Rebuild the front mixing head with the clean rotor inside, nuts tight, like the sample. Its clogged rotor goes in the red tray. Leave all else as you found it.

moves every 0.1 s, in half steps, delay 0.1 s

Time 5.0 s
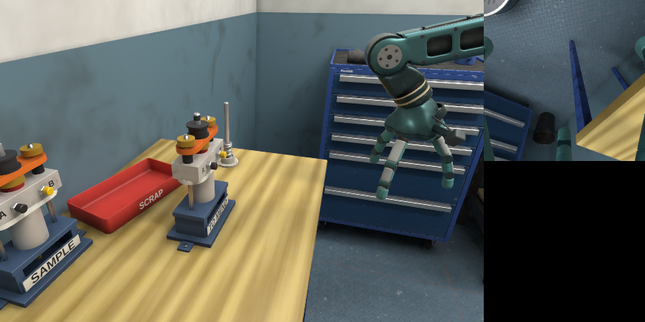C527 R579582390500600500403500525148t500416653i573542653m427542653e621499382

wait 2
R495498504502504501500
R489494509505510503500
R483490515510518507500
R478488521513524509500
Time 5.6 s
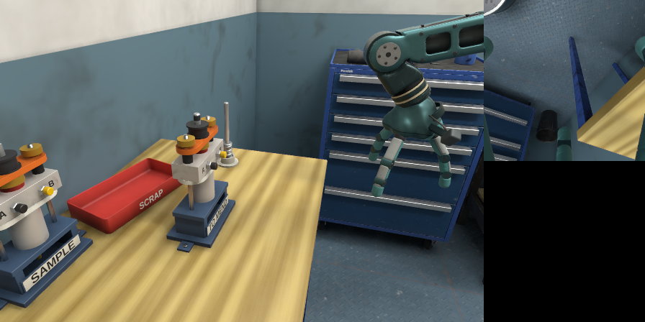C527 R576581392497600504405496532148t500416653i573542653m427542653e622499382

R474482528514532512500
R468474532515538513500
R468470536517544514500
R468464539518550517500
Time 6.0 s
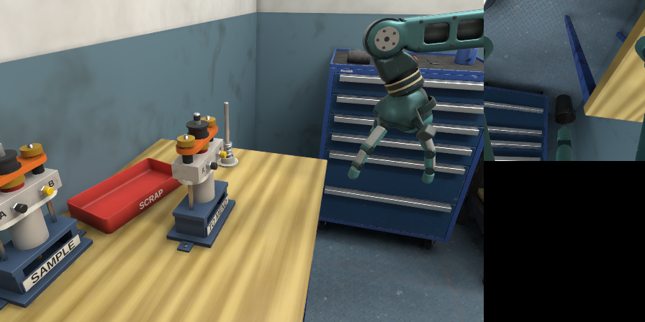C527 R570576399491598517418483555148t500416653i573542653m427542653e623500384

R473460540518556517500
R478454539515562517500
R482448536512566518500
R490444532508568517500
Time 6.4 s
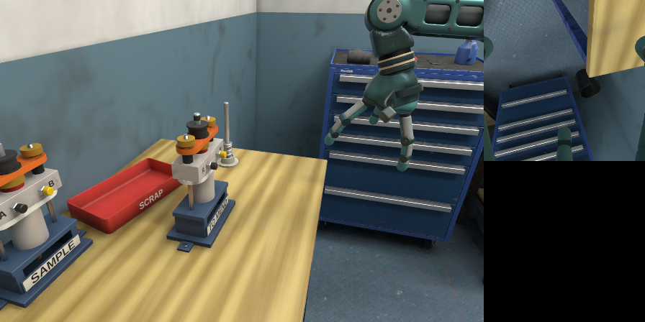C527 R565566407490594532452467582148t500416653i573542653m427542653e626504386

R498442528504570515500
R504442519501572516500
R508442513497572515500
R514444505491570513500
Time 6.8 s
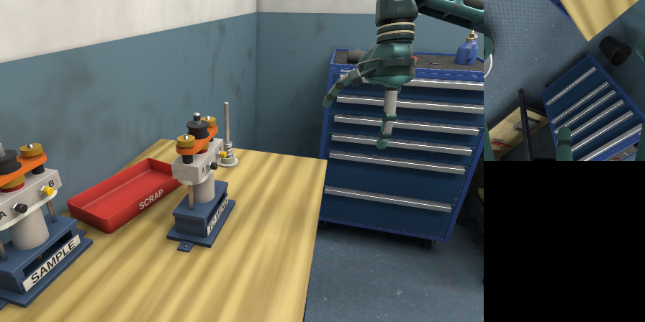C527 R565555412496593536497464593148t500416653i573542653m427542653e628506387

R516444499488566514500
R517448490484562513500
R517450485482558512500
R518452481480552511500
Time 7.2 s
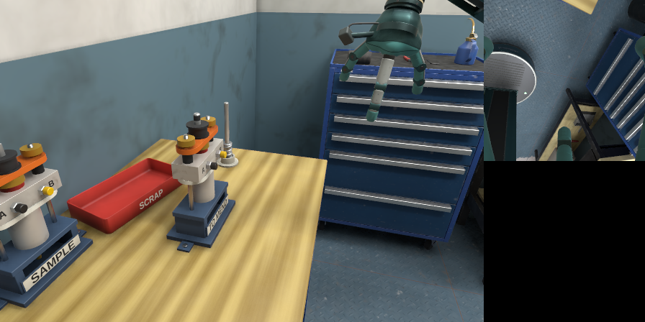C527 R569542410502597525548477584148t500416653i573542653m427542653e632509389

R519456476480546508500
R516460477478542507500
R515464479481536506500
R514470480482528505500
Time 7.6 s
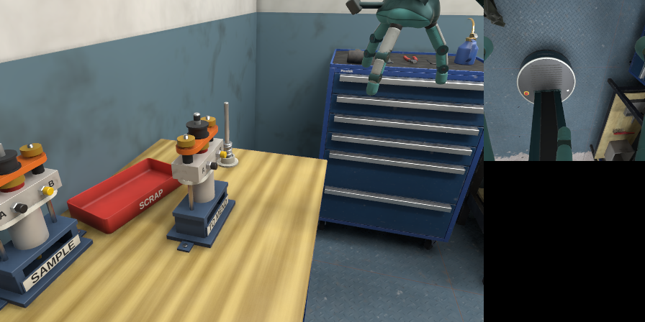C527 R572534406502599511571491570148t500416653i573542653m427542653e634511390

R511474481485522504500
R507480486489518502500
R505486489492512502500
R503492495
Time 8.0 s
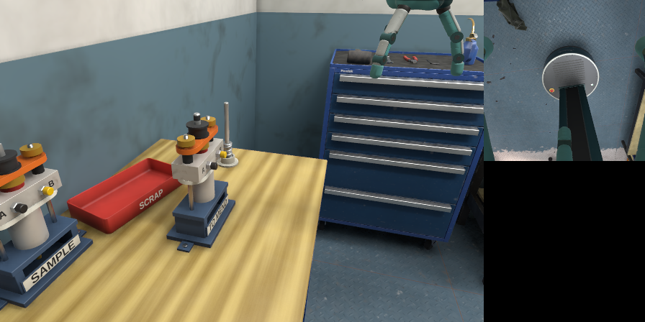C527 R574529402500600501581499558148t500416653i573542653m427542653e636512391

hold
R500500500
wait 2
R500500500500502500500t500504500i497498500m503498500
R500500500500504500500t500509500i492495500m508495500
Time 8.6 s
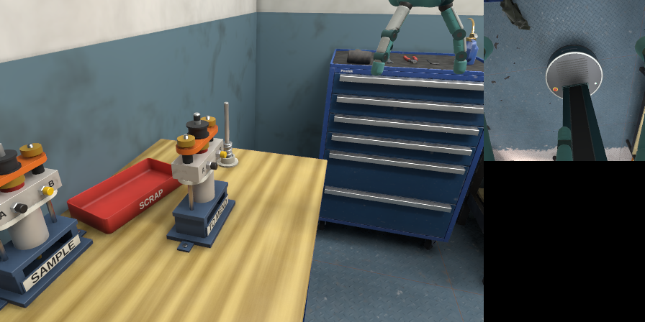C527 R574528401500600500582500557148t500416653i573542653m427542653e636512391

R500500500500504500500t500511500i490494500m510494500
Rt500510500i491495500m509495500
Rt500507500i491495500m509495500
Rt500505500i491495500m509495500
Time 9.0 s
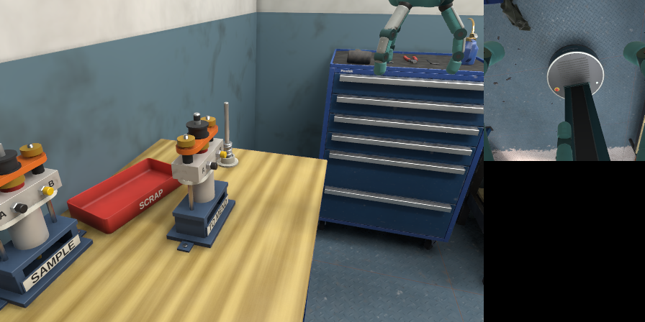C527 R574528401500600500583500555124t500429653i561535653m439535653e636512391

Rt500505500i491495500m509495500
R500492500t500506500i491495500m509495500e500492500
R500480500t500508500i490495500m510495500e500480500
R500472500t500508500i490494500m510494500e500472500
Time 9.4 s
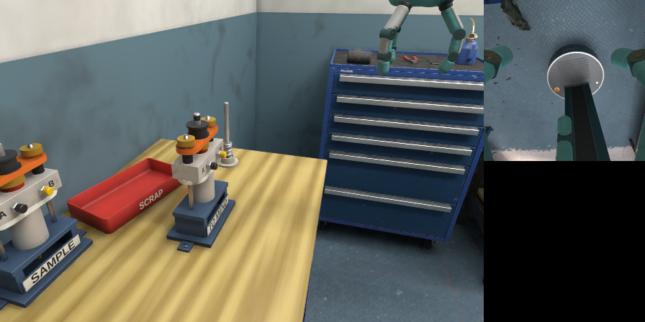C527 R574528401500600500583500556105t500435653i551530653m449530653e636512391

R500476500t500508500i490494500m510494500e500476500
Rt500508500i490494500m510494500e500488500
Rt500508500i491495500m509495500
R500500500t500509500i495497500m505497500
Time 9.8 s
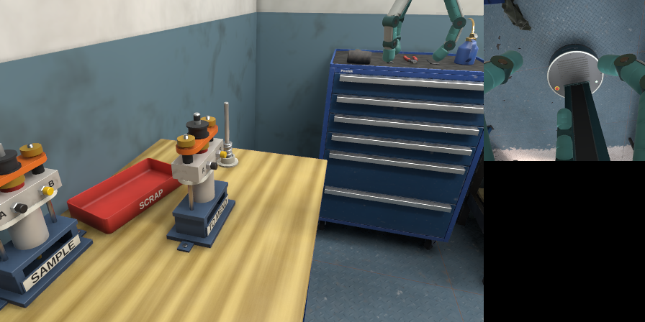C527 R574523401500600500583500556077t500447653i538522653m462522653e636507391

Rt500511500i497498500m503498500
Rt500501499i498499499m502499499
Rt500503499i493496498m507496498
Rt500502500i499500500m501500500 B505500500
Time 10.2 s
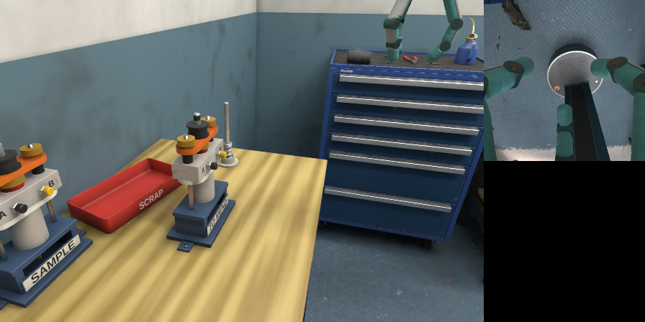C527 R574523401500600500583500556064t500455652i533519652m467519652e636507391

Rt500505500 B514500500
Rt500505501 B525500500
Rt500503499i497498499m503498499 B535500500
Rt500502500i501500500m499500500 B545500500
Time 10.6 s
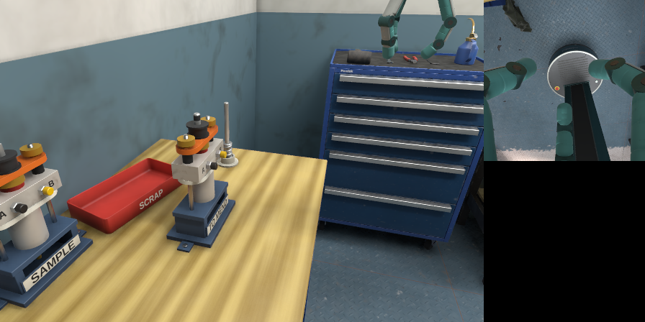C527 R570522402499600500583500556060t500460653i532519653m468519653e631507392

B553500500
B559500500
B564500499
B568500499
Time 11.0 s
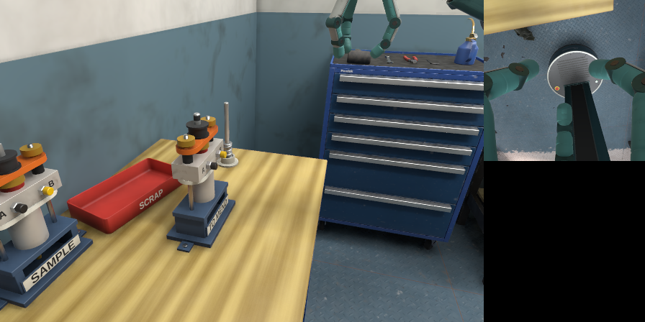C527 R545523409500600500583500556059t500462652i533519652m467519652e603507399

B569500499
B568500500
B566500500
B562500500
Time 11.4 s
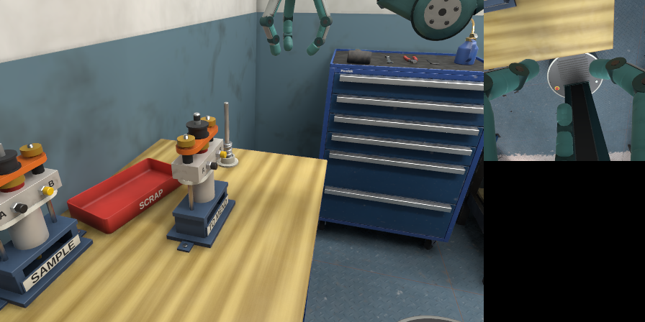C527 R520523416500600500583500555059t500462652i533519653m467519653e582507405

B556500500
B549500500
B541500500
B531500500
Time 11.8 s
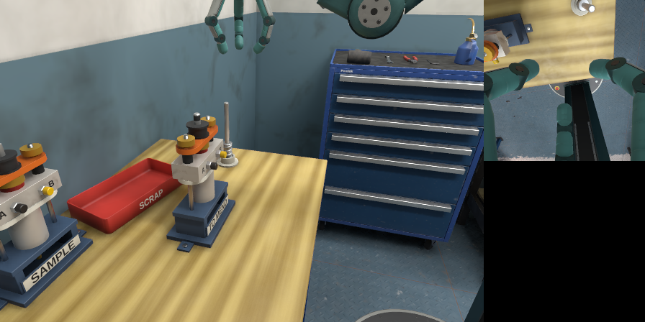C527 R496524422500600500583500555059t500462652i533519653m467519653e558507411

B520500500
B509500500
hold
hold
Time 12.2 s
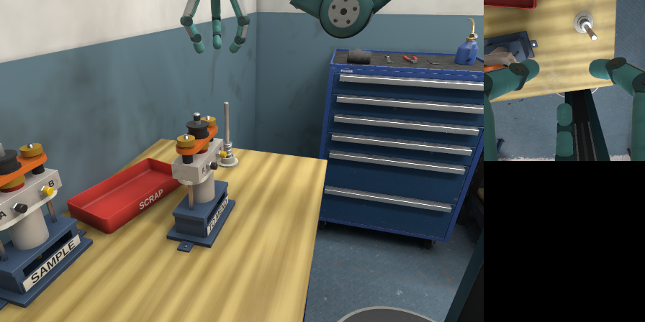C527 R487524424500600500583500555059t500462652i533519653m467519653e549507414

hold
hold
hold
hold
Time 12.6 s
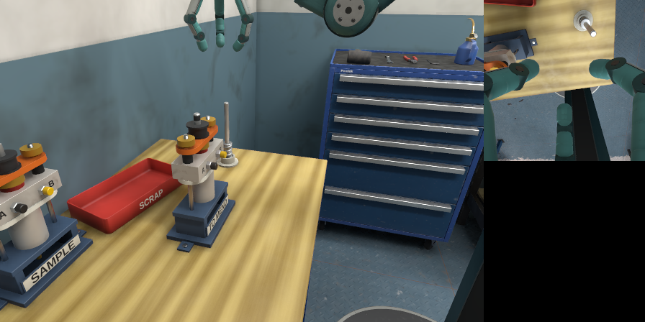C527 R488523424500600500583500555059t500462652i533519653m467519653e549507414

hold
hold
R502498489500498500500
R498500479500496500500
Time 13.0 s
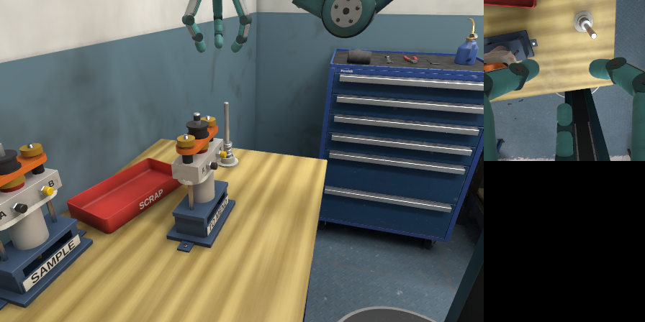C527 R488523424500600500583500555059t500462652i533519653m467519653e549507413

R492500458500492500500
R490500437500490500500
R491500418500486500500
R490500408500484500500
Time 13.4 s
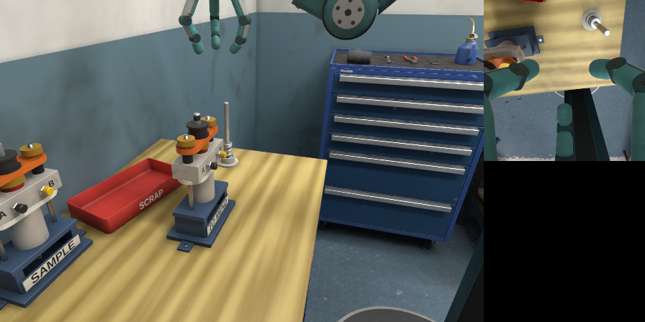C527 R486523416500600500580500560059t500462652i533519653m467519653e548508410

R491500414500486500500
R492500427500488500500
R494500449500490500500
R496498471
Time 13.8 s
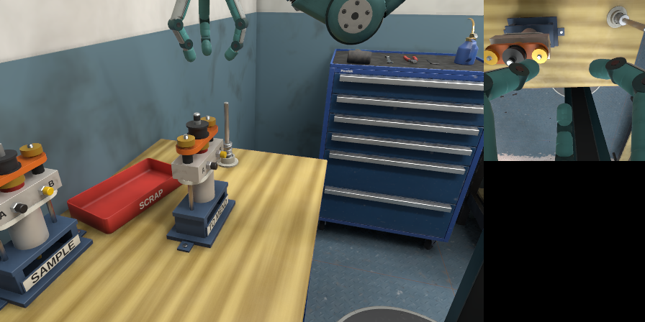C527 R485523396500600501573499568059t500462652i533519653m467519653e547509400

R498498489497498501500
R499500497
R500500500
hold
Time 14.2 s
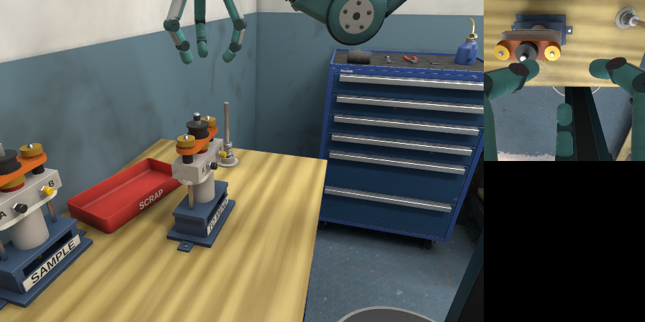C527 R484523394500600500572500570059t500462652i533519653m467519653e546509399

Rt500503500i497499500m502499500
R498504492t500502499i497498499m503498499
R498510482t500506499i492496498m508496498
R496522463t500500501i499500500m501500500
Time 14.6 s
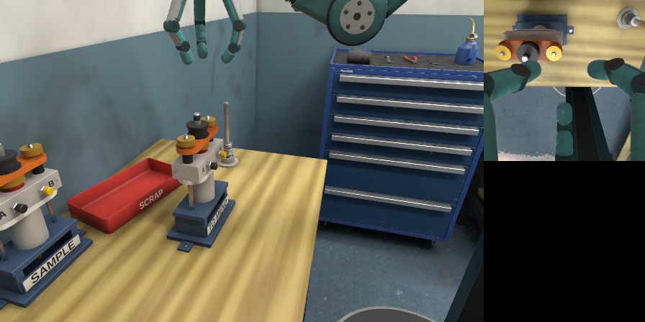C527 R484524393500600500572500569054t500464652i530518652m469518652e546509399

R495530448t500504499i496498499m504498499
R492534441t500500501i501501501m499501501
R494534442502502501500
R493526457t500499501
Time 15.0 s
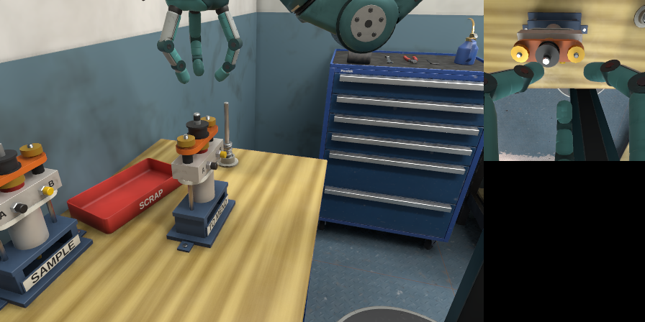C527 R483530382500600500572500569049t500467652i528516652m472516652e548511393

R497516473500500500500
R501506488
hold
hold
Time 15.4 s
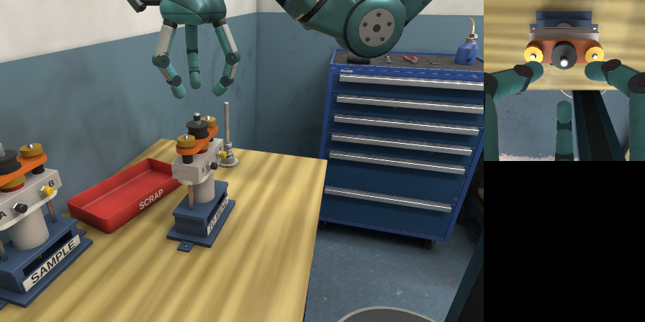C527 R482533377500600500572500569050t500466653i529517652m471517652e550512390

hold
R497510501
R494522501
R494538501
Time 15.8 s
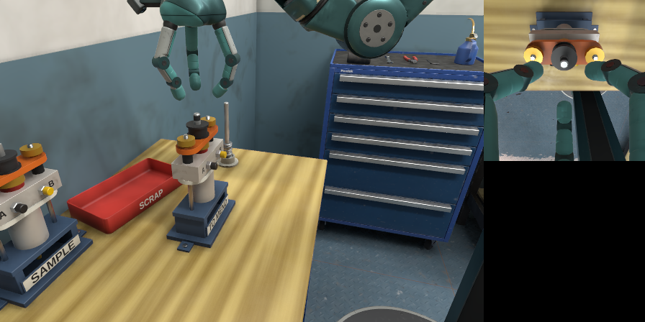C527 R482535377500600500572500569050t500466653i529517652m471517652e550513390

R493552503
R496558502
R499554502t500504499i498499500m502499500
R499542502t500509499i493496500m507496500
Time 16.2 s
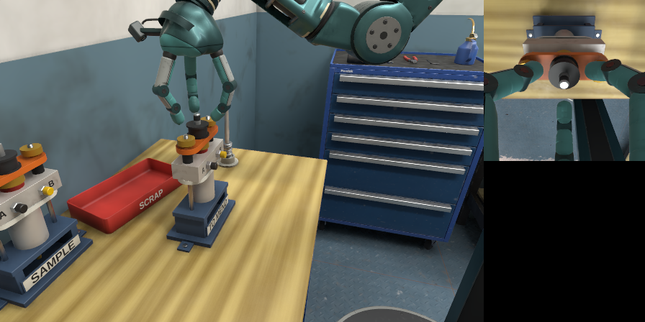C527 R481545377500600500572500569050t500466653i529517652m471517652e553515390

R500528500t500512500i490494500m510494500
R500514500t500511500i490494500m510494500
Rt500501500i498499500m502499500
Rt500501498i497498498m504498497
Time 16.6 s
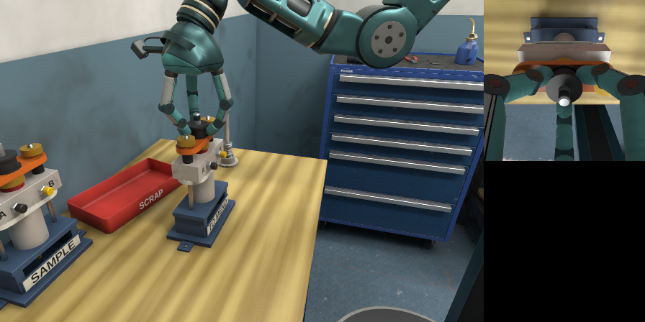C527 R481550377500600500572500569029t500477653i519511653m479512653e555516390

Rt500505497i493496496m508495495
Ri493496496
Rt500507498i493496497m509495497
Rt500506498
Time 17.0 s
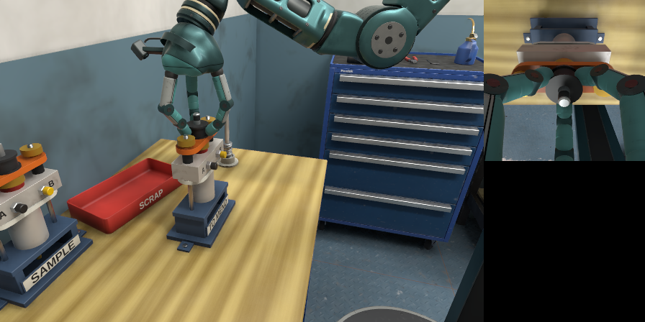C527 R481550378500600500572500569027t500478651i518511651m480511651e555516390

hold
Ri493496497
hold
R500496500
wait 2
R500484500
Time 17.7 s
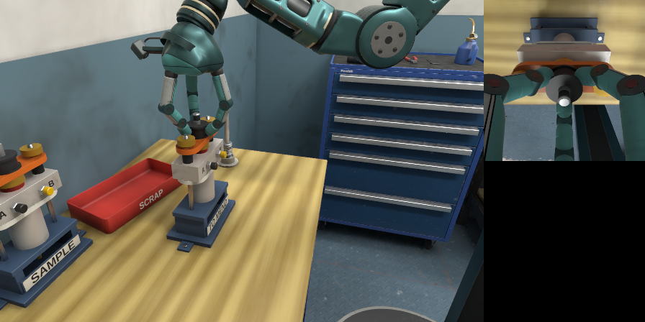C527 R481550377500600500572500569027t500478652i518511651m480511652e555516390

R500470500
R500452500
R501440498
R512442486t500507497i491495496m511494495
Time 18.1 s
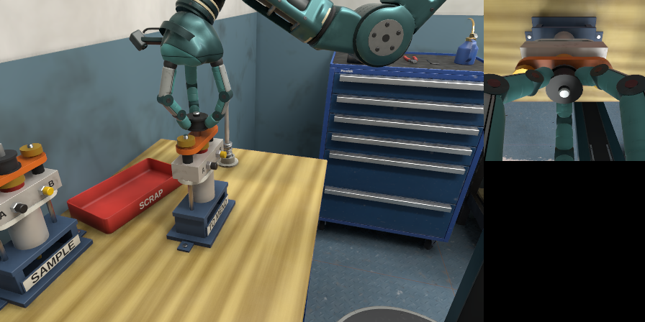C527 R481545377500600500572500569027t500478652i519511651m480511652e554515390

R527458468t500508497i489494495m512493494
R547484445500496500500t500509497m512493494
R560508430
R558538430501496498500t500507497i491495496m510494495
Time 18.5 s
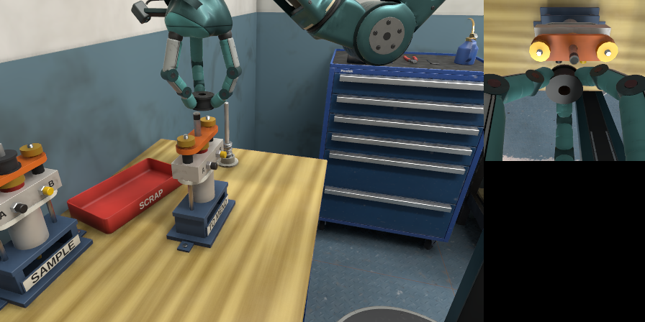C527 R488537369499600500571501570026t500479652i518511651m481511652e557517385

R548560441501496498500t500505498i493496497m508496496
R538582456498496499500
R529596464498496499500
R526604469500496500500m509495496
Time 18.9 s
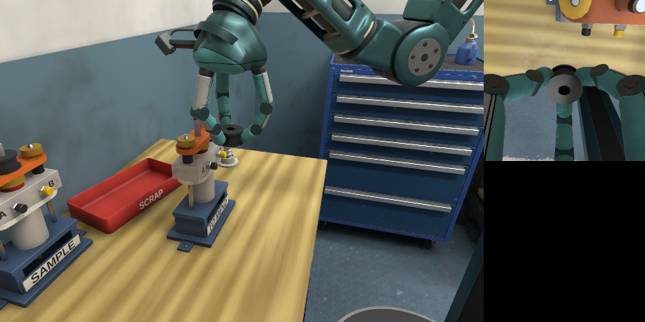C527 R496548358500600500570500572027t500479652i518511651m481511652e566522382

R526604469500494500500t500507497i491495496m510494495
R527604468t500508496i490494495m512494494
R527602468499496502500t500509496i489494495m512493494
R525598471499496502500
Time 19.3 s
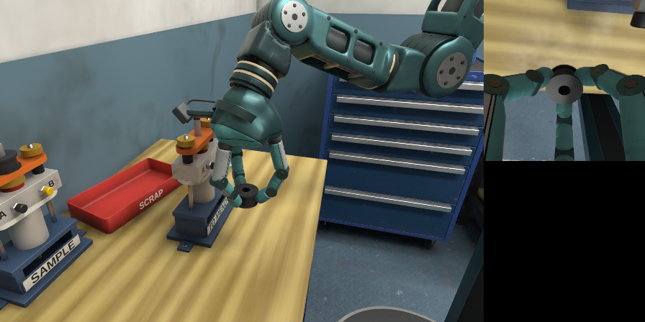C527 R503573351500600501567499574026t500479651i518511651m481511651e578527382

R521590476500496500500
R513574485
R505556493
R501536498
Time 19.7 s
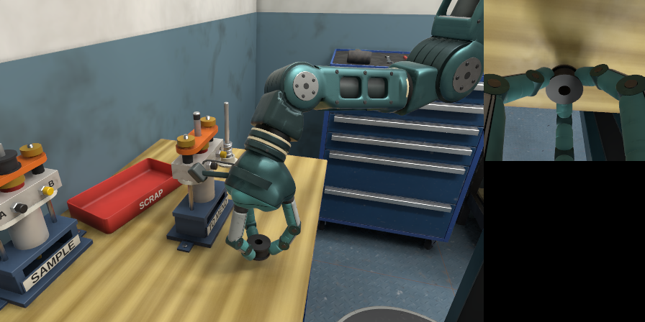C527 R507591347501600501565499576026t500479651i518511651m481511651e580528381

R500520500
Rt500505498i493496497m508496497
R499500502499500502500m508496497
Rm508496497
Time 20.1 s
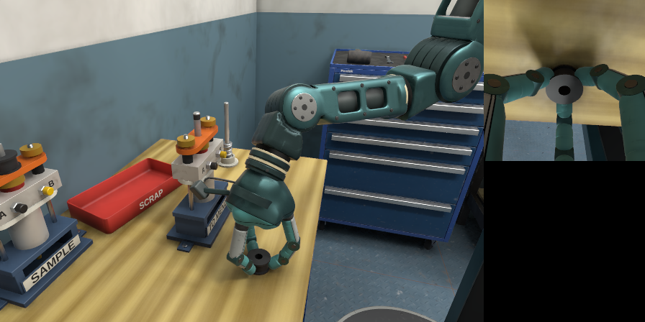C527 R507595346500600501565499576027t500479651i518511651m481511652e580528381

hold
Rt500504499i495497498m506497498
Rt500501499i498499499m502499499
R500498500t500499500i501500500m499500500
R500496500t500499500i501501500
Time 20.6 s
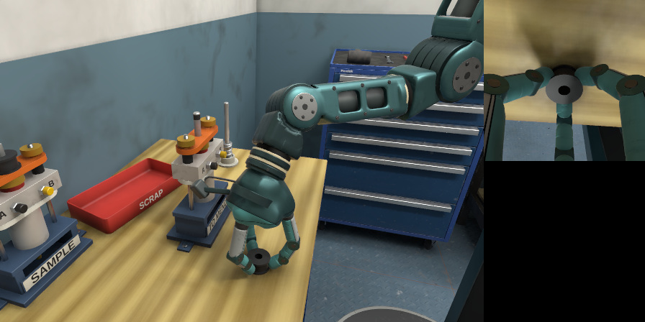C527 R507595347500600500565500576028t500478652i519511652m480512652e580528381

Rt500498500i501501500m499501500
R500496500t500498500i502501500m498501500
R500494500t500494500i505503500m495503500
R500486500t500493500i507504500m494504500
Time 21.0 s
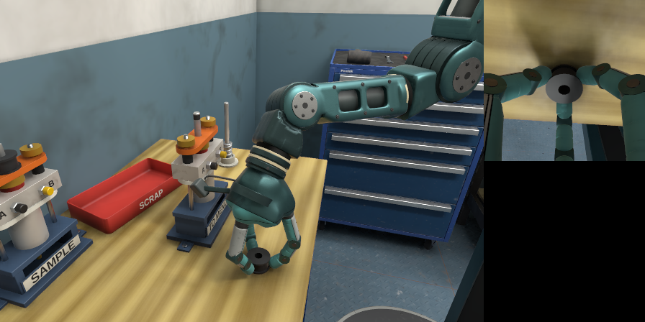C527 R507594347500600500565500576032t500475652i521512652m478512652e580528381

R502474501t500499500i502501500m499501500
R504450508500506500500
R506426519500512500500
R510408528500516500500t500500501
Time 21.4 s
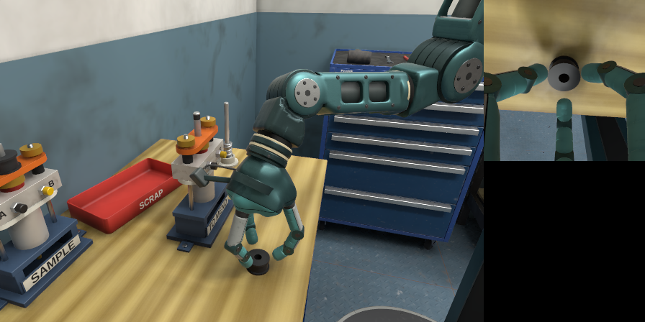C527 R507586348499600500567500574039t500472652i524514652m475514652e582529382

R512400532501520498500i500500501
R511396534501522498500
R511394534501522498500
R511394534501522498500
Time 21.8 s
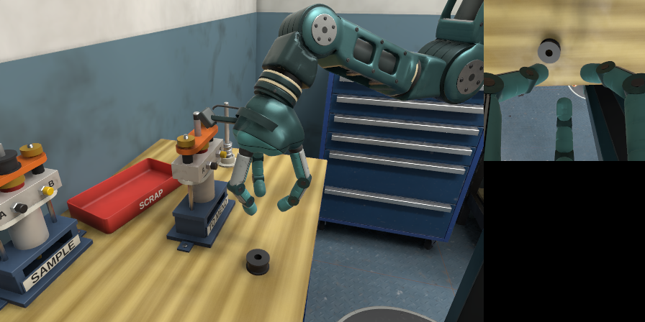C527 R509568354499600500576500565039t500472653i524514653m476514652e583529384

R509396536501522498500
R506400538500520500500
R500410539501520498500
R487428544499522497500
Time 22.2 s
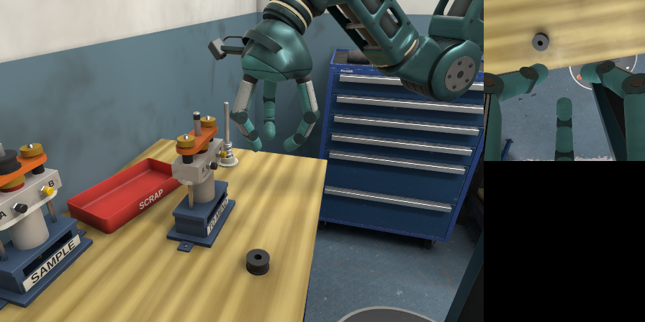C527 R511546361499600500585501552039t500472653i524514653m476514652e578527383

R472448548499522497500
R454472553501522498500
R439494557503522499500
R425512563502522501500
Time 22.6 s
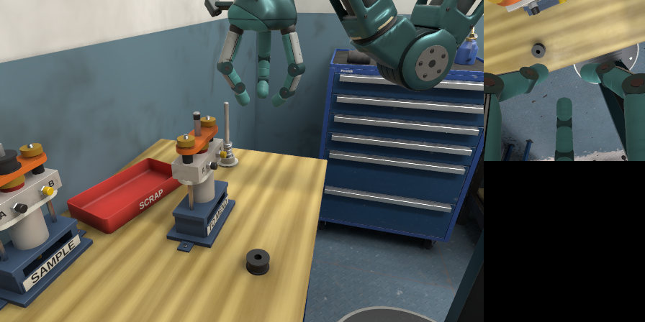C527 R504534373500600500593500536039t500472653i524514653m476514652e566522386

R420524564499520502500
R426530558500518500500
R437534549502516501500
R460544530501510503500
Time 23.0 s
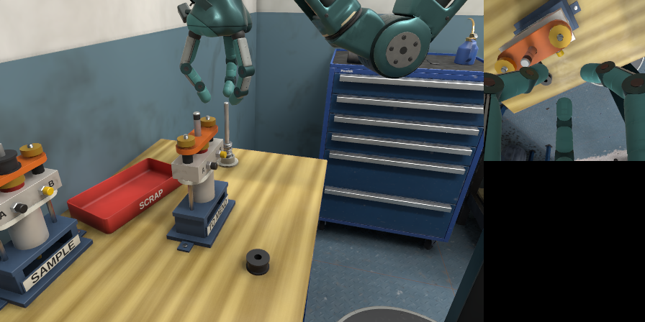C527 R490538384501600500597499524039t500472653i524514653m476514652e560519389

R481550514501504503500t500503500i497498500m502499501
R495546504t500509500i492495500m507496501
R500532500t500504499i498499499m502499499
R501518498t500507497i491495496m509495496
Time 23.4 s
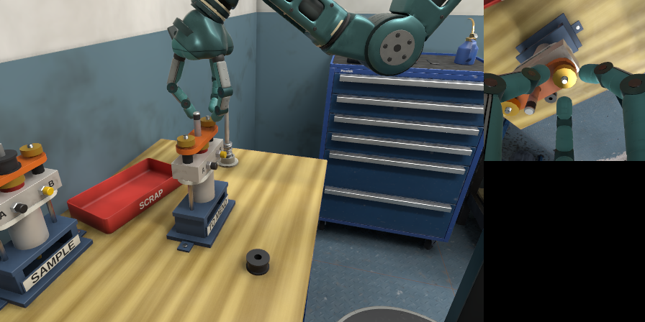C527 R484548388500600500598500519033t500476653i521512653m478513653e560519391

Rt500503500i497498500m503498500
Ri502501501
Rt500503499i494497498m505497498
Rt500511494i483490490m516491490
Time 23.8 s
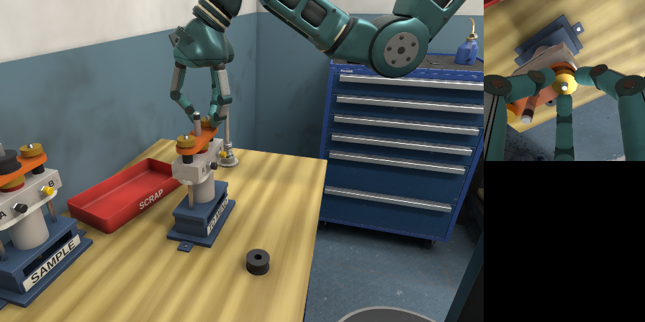C527 R484550388500600500598500519025t500480653i519511652m482511653e561520391

Rt500512493i481489489m517490489
Ri483490490m515491491
Ri484491491
R498500499
hold
R497500498
Rt500512494i483490490m516491490
Rt500513494i481489489m518490490
Rt500515493i479488487m520489488
R498502499500494500500t500516491i477487485m522488486
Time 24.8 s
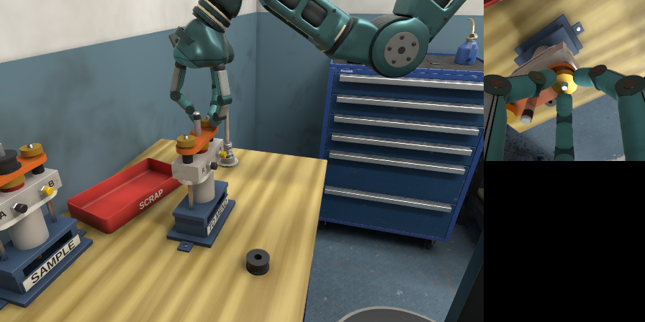C527 R484550388500600500598500519021t500482651i517510651m484509651e561520391

R498502499500480500500m522488486
R498502499500462500500m522488486
R498502499500442500500t500516492m522488486
R498502499500430500500
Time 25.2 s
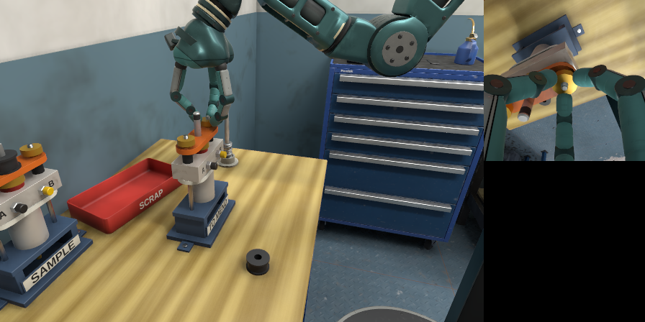C527 R484550388500600500595500533020t500482650i516510651m484509651e561520392

R498502499498428499500t500514493i479488487m521488487
R498506499498436499500t500507497i485491492m515491492
R498508499498450499500i484491491m516491491
R498508499500468500500t500508496i483490490m517490490
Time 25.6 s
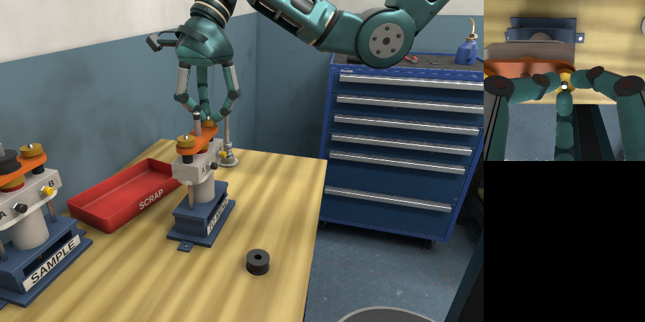C527 R484549388499600500568500573014t500487648i514508649m485508650e557517395

Rt500509495i482490489m518490489
hold
Rt500511494i480489488m520489488
hold
Rt500508495i483490489m517490489
Rt500498499i495497496m506497496
Rt500485503i509505502m492505502
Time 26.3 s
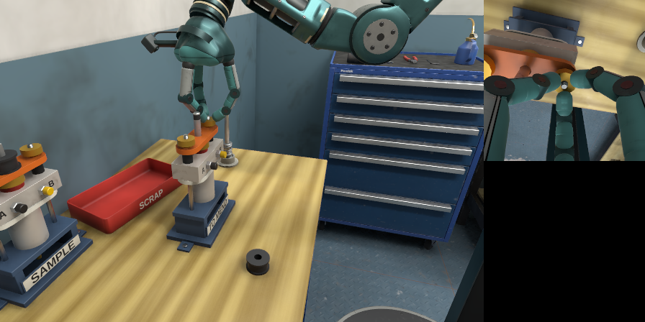C527 R484549388499600500557501582014t500487648i514508650m485508650e555516396

Rt500481504i514508503m487508503
Rt500482504i516509504m485509504
Rt500493502i509505502m489506502
Ri503502500m497502500
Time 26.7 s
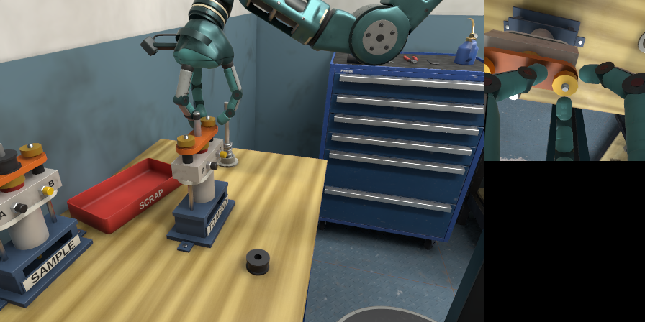C527 R484550388500600500557500582047t500467652i527516652m473516653e555516396

Rt500501500
R502498501500502500500
R500500500500504500500
R498500499500510500500
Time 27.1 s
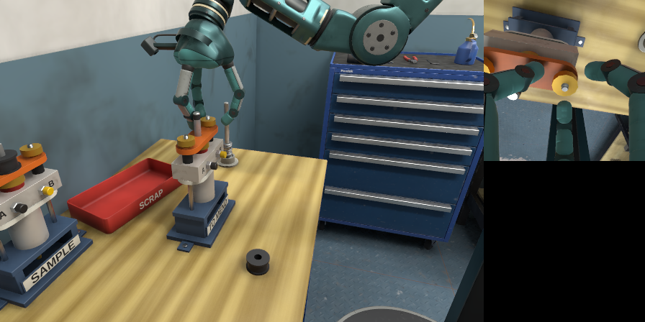C527 R484550388500600500558500582049t500468653i528516652m471517652e555516396

R500500500500520500500
R501500498500524500500
R501500498500522500500
R493498503500516500500
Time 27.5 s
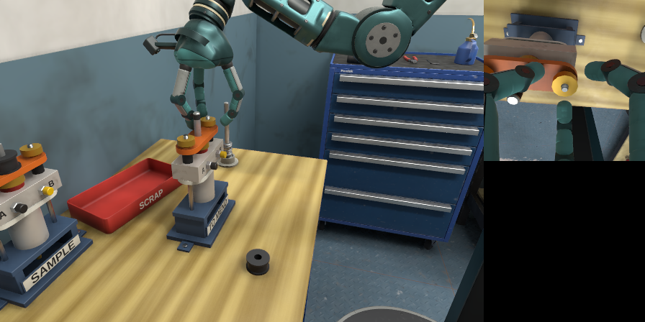C527 R484550388500600500569500573049t500468653i528516652m471517652e557517395

R477498509500508500500
R471498514
R478500521
R483498525m503498500
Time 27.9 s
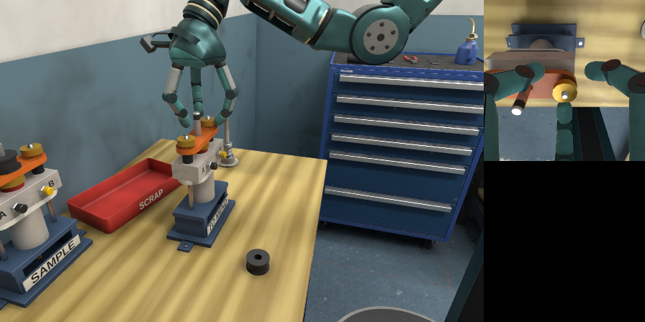C527 R480550390500600500572500569052t500468653i528516652m468519653e554515396

R482498526m507496499
R477498523m510494498
R470500516m512493497
R467500506m514492497
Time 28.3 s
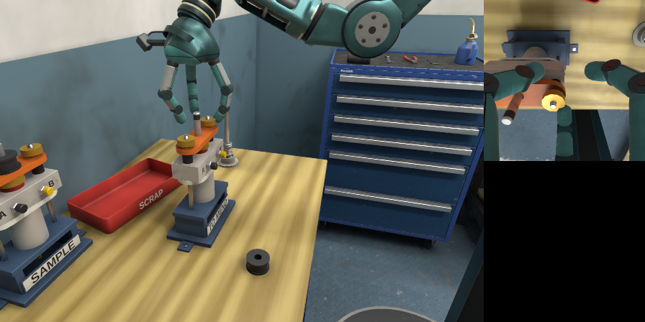C527 R478549394501600500572500569055t500468653i528516652m463521654e552513398

R467500495m515491496
R475500483m511494497
R486500478m499500500
R496498478m495503502
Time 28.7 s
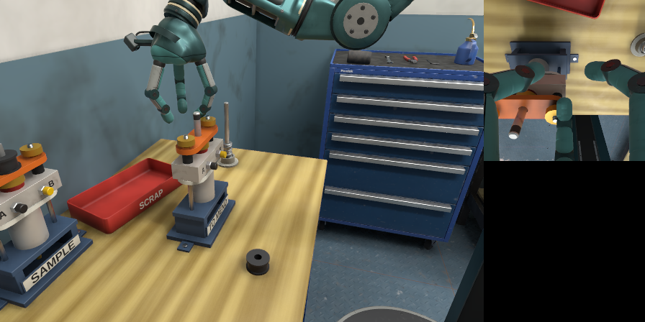C527 R472550394500600500572500569044t500468653i528516652m478513651e548510398

R506498477
R512500479m496502501
R518502478
R524504480
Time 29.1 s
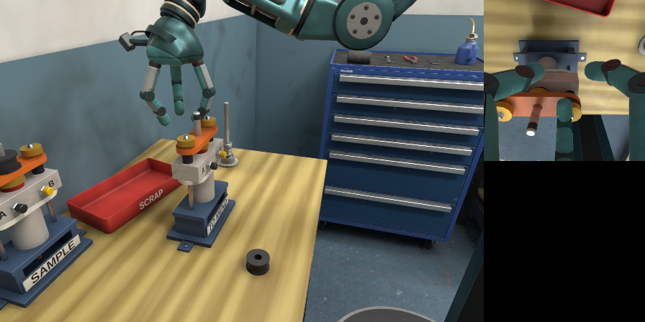C527 R472549389499600500572501569046t500468653i528516652m475514652e548510395

R527502485m493504502
R529502493m491505503
R528502505m489506503
R526502515m488507504
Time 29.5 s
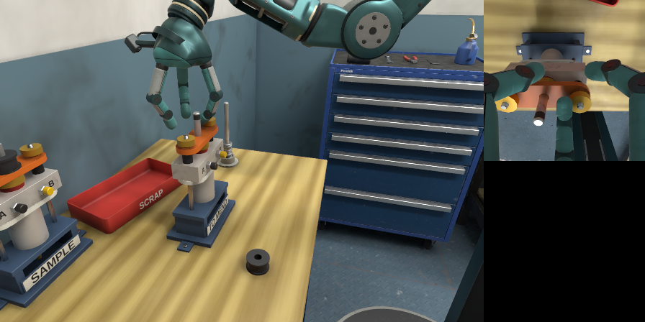C527 R476549386499600500572501569044t500468653i528516652m478513650e552514394

R519504525501500498500m489506503
R507504529m493504502
R496502527m501500500
R489500524m505497499
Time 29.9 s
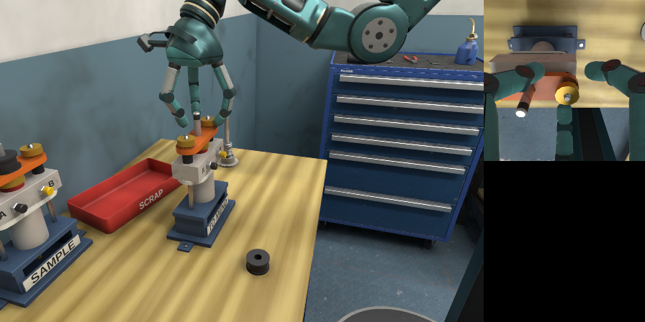C527 R480550390500600500573500569054t500468653i528516652m465520654e554515396

R482498522m508496498
R476498520m509495498
R471498514m511493497
R467498506m514492497
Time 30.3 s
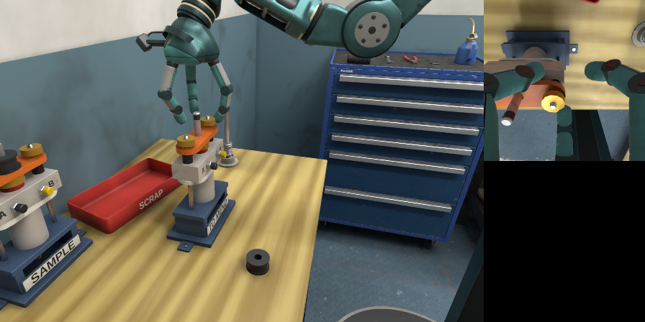C527 R478550394501600500572499569055t500468653i528516652m463521654e552513398

R466498496m515491496
R473500484m513493496
R484500477m501499500
R497498476m496502502
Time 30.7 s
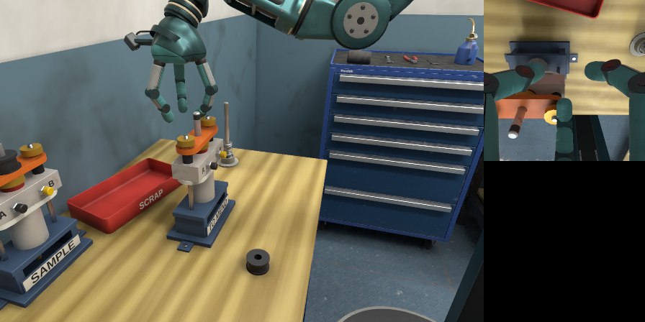C527 R471550394500600500572500569044t500468653i528516652m478513650e547510397

R506498477m494503502
R512498479
R518500478
R521504480m496502501
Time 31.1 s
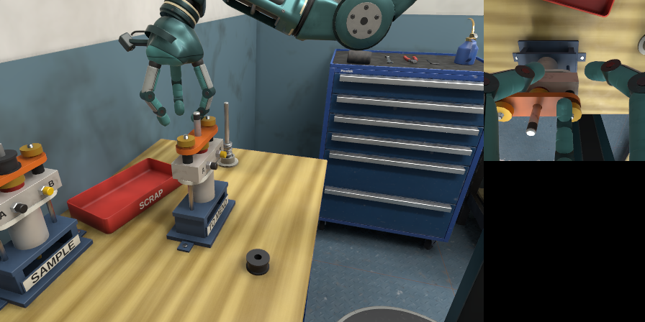C527 R472549389500600500572500569046t500468653i528516652m475514651e548510395

R526502484m493504502
R530502492m490506503
R531502504m489506503
R526502515m488507504
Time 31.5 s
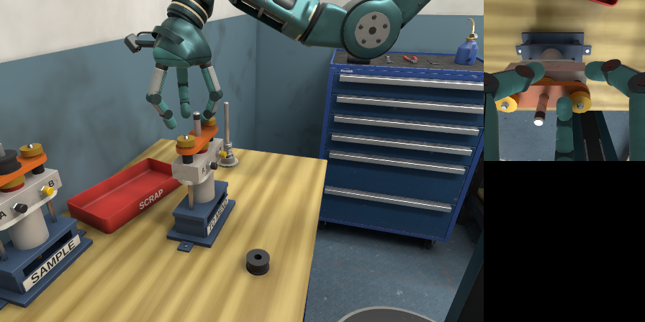C527 R476549386499600500573500569044t500468653i528516652m478513650e552514394

R517504524m490506503
R507502522
Rm503498499
Rm505497499
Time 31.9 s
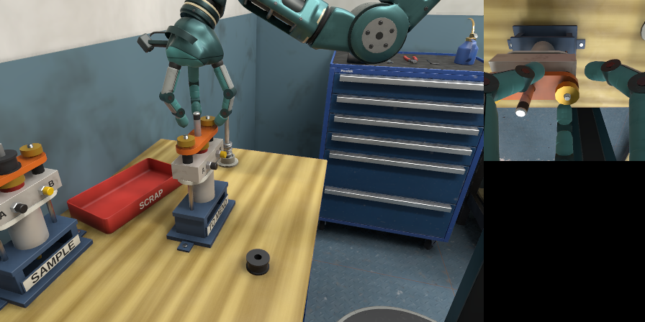C527 R480549389500600500573500569053t500468653i528516652m466520654e554515395

Rm506496499
Rm507496498
R497500508m507496498
R492500519m507496498
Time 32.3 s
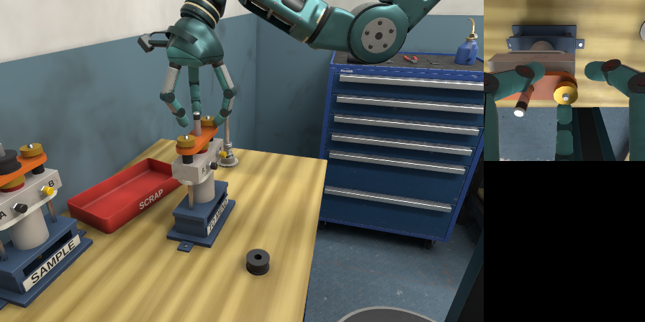C527 R480549389500600500572500569051t500468653i528516652m468518653e554515395

R486500527
R479500527m509495498
R472500522m511493497
R468498515m514492497
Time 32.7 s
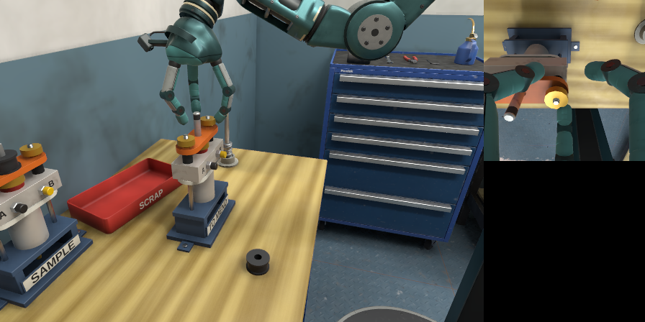C527 R479549394501600500572499569054t500468653i528516652m465520654e552513398

R465500505m515491496
R467500492m514492496
R479502485m503498499
R488498482m495503502
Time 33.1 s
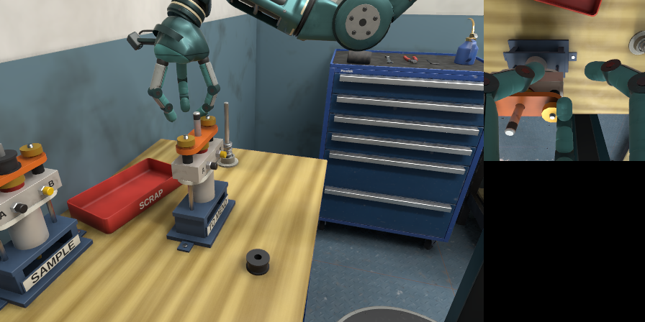C527 R473549395500600500572500569043t500468653i528516652m479512650e548510398

R499498480m493504502
R505498479
R510500478m497502501
R516502477m497502501
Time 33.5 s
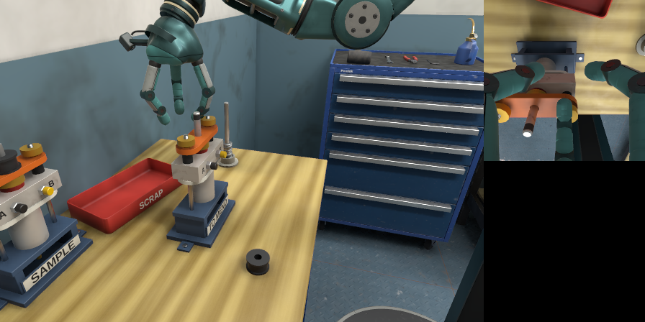C527 R472549390500600500572500569046t500468653i528516652m475514652e548510395

R522504479m496503501
R527502485m493504502
R531502494m491505503
R531502504m489506503
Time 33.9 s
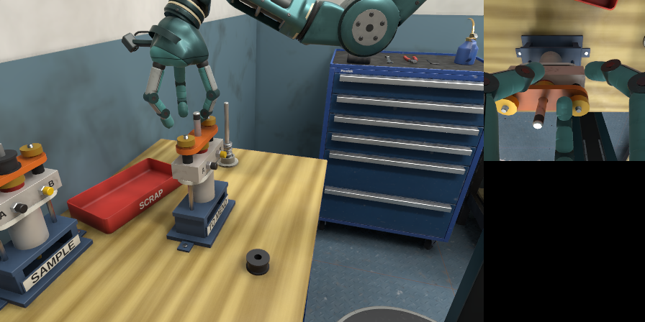C527 R475549386499600500572500569043t500468653i528516652m478513650e551513394

R526504515m488507503
R517504524m489507503
R507502529
R498502528m501499500
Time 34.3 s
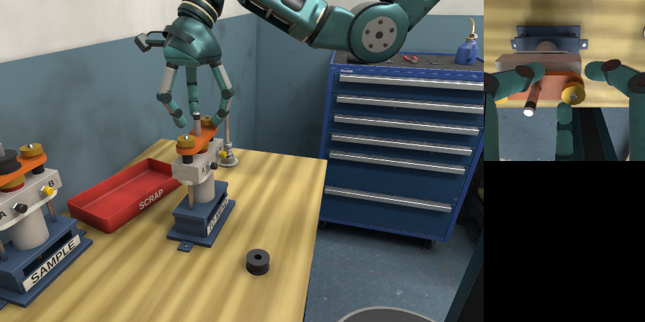C527 R480549389500600500573500569052t500468653i528516652m467519653e554515395

R489500524m505497499
R482498522m507496499
R476498520m509495498
R470498516m512493497
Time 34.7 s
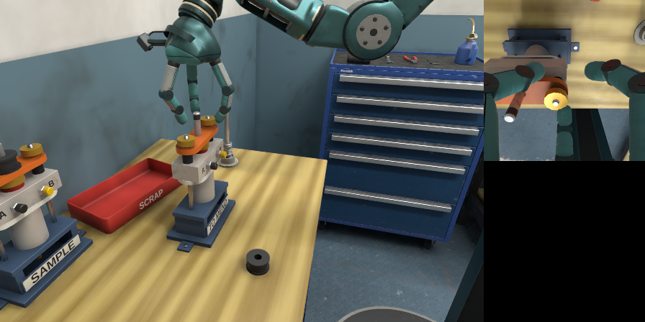C527 R478549394501600500572500569055t500468653i528516652m463521654e552513398

R467500506m514492497
R467500495m515491496
R475500483m511494497
R486498478m501500500
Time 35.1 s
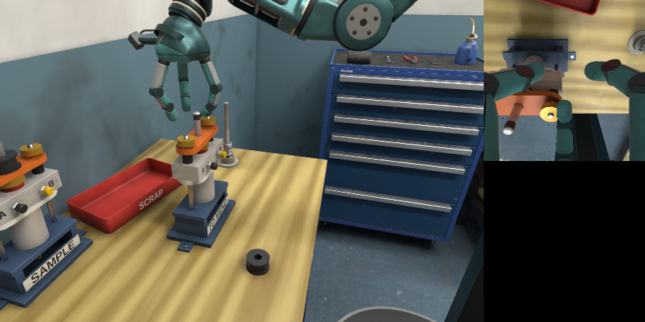C527 R472549395500600500572500569045t500468653i528516652m476514651e548510398

R497498476m495503502
R505498479
R512500479
R516502477m497502501
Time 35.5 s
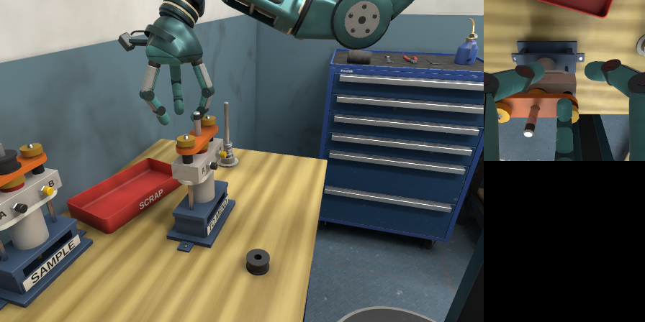C527 R472549390500600500572500569046t500468653i528516652m475514652e548510395

R522504479m495503501
R527502485m492504502
R529502493m490506503
R531502504m489507503
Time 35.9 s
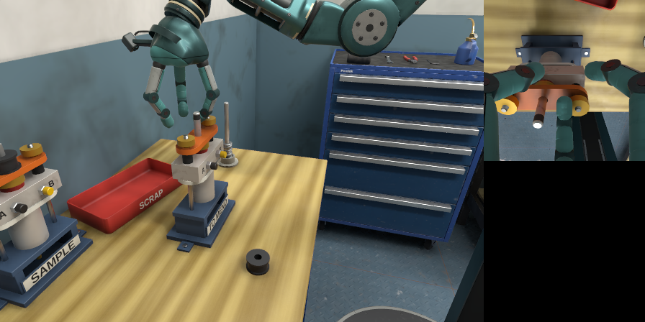C527 R475549386499600500573500569043t500468653i528516652m479512650e551513394

R526502515m488507503
R517504524m490506503
R505502528
R496502527m502499500
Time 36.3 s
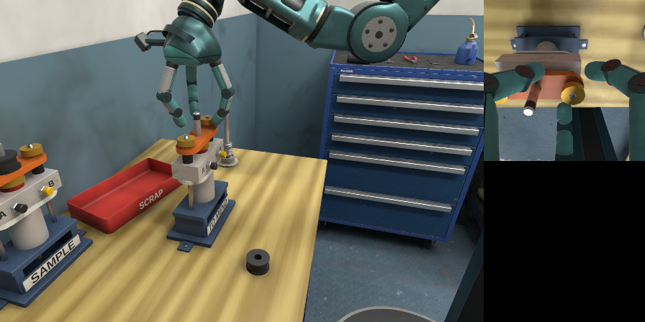C527 R480549389500600500573500569052t500468653i528516652m467519654e554515395

R489500524m505497499
R482500522m508495498
R476498520m510494498
R470498516m512493497
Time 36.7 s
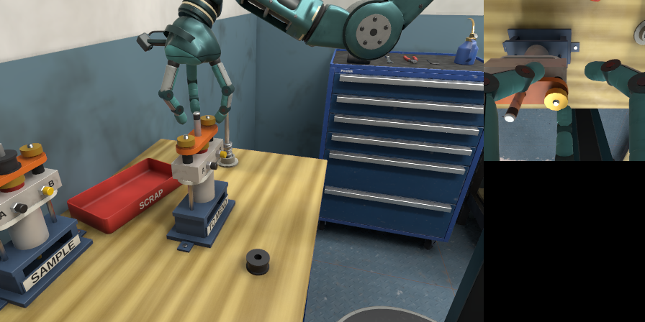C527 R479549393501600500572500569055t500468653i528516652m463521654e552514397

R467498506m514492496
R467498495m516491496
R475500483m511493497
R486500478m500500501
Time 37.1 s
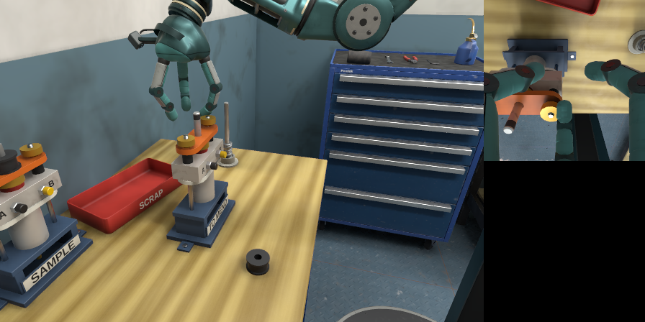C527 R472549395500600500572500569045t500468653i528516652m476514651e548510398

R497498476m495503502
R505498479
R511500481
R516502477m497502501
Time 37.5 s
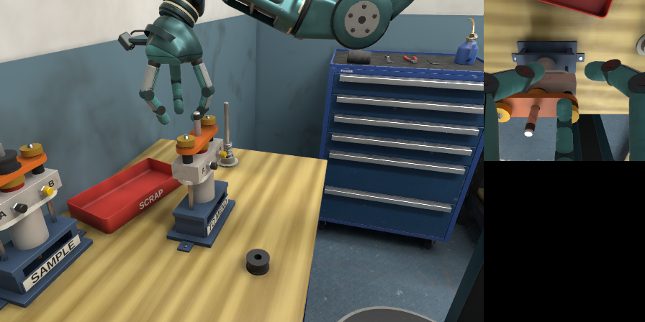C527 R472549390500600500572500569046t500468653i528516652m475514652e548510395

R522502479m495503501
R527502485m493504502
R529502493m492505502
R528502505m490506503
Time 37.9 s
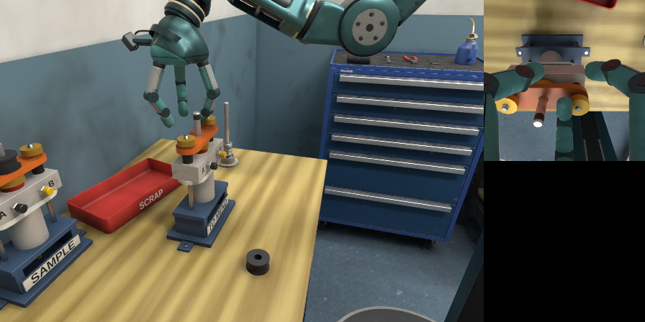C527 R475549386499600500573500569044t500468653i528516652m477513651e551513394

R525504517m490506503
R517504524m491505502
R507502522
R502500511m501499500
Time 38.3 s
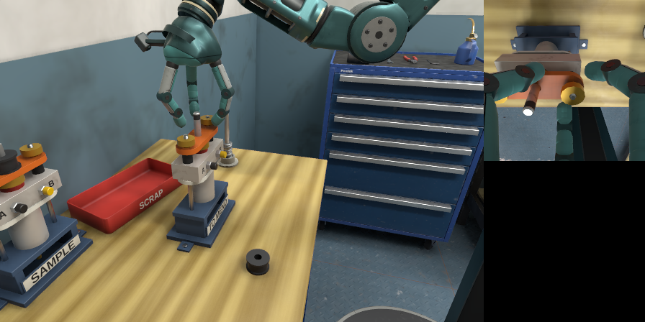C527 R480549389500600500573500569052t500468653i529516652m467519654e554515395

Rm505497499
Rm506497499
Rm506496499
R497500505m506496498
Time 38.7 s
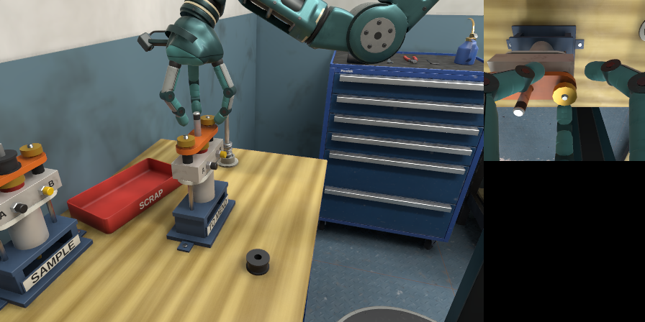C527 R480549389500600500572500569052t500468653i528516652m468519653e554515395

R493500517m506496498
R486498524m507496498
R479498527m509495498
R474498523m511494497
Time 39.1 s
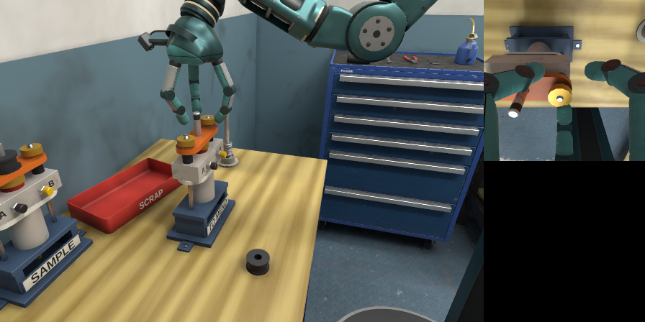C527 R480549391500600500572500569053t500468653i528516652m466519653e553515396

R467498516m513492497
R465500505m515491496
R466500493m514492496
R477502484m505497499
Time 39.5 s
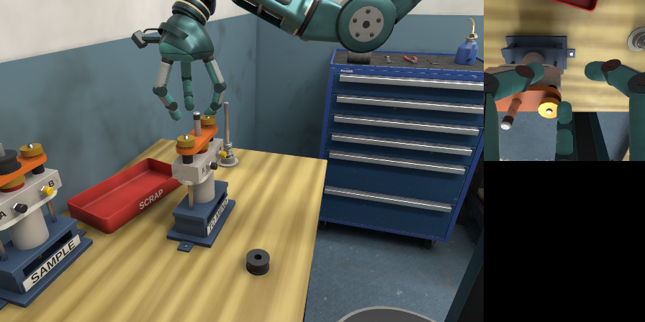C527 R474549395500600500572500569045t500468653i529516652m476514651e548510398

R489498480m496502501
R499498480m493504502
R505498479
R510500478
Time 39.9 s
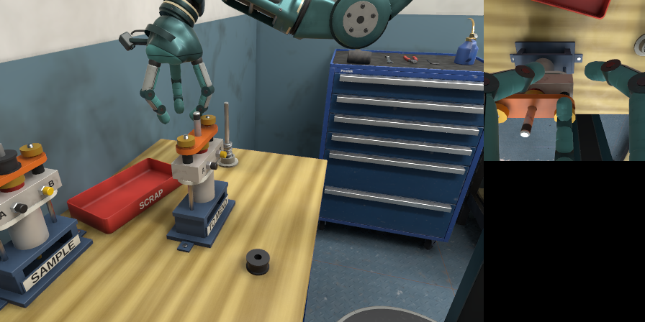C527 R471549391500600500572500569046t500468653i529516652m475515652e547510396

R516502477m497502501
R522504479
R527502485m493504502
R531502494m491505503
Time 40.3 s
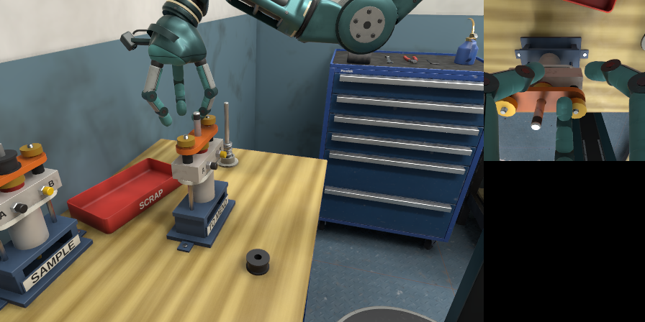C527 R474549387499600500572500569043t500468653i529516652m478513650e549512394

R531502504m489506503
R526502515m488507504
R517504524m489506503
R505504528
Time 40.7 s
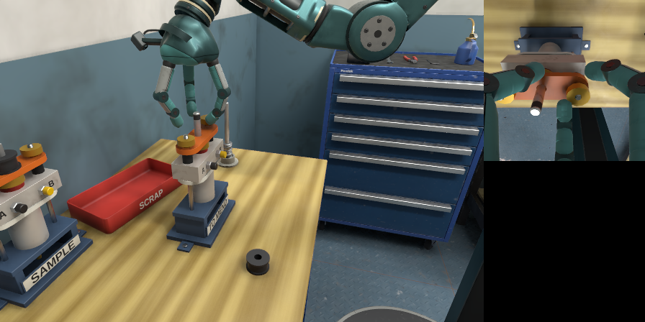C527 R479548386500600500573500569049t500468653i528516652m471517653e553515394

R496502527m502499499
R489500524m506497499
R482498522m508495498
R476498520m510494498
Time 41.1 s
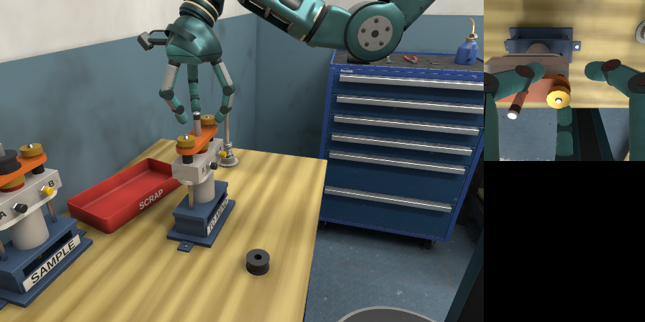C527 R479549392501600500572500569054t500468653i529516652m464521654e552514397

R470498516m512493497
R467498506m514492497
R467498495m516491496
R475500483m511493497
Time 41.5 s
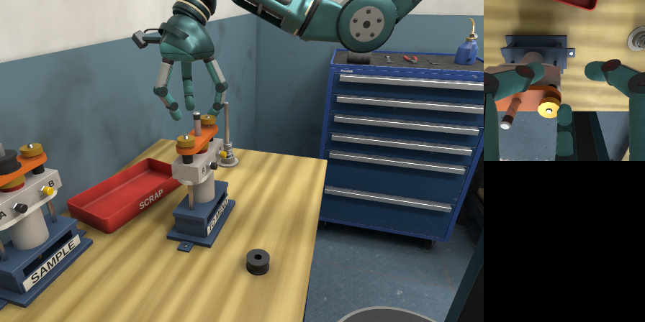C527 R474549396500600500572500569048t500468653i529516652m472516652e548510398

R486500478m501500500
R497498476m495503502
R505498479
R511500481m496502501
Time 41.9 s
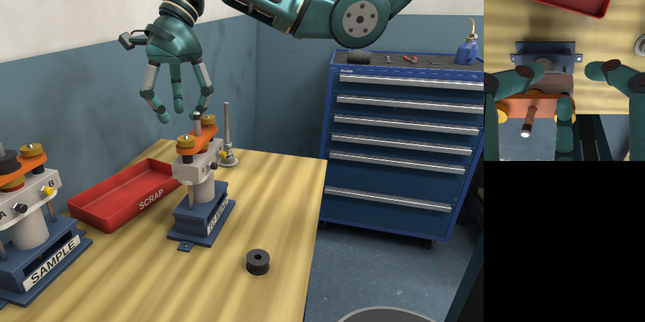C527 R471549391500600500572500569046t500468653i529516652m475514652e547510396

R516502477
R522502479m495503501
R527502485m493504502
R529502493m490506503
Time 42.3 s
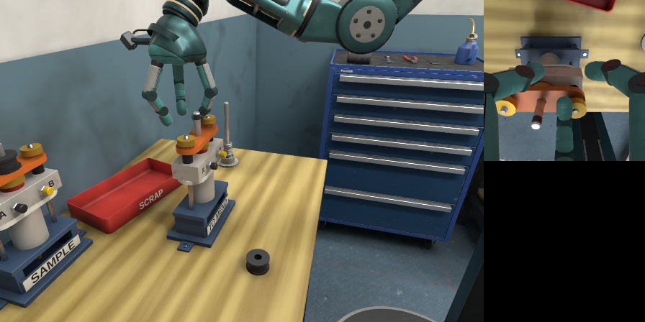C527 R474548387499600500572500569043t500468653i529516652m479512650e549512394

R531502504m489506503
R526502515m488507503
R519504525m489506503
R509504523m493504502
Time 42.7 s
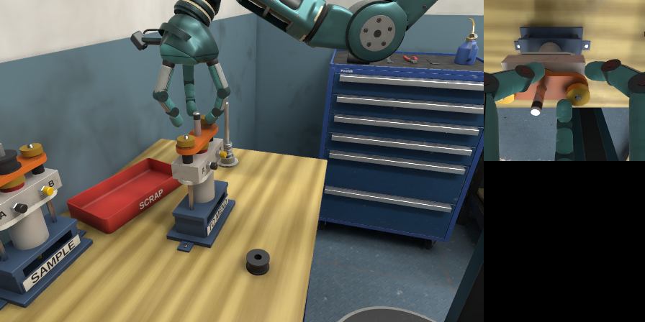C527 R479548387500600500573500569050t500468653i529516652m469518653e554515395

Rm501500500
Rm505497499
Rm506496499
Rm507496498
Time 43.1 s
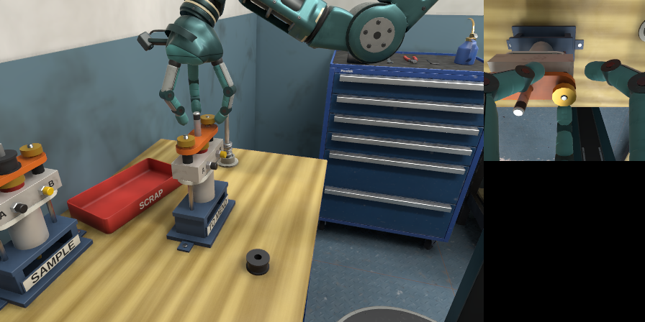C527 R480549390500600500573500569053t500468653i529516652m466519654e554515395

R498498506m507496498
R493500517m507496498
R486498527m507496498
R479498527m509495498
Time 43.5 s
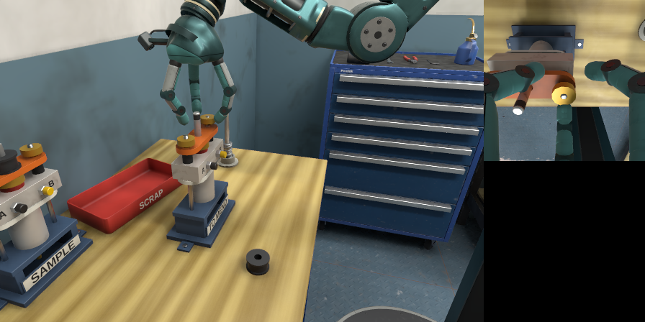C527 R480549390500600500572500569052t500468653i529516652m468519653e554515396

R474498523m511494497
R467498516m513492497
R465500505m515491496
R466500493m514492496
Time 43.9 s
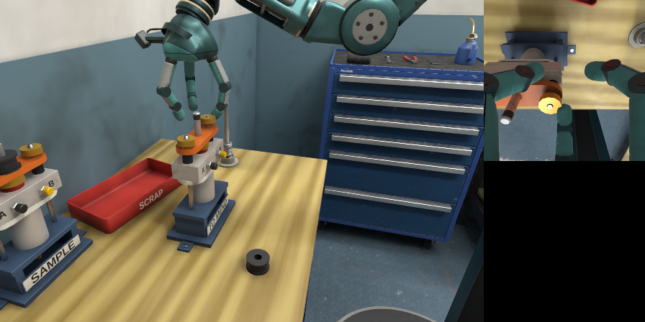C527 R477549395501600500572499569052t500468653i529516652m467519653e550512398

R477502484m505497499
R488498482m496502501
R499498480m493504502
R505498479
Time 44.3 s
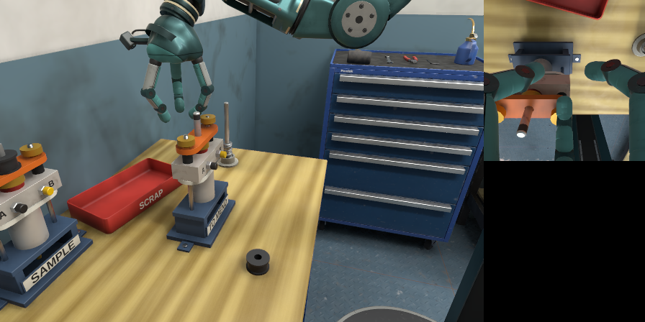C527 R471549393500600500572500569043t500468653i529516652m478513651e547509397

R510500478
R516502477m497502501
R522502479
R527502485m493504503
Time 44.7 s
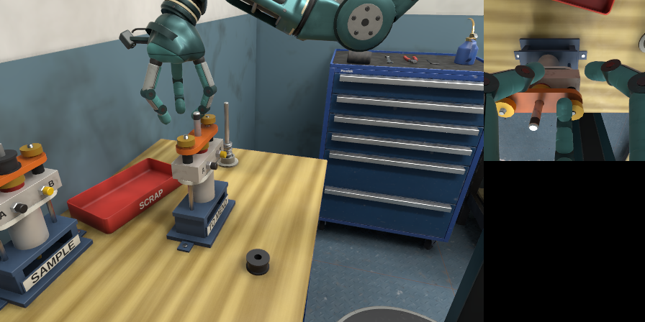C527 R473548388500600500572500569044t500468653i529516652m478513650e549512394

R531502494m491505503
R531502504m489506503
R526504515m488507503
R517504524m489506503
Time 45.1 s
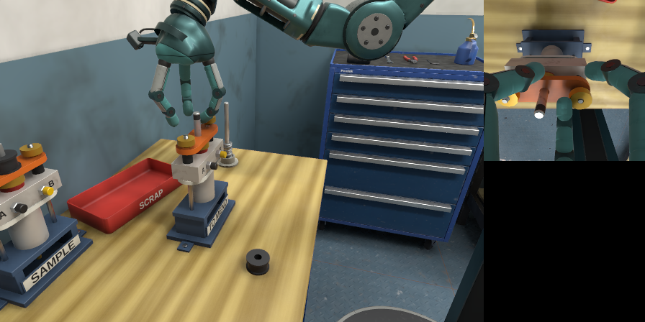C527 R477548385499600500573500569045t500468653i529516652m476514651e552514394

R507502529
R496500527m502499500
R489500524m506497499
R482500522m508496498
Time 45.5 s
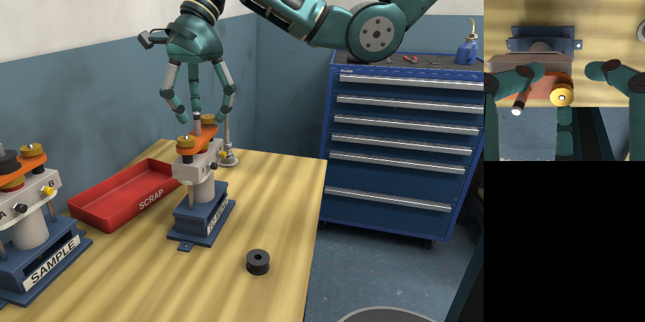C527 R480548391500600500573500569054t500468653i529516652m465520654e553515396

R476498520m510494498
R470498516m512493497
R467500506m514492496
R467500495m515491496
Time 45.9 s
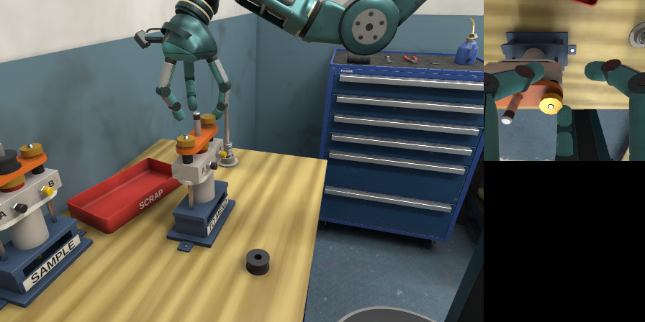C527 R476548396500600500572500569053t500468653i529516652m466519654e549511398

R477502484m507496498
R486498481m498501501
R498498479m495503502
R505498479
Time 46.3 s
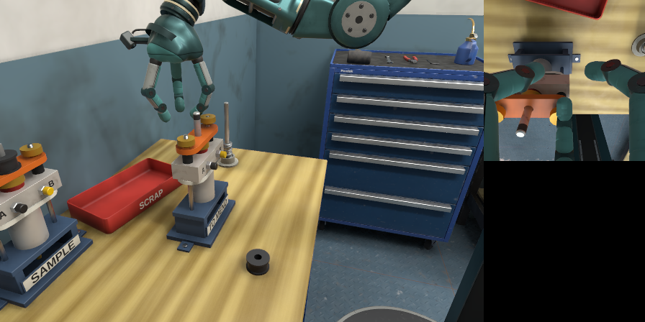C527 R471549393500600500572500569045t500468653i529516652m477513651e547509397

R510500478
R516502477m497502501
R522502479
R526502487m494503502
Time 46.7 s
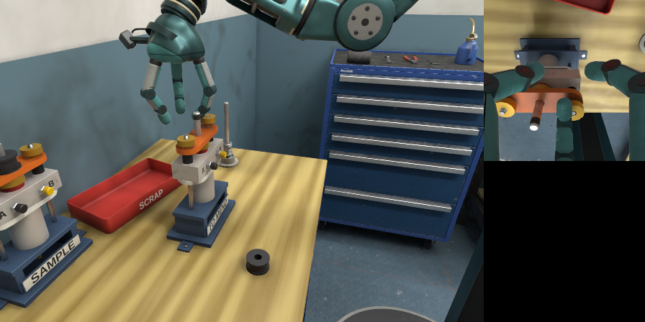C527 R473548388500600500572500569045t500468653i529516652m476514651e548511395

R529502496m493504502
R527500507m493504502
R521500515m494503501
R512500521
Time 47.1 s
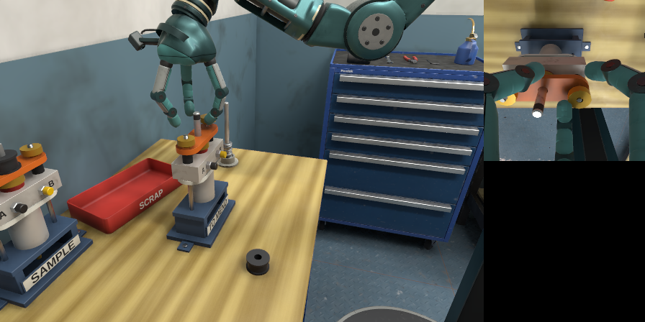C527 R479548386500600500573500569050t500468653i529516652m470518653e553515394

R505502518m499500500
Rm503498499
R500500500
Rm505497499
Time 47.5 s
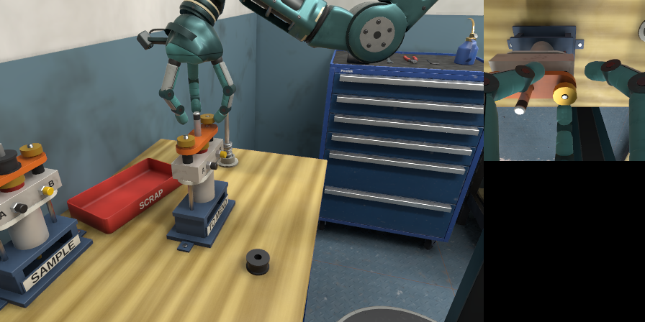C527 R480548389500600500573500569052t500468653i529516652m467519653e554515395

Rm506497499
Rt500501500m503499499
R508502498t500507500i495497500m501499499
R523506494t500512500i490494500
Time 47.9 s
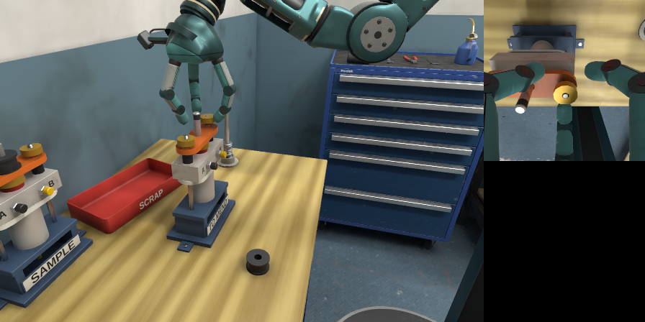C527 R480548389500600500572500569050t500468653i528516652m469518653e554515395

R525506493500510500500t500512500i490494500
R513502495500524500500t500505500i490494500m499500500
R504500498500532500500t500504500i496498500
R500500500500534500500t500501499i499500499m501500500
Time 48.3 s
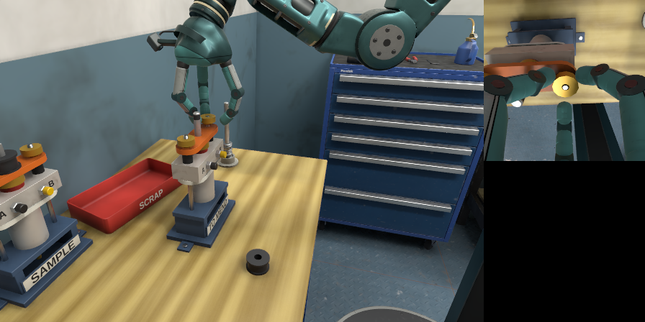C527 R484549388500600500580500560034t500480653i518510653m470517652e558518394

R500500500500532500500t500505498i495497497m506497499
R500500500500526500500t500506497i492496496m508495498
R501500498500518500500
R501500498500510500500t500506498i492496497m505497499
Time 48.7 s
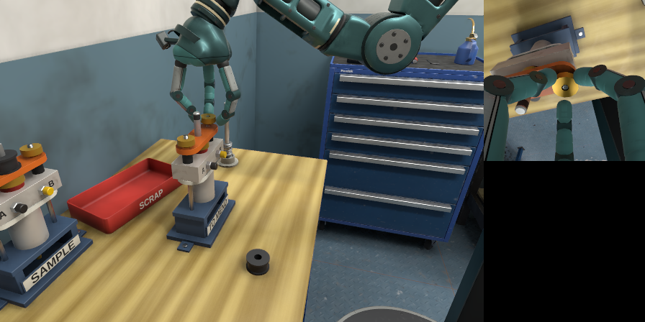C527 R484549388500600500590500544028t500482652i517510652m474515651e560519393

R501498498500494500500t500507498i491495496m504498499
R501498498500474500500t500508497i489494495m505497498
R503498499500466500500t500509496i488493494m505497498
R503496499500466500500t500510495i486492493m506497497
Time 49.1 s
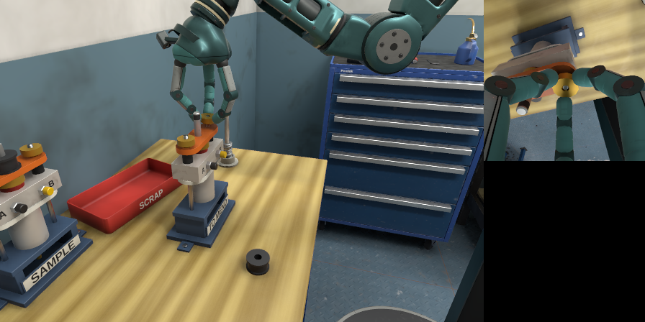C527 R483549388499600500587500550022t500484652i516509651m480512650e559519393

R503494499500472500500t500511494i485492492m507496496
R503494499500480500500m507496497
R503494499t500511495
R503496499498496499500m506497498
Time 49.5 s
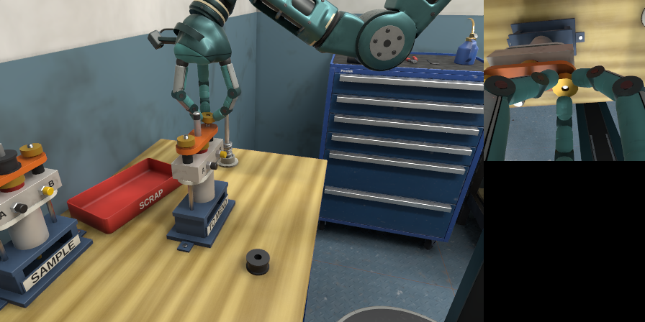C527 R483548388499600500577500564020t500484651i515509651m481511649e558518394

hold
R504496498500500500500
hold
Rt500510495i488493493m505498498
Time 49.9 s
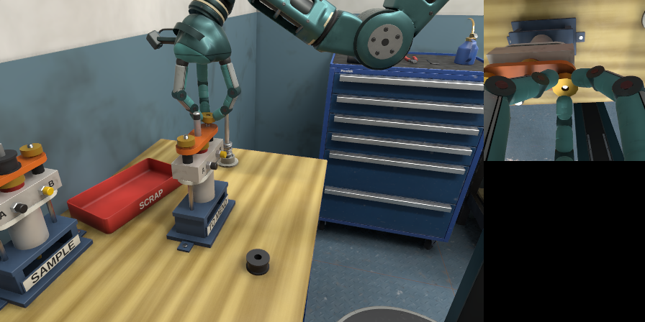C527 R483548388500600500576500565020t500484652i515509651m481511649e557518394

R503500499t500505498i494497497m502499499
R503504499t500499500i501500500m499500500
R503504499500498500500
R503504499500494500500t500499500i501501500m498501500
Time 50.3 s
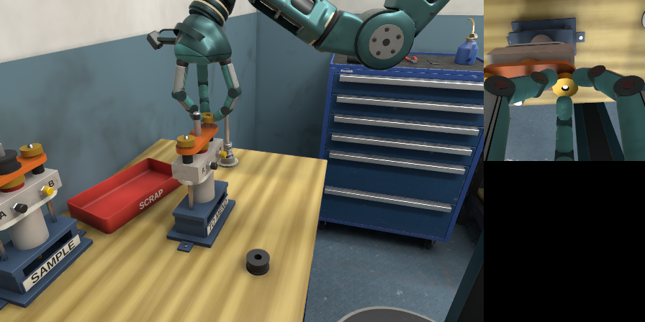C527 R484548388500600500576500565023t500482652i517510652m480511649e557518394

R501502498500492500500t500498500i501501500
R500502500500492500500t500497500i503501500m496502501
Rt500486500i510506500m490506502
R502498501500498500500m490506503
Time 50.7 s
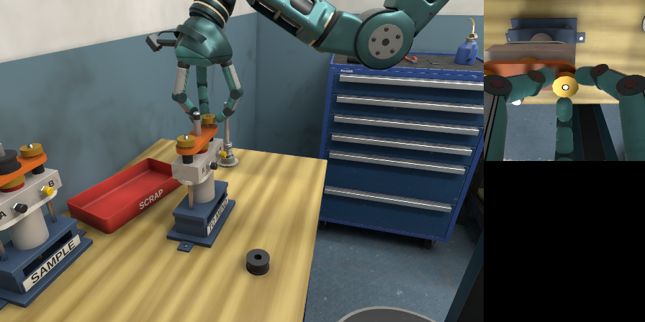C527 R484549388500600500573500569034t500476652i521512652m476514650e557518395

Rt500492500
Rt500498500m498501501
R497500501m501500501
R486498510m502499500
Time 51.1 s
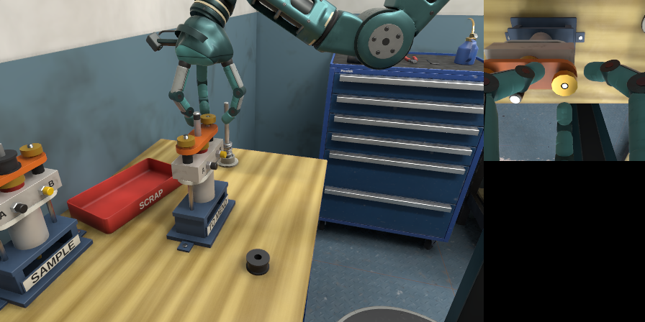C527 R484549388500600500572500569050t500468652i528516652m469518652e557517395

R469496525m503498500
R464496531m502499500
R471500528
R472500520m506496499
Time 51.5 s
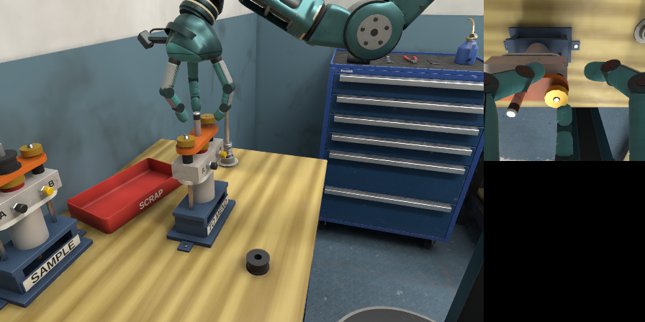C527 R478548394500600500572500569053t500468652i528516652m465520653e552513397

R470500508m509495499
R470500498m510494498
R475502490m506497499
R483500486m501499500
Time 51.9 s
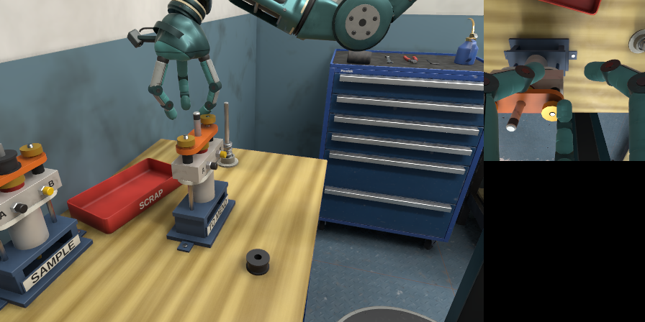C527 R473548395500600500572500569046t500468652i528516652m474515652e549511398

R491500482m498501500
R499500480
R503498478m498501500
R511500476m498501501
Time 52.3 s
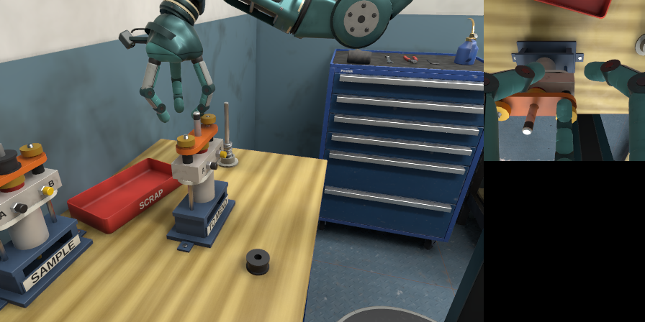C527 R472548390500600500573500569046t500468652i528516652m474515652e547510396

R519502476m497502501
R524502483
R527502489m494503502
R528502498m494504502
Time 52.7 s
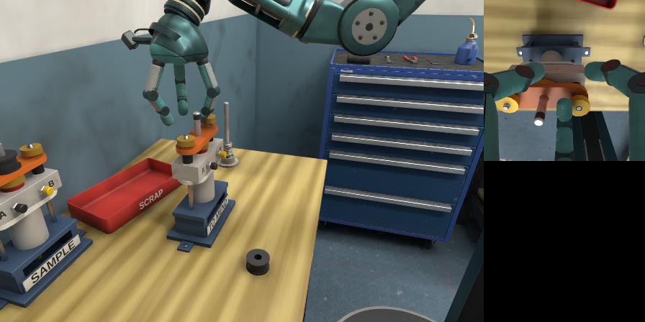C527 R475548386499600500573501569045t500468652i528516652m475514651e551513394

R526502508m493504502
R519502518
R511500520
R502500521m501500500
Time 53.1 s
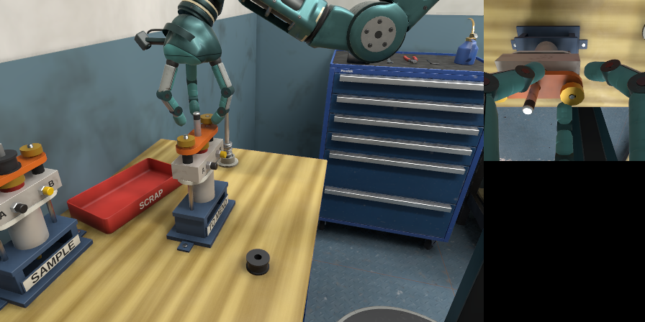C527 R480548388500600500573500569051t500468652i528516652m468519653e553515394

R496500524m502499500
R502500521m504498499
R515500513m506497499
R518500495m506496498
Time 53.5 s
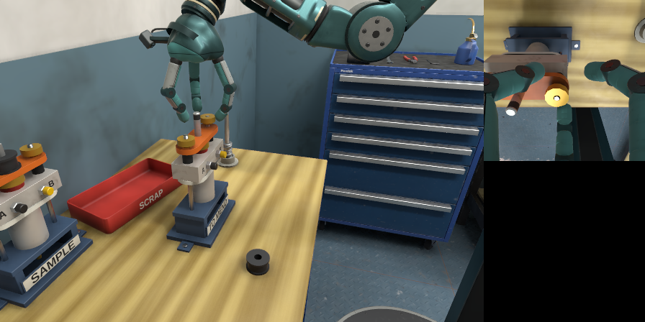C527 R481548392500600500573500569050t500468652i528516652m469518653e555516397

R511500476m503498499
R504498473
R500500486
hold
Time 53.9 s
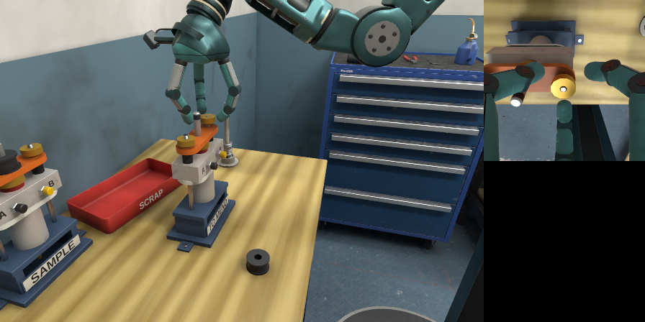C527 R483548388500600500573500569048t500468652i528516652m472516652e556517395

hold
hold
hold
hold
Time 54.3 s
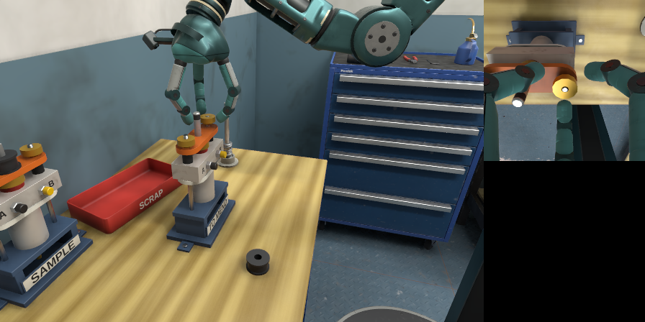C527 R482548389500600500573500569048t500468652i528516652m472516652e556517395

R503500499
hold
hold
hold
R506502499t500504500i497499500m503498500
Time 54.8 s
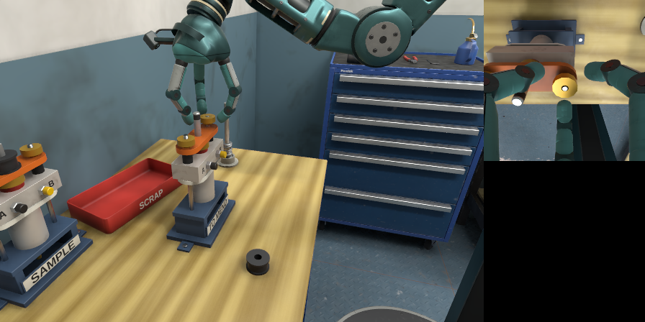C527 R483548389500600500573500569048t500468652i528516652m472516652e556517395

R509506497t500509500i493496500m508495500
Rt500512500i491495500m510494500
Rt500511500i490494500m510494500
R500500500500498500500t500505500i495497500m504497500
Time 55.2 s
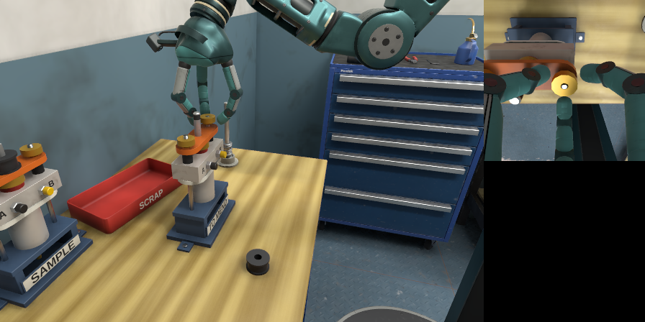C527 R484549388500600500573500569029t500478653i521512652m480511652e557518395

Rt500500499i496498500
Rt500504498i497498498m504497498
Rt500509497i491495496m511494495
Rt500514494i486492492m516491491
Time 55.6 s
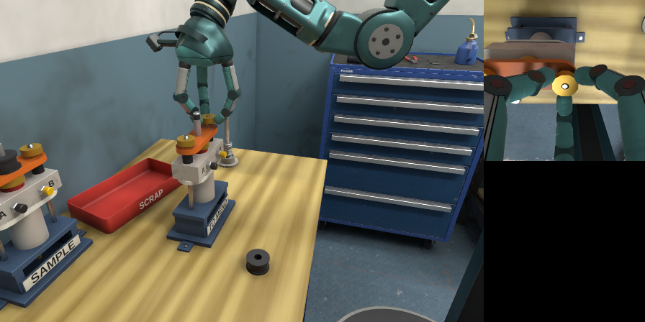C527 R484549388500600500572500569024t500480652i518510652m482510653e557518395

R500500500500496500500t500514494i485491492m517490491
R500498500500484500500
R499496502500470500500
R501496503500464500500
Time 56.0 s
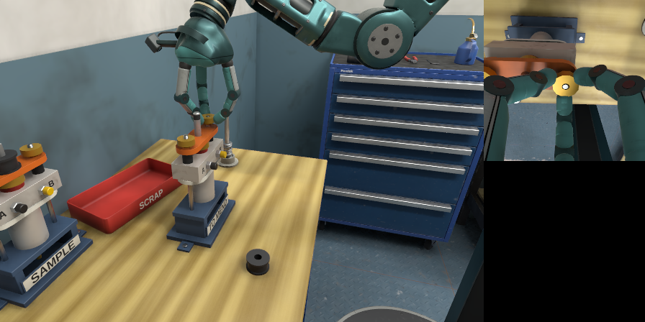C527 R484549388500600500566500575021t500482652i517510652m483510652e556517395

R501496503500468500500
R499494502500476500500
R499494502500486500500
R502496501500494500500
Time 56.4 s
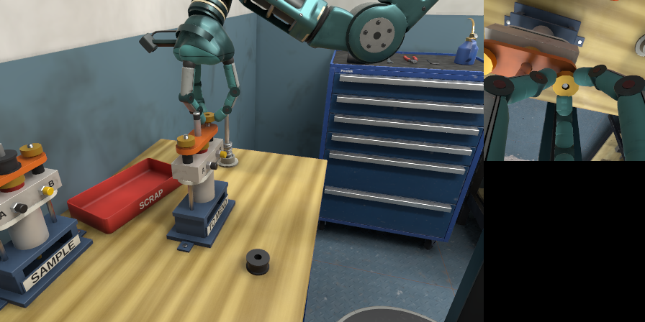C527 R484548388500600500550500586021t500482652i517510652m483510652e554515396

R502498501500498500500
hold
hold
R499488502t500519490i477487486m524486485
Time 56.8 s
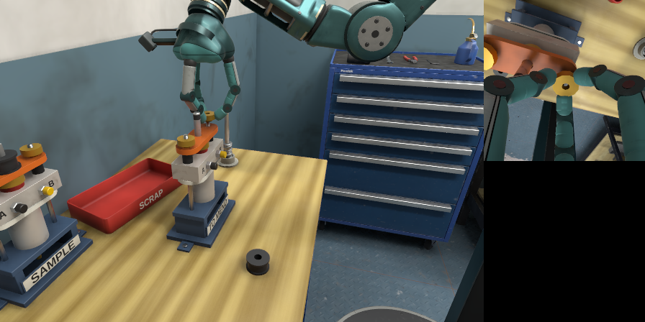C527 R484548388500600500548500588021t500482652i517510652m483510652e554515396

R502478504t500525486i471483479m530482478
R510472514i470483479
R521474529
R536490549m529483479
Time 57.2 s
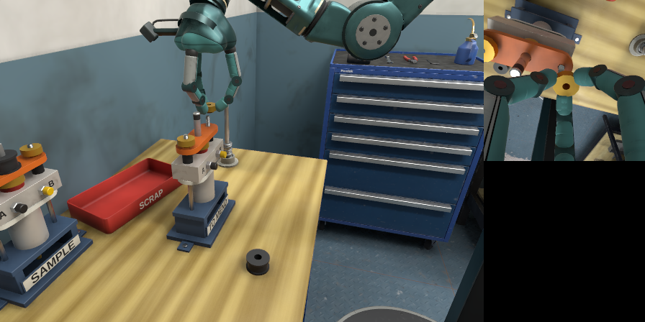C527 R485544390500600500548500588020t500483652i517510652m484509652e553514397

R549514563
R549546563
R542570556t500523487i471483480m529483480
R538584548
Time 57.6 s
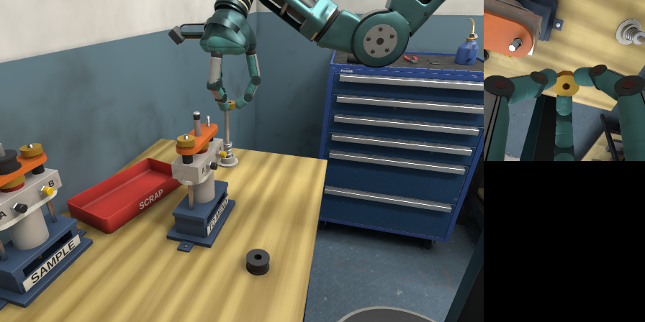C527 R495549403500600500548500588020t500483652i517510652m484509652e560518402

R534588545500502500500
R534588545
R536586547
R536586547i472483480m528484480
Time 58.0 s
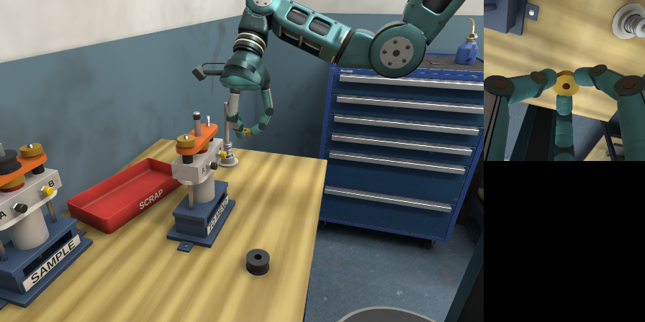C527 R503570414500600499548501587020t500483652i517510652m484509652e572524404

R536588547
R532582542
R526574533
R514560519
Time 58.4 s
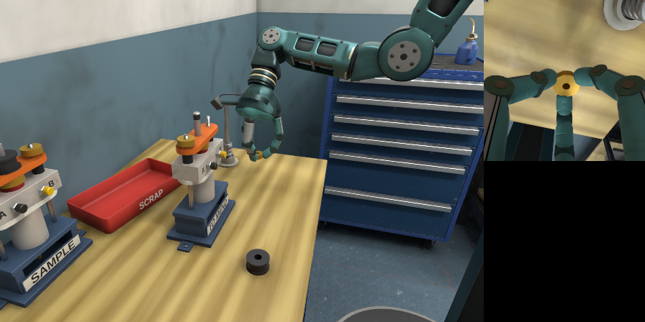C527 R510588422500600499548501587020t500483652i517510652m484509652e576525406

R505548506
R501532503
R500518500
hold
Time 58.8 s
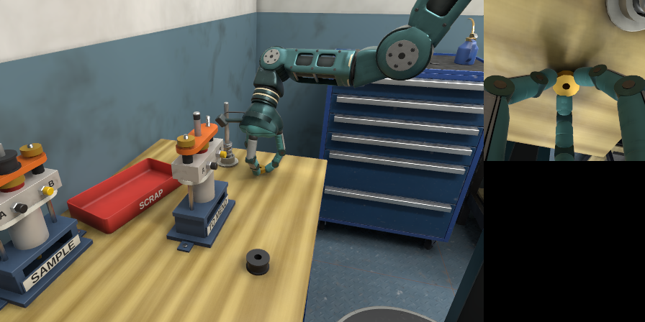C527 R510595424500600500548500588020t500483652i517510652m484509652e575525407

hold
R500500500
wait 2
R500496500t500518491i477487486m522488487
Rt500506497i492495496m508496496
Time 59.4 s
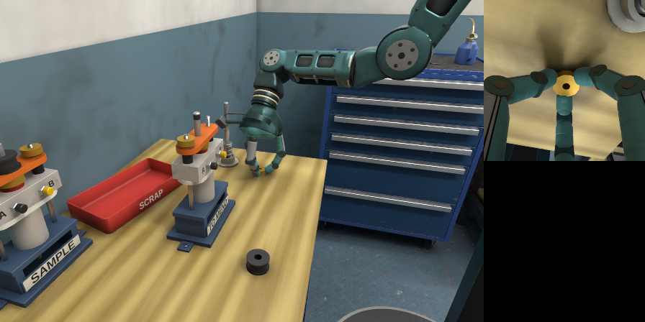C527 R510596423500600500548500587020t500483652i517510652m484509652e575525407

R500496500t500499500i501500500m499500500
R500492500t500499500
R500482500t500499500i501501500m499500500
R499472497500502500500t500498500i501501500m499501500
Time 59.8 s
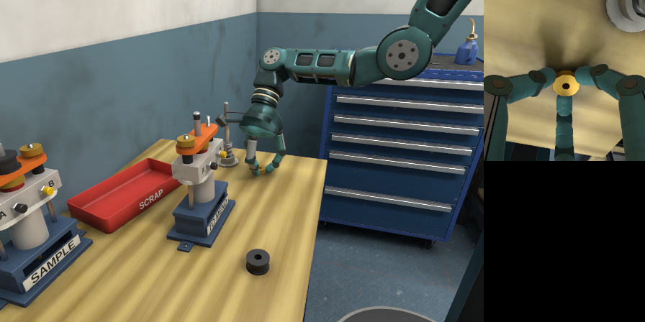C527 R510594423500600500548500587025t500480652i519511652m482510652e576525407

R492450487500506500500t500494500i505503500m496503500
R485430475500508500500t500493500i506503500m494503500
R480414462500512500500i503502500
R475406456500514500500t500497500
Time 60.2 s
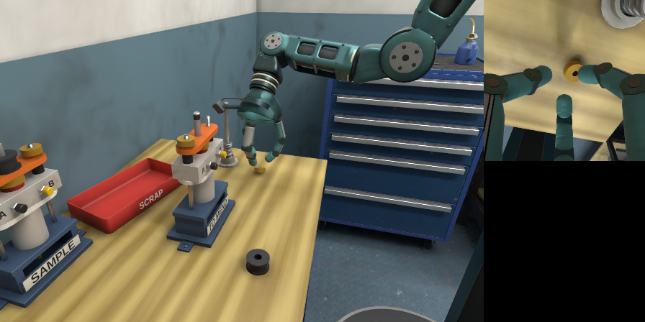C527 R509584421499600500551500586034t500475652i523513652m479512652e576526405

R472402452500516500500
R471400454500516500500
R472402452498516499500
R472402452498516499500
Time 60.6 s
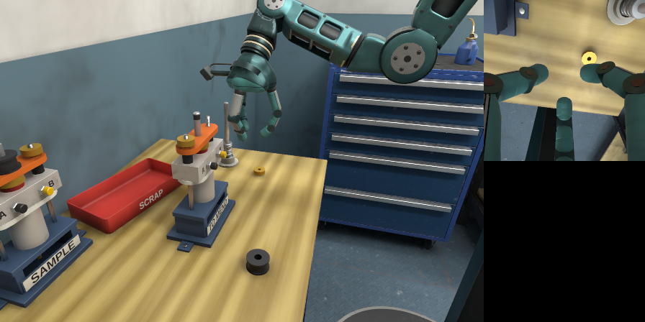C527 R503561410499600501562500579039t500472652i524514652m476514653e572524402

R472404452498516499500
R471408451500518500500
R467422446500518500500
R464438439499516497500
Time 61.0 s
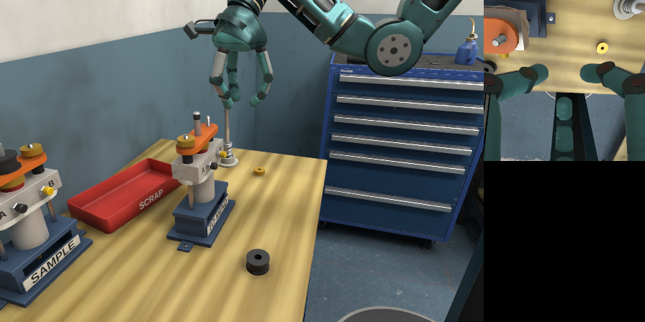C527 R497543401499600500570500571039t500472652i524514652m476514653e564521400

R460462431498516499500
R455484425500516500500
R450506417500516500500
R449522412500516500500
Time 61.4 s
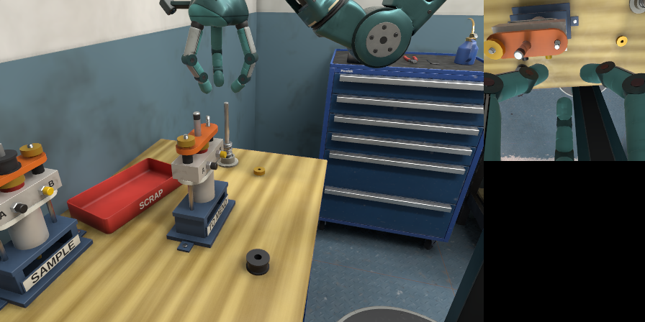C527 R489534387500600500578500562039t500472652i524514652m476514653e555516394

R453532417499514502500
R460536431501512503500
R473544457501508503500
R489552480t500503500i498499500m503499500
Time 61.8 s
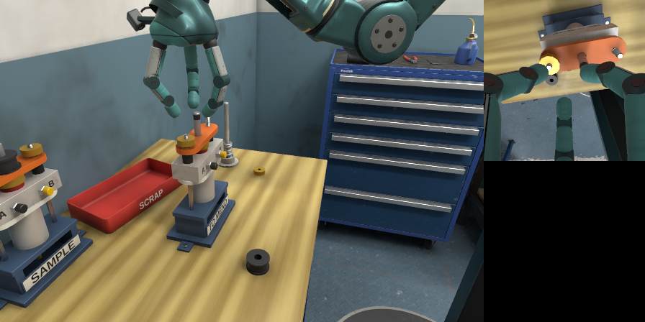C527 R479540369500600500584500554039t500472652i524514652m476514653e552514385

R498546496t500508500i493496500m507496500
R499534502t500502499i498499499m503498499
R499518502t500508497i489494495m511493495
R500506500500500500500t500516493i480489490m520488489
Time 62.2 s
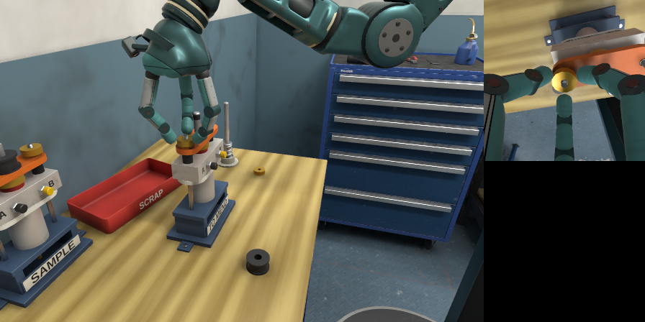C527 R478550367500600500585500553029t500477652i520511652m481511652e554515384

R500500500t500521491i475486486m526485485
Rt500516493i481489490m522487488
Rt500512494i485491492m518489490
Rt500505497i488493493m514492492
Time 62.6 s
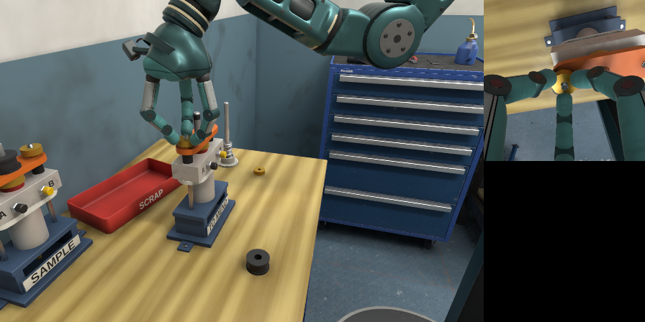C527 R478549366500600500585500553014t500487649i514508650m485509650e554515384

R500508500501498498500t500506497i487492492m515491491
R500508500500484500500t500507497i486492492m516491491
R499508502500464500500t500508496i485491491m517490490
R501508503499440497500i484491490m518490489
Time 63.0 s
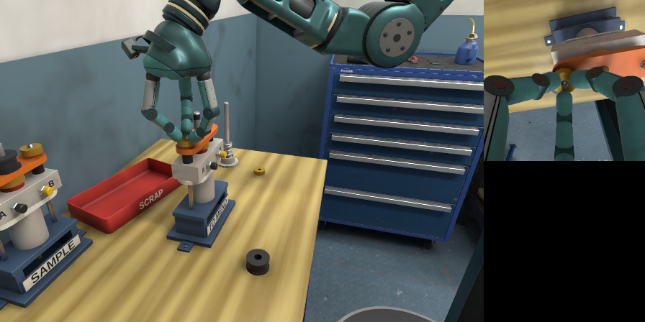C527 R478549366499600500583500556014t500487649i514508650m485508650e554515384

R501508503501422498500t500509495i483490489m519489488
R501508503501412498500t500510494i482490488m520489487
R501508503501412498500t500511494i481489488m521488487
R501508503498428499500
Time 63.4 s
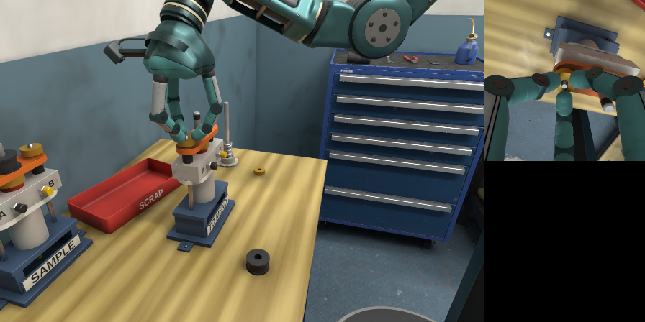C527 R478549366499600501537500593014t500487649i514508650m485508650e546509387

R501508503498450499500
R501508503501472498500
R501508503501490498500
hold
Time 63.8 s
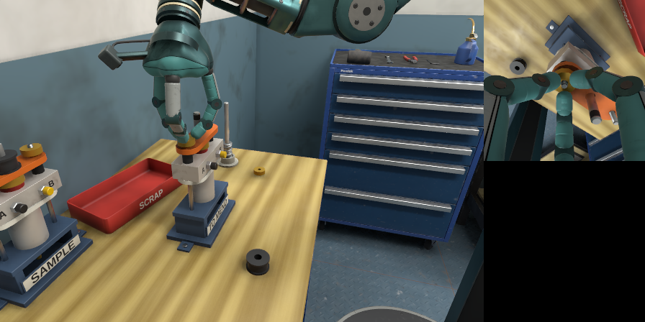C527 R478549366500600500507500600014t500487649i514508650m485508650e543506387

hold
Rt500509495i483490489m518489488
Rt500498500i495497497m506496496
Rt500486503i509505502m492505501
Rt500481504i514508503m487508502
R500508500t500480504i517510503m484509503
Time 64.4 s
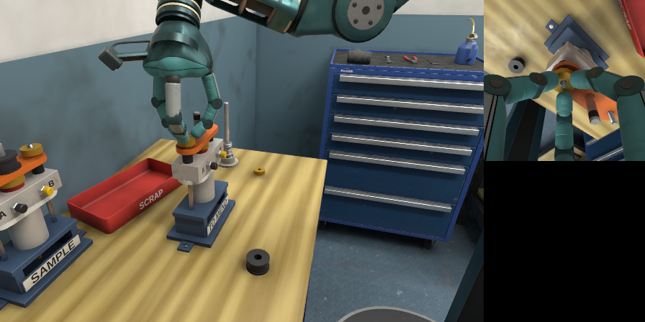C527 R478549367500600500507500600021t500481649i516509650m483510650e543506387

Ri509505502m491505502
Rt500497501m497502501
Rt500501500
R502498501500506500500t500502500i499500500
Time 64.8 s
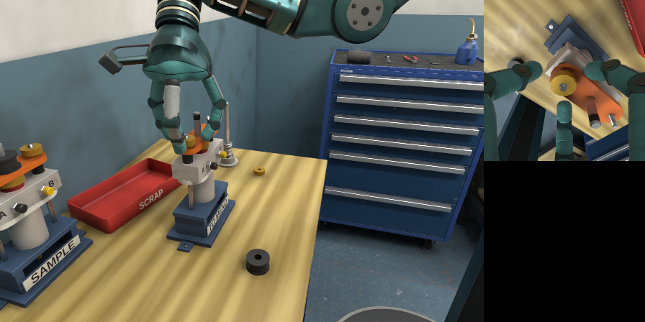C527 R478550366500600500507500600050t500466653i529517653m471517653e543506387

R500500500500518500500
R500500500500542500500t500501500
R500500500500570500500
R500500500500584500500
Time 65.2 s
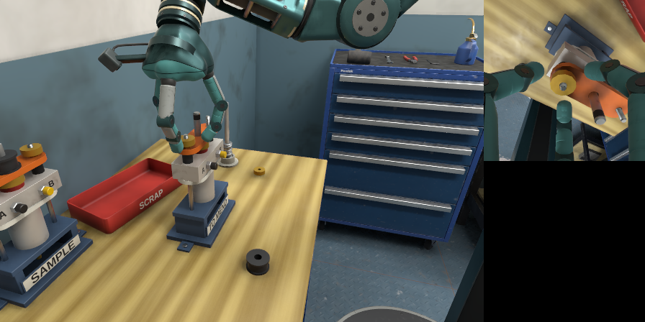C527 R477550367500600500536500593049t500467652i528516653m471517653e547510387

R501500498500582500500
R493498503501562503500
R478498507501530503500
R472498512500508500500
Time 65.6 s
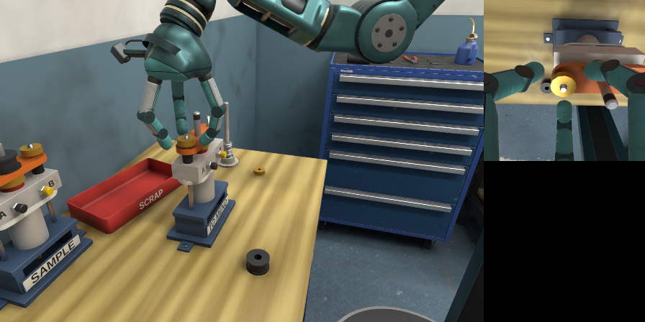C527 R476550367499600500572500569049t500468652i528516653m471517653e551513385

R478498521
R485500526m503499499
R482500526m507496498
R475500522m509495498
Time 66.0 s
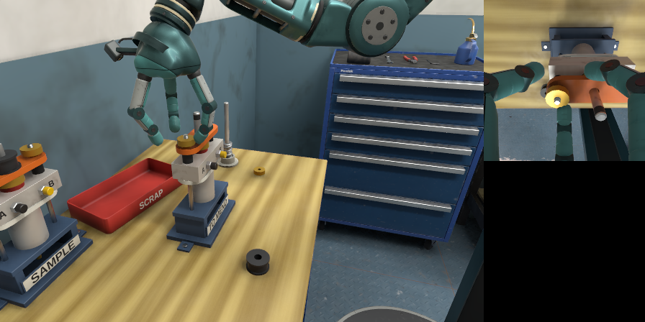C527 R472550371501600500573500569054t500468652i528516653m465520654e548510387

R470500516m511494498
R469500506m512493497
R470500494m512493497
R479500485m506497498
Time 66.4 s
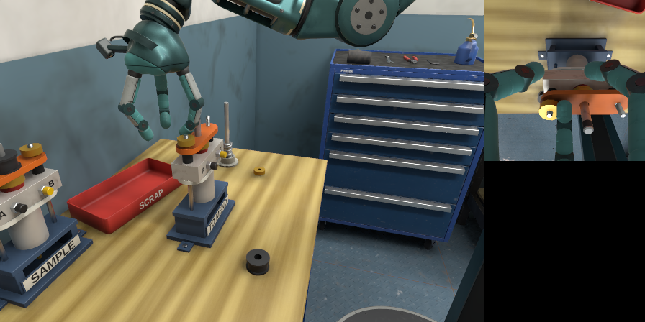C527 R467549374500600500573500569047t500468652i528516653m474515652e545508388

R486498481m498501501
R498498479m496503501
R506498477
R510500478m497502501
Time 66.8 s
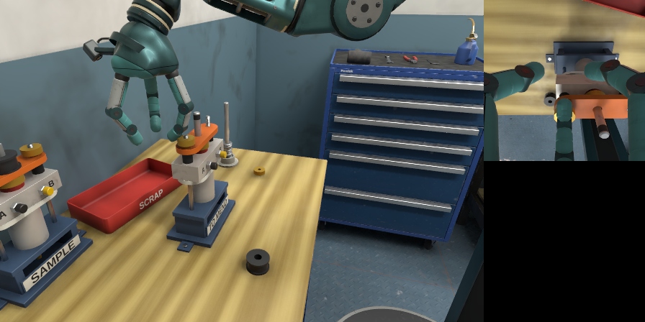C527 R465549369500600500573500569046t500468652i528516653m475515652e542505386

R516502477
R522504479m495503502
R529504483m492504502
R532502493m490506503
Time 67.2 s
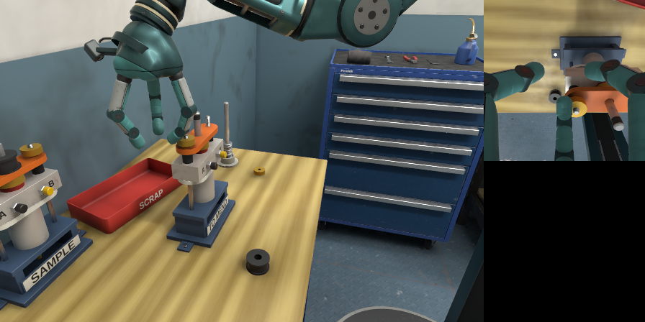C527 R468549365499600500573501569042t500468652i528516653m479512650e545507384

R533502505m488507504
R527504516m487508504
R521506526m488507504
R507506529m492504502
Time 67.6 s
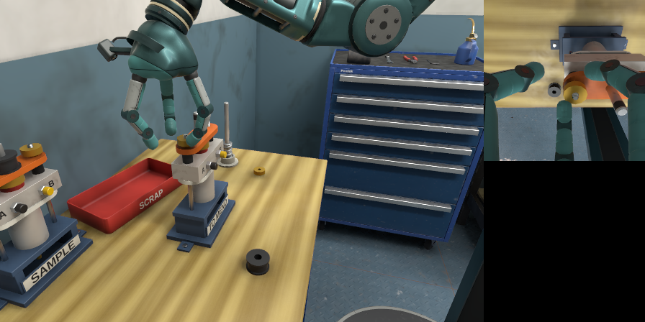C527 R473549365500600500573500569051t500468652i528516653m469518654e548511384

R495502528m502499499
R489502524m506497498
R484498520m507496498
R478496519m508495498
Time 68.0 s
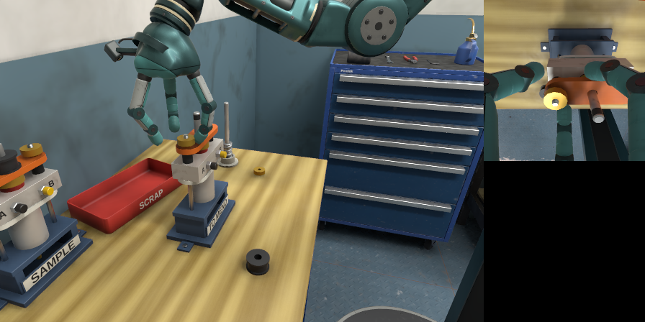C527 R473550371500600500573500569054t500468652i528516653m465520654e549511387

R473498515m511494497
R468498507m512493497
R469498496m512493497
R476500486m508495498
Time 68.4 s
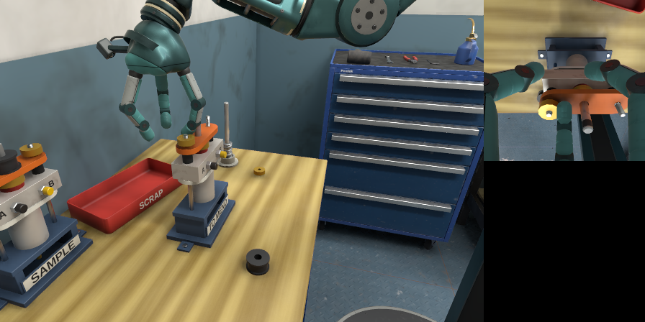C527 R467549374500600500572500569046t500468652i528516653m474515651e544507388

R486500481m499500500
R496498478m496502501
R504498476
R511498476m497502501
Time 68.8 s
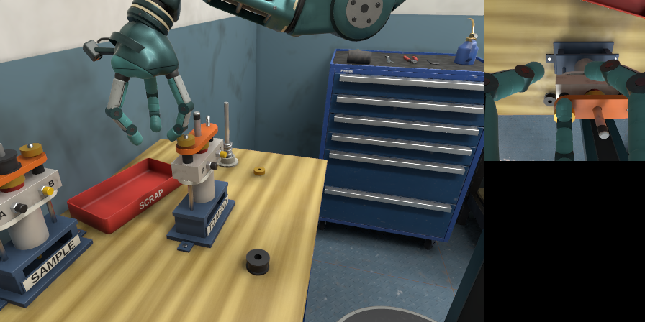C527 R465549369500600500573500569046t500468652i528516653m475514651e542505386

R518502478
R521504480m495503502
R529504483m492505503
R532502493m489506504
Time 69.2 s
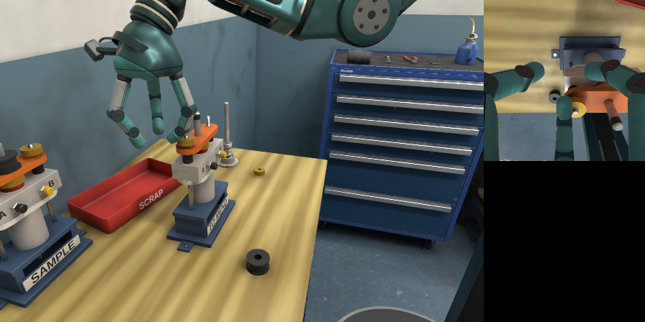C527 R468549365499600500573501569042t500468652i528516653m480511650e545508384

R534502504m486508504
R527502516m486508504
R521506526m486508504
R509506526m491505502
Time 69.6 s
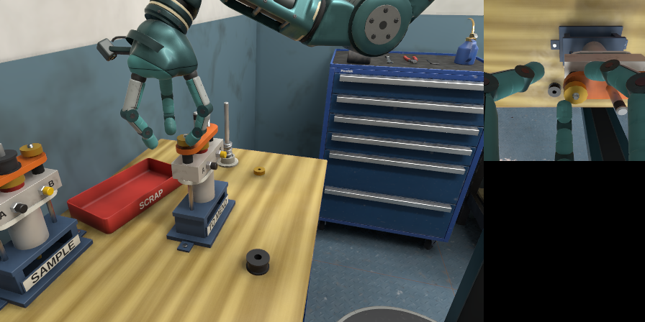C527 R473549365500600500573500569050t500468652i528516653m469518653e548511384

Rm502499500
Rm506496498
Rm507496498
Rm507496498
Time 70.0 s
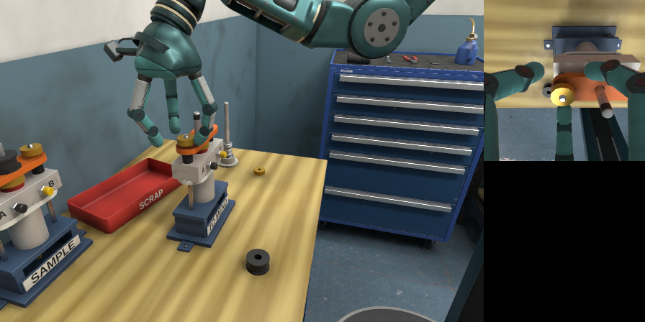C527 R474550368500600500573500569052t500468652i528516653m467519653e549512385

R498498506m507496498
R493500517m507496498
R486500524m507496498
R479498527m508495498
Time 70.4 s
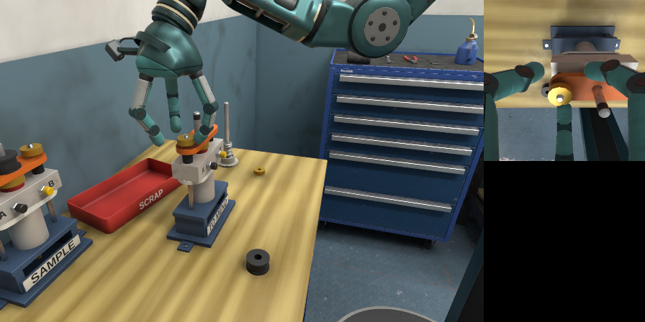C527 R474549369500600500572500569051t500468652i528516653m468519653e549512386

R472498522m510494498
R468498515m512493497
R468498505m513493497
R470500494m510494497
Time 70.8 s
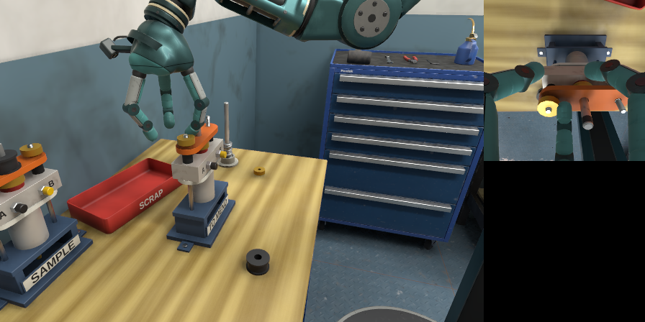C527 R469549374500600500572500569047t500468652i528516653m473516652e546509388

R480502486m501500500
R488498482m495503501
R496498481m494503502
R503498478
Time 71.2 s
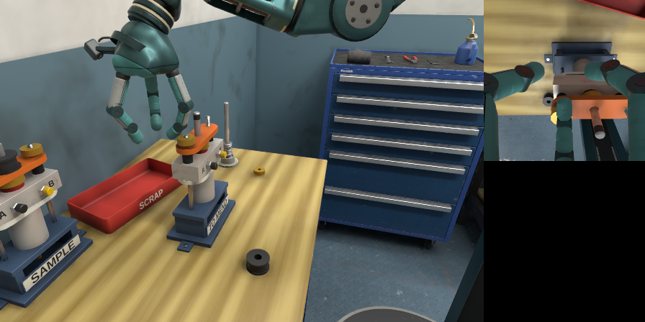C527 R465549370500600500573500569046t500468652i528516653m475515652e542505386

R509500477
R516502477m497502501
R524504480m495503501
R530502484m493504502
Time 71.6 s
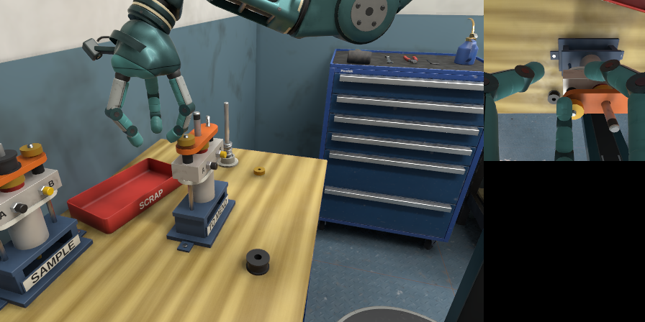C527 R467549366499600500573500569043t500468652i528516653m479512650e544507384

R533502494m490506503
R533502505m487507504
R527502516m486508504
R520506528m487508504
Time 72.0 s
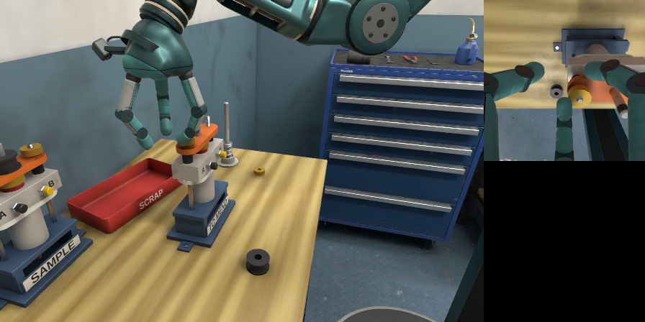C527 R472548364499600500573501569046t500468652i528516653m475515651e547510384

R506506531m492505502
R496502527m502499499
R490500522m506496498
R484498520m507496498
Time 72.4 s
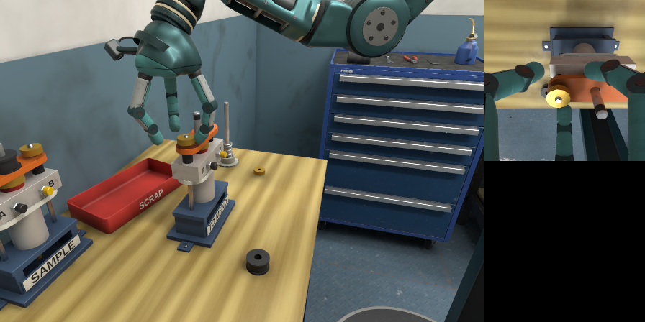C527 R473549370500600500573500569053t500468652i528516653m465520654e549511387

R478498519m508495498
R473498515m511494498
R468498507m512493498
R468498497m513492497
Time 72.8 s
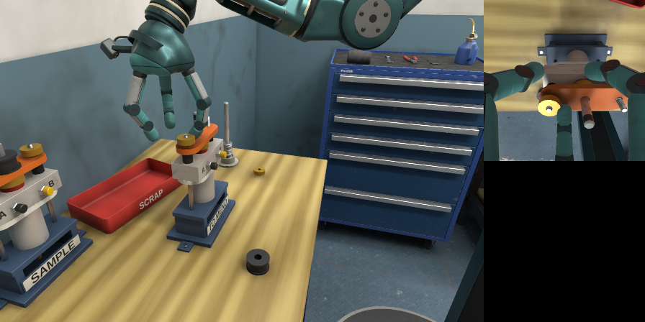C527 R470549374500600500572500569052t500468652i528516653m467519653e546509388

R474500485m510494497
R486500478m501500500
R497498476m496502501
R506498477m495503502
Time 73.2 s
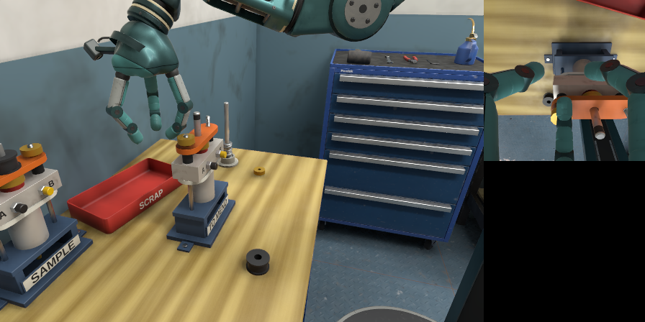C527 R465549370500600500573500569045t500468652i528516653m477513651e542505387

R510498478
R516502480m496502501
R522504481m494503501
R529504483m492505502
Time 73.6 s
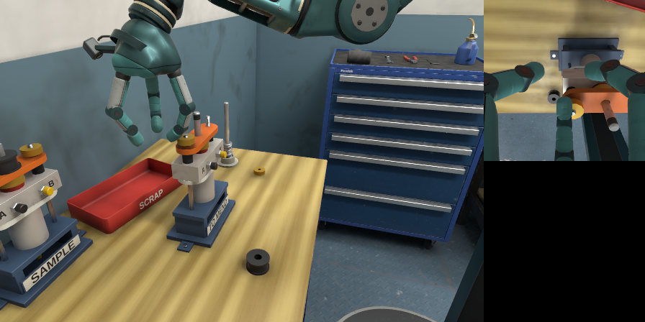C527 R467549366499600500573500569042t500468652i528516653m480512650e544507384

R533502491m489507503
R532502503m486508504
R527502516m486508504
R521506526m487508504
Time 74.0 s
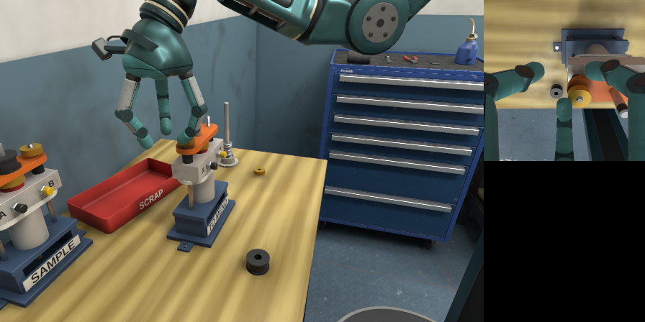C527 R473548365500600500573500569049t500468652i528516653m471517652e548510384

R507506529
R493502527m503498500
R489500524m507496499
R485498521m507496498
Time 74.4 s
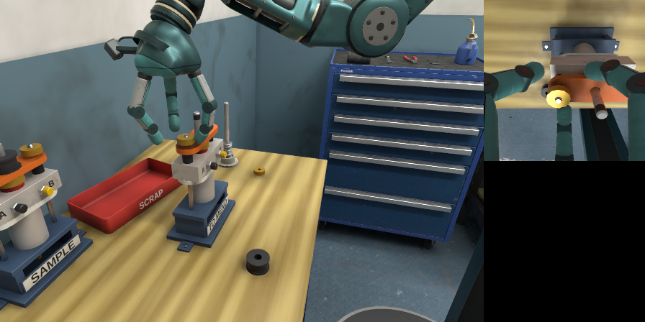C527 R473549370500600500573500569054t500468652i528516653m465520654e549511386

R478498519m509495498
R471498514m510494497
R468498507m512493497
R469498496m513493496
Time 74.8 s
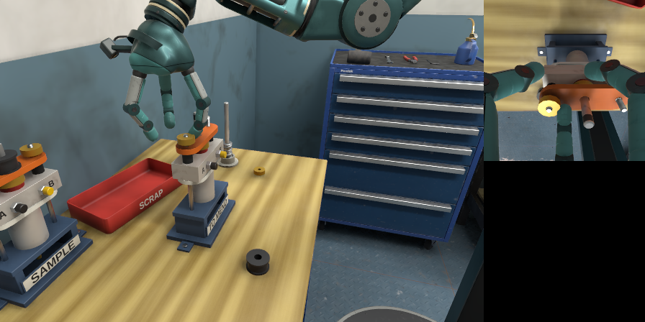C527 R470549374500600500572500569052t500468652i528516653m467519653e546509388

R476500486m509495497
R488500479m500500501
R497498476m496502502
R504496476m495503502
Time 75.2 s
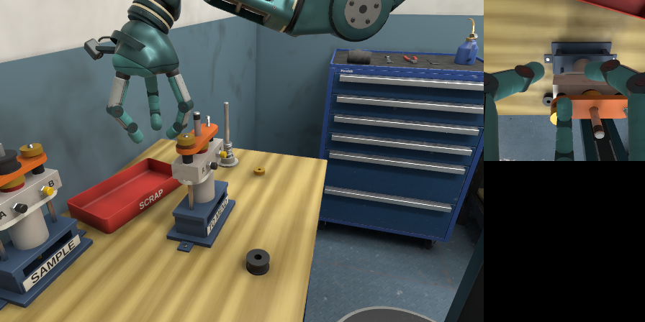C527 R465549371500600500573500569045t500468652i528516653m476514651e543505387

R510498478
R516502480m496502501
R522504481m494503501
R529504483m492505502
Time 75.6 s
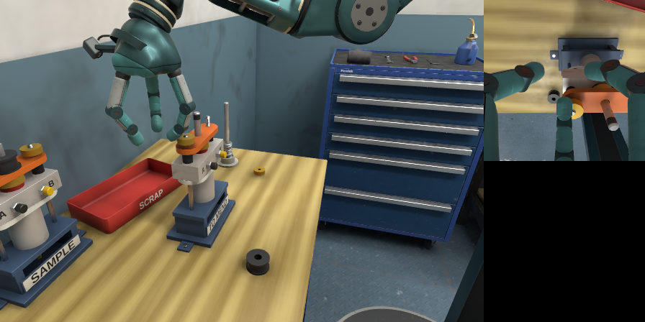C527 R467548366499600500573500569043t500468652i528516653m478512650e544506385

R533502491m489506503
R532502503m486508504
R527502516m486508504
R521506526m487508504
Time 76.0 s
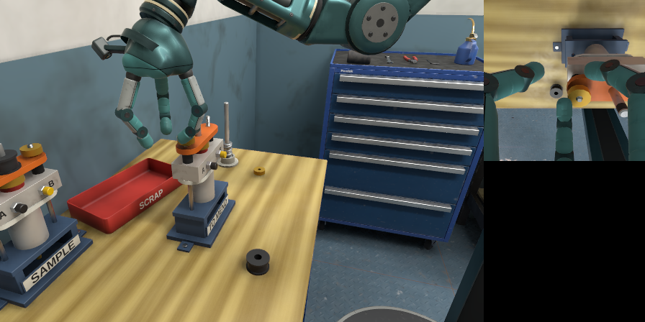C527 R473548365500600500573500569049t500468652i528516653m471517652e548510384

R509506523
Rm503498500
Rm507496499
hold
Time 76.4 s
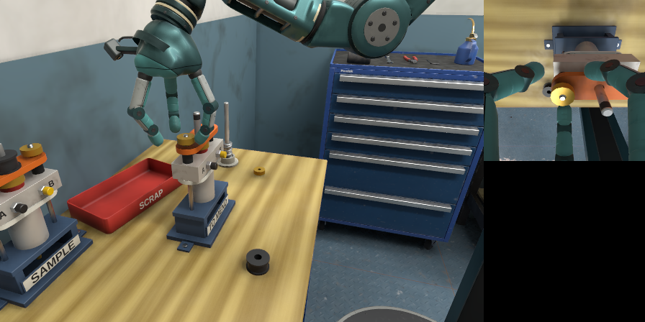C527 R474549368500600500573500569052t500468652i528516653m467519654e549512385

Rm506496498
R497498508m506496498
R492498519m507496498
R487498525m507496498
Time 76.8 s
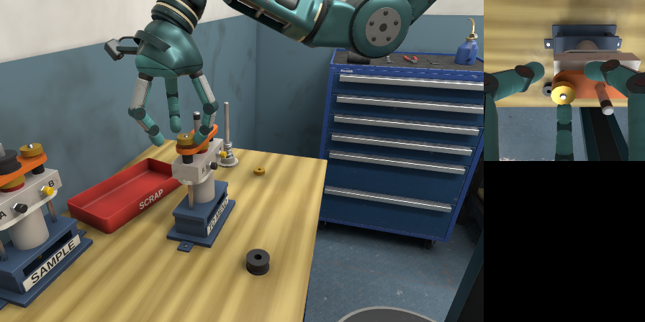C527 R474549368500600500572500569051t500468652i528516653m468518653e549512385

R480500525m508495498
R472500522m510494497
R468498515
R468500505m513493496
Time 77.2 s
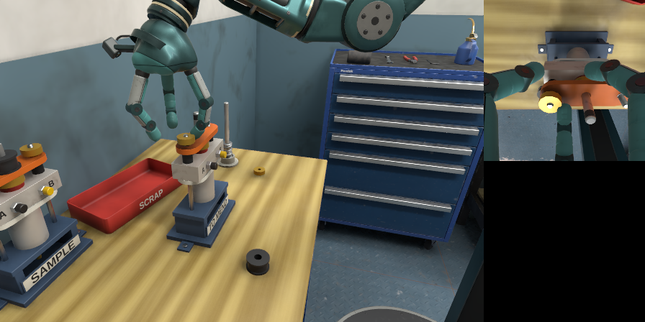C527 R470549374500600500572500569050t500468652i528516653m469518653e546509388

R470500494m510494497
R479502488m501499500
R488498482m496503502
R498498479m494503502
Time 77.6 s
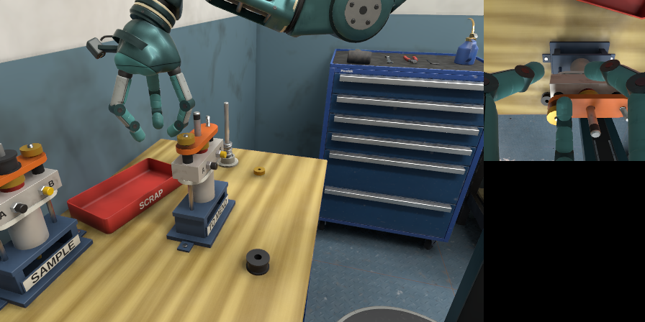C527 R465549371500600500573500569045t500468652i528516653m476514651e542505387

R503498478
R510500478
R516502477m496502501
R522502479
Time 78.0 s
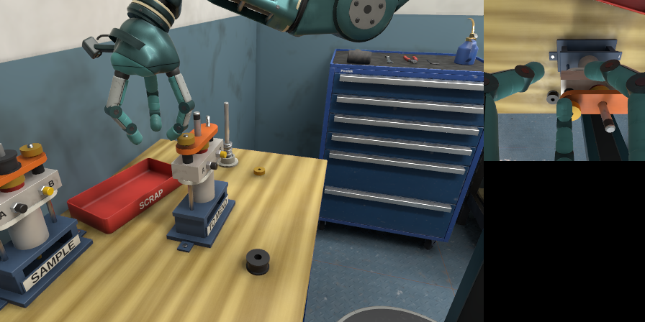C527 R466548367499600500573500569044t500468652i528516653m477513651e544506385

R529504483m492504503
R533502494m490506503
R533502505m488507504
R526504518m487507504
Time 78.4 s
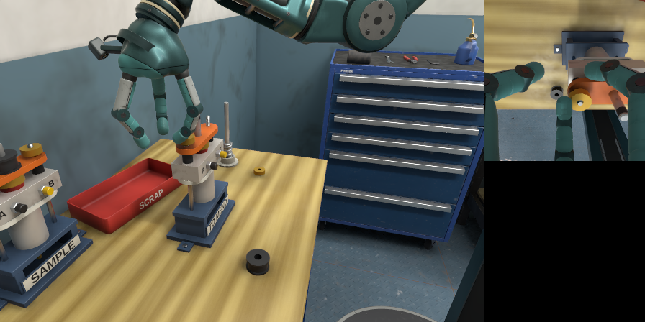C527 R470548364499600500573501569044t500468652i528516653m478513650e546509384

R518506527m488507503
R507506529m493504502
R496502527m502499499
R490500522m506497499
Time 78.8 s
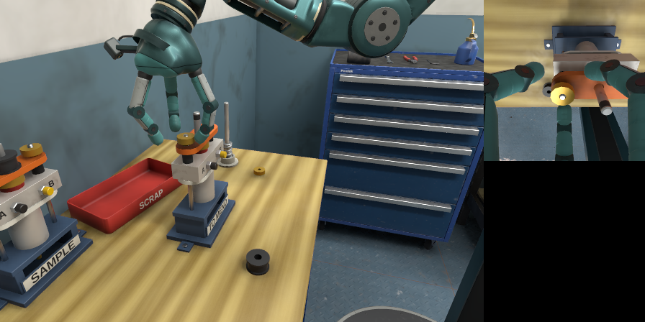C527 R473549370500600500573500569053t500468652i528516653m465520654e549511386

R484498520m507496498
R478498519m508495498
R470498516m510494498
R468498507m512493497
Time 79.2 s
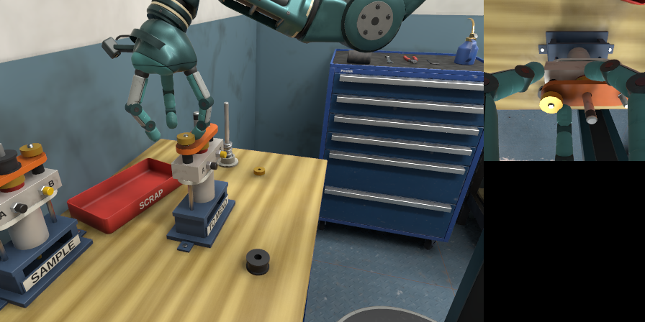C527 R471549373501600500572499569054t500468652i528516653m464521654e547510387

R469498496m513493497
R477500484m509495497
R486500481m499500500
R496498478m496502501
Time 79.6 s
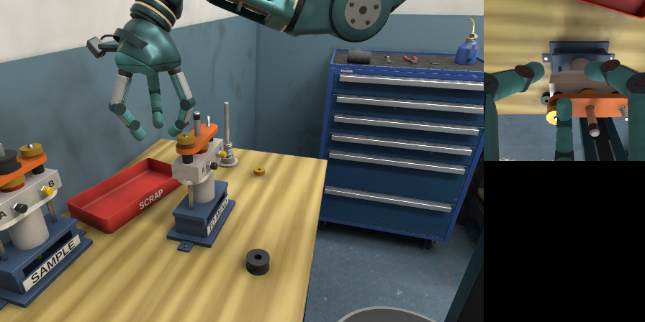C527 R465549371500600500573500569044t500468652i528516653m477513651e542505387

R504498476m495503502
R510500478
R518502478
R524504480m495503501
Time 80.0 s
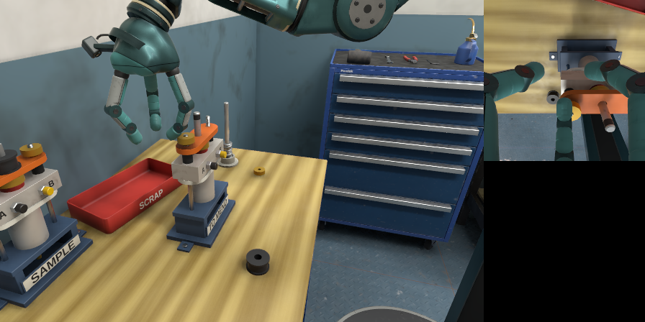C527 R466548367499600500573500569044t500468652i528516653m477513651e543506385

R529504483m492504502
R532502493m489506503
R534502504m487508504
R527502516m486508504
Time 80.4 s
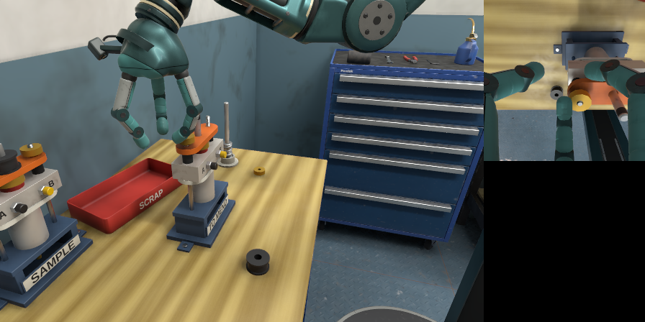C527 R471548364499600500573501569044t500468652i528516653m477513650e547510384

R519506525m487508504
R507506529
R496502527m503499500
R489500524m506496499
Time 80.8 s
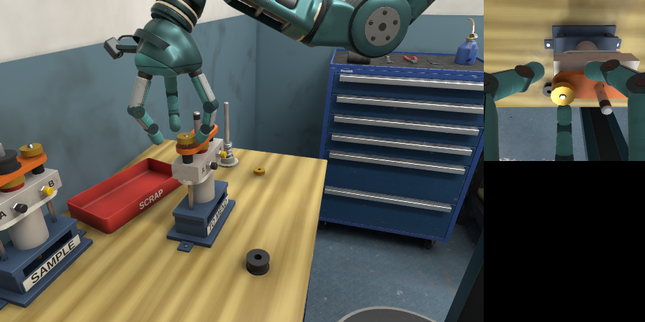C527 R473549369500600500573500569053t500468652i528516653m465520654e549511386

R484498520m507496498
R478498519m508495498
R473498515m510494497
R468498507m512493497
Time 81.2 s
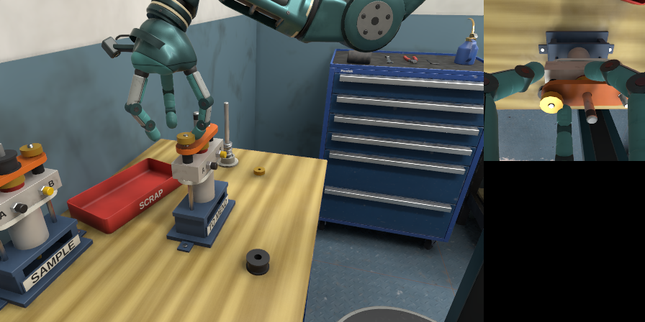C527 R470549373500600500572499569054t500468652i528516653m465520654e546509388

R468498497m513492496
R474500485m510494497
R486500478m501500500
R497498476m496502502
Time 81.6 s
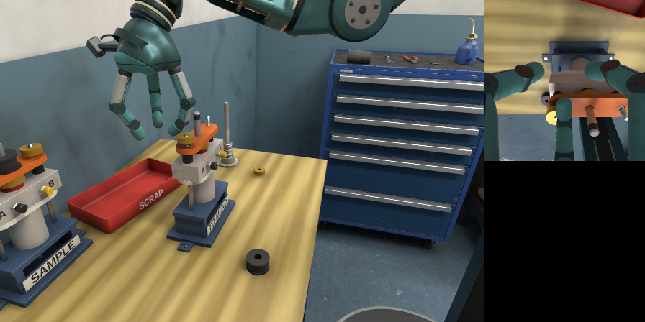C527 R465549372500600500572500569044t500468652i528516653m477513650e543506387

R506498477m495503502
R512500479
R516502480
R522502479m494503502
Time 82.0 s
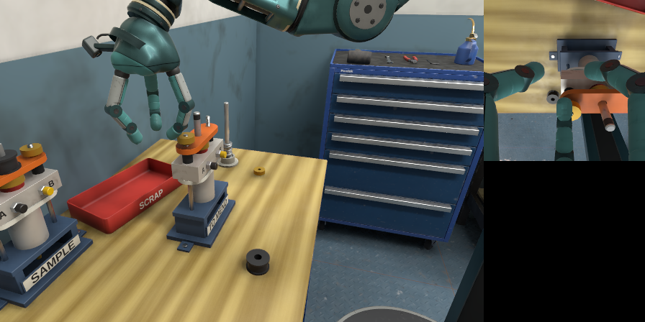C527 R466548367499600500573500569044t500468652i528516653m477513651e543506385

R529504483m492505502
R532502493m489506503
R533502505m487508504
R527504516m487508504
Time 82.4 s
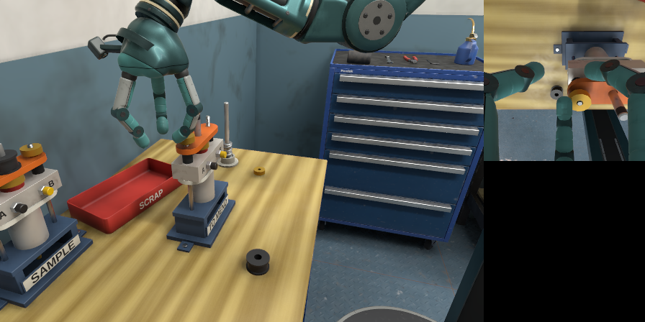C527 R470548364499600500573501569044t500468652i528516653m478513650e546509384

R519508525m487507504
R509506523
Rm503499499
Rm506496498
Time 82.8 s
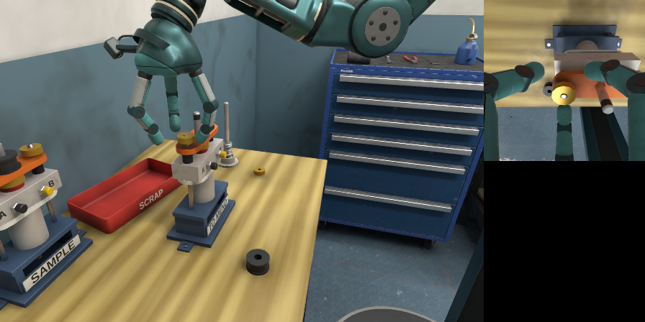C527 R474549368500600500573500569054t500468652i528516653m465520654e549511385

hold
R500498500m506496499
R497498508m507496499
R492500519m507496498
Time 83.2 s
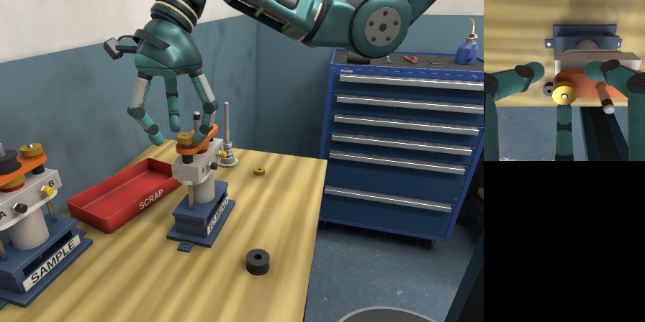C527 R474549368500600500573500569051t500468652i528516653m468518653e549511385

R487500525
R480500525m509495497
R472500522m510494497
R468498515m512493497
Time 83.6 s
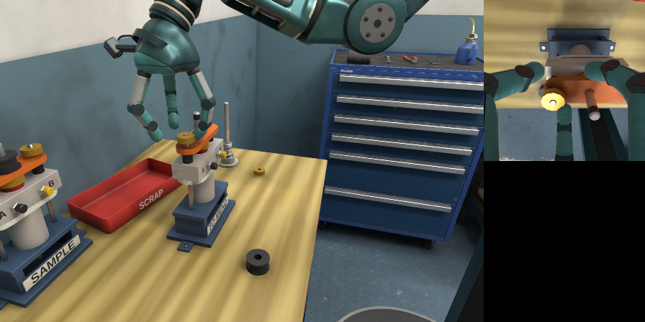C527 R471549373501600500572499569053t500468652i528516653m466519653e547510388

R468498505m513492497
R470500494m510494497
R480502486m501500500
R490498483m495503502
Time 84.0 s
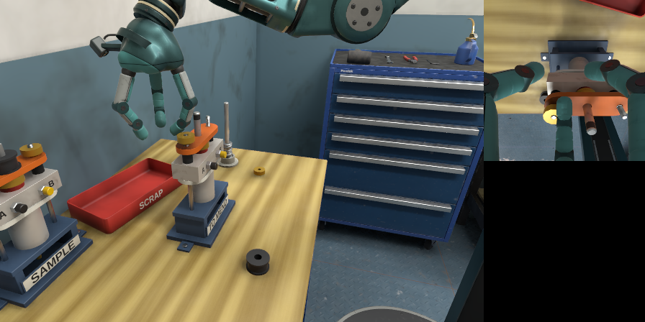C527 R466549373500600500572500569043t500468652i528516653m479512650e543506388

R498498479m494504502
R503498478
R510500478
R518502478m496502501
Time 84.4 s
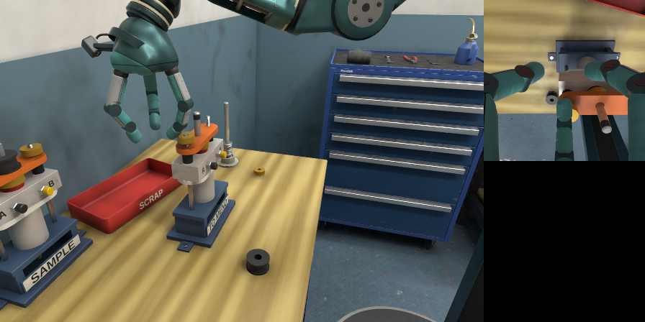C527 R466548368500600500573500569045t500468652i528516653m476514651e543505385

R524504480m494503502
R529504483m492504502
R532504493m489506503
R530502506m488507503
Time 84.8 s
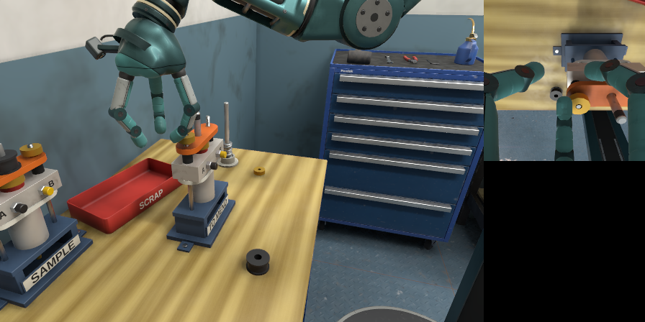C527 R470548364499600500573501569045t500468652i528516653m476514651e546509384

R525504517m489506503
R513502523
R505502525m502499500
R496500524m505497499
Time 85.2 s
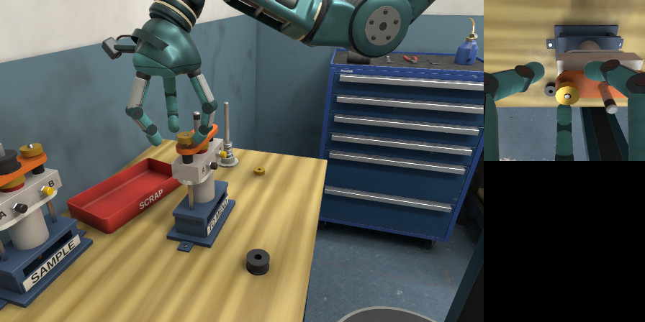C527 R474548368500600500573500569052t500468652i528516653m466519654e549511385

R490500522
R482498522m506496499
R476498520m508495498
R469498513m509495498
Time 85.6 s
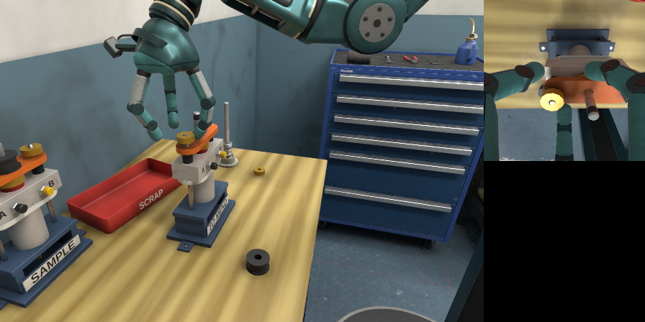C527 R472548372500600500572500569053t500468652i528516653m466520654e548510387

R469500503m510494498
R473500493m505497499
R482500488m499500500
R490498483m497502501
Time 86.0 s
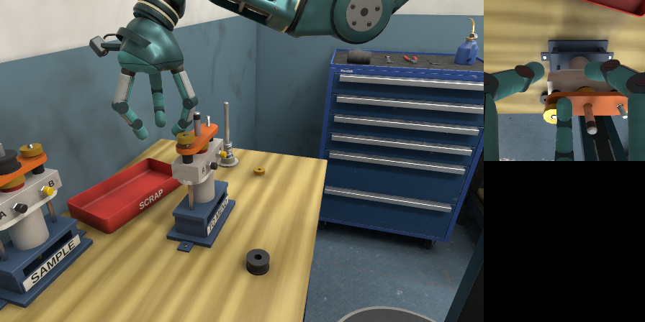C527 R466548372500600500573500569046t500468652i528516653m475514652e543506387

R496498481
R501498477
R510502475m498501500
R518504478m497502500
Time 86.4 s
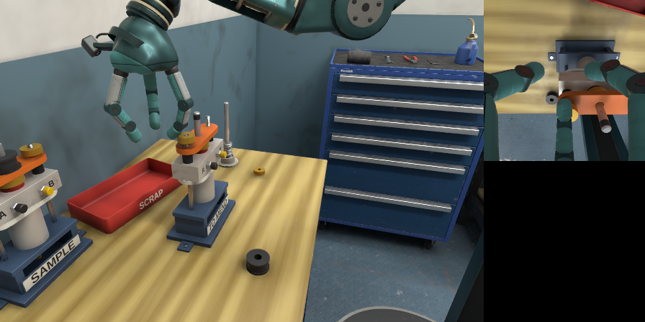C527 R465548368500600500573500569046t500468652i528516653m474515652e542505386

R524502480
R529502486m494504502
R531502497m492505503
R529502508m491505503
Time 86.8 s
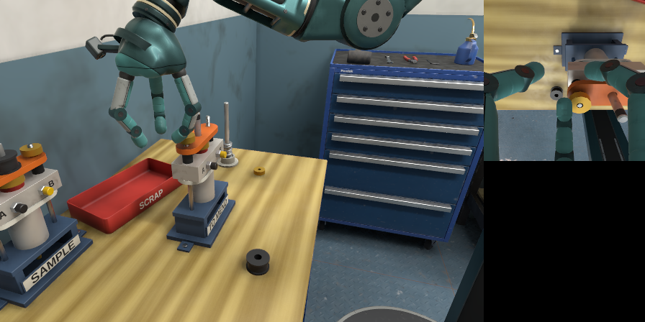C527 R470548364500600500573500569046t500468652i528516653m475515651e546509384

R522504518m493504502
R511502522
R504500522m501499500
R497500522m504498499
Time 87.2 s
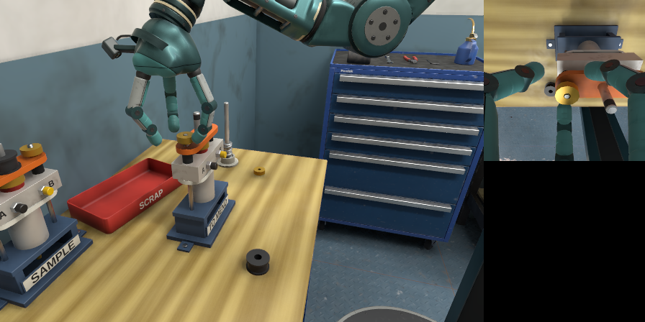C527 R474548367500600500573500569052t500468652i528516653m467519653e549511385

R489500524m505497499
R481498524m506496498
R487498523m508495498
R503500517m509495498
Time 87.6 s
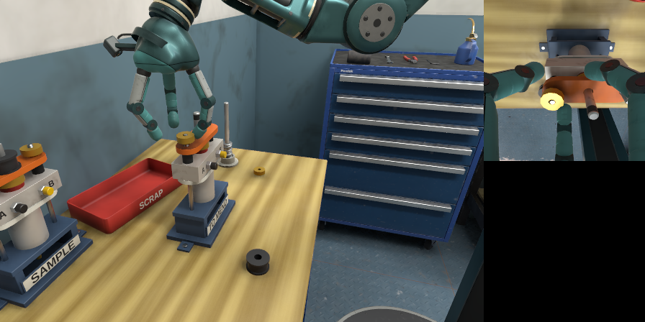C527 R472548372500600500572500569052t500468652i528516653m466519653e548510387

R519502504m508495498
R525500485m502499500
R520498470m498501501
R512500465
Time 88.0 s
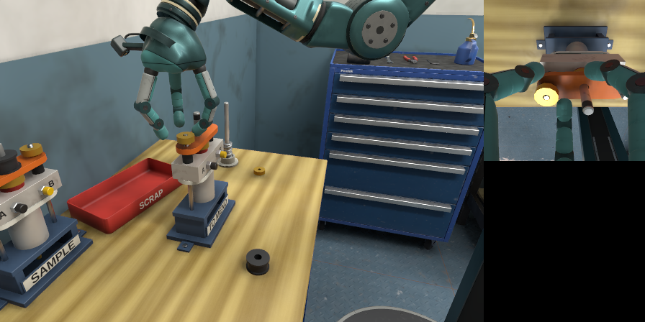C527 R476548371500600500573500569046t500468652i528516653m474515652e551513387

R503500471
hold
R498500496
hold
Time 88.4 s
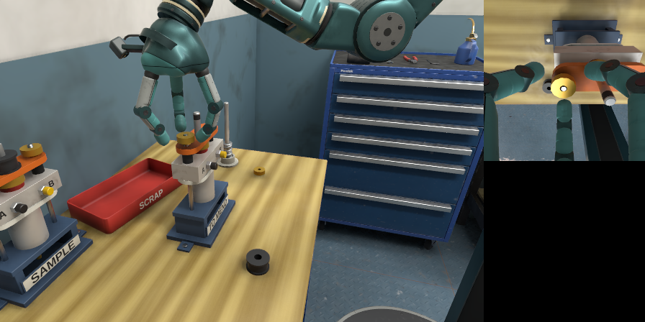C527 R476548367500600500573500569048t500468652i528516653m473516653e551513385

hold
R506504499t500505500i494497500m505497500
R509506497t500511500i489494500m510494500
R508506498500502500500t500512500i489493500m511494500
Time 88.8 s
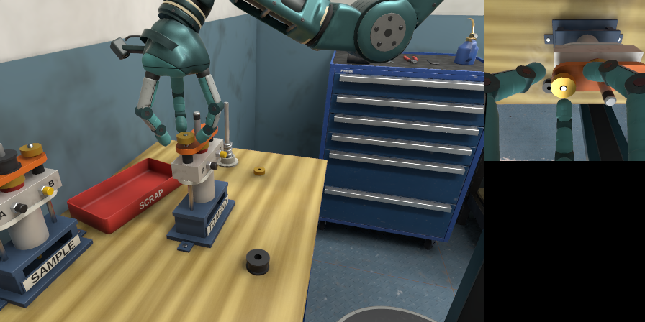C527 R477549367500600500573500569042t500471652i525515653m475514653e551513385

R503502499500504500500t500504500i497498499m502499499
R500500500500506500500t500505498i493496497m507496497
R500500500500506500500t500509496i487493494m513493494
R500500500500506500500t500513494i483490491m518490491
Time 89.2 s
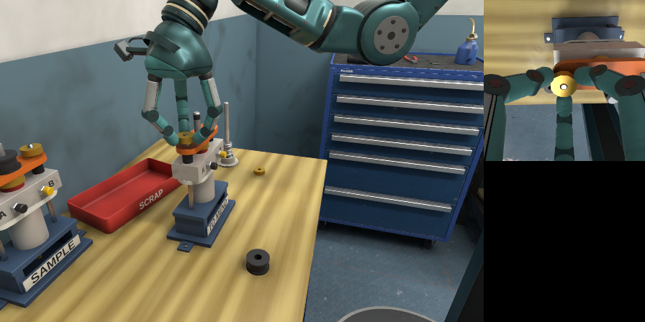C527 R478549367500600500575500566023t500480652i517510652m483510652e553514385

R500500500500504500500m516491492
R500500500500502500500
R500500500500500500500
R500498500500486500500
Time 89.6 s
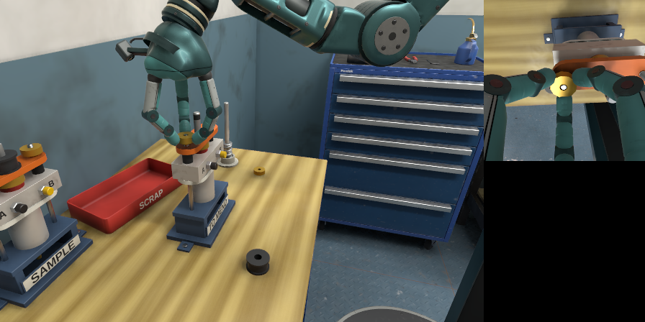C527 R478549367500600500576500565022t500481651i516509652m483510652e553514385

R500498500500470500500
R500496500500466500500
R500496500500468500500
R500494500500476500500
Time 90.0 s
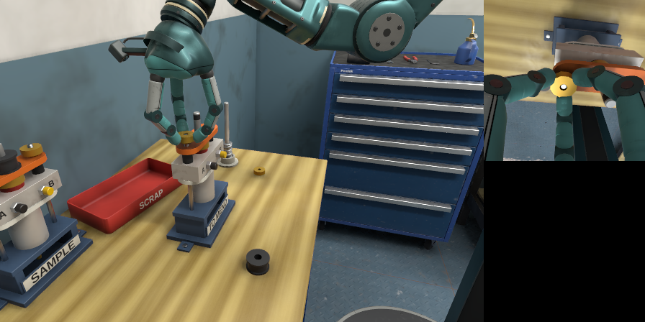C527 R478549367500600500562500578022t500481651i516509652m483510652e551513385

R500494500500484500500
hold
hold
hold
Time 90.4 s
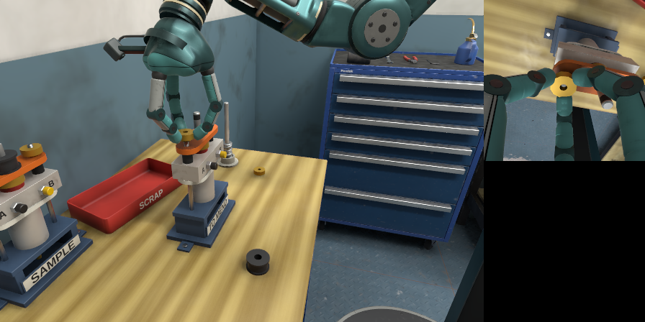C527 R477548367500600500554500584022t500481651i516509652m483510652e550512386

R502488501t500518491i476486485m525485484
R502474504t500527484i466481473m535479472
R502460518500504500500t500528484i466480473m536479471
R506452541500508500500
R510452570500514500500m536479470
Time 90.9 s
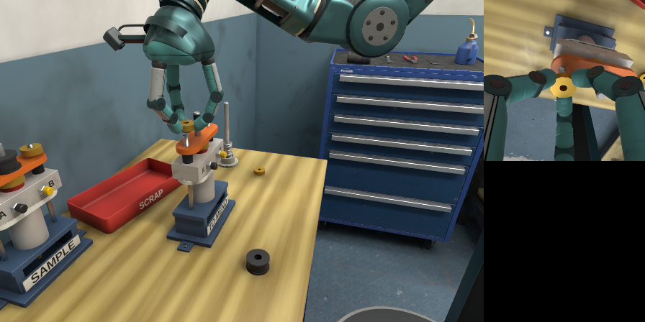C527 R478543368500600500555500583020t500482651i515509651m483510652e549511387

R513460591500518500500
R513478604501520498500
R515498605501520498500
R512528588500518500500
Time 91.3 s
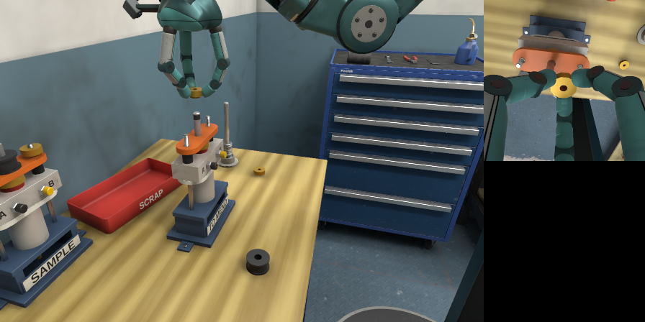C527 R480535389500600500566500575020t500482651i515509651m483510652e549511397

R510556567500518500500
R507584546500520500500
R505602532500520500500
R505610528503520499500
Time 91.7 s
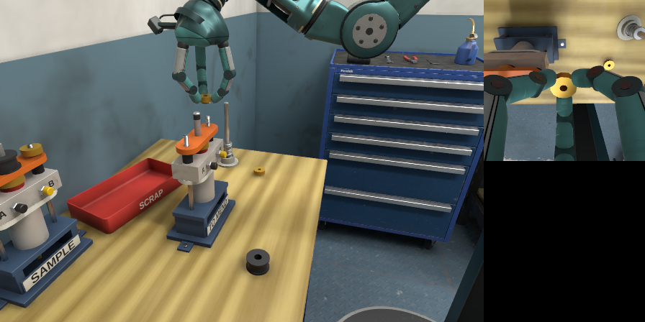C527 R482546401500600500575500566020t500482651i515509651m483510652e555515401

R505610528502520501500
R502610528502520501500
R503610527502520501500
R503604527501518503500
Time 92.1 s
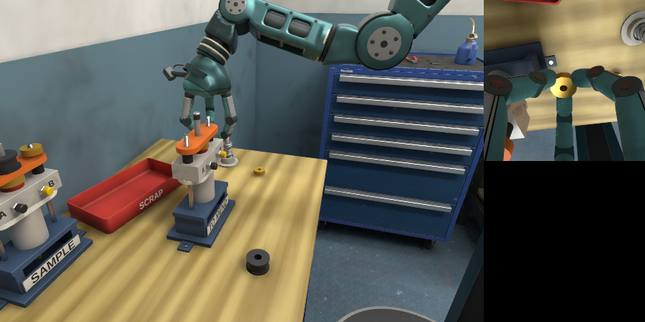C527 R483572408500600500585499553020t500482651i515509651m483510652e562520401

R504598522501516503500t500526484i466482473m537478470
R501578513502510501500i466482473m537478470
R501560506i466482473
R499538502i466482473
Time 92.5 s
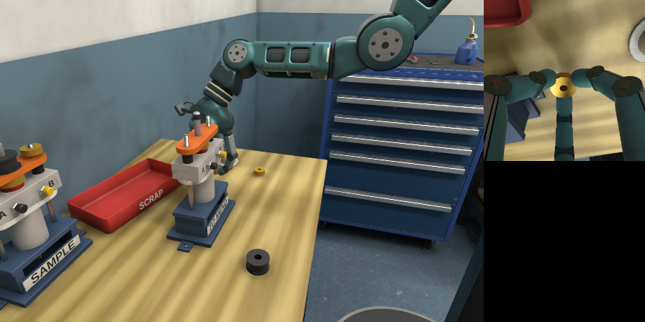C527 R484591412500600501590499544020t500482651i515509651m483510652e561519402

R500522500499500502500i466482473
Ri466482473
Ri466482473m537478469
Ri466482473m537478469
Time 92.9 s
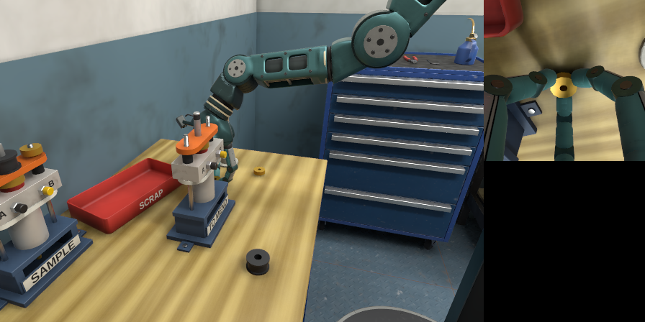C527 R484596412500600500590500544020t500482651i515509651m483510652e560519402

Ri466483473m537478469
Rt500520489i473486481m530482479
R498498499t500507497i490495495m511493495
R500496500t500499500i500500501m500500501
R500492500t500499500i501500500m499500500
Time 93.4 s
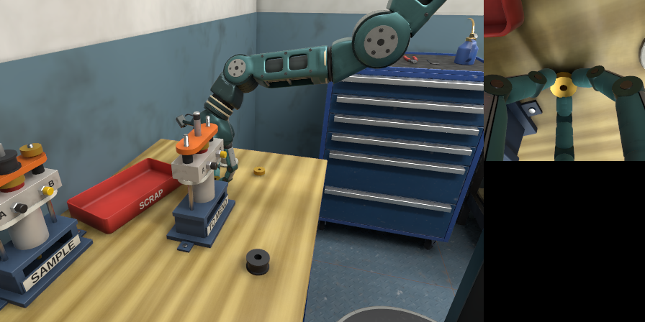C527 R483596412500600500590500544022t500481651i516509652m482510652e561519402

R500492500t500499499i501500499m499501499
R500484500t500499500i501501499m499501499
R501474498
R501454496500498500500t500492500i507504500m494504499
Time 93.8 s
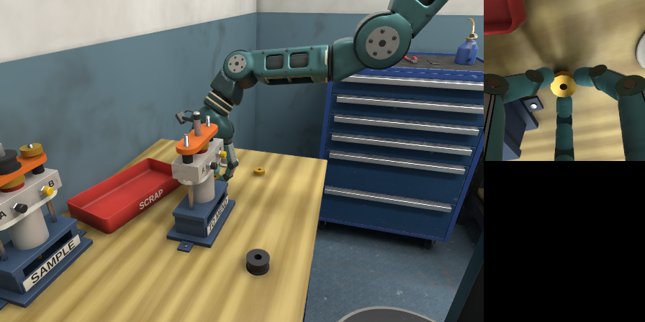C527 R483592412499600500590500544026t500479651i518510651m480511652e562519402

R498434489500494500500t500486501i513507501m489506500
R497414483500490500500t500482501i517510501m485508501
R496402481501488498500t500481501i517510501m484509501
R496396478499488497500t500486500i514508500m487508500
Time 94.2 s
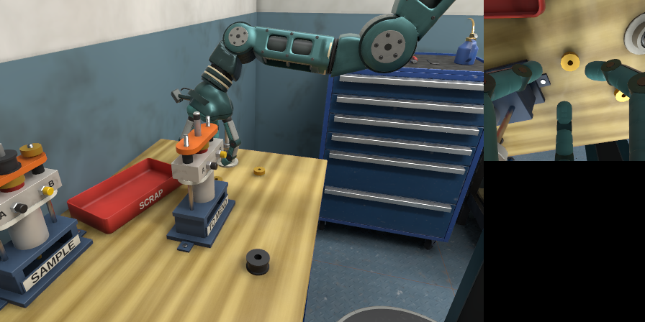C527 R483575409499600501587500550063t500459652i534520653m466520653e563520401

R494396477498488499500t500492500m492505500
R495398475498486499500
R495404472499486497500
R493418461501486498500
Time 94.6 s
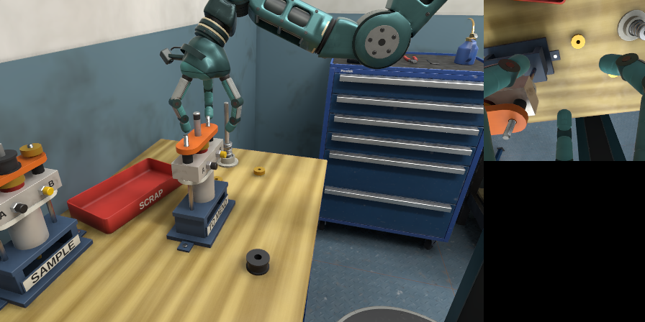C527 R482556404499600500582500557080t500452652i542524652m458524653e560518400

R490436447500488500500
R488462426498488499500
R482480413498488499500
R484500411498488499500
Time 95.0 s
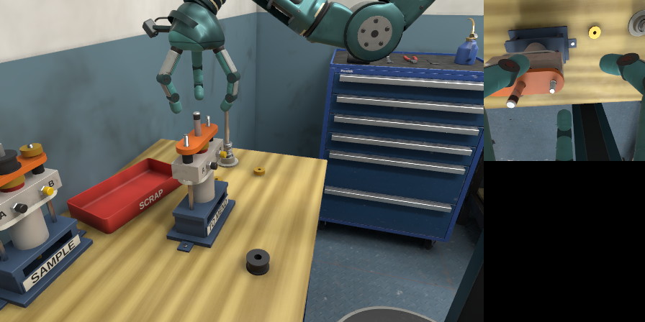C527 R480544391500600500576500565081t500451652i542525652m458524653e554515397

R486514422500490500500
R493540454
R499562484
R502572501
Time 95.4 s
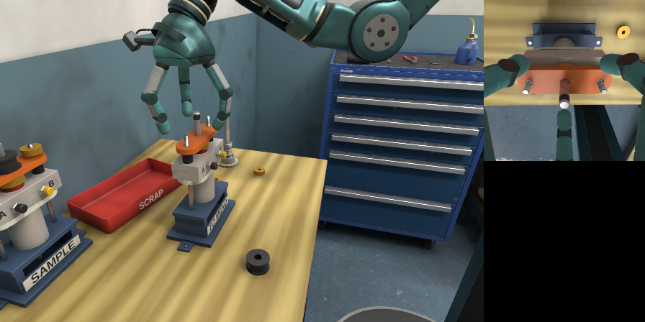C527 R478549378500600501573499569081t500451652i542525652m458524653e552514390

R501564503t500503500i498499500m502499500
R501548503t500508500i493496500m507496500
R500530500t500512500i490494500m510494500
R500516500t500512500i490494500m511494500
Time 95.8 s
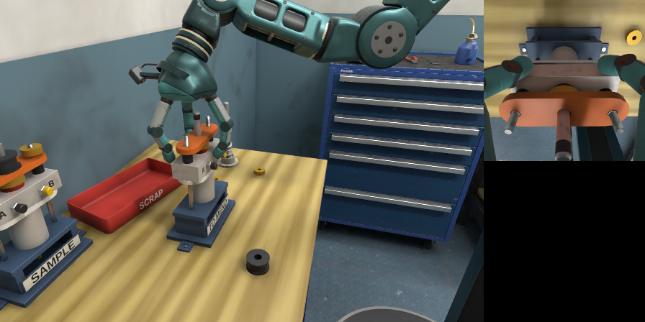C527 R478562378500600500573500569068t500459653i537521652m463522653e556517390

Rt500512500i490494500m499500500
Rt500501500i499499500m503499499
Rt500505498i493496498m513493497
Rt500511495i486492494m523487492
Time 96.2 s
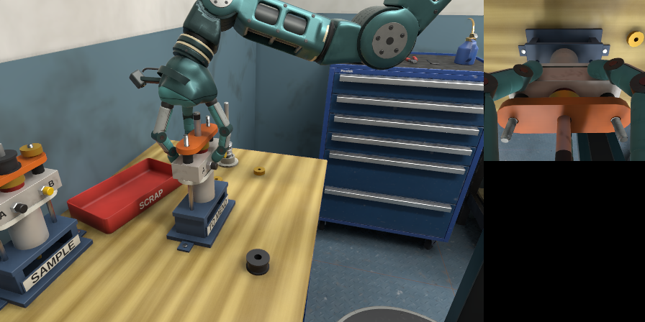C527 R478563378500600500573500569059t500465653i531518652m463521653e556517390

Rt500516494i480489492m527484490
Ri481490493
Ri483492494m525486492
Rt500512496i484493494
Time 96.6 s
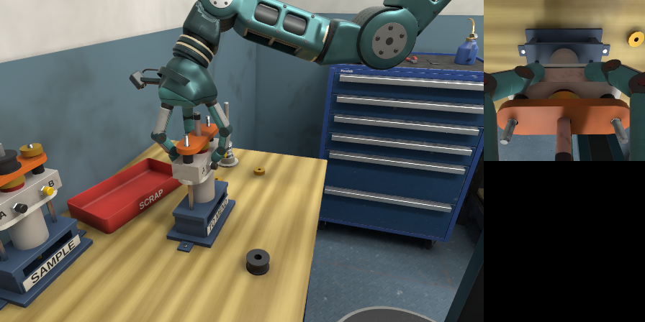C527 R478563378500600500573500569054t500469651i527516651m463521652e556517390

Ri484493494
R500498500i484494494
R500492500i484494494
R500482500i484495494m525485491
R500466500i484495494m525485491
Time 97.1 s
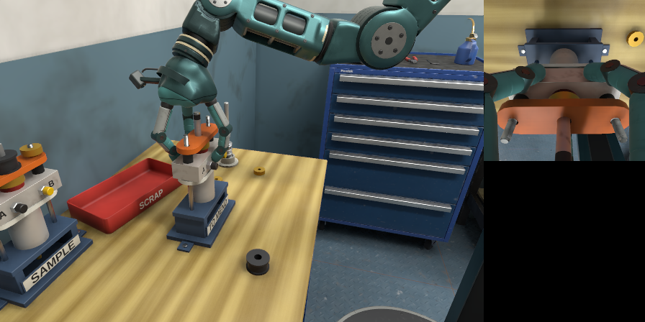C527 R478562378500600500573500569053t500469651i527516651m463521653e556517390

R501450498i484496494m526484491
R501440498i484496494m526484491
R500434500i484497495m526484491
R500434500i484497495m526484491
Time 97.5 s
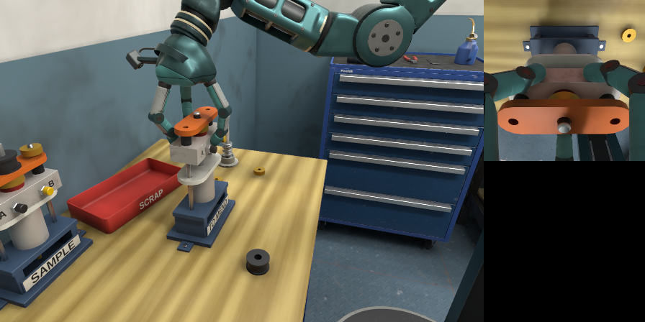C527 R478553378500600500573500569053t500470651i527515651m463522653e554516390

R502438501i484498495m526484491
R502442501t499510497i484498495m526484491
R502446501t499510497i484499495m526484491
R500458500t499509496i485499495m526484490
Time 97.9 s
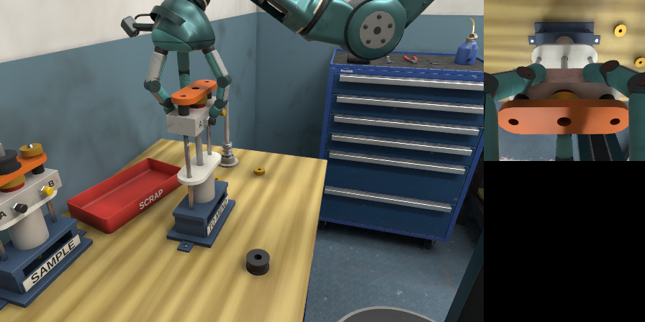C527 R478540378499600500573500569052t500470651i526515651m462522653e550512390

R501472498t499509496i485500495m526484490
R503484499t499509496i485500495m526484490
Rt499509497i485501495m526484490
Rt499509497i485501496m526484490
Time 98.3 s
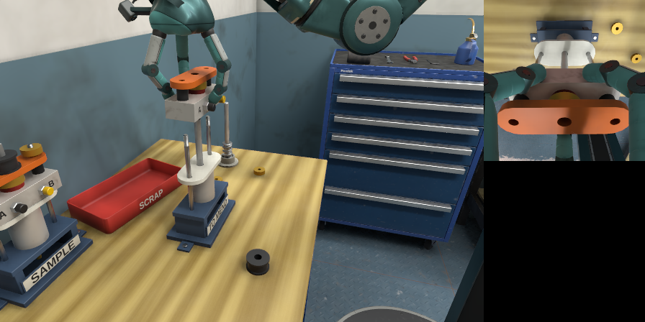C527 R478536378500600500573500569052t500470651i526515651m462522653e548511390

Rt499509497i485501496m526484490
Rt499509497i485502496m526483490
R508494503t499508497i485502496m526483490
R515492506t499508497i485503496m526483490
R528490512t499508497i485503496m526483490
R541488518t499508497i485503496m526483490
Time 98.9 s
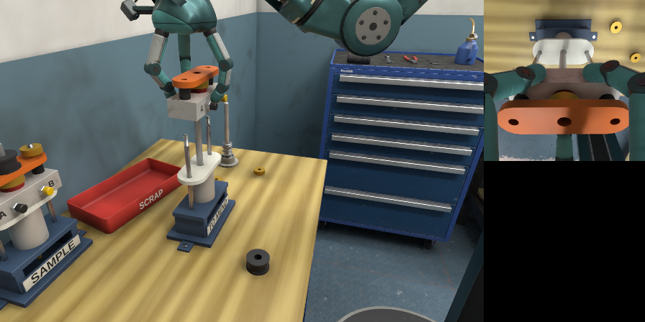C527 R479536379500600500573500569053t500470651i526515651m462522653e549512390

R553492525499498497500t499508497i485503496m526483490
R561498528t499508497i485503496m526483490
R560510526499500497500t499508497i485503496m526483490
R555524526t499508497i485503496m526483490
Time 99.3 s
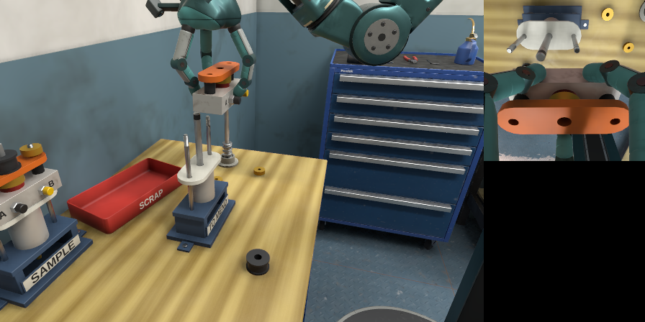C527 R491536384500600500572500569053t500470651i526515651m462522653e558518393

R547540523t499508497i485503496m526483490
R542554519t499508497i485503496m526483489
R536566515499500497500t499508497i485503496m526483489
R533576513t499508497i485503496m525482489
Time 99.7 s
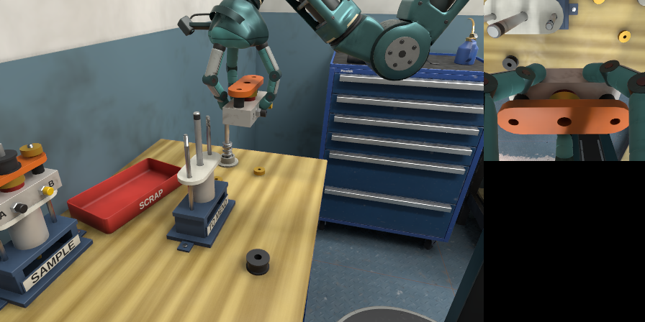C527 R499544389501600500572500569053t500470651i526515651m462522653e566523394

R530580513t499508497i485503496m525482490
R530580513t499508497i485503496m525482490
R528578512501500498500t499508497i485503496m525482490
R528578512499500497500t499508498i485503497m525482490
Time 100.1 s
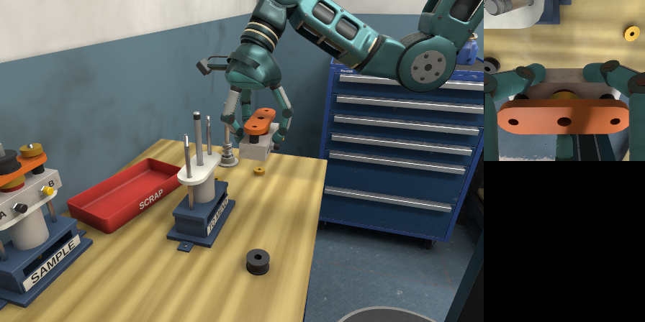C527 R506564392502600500572499569053t500470651i526515651m463522653e581528394

R528578512t499508497i485503496m525482489
R528578512t499508497i485503496m525482489
R524572511t499509497i485503496m525482490
R517562507t499508497i485503496m525482490
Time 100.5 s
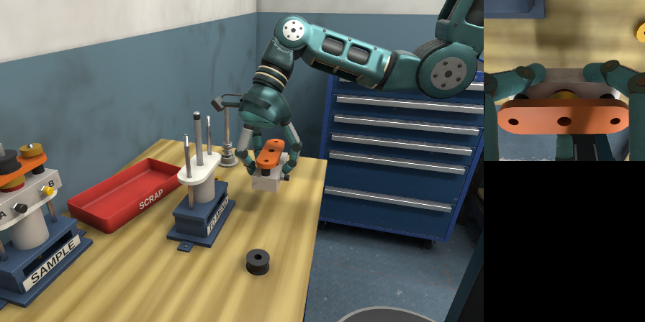C527 R512581394503600500572498569053t500470651i527515651m463522653e588530393

R509548504t499508497i485503496m525482490
R503536502t499508497i485503496m525482490
R500520500t499508497i485503496m525482489
R500510500t499508497i485503496m525482489
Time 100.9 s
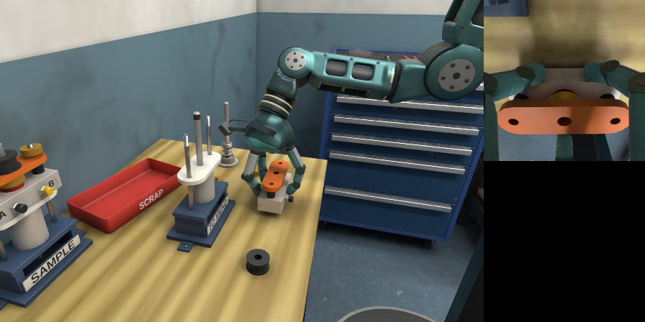C527 R514592395503600499572498569053t500470651i527515651m463522653e589530393

Rt499508497i485504496m525482489
Rt499508497i485504496m525482490
Rt499508497i485504496m525482490
Rt499508497i485504496m525481489
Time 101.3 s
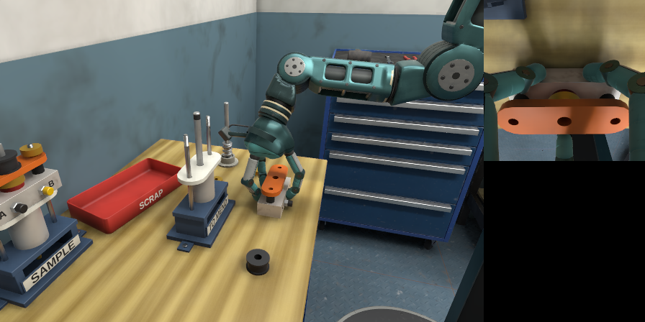C527 R514593395503600500572498569053t500470651i527515651m463522652e589530393

R501500498t499506498i491499498m519486493
R500498500t500502499i496501499m507495498
Rt500499500i501500500m499500500
R502494501t500499500i501501500
R503494499t500498500i502501500m499500500
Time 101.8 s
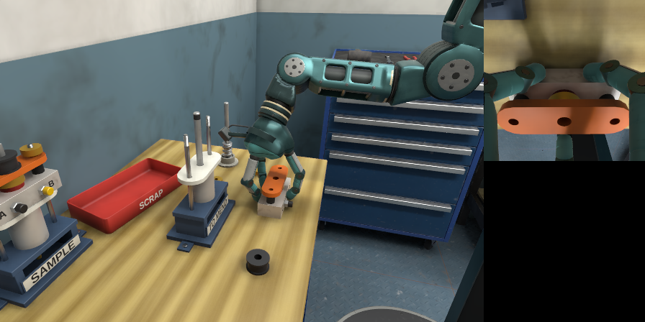C527 R514593395503600500572498569055t500469651i527516651m461523653e589530393

R503496499t500497500i502501500m499500500
R501496498t500492501i507504501m496502500
R500486500t500483501i515508501m492505500
R500472500i514508501m494504500
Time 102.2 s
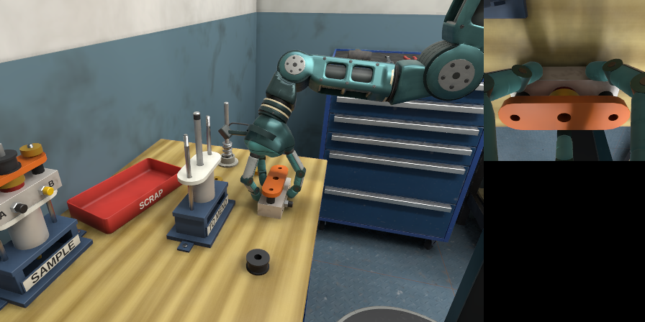C527 R514592395503600499572498569062t500465651i530518651m459524653e589530393

R499448497t500492500i508505500m498501499
R497426491t500504500i496498500m503498499
R490412476t500511501i490494500m508495500
R484408460500500500500t500512500i490494500m511494500
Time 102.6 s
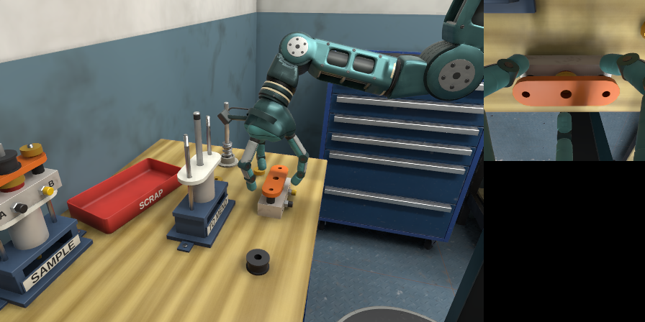C527 R513579394502600500572498569079t500454652i540523652m456526652e588530393

R477410445t500512500i490494500m510494500
R471414436500500500500t500512500i490494500m510494500
R465416437t500512500i490494500m510494500
R460420446499500502500t500507500i491495500m510494500
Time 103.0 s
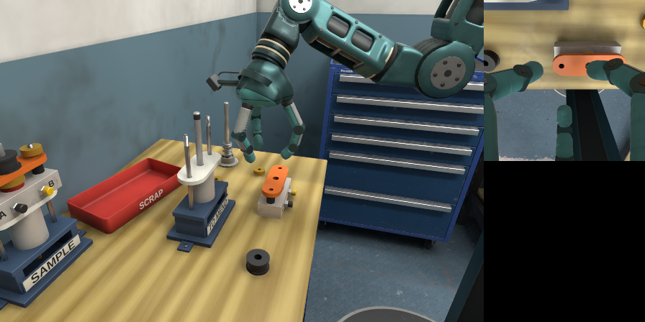C527 R508561382502600500572499569049t500470652i527516652m468519652e579528391

R447426464t500505500i496498500m510494500
R433432481t500501500m503498500
R419438498502500501500t500506498i493496497m505497498
R413448510501500503500t500501500i498499500m502499500
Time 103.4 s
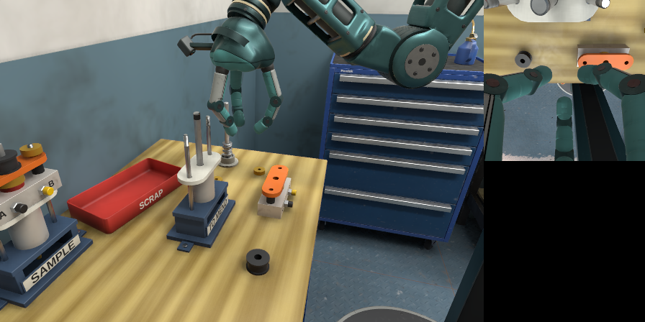C527 R498547375501600500572499569033t500476652i522512652m477513652e567523389

R425468514t500502499i497498499m504498499
R447490510t500508497i489494495m512493495
R472516505t500499501i501500501m499500501
R489534502t500503500i496498499m504498499
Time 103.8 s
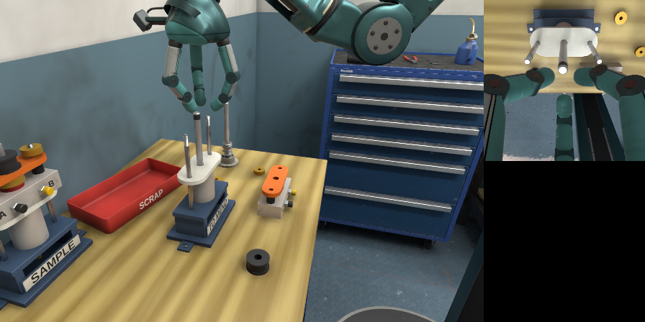C527 R482540377501600500572500569021t500481651i516509650m483510650e553514390

R499540502t500497502i504502503m496502503
R499532502t500503501i499499502m501499502
R500518500m501499502
R500506500t500504500i497498500m504498500
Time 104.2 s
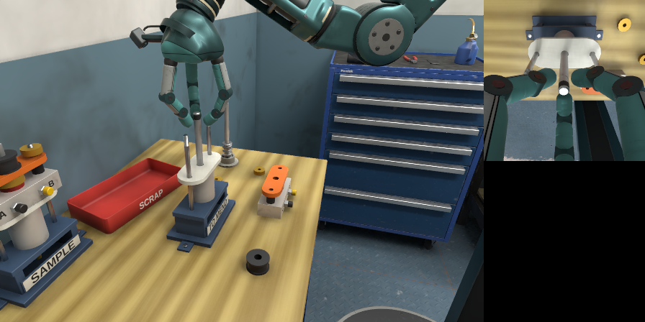C527 R481547377500600500573500569020t500482652i515509652m483510652e554516390

Rt500505500i496497500m505497500
Rt500505500i496497500m505497500
Rt500504500i496498500m504497500
Rt500499500i495497500m505497500
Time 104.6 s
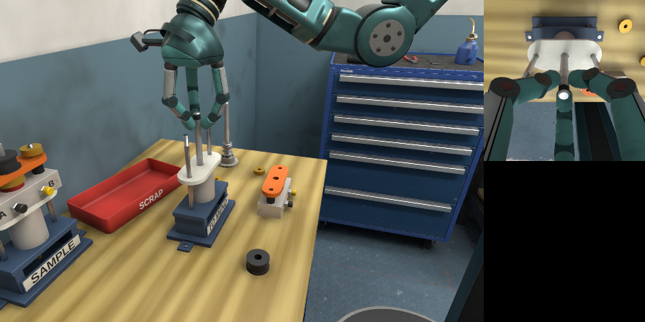C527 R481547377500600500572500569010t500487653i511507653m488507653e554516390

Rt500505497i493496496m507496496
Rt500513493i485491490m515491490
Rt500520489i478487483m523487483
Ri478487483m523487483
hold
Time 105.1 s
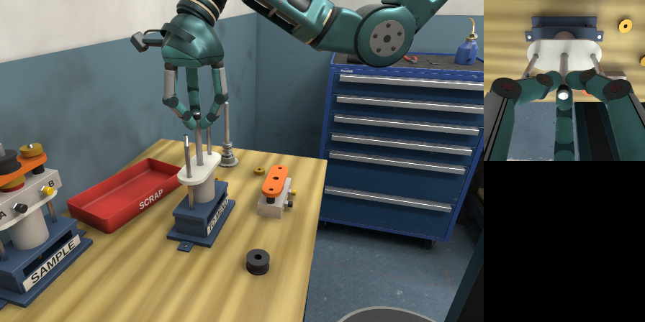C527 R481548377500600500573500569005t500489652i509505652m490506652e554516390

R500496500
R500494500
R500490500
R500488500
R500488500
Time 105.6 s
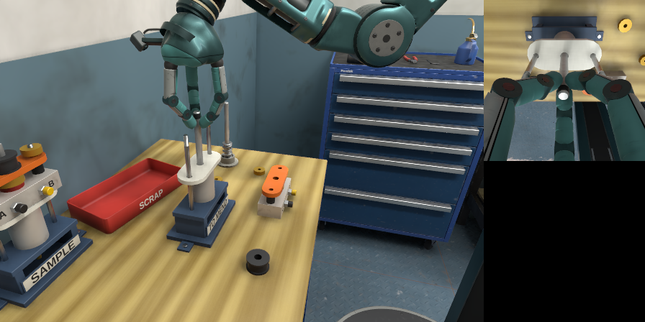C527 R481547377500600500572500569005t500489652i509505652m490506652e554516390

R500488500
R500488500
R502486501
R502486501
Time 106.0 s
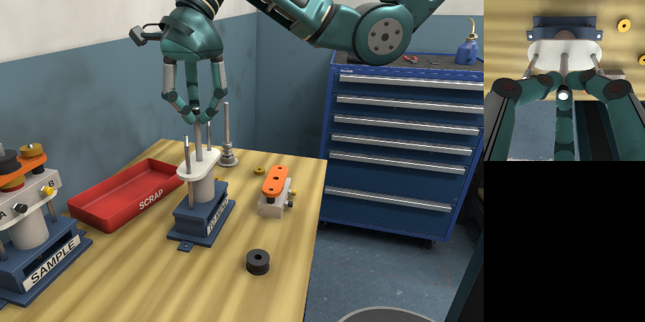C527 R481545377500600500572500569005t500489652i509505652m490506652e554515390

R502486501
R501488498
R501488498
R500490500
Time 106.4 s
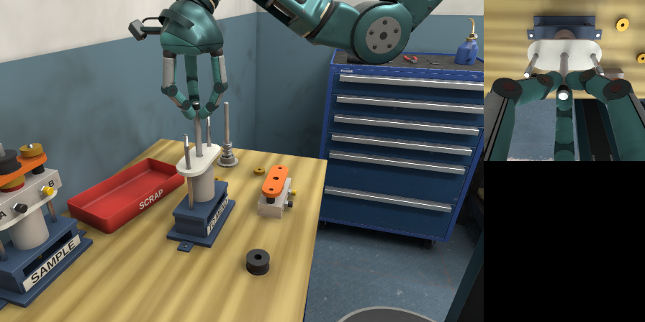C527 R481543377500600500572500569005t500489652i509505652m490506652e553515390

R502488501
R502488501
R500488500i479487484m522486483
R500488500i479487484m522486483
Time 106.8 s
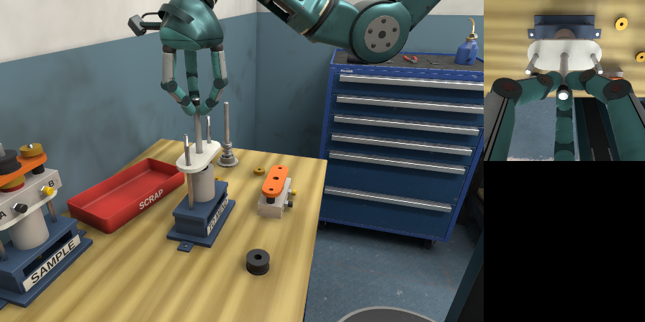C527 R481541377500600500573500569005t500489652i509505652m490506652e552514390

R500488500i479487484m522486483
R502490501i479487484m522486483
R502490501i479487484m522486483
R503490499i479487484m522485483
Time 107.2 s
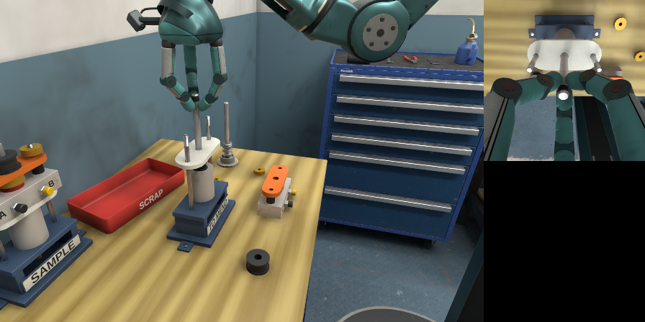C527 R481539377500600500573500569005t500489652i509505652m490506652e552514390

R501488498i479487484m522485483
R500488500i479486484m522485483
R500488500i479486484m522485483
R502490501i479486484m522485483
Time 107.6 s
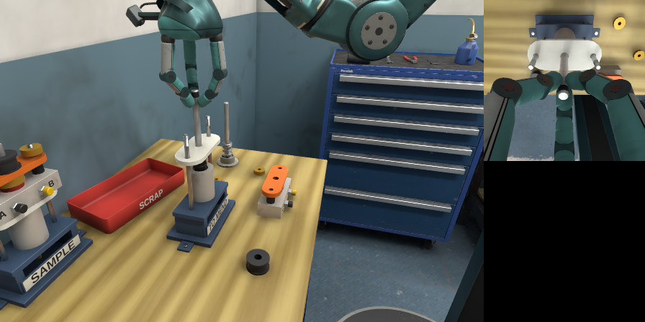C527 R481538377500600500572500569005t500489652i509505652m490506652e551513390

R502490501i479486484m522485483
R502488501i479486484m522485483
R500488500i479486484m522485483
R501488498i480486484m522485483
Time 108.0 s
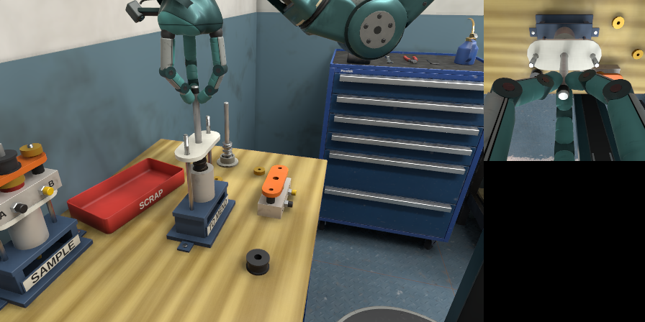C527 R481536377500600500573500569005t500489652i509505652m490506652e550513390

R501488498i480486484m522485483
R502486501i480486484m522485483
R502480501i480486484m521485483
R502466501i480486484m521485483
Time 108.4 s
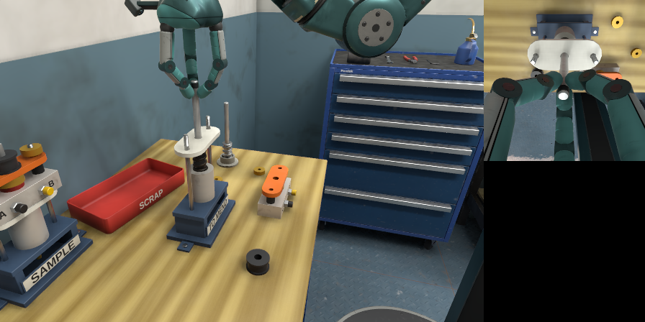C527 R481533377500600500573500569005t500489652i509505652m490506652e549512390

R500452500i480486484m521485483
R500454500i480486484m521485483
R500464500i480486484m521485483
R501480498i480486484m521484483
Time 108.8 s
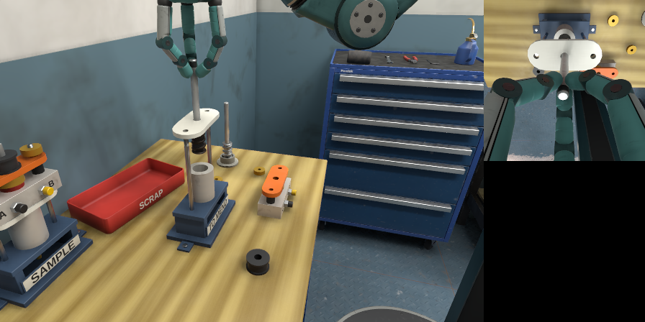C527 R481525377500600500572500569005t500489652i509505652m490506652e545508390

R500490500500504500500i480486484m521484483
R502498501500508500500i480486484m521484483
R502498501500510500500i480486484m521484483
R501500498500514500500i480486484m521484483
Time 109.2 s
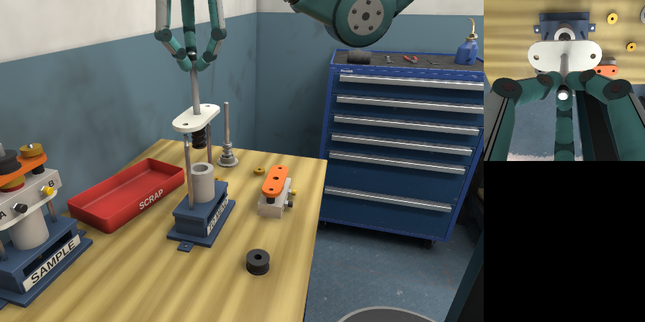C527 R481524377500600500575500566005t500489652i509505652m490506652e545508390

R500498500500516500500i480486484m521484483
R500498500500518500500i480486484m521484483
R500498500500518500500i480486484m521484483
R503498499500516500500i480486484m521484483
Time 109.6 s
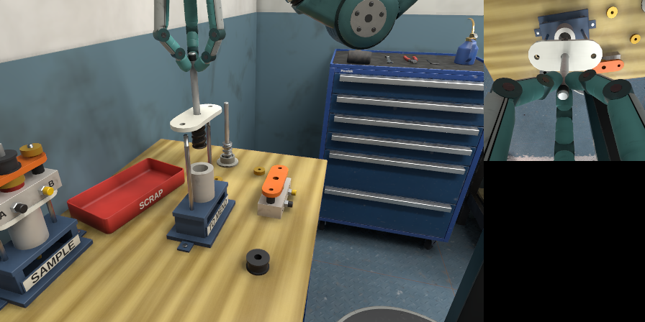C527 R481524377500600500583500555005t500489652i509505652m490506652e546509389

R503498499500512500500i480486484m521484483
R500498500502508501500i480486484m521484483
R500498500502506501500i480486484m521484483
Ri480486484m521484483
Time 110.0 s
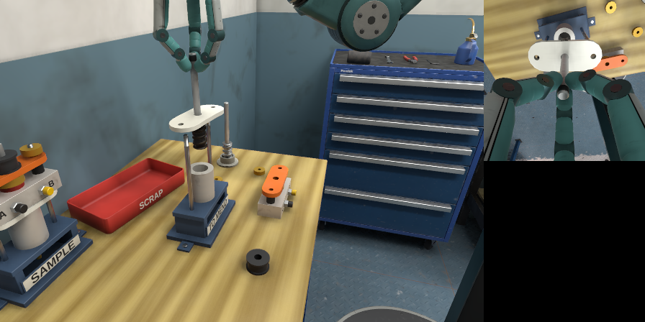C527 R481524377500600500587500549005t500489652i509505652m490506652e547509388

Ri480486484m521484483
Ri480485484m521484483
Ri480485484m521484483
Ri481485484m521484483
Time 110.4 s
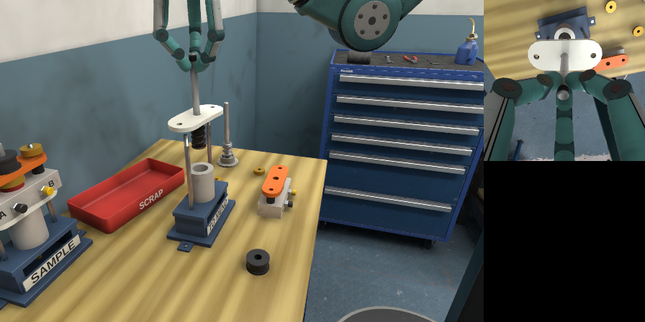C527 R481524377500600500587500549005t500489652i509505652m490506652e547509388

R501506503499500502500i481485484m521483483
R499514504498500503500i481485484m521483483
R501526503i481485485m521483483
R500532500i481485485m520483483
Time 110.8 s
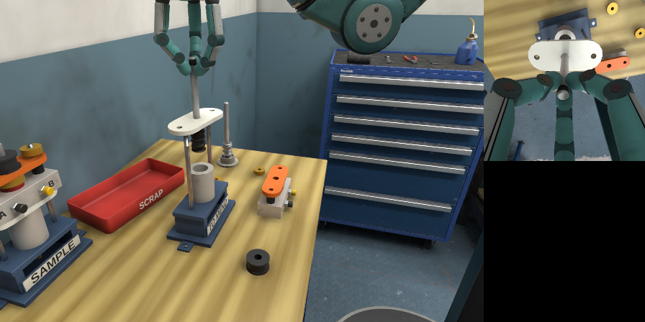C527 R481527378498600499587502549005t500489652i509505652m490506652e549511388

R500534500i481485485m520483483
R500530500i481485485m520483483
R502522501i481485485m520483483
R502516501i481485485m520483483
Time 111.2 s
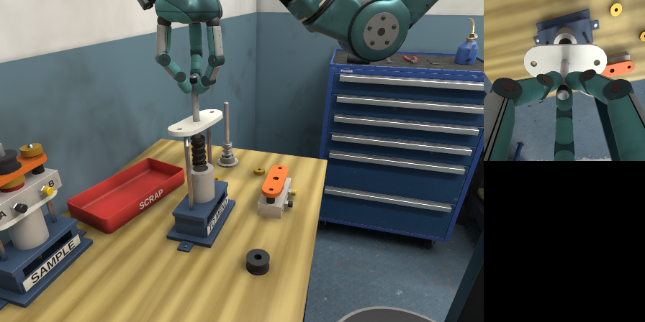C527 R481534378498600499587502549005t500489652i509505652m490506652e552514389

R500514500i481485485m520483483
R500514500t500519489i481485485m520483483
R503514499i481485485m520483484
R503516499i481485485m520483484
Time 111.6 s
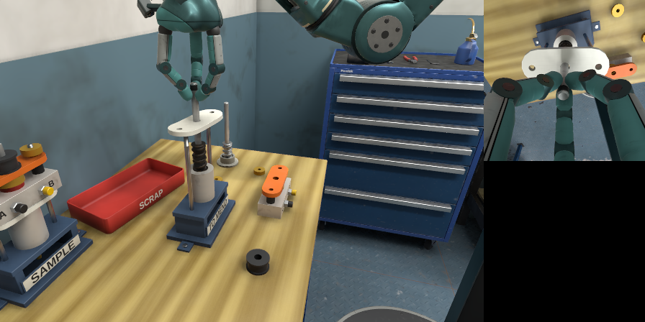C527 R481536378498600499587503549005t500489652i509505652m490506652e553514389

R500516500i481485485m520483484
Ri481485485m520483484
Ri481485485m520483484
Ri481485485m520483484
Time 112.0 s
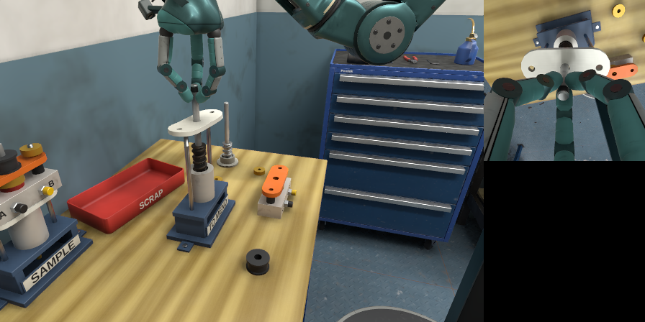C527 R481536378497600499587503549005t500489652i509505651m490506652e553515389

Rt500516491i484487488m517484487
R502506501t500513493i488489491m513487490
R502504501t500509496i492493495m509491494
R500502500t500503498i497497498m503497498
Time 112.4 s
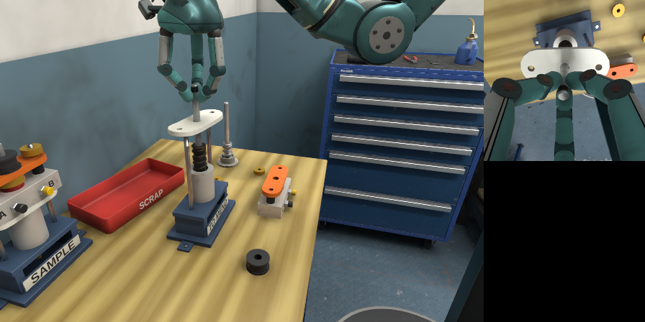C527 R481536378498600499587502549006t500489652i509505652m490506652e553515389

R500500500t500499500i500500499m501500500
Rt500499500i501500500m499500500
R500500500t500499500i501501500
Rt500498500i501501500m498501500
R499504502t500494500i505503500m495503500
R497506501t500488500i510506500m489506500
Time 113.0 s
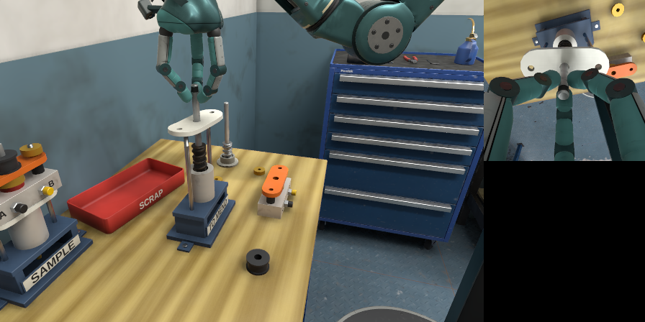C527 R481536378498600499587502549012t500485652i511507652m487507652e553515389

R497506501t500485500i514508500m486508500
R497506501500498500500t500483500i516509500m485509500
R499506502t500483500i517510500m484509500
R499506502t500482500i517510500m484509500
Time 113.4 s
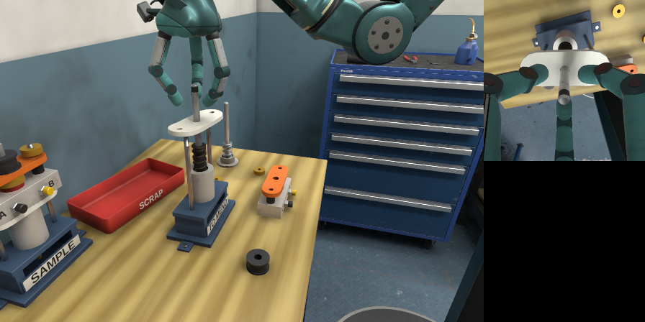C527 R480538378498600499587502550048t500467652i527516652m472516652e553515389

R499506502t500485500i515508500m486508500
R499506502501500498500
R497506501
R498506499
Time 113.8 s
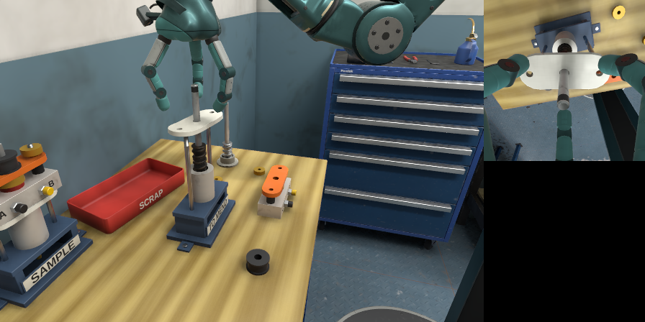C527 R480539378499600500587501550083t500450652i543525652m457525652e553515389

R498506499500498500500
R499506502
R498506503
R499506502
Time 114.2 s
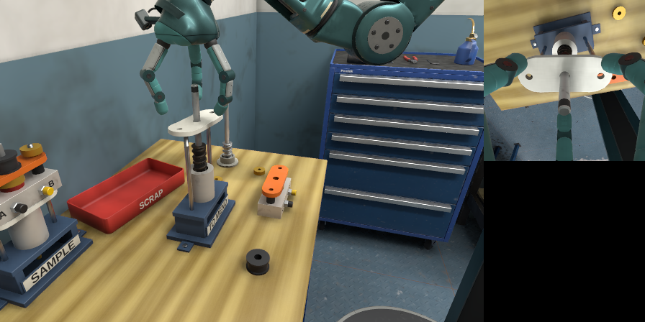C527 R479540379499600500586501550085t500449652i544525652m456526652e553515389

R497506501
R497506501
R497506501501498498500
R499506502
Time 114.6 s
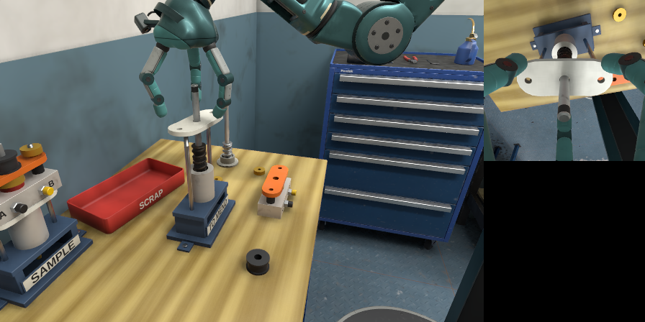C527 R479541379499600500586501551085t500449652i544525652m456526652e553515389

R499504502
R499506502
R497508501
R497512501
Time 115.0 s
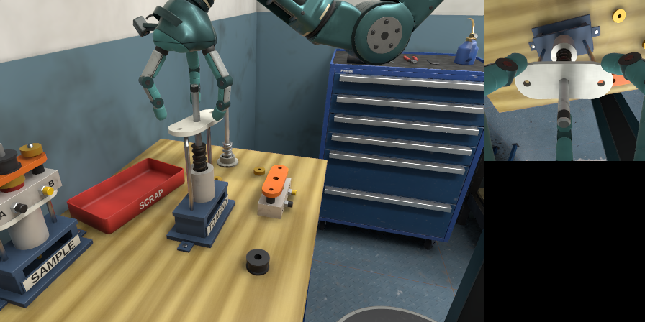C527 R479543379500600500586500551085t500449652i544525652m456526652e553515389

R500516500t500503500i497498500m502499500
R500520500t500509500i493496500m507496500
R500520500t500512500i490494500m510494500
R500514500t500512500i490494500m510494500
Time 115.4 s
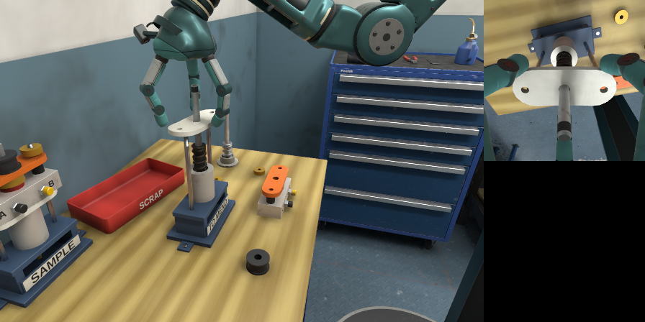C527 R478546379500600500586500551079t500453652i541524652m458524652e554515389

Rt500503500i494497500
Ri497499500m505497499
Rt500502499i497498499m507496498
hold
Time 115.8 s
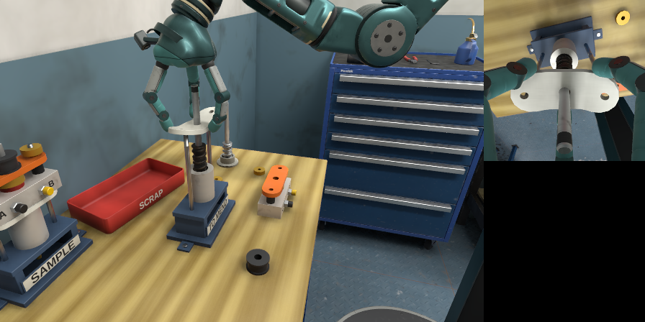C527 R478548379500600500586500551067t500459653i536521652m462522653e554516389

Rm506496499
hold
hold
R500488500
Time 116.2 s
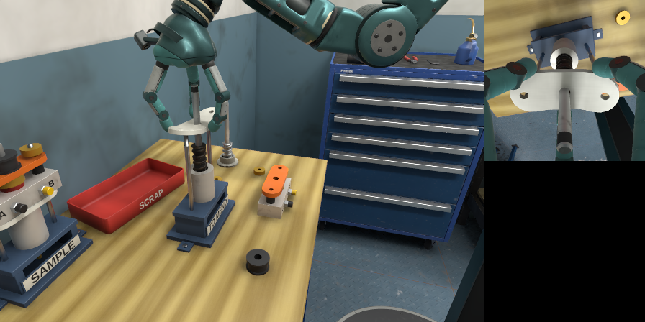C527 R478548379500600500586500551067t500459652i536521652m462522653e554516389

R500474500
R500454500
R502442501
R500436500
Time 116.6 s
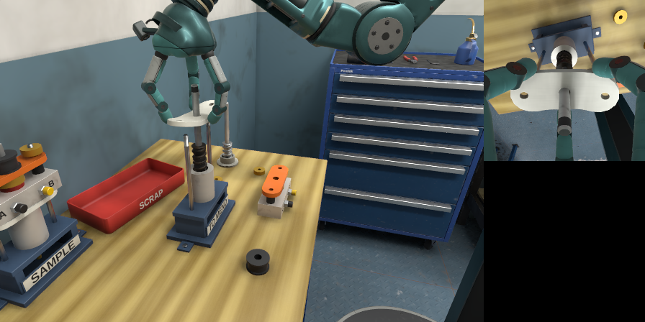C527 R478542379500600500586500551067t500459652i536521652m462522653e553514389

R500436500
R502438497
R510446490499498497500
R528466463500494500500
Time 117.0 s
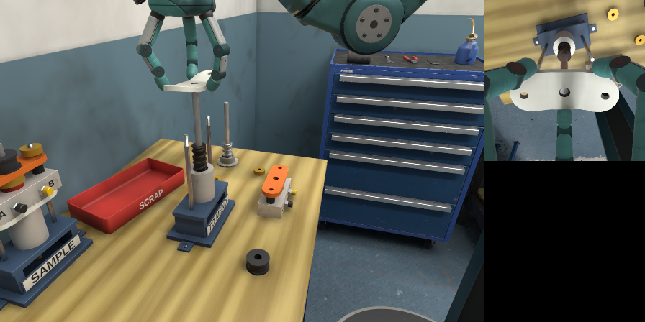C527 R479527379500600500586500551067t500459652i536521652m462522653e546509389

R548490438500490500500
R559514429502488501500i496499499
R555532431502488501500i496499499
R546560444500488500500i496499499
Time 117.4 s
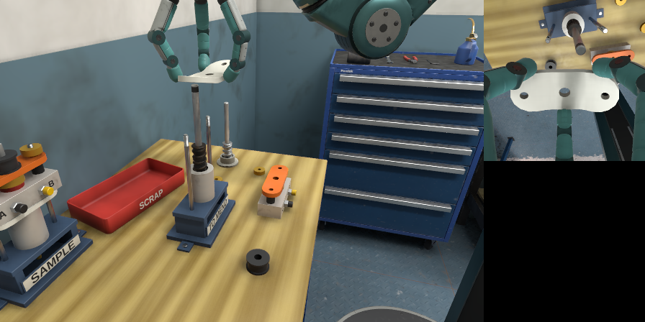C527 R489527366499600501582501557067t500459652i536521652m462522653e553515382

R533584459500488500500i496500500
R526600469500486500500i496500500
R524604473501486503500i496500500
R525606471501488503500i496500499m506496498
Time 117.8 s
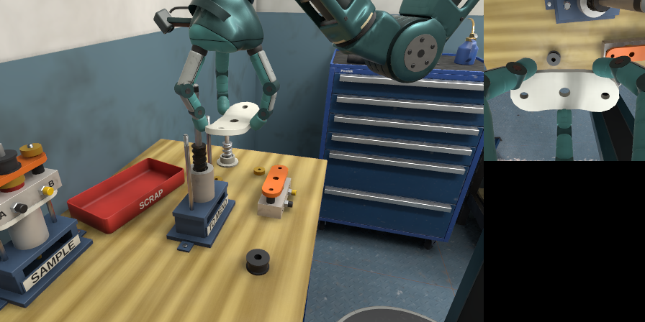C527 R496545358498600501576500565067t500459652i536521652m462522653e567522381

R526606469501488503500i496500499m506496498
R524606468499488502500i496500499
R522604471499488502500i496500499
R520600475501488503500i496500499
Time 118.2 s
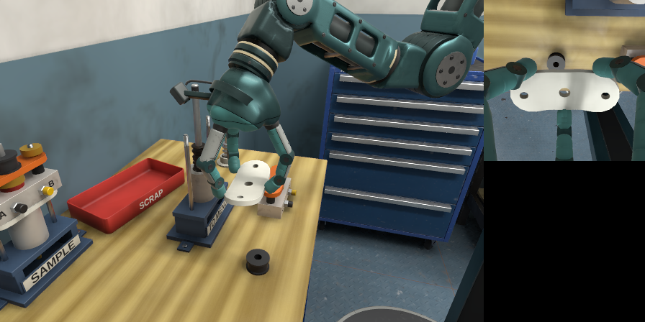C527 R501567351497600501570501571067t500459652i536521652m462522652e577527382

R520592478501488503500i496500499
R513576485i496500500
R506558495i496500500
R501536498i496500500
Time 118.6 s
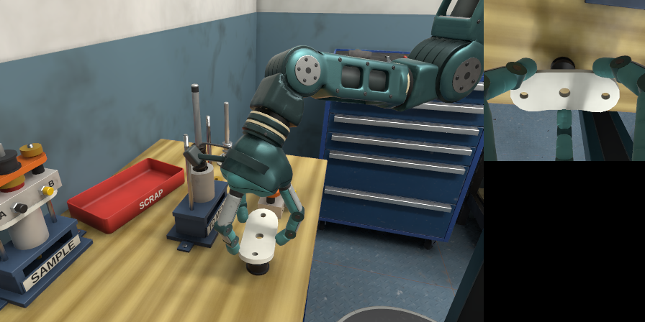C527 R504586347496600502565501576067t500459652i536521652m462522652e580528382

R500520500i496500499
R499508502i496500499m505496499
R499502502i496500499m505496499
R500500500i496500500
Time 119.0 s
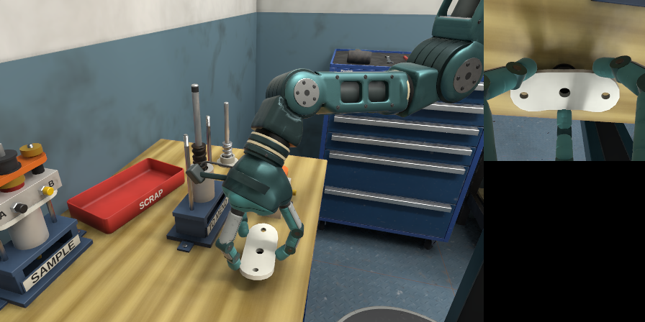C527 R504590347496600501565502576067t500459652i536521652m462522652e580528382

Ri496500500m506496499
Rt500502500i497500500m504497500
R500498500t500501500i499500500m501499500
Rt500499500i500500499m499500500
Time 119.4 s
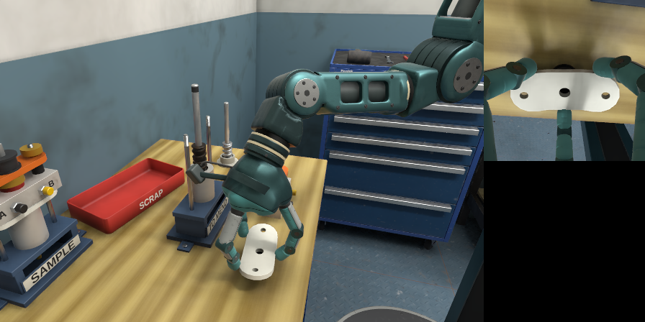C527 R504590347496600501565502576068t500459652i536521652m462522652e580528382

R500496500i501501500
R500494500t500498500i502501500m499501500
R500486500t500497500i503501500m498501500
R499476502t500503500i498499500m502499500
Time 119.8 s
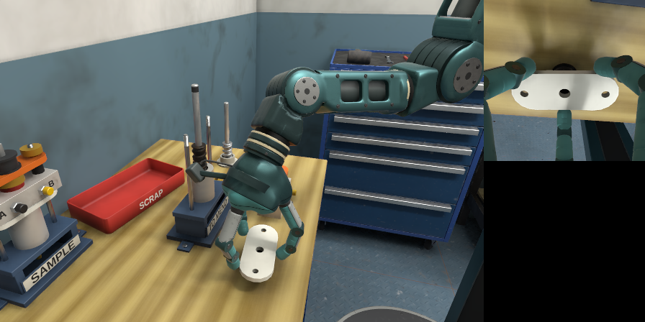C527 R504589347496600501565502576071t500457652i538522652m460523652e580528382

R494460508500504500500t500510500i493496500m508496500
R486442517498508499500t500512500i490494501m510494500
R478426529498514499500t500512500i490494500m510494500
R471416538499520497500t500511500i490494500m510494500
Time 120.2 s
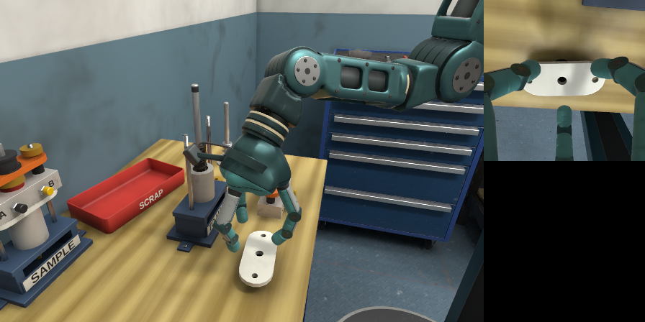C527 R503581349496600501567502574058t500465653i533519652m466520652e580528382

R469412542499522497500t500505500i491495500m510494500
R467410541499522497500t500504500i496498500m504498500
R467412541499520497500i496498500m504497500
R467412541499520497500t500503499i497498499m503498499
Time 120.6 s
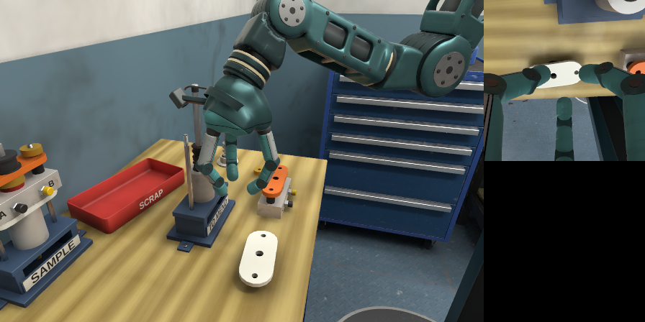C527 R496562357497600501578502563035t500475653i522513652m477513652e573525383

R468414543501522498500t500505498i494497498m506496498
R468414543501522498500t500501500i499500500m501500500
R467416545499520497500t500502499i497498499m503498499
R464420548499520497500t500498501i502501501m499501501
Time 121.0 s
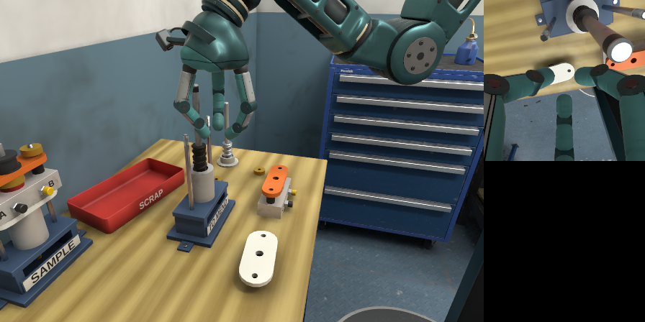C527 R490544366498600500587501550026t500479651i518511651m481511651e562520383

R465430544499518497500t500498501
R469442537501514498500
R479460527500510500500
R489476516500508500500
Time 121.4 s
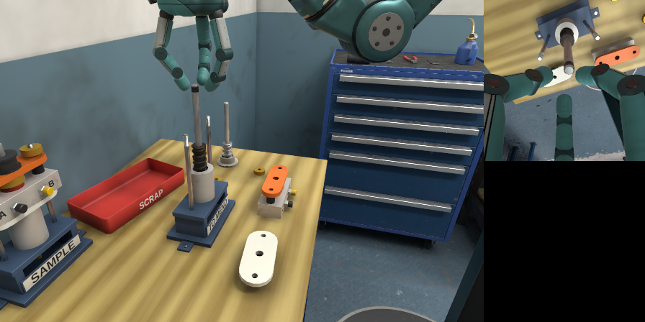C527 R482529375500600500592500538029t500477652i520511652m480511652e550512386

R495490507
R499496502
R500500500
hold
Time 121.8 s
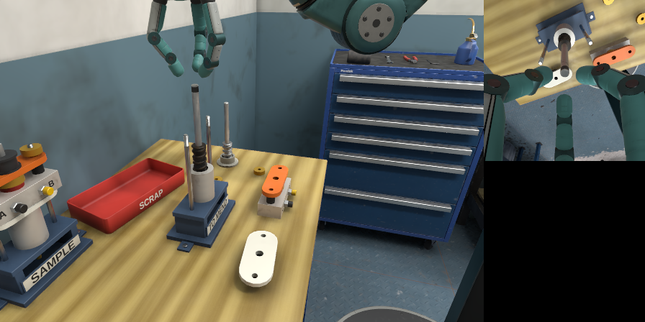C527 R481525377500600500594500535029t500477653i520512652m480512652e548510387

R500502500
R500508500
R501518498
R501532498
R501544498
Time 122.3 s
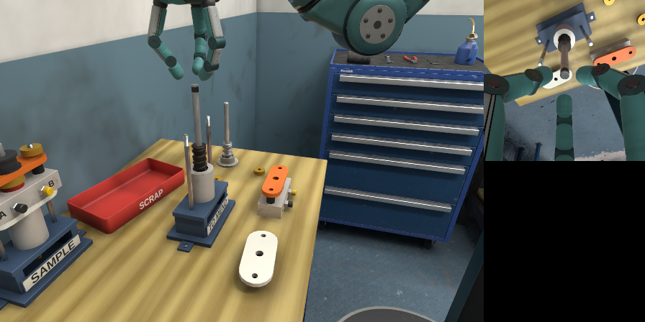C527 R481528377500600500594500535029t500477653i520512652m480512652e549512387

R502550501
R500548500t500503500i498499500m502499500
R500536500t500505500i496498500m504498500
R500524500t500505500
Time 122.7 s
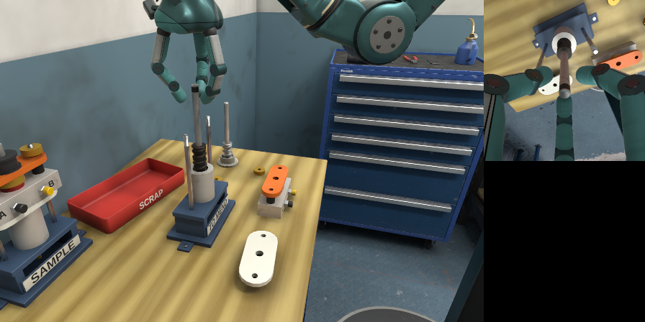C527 R481538377500600500594500535027t500479653i519511652m481511652e554515387

Rt500505500i496498500m504498500
R500504500t500505500i496498500m504498500
Rt500505500i496498500m504498500
Rt500505500i496498500m504498500
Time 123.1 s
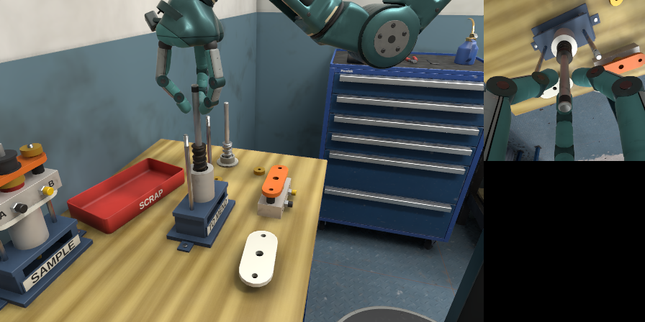C527 R481540377500600500594500535017t500484653i515509652m485509652e554516387

Rt500505500i496498500m504498500
Rt500501500i496498500m504498500
Ri500500499m504497500
Rt500504498i496498498m503498498
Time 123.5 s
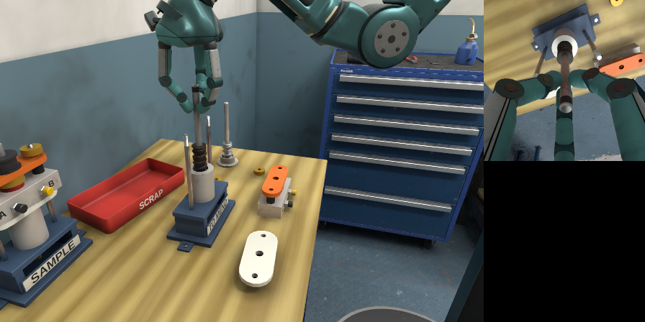C527 R481540377500600500594500535009t500488653i512507653m489506653e554516387

Rt500511495i490494494m509495494
Rt500513494i487492492m511493492
Ri487492493
R500496500
R502494501
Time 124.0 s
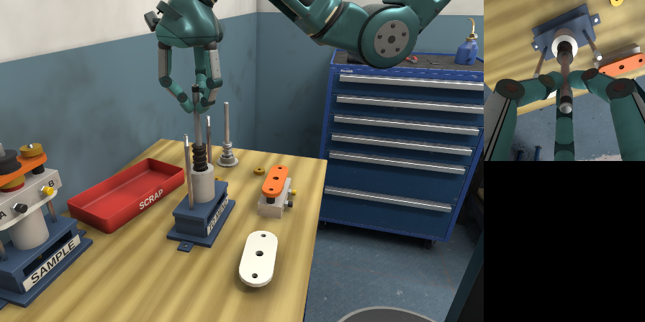C527 R481540377500600500594500535006t500490653i511506652m490506652e554516387

R500492500t500510495
R500488500t500512494i486492492m513492492
R500486500t500513493i485491490m515491491
R500484500t500515492i483490489m516490490
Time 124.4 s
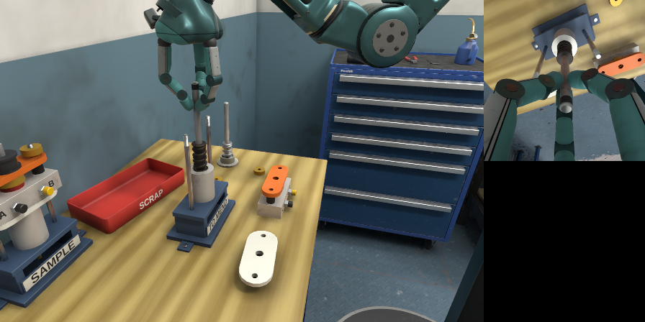C527 R481539377500600500594500535006t500490653i511506652m490506652e554515387

R494478501499500502500
R486476503499500504500i483490489
R459488506499504509500
R433506510499506516500
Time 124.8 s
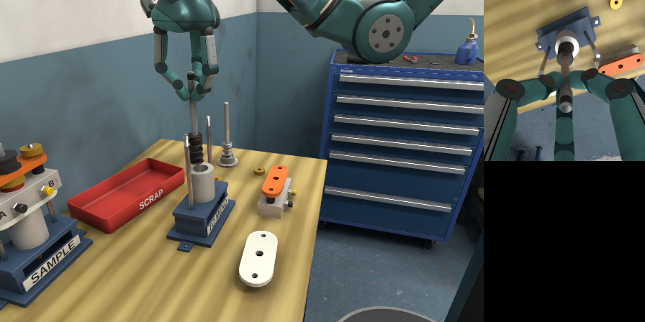C527 R477535378497600499594503534005t500490652i511506652m490506652e551513387

R415522514497506522500
R408532514496506527500
R410546514496508527500
R416556513498508528500
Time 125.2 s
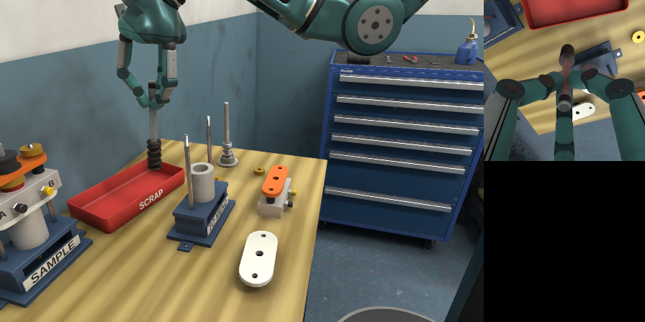C527 R460541380483599498594517530005t500490652i511506652m490506652e548511388

R420564513498508528500
R427570511496508527500
R438564509497506525500
R451556508498506520500
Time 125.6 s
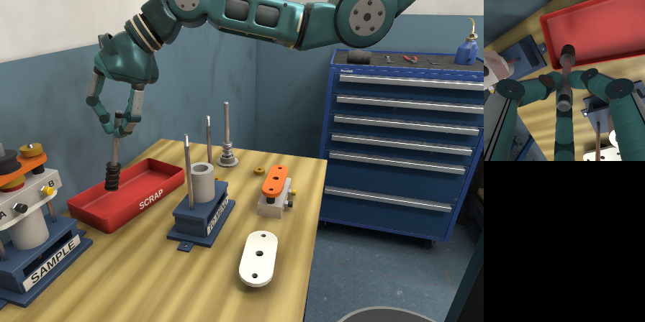C527 R442556382464593497590535524005t500490653i511506652m490506652e544507389

R469546506498504513500
R485540504499502509500
R498536506
R507532507499500504500
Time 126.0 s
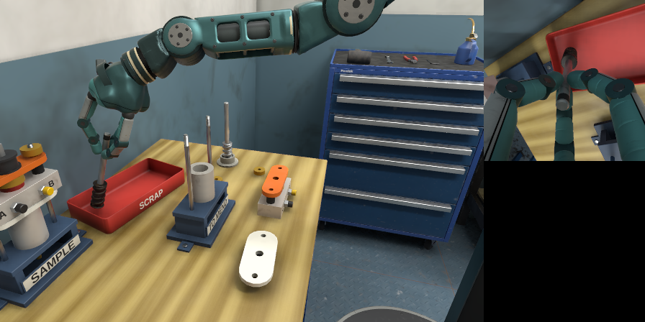C527 R437566383458591497588541522005t500490653i511506652m490506652e541504390

R515524513497498505500i484489489
R524518519494498508500i484489490
R529520522493498507500i484489490m515491490
R527524521494496505500i484489490m515491490
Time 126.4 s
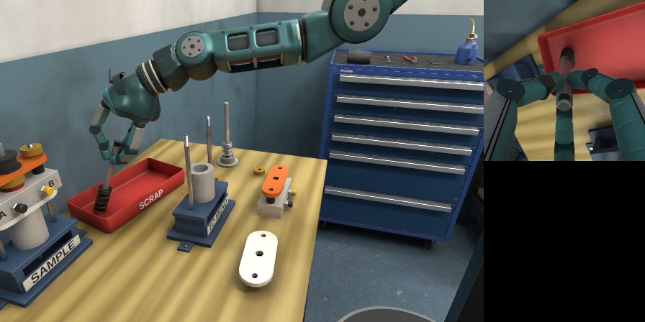C527 R440569386454589494586546521005t500490653i510506652m491505652e544507391

R524528521494496505500i484489489m515491490
R522530520494496505500i484489489
R521532519494496505500i483489489
R518530520494496505500i483488489
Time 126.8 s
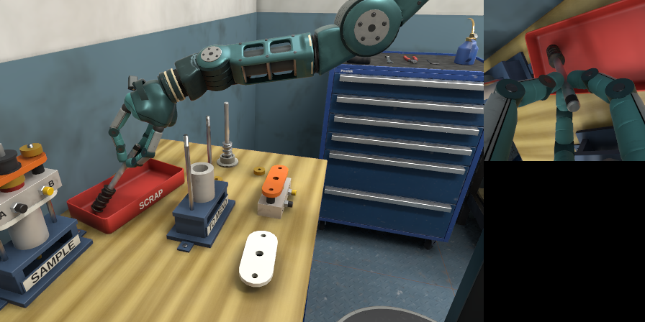C527 R445573391450586489583551521005t500491652i511506652m490506651e550513395

R518532520494498505500i483488488
R518532520495498507500t500513493i482488488
R516532519495496507500i482488487
R512532518494496505500t500509496i486490491m512493493
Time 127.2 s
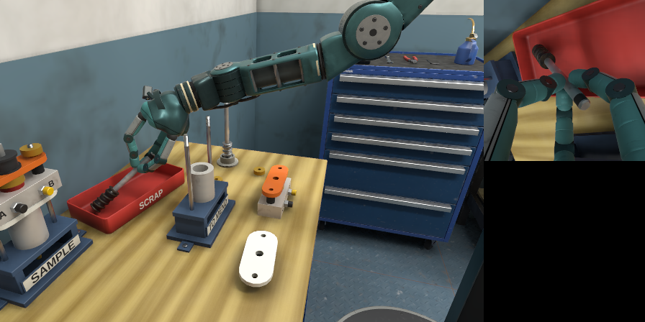C527 R449579396445582483580557520005t500493651i513507653m491505651e553515399

R507526515494498505500t500502499i494496497m504498498
R504520512t500498500i499500499m499500500
R503510507499500502500t500497501i500500499m499501500
R499502502t500496501i500500499m498501500
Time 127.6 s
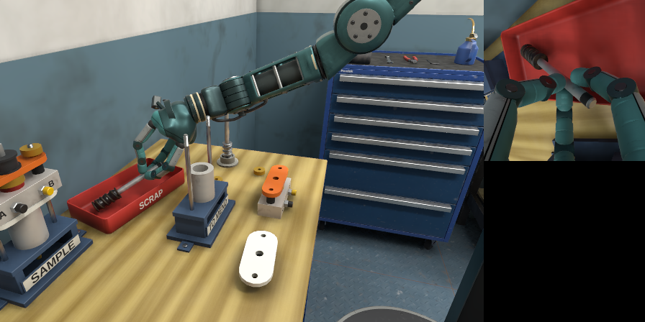C527 R450583398443580480578560519009t500491651i515509654m489506652e551512401

Rt500496501i500500499m498501500
Rt500493500i503502499m495503500
Rt500490500i505503499m493504500
R502496501t500495501i502501500m496502501
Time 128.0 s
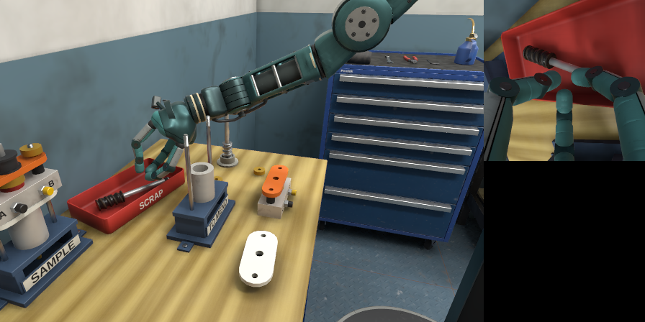C527 R450583398443580480578560519017t500485652i516509653m486508652e550512402

R503486499t500493501i504502500m494503501
R506472502i502501500m497502501
R511454505502498501500t500497500m498501500
R522446518504494498500t500499500
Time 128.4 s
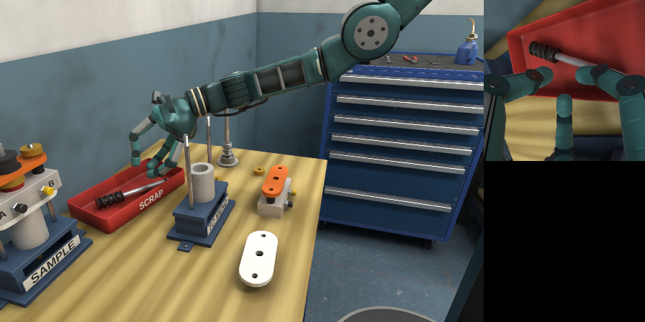C527 R451579398443580480578560519029t500477653i520511653m480511653e555515401

R535450534508488488500
R546458549512482479500
R554462559515480474500
R559464562516480473500
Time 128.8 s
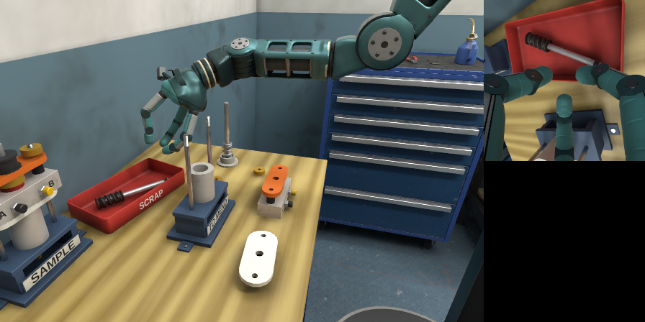C527 R459569406453586481580551531029t500477653i520511653m480511652e562520403

R559464562516478473500
R557462561516478473500
R558462560515478474500
R558460560515476474500
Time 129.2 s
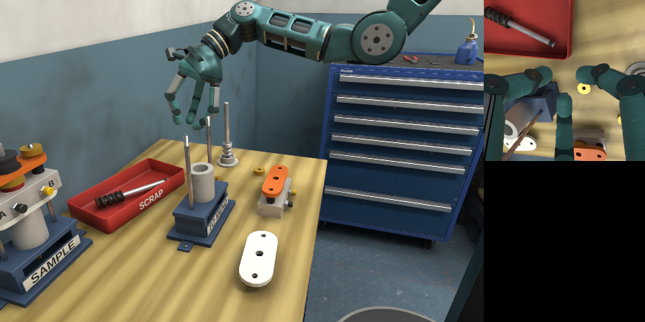C527 R474560421475596488582528551029t500477653i520511653m480511652e562518410

R557462559516476473500
R554464556515478474500
R548468550513480477500
R538474540511484481500
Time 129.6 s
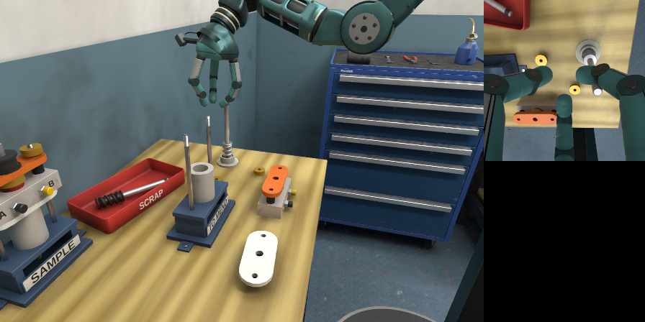C527 R486553434494600496576507565029t500477653i520511653m480511652e559514416

R525482527508488488500
R514490515505494493500
hold
hold
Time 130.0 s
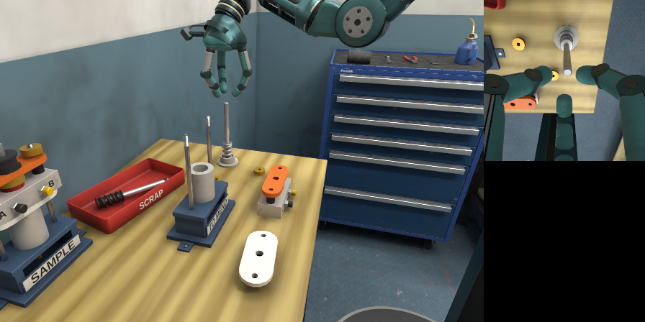C527 R490551438500600500573500569029t500477653i520511653m480511652e557512418

hold
hold
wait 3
R499510502
R501524503
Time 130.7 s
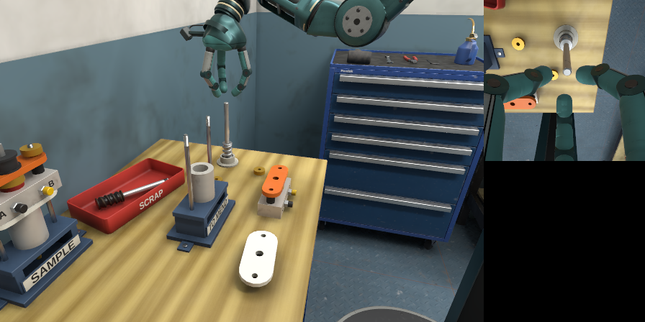C527 R489551438500600500573500569029t500477653i520511653m480511652e557512418

R502540504
R501548503t500503500i497498500m502499500
R499542502500498500500t500505500i495497500m504498500
R500530500t500505500m504498500
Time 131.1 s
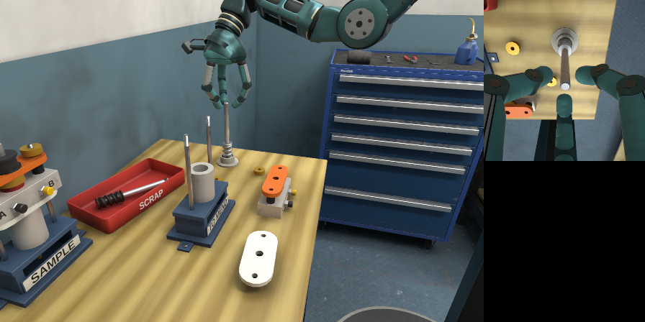C527 R490560438500600500572500569025t500479653i518510653m482511653e558513417

R500514500t500505500i495497500m504497500
Rt500505500i495497500m504497500
Rt500505500i495497500m504497500
Rt500505500i495497500m505497500
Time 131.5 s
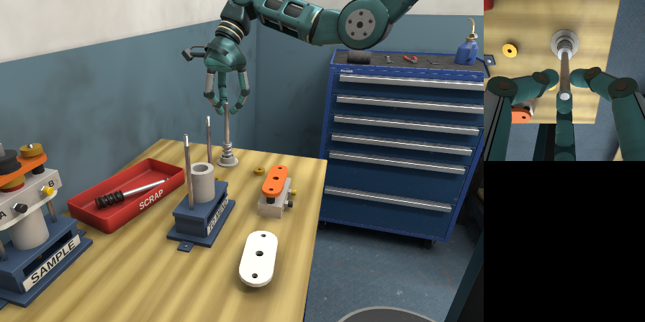C527 R490562438500600500572500569014t500485653i513507653m486508653e559513417

Rt500505500i495497500m505497500
Rt500505500i499499500m501500500
Rt500506496i491495494m508495495
Rt500512493i483490488m517491489
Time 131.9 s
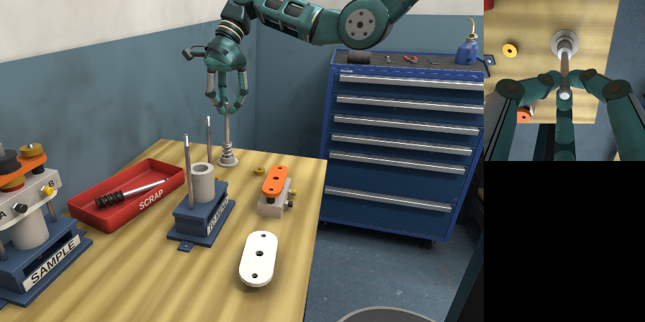C527 R490562438500600500572500569007t500489653i510506653m488507653e559513417

Rt500516489i477487483m523487484
Rt500516491i478488485
Rt500515491
hold
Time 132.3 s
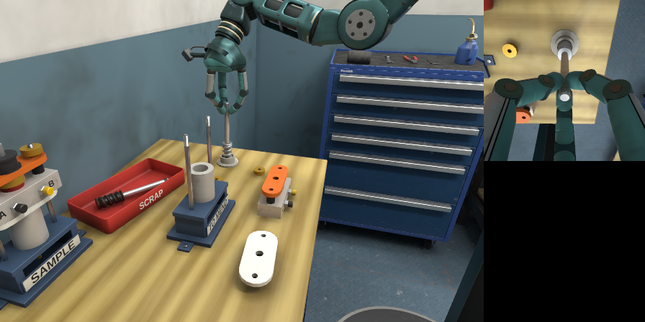C527 R490562438500600500572500569005t500490652i509505652m489506652e559513417

hold
R500496500
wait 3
R500490500
R500480500
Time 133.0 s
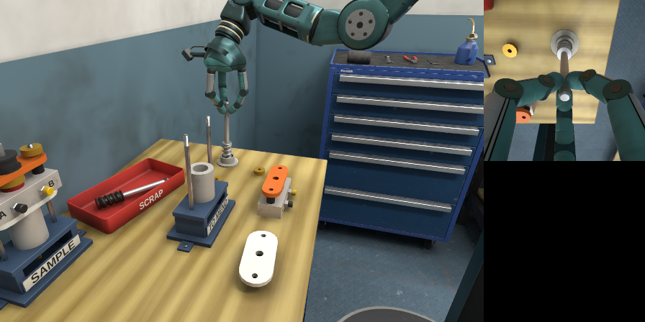C527 R490562438500600500572500569005t500490652i509505652m489506652e559513417

R501466498
R497456493
R487454477
R476460457
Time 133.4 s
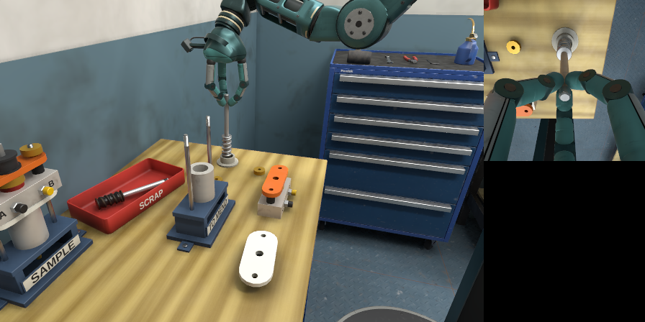C527 R489556438500600500572500569005t500490652i509505652m489506652e558513417

R467462436
R458460420
R455456413i479489486
R455456413i479489486
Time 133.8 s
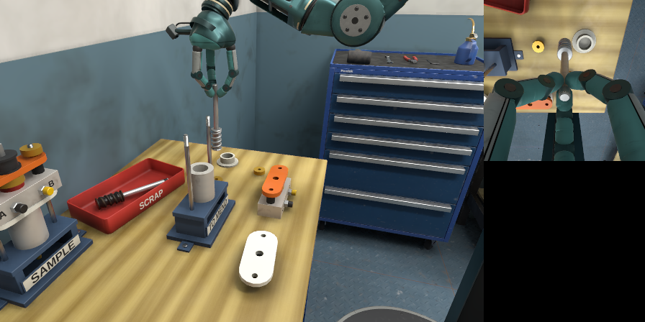C527 R483548426500600500572500569005t500490652i509505652m489506652e553511413

R456456412i478489486
R458458413i478489486
R471460412i478489486
R488462412i478489485
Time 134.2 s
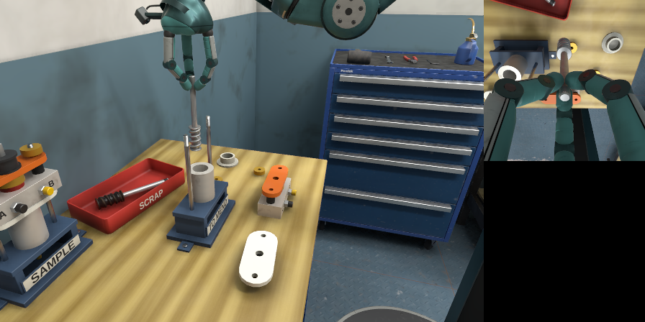C527 R473539407500600500572500569005t500490652i509505652m489506652e545507405

R511468410i478490485m523488484
R528472413i478490485m523488484
R538478424i478490485m523488484
R536482437t500514492i478490485m523488484
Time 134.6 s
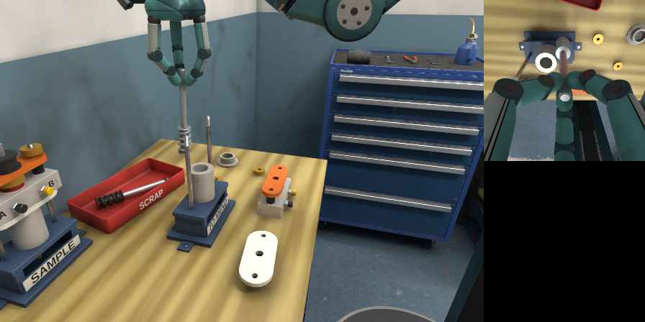C527 R475531386500600500572500569005t500490652i509505652m489506652e545508393

R527492458i478490485m522488485
R515502474i478490485m522488485
R508510488i478490485m522488485
R503512495i478490485m522488485
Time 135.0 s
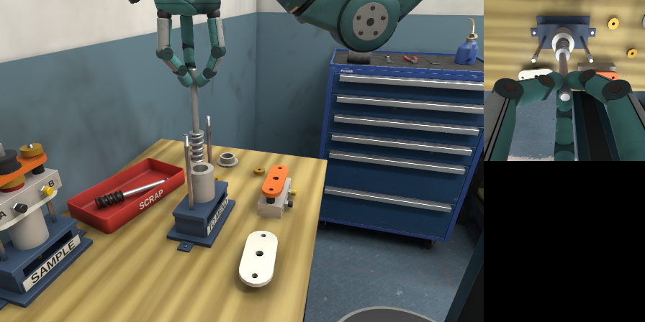C527 R480530378500600500572500569005t500490652i509505652m489506652e548510390

Ri478490486m523488485
Ri478490485m522488485
Ri478490485m522488485
Ri478490485m523488485
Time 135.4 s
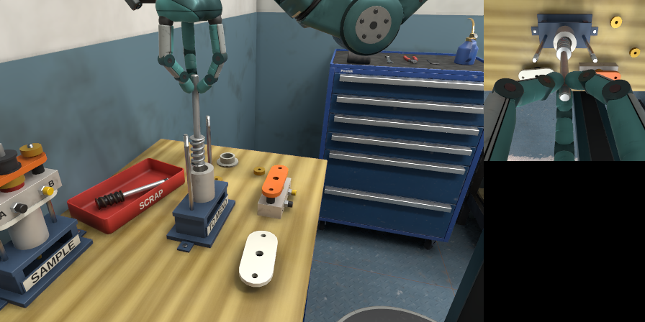C527 R481532377500600500572500569005t500490652i509505652m489506652e548511390

R500500500i478490486m523488485
R502502501501500498500i478490486m523488485
R502506501499500497500i478490485m523488484
R502508501499500497500i478490485m523488484
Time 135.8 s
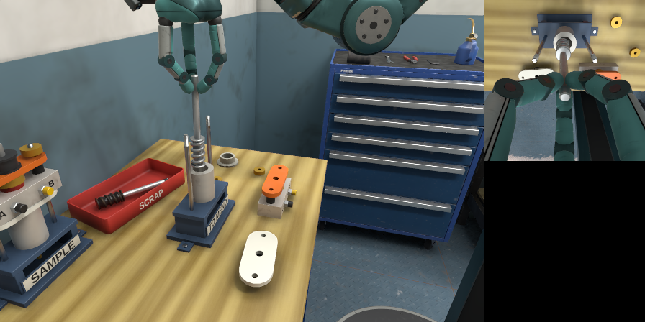C527 R481533377500600500572500569005t500490652i509505652m489506652e548511390

R501510503i478490485m523488484
R502510501i478491485m523488484
R502510501i478491485m523488484
Ri478491485m523488484
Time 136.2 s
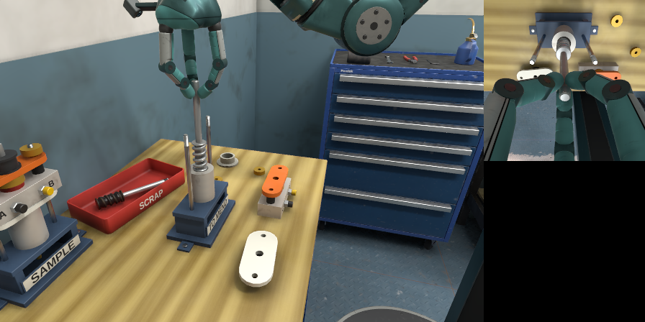C527 R481535378502600500572499569005t500490652i509505652m489506652e549512390

Ri478491485m523488484
Ri478491485m523488484
Ri478491485m523488484
R500500500i478491485m523488484
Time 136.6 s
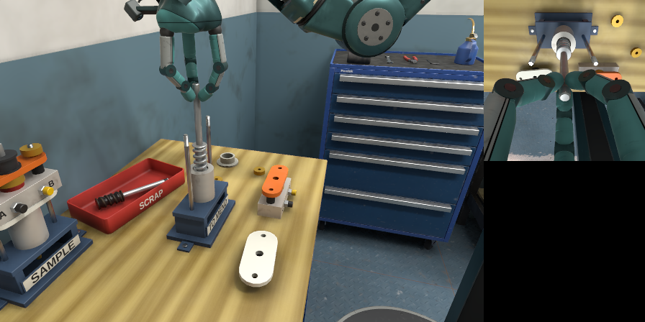C527 R481536378502600500572499569005t500490652i509505652m489506652e549512390

R500508500i478491485m523488484
R500518500i478491485m523488484
R498528499i478491485m523488484
R498534499t499514492i478491485m523488484
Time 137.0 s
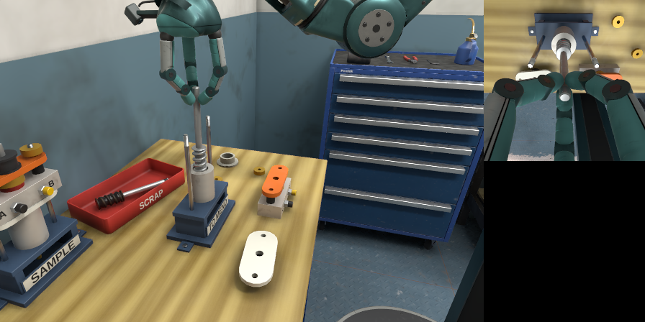C527 R481538378502600500572499569005t500490652i509505652m489506652e550512390

R500536500t499514492i478491485m523488484
R500534500t499514492i478491485m523488484
R502526501t499514492i478492485m523488484
R500516500t499514492i478492485m523488484
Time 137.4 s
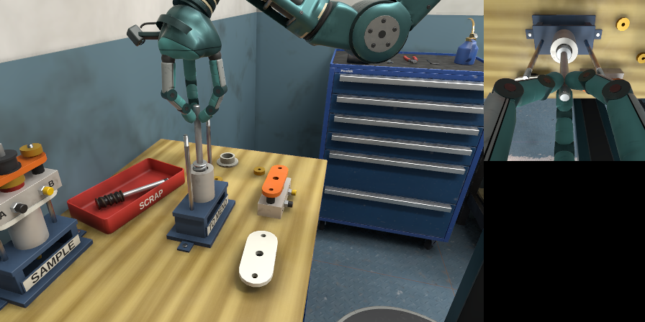C527 R481546377502600500572499569005t500490652i509505652m489506652e553514390

R500508500t499514492i478492485m523488484
Rt499514492i477492486m523488484
Rt499514492i477492486m523488484
R502498501t499514492i477492486m523488484
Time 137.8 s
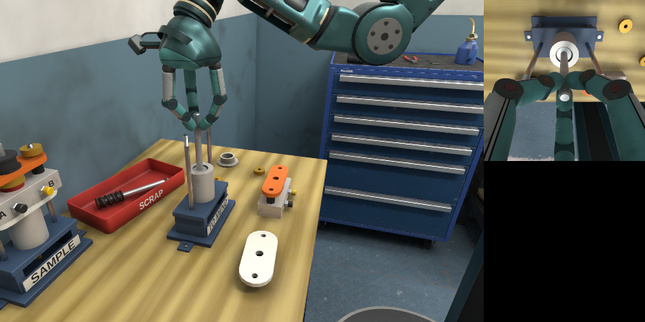C527 R480548377502600500572499569005t500490652i509505652m489506652e553515390

Rt499514492i477492485m523488484
Rt499514492i477492485m523488484
Rt499514492i477492485m523488484
R502500501t499514492i477492486m523488484
Rt499514492i477492486m523488484
Rt499514492i477492485m523488484
Rt499514492i477492485m523488484
Rt499514492i477492486m523488484
Rt500507497i488496494m512494493
R500498500t500500501i499500500m501500500
Rt500499500i501500500m499500500
R500498500t500499499i501501499m499501499
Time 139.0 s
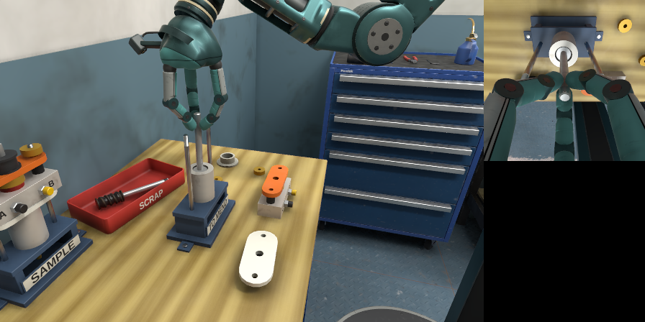C527 R481548378502600500572499569007t500489652i509505653m488507653e554515390

R500492500t500498499i501501499m499501499
R500482500t500498499i502501499m498501499
R506472499t500491500i508505500m493504500
R515464493t500486500i512507500m489506500
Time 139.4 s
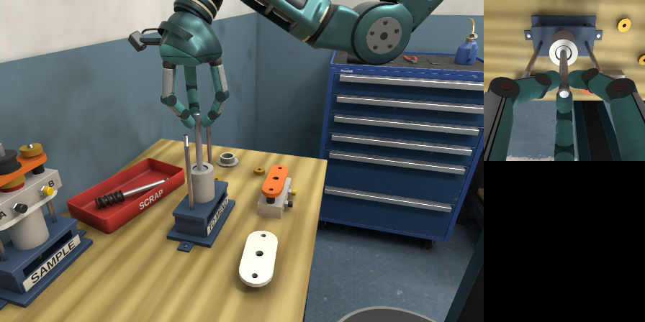C527 R481546378502600500572499569013t500486652i512507652m486508652e553515390

R536476483500498500500t500483501i515509501m486508501
R563504473500496500500t500483501i516509501m485509501
R580530465500496500500t500483500i516509500m484509500
R585540461500496500500t500482500i516509500m484509500
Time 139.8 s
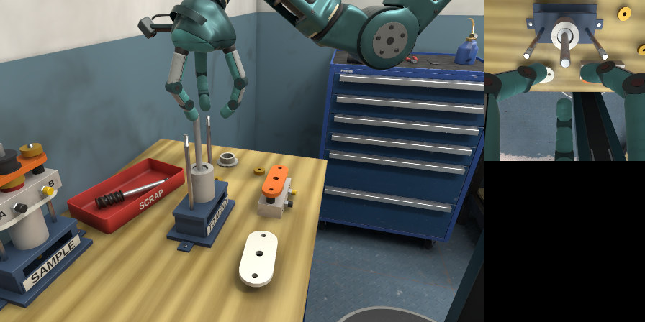C527 R490543374501600500571499570052t500465653i529517653m470517653e561520388

R576548460500494500500t500487500i513507500
R559556456500494500500
R541566455
R523574453500496500500
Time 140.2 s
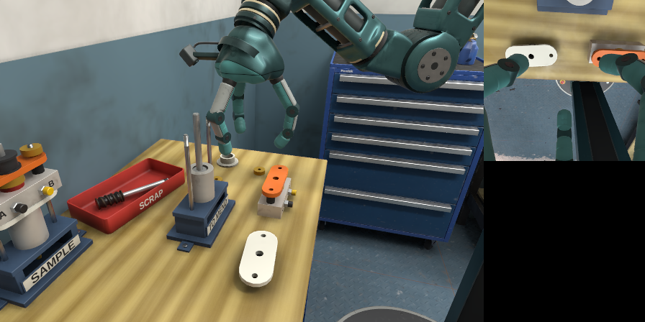C527 R505554365500600500568499573083t500450653i543525653m457525653e576527386

R508582450500494500500
R495588448500494500500
R490584452499496502500
R488574458499496502500
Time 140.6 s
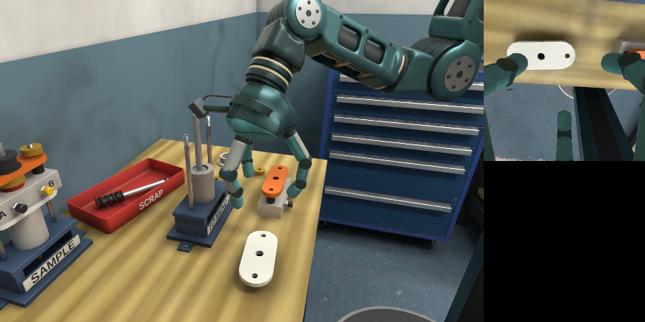C527 R506572354501600501566499575084t500449653i544525653m457525653e580528383

R489558466
R491538477499498502500
R496522488
hold
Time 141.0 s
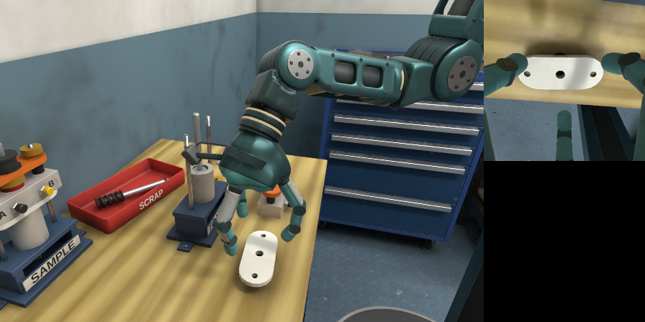C527 R504582348501600501564499577084t500449653i544525653m457525653e578527382

hold
hold
hold
R500506500
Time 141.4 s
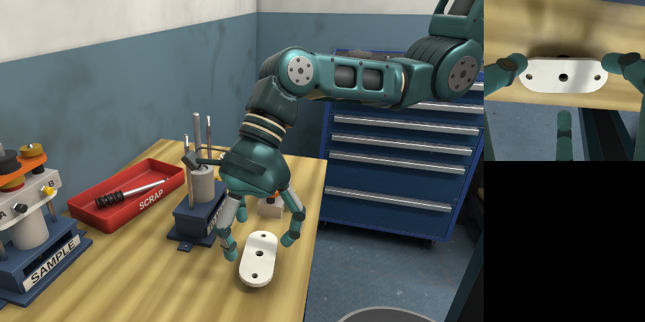C527 R504583347500600500564500577084t500449653i544525653m457525653e578527381

R498514499498502499500
R497526501
R497534501500502500500t500503500i498499500m502499500
R499530502t500508500i493496500m507496500
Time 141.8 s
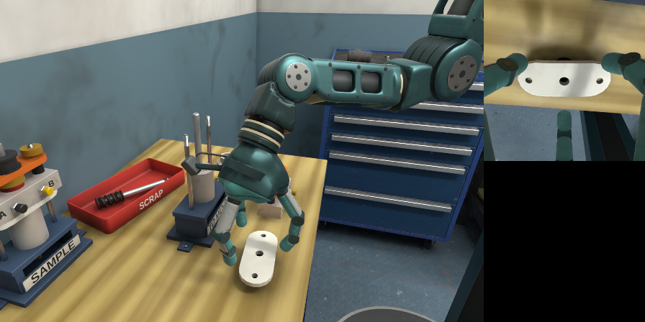C527 R504586347501600500565500576084t500449653i544525653m457525653e578527381

R500520500t500512500i490494500m510494500
R500510500t500512500i490494500m511494500
Rt500501499i499499499m501499499
Rt500502498i496498498m506497498
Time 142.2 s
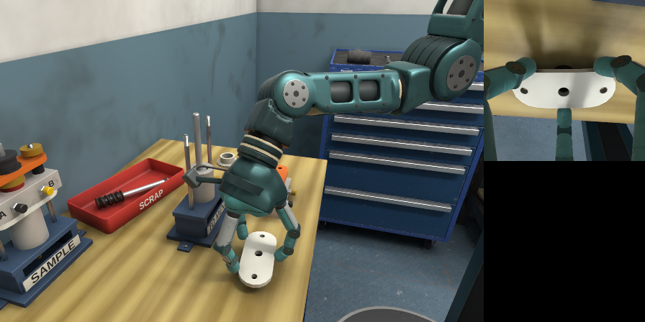C527 R504591347500600500565500576067t500460653i537521653m463522653e578527381

Rt500503499i494497498m508495498
hold
hold
Rt500503499i495498499
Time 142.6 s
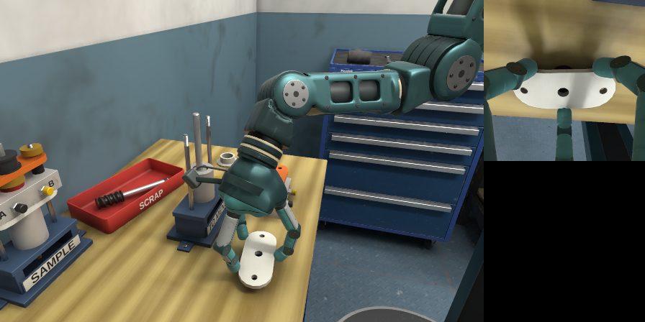C527 R504591347500600500565500576066t500460652i536521652m463521652e578527381

Ri495498499
Ri495498499
Ri495498499
Ri495498499
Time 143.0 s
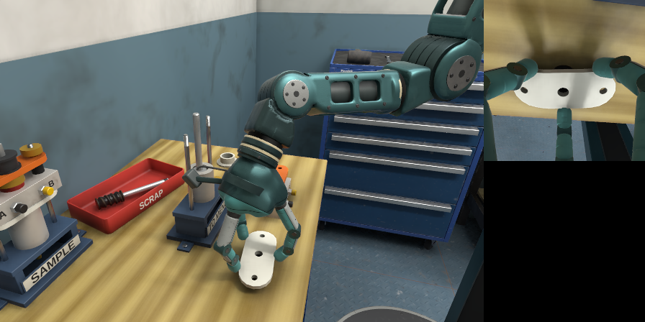C527 R504591347500600500565500576066t500460652i536521652m463521652e578527381

Ri495498499
Ri494498499
R498502499i494498499
Ri494499499
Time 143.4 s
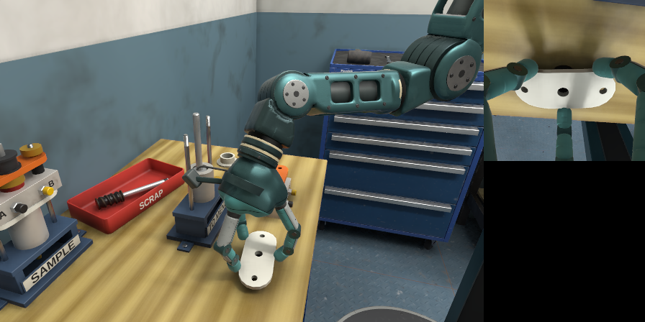C527 R504591347500600500565500576066t500461652i536521652m463521652e578527381

Ri494499499m507496499
Ri494499499
Ri494499499
R500494500i494499499
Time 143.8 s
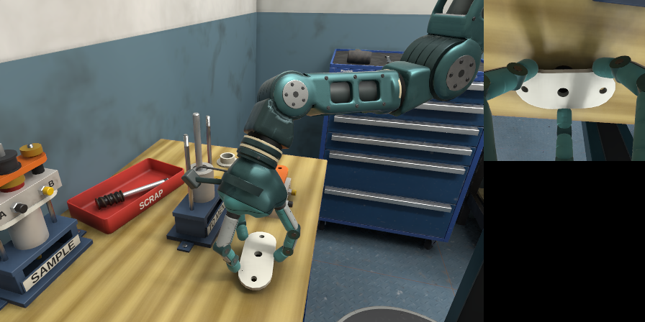C527 R504591347500600500565500576066t500461652i536521652m463521652e577527381

R500484500i494499499
R499474502
R498464503t500504500i494497499m507496499
R494450508500502500500t500504500i494497499m506497499
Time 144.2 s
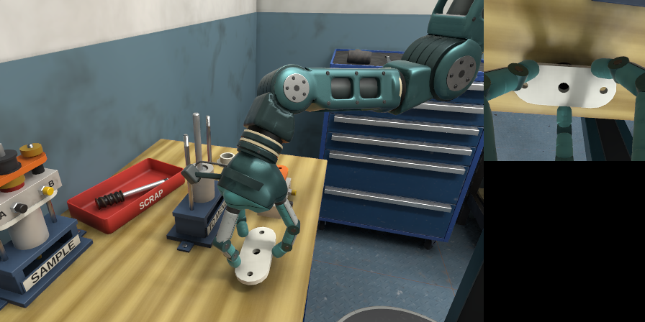C527 R504587347500600500565500576058t500463651i532519651m468518652e578527381

R489436516t500505500i495497500m505497499
R483422525500504500500t500499501i501501501m500500501
R483428525500504500500t500499501i501500501m499500501
R491460513t500503500i496498500m504498500
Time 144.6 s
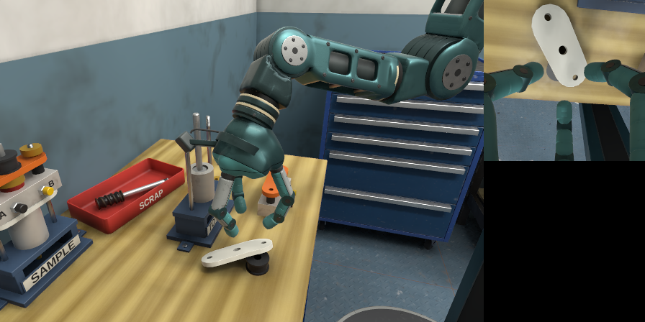C527 R502575351500600500566500575048t500467652i528516651m473516651e576527382

Rt500499501i501501501m499501501
Rt500500501i501501501
R500500500i502501501
Rt500501500
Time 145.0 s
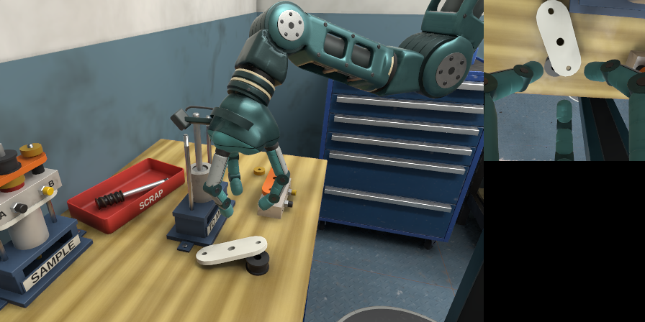C527 R500570352500600500567500574050t500466653i529517652m472516652e575526382

hold
hold
hold
hold
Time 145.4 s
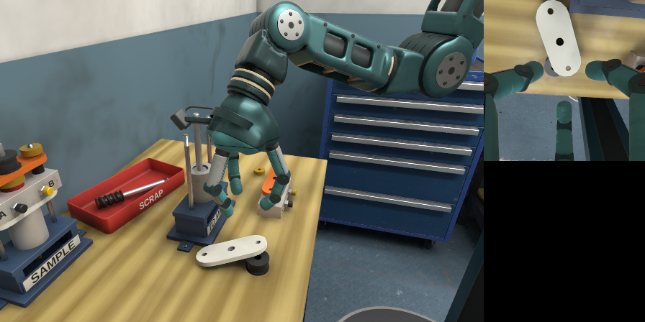C527 R500570352500600500567500574051t500467653i529517653m471517653e575526382

hold
R498504499499502497500t500495500i504502500m496502500
R494512498498506496500t500489500i509505500m491505500
R489520498496508492500t500487500i511506500m489506500
R488526496495510487500
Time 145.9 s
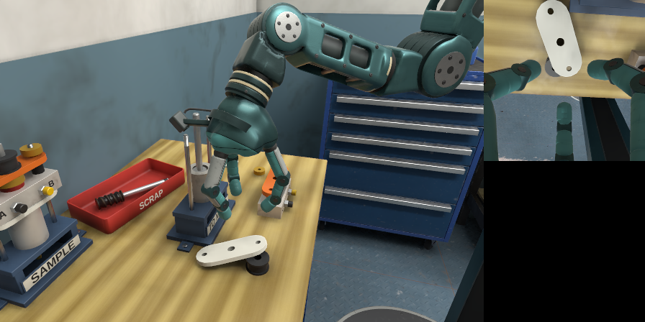C527 R500572352502600499569499572064t500459653i535520653m465520653e573525382

R485528497495512487500
R485530497495514487500i502501500
R486530495496514488500
R486528495495512489500
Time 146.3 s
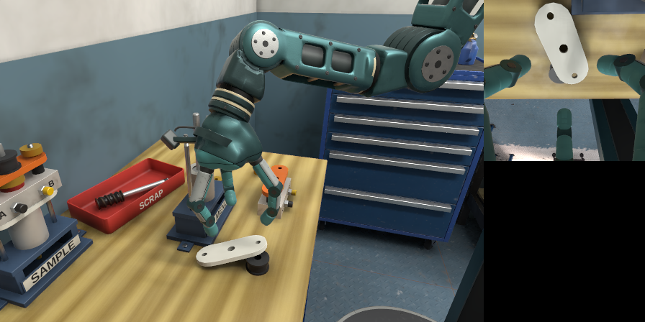C527 R497578351513599494575494566077t500453653i540523653m459523653e566522381

R485528497494512488500
R487528498494512488500
R489522498497510491500
R492516497499506494500
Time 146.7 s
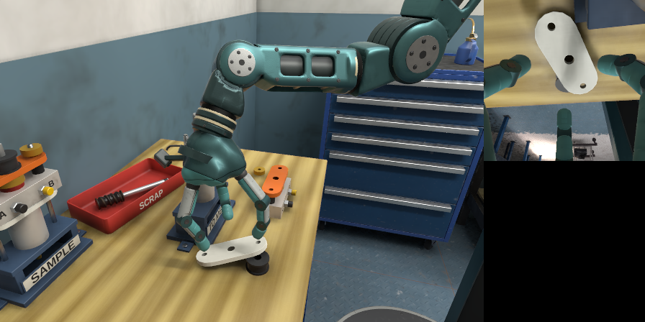C527 R495583350520597490579490560077t500453653i541523653m459523653e562520381

R497508498499504497500
hold
hold
hold
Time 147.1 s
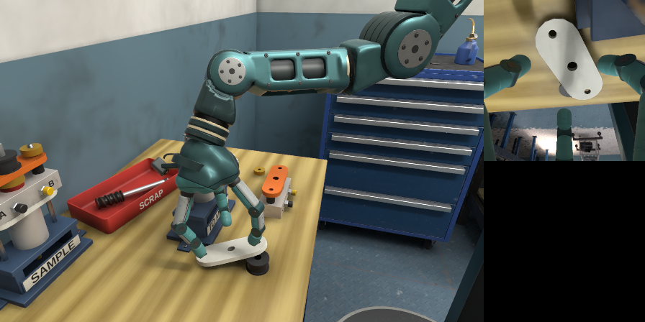C527 R494585350522597488581488557077t500453653i541523653m459523653e559518380

R501508498t500498500i502501500m498501500
R503518499497500501500t500497500i503502500m497502500
R504528498
R507530497497502501500t500504500i497498500m503498500
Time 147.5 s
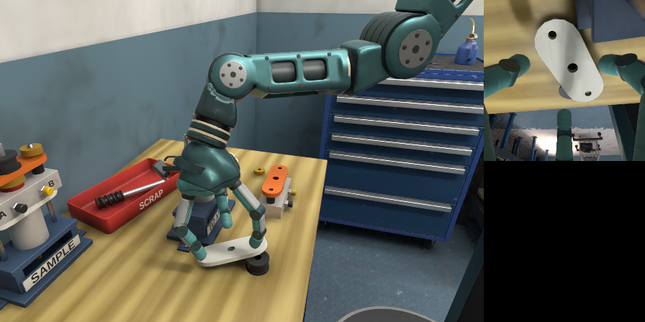C527 R494587350522597488581489557080t500451653i542524653m458524653e559518380

R505526496t500510500i491495500m509495500
R506520499t500512500i490494500m510494500
R501510498t500511500i490494500m510494500
Rt500502499i496498499m503498499
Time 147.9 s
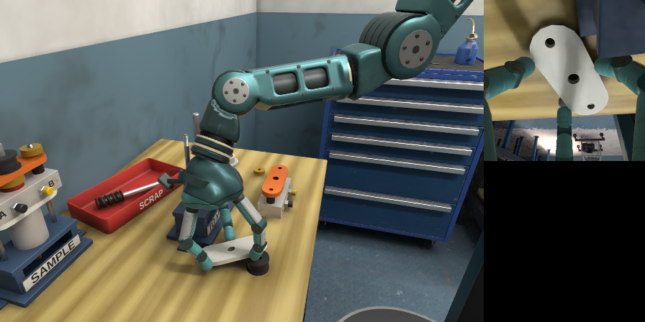C527 R495593349522597486582490557067t500460653i537521653m464521653e559518380

Rt500501498i495497498m503498498
hold
Rm502499499
Rt500502500
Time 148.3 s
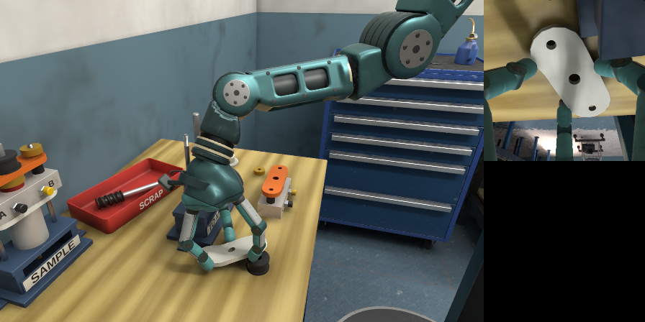C527 R495593349522597486582490557066t500460652i537522652m465520652e559518380

hold
hold
hold
R503496499499490502500
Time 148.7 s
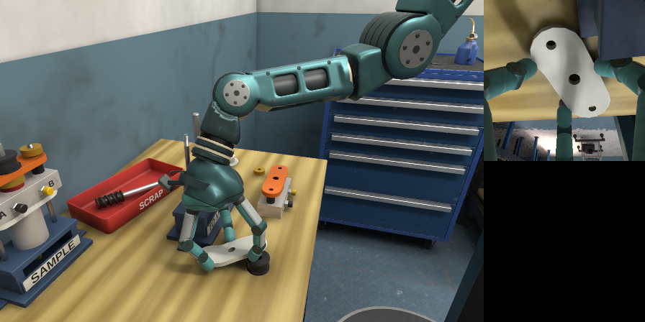C527 R495593349522597486582490557066t500460652i537522652m465520652e559518380

R503492499499478504500
R503488499500470507500t500501500m502500500
R504486498500464507500t500503500i496498500m504498500
R509488497500462507500
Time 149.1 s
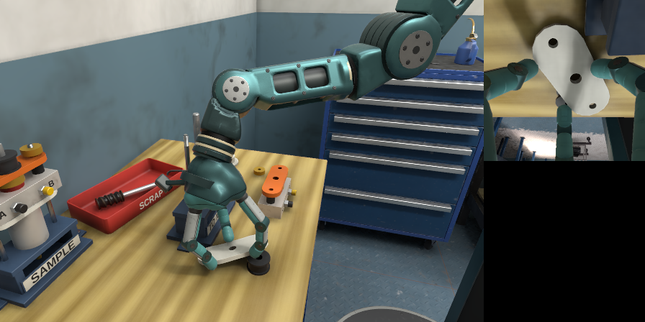C527 R495592349520597489574492567062t500461652i534520652m466520652e560519381

R512490496497462508500
R518494495497462508500
R518496495499462509500
R518498495500462507500
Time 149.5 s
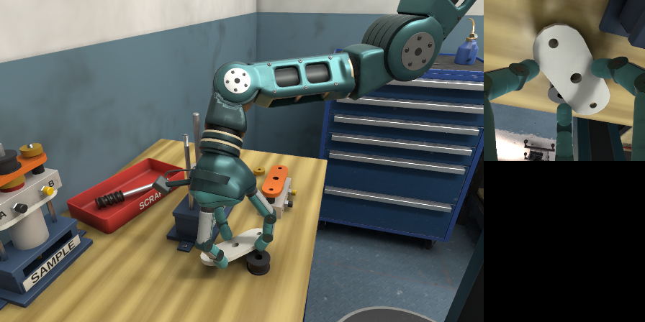C527 R498589348517598493552497585059t500462652i534520652m468518652e561519381

R518498495500462507500
R518498495500462507500
R519498496498462506500
R518498498498462506500
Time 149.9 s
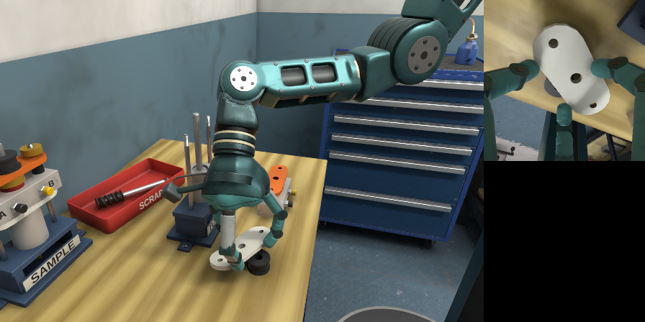C527 R502589347512599498526499596059t500462652i534520652m468518652e563520380

R518498498500462507500
R518498495499462509500
R518498495499460509500
R518498495500460507500
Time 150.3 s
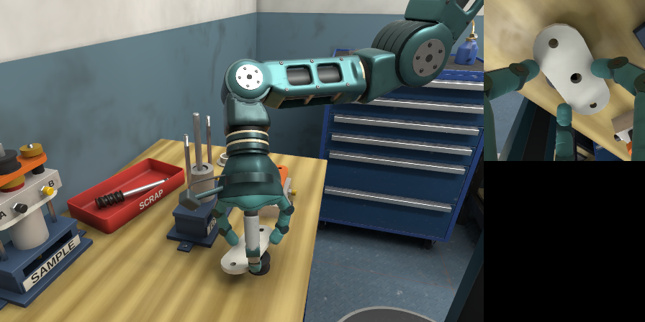C527 R505589347506600499498501600059t500462652i534520652m468518652e565522380

R517498497500464507500
R516498499499470504500
R511498498499478504500
R506500499
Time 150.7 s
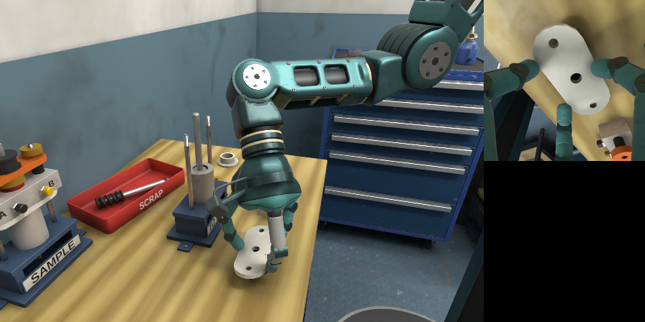C527 R509588346501600500472500596059t500462652i534520652m468518652e567522380

R502502501500496500500
R500500500
hold
hold
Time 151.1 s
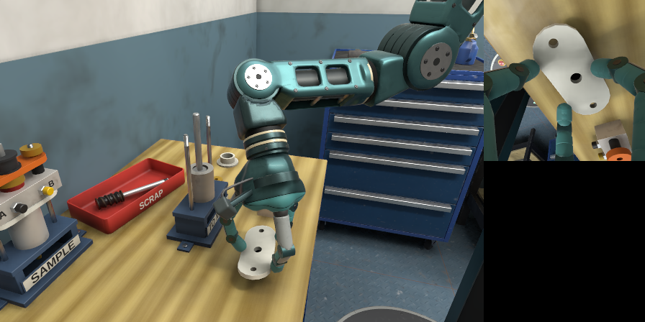C527 R509588346500600500467500594059t500462652i534520652m468518652e567522380

R500502500
R503504499
R504504498
R502504497
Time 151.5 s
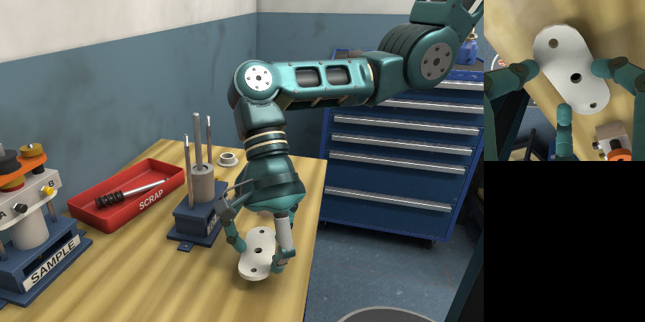C527 R510589346500600500467500594059t500462652i534520652m468518652e567522380

Rt500498500i500500499m498501500
Rt500492500i506503500m492505500
Rt500488500i509505500m488507500
Rt500490500i509505500
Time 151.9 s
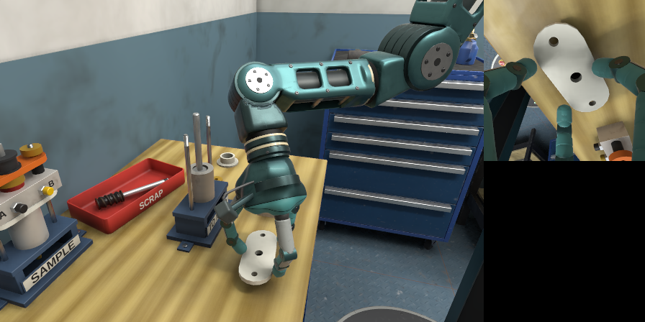C527 R510589345500600500467500594073t500455652i539522652m462522652e567523380

Rt500494500
hold
hold
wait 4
R500496500
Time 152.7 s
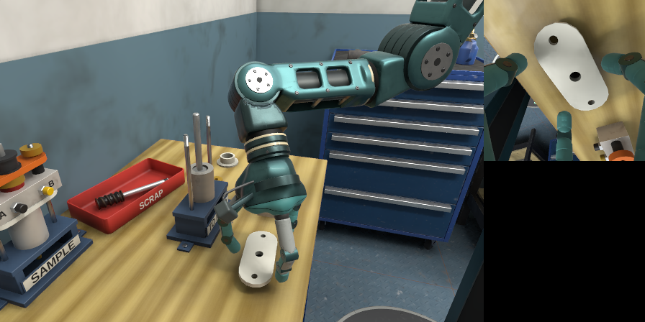C527 R510589345500600500467500594085t500449652i544525652m456525652e567523380

R502488501
R502482501500502500500
R497484501500514500500
R494490501500526500500
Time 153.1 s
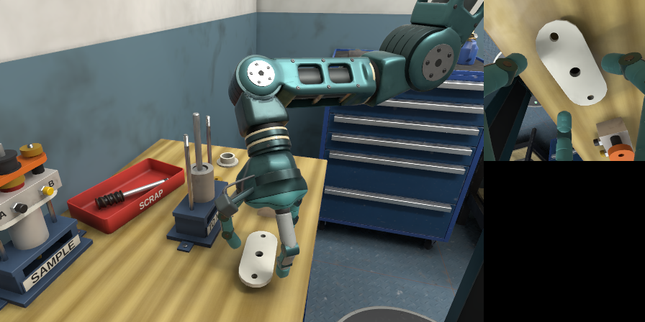C527 R510587346500600500468500595085t500449652i544525652m456525652e568523380

R493496503500534500500
R493498503500538500500
R492498502500538500500
R492498502500538500500
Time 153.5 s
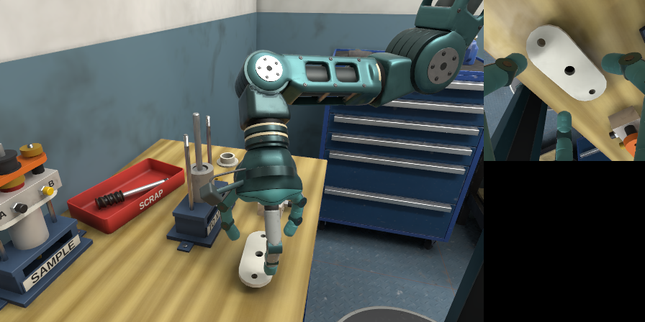C527 R508585346500600500497500600085t500449652i544525652m456525652e571525381

R493500503500538500500
R493498503500536500500
R492498502499536502500
R492498502501538503500
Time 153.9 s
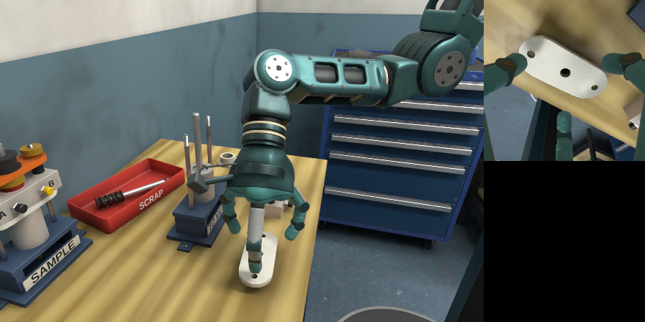C527 R507585346500600500520500598085t500449652i544525652m456525652e573526381

R493500503502538501500
R492498502500536500500
R492498502500536500500
R492498502500536500500
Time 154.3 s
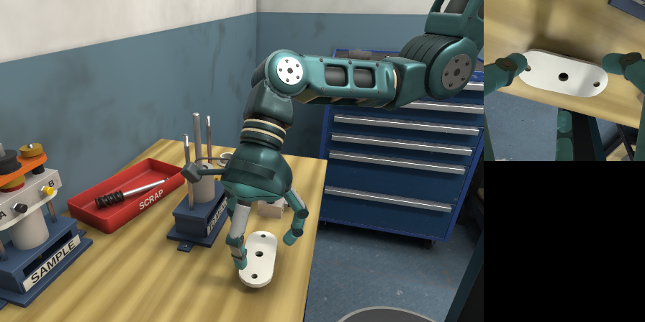C527 R505585347500600500547500589085t500449652i544525652m456525652e576527382

R494498501500532500500
R497500501500524500500
R497500501500514500500
hold
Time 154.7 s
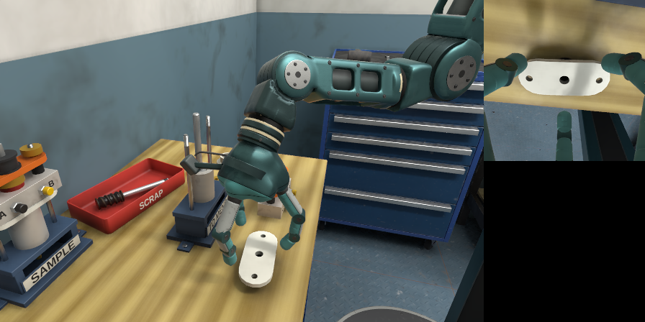C527 R504585347500600500564500577085t500449652i544525652m456525652e578527381

hold
hold
R500506500
R499514502502502501500
R499524502
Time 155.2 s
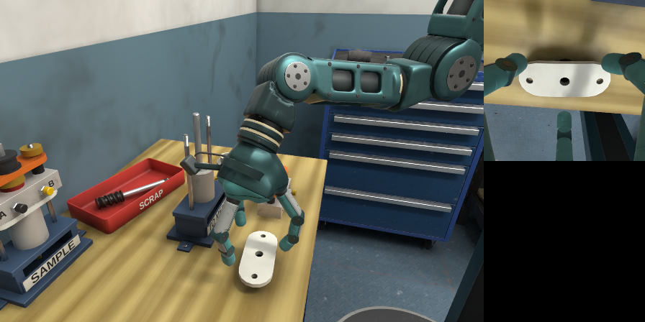C527 R504586347500600500565500576085t500449652i544525652m456525652e578527381

R500528500500502500500t500503500i497498500m503498500
R500526500t500509500i493496500m508496500
R500518500t500512500i490494500m510494500
R499510502t500512500i490494500m510494500
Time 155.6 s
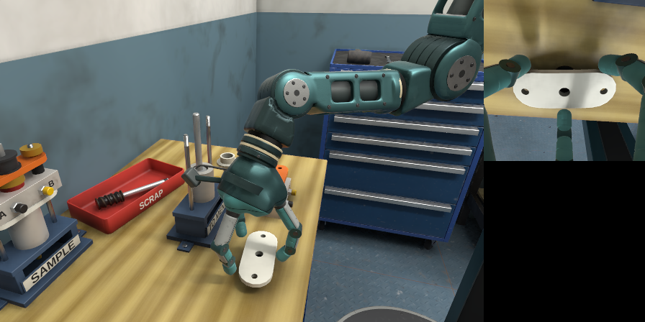C527 R504591347500600500566500575071t500457652i538522652m462522652e578527381

Rt500501500i497498500m500500501
Rt500502499i497499499m504498499
Rm506497499
hold
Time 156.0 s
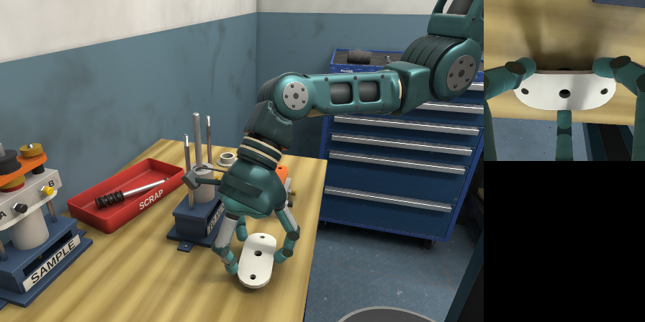C527 R503592347500600500566500575068t500458652i536521652m462522652e577527381

Ri498499500m504497500
hold
Ri498500500
Rm505497499
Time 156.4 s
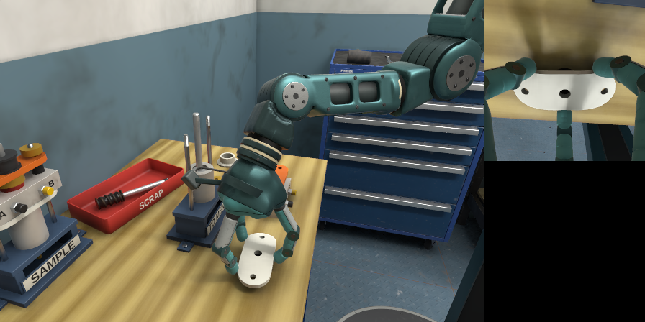C527 R503592347500600500566500575068t500459652i536521652m462522652e577527381

hold
R500500500
R500496500
R500492500
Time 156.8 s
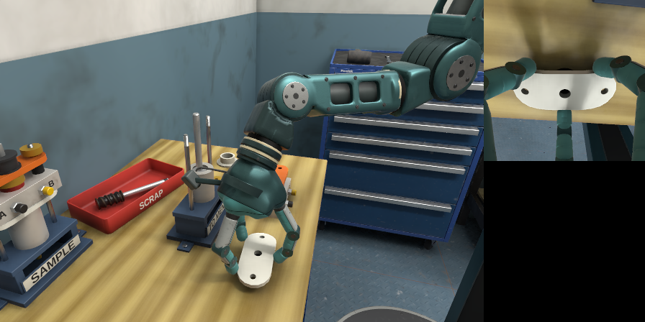C527 R503592347500600500566500575068t500458652i536521652m462522652e577527381

R500488500
R500488500
R500492500
hold
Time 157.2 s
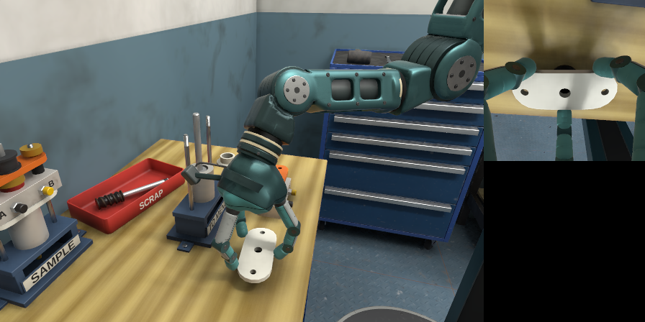C527 R503589347500600500566500575068t500458652i536521652m462522652e578527381

Ri498500500m504497499
Ri498500500m504497499
R500498500i497500500m505496499
R500492500i497500500m506496499
R502482501i497500500m505496499
R505466511i497500499
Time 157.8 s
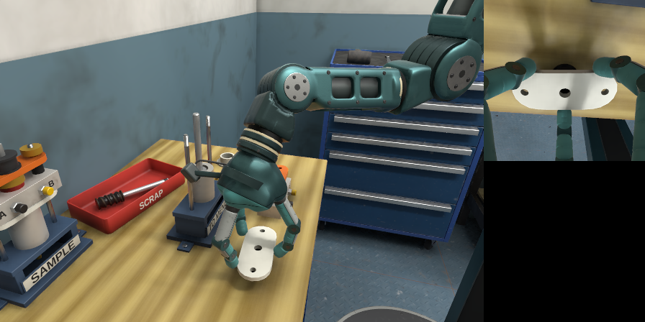C527 R504587347500600500566500575068t500458652i536521652m462522652e578527381

R508452520500502500500i497500499
R513438533i497500499m505496499
R518426544500504500500i497501500m505496499
R515416552i497501500m505496499
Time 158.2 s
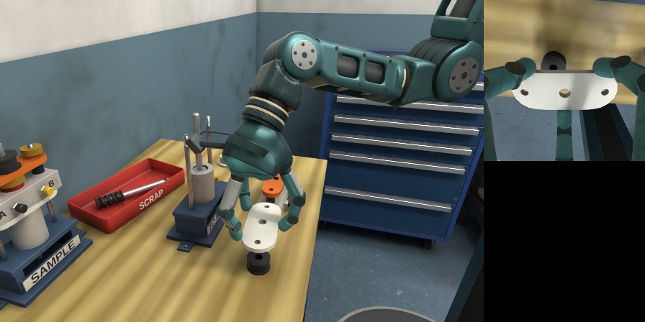C527 R506575354499600500567501574068t500458652i536521652m462522652e581528384

R509412554501504498500i497501500m505496499
R491414552501504498500i497501500m505496499
R474418548501504498500i497501500m505496499
R455424544501504498500i497501500m505496499
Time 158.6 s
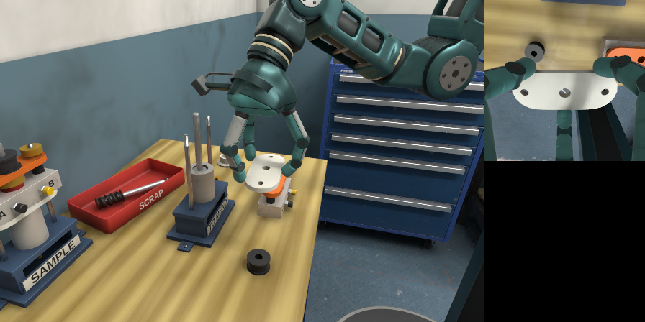C527 R505557365499600500569500572068t500458652i536521652m462522652e577527386

R441426540501504498500i497501500m505496499
R433432537500504500500i497501499m505496499
R433438534500504500500i497501499m505496499
R442450528i497501499m505496499
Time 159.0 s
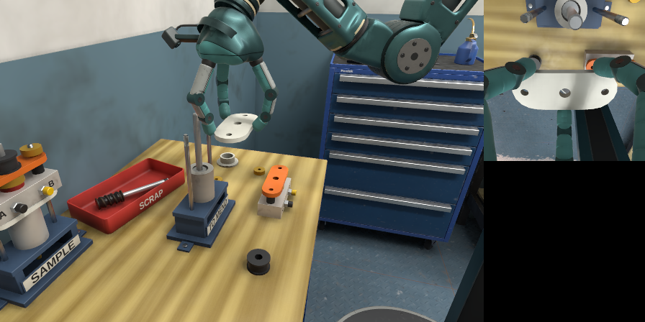C527 R493544372500600500571500570068t500458652i536521652m462522652e564522387

R454460522500502500500i497501500m505496499
R470472516i497501500m505496499
R482482509i497501500m505496499
Ri497501500m505496499
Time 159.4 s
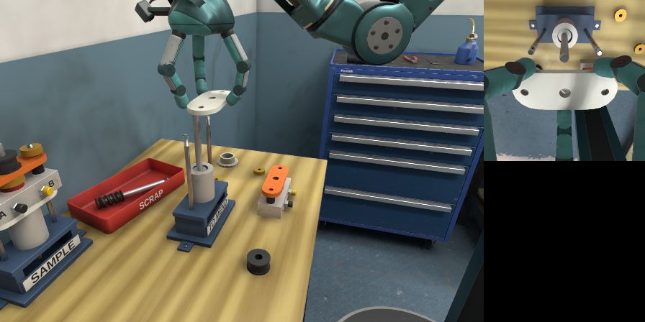C527 R484536376500600500572500569068t500458652i536521652m462522652e552514389

R497498501i497501500m505496499
Ri497501500m505496499
Ri497501500m505496499
Ri497501500m505496499
R493504503500502500500i497501500m505496499
R485508504i497501499m505496499
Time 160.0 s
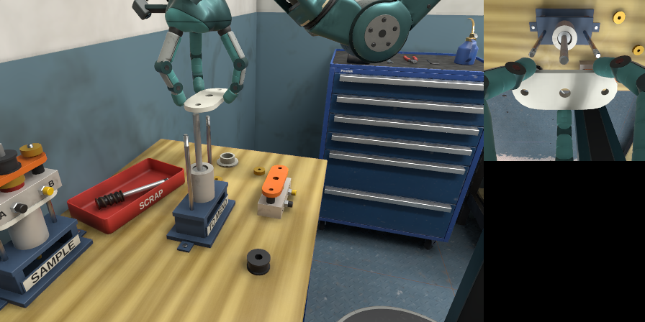C527 R483536377500600500572500569068t500458652i536521652m462522652e552514389

R477512506501500503500i497501499m505496499
R471516507i497501499m505496499
R479518505i497501500m505496499
R488516504i497501500m505496499
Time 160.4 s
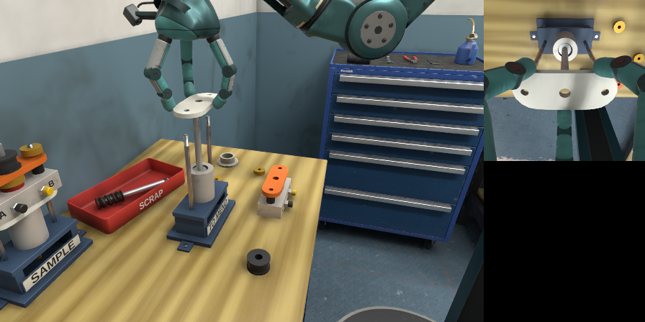C527 R479538378499600500572501569068t500458652i536521652m462522652e550513390

R496516502i497501500m505496499
R500514500i497501500m505496499
R501512498i497501500m505496499
R501510498i497501500m505496499
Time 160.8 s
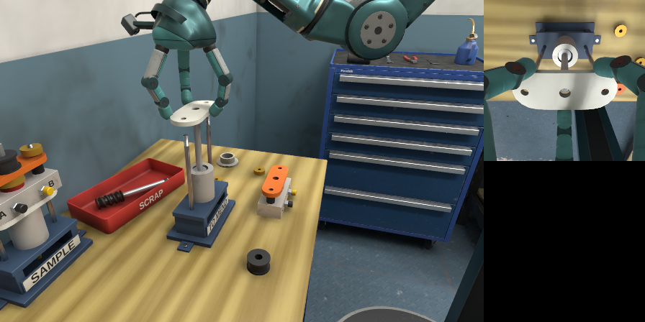C527 R478542378499600500572501569068t500458652i536521652m462522652e551513390

Ri497501500m505496499
Ri497501500m505496499
R500500500i497501500m505496499
Ri497501499m505496499
R500502500i497501499m505496499
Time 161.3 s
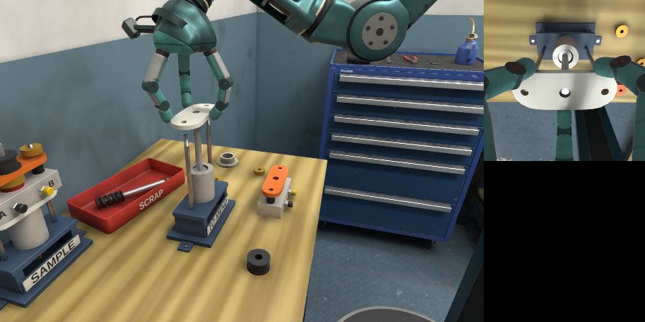C527 R478543378499600500572501569068t500458652i536521652m462522652e551513390

R501508503i497501499m505496499
R501514503500502500500i497501500m505496499
R502516501i497501500m505496499
R502516501i497501500m505496499
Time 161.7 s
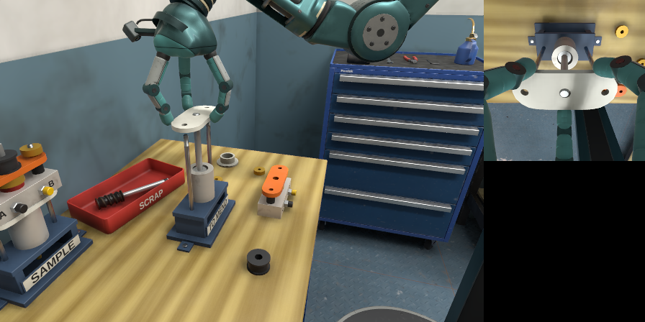C527 R478545378499600500573501569068t500458652i536521652m462522652e552514390

R500516500i497501500m505496499
R500512500i497501500m505496499
R500508500i497501500m505496499
Ri497501500m505496499
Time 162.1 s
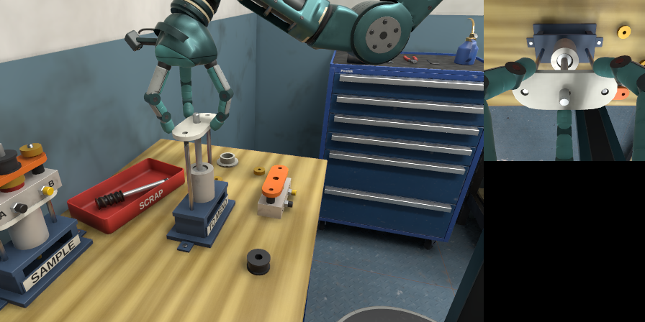C527 R478548378499600500573501569068t500458652i536521652m462522652e553515390

Ri497501500m505496499
Ri497501499m505496499
Ri497501499m505496499
R500504500i497501500m505496499
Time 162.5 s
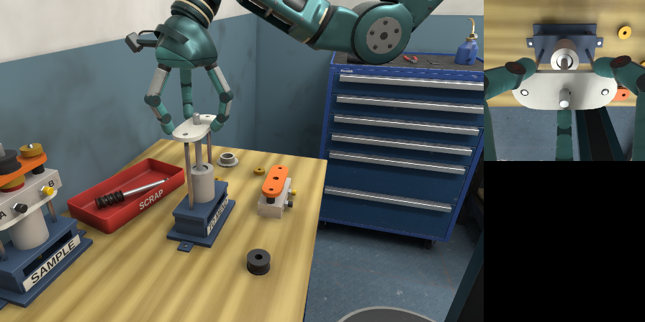C527 R478548378499600500573501569068t500458652i536521652m462522652e553515390

R500510500i497501500m505496499
R500516500i497501500m504496499
R500516500i497501500m505496499
R502514501i497501500m505496499
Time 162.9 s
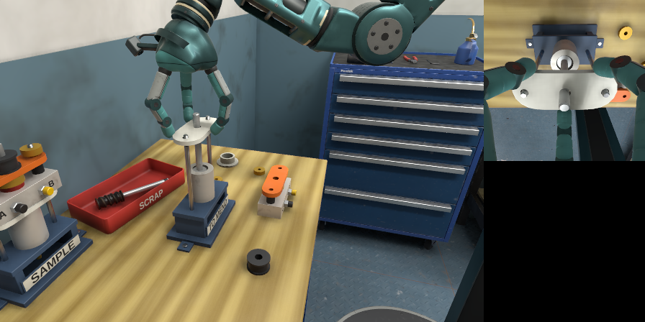C527 R478550378499600500573501569068t500458652i536521652m462522652e554515390

R502512501i497501500m505496499
R500508500i497501499m505496499
Ri497501499m505496499
Ri497501499m505496499
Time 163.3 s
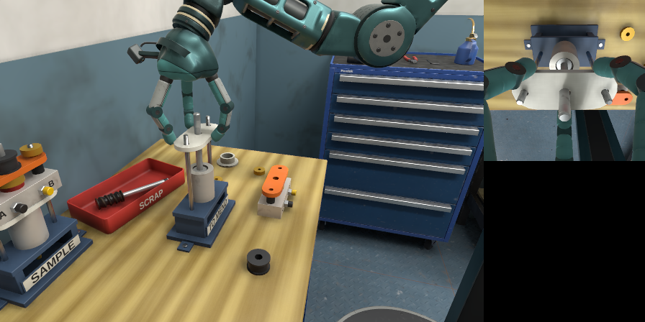C527 R478553378499600500573501569068t500458652i536521652m462522652e555516390

Ri497501500m505496499
Ri497501500m505496499
Ri497501500m505496499
R500504500i497501500m505496499
R500512500i497501500m505496499
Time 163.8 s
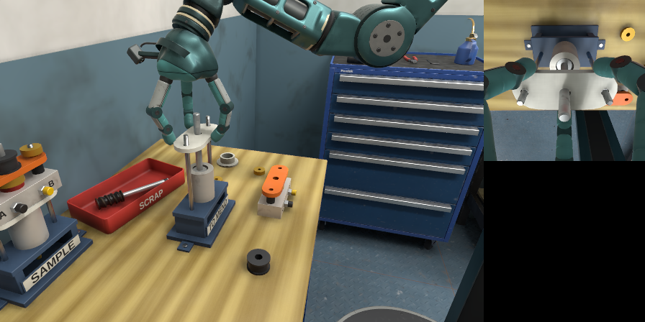C527 R478553378499600500573501569068t500458652i536521652m462522652e555516390

R502522501i497501500m504496499
R502530501i497501500m505496499
R500534500i497501500m505496499
R500534500i497501499m505496499
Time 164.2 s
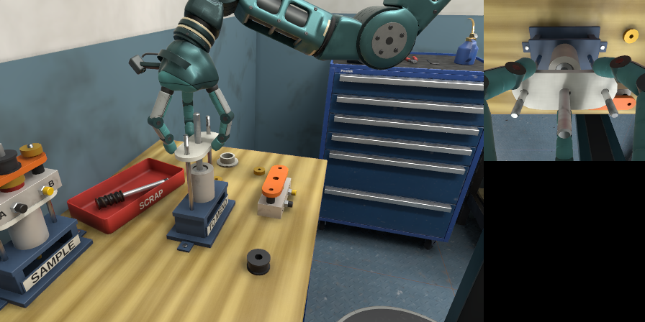C527 R478559378499600500573501568068t500458652i536521652m462522652e556517390

R500534500i497501499m504496499
R500534500i497501499m504496499
R500528500i497501500m504496499
R500520500i497501500m505496499
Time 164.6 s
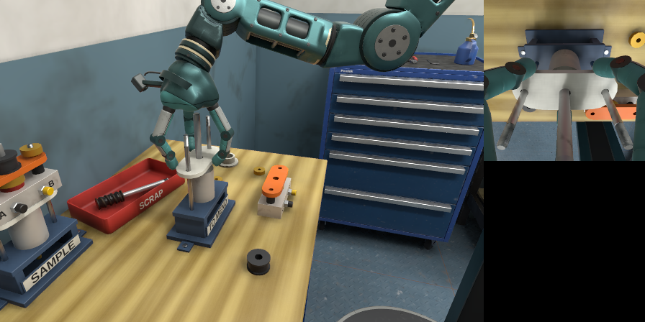C527 R478565378499600500573501568068t500458652i536521652m462522652e557517390

R500512500i497501500m505496499
R502506501i497501500m505496499
Ri497501500m505496499
Ri497501500m505496499
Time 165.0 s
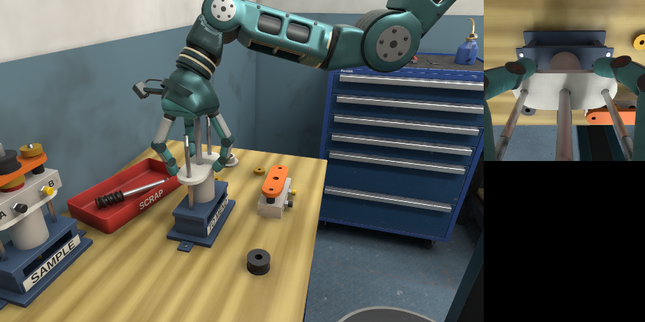C527 R478567378499600500573501569068t500458652i536521652m462522652e557518390

Rt500502500i497501500m505496499
R500498500t500501500i498501500m502498500
Rt500501500i500500499m500500501
R500496500t500499500i501501500m499500500
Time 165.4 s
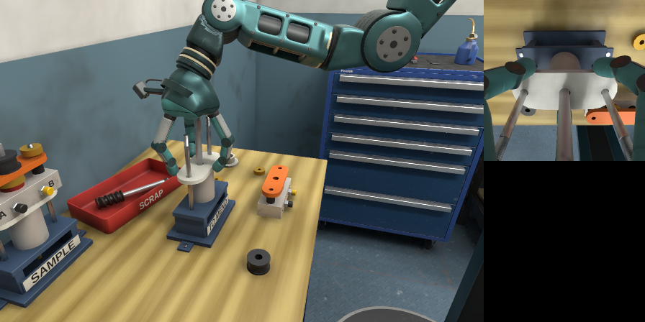C527 R478567378499600500573501568068t500458652i536521652m462522652e557518390

Rt500498500i502501500m499501500
R500492500t500497500i503501500m498501499
R500484500t500497500i503502500m498501500
R500468500t500495500i504502500m497502500
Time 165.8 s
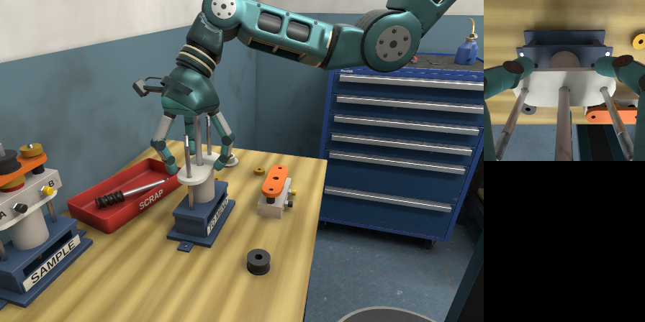C527 R478566378499600500573501568073t500456652i539522652m460523652e557518390

R500450500
R500430500
R500414500
R500412500i501501500
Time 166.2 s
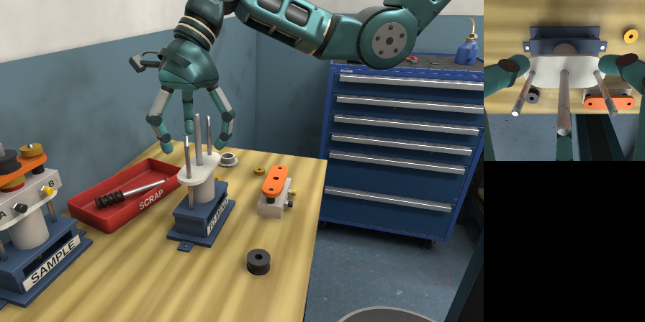C527 R478554378498600500573501569080t500452652i541524652m458524652e556517390

R500422500
R500440500
R500460500
R500480500
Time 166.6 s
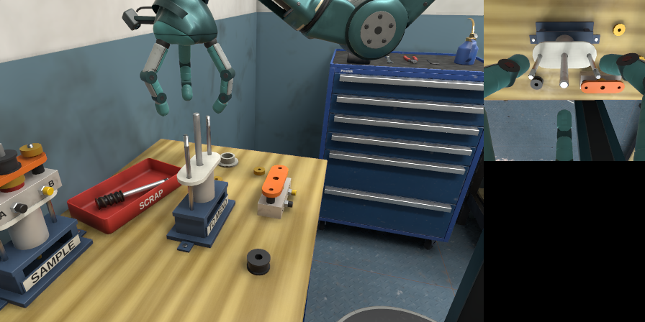C527 R478539378498600500573501568081t500451652i542524652m458524652e551513390

R500492500
hold
hold
hold
R508504496
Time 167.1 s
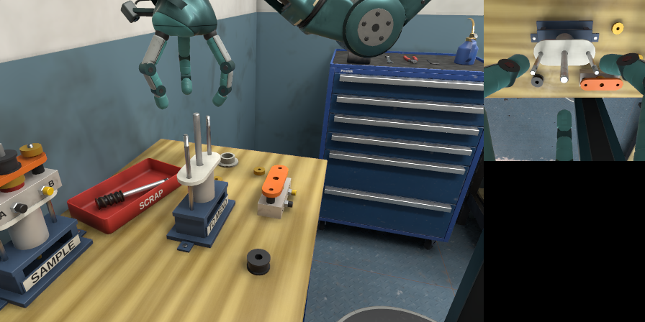C527 R478537378499600500573501569081t500451652i542524652m458524652e549512390

R521506490
R539514483
R554522481
R566534485
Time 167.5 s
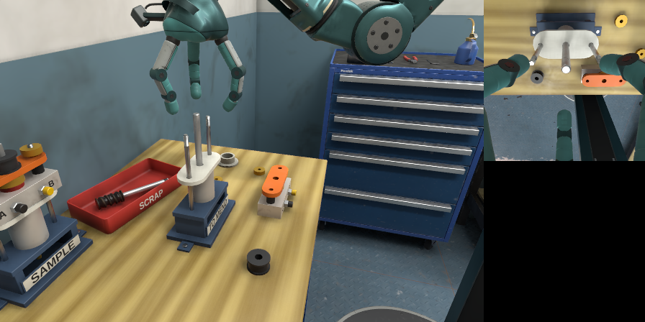C527 R486540375499600500573501568081t500451652i542524652m458524652e556517389

R569542494
R565552508
R556560524499498497500
R549568541
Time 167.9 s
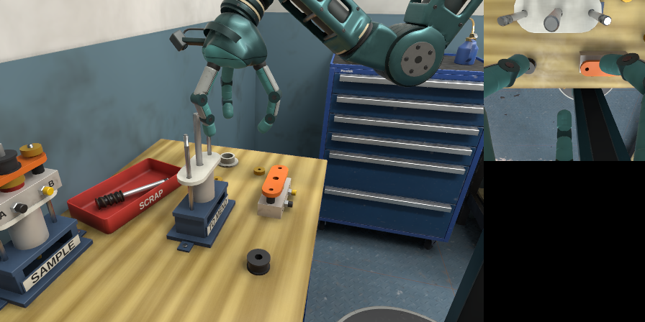C527 R498549376498600500573501569081t500451652i542524652m458524652e567523389

R545574551
R542576556
R542576556
R538568550
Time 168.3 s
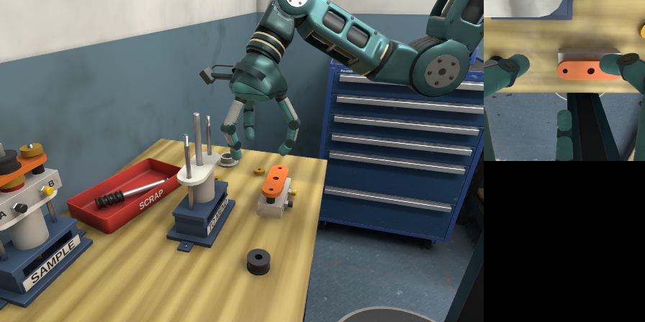C527 R509566388499600500572501569081t500451652i542524652m458524652e584529393

R531558543
R521540529
R514524519
R506510509
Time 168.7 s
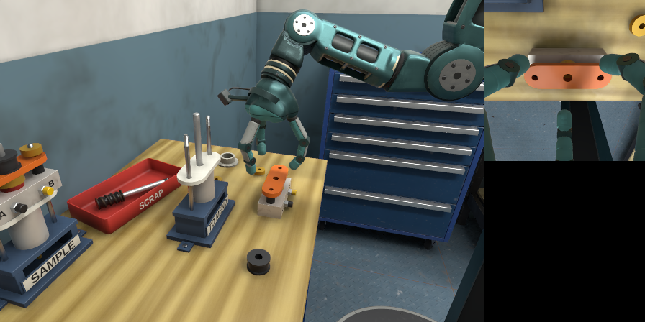C527 R513575394500600500572500569081t500451652i542524652m458524652e589530393

hold
hold
hold
R498510499
R498522499
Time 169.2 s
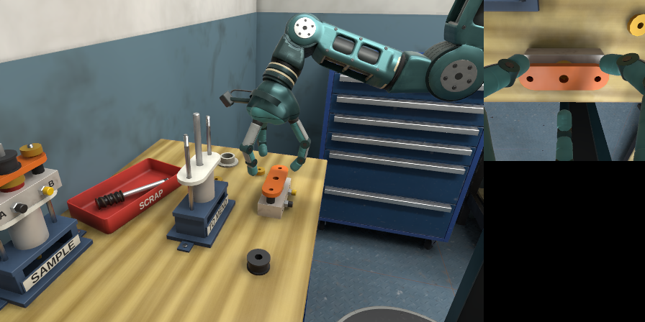C527 R514576395499600500572500569081t500451652i542524652m458524652e590531393

R501538498501500498500
R500552500
R500560500
R500558500t500503500i498499500m502499500
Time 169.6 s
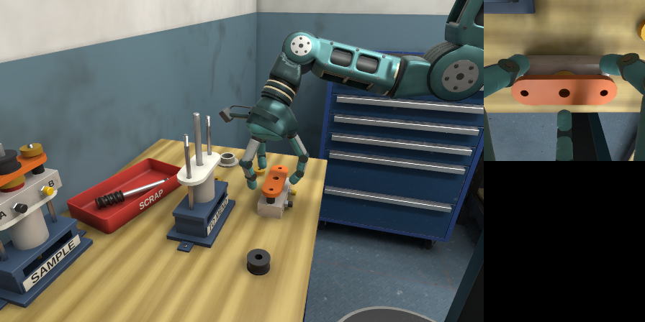C527 R514585395500600501572499569081t500451652i542524652m458524652e591531393

R500544500t500508500i493496500m507496500
R500528500t500512500i490494500m510494500
R500514500t500512500i490494500m510494500
Rt500512500i490494500m499501500
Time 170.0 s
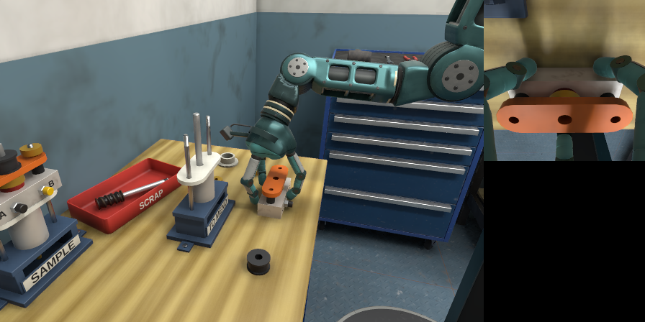C527 R514594395501600500572499569065t500461652i535520652m462522653e591531393

Rt500501500i491495500
Rt500505498i494497498m511494497
Rt500510496i489494495m523487493
Rt500516494i482490491m527485491
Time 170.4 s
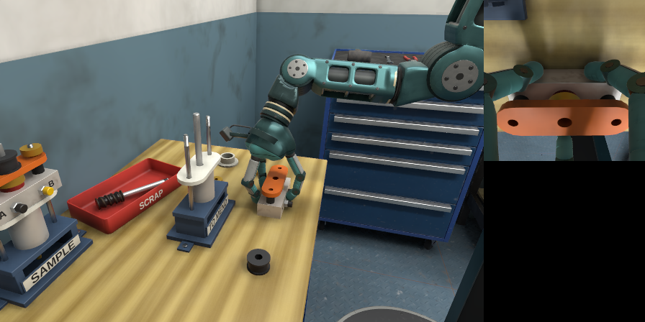C527 R514594395500600501572499569054t500468651i527516651m463522652e591531393

Rt500514495m525486492
Rm525486492
Ri485492494
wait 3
R500496500
hold
hold
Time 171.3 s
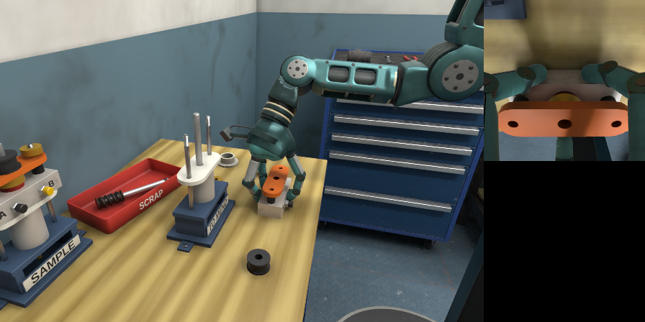C527 R514594395500600500572499569051t500471651i525514650m462522652e591531393

R500490500
R500480500
R500466500
R498454499
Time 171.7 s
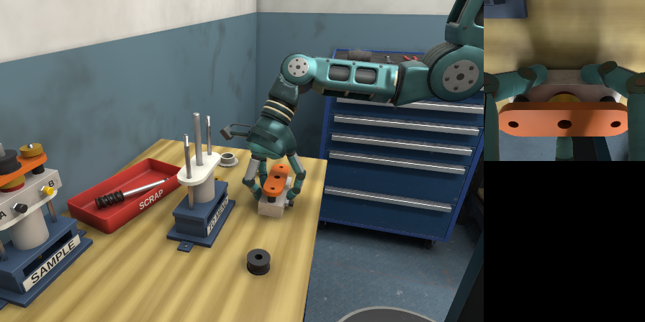C527 R514592395500600501572500569050t500472650i524514650m461522653e591531393

R493442495
R487436494
R480428491
R472418488
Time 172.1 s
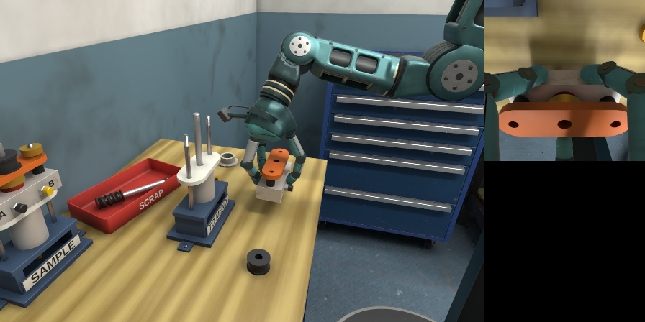C527 R512580394500600501572500569050t500472650i524514650m461522653e588530393

R469410486
R470410487
R471410485
R471410485
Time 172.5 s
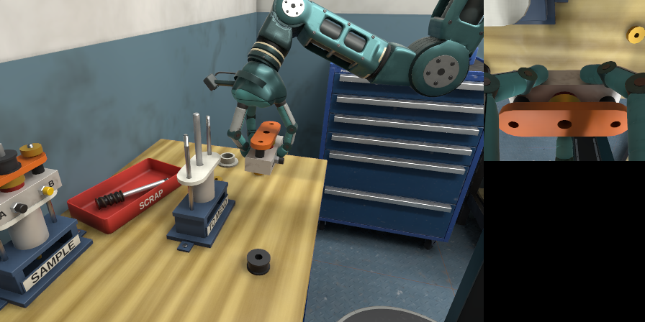C527 R506562391500600501572500569050t500472650i524514650m461522653e578528394

R470410487
R470412487
R469416486
R464424482
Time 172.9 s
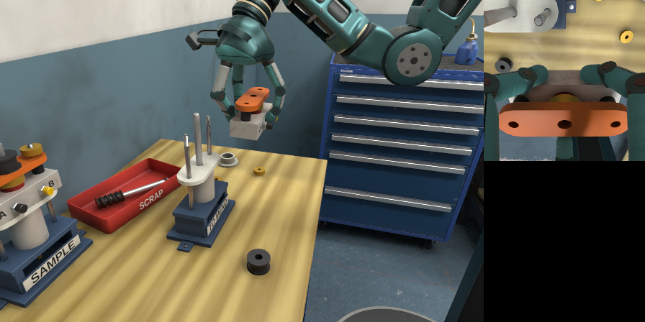C527 R499544388500600501572500569050t500472650i524514650m461522653e565522394

R453440477
R442456472
R434476469
R431490470
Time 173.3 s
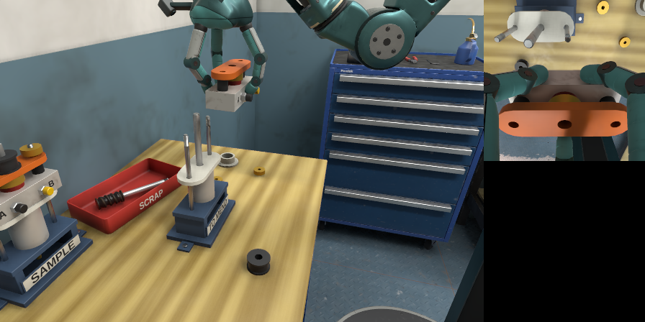C527 R490534384500600501572499569050t500472650i524514650m461522653e555516393

R445500474500500500500
R464506482
R484510491
R494508498
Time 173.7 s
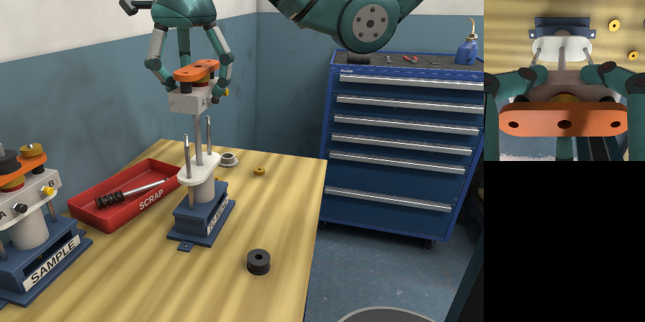C527 R477535378501600501572499569050t500472650i524514650m461522653e547510390

R502504501
hold
hold
R500494500
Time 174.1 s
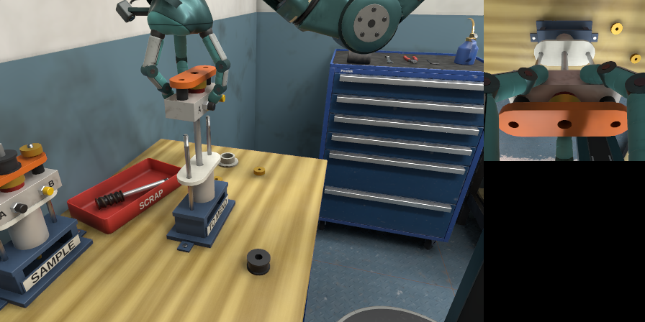C527 R477536378500600501572499569050t500472650i524514650m461522653e548511390

hold
R499500502498500496500
R501504503497500493500
R501506503
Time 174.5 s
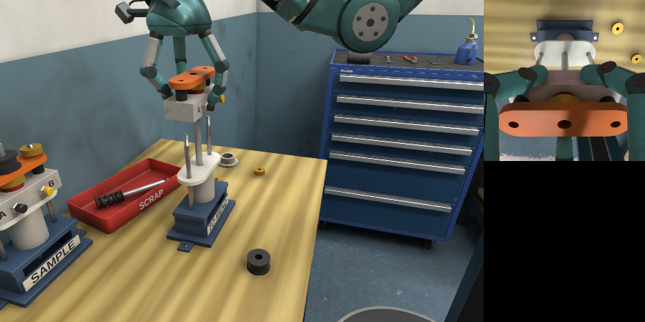C527 R477537378502600500572499569050t500472650i524514650m461522653e547510390

R499508502499500497500
R500506500
R501504498
R503500499
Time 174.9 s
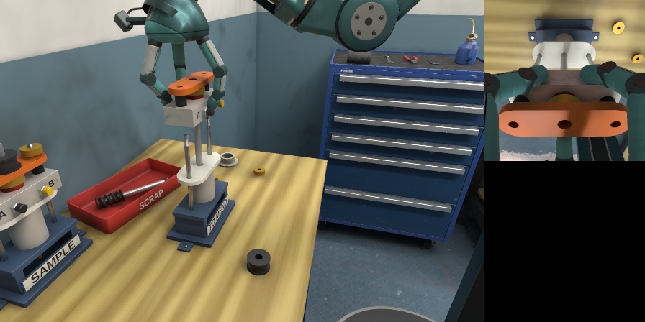C527 R477540378504600500572498569050t500472650i524514650m461522653e547510390

hold
hold
R502496501498500499500
hold
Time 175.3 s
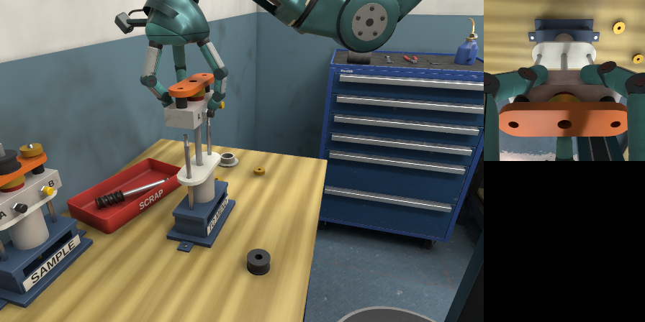C527 R477540378503600500572498569050t500472650i524514650m461522653e547510390

R503502499
R503508499
R504514501
R502514501
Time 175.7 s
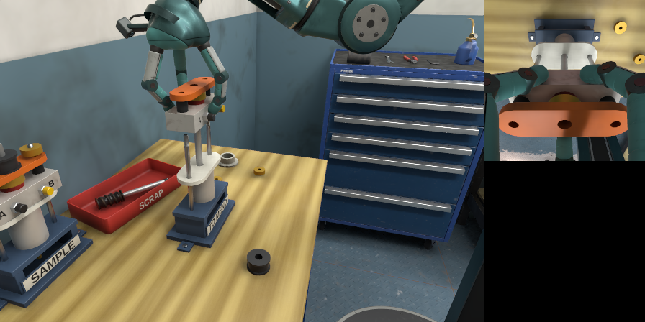C527 R477542378504600499572498569050t500472650i524514650m461522653e548511391

R502512501
R502508501
hold
hold
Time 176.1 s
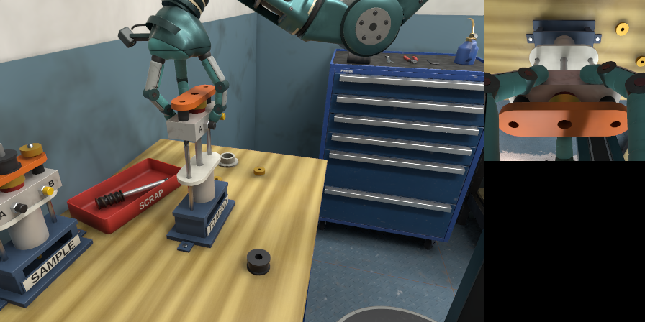C527 R477545379504600499572498569050t500472650i524514650m461522653e549512391

hold
hold
hold
R503494499
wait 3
R502502501
R502508501
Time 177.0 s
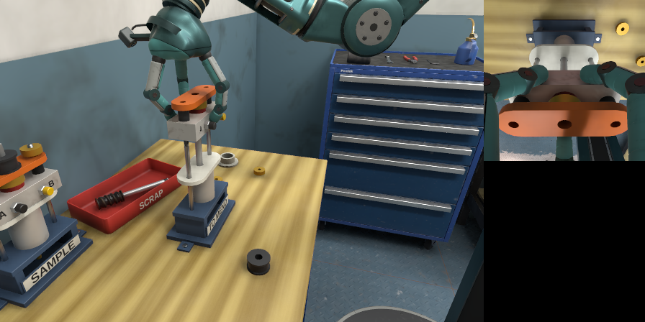C527 R477545378504600499572498569050t500472650i524514650m461522653e549512391

R502512501
R500512500500502500500
R503510499
R503504499
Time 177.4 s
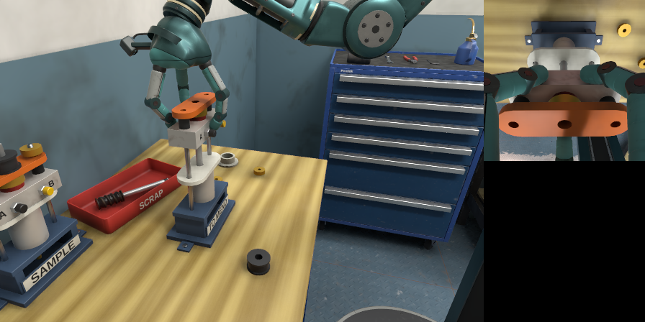C527 R477549379504600499573498568050t500472650i524514650m461522653e551513391

hold
R500496500
hold
hold
R503502499
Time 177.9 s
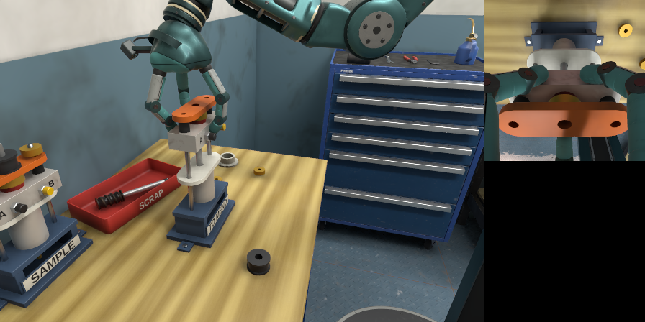C527 R477550378504600499573498568050t500472650i524514650m461522653e551513391

R503508499
R503516499
R502518501500498500500
R502518501
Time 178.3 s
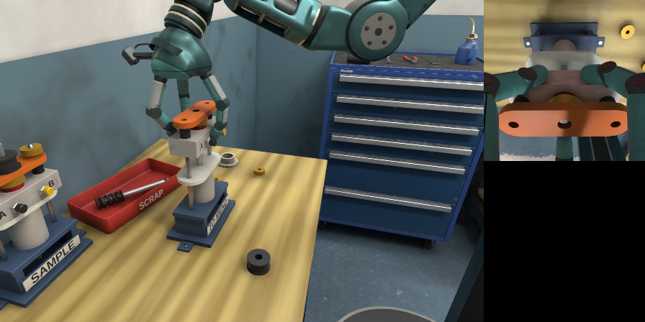C527 R477553378504600499573498569050t500472650i524514650m461522653e551513390

R502512501
R503508499
R503504499
R500500500
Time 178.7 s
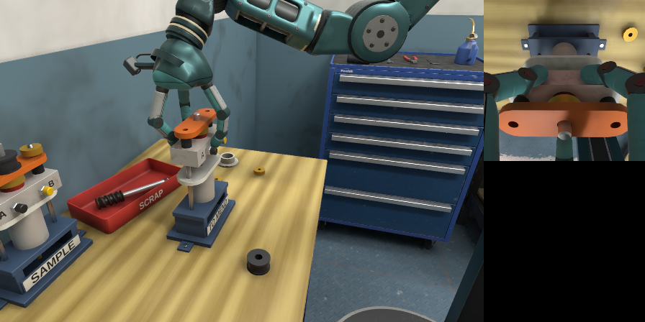C527 R477557378504600499572498569050t500472650i524514650m461522653e552514390

R500498500
hold
hold
R502490501
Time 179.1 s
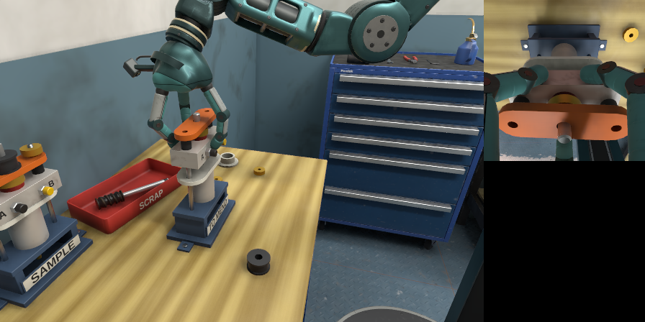C527 R477557378504600500572498569050t500472650i524514650m461522653e552514390

R502486501
R502484501
R503486499
R503488499
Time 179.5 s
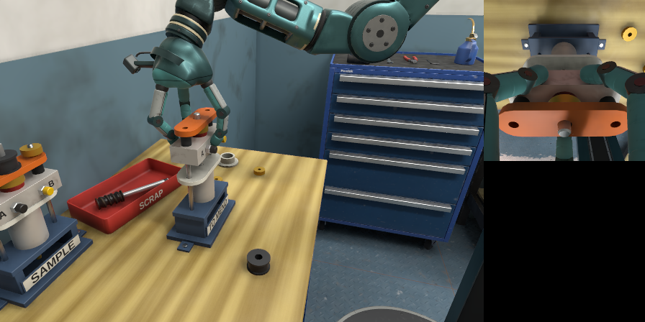C527 R477555379503600499572498569050t500472650i524514650m461522653e552514391

hold
R500494500
hold
hold
hold
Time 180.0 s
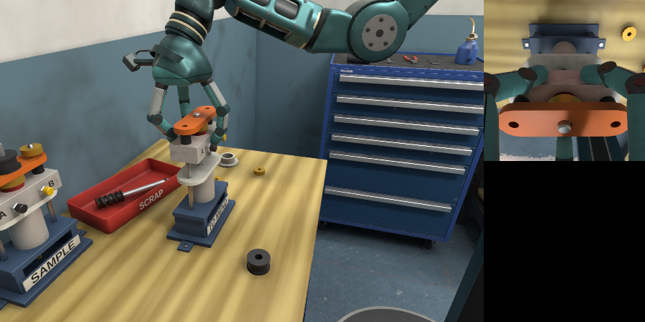C527 R477555378503600499572498569050t500472650i524514650m461522653e552514391

R502498501
R500500500
R501502498
R503504499
R503504499
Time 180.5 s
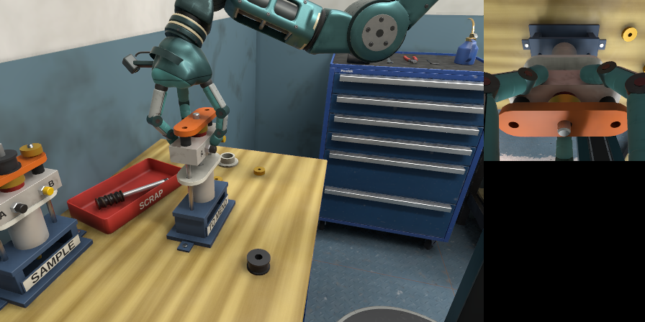C527 R477556378503600499572498569050t500472650i524514650m461522653e552514390

R502502501
hold
hold
hold
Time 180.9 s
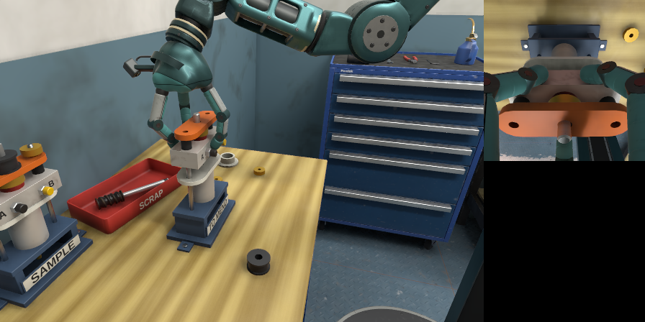C527 R477557378504600499572498569050t500472650i524514650m461522653e552514390

R500500500498502499500
R501506498
R503510499
R503514499
R502514501
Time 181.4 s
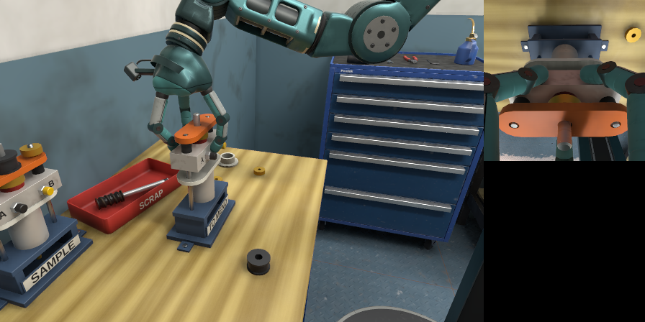C527 R477559378504600499573498569050t500472650i524514650m461522653e553515391

R502510501
R502506501
R503506499
hold
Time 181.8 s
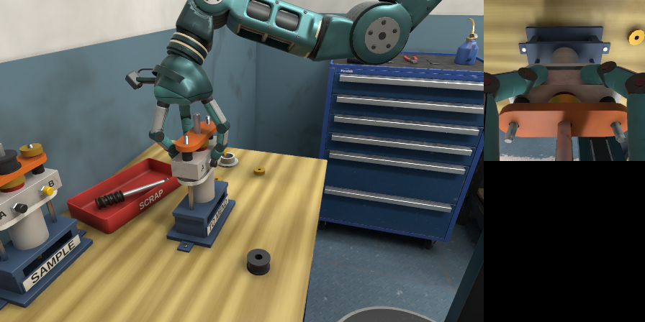C527 R477562378504600499573498569050t500472650i524514650m461522653e553515391

hold
hold
R500498500500500500500t500507497i490494495m524486492
Rt500496501i501501500m513492497
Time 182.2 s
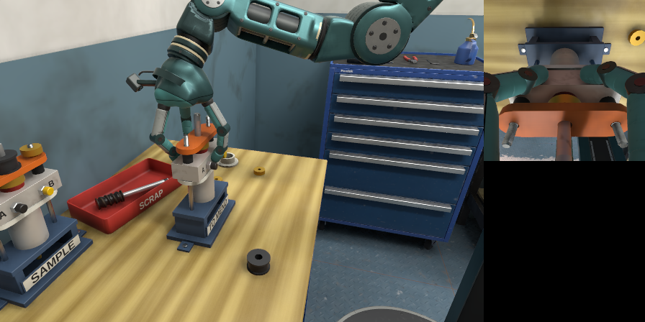C527 R477563378504600499573498569050t500472650i524514650m461522653e553515391

R502496501t500483502i514508502m501499499
R502494501t500480502i518510502m496502499
Rt500482501i518511502m496502500
R500496500t500492500i509505501m496502500
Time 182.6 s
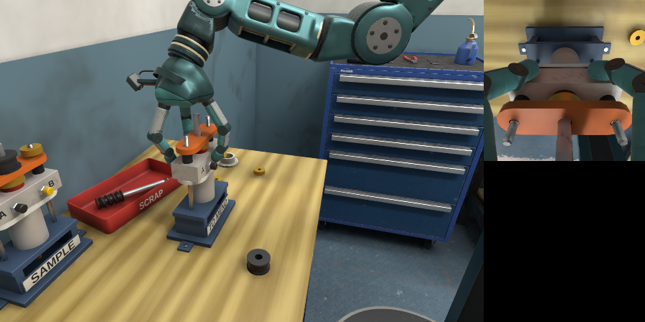C527 R477562378503600499573498569068t500458652i534520652m460523652e553515391

R500488500t500498500m498501500
R500472500t500501500
R501452506i499500500m501500500
R504434515t500503500i498499500m502499500
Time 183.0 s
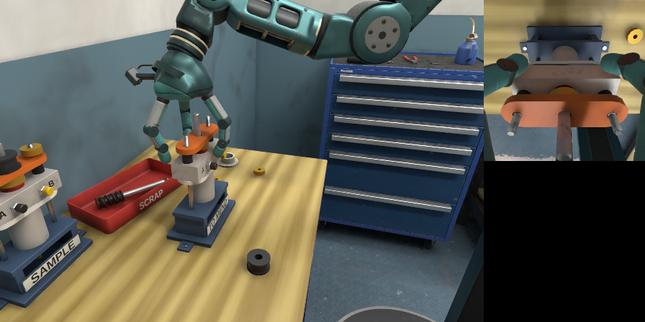C527 R477558378504600499573498569083t500451652i543525653m457525652e552514391

R507432539500504500500t500508500i493496500m507496500
R512444564500510500500t500512500i490494500m510494500
R515468583500512500500t500512500i489494500m510494500
R518492590502514501500t500512500i489494500m510494500
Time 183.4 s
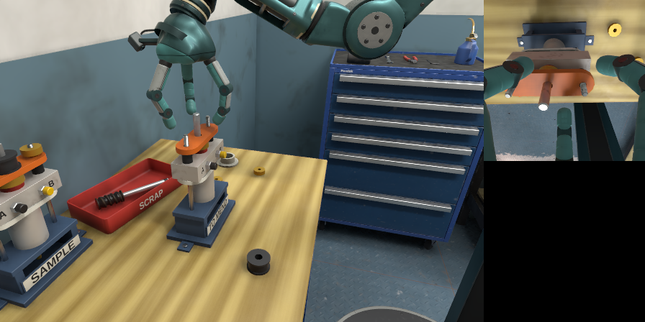C527 R479545388503600499576499565065t500460652i536521653m464521652e552513396

R516524579502514501500t500507500
R513550562502514501500t500505499i493496498m507496498
R509578543502512501500t500502500i498499500m501499500
R506598531502512501500t500501500i499499500m501500500
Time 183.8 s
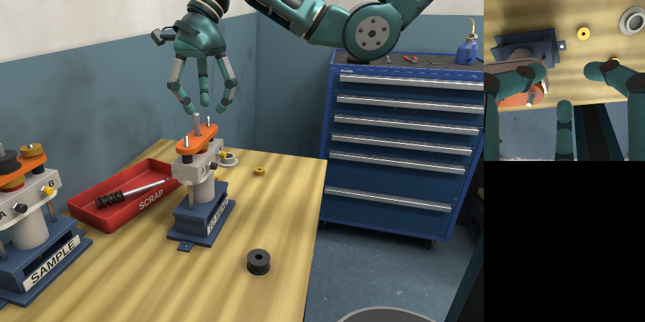C527 R482552404502600499582499557043t500470652i526515652m474515652e557517401

R505608525502514501500t500507498i491495497m508495498
R505608525502514501500t500501500i498499500m501499500
R506602523501512503500t500502500i497498500m502499500
R505586521502510504500t500498502i503502502m498501502
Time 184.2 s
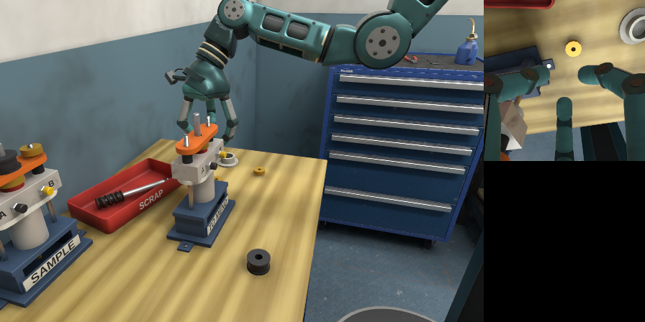C527 R483575409502600499587499549036t500473651i522513651m477513651e562519402

R503562514503508502500t500499501
R502538508502506501500
R501516503
hold
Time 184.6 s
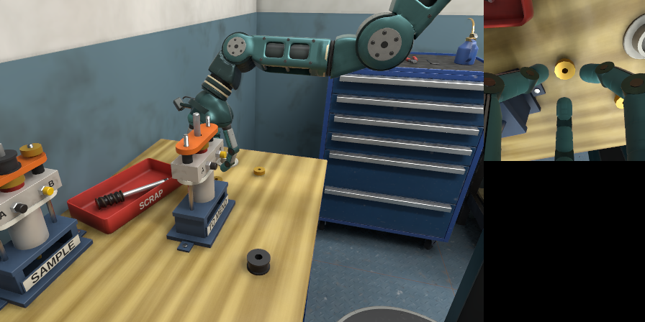C527 R483586412501600500590499545039t500472653i524514653m475514653e562520402

R500500500
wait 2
R500502500500502500500
R501504498500506500500
R504510498500512500500
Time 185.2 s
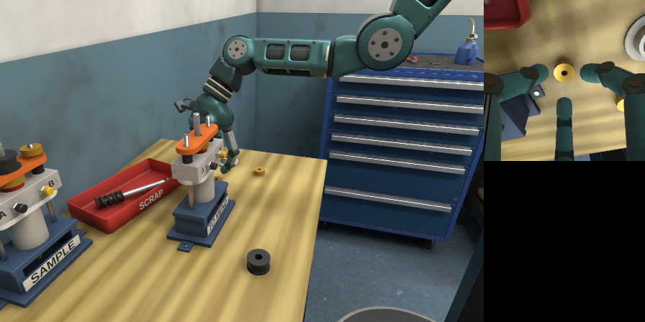C527 R484587412500600500590500543039t500472653i524514653m475514653e562520402

R504516498500518500500
R503524499500516500500
R501532498499512502500t500503500i497498500m503498500
R501530498t500509500i492496500m508495500
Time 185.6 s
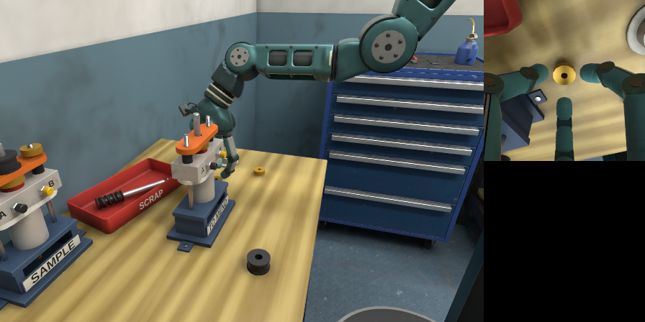C527 R484591412500600500594500533039t500472653i524514653m476514653e563520401

R501524498t500504499i496498498m505497498
R500512500t500513495i483490492m517490492
Rt500504500i496498500m504498500
Rt500503499i497498499m504498499
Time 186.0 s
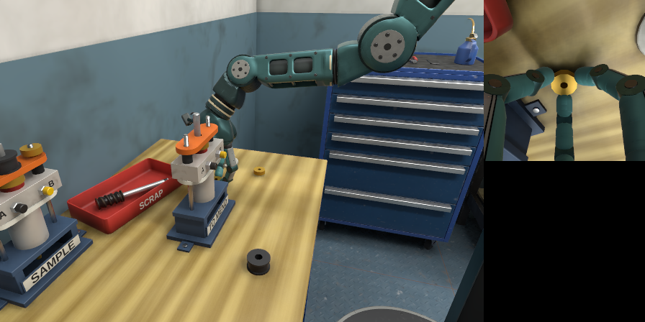C527 R484595412500600500595500532023t500480651i517510651m483510651e563520401

Rt500514493i482490490m518489489
Rt500525485i469482477m531482476
Rt500528483i466481473m534480472
hold
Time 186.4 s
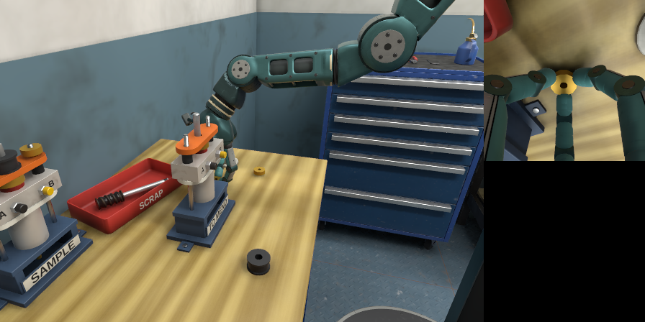C527 R484595412500600500595500532020t500481651i516509651m484509651e563520401

hold
hold
R500490500i469482475
R501482498
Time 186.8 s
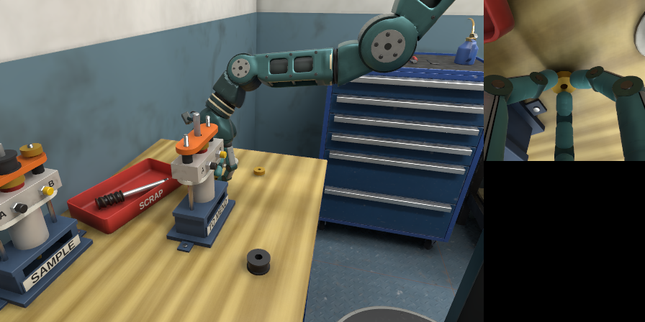C527 R484594412499600500595501532015t500485649i513508649m485509651e563520401

R497456493500498500500
R496430488500494500500t500521487
R498410482501488498500
R499398477500486500500
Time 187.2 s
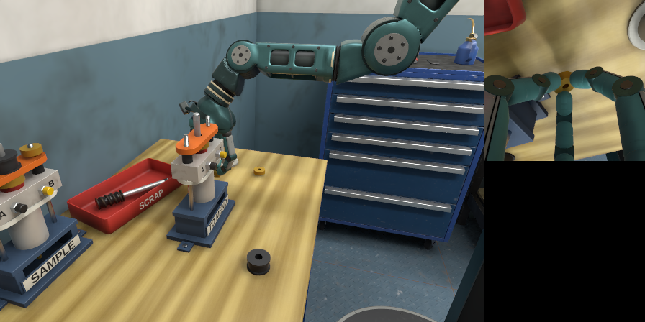C527 R484583410500600500594500535015t500487648i514508650m484509651e565521400

R497394476500486500500
R494396477498486499500
R493396475499486497500
R495394475499486497500
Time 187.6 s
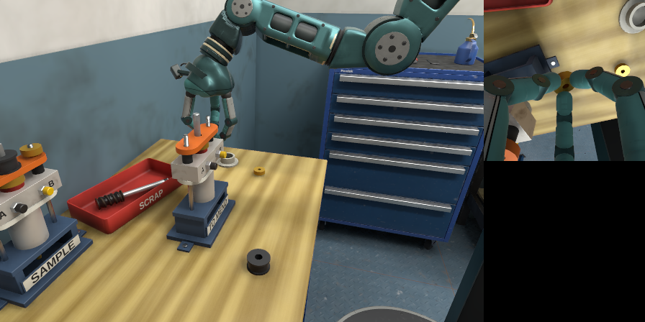C527 R484564406499600500590501543015t500487648i514508650m484509651e563521399

R495394475500484500500
R495398472500484500500
R493414461498486499500
R491434446498486499500
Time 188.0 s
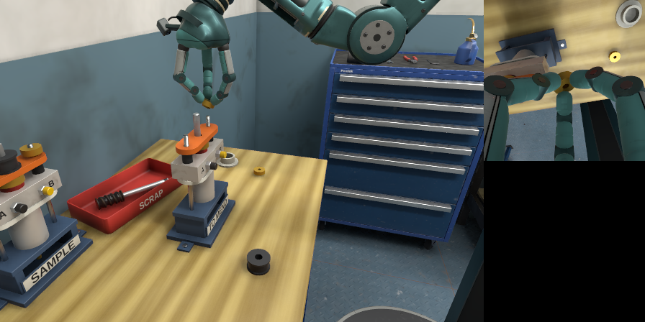C527 R482539399499600500584500554015t500487648i514508650m484509651e553514399

R487464423500486500500
R484490407500486500500
R483512401501486498500
R485528405500486500500
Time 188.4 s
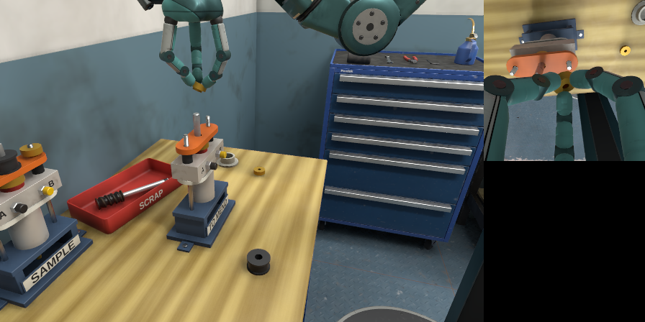C527 R480533382500600500578500563015t500487648i514508650m484509651e549511390

R488538422498488499500
R491540443497490501500
R494534469499494502500
R498526489
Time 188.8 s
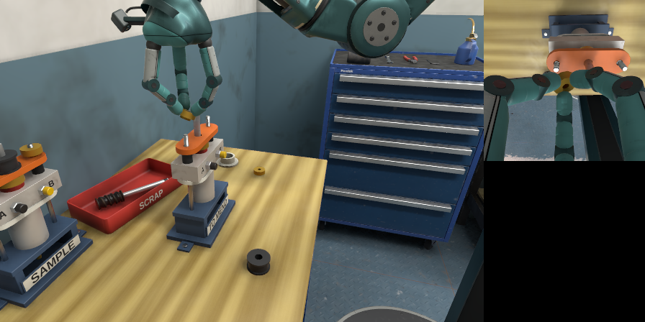C527 R478540368500600500573500568015t500487648i514508650m484509651e549512385

R501514498
hold
hold
hold
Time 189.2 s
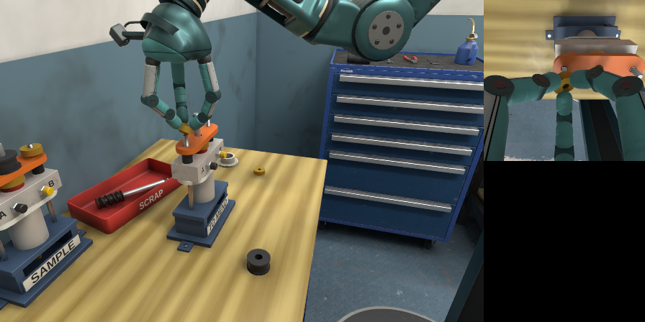C527 R477544366500600500572500569015t500487648i514508650m484509651e550513385

hold
hold
R497500501
hold
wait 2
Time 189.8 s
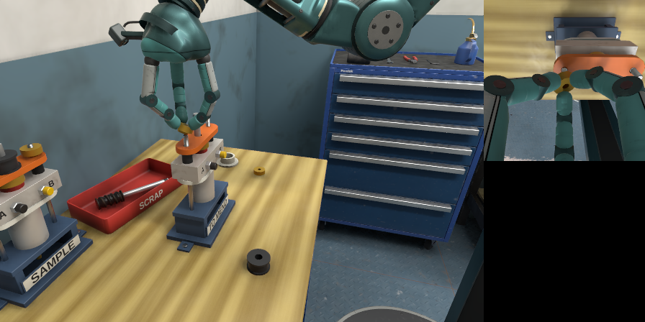C527 R477544367500600500572500569015t500487648i514508650m484509651e550512385

R500500500501500498500
R502500501503500495500
R502500501506500492500
R499502502507500490500
R497502501511500488500
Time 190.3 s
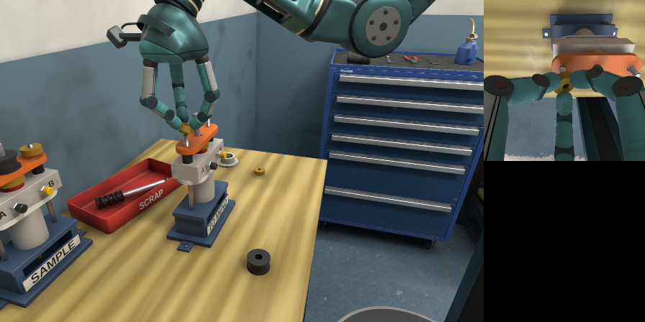C527 R477544367504600503572495569015t500487648i514508650m484509651e549511384

R497502498513500485500
R496502495514500483500
R493502495514500480500
R493502495514500480500
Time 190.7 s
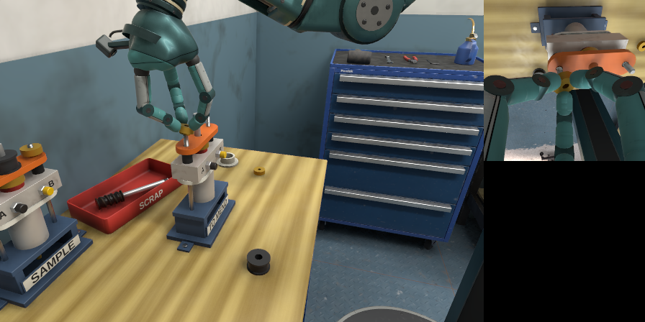C527 R477545367518598513571478567015t500487648i514508650m484509651e541503380

R495502497514500483500
R495504497511500488500
R497504498508500491500
R497504498505500493500
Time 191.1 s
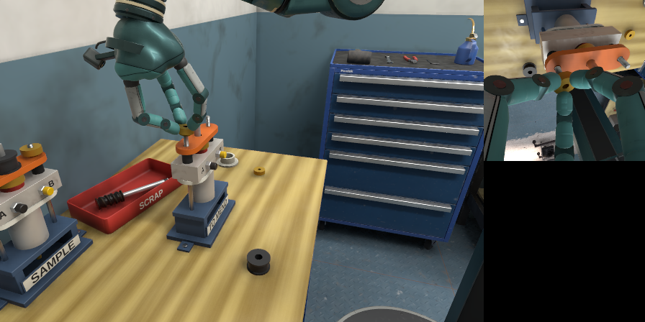C527 R476545366527594521568466565015t500487648i514508650m484509651e537497378

R497504498503500495500
hold
hold
R497500501501500498500
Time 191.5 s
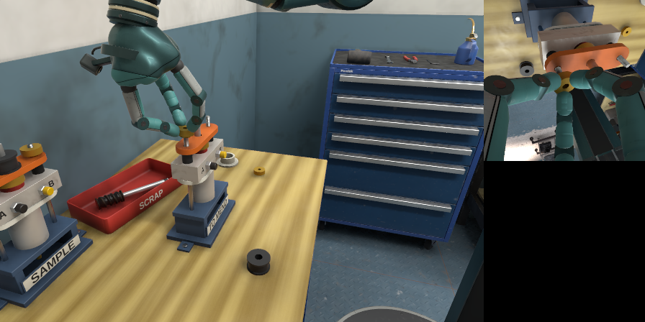C527 R476545366530593523567462564014t500487648i514508650m484509651e535494377

R497504501503500495500
R496506499505500496500
R497506498505500496500
R497506501502500497500
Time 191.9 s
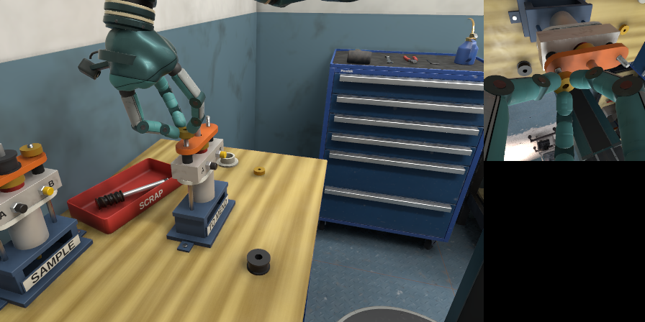C527 R476546366533591526565458563014t500487648i514508650m484509651e533491375

R497506501501500498500
R497506501501500498500
hold
R497502501
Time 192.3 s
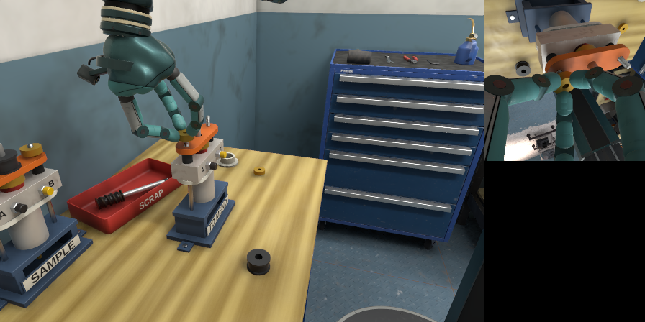C527 R476547366535590526565456563014t500487648i513508650m484509651e532489375

hold
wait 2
Rt500517490i473485479m530483477
Rt500504497i487493491m515491489
Rt500489503i506503501m497502499
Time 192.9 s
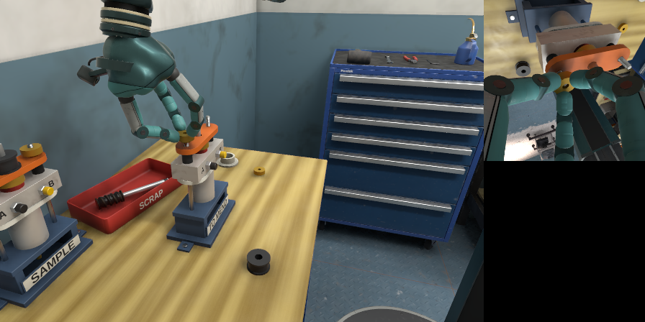C527 R476548366535590526565456563015t500486648i513508650m484509651e532489375

Rt500483504i513507502m489506501
Rt500483504i515509503m488507502
Rt500491502i510506502
Rt500498500i503502501m497502501
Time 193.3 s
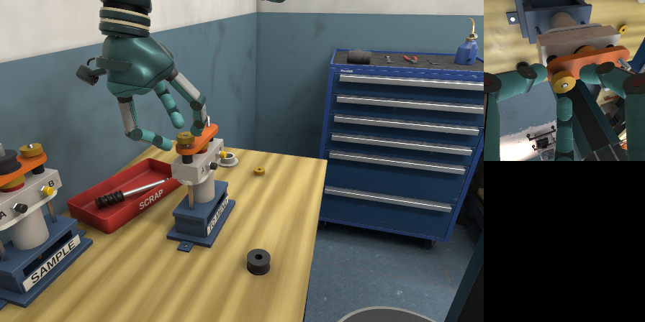C527 R475548366535590526565457563043t500469652i525515652m475515652e532489375

Rt500501500
hold
hold
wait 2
R500498500
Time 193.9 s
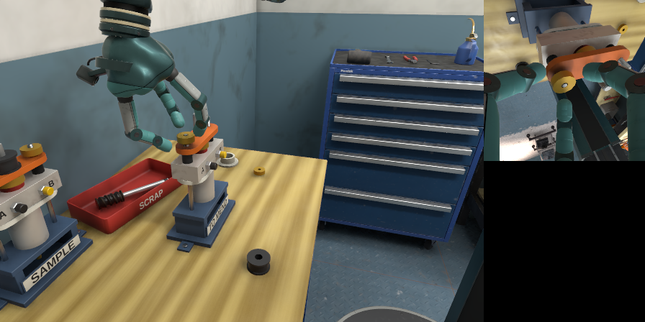C527 R476548366535590526565457563045t500469652i526515652m473515653e532489375

hold
R502498501497500505500
R503498502491500513500
R507498505484500520500
R508498503480500525500
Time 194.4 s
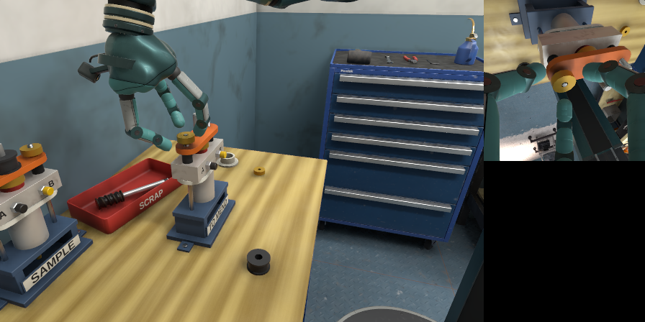C527 R476547366529593522567464565045t500469652i526515652m473515653e537497378

R509498504479500527500
R508498503479500527500
R507498505481500524500
R505498503482500522500
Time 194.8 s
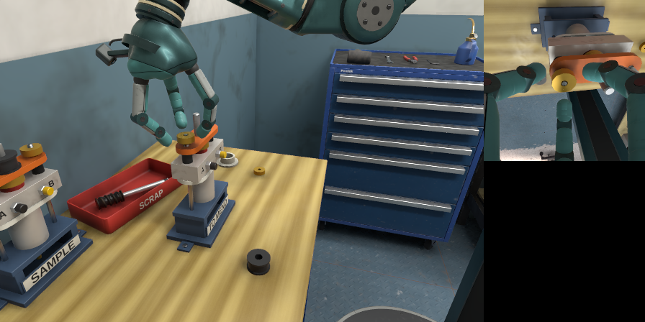C527 R477547366512599509572485568045t500469652i526515652m473515653e545507382

R503498502488500518500
hold
R500500500499500502500
hold
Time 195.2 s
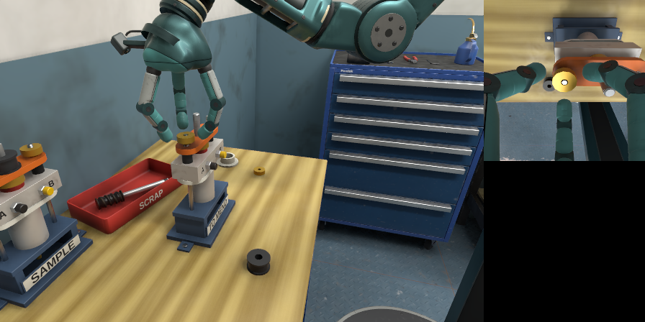C527 R477547366500600500572500569045t500469652i526515652m473515653e551513385

hold
hold
R502500501500488500500t500503500i498499500m502499500
R502502501500476500500t500503499i496498499m505497499
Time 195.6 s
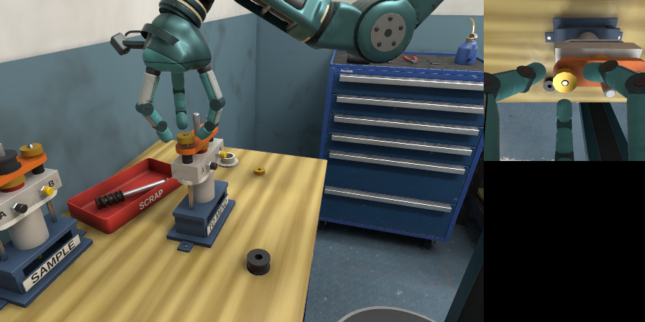C527 R477547366500600500572500569045t500469652i526515652m473515653e551513385

R500504500500468500500t500502500i499499500m502499500
R498504499500466500500t500504499i496498499m505497499
R498502499500464500500t500500501i500500501m499500500
R500504500498464499500
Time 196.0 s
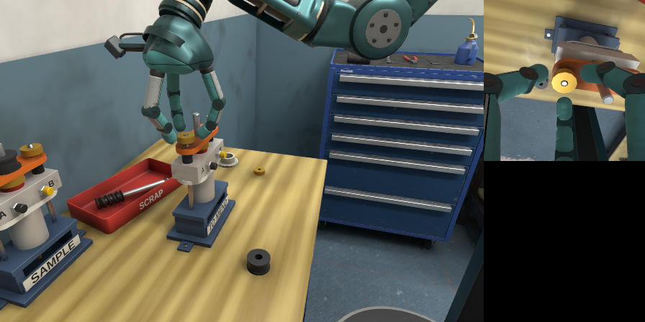C527 R477548366500600500554500584036t500474652i523513652m478513652e549511386

R502504501498464499500
R501502503500464500500
R502504501500464500500
R500504500500466500500t500504499i497498499m502499500
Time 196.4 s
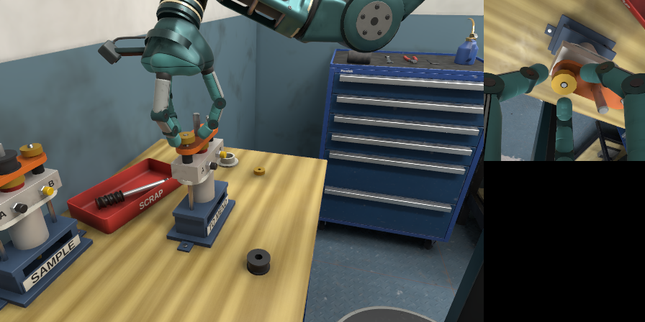C527 R477548366500600500532500595039t500472653i524514653m476514652e546509387

R500504500500468500500t500506499i495497499m507496500
R500502500500472500500t500506500i495497500m509495500
R500500500500482500500t500504500i496498500m504498500
Rt500504500i496498500m501499500
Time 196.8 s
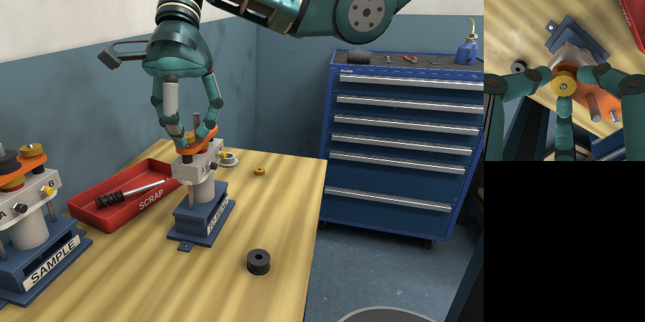C527 R477549366500600500509500600029t500477652i520512652m481511652e543506387

Rt500505500i496497500
Rt500503498i496498498m506497497
Rt500506497i492496496m511494495
Rt500508496i490494494m513492494
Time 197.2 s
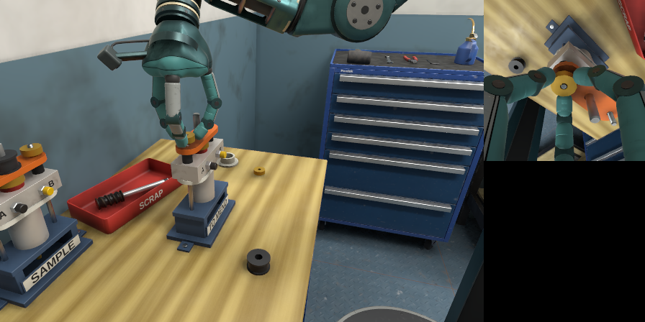C527 R477549366500600500506500600024t500480652i517510652m482510652e543506387

R500500500500504500500
R500500500500518500500
R500500500500534500500t500509496i490495495
R500500500500558500500m513492494
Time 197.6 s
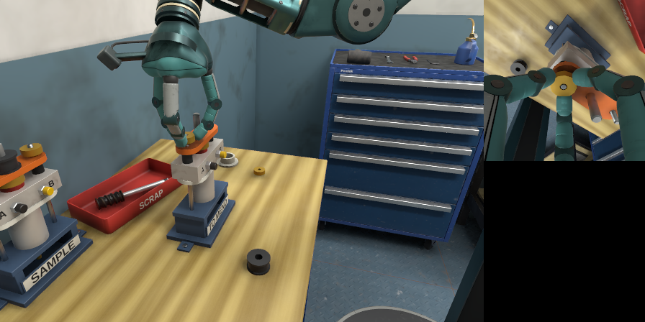C527 R477549366500600500519500598022t500480652i516509651m483510652e545508387

R500500500500578500500i490494495
R500500500500588500500m514492493
R500500500500586500500t500507497i492496496m511494495
R500500500500570500500t500502499i497498499m504498499
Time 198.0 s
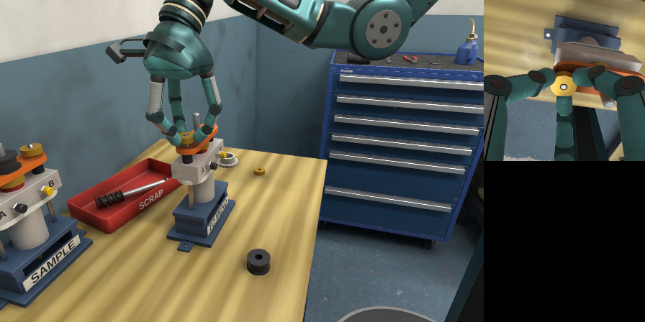C527 R477549367501600500565500576022t500481652i516509651m483510652e550512386

R498500499502548501500t500499500i501500500m499500500
Rt500499500m499501500
R500500500500500500500t500498500i501501500m499501500
R500500500500486500500t500497500i502501500m499501500
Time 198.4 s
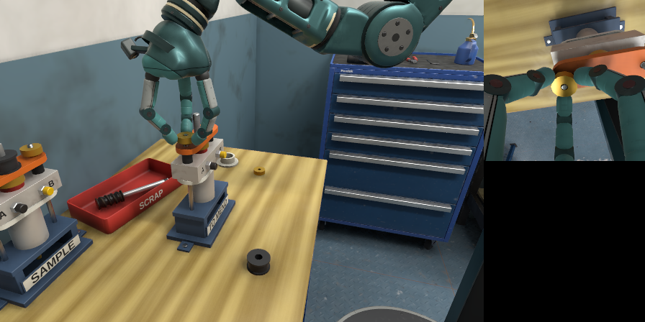C527 R477549367500600500584500554026t500479652i518510652m481511653e553515384

R500500500500478500500t500494500i505503500m495503499
R500500500500476500500t500490500i509505500m492505499
R497498501500478500500
R487498505500486500500
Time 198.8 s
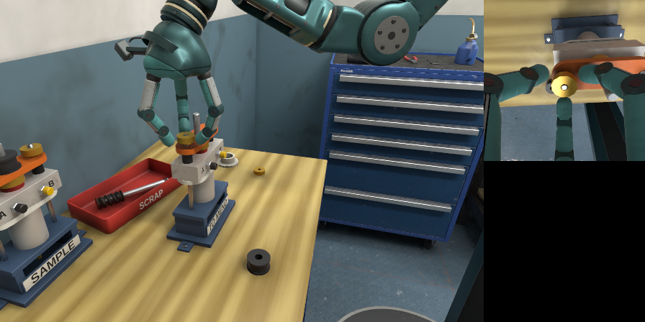C527 R477549366500600500575500566041t500471652i524514652m475514652e552514384

R474496509
R473498501i501501500
R475498490
R472498488
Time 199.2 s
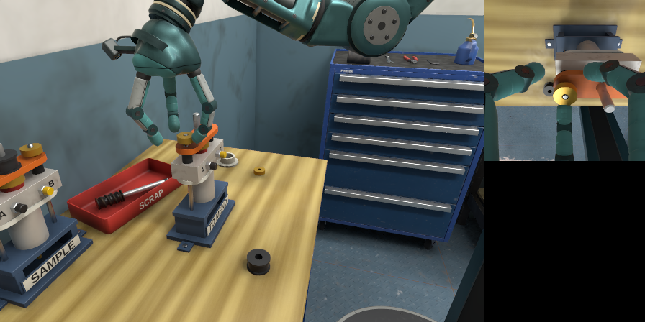C527 R473549367501600500572499569051t500468652i527516652m467519653e549511385

R468498493m507496499
R467500499m510494498
R467500509m513493498
R472500520m514492497
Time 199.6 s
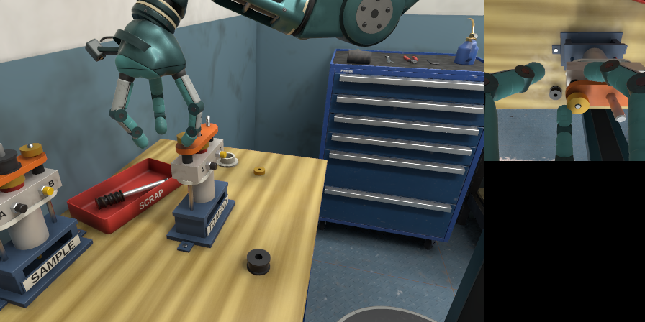C527 R467548365500600500572500569052t500468652i528516652m466520654e543506384

R482502526m513492497
R496502527m507496498
R506498523m498501500
R514498519m495503501
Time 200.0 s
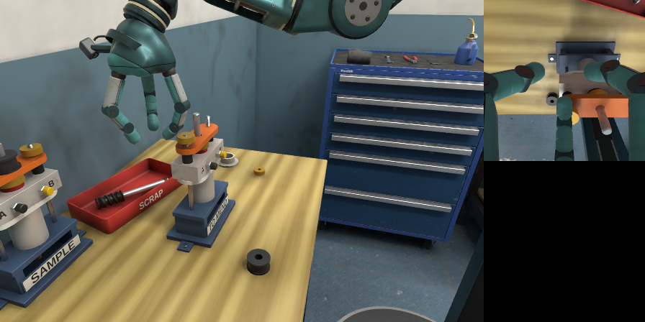C527 R465549370500600500573500569042t500468652i528516652m478512651e542504386

R519500515m494503501
R525502510m496502501
R529502508
R530502502m495503502
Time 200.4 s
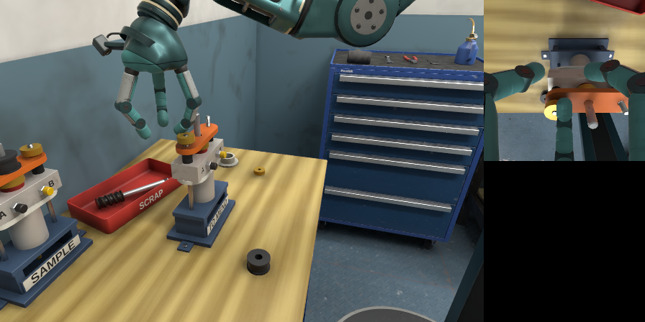C527 R468548373499600500572500569044t500468652i528516652m477513650e545508387

R529502493m493504503
R524502483m492505503
R519502476m491505503
R508504471m491505503
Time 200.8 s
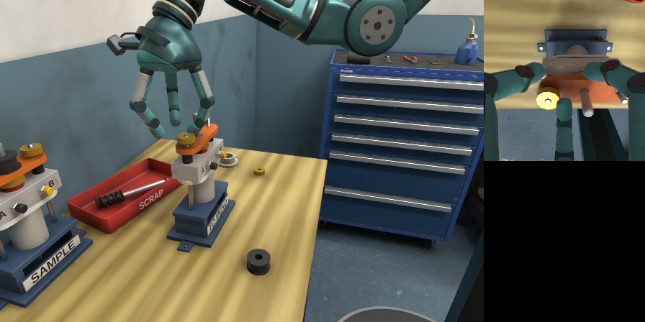C527 R474548372500600500572500569046t500468652i528516652m473516652e549512387

R496504471m493504502
R487502477m498501500
R480500484m503498499
R475498490m505497498
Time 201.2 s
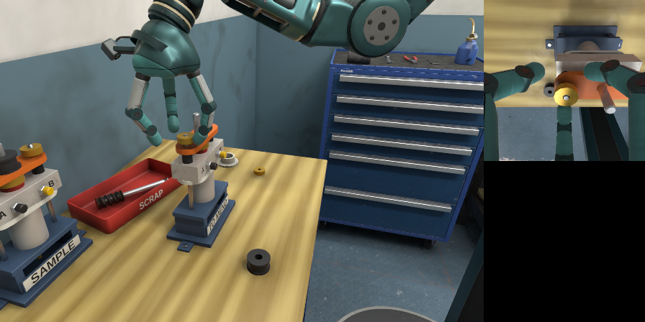C527 R473549367500600500572500569052t500468652i528516652m466520654e549511385

R472498495m507496498
R468498500m510494498
R468500507m512493497
R471500517m514492497
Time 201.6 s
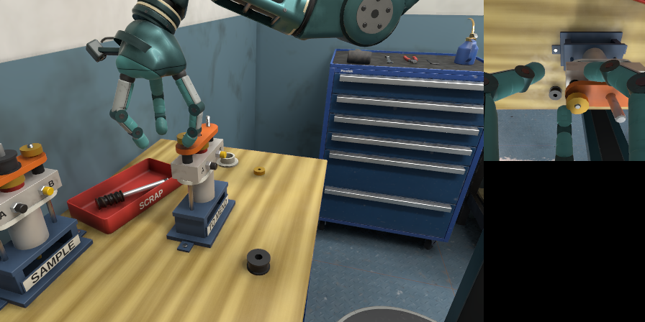C527 R467549365500600500573500569053t500468652i528516652m465520654e543506384

R481500528m514492496
R494500530m509495497
R505498525m501500500
R514498519m495503502
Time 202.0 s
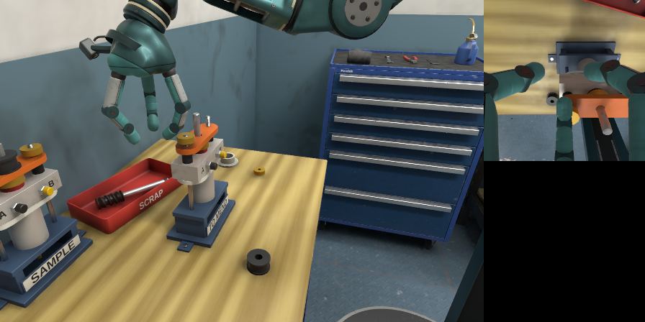C527 R465549370500600500573500569043t500468652i528516652m478513650e542505386

R519500515
R525502510m496502501
R529502508m496502501
R530502502
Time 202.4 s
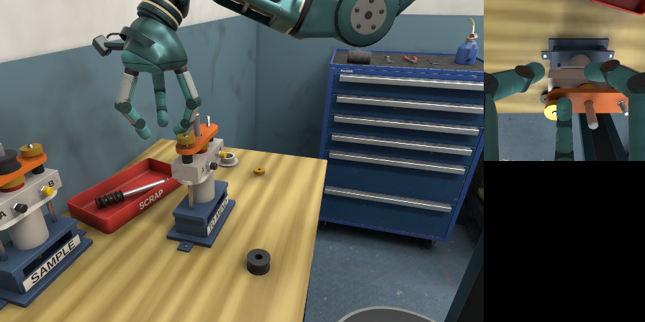C527 R468548373499600500572500569043t500468652i528516652m477513650e545508387

R529502493m492505503
R526502484m491505503
R519502476m490506503
R508504471m490506503
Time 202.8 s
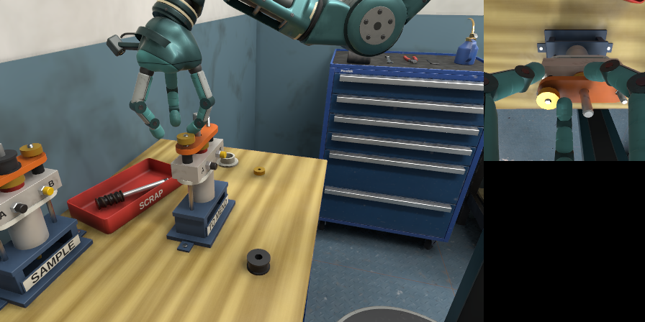C527 R474548372500600500572500569046t500468652i528516652m473515652e549512387

R498504472m492504502
R495504482
Rm503498499
Rm505497499
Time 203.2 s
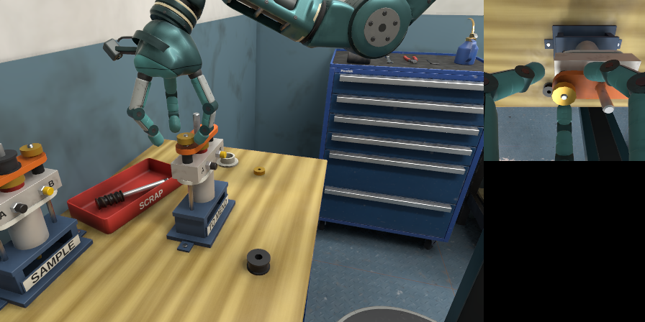C527 R474549367500600500572500569052t500468652i528516652m466519654e549511385

Rm506497498
Rm506497498
Rm506497498
R492500497
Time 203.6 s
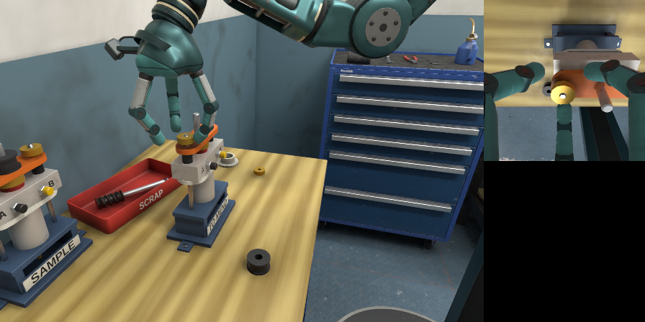C527 R474549368500600500572500569050t500468652i528516652m469518653e549512385

R485498490m506497499
R476498486m507496499
R469498488
R465500498m510494497
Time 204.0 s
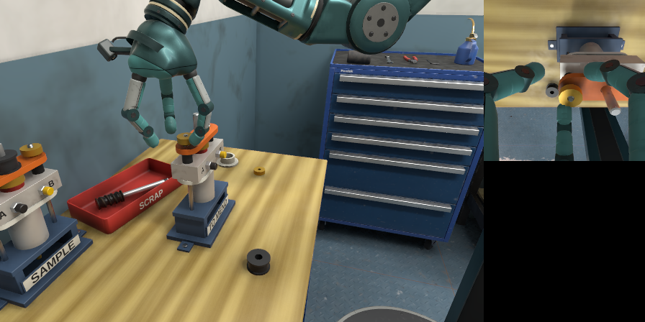C527 R472549366501600500572500569051t500468652i528516652m467519654e547510384

R464500507m512493497
R469500517m513492496
R477500526m512493496
R490500525m503498499
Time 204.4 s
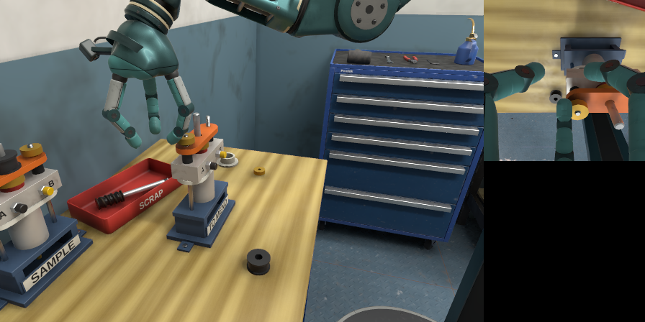C527 R465549367500600500573500569043t500468652i528516652m478513650e542505385

R500498522m496503502
R509500518m494504502
R516502516
R523500513m497502501
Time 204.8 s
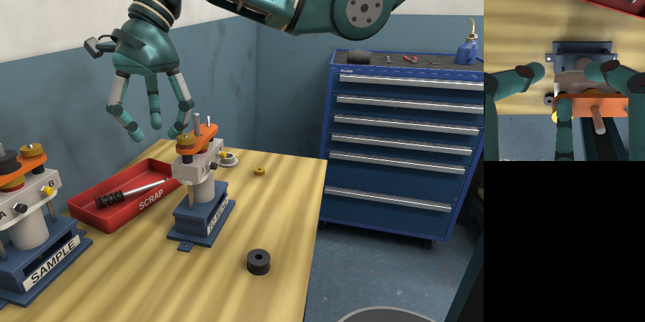C527 R466549371500600500573500569045t500468652i528516652m475515652e542505386

R526502511
R530504506m495503502
R531502497m493504502
R528502488
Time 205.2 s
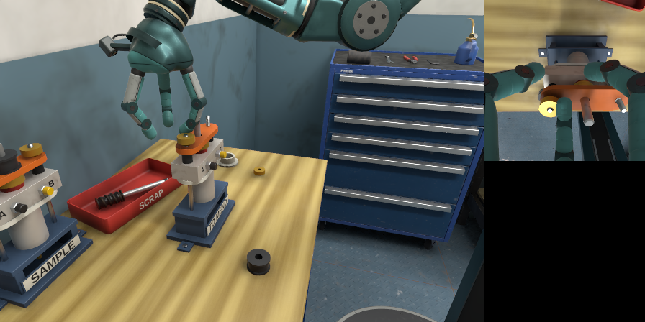C527 R471549373500600500572500569044t500468652i528516652m477514651e548510388

R520502478m491505502
R511502474m492505502
R501502474
R491502477
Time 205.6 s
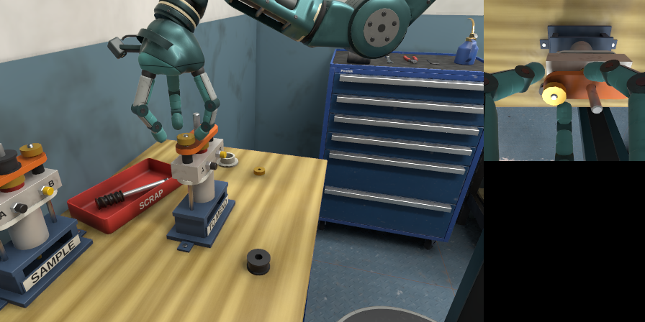C527 R474549370500600500572500569050t500468652i528516652m468518653e550512387

R484500481m502499500
R477498484m504497499
R472498491m507496498
R470500498m509495498
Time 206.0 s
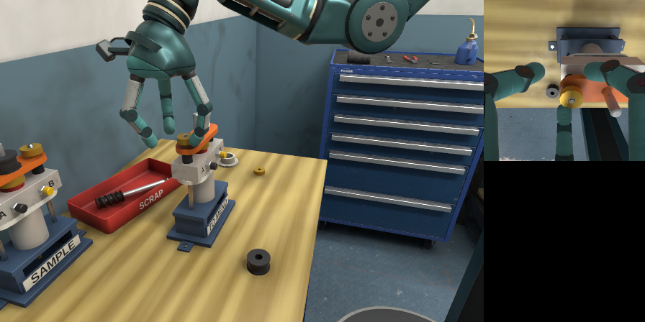C527 R471549365501600500572500569053t500468652i528516652m465520654e547510384

R468500505m511494498
R471500514m513493497
R476500525m513492497
R487500530m510494497
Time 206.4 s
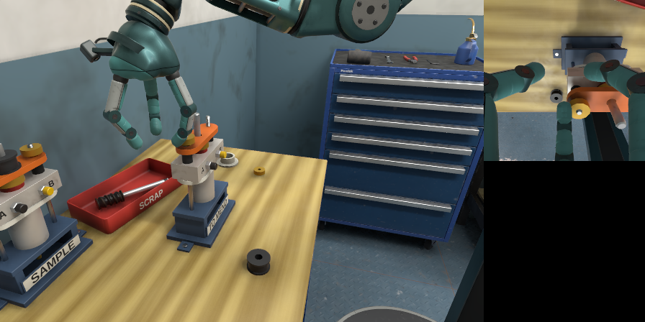C527 R466549365500600500573500569047t500468652i528516652m472516652e543506384

R499500526m503498499
R510498521m497502501
R518500517m494503502
R523500513
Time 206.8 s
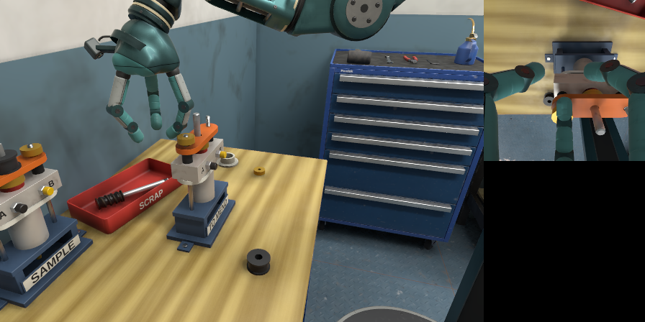C527 R466549371500600500573500569044t500468652i528516652m476514651e542505386

R525500510
R528502505m495503501
R531504497m493504502
R530502489m491505502
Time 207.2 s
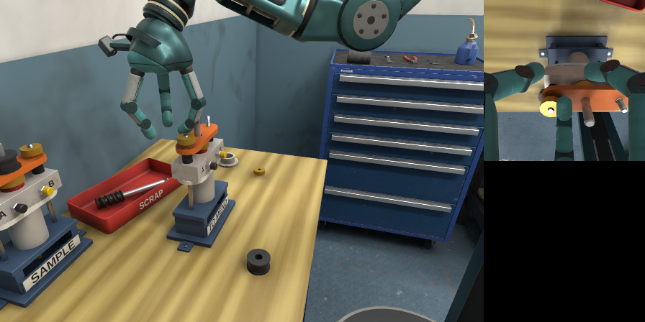C527 R471549373500600500573500569043t500468652i528516652m478513651e548510388

R524502480m490506503
R511502474m490506503
R500504471m492504502
R490504476m498501500
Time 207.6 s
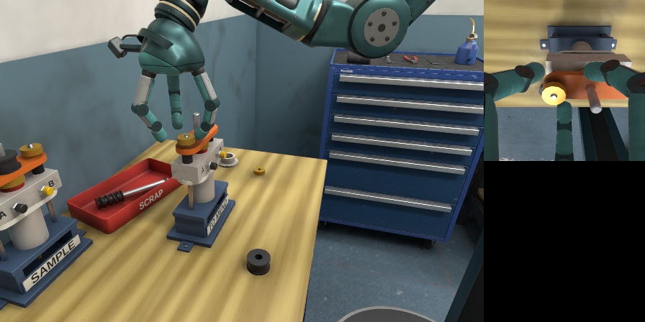C527 R474549369500600500572500569051t500468652i528516652m468519653e549512386

R484500481m503498499
R479498485m506497499
R474498492m507496499
R470500498m509495498
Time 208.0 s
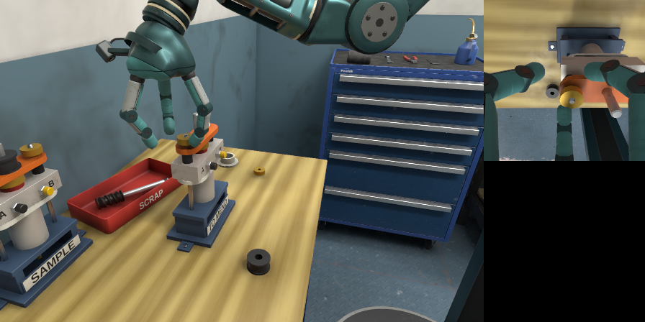C527 R471549366501600500572499569053t500468652i528516652m465520654e547510384

R468500505m511494497
R468500515m513492497
R476500525m514492497
R487500530m510494497
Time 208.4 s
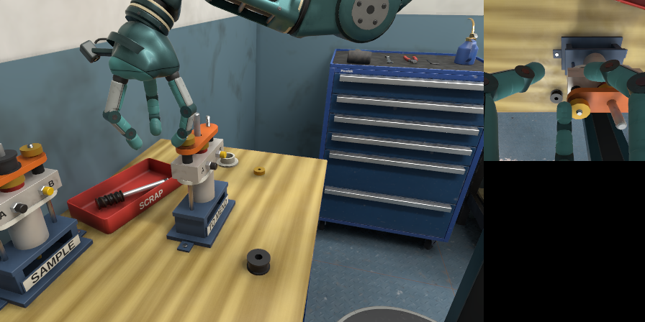C527 R465549366500600500573499569045t500468652i528516652m475514652e542505385

R499498526m502499499
R510498521m496502501
R518500517m494503502
R521500512
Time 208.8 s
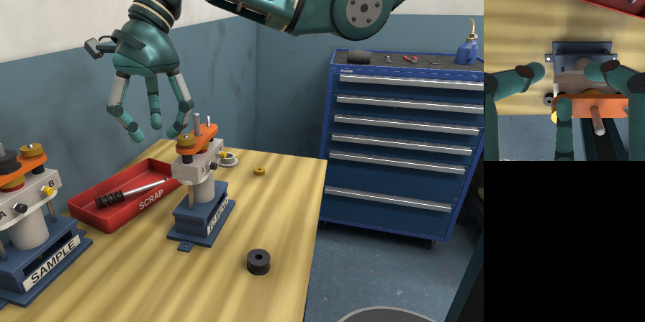C527 R466549372500600500573500569045t500468652i528516652m475514651e543506387

R526502508m497502501
R531504504m496503501
R531504497m493504502
R527502489m491505503
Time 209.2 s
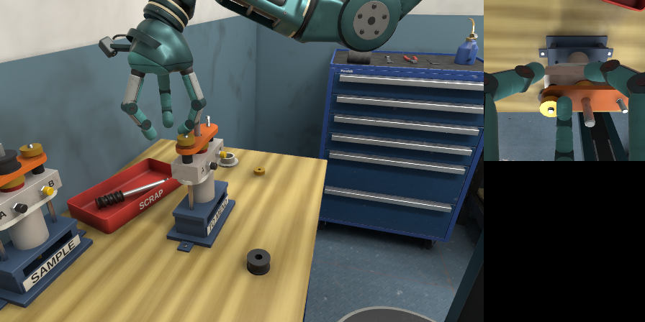C527 R470549373499600500573500569042t500468652i528516652m478512650e547509388

R522502481m490506503
R514502473m489506503
R502504470m490505503
R494504477
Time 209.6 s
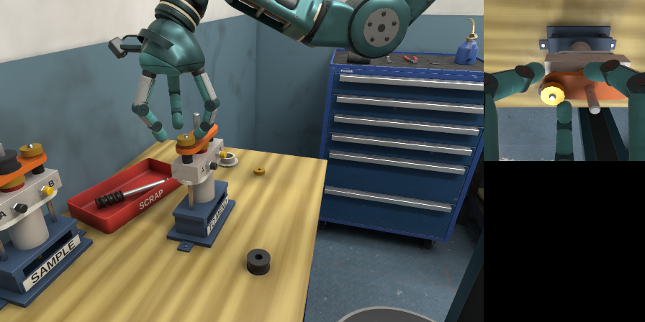C527 R474549370500600500572500569050t500468652i528516652m469518653e550512387

Rm502499499
Rm505497498
R502498501m506497498
Rm506496498
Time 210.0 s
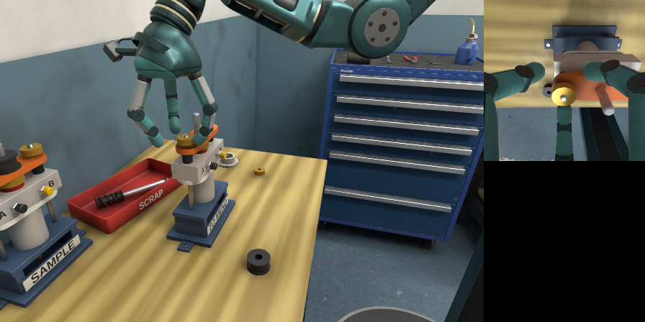C527 R474549368500600500572500569051t500468652i528516652m468519653e549512385

R493498495m507496499
R485500490
R476500486m507496498
R469500488m509495498
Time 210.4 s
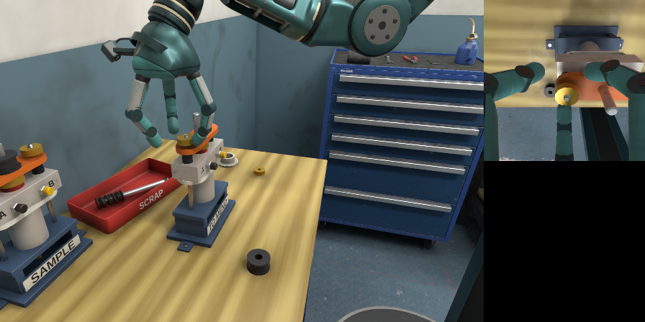C527 R473549366500600500572500569051t500468652i528516652m467519654e548511385

R465500498m511494497
R465500508m512493497
R470500518m513492497
R479500524m511494497
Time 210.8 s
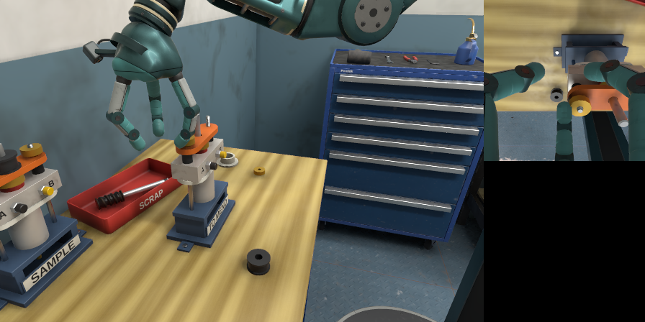C527 R467549365500600500573500569047t500468652i528516652m472516652e544507384

R490500525m502499499
R500498522m495503501
R509500518m494504502
R516500516m495503502
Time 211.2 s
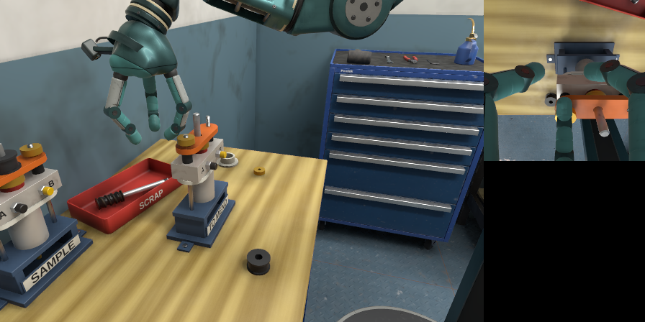C527 R465549371500600500572500569045t500468652i528516652m475515652e542505386

R521500515
R528502512m497502501
R531504504m495503501
R529502496m494504502
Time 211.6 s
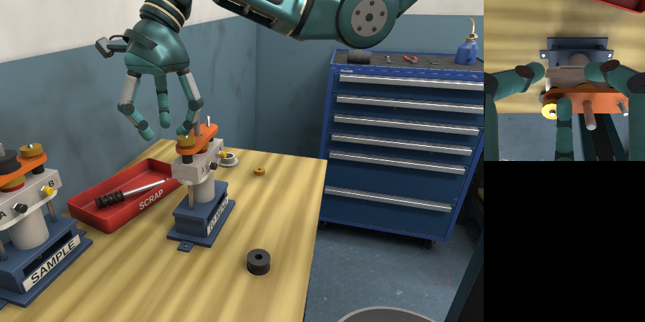C527 R470549373500600500572500569044t500468652i528516652m477514651e547509388

R526502487m492504502
R519502479m491505502
R511502474m492505502
R501502474m494503502
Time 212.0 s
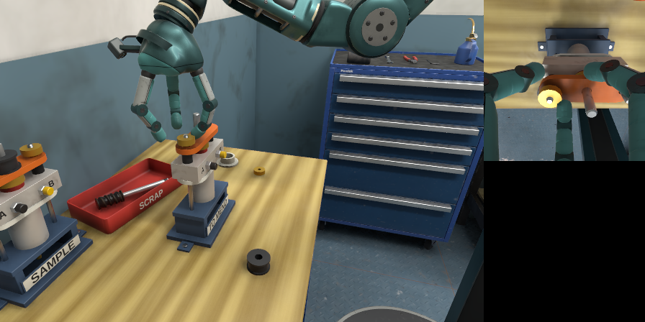C527 R474549371500600500572500569048t500468652i528516652m471517652e549512387

R490502476
R482500480m502499500
R479498485m505497499
R472498491m507496498
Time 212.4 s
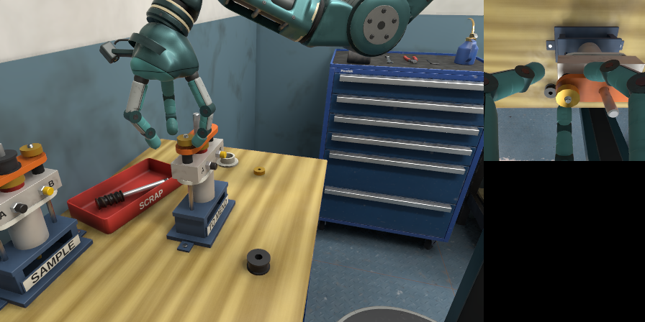C527 R472550366500600500572500569052t500468652i528516652m465520654e548511385

R470500498m509495497
R468498505m511494497
R471500514m513492497
R476500525m514492497
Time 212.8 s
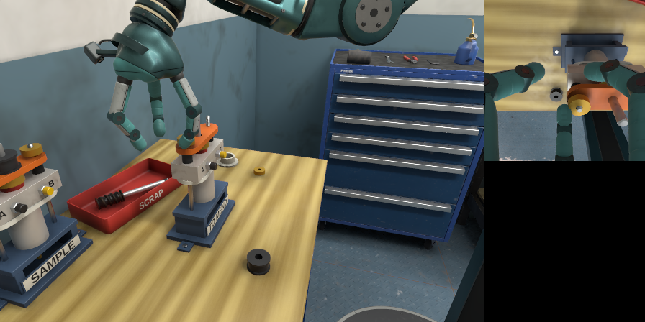C527 R466549365500600500573500569049t500468652i528516652m470518653e543506384

R488500528m510494497
R499498526m502499499
R510500521m496502501
R518500517m494503502
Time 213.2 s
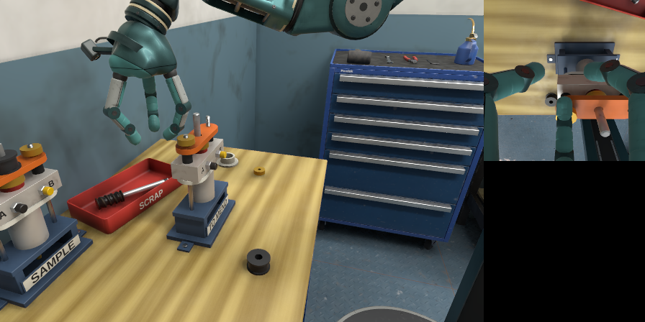C527 R465549370500600500573500569043t500468652i528516652m478513650e542505386

R523500513m495503502
R525502510
R528504505m495503501
R531504497m494504502
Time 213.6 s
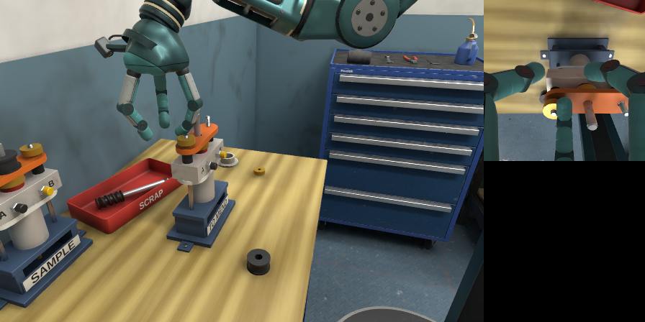C527 R470549373500600500572500569043t500468652i528516652m478513651e546509388

R528502488m492505503
R524502480m491505503
R514502473m490506503
R502504470m491505502
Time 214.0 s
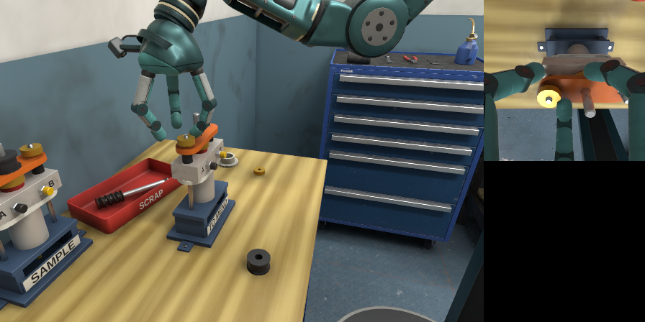C527 R474549371500600500572500569048t500468652i528516652m471517653e550512387

R489504473
R482500480m502499499
R477498487m505497499
R474498492m507496498
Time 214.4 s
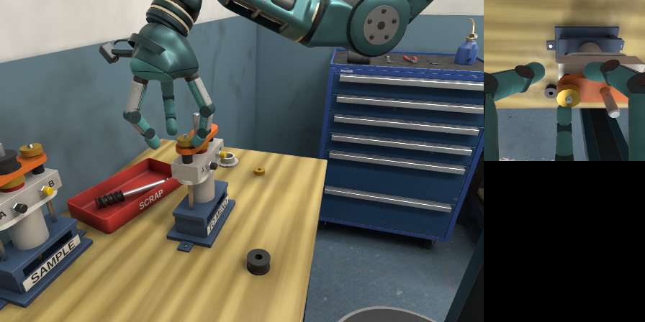C527 R472550366500600500572500569052t500468652i528516652m466520654e548511385

R471500500m509495498
R468500505m511494498
R469500513m513493497
R476500525m514492497
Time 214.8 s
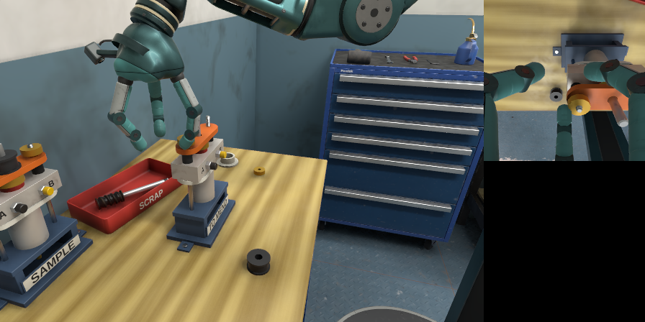C527 R466550365500600500573500569050t500468652i528516652m469518653e543506384

R487500530m511494497
R498500528m504498499
R510498521m497502501
R518500517m494503502
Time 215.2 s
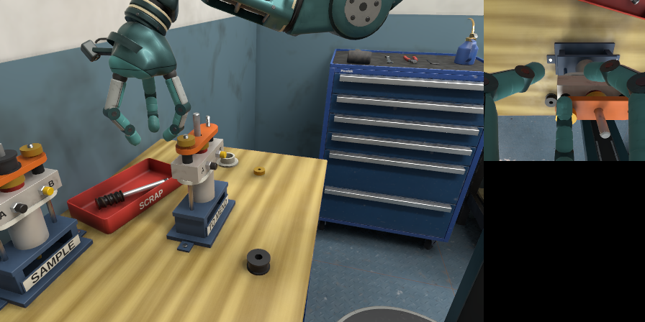C527 R465550371500600500573500569043t500468652i528516652m477513651e542505386

R521500512
R526502508
R531502504m495503501
R533504498m493504502
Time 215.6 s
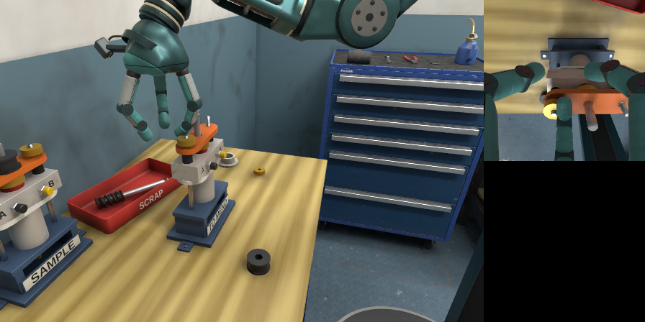C527 R470549373500600500572500569042t500468652i528516652m479512650e547509388

R527502489m491505502
R521502480m490506503
R512502472m489506503
R503504471
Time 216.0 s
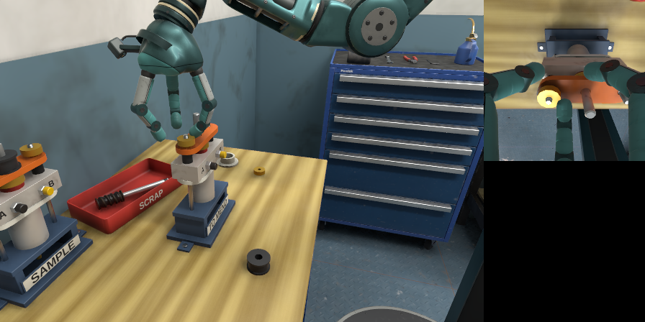C527 R474549371500600500572500569048t500468652i528516652m471517653e550512387

R496504478m495503501
Rm502499500
R498500499m504497499
Rm505497499
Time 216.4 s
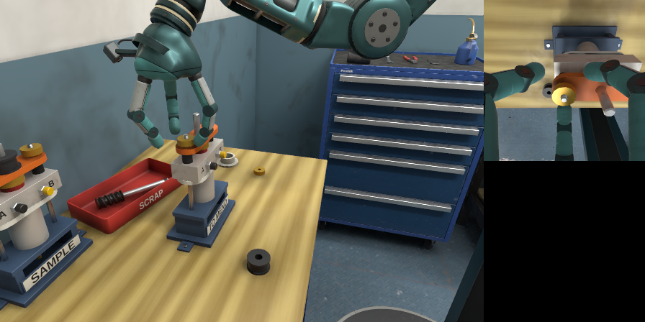C527 R474550368500600500572500569051t500468652i528516652m467519654e549512385

Rm506497498
R495500497m506496498
R486500488m506496498
R476498486m507496498
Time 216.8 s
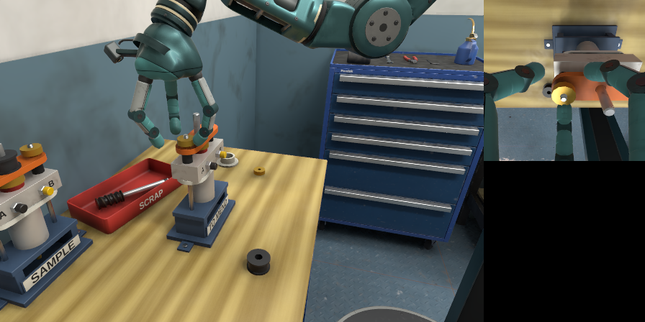C527 R473550367500600500572500569050t500468652i528516652m468518653e549511385

R468498490
R465498498m510494498
R467500506m512493497
R470500516m514492497
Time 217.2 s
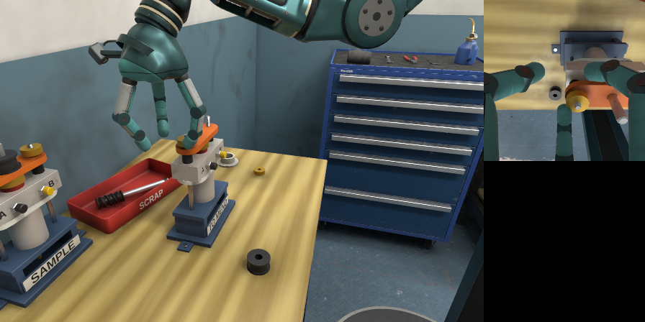C527 R468550364501600500573500569051t500468652i528516652m467519653e544507384

R476500525m513492497
R488500528
R499498523m497502501
R508498520m494504502
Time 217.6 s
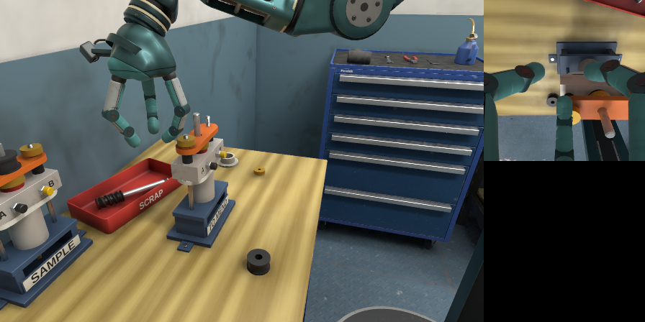C527 R465550370500600500573500569042t500468652i528516652m479512651e542505386

R518500517
R523500513m496502501
R528502509
R530502509m495503501
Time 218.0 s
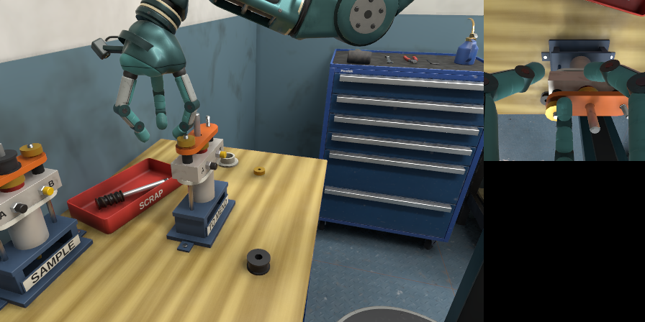C527 R468549373500600500572500569044t500468652i528516652m476514651e544507387

R535502509m494504501
R533502501m493504501
R527500485m497502501
R519500469m500500501
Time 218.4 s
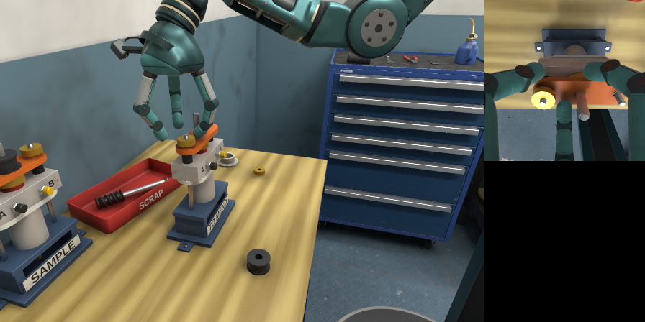C527 R475550374500600500572500569048t500468652i528516652m471517652e550512388

R508500464m501499500
R500502471
R500500486
hold
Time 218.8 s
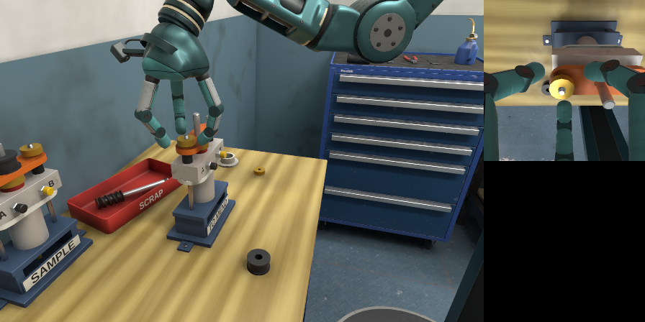C527 R476550367500600500572500569048t500468652i528516652m471517653e551513385

hold
hold
R506496499t500504500i497498500m504498500
R508492498t500503500i496498499m505497499
R507484497t500500501i499499500m502499500
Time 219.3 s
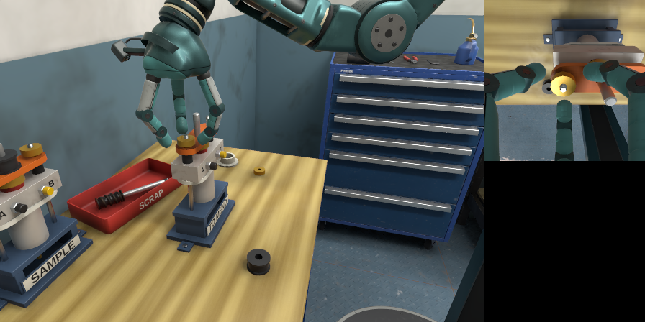C527 R477549367500600500572500569044t500470652i526515652m473515652e552513385

R503474502t500501500i498499500m502499499
R498462520500498500500t500506498i493496498m508495497
R494450540500496500500t500502500i499500500m501499500
R491444562500494500500t500505498i494497498m506497498
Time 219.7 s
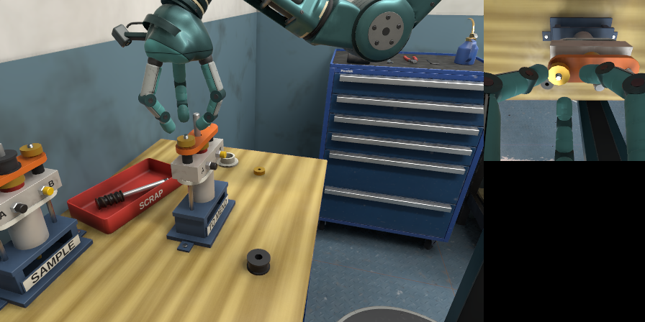C527 R477541371500600500571500570033t500474651i521512651m479512651e550512387

R490442578500492500500t500498501i503502502m496502502
R495454581498492499500
R503472577499492497500
R514500571501492498500
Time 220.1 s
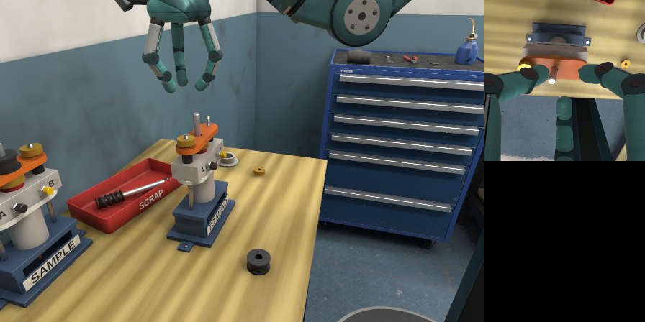C527 R476532385500600499568501573038t500473652i523514653m477514652e545508393

R525522563500492500500
R537548552500492500500
R543568547500490500500
R547580545500490500500
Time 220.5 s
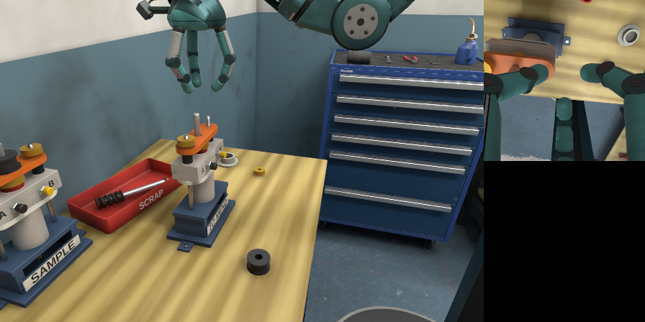C527 R482539398500600500563500578039t500472652i524514653m476514652e549511400

R550582544500492500500
R550584544501492498500
R550584544501492498500
R550584544500492500500
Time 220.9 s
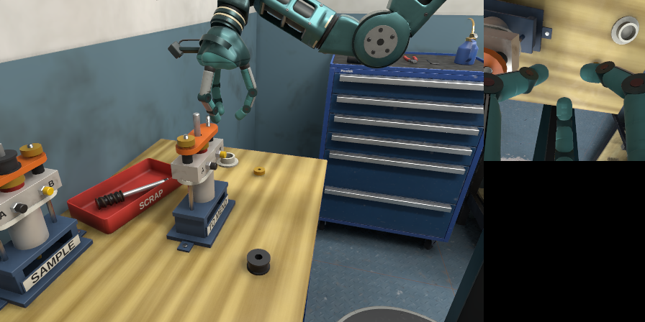C527 R494559409501600500557500582039t500472652i524514653m476514653e563520404

R550582544502492501500
R550582544502492501500
R548580543500492500500
R544574538500492500500
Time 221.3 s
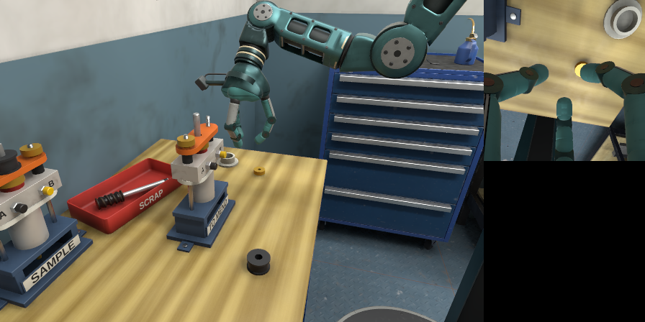C527 R504576418500600500552500585039t500472652i524514653m476514653e573524405

R538564533500494500500
R527544524500496500500
R514526515
R505512506503498499500
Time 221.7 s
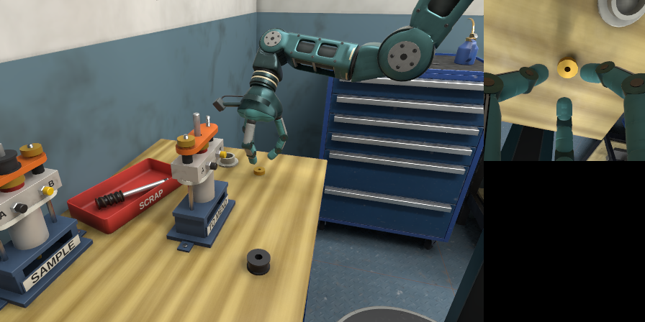C527 R510586423500600499549501587039t500472652i524514653m476514653e576525406

hold
hold
hold
hold
R500506500498502499500
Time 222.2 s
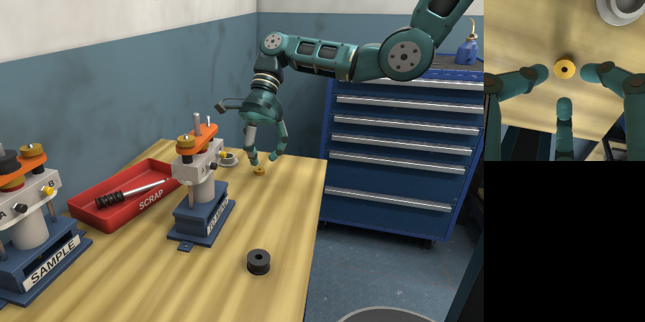C527 R510587424500600501549499587039t500472652i524514653m476514653e576525406

R499516502498506499500
R497528501500506500500
R497538501500504500500t500502500i497498500m503499500
R500534500t500508500i492495500m507496500
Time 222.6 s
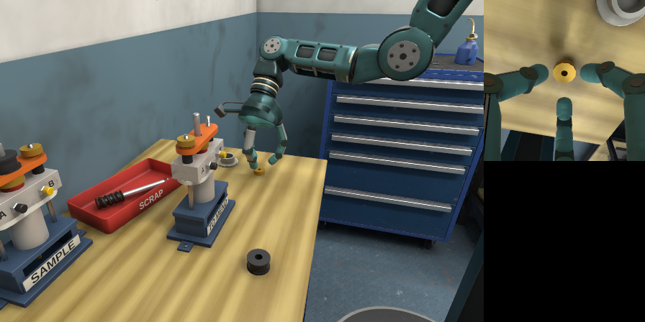C527 R510591424501600500552500586039t500472652i524514653m476514653e575525407

R500522500t500507500i495497499m506497500
R500510500t500504498i494496497m506496497
Rt500501500i498499500m502499500
Ri499499500m501499500
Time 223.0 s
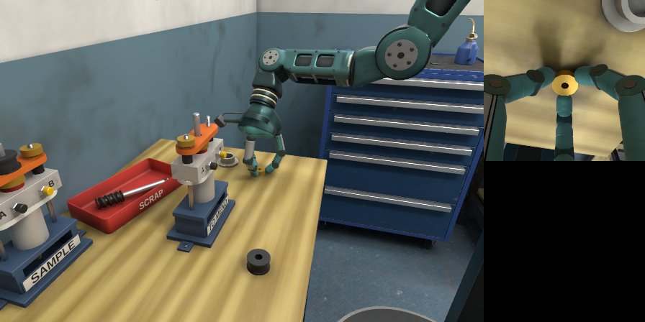C527 R510595424501600500552500585025t500479651i518510652m482510652e575525407

Rt500506498i493496497m508496497
R500500500t500512495i486492492m515491492
Rt500513494i483490491m517490491
hold
hold
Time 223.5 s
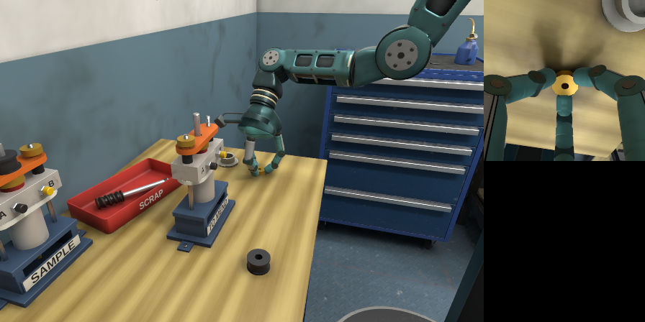C527 R510595424501600500552500585022t500481651i517510651m483510652e575525407

R500488500
R498474499
R492452490500504500500
R484434477500506500500
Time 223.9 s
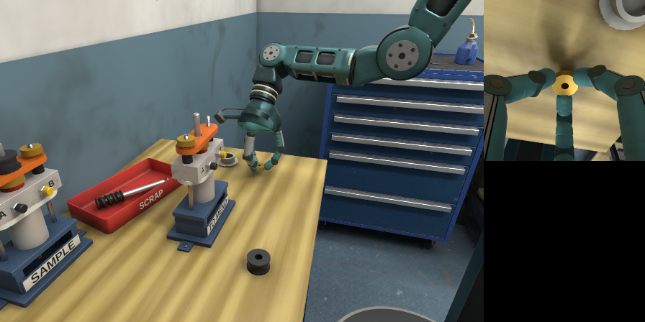C527 R509590423500600500553500585022t500481651i517510652m483510652e576525406

R476420464500508500500
R469412457500510500500
R464406453500512500500
R466406455498512499500
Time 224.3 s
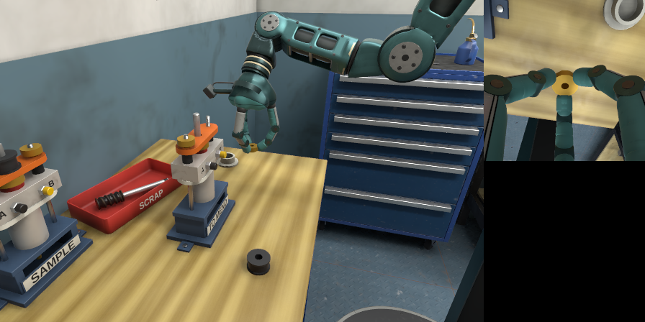C527 R504574416500600500558500582022t500481651i517510652m483510652e575525404

R466408455498512499500
R466408455500512500500
R466406455500510500500
R465410452498510499500
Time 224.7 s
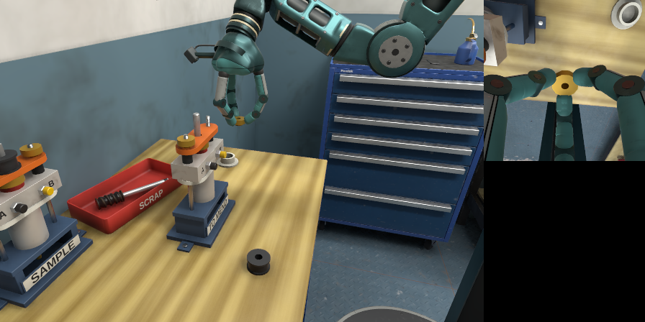C527 R497554406500600500565500576022t500481651i517510652m483510652e568523402

R461428444498512499500
R455450438500512500500
R456478441500510500500
R462502450500506500500
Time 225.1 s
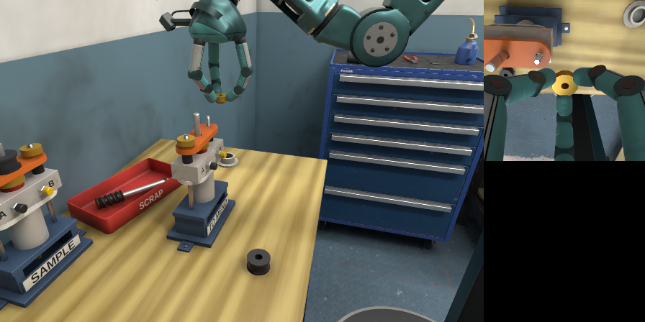C527 R487541392501600500571500570022t500481651i517510652m483510652e556516397

R478516468500504500500
R492518487
R498514499
hold
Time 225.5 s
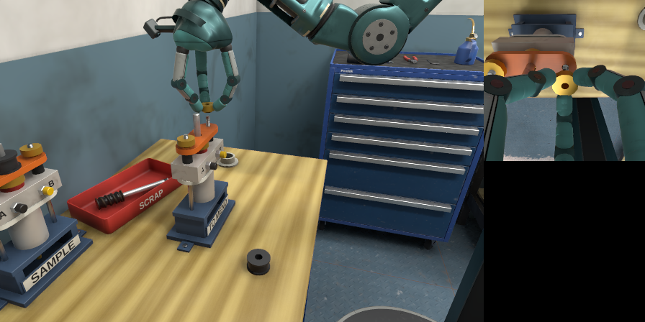C527 R484544388501600500573499569022t500481651i517510652m483510652e555516395

hold
hold
R501506498
R501512498
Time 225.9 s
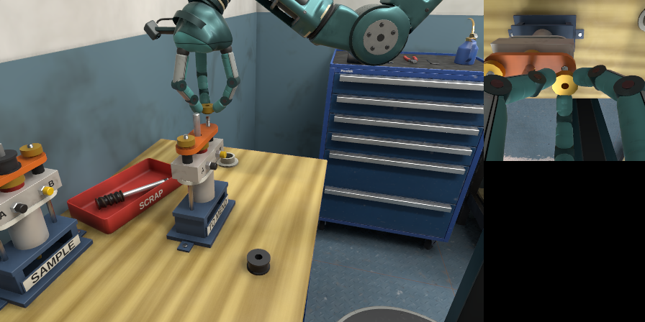C527 R484544388501600500573500569022t500481651i517510652m483510652e555516395

R500514500
R500512500
hold
hold
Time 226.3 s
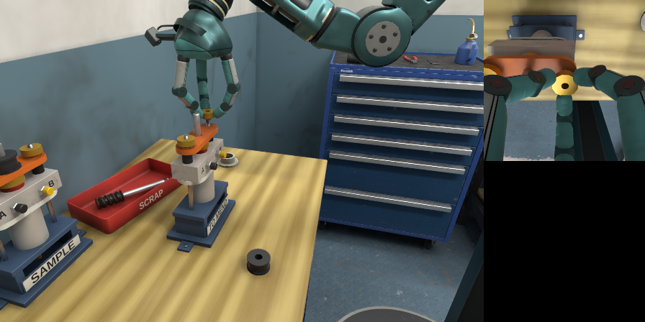C527 R484547388501600500573500569022t500481651i517510652m483510652e556517395

R500500500
hold
R500502500500498500500
R500506500500490500500
R500510500501482503500t500511495i485490491m515492492
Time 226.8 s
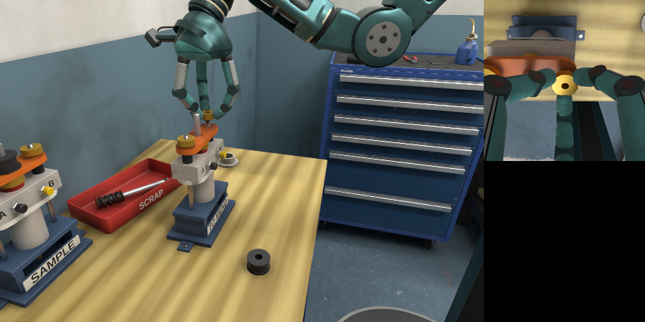C527 R484547388501600500572500570022t500481651i517510652m483510652e556517395

R502512501501478503500
R502510501500478500500
R500504500500496500500
R500502500500522500500
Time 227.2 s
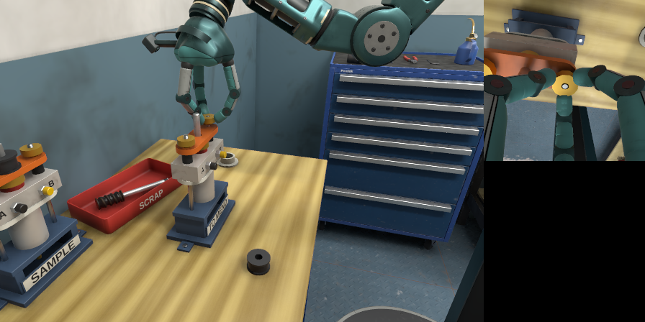C527 R484549388500600500562500578022t500481651i517510651m483510652e556517395

R500502500500546500500
R500502500500562500500
R500502500500570500500i486491492
R501504498500570500500t500508497i489493495m511494495
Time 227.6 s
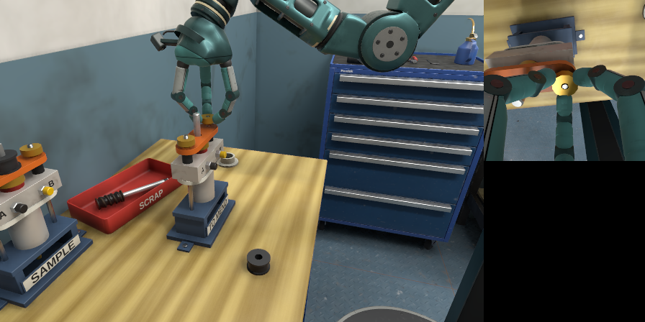C527 R484549388500600500588500548022t500481651i516510651m483510652e559519393

R501502498500556500500t500503499i496498498m504498498
R500502500500538500500t500499500i501500500m499500500
R500504500500510500500t500499500m499501500
R501502498501486498500t500498500i501501500m499501500
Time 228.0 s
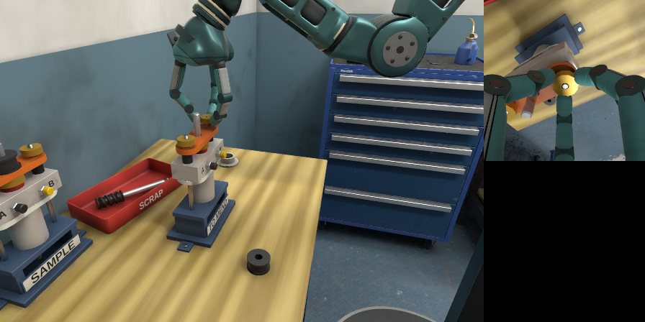C527 R484549388500600500598500521025t500480652i518510652m482510652e561520391

R501502498501458498500t500498500i501501500m498501500
R500500500500438500500t500494500i505503500m495503500
R499500502499434502500t500491500i510506500m492505500
R496498502499442502500t500492500i508505500
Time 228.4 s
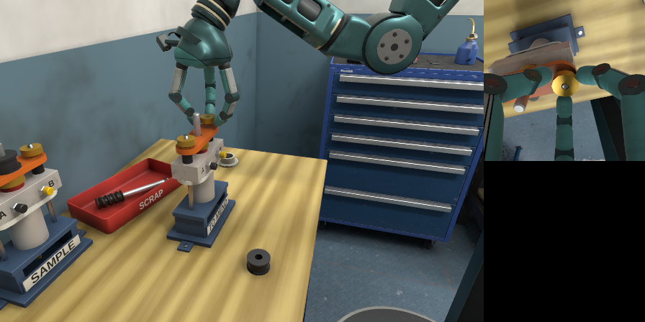C527 R484550388500600500582500557037t500473652i523513652m477513652e559519394

R484494506500466500500m495503501
R472492510500488500500t500498501
R468494500
R474498489
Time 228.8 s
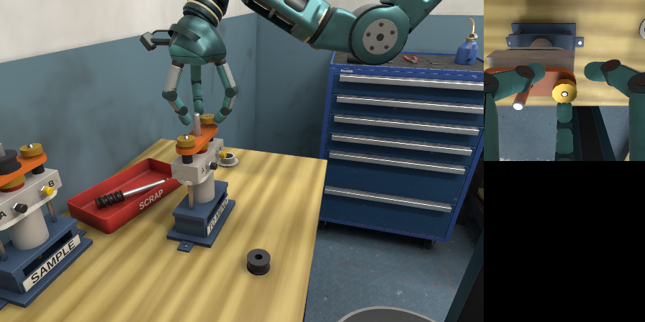C527 R480549389500600500572500569051t500468653i528516652m468518654e554515395

R473500486
R468500493m507496498
R466500501m509495498
R467500509m511494497
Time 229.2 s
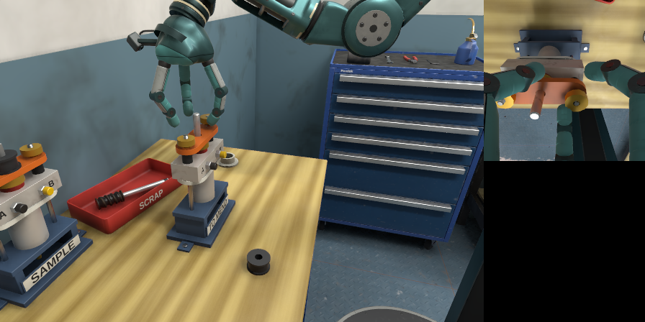C527 R476548387500600500572500569053t500468653i528516652m465520654e551513394

R475500519m512493497
R485500526500500500500m510494497
R496500524m502499499
R504500519m497502501
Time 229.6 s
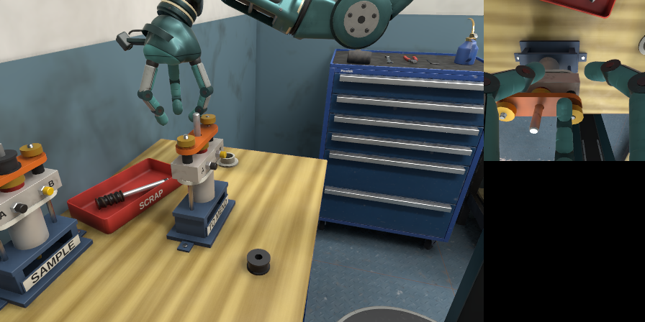C527 R471549390500600500572500569044t500468653i528516652m477513651e547509396

R513500516
R519500515m496502501
R525502513m497502501
R530502509m495503502
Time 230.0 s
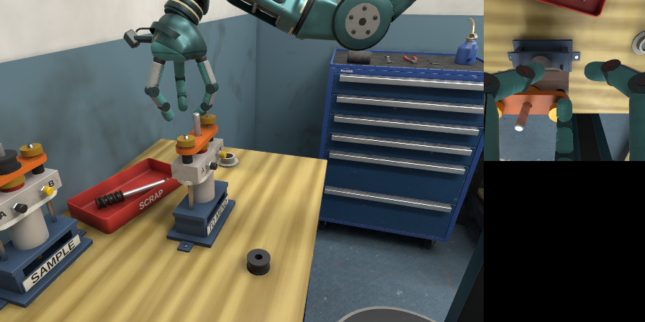C527 R474548394500600500573500569044t500468653i528516652m477513651e549511398

R532504500
R530502492m491505503
R527502482m489506504
R518504474m488507504
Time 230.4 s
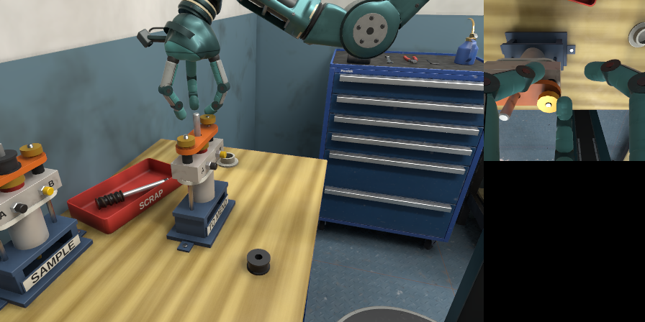C527 R479548395500600500573500569043t500468653i528516652m478513651e552514398

R507504468m488507503
R496504471m491505502
R487502477m499501500
R481500482m504497499
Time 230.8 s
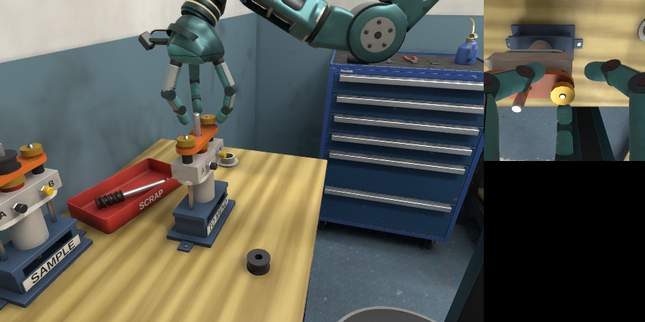C527 R480549389500600500572500569053t500468653i528516652m466520654e554515395

R476498489m506496498
R472498495m507496498
R470498501m509495498
R468500507m511494497
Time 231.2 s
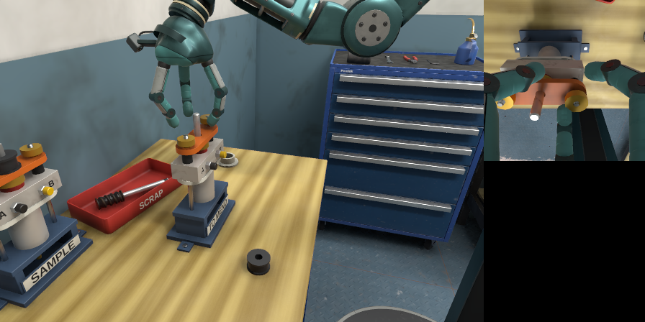C527 R476549387501600500573500569054t500468653i528516652m464521654e551513394

R473500518m513493497
R482500526m511493497
R495500525m504498499
R504498522m498501501
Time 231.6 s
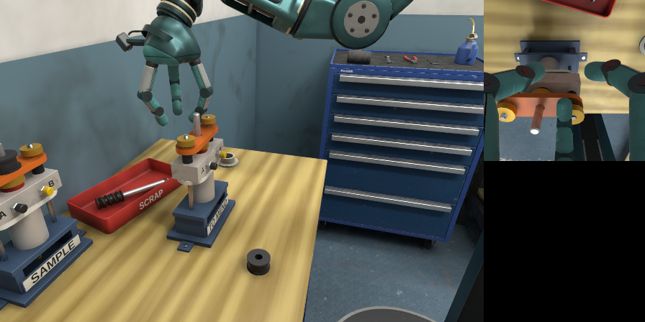C527 R471549390500600500573500569044t500468653i528516652m476514651e547509396

R515498517m496503502
R520500514m496502501
R524502511
R529504508m495503501
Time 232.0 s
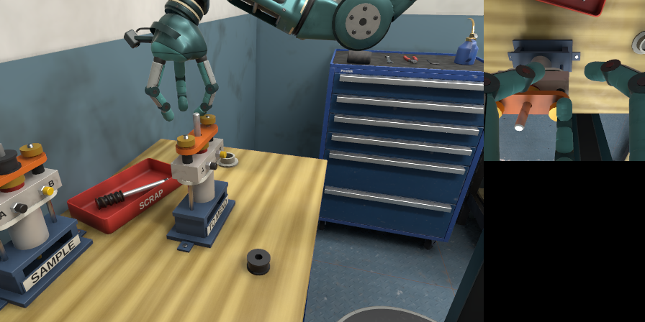C527 R474548394500600500573500569044t500468653i528516652m477513651e549511398

R530504502m493504502
R532502493m490506503
R529502483m488507504
R520502475m488507504
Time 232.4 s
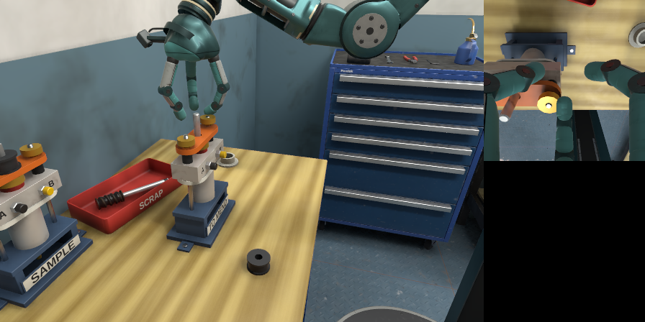C527 R479548395500600500573500569043t500468653i528516652m478513650e552514398

R507504468m488507504
R496504471m491505502
R494504484m500500499
Rm505497499
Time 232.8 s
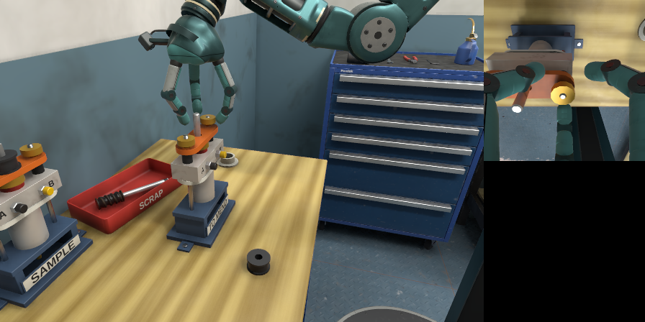C527 R480549389500600500572500569053t500468653i528516652m466520654e554515395

Rm506497499
Rm506496499
R498498499m507496498
R488498492m507496498
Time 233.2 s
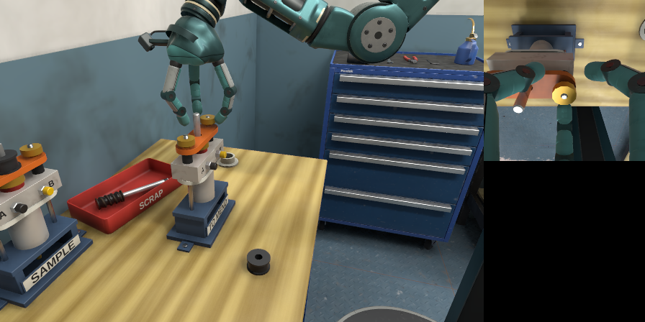C527 R480549389500600500572500569051t500468653i528516652m468518654e554515395

R480500486m507496498
R472500488m508495498
R469498496
R466498503m510494497
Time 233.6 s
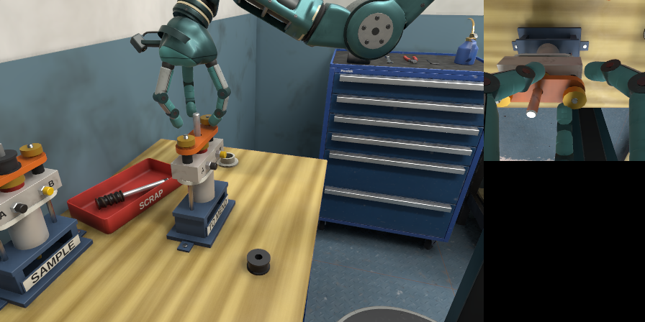C527 R477549386501600500573500569052t500468653i528516652m467519654e551513394

R468500512m512493497
R475500519m512493496
R484500523m508496497
R494500523m498501501
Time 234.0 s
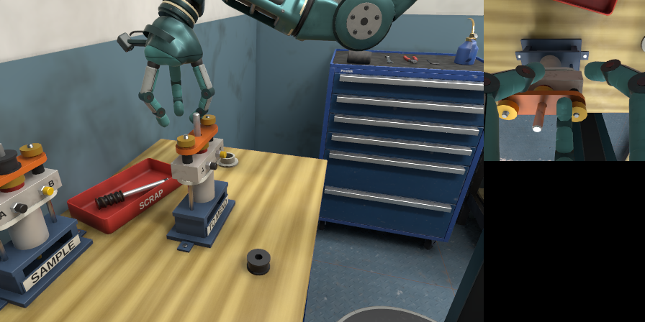C527 R471549389500600500573500569043t500468653i528516652m478513650e548510395

R505498521m494503502
R513498516m494504502
R519500515
R524502514
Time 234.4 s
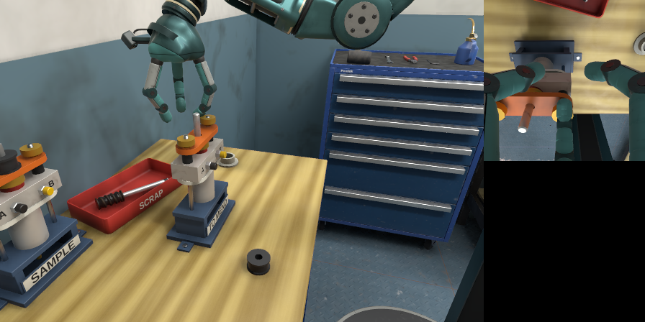C527 R473548393500600500573500569045t500468653i528516652m475514651e548510397

R530504509m496502502
R532504500m494504502
R530502492m491505503
R525502481m489506504
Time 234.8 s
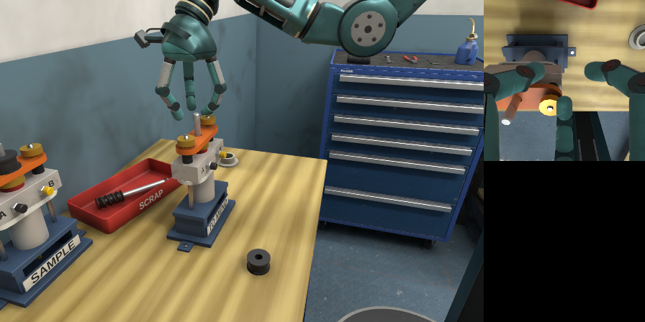C527 R478549395500600500573500569043t500468653i528516652m479512650e552513398

R518502474m488507504
R507504468m488507503
R497506469m491505502
R485504475m498501500
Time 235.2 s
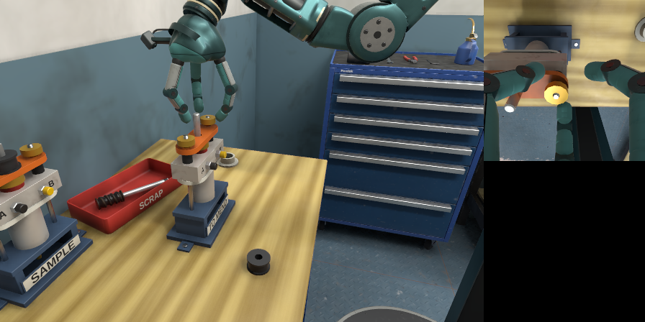C527 R480549390500600500572500569052t500468653i528516652m467519654e554515396

R481500482m504498499
R476498489m506496499
R473498496m507496498
R470498501m509495498
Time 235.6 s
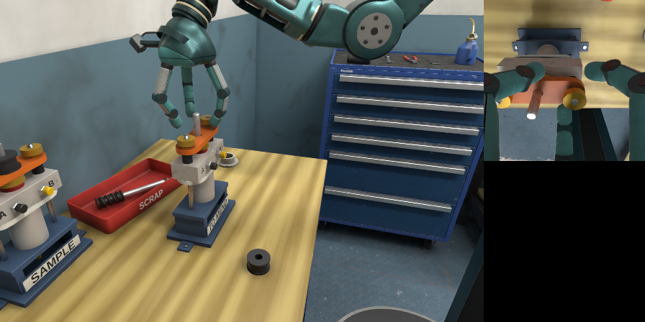C527 R476549387501600500572500569054t500468653i528516652m464521654e551513394

R468500507m511494497
R471500517m513493497
R482500526m512493497
R496500527m505497499
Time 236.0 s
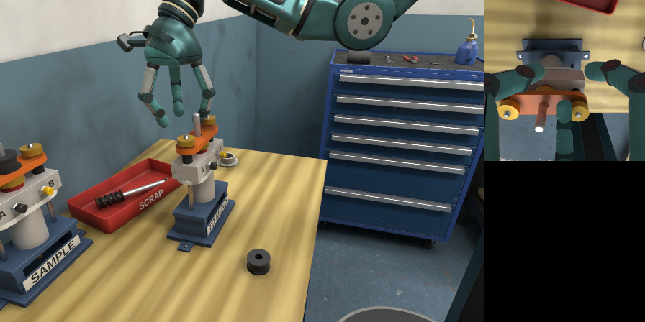C527 R471549388500600500573500569046t500468653i528516652m474515652e547510395

R506498523m498501501
R515498517m495503501
R519500515
R524502511
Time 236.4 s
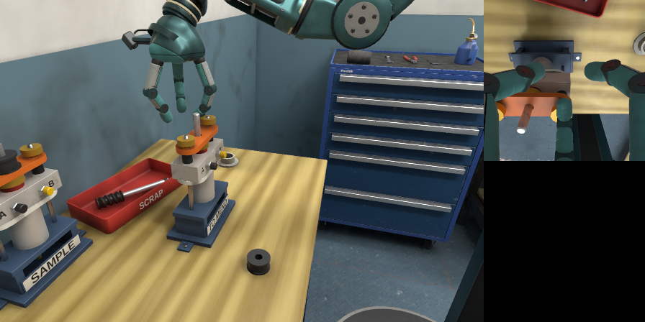C527 R473549393500600500573500569045t500468653i528516652m475514652e548510397

R529504508m495503502
R530504499m493504502
R530502492m490505503
R527502482m488507504
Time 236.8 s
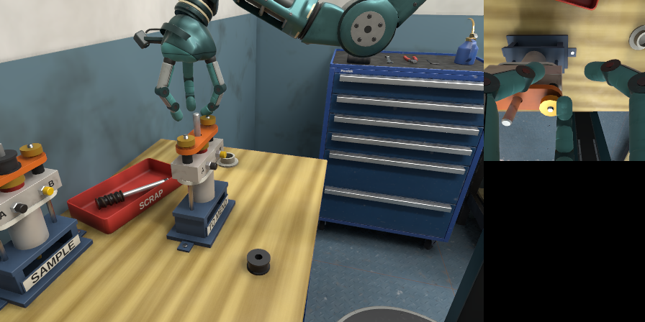C527 R478549395500600500573500569043t500468653i528516652m479512650e553514398

R520502475m488507504
R507504468m488507504
R496504471m492505502
R487502477m500500499
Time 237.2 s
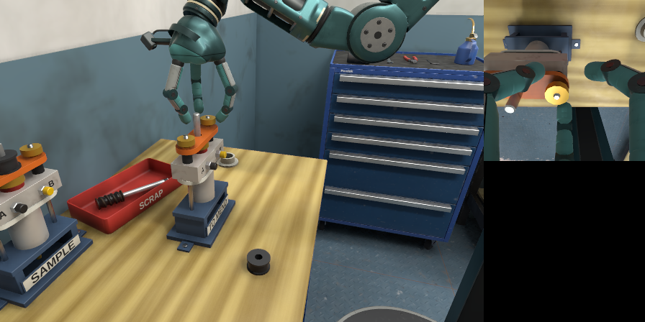C527 R481549391500600500572500569052t500468653i528516652m467519654e554515396

R480500484m505497499
R476498489m506496499
R473498493m507496498
R470498501m509495498
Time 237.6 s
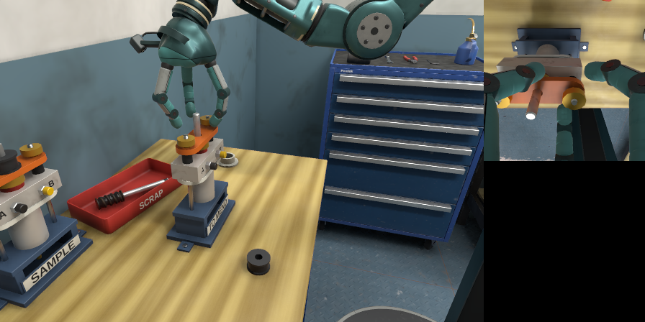C527 R476549387501600500572500569053t500468653i528516652m465520654e551513394

R468500507m511494497
R473500518m512493497
R482500526m511493496
R493500527m504498499
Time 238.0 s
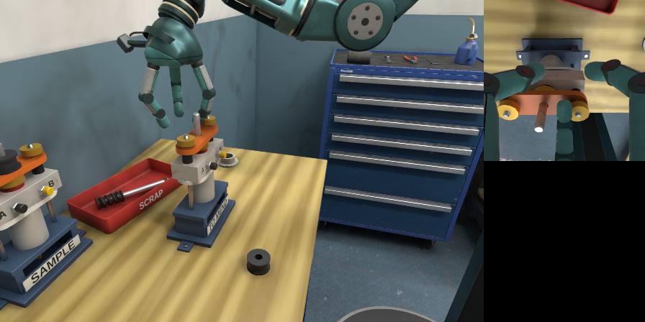C527 R471549389500600500573500569045t500468653i528516652m476514651e547510396

R504498522m498501501
R515498517m496503502
R520500514
R524502511m497502501
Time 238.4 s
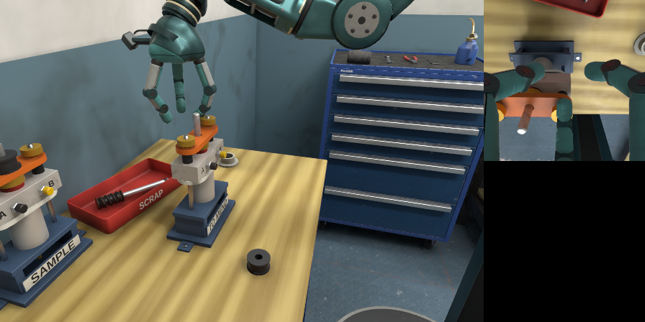C527 R473549393500600500573500569045t500468653i528516652m476514651e548511397

R529504508m495503501
R530504502m493504502
R532502493m490506503
R529502483m488507504
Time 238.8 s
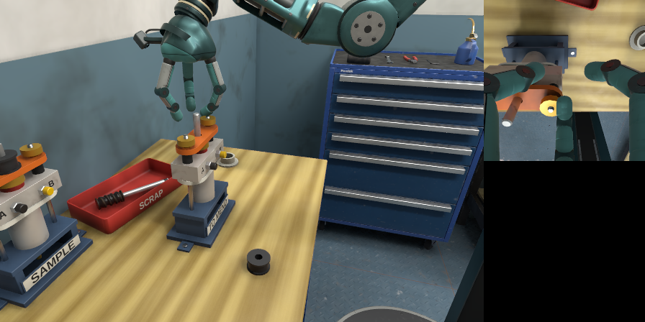C527 R478549395500600500573500569043t500468653i528516652m479512650e553514398

R520502475m487507504
R507504468m487507503
R496504471
R494502484m501500500
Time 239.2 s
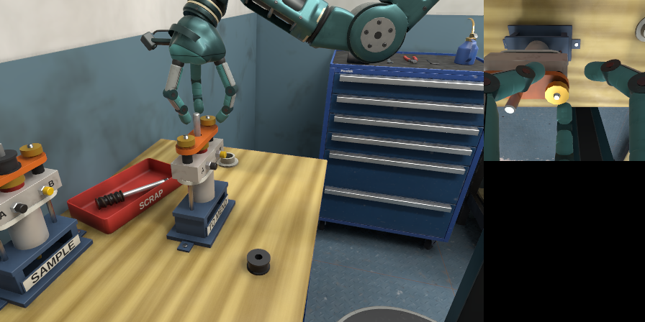C527 R481549391500600500572500569052t500468653i528516652m467519654e554515396

Rm505497499
Rm506497499
Rm506497499
R498500499m506496499
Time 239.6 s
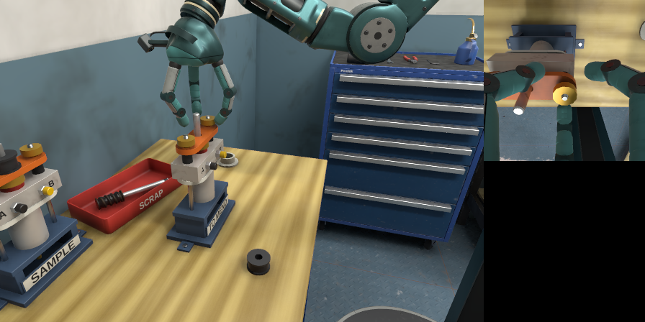C527 R480549389500600500572500569051t500468653i528516652m468519654e554515395

R488500492m507496498
R480500486
R472500488m508495498
R469500496m509495497
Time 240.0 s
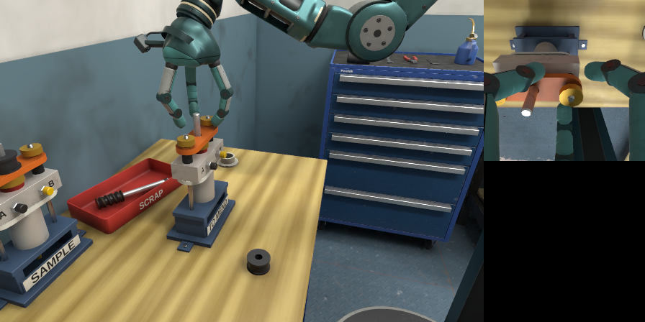C527 R479549387501600500572500569051t500468653i528516652m468519654e553515395

R466498503m510494497
R468500512m512493497
R475500519m512493497
R484500523m507496498
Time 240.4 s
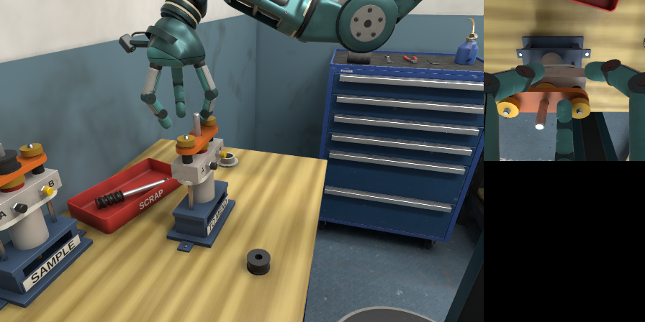C527 R472549388500600500573500569044t500468653i528516652m477513651e548510395

R494498523m497502501
R505500521m494503502
R515500517m494503502
R519500515
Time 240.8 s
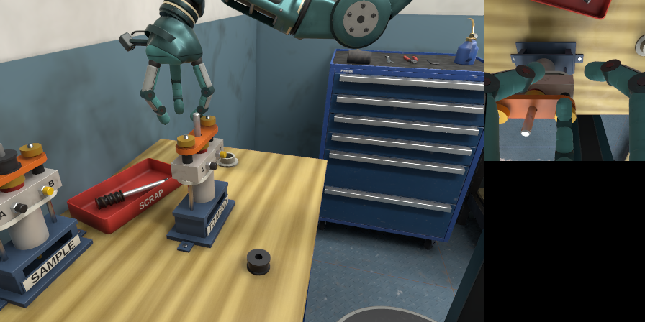C527 R472549393500600500573500569046t500468653i528516652m475514652e548510397

R525502513m497502501
R529504508m495503501
R532504500m493504502
R530502492m490506503
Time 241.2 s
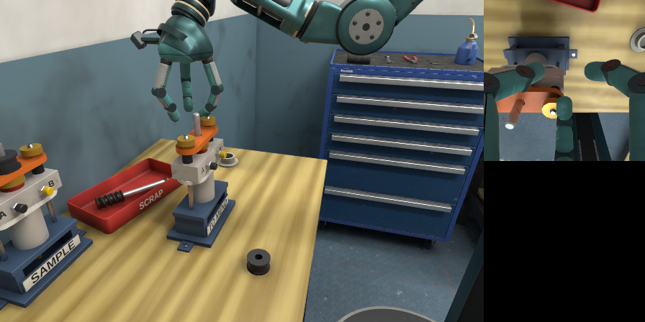C527 R476549395500600500573500569043t500468653i528516652m479512650e551512398

R527502482m488507503
R518502474m488507503
R507504468m488507503
R496504471
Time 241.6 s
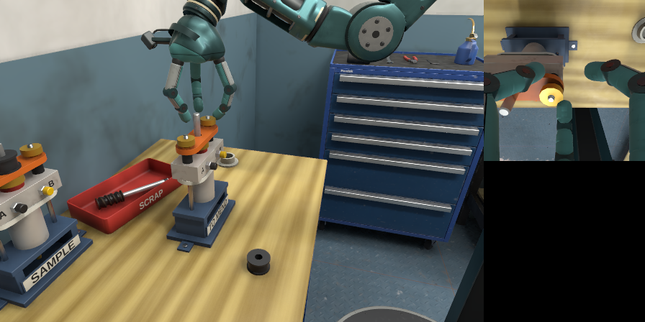C527 R481549392500600500572500569051t500468653i528516652m468519653e554515396

R487502477m501500500
R480500484m505497499
R476500489m506496499
R472498495m507496499
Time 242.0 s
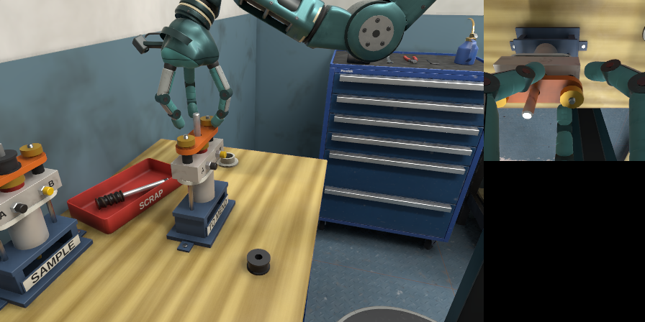C527 R477550387501600500572499569053t500468653i528516652m465520654e552514394

R470498501m509495498
R470498508m511494497
R473500518m513493497
R480500525m512493497
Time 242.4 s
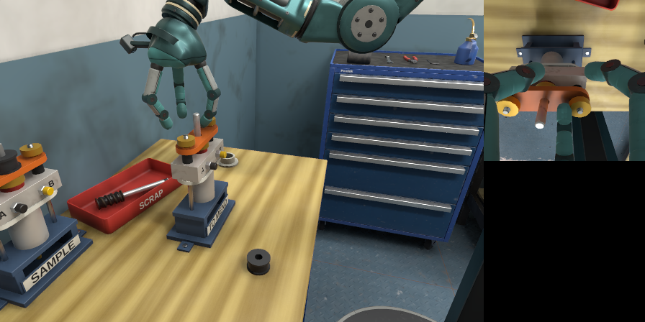C527 R473549387500600500573500569050t500468653i528516652m470518653e549511394

R495500525m504498499
R506498523m498501501
R515498517m495503501
R520500514
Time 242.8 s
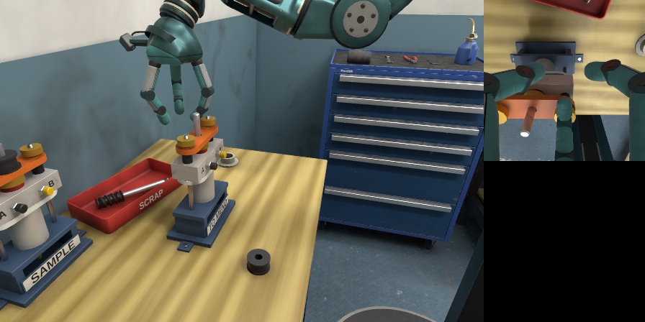C527 R472549392500600500573500569045t500468653i528516652m475514652e547510397

R524502511
R528504509m495503502
R530504502
R532502493m491505503
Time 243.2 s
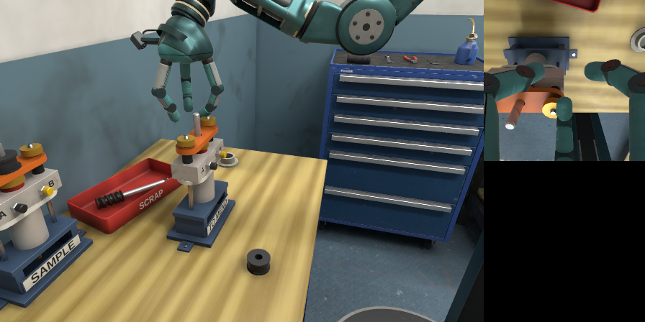C527 R476549395500600500573500569043t500468653i528516652m478512650e551512398

R527502482m489506504
R518502474m488507504
R507504468m488507504
R496506471m492505502
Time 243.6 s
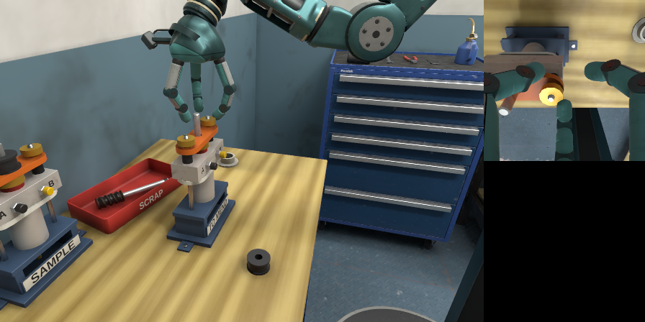C527 R481549393500600500572500569049t500468653i528516652m470517653e554515397

R484502477m499500500
R480500484m505497498
R478498490m506496498
R475498495m507496498
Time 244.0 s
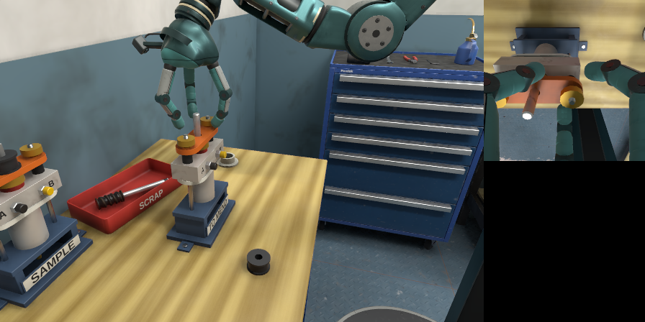C527 R478550387501600500572500569053t500468653i528516652m466520654e553514395

R468498500m509495498
R468500507m511493497
R471498517m513493497
R482500526m512493497
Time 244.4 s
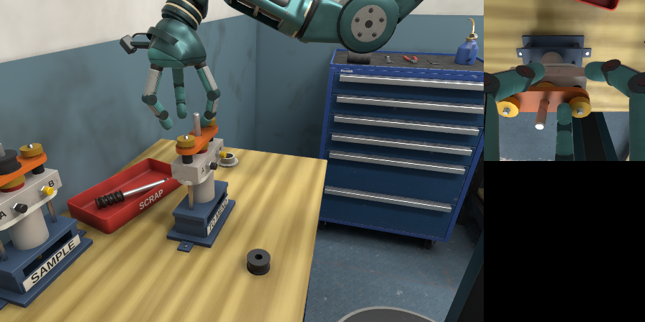C527 R473550387500600500573500569050t500468653i528516652m470518653e549511394

R493500527m504498499
R506500523m497501501
R515498517m495503501
R520500514
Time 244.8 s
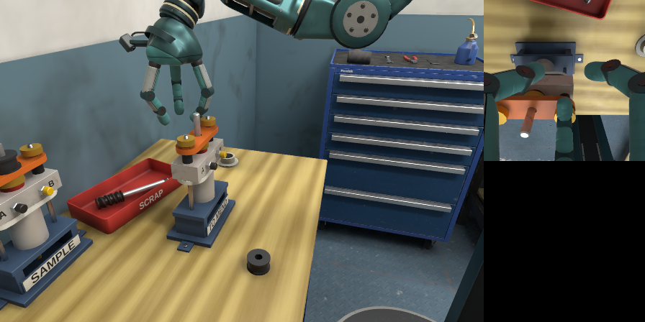C527 R472549393500600500573500569046t500468653i528516652m475514652e548510397

R524502511m497502501
R529502508m495503502
R530504502
R531504494m491505503
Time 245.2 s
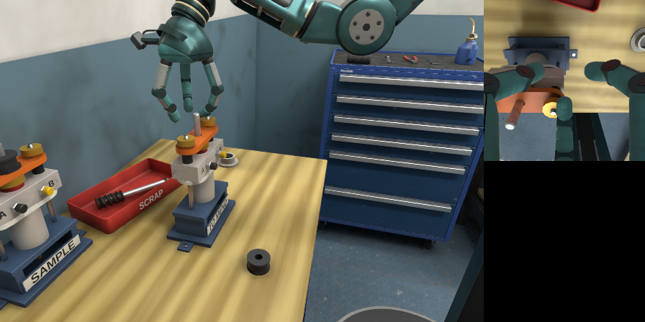C527 R476549395500600500573500569043t500468653i528516652m479512650e551512398

R526502484m489506503
R520502475m488507504
R507502468m488507503
R499504470m491505502
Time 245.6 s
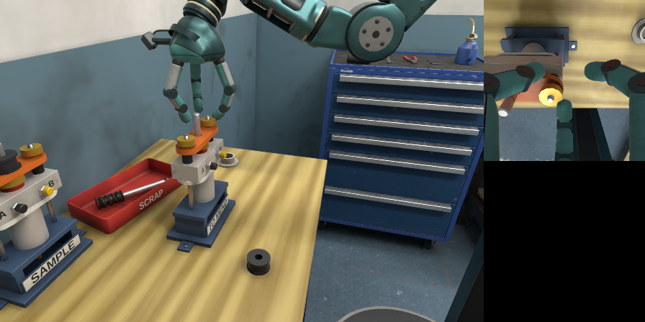C527 R481549393500600500572500569049t500468653i528516652m470517653e554515397

R494502484m499500500
Rm504497499
Rm506497499
R502498501m506497499
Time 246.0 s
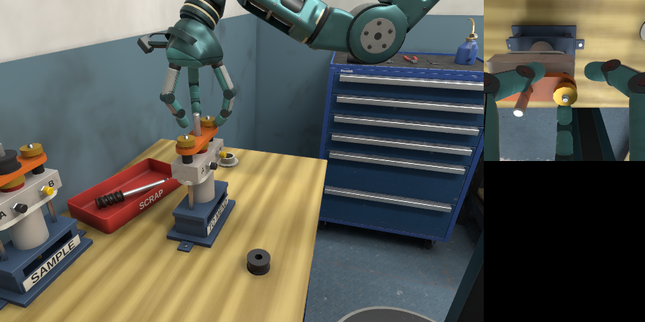C527 R480550389500600500572500569052t500468653i528516652m467519654e554515395

R498498499m506496499
R490500490m506496498
R480500486m507496498
R472500488
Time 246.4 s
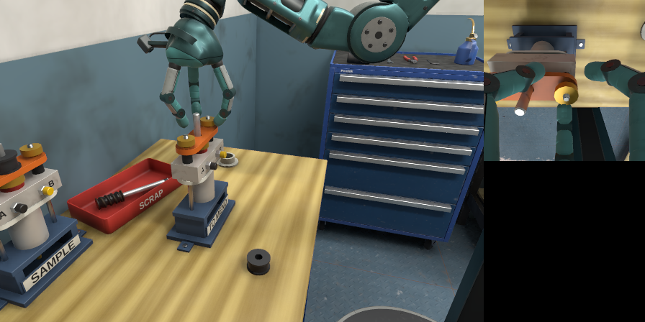C527 R480550388500600500572500569051t500468653i528516652m468519654e554515395

R467500495m509495497
R466500501m510494497
R469500510m512493496
R474500521m512493496
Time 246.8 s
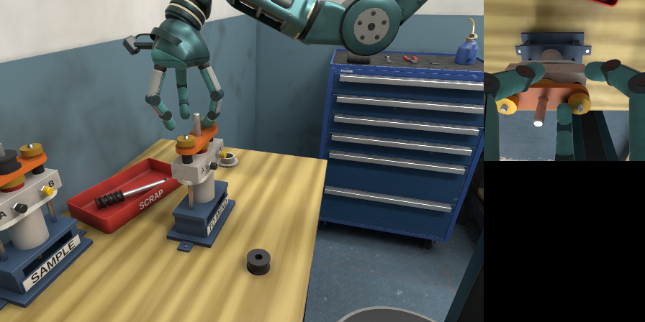C527 R474550386501600500573500569050t500468653i528516652m469518653e550512394

R485500526m509495498
R494500523m498501501
R504500519m494503503
R513500516
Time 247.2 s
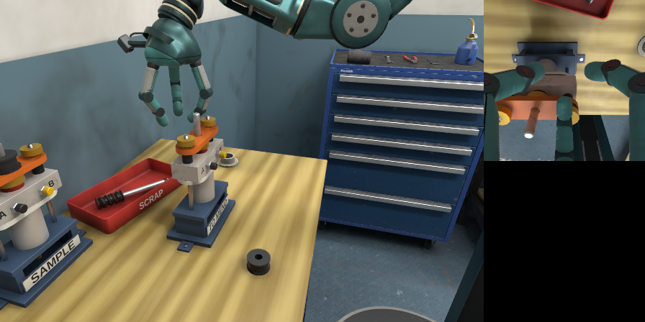C527 R471550392500600500573500569045t500468653i528516652m476514651e547510397

R520500516
R525502513m497502501
R530502509m495503501
R532502500m494504501
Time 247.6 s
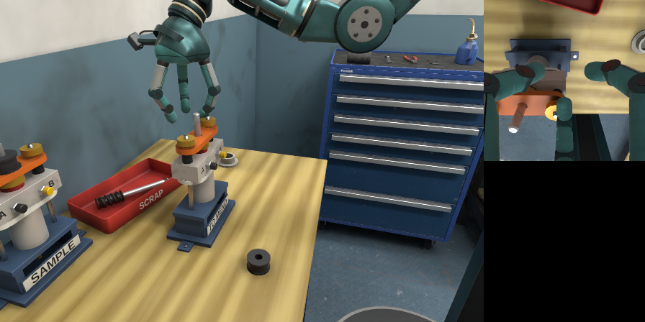C527 R475549394500600500573500569044t500468653i528516652m477513651e550511398

R530502492m492505502
R525502481m490506503
R521502473m488507503
R519504465m487508504
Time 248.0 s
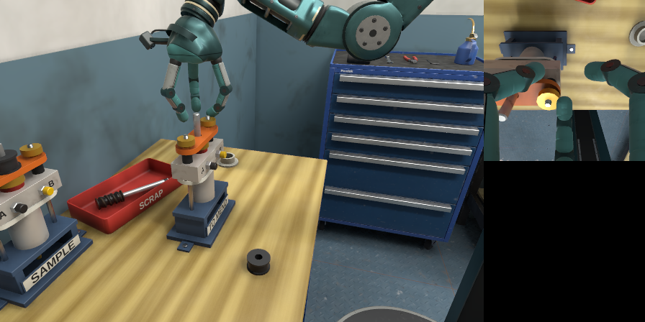C527 R480549394499600500572500569043t500468653i528516652m478513650e554515397

R518506459m486508504
R511506464m488507503
R504502488m501499500
R502500501m506497499
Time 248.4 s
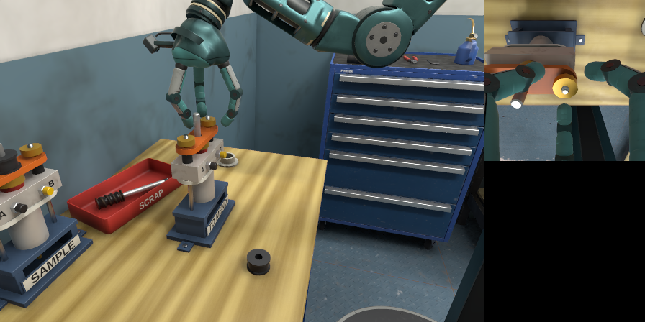C527 R483550388500600500572500569053t500468653i528516652m465520654e556517395

hold
Rm504498499
hold
R501502496t500506500i496498501m506497500
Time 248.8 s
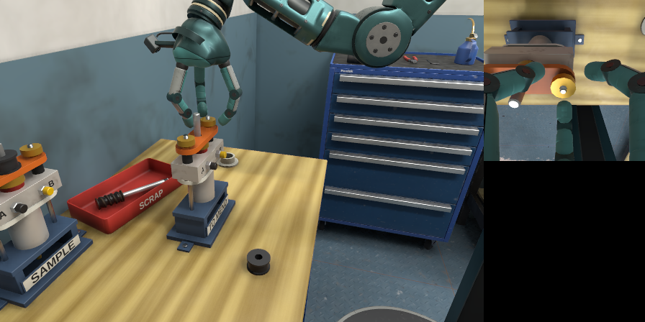C527 R483550389500600500572500569049t500468653i528516652m471517653e556517395

R506502495t500512500i491495501m510494500
R509502497500496500500t500513500i490494501m511494500
R507500500500488500500t500506500i490494500
R502500501500482500500t500504499i494497499m505497499
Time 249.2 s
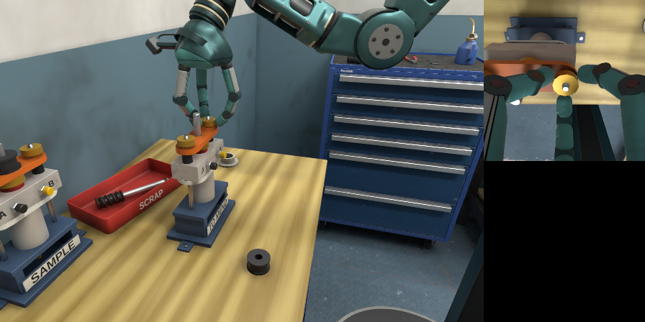C527 R484550388500600500570500572025t500480653i519511653m482511653e557518395

R499500502500480500500t500506497i495497497m505497497
R500500500500482500500t500513494i487493492m514492492
R500500500500484500500t500519491i480488487m521488487
R499498502500488500500t500522488i475485483m526485483
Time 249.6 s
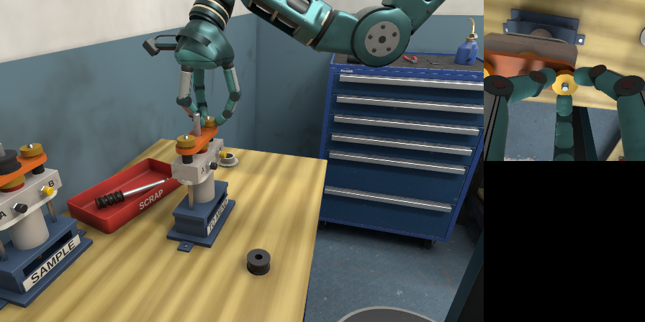C527 R484550388500600500560500580021t500482652i517510652m483510652e556517396

Rt500522488i473484482m527484482
R501498503500502500500
R499498502500510500500t500522488
R499498502500522500500
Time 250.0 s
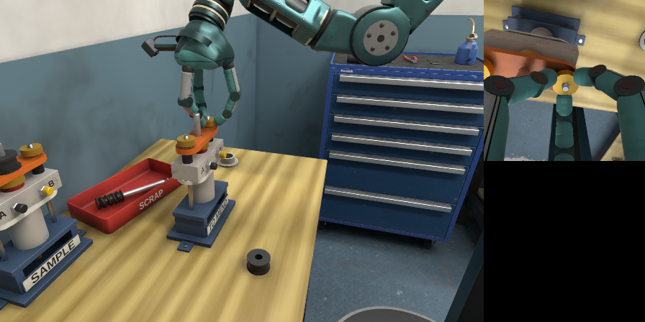C527 R484550388500600500559500581020t500483652i517510652m484509651e556516396

R501498503499536502500
R501498503500542500500
R499498502500544500500
R501498503500540500500
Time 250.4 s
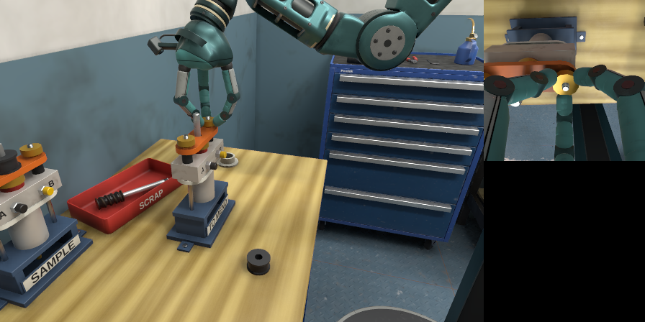C527 R484550388500600500577500564020t500483652i517510652m484509651e558518394

R501498503502532501500
R501498503502520501500
hold
hold
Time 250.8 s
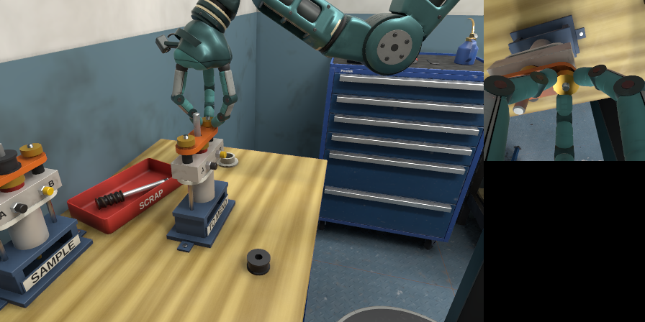C527 R484550388500600500588500547020t500483652i517510652m484509651e560519393

R501498503500516500500
R501498503500534500500
R501498503500542500500
R501498503500538500500
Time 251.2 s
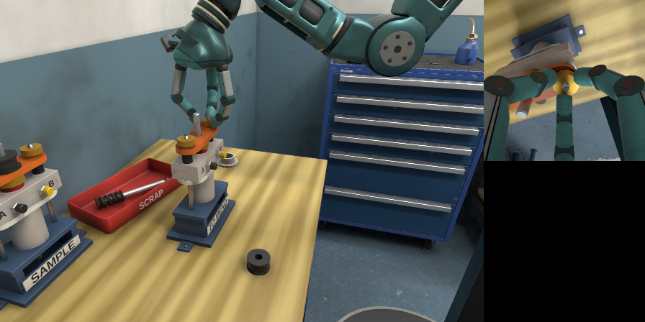C527 R484550388500600500596500530020t500483652i517510652m484509651e561520392

R501498503500524500500
R501498503500510500500
hold
hold
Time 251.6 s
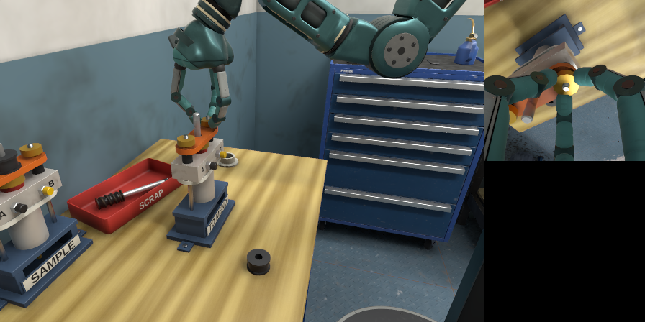C527 R484550388500600500598500519021t500482652i517510652m484510652e561520391

Rt500511494i485491492m514492492
Rt500499500i499500500m501500500
Ri501500500m499500500
Rt500499500i501501500m499501500
Rt500499499i501501499m499501499
Rt500498499i502501499m499501499
Rt500495500i504502500m496502500
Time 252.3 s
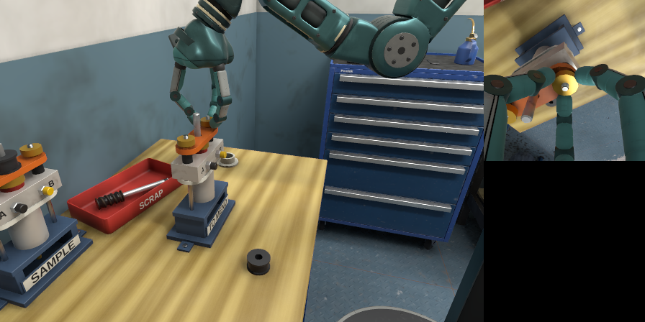C527 R484550388500600500598500519026t500479652i519511652m481511652e561520391

Rt500495501m496503501
Rm497502501
Rm499500500
R501500498500494500500
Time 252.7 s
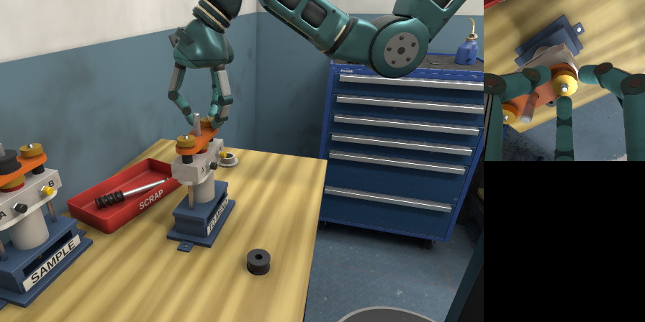C527 R484550388500600500598500519035t500474653i522513652m477513652e561520391

R501500498500486500500
R500500500500466500500
R500500500500442500500
R501500503500426500500t500505500i497498501m503498501
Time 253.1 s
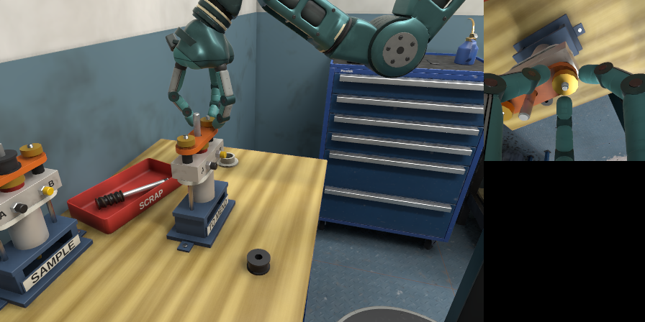C527 R484550388500600500593500536035t500474653i522513652m478513652e560520392

R499500502500420500500
R500498500500432500500t500506500i496498500m504498500
R500498500500454500500t500505500i495497500m505497500
R500500500498478499500t500503498i496498498m504498498
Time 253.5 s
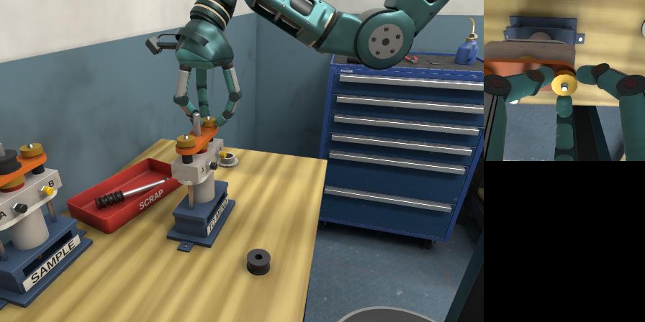C527 R484550388500600500566500575028t500479653i520511653m480511653e557517395

R502500501498502499500t500509495i489493494m512493494
R502500501500522500500t500516491i481489488m521488487
R500500500500536500500
R500498500500542500500t500515493m519489489
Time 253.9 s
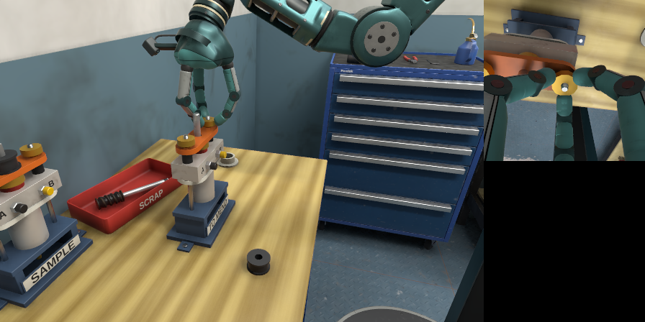C527 R484550388500600500567500575021t500481651i516509651m483510652e557517395

R503498499500544500500t500517492i480488488m522487487
R503498499500540500500t500519491i477487486m525485484
R503498499500532500500t500521489i475486483m527484481
R501498498502520501500t500520489
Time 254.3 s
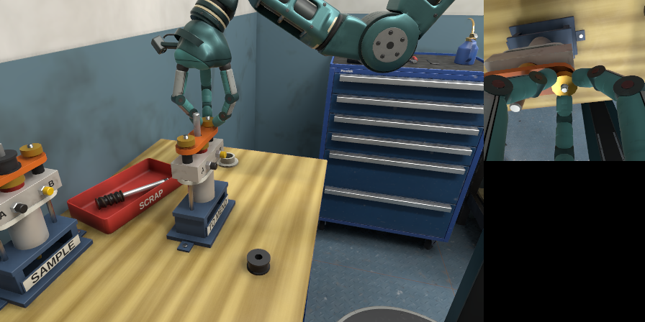C527 R484550388500600499584500555020t500482651i516509651m483510652e559519394

hold
hold
R501498498500518500500
R503498499500534500500
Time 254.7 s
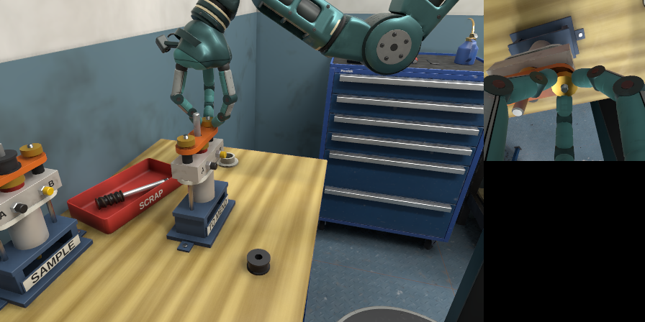C527 R484550388500600500588500548020t500482651i515509651m483510652e560519393

R503498499500542500500
R501498498500540500500
R502498497500526500500
R502498497500512500500
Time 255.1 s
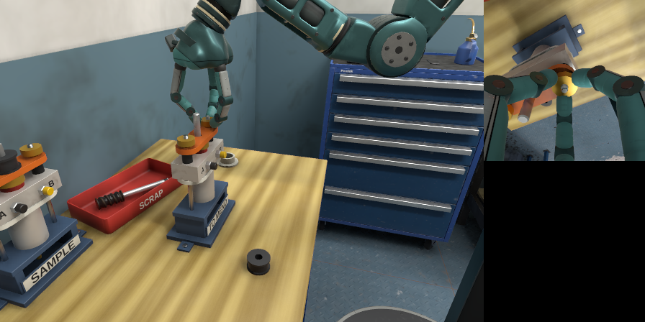C527 R484550389500600500598500522020t500483651i515509651m483510652e561520391

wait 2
Rt500515493i481490489m522487487
Rt500505498i493496497m508495497
Rt500499500i501500500m499500500
R501498498t500499500
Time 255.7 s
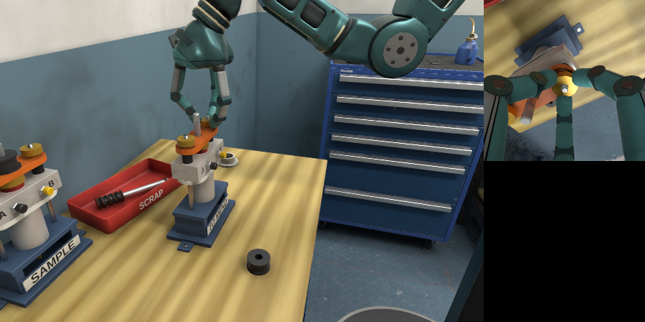C527 R484550389500600500598500519021t500482651i516509651m482510652e561520391

Rt500499499i501500499m499501499
Rt500498499i501500499m498501499
Rt500497500i502501500m497502500
Rm498501500
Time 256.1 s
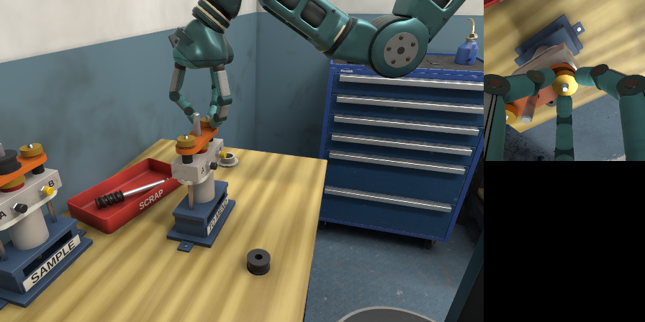C527 R484550388500600500598500519026t500479651i519511651m481511652e561520391

R500500500500498500500t500499500
R500500500500490500500t500499500
R500500500500476500500t500498500i501501500
R500500500500454500500m499500501
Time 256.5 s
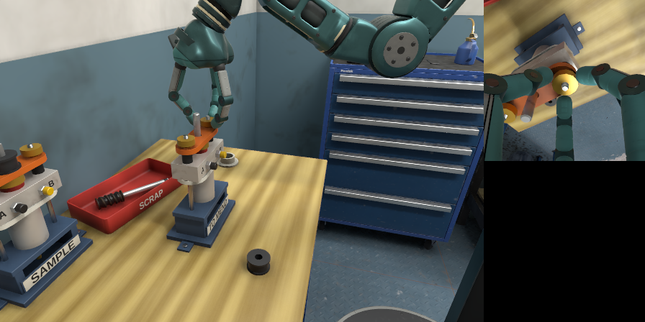C527 R484550388500600500598500522030t500477651i520511652m479512652e561520391

R502500501500432500500t500501501i499500501m501500501
R500500500500422500500t500503501i498499501m503498501
R499500502500424500500i497498501m504498500
R499498502499442502500t500504500i496498500m505497500
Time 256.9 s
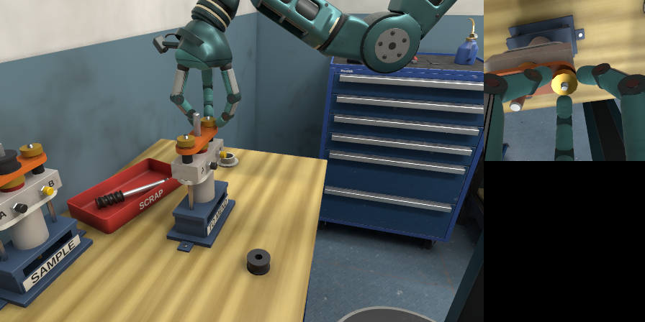C527 R484550388500600500575500567028t500478652i519511653m480512653e557518395

R500500500498466499500i498499500m502499500
R500500500498492499500t500506498i492495496m509495496
R500500500500512500500t500514493i481489489m519489489
R500500500500528500500t500521487i472484480m528484480
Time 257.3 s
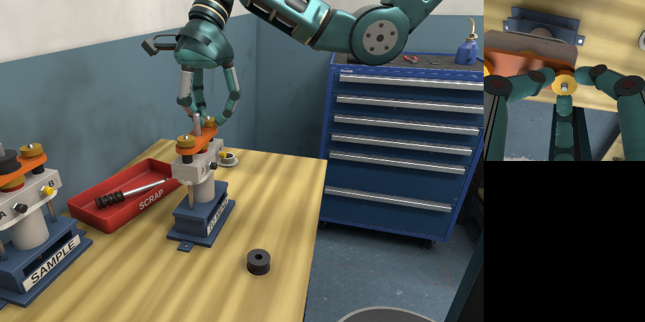C527 R484550388500600500559500581024t500480652i518510653m482510653e556516396

R501498498500540500500t500521488
R501498498500544500500i474485482
R498496499502544501500m526485482
R497496498502536501500i475486484m525485483
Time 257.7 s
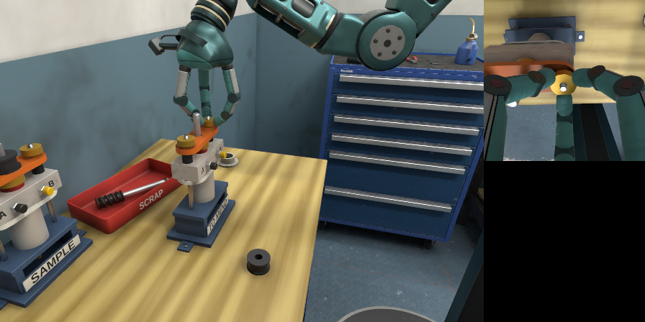C527 R484550388500600500577500564020t500481651i516509651m484509651e558518394

R497498498500526500500
R497496498499514502500
hold
hold
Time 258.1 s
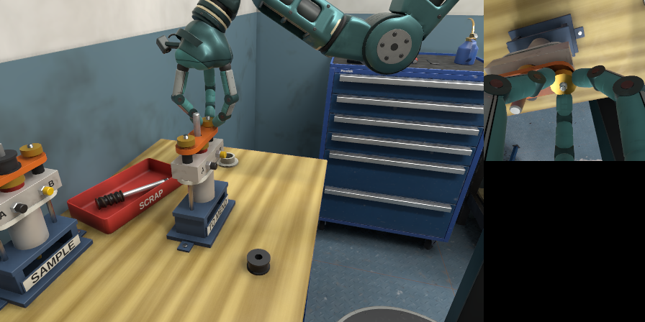C527 R485550388500600499588500548020t500480651i515509651m484509651e560519393

R497498498500520500500
R497498498500536500500
R497496498500542500500
R496496499500540500500
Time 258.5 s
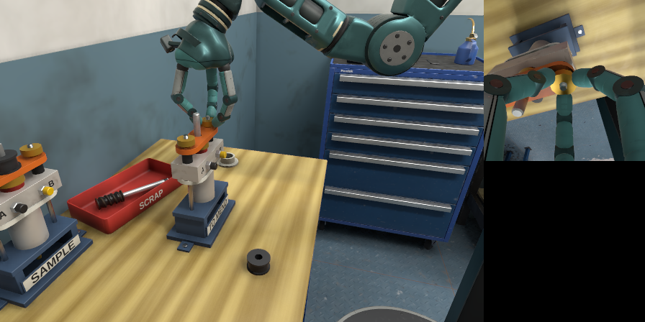C527 R485550388500600499594500534021t500480651i516509651m484509651e561520392

R497498501502528501500
Ri474484482m524485483
R501500503i473483481m524485484
Rt500517491i471483480
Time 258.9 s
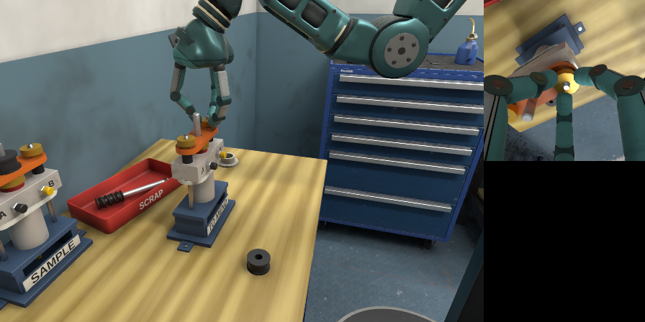C527 R484550388499600500598501520019t500484650i518510652m485509651e561520391

Rt500509495i482490489m517490489
Rt500503499i494497498m506496497
R502506501t500499500i501501501m499500500
R502504501i502501501m499501500
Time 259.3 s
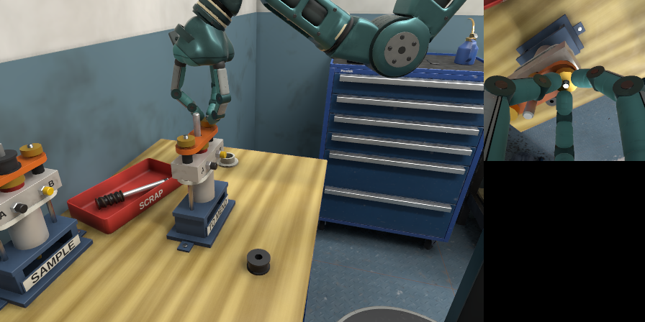C527 R484549388499600500598501519014t500487649i515509651m486508650e561520391

R502502501499500497500t500498500i503502501m498501500
R502492501t500497500i504502501m497502500
R500480500500498500500t500493501i507504501m494504501
R498472496500490500500t500491502i507504500m493504501
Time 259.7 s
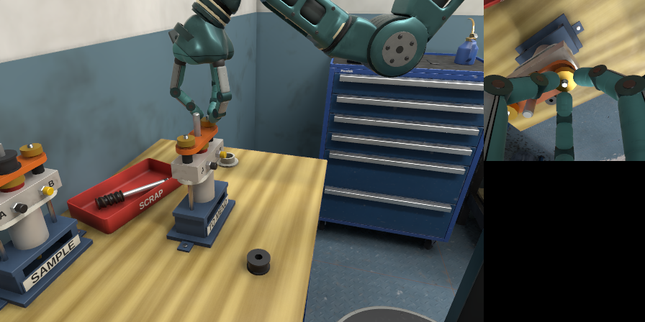C527 R484548388500600500598500519020t500485649i518510652m483510650e561520391

R498470492500480500500t500491503i505503501m494503502
R498476489500470500500t500493502
R496482488500462500500t500495502m498501501
R496484485500460500500
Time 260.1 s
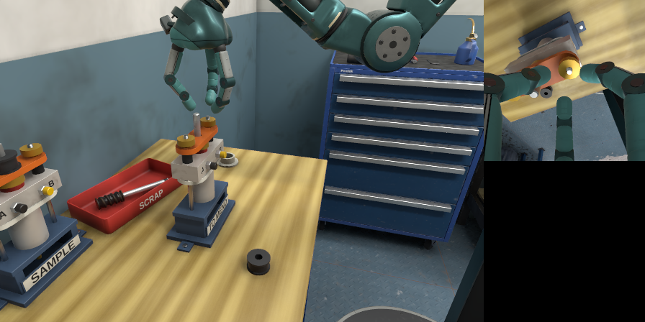C527 R483542386500600500592500538037t500474652i524514653m477513652e557518391

R494484484500462500500m499501500
R494486484500462500500
R494488484498460499500
R495492482498460499500
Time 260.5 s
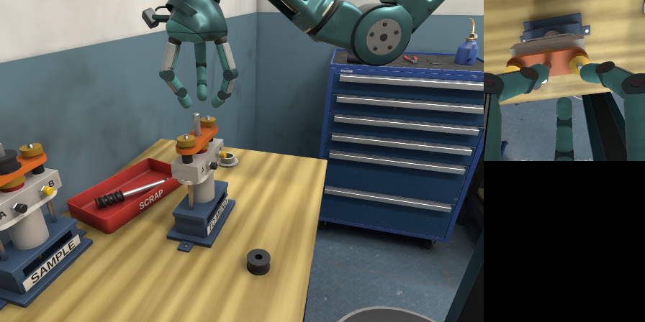C527 R482539383500600500580500560039t500472653i524514653m476514652e554516392

R495496482500462500500
R494500481500462500500
R494502481500462500500
R495504479500460500500
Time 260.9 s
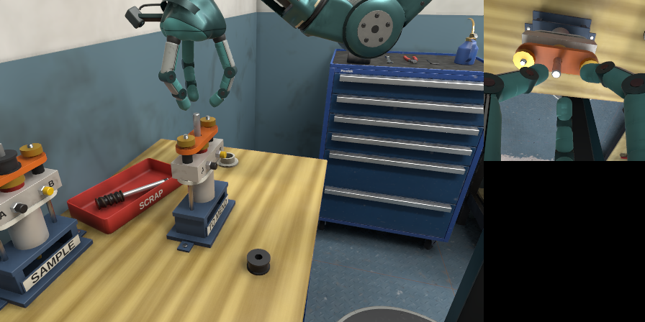C527 R481539379500600500559500581039t500472653i524514653m476514652e550513392

R495506479500460500500
R495508479498462499500
R493506478498462499500
R495506479500462500500
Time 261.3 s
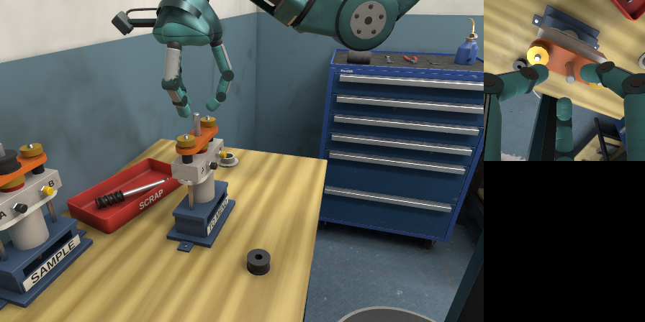C527 R480540374500600500530500595039t500472653i524514653m476514652e546509391

R494506481500462500500
R495508479500462500500
R493506478500460500500
R495506479500462500500
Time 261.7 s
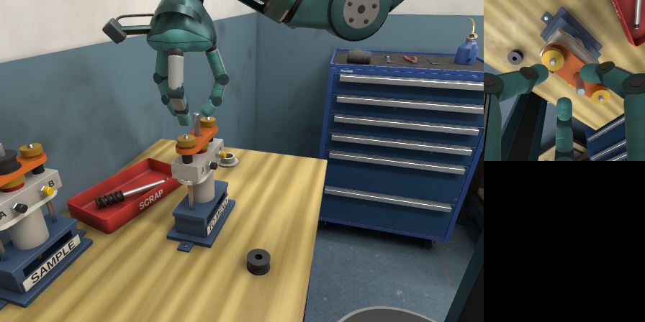C527 R479542370500600500502500600039t500472653i524514653m476514652e542505389

R494508481500466500500
R496522488500474500500
R497534493500484500500t500503500i497498500m502499500
R499536497t500509500i492496500m507496500
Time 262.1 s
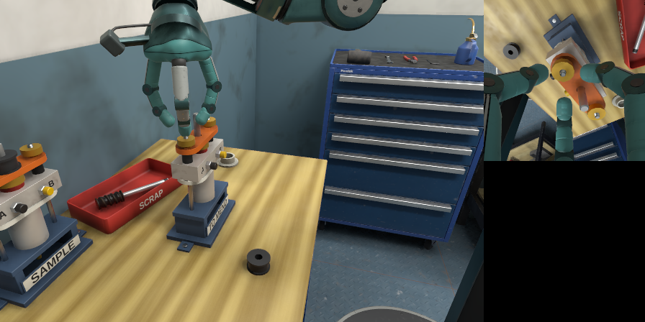C527 R478545367500600500483500599039t500472653i524514653m476514652e539502387

R500528500t500502499i497498499m503498499
R500518500t500510496i487493494m513493495
Rt500504500i496498500m503498500
Rt500498501i502501501m498501501
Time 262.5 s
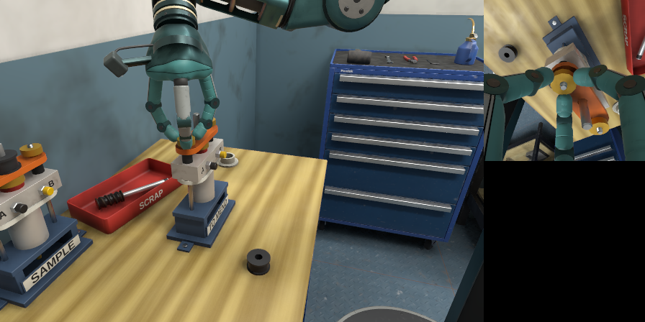C527 R478550367500600500482500598023t500479651i516510651m483510651e540502387

Rt500507497i491495496m509495496
Rt500516491i479488487m521488487
Rt500521489i474485482m526485483
R500500500500502500500
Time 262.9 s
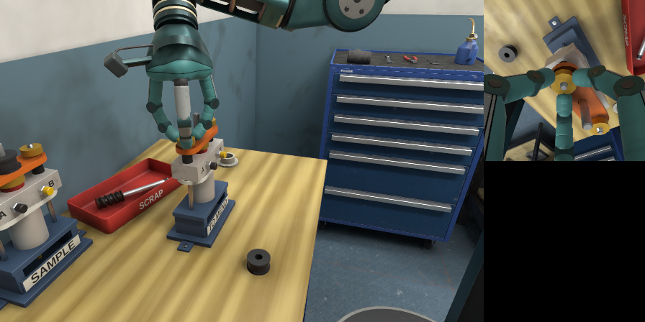C527 R478550367500600500482500598021t500480651i516509651m484509651e540502387

R500500500499516502500m524486484
R499500502500532500500
R499502502500556500500t500517491i476486484m521488487
R499508502498576499500
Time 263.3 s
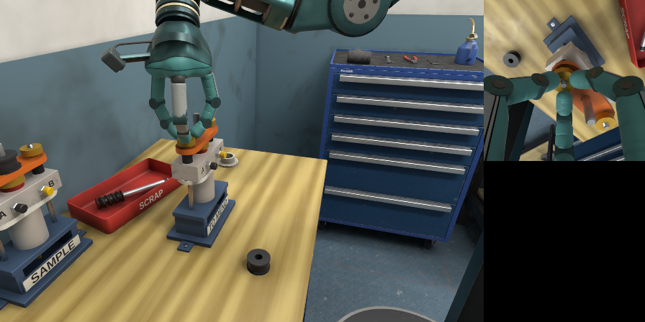C527 R478549367500600500504500600014t500486649i514508650m486508649e543506387

R500508500498584499500m521488486
R500508500501584498500
R501508498501568498500
R499508497500548500500
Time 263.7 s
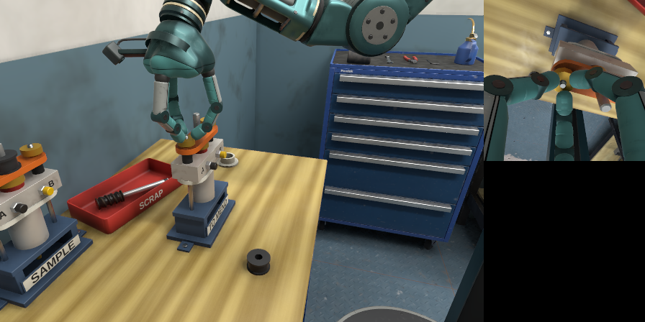C527 R478549367500600500552500585014t500485649i513508650m486508650e549511386

R498508499500528500500
hold
hold
R498508499501518498500
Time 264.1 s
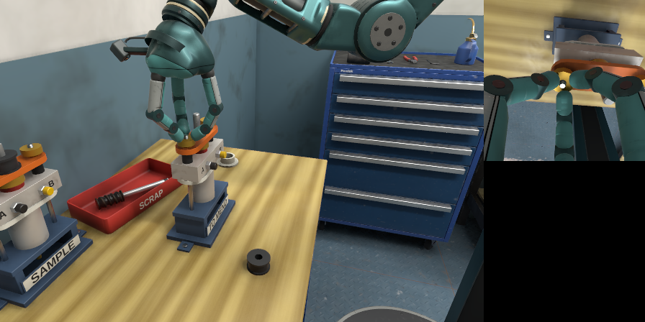C527 R478549367499600500565501576014t500485649i513508650m486508650e551513386

R498508499501534498500
R499510497500542500500
R499510497500542500500
R497510498500528500500
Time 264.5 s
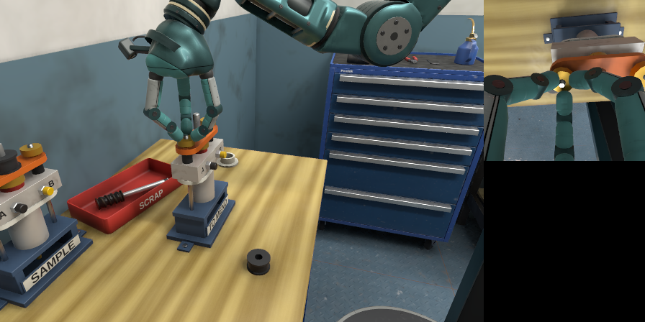C527 R478549367499600500582501557014t500485649i512507649m486508650e554515384

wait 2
R495510497
R495512497501500498500t500508496i486492491m515491491
R493512495501490498500t500498501i499500499m502499499
R495512497501474498500t500490503i509505503m493504502
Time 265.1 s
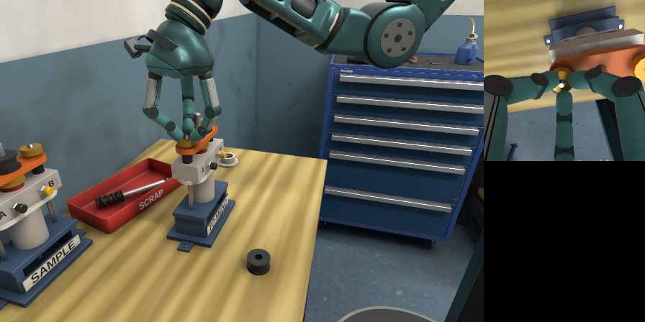C527 R478549367499600500584501554014t500485649i512507649m486508650e554515384

R495512497499444497500t500488504i511506503m491505503
R497512498501416498500t500495503i502501502m499501501
R497504501500402500500t500505499i493496498m507496498
R500498500497404501500t500508498i490494497m509495497
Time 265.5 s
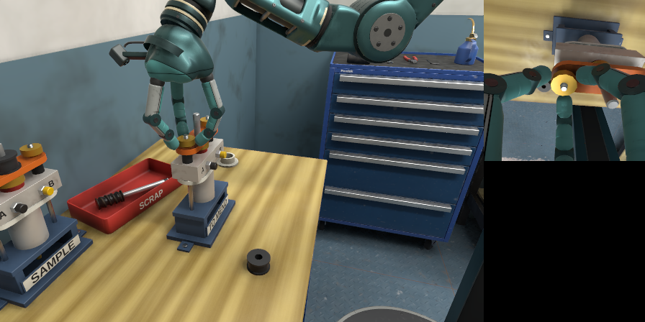C527 R477551366500600501550499586028t500477652i519511652m481511652e548511386

R501496503497428501500t500506498i492495497m509495497
R498496499499456502500t500506498i491495496m510494496
R499498497500490500500t500508497i490494495
R499498497500516500500t500509496m509494495
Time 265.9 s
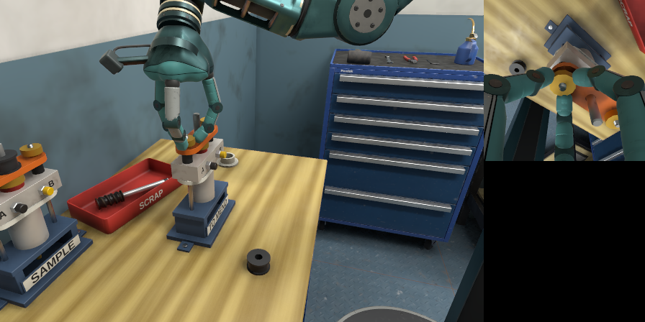C527 R477550367500600500508500600022t500479652i516509652m483510652e544507387

R499498497500540500500t500510496i489493494m511493494
R499498497500556500500t500510495i488493493m512493493
R499498497500562500500t500511495i487492493m513492493
R499498497500562500500t500512494i487492492m514491492
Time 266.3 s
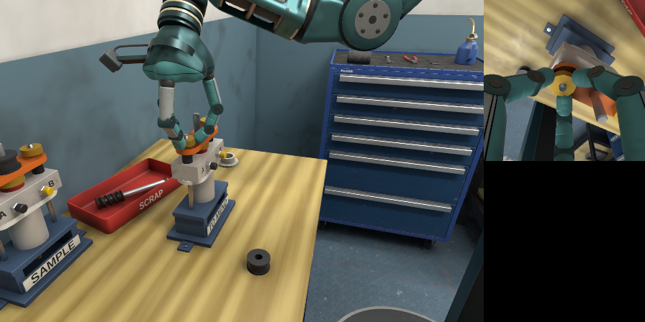C527 R478550367500600500537500593022t500479652i515509651m483510651e548511387

R497498498500552500500t500513494i485491492m515491492
R497500501500536500500t500513494i483489490m516490491
R500500500499520502500t500513494i482489489m518489490
Ri482489489m520488488
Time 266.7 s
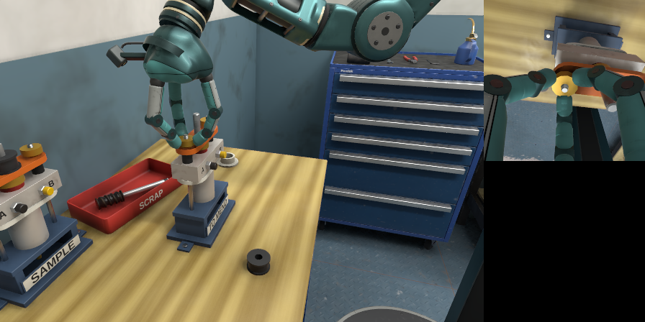C527 R477550366500600500564500577021t500482651i515509651m482510652e551513385

Rt500513493i481488488m521487487
Rt500514493i481488488m522487487
Rt500515493i480488487m523486486
Rt500515492i479487486m524486485
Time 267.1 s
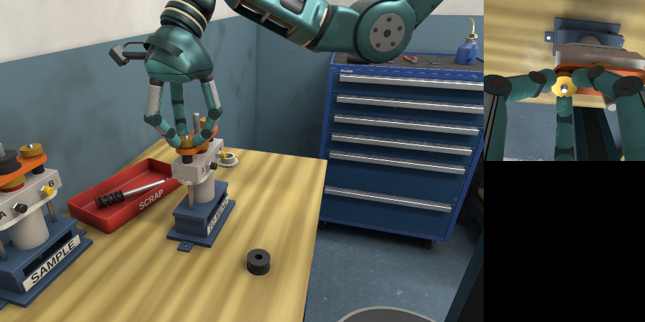C527 R477550366500600499565501576021t500482651i515509651m482510652e552513386

R503500499500510500500t500516492i478487485m525485484
R503500499500526500500t500517491i477486484m526485483
R503500499501538498500
R501498498501542498500
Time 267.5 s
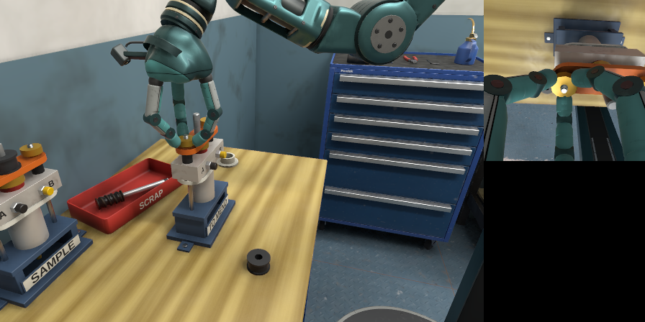C527 R477550367500600499573500568020t500482651i515509651m482510652e553514385

R501498498500534500500m527484482
hold
hold
R501500498502504501500
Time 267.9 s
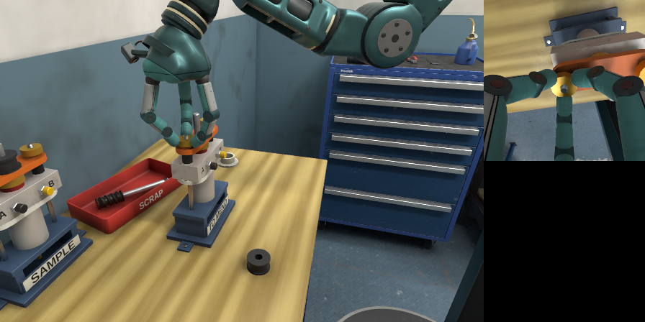C527 R477550367500600499584500554020t500482651i515509651m482510652e554515384

hold
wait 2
R501498498t500509496i487493493m514492493
R501496498t500499500i499500500m501500500
Ri501500500m499500500
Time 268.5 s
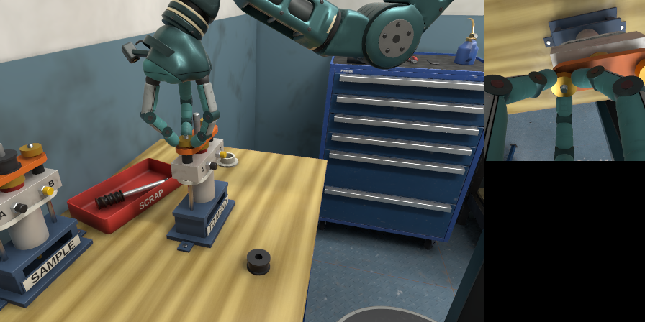C527 R477550367500600500585500553021t500482651i515509651m482511652e554515384

R502492497t500499500i501501500m499500500
R502484497t500498499i501501499m499501499
R503474495t500501500i498499499m501499500
R507464476500498500500t500495501i504503500m496502500
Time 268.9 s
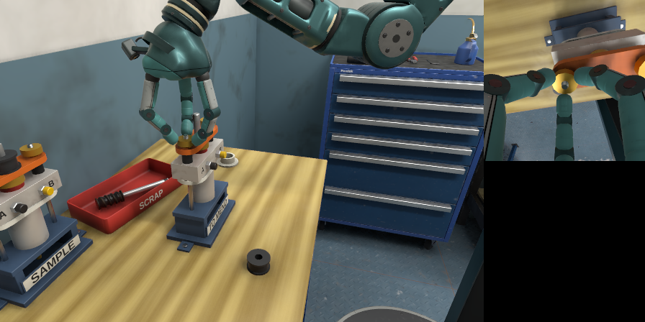C527 R478549366500600500585500553025t500480651i518510651m480511652e554515383

R512458450500494500500t500490501i510506501m492505500
R521458427500490500500t500489501
R526468416500488500500i507504501
R531494427500488500500t500497501m498501501
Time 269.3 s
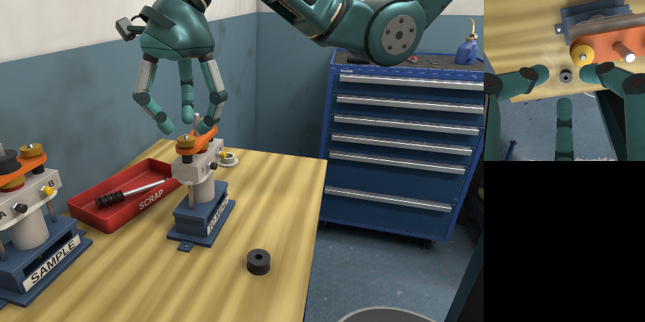C527 R481540355499600500582501557044t500470652i526515652m473515652e553513377

R536522447500488500500
R543556473498488499500t500499500m499500500
R546582490498488499500
R547596503500488500500
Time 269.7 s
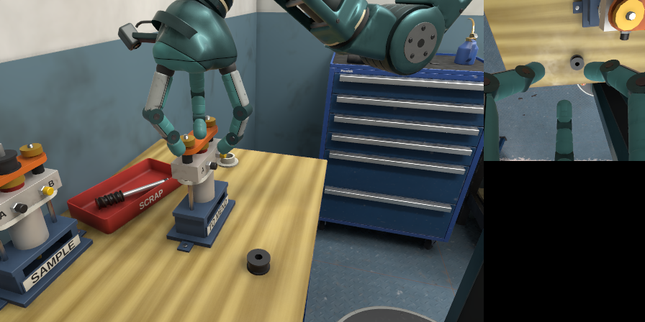C527 R489547345500600500577500564048t500468652i528516652m472516652e561519376

R548602504500486500500
R548604504500486500500
R547602503500488500500
R543592505500490500500
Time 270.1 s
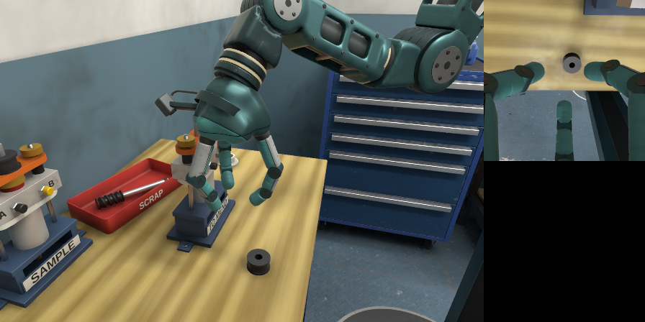C527 R499568346500600500570500571048t500468652i528516652m472516652e574526380

R537580506500490500500
R527558504
R516536501498496499500
R507516500
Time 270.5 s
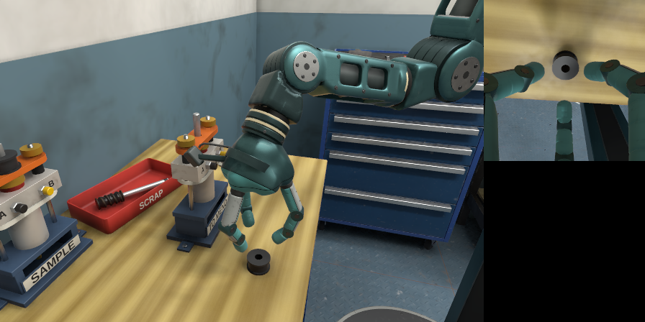C527 R506583347500600500566500575048t500468652i528516652m472516652e580528381

hold
R500500500
hold
R500500500
R499508502
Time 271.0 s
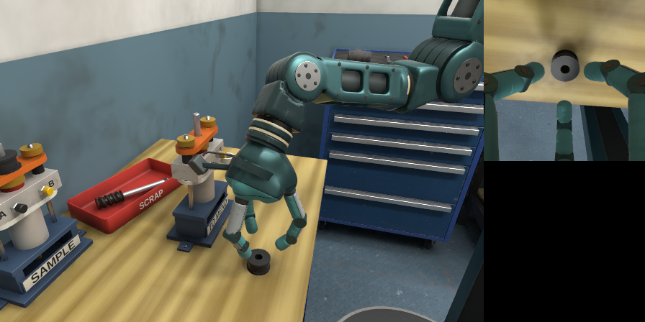C527 R507585347501600500565500576048t500468652i528516652m472516652e580528382

R497518501
R497534501
R499544502501498503500t500502500i498499500m502499500
R499538502t500508500i493496500m507496500
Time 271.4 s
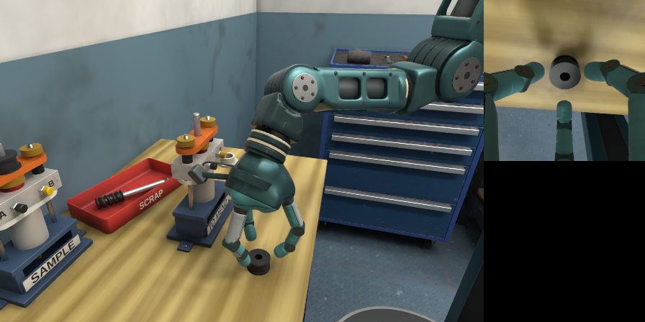C527 R506590347501600500565500576048t500468652i528516652m472516652e580528382

R500526500t500511500i490494500m510494500
R500512500t500511500i490494500m510494500
Rt500501500i498499499m501499499
Rt500502498i495497496m504498497
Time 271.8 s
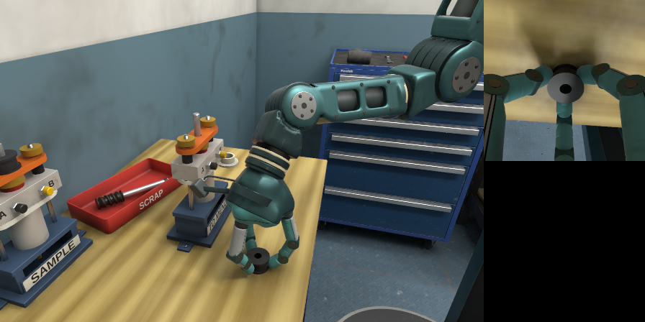C527 R506595347500600500565500576029t500478653i520512653m480512653e580528382

Rt500506496i490494493m509495494
Rt500508496i489493494m511494495
hold
Ri490494496
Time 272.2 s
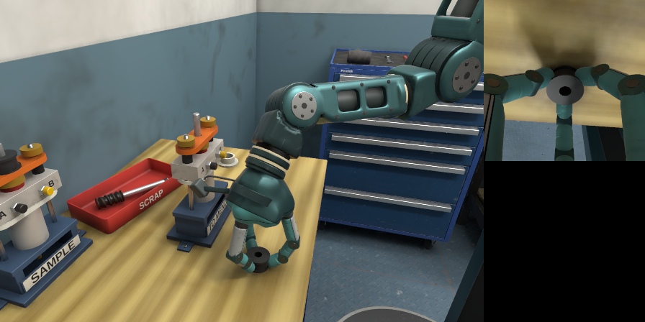C527 R506595347499600500565500576026t500479651i519511651m481511651e580528382

hold
R500498500
R500490500
R499478502
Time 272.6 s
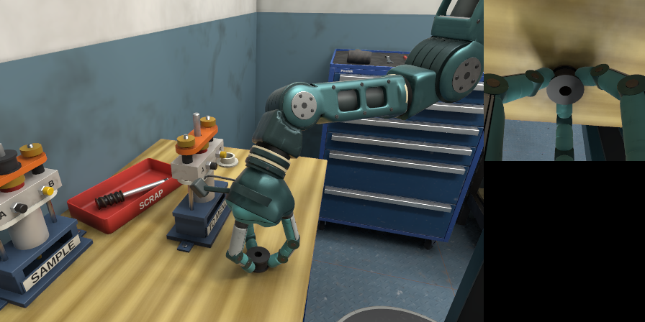C527 R506595347500600500565500576026t500479651i519511651m481511651e580528382

R497456505500502500500
R494436508
R490418515500504500500
R486406520
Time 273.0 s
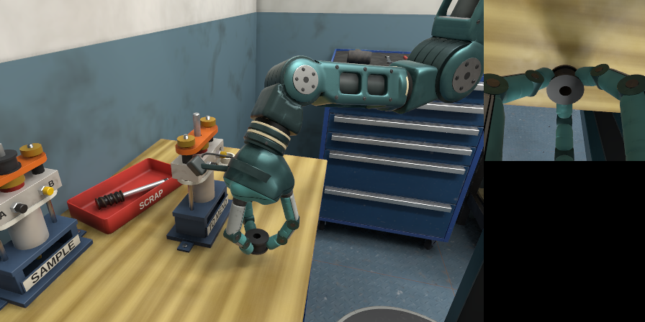C527 R505581349499600500566501575026t500479651i519511651m481511651e580528382

R485400521501504498500
R485400521501504498500
R482406526501504498500
R478412531500504500500
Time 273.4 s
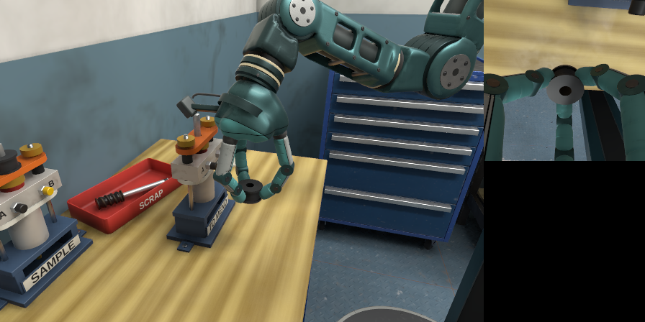C527 R502563353499600500568501573026t500479651i519511651m481511651e576527382

R473420540500504500500
R467428548500504500500
R460434558501504498500
R457444563501504498500
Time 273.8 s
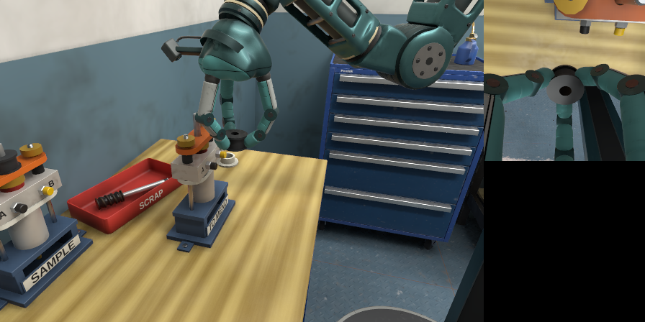C527 R495545363499600500570501571026t500479651i519511651m481511651e564521384

R458454561500504500500
R464464553500504500500
R474476538
R484486523
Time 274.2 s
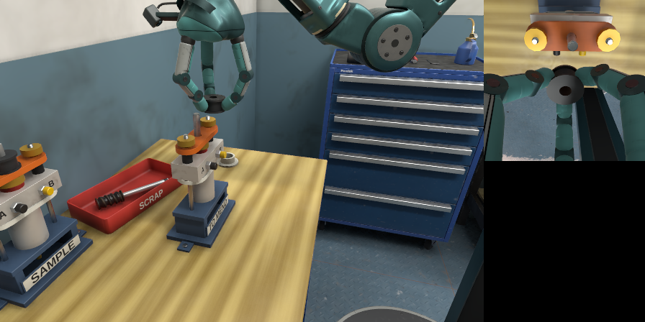C527 R487537374499600500572501569026t500479651i519511651m481511651e555516388

R494492513
R498496503
hold
hold
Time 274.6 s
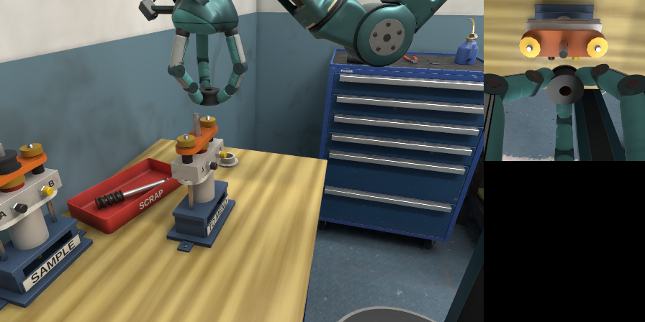C527 R486536376499600500572500569026t500479651i519511651m481511651e554515389

hold
hold
hold
R501502498
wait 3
R491502503
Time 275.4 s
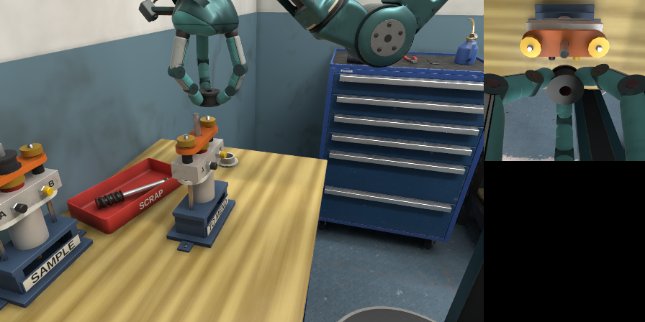C527 R486536376499600500572500569026t500479651i519511651m481511651e554516389

R479504505
R472506505
R472510505
R482514505
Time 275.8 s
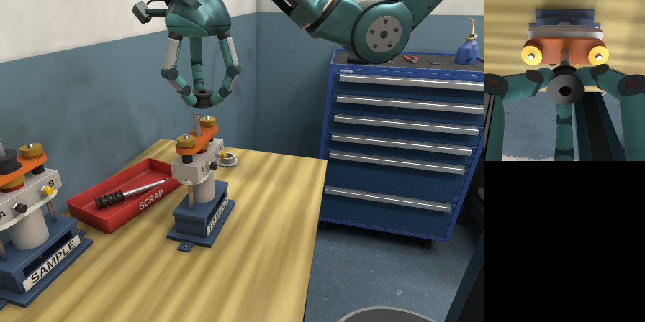C527 R483537376500600500572500569026t500479651i519511651m481511651e552514389

R493518503
R502516501
R502512501
R500508500
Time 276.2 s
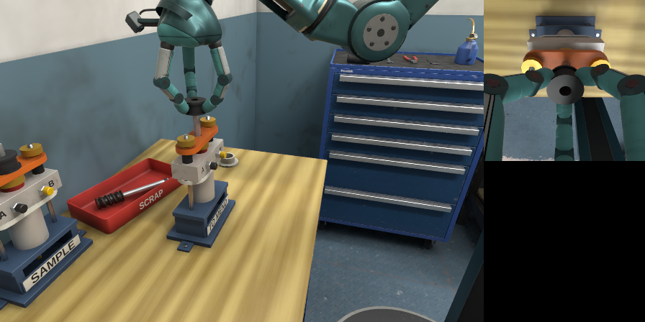C527 R481541377500600500572500569026t500479651i519511651m481511651e552514390

hold
hold
hold
R500510500
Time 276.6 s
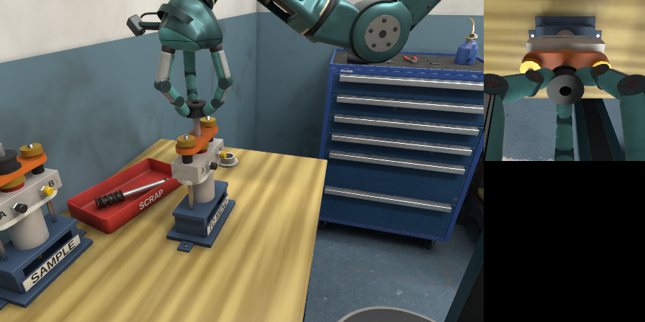C527 R480542377499600500572500569026t500479651i519511651m481511651e552514390

R500522500
R500534500
R500538500
R500538500
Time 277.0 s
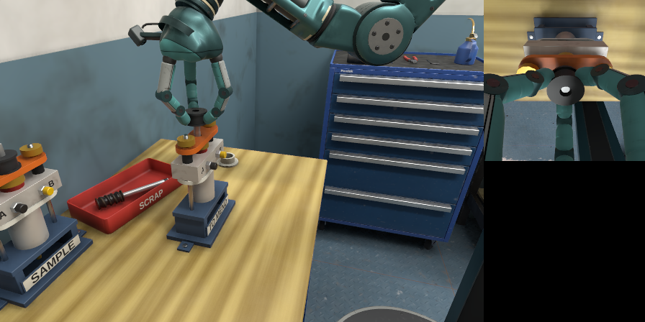C527 R480546377499600500572501569026t500480650i519511651m481511651e554515390

R500540500500500500500
R498536499
R500532500
R500522500
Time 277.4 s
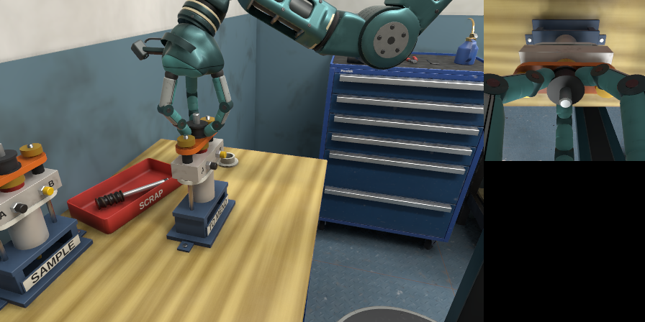C527 R480551377498600500572501569026t500480650i519511651m481511650e556517390

hold
hold
R500512500
R500506500t500504499i492496497m507496498
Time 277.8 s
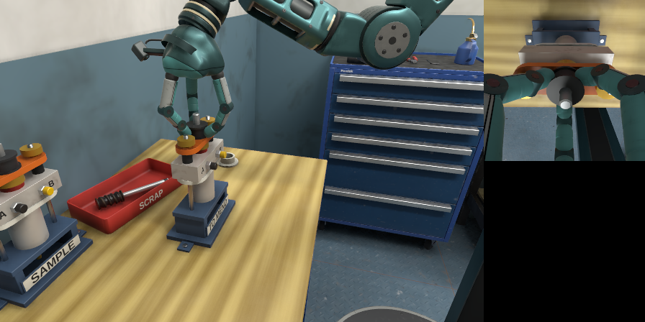C527 R480551377498600500572501569026t500480650i519511651m481511650e556517390

R500502500t500501499i497498499m502499499
R500500500t500499500i501500500m499500500
R500500500t500499500
R500498500t500498500i501501500m499501500
Rt500498500i502501500m498501500
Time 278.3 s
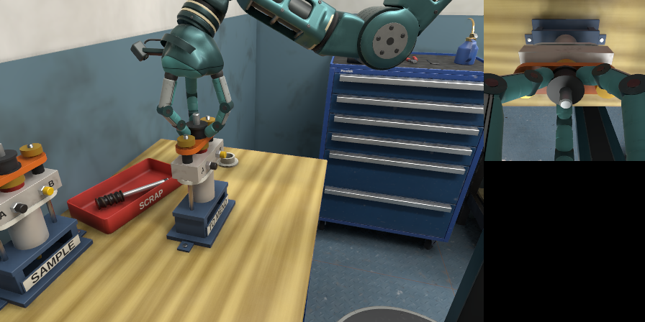C527 R480551377499600500572501569029t500478650i520512651m480512651e556517390

R500496500t500494500i506503500m495503500
R500486500t500493501i506504501m494503501
R500474500t500493501i505503501m495503501
R500452500t500496501i503502501
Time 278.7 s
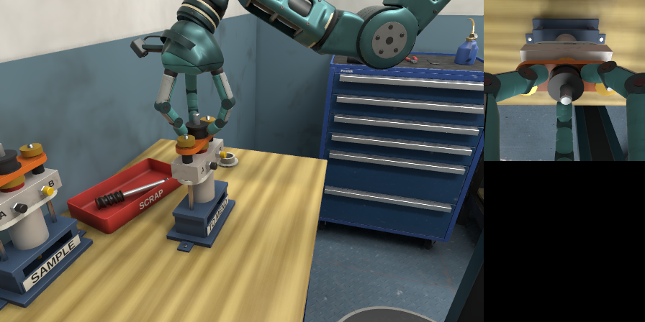C527 R480549377499600500572501569041t500471651i526515652m475515651e555516390

R500432500t500495501i504502500m496502501
R502422501t500491501i508505500m492505501
R506426502t500489501i510506501m490506501
R506444502i507504500
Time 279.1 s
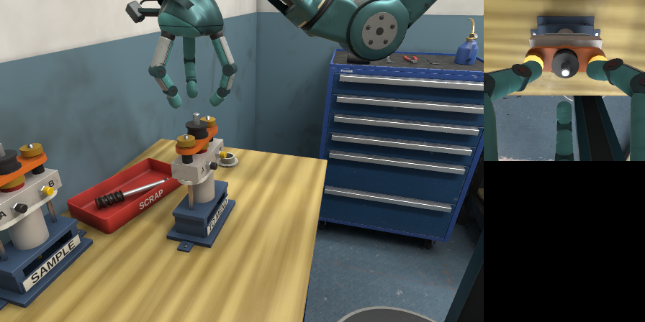C527 R481533377499600500572501569061t500461652i534519652m467519653e550512390

R503464502i504502500
R502484501
hold
hold
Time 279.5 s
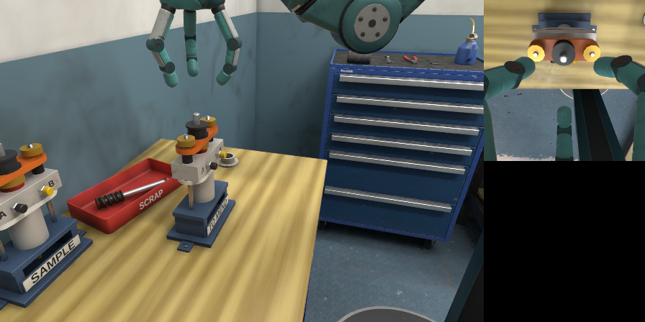C527 R482528377499600500572501569069t500457653i537521652m463521653e548510390

hold
hold
hold
hold
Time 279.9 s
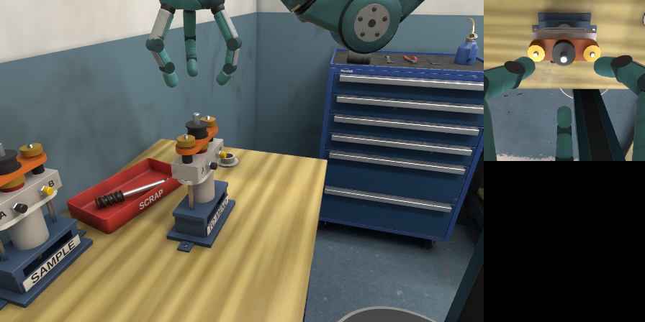C527 R482528377499600500572501569069t500457653i537522652m463521653e548510390

hold
hold
hold
hold
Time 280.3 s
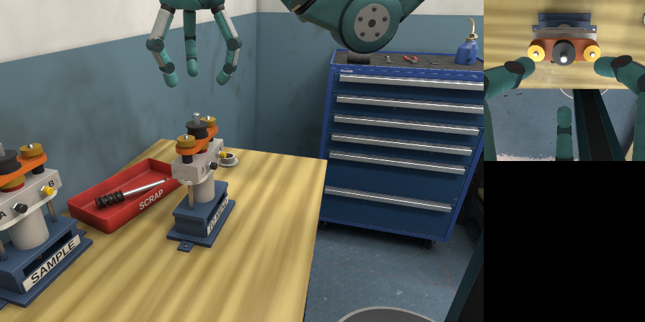C527 R482528377499600500572501569069t500457653i537522652m463521653e548510390

done
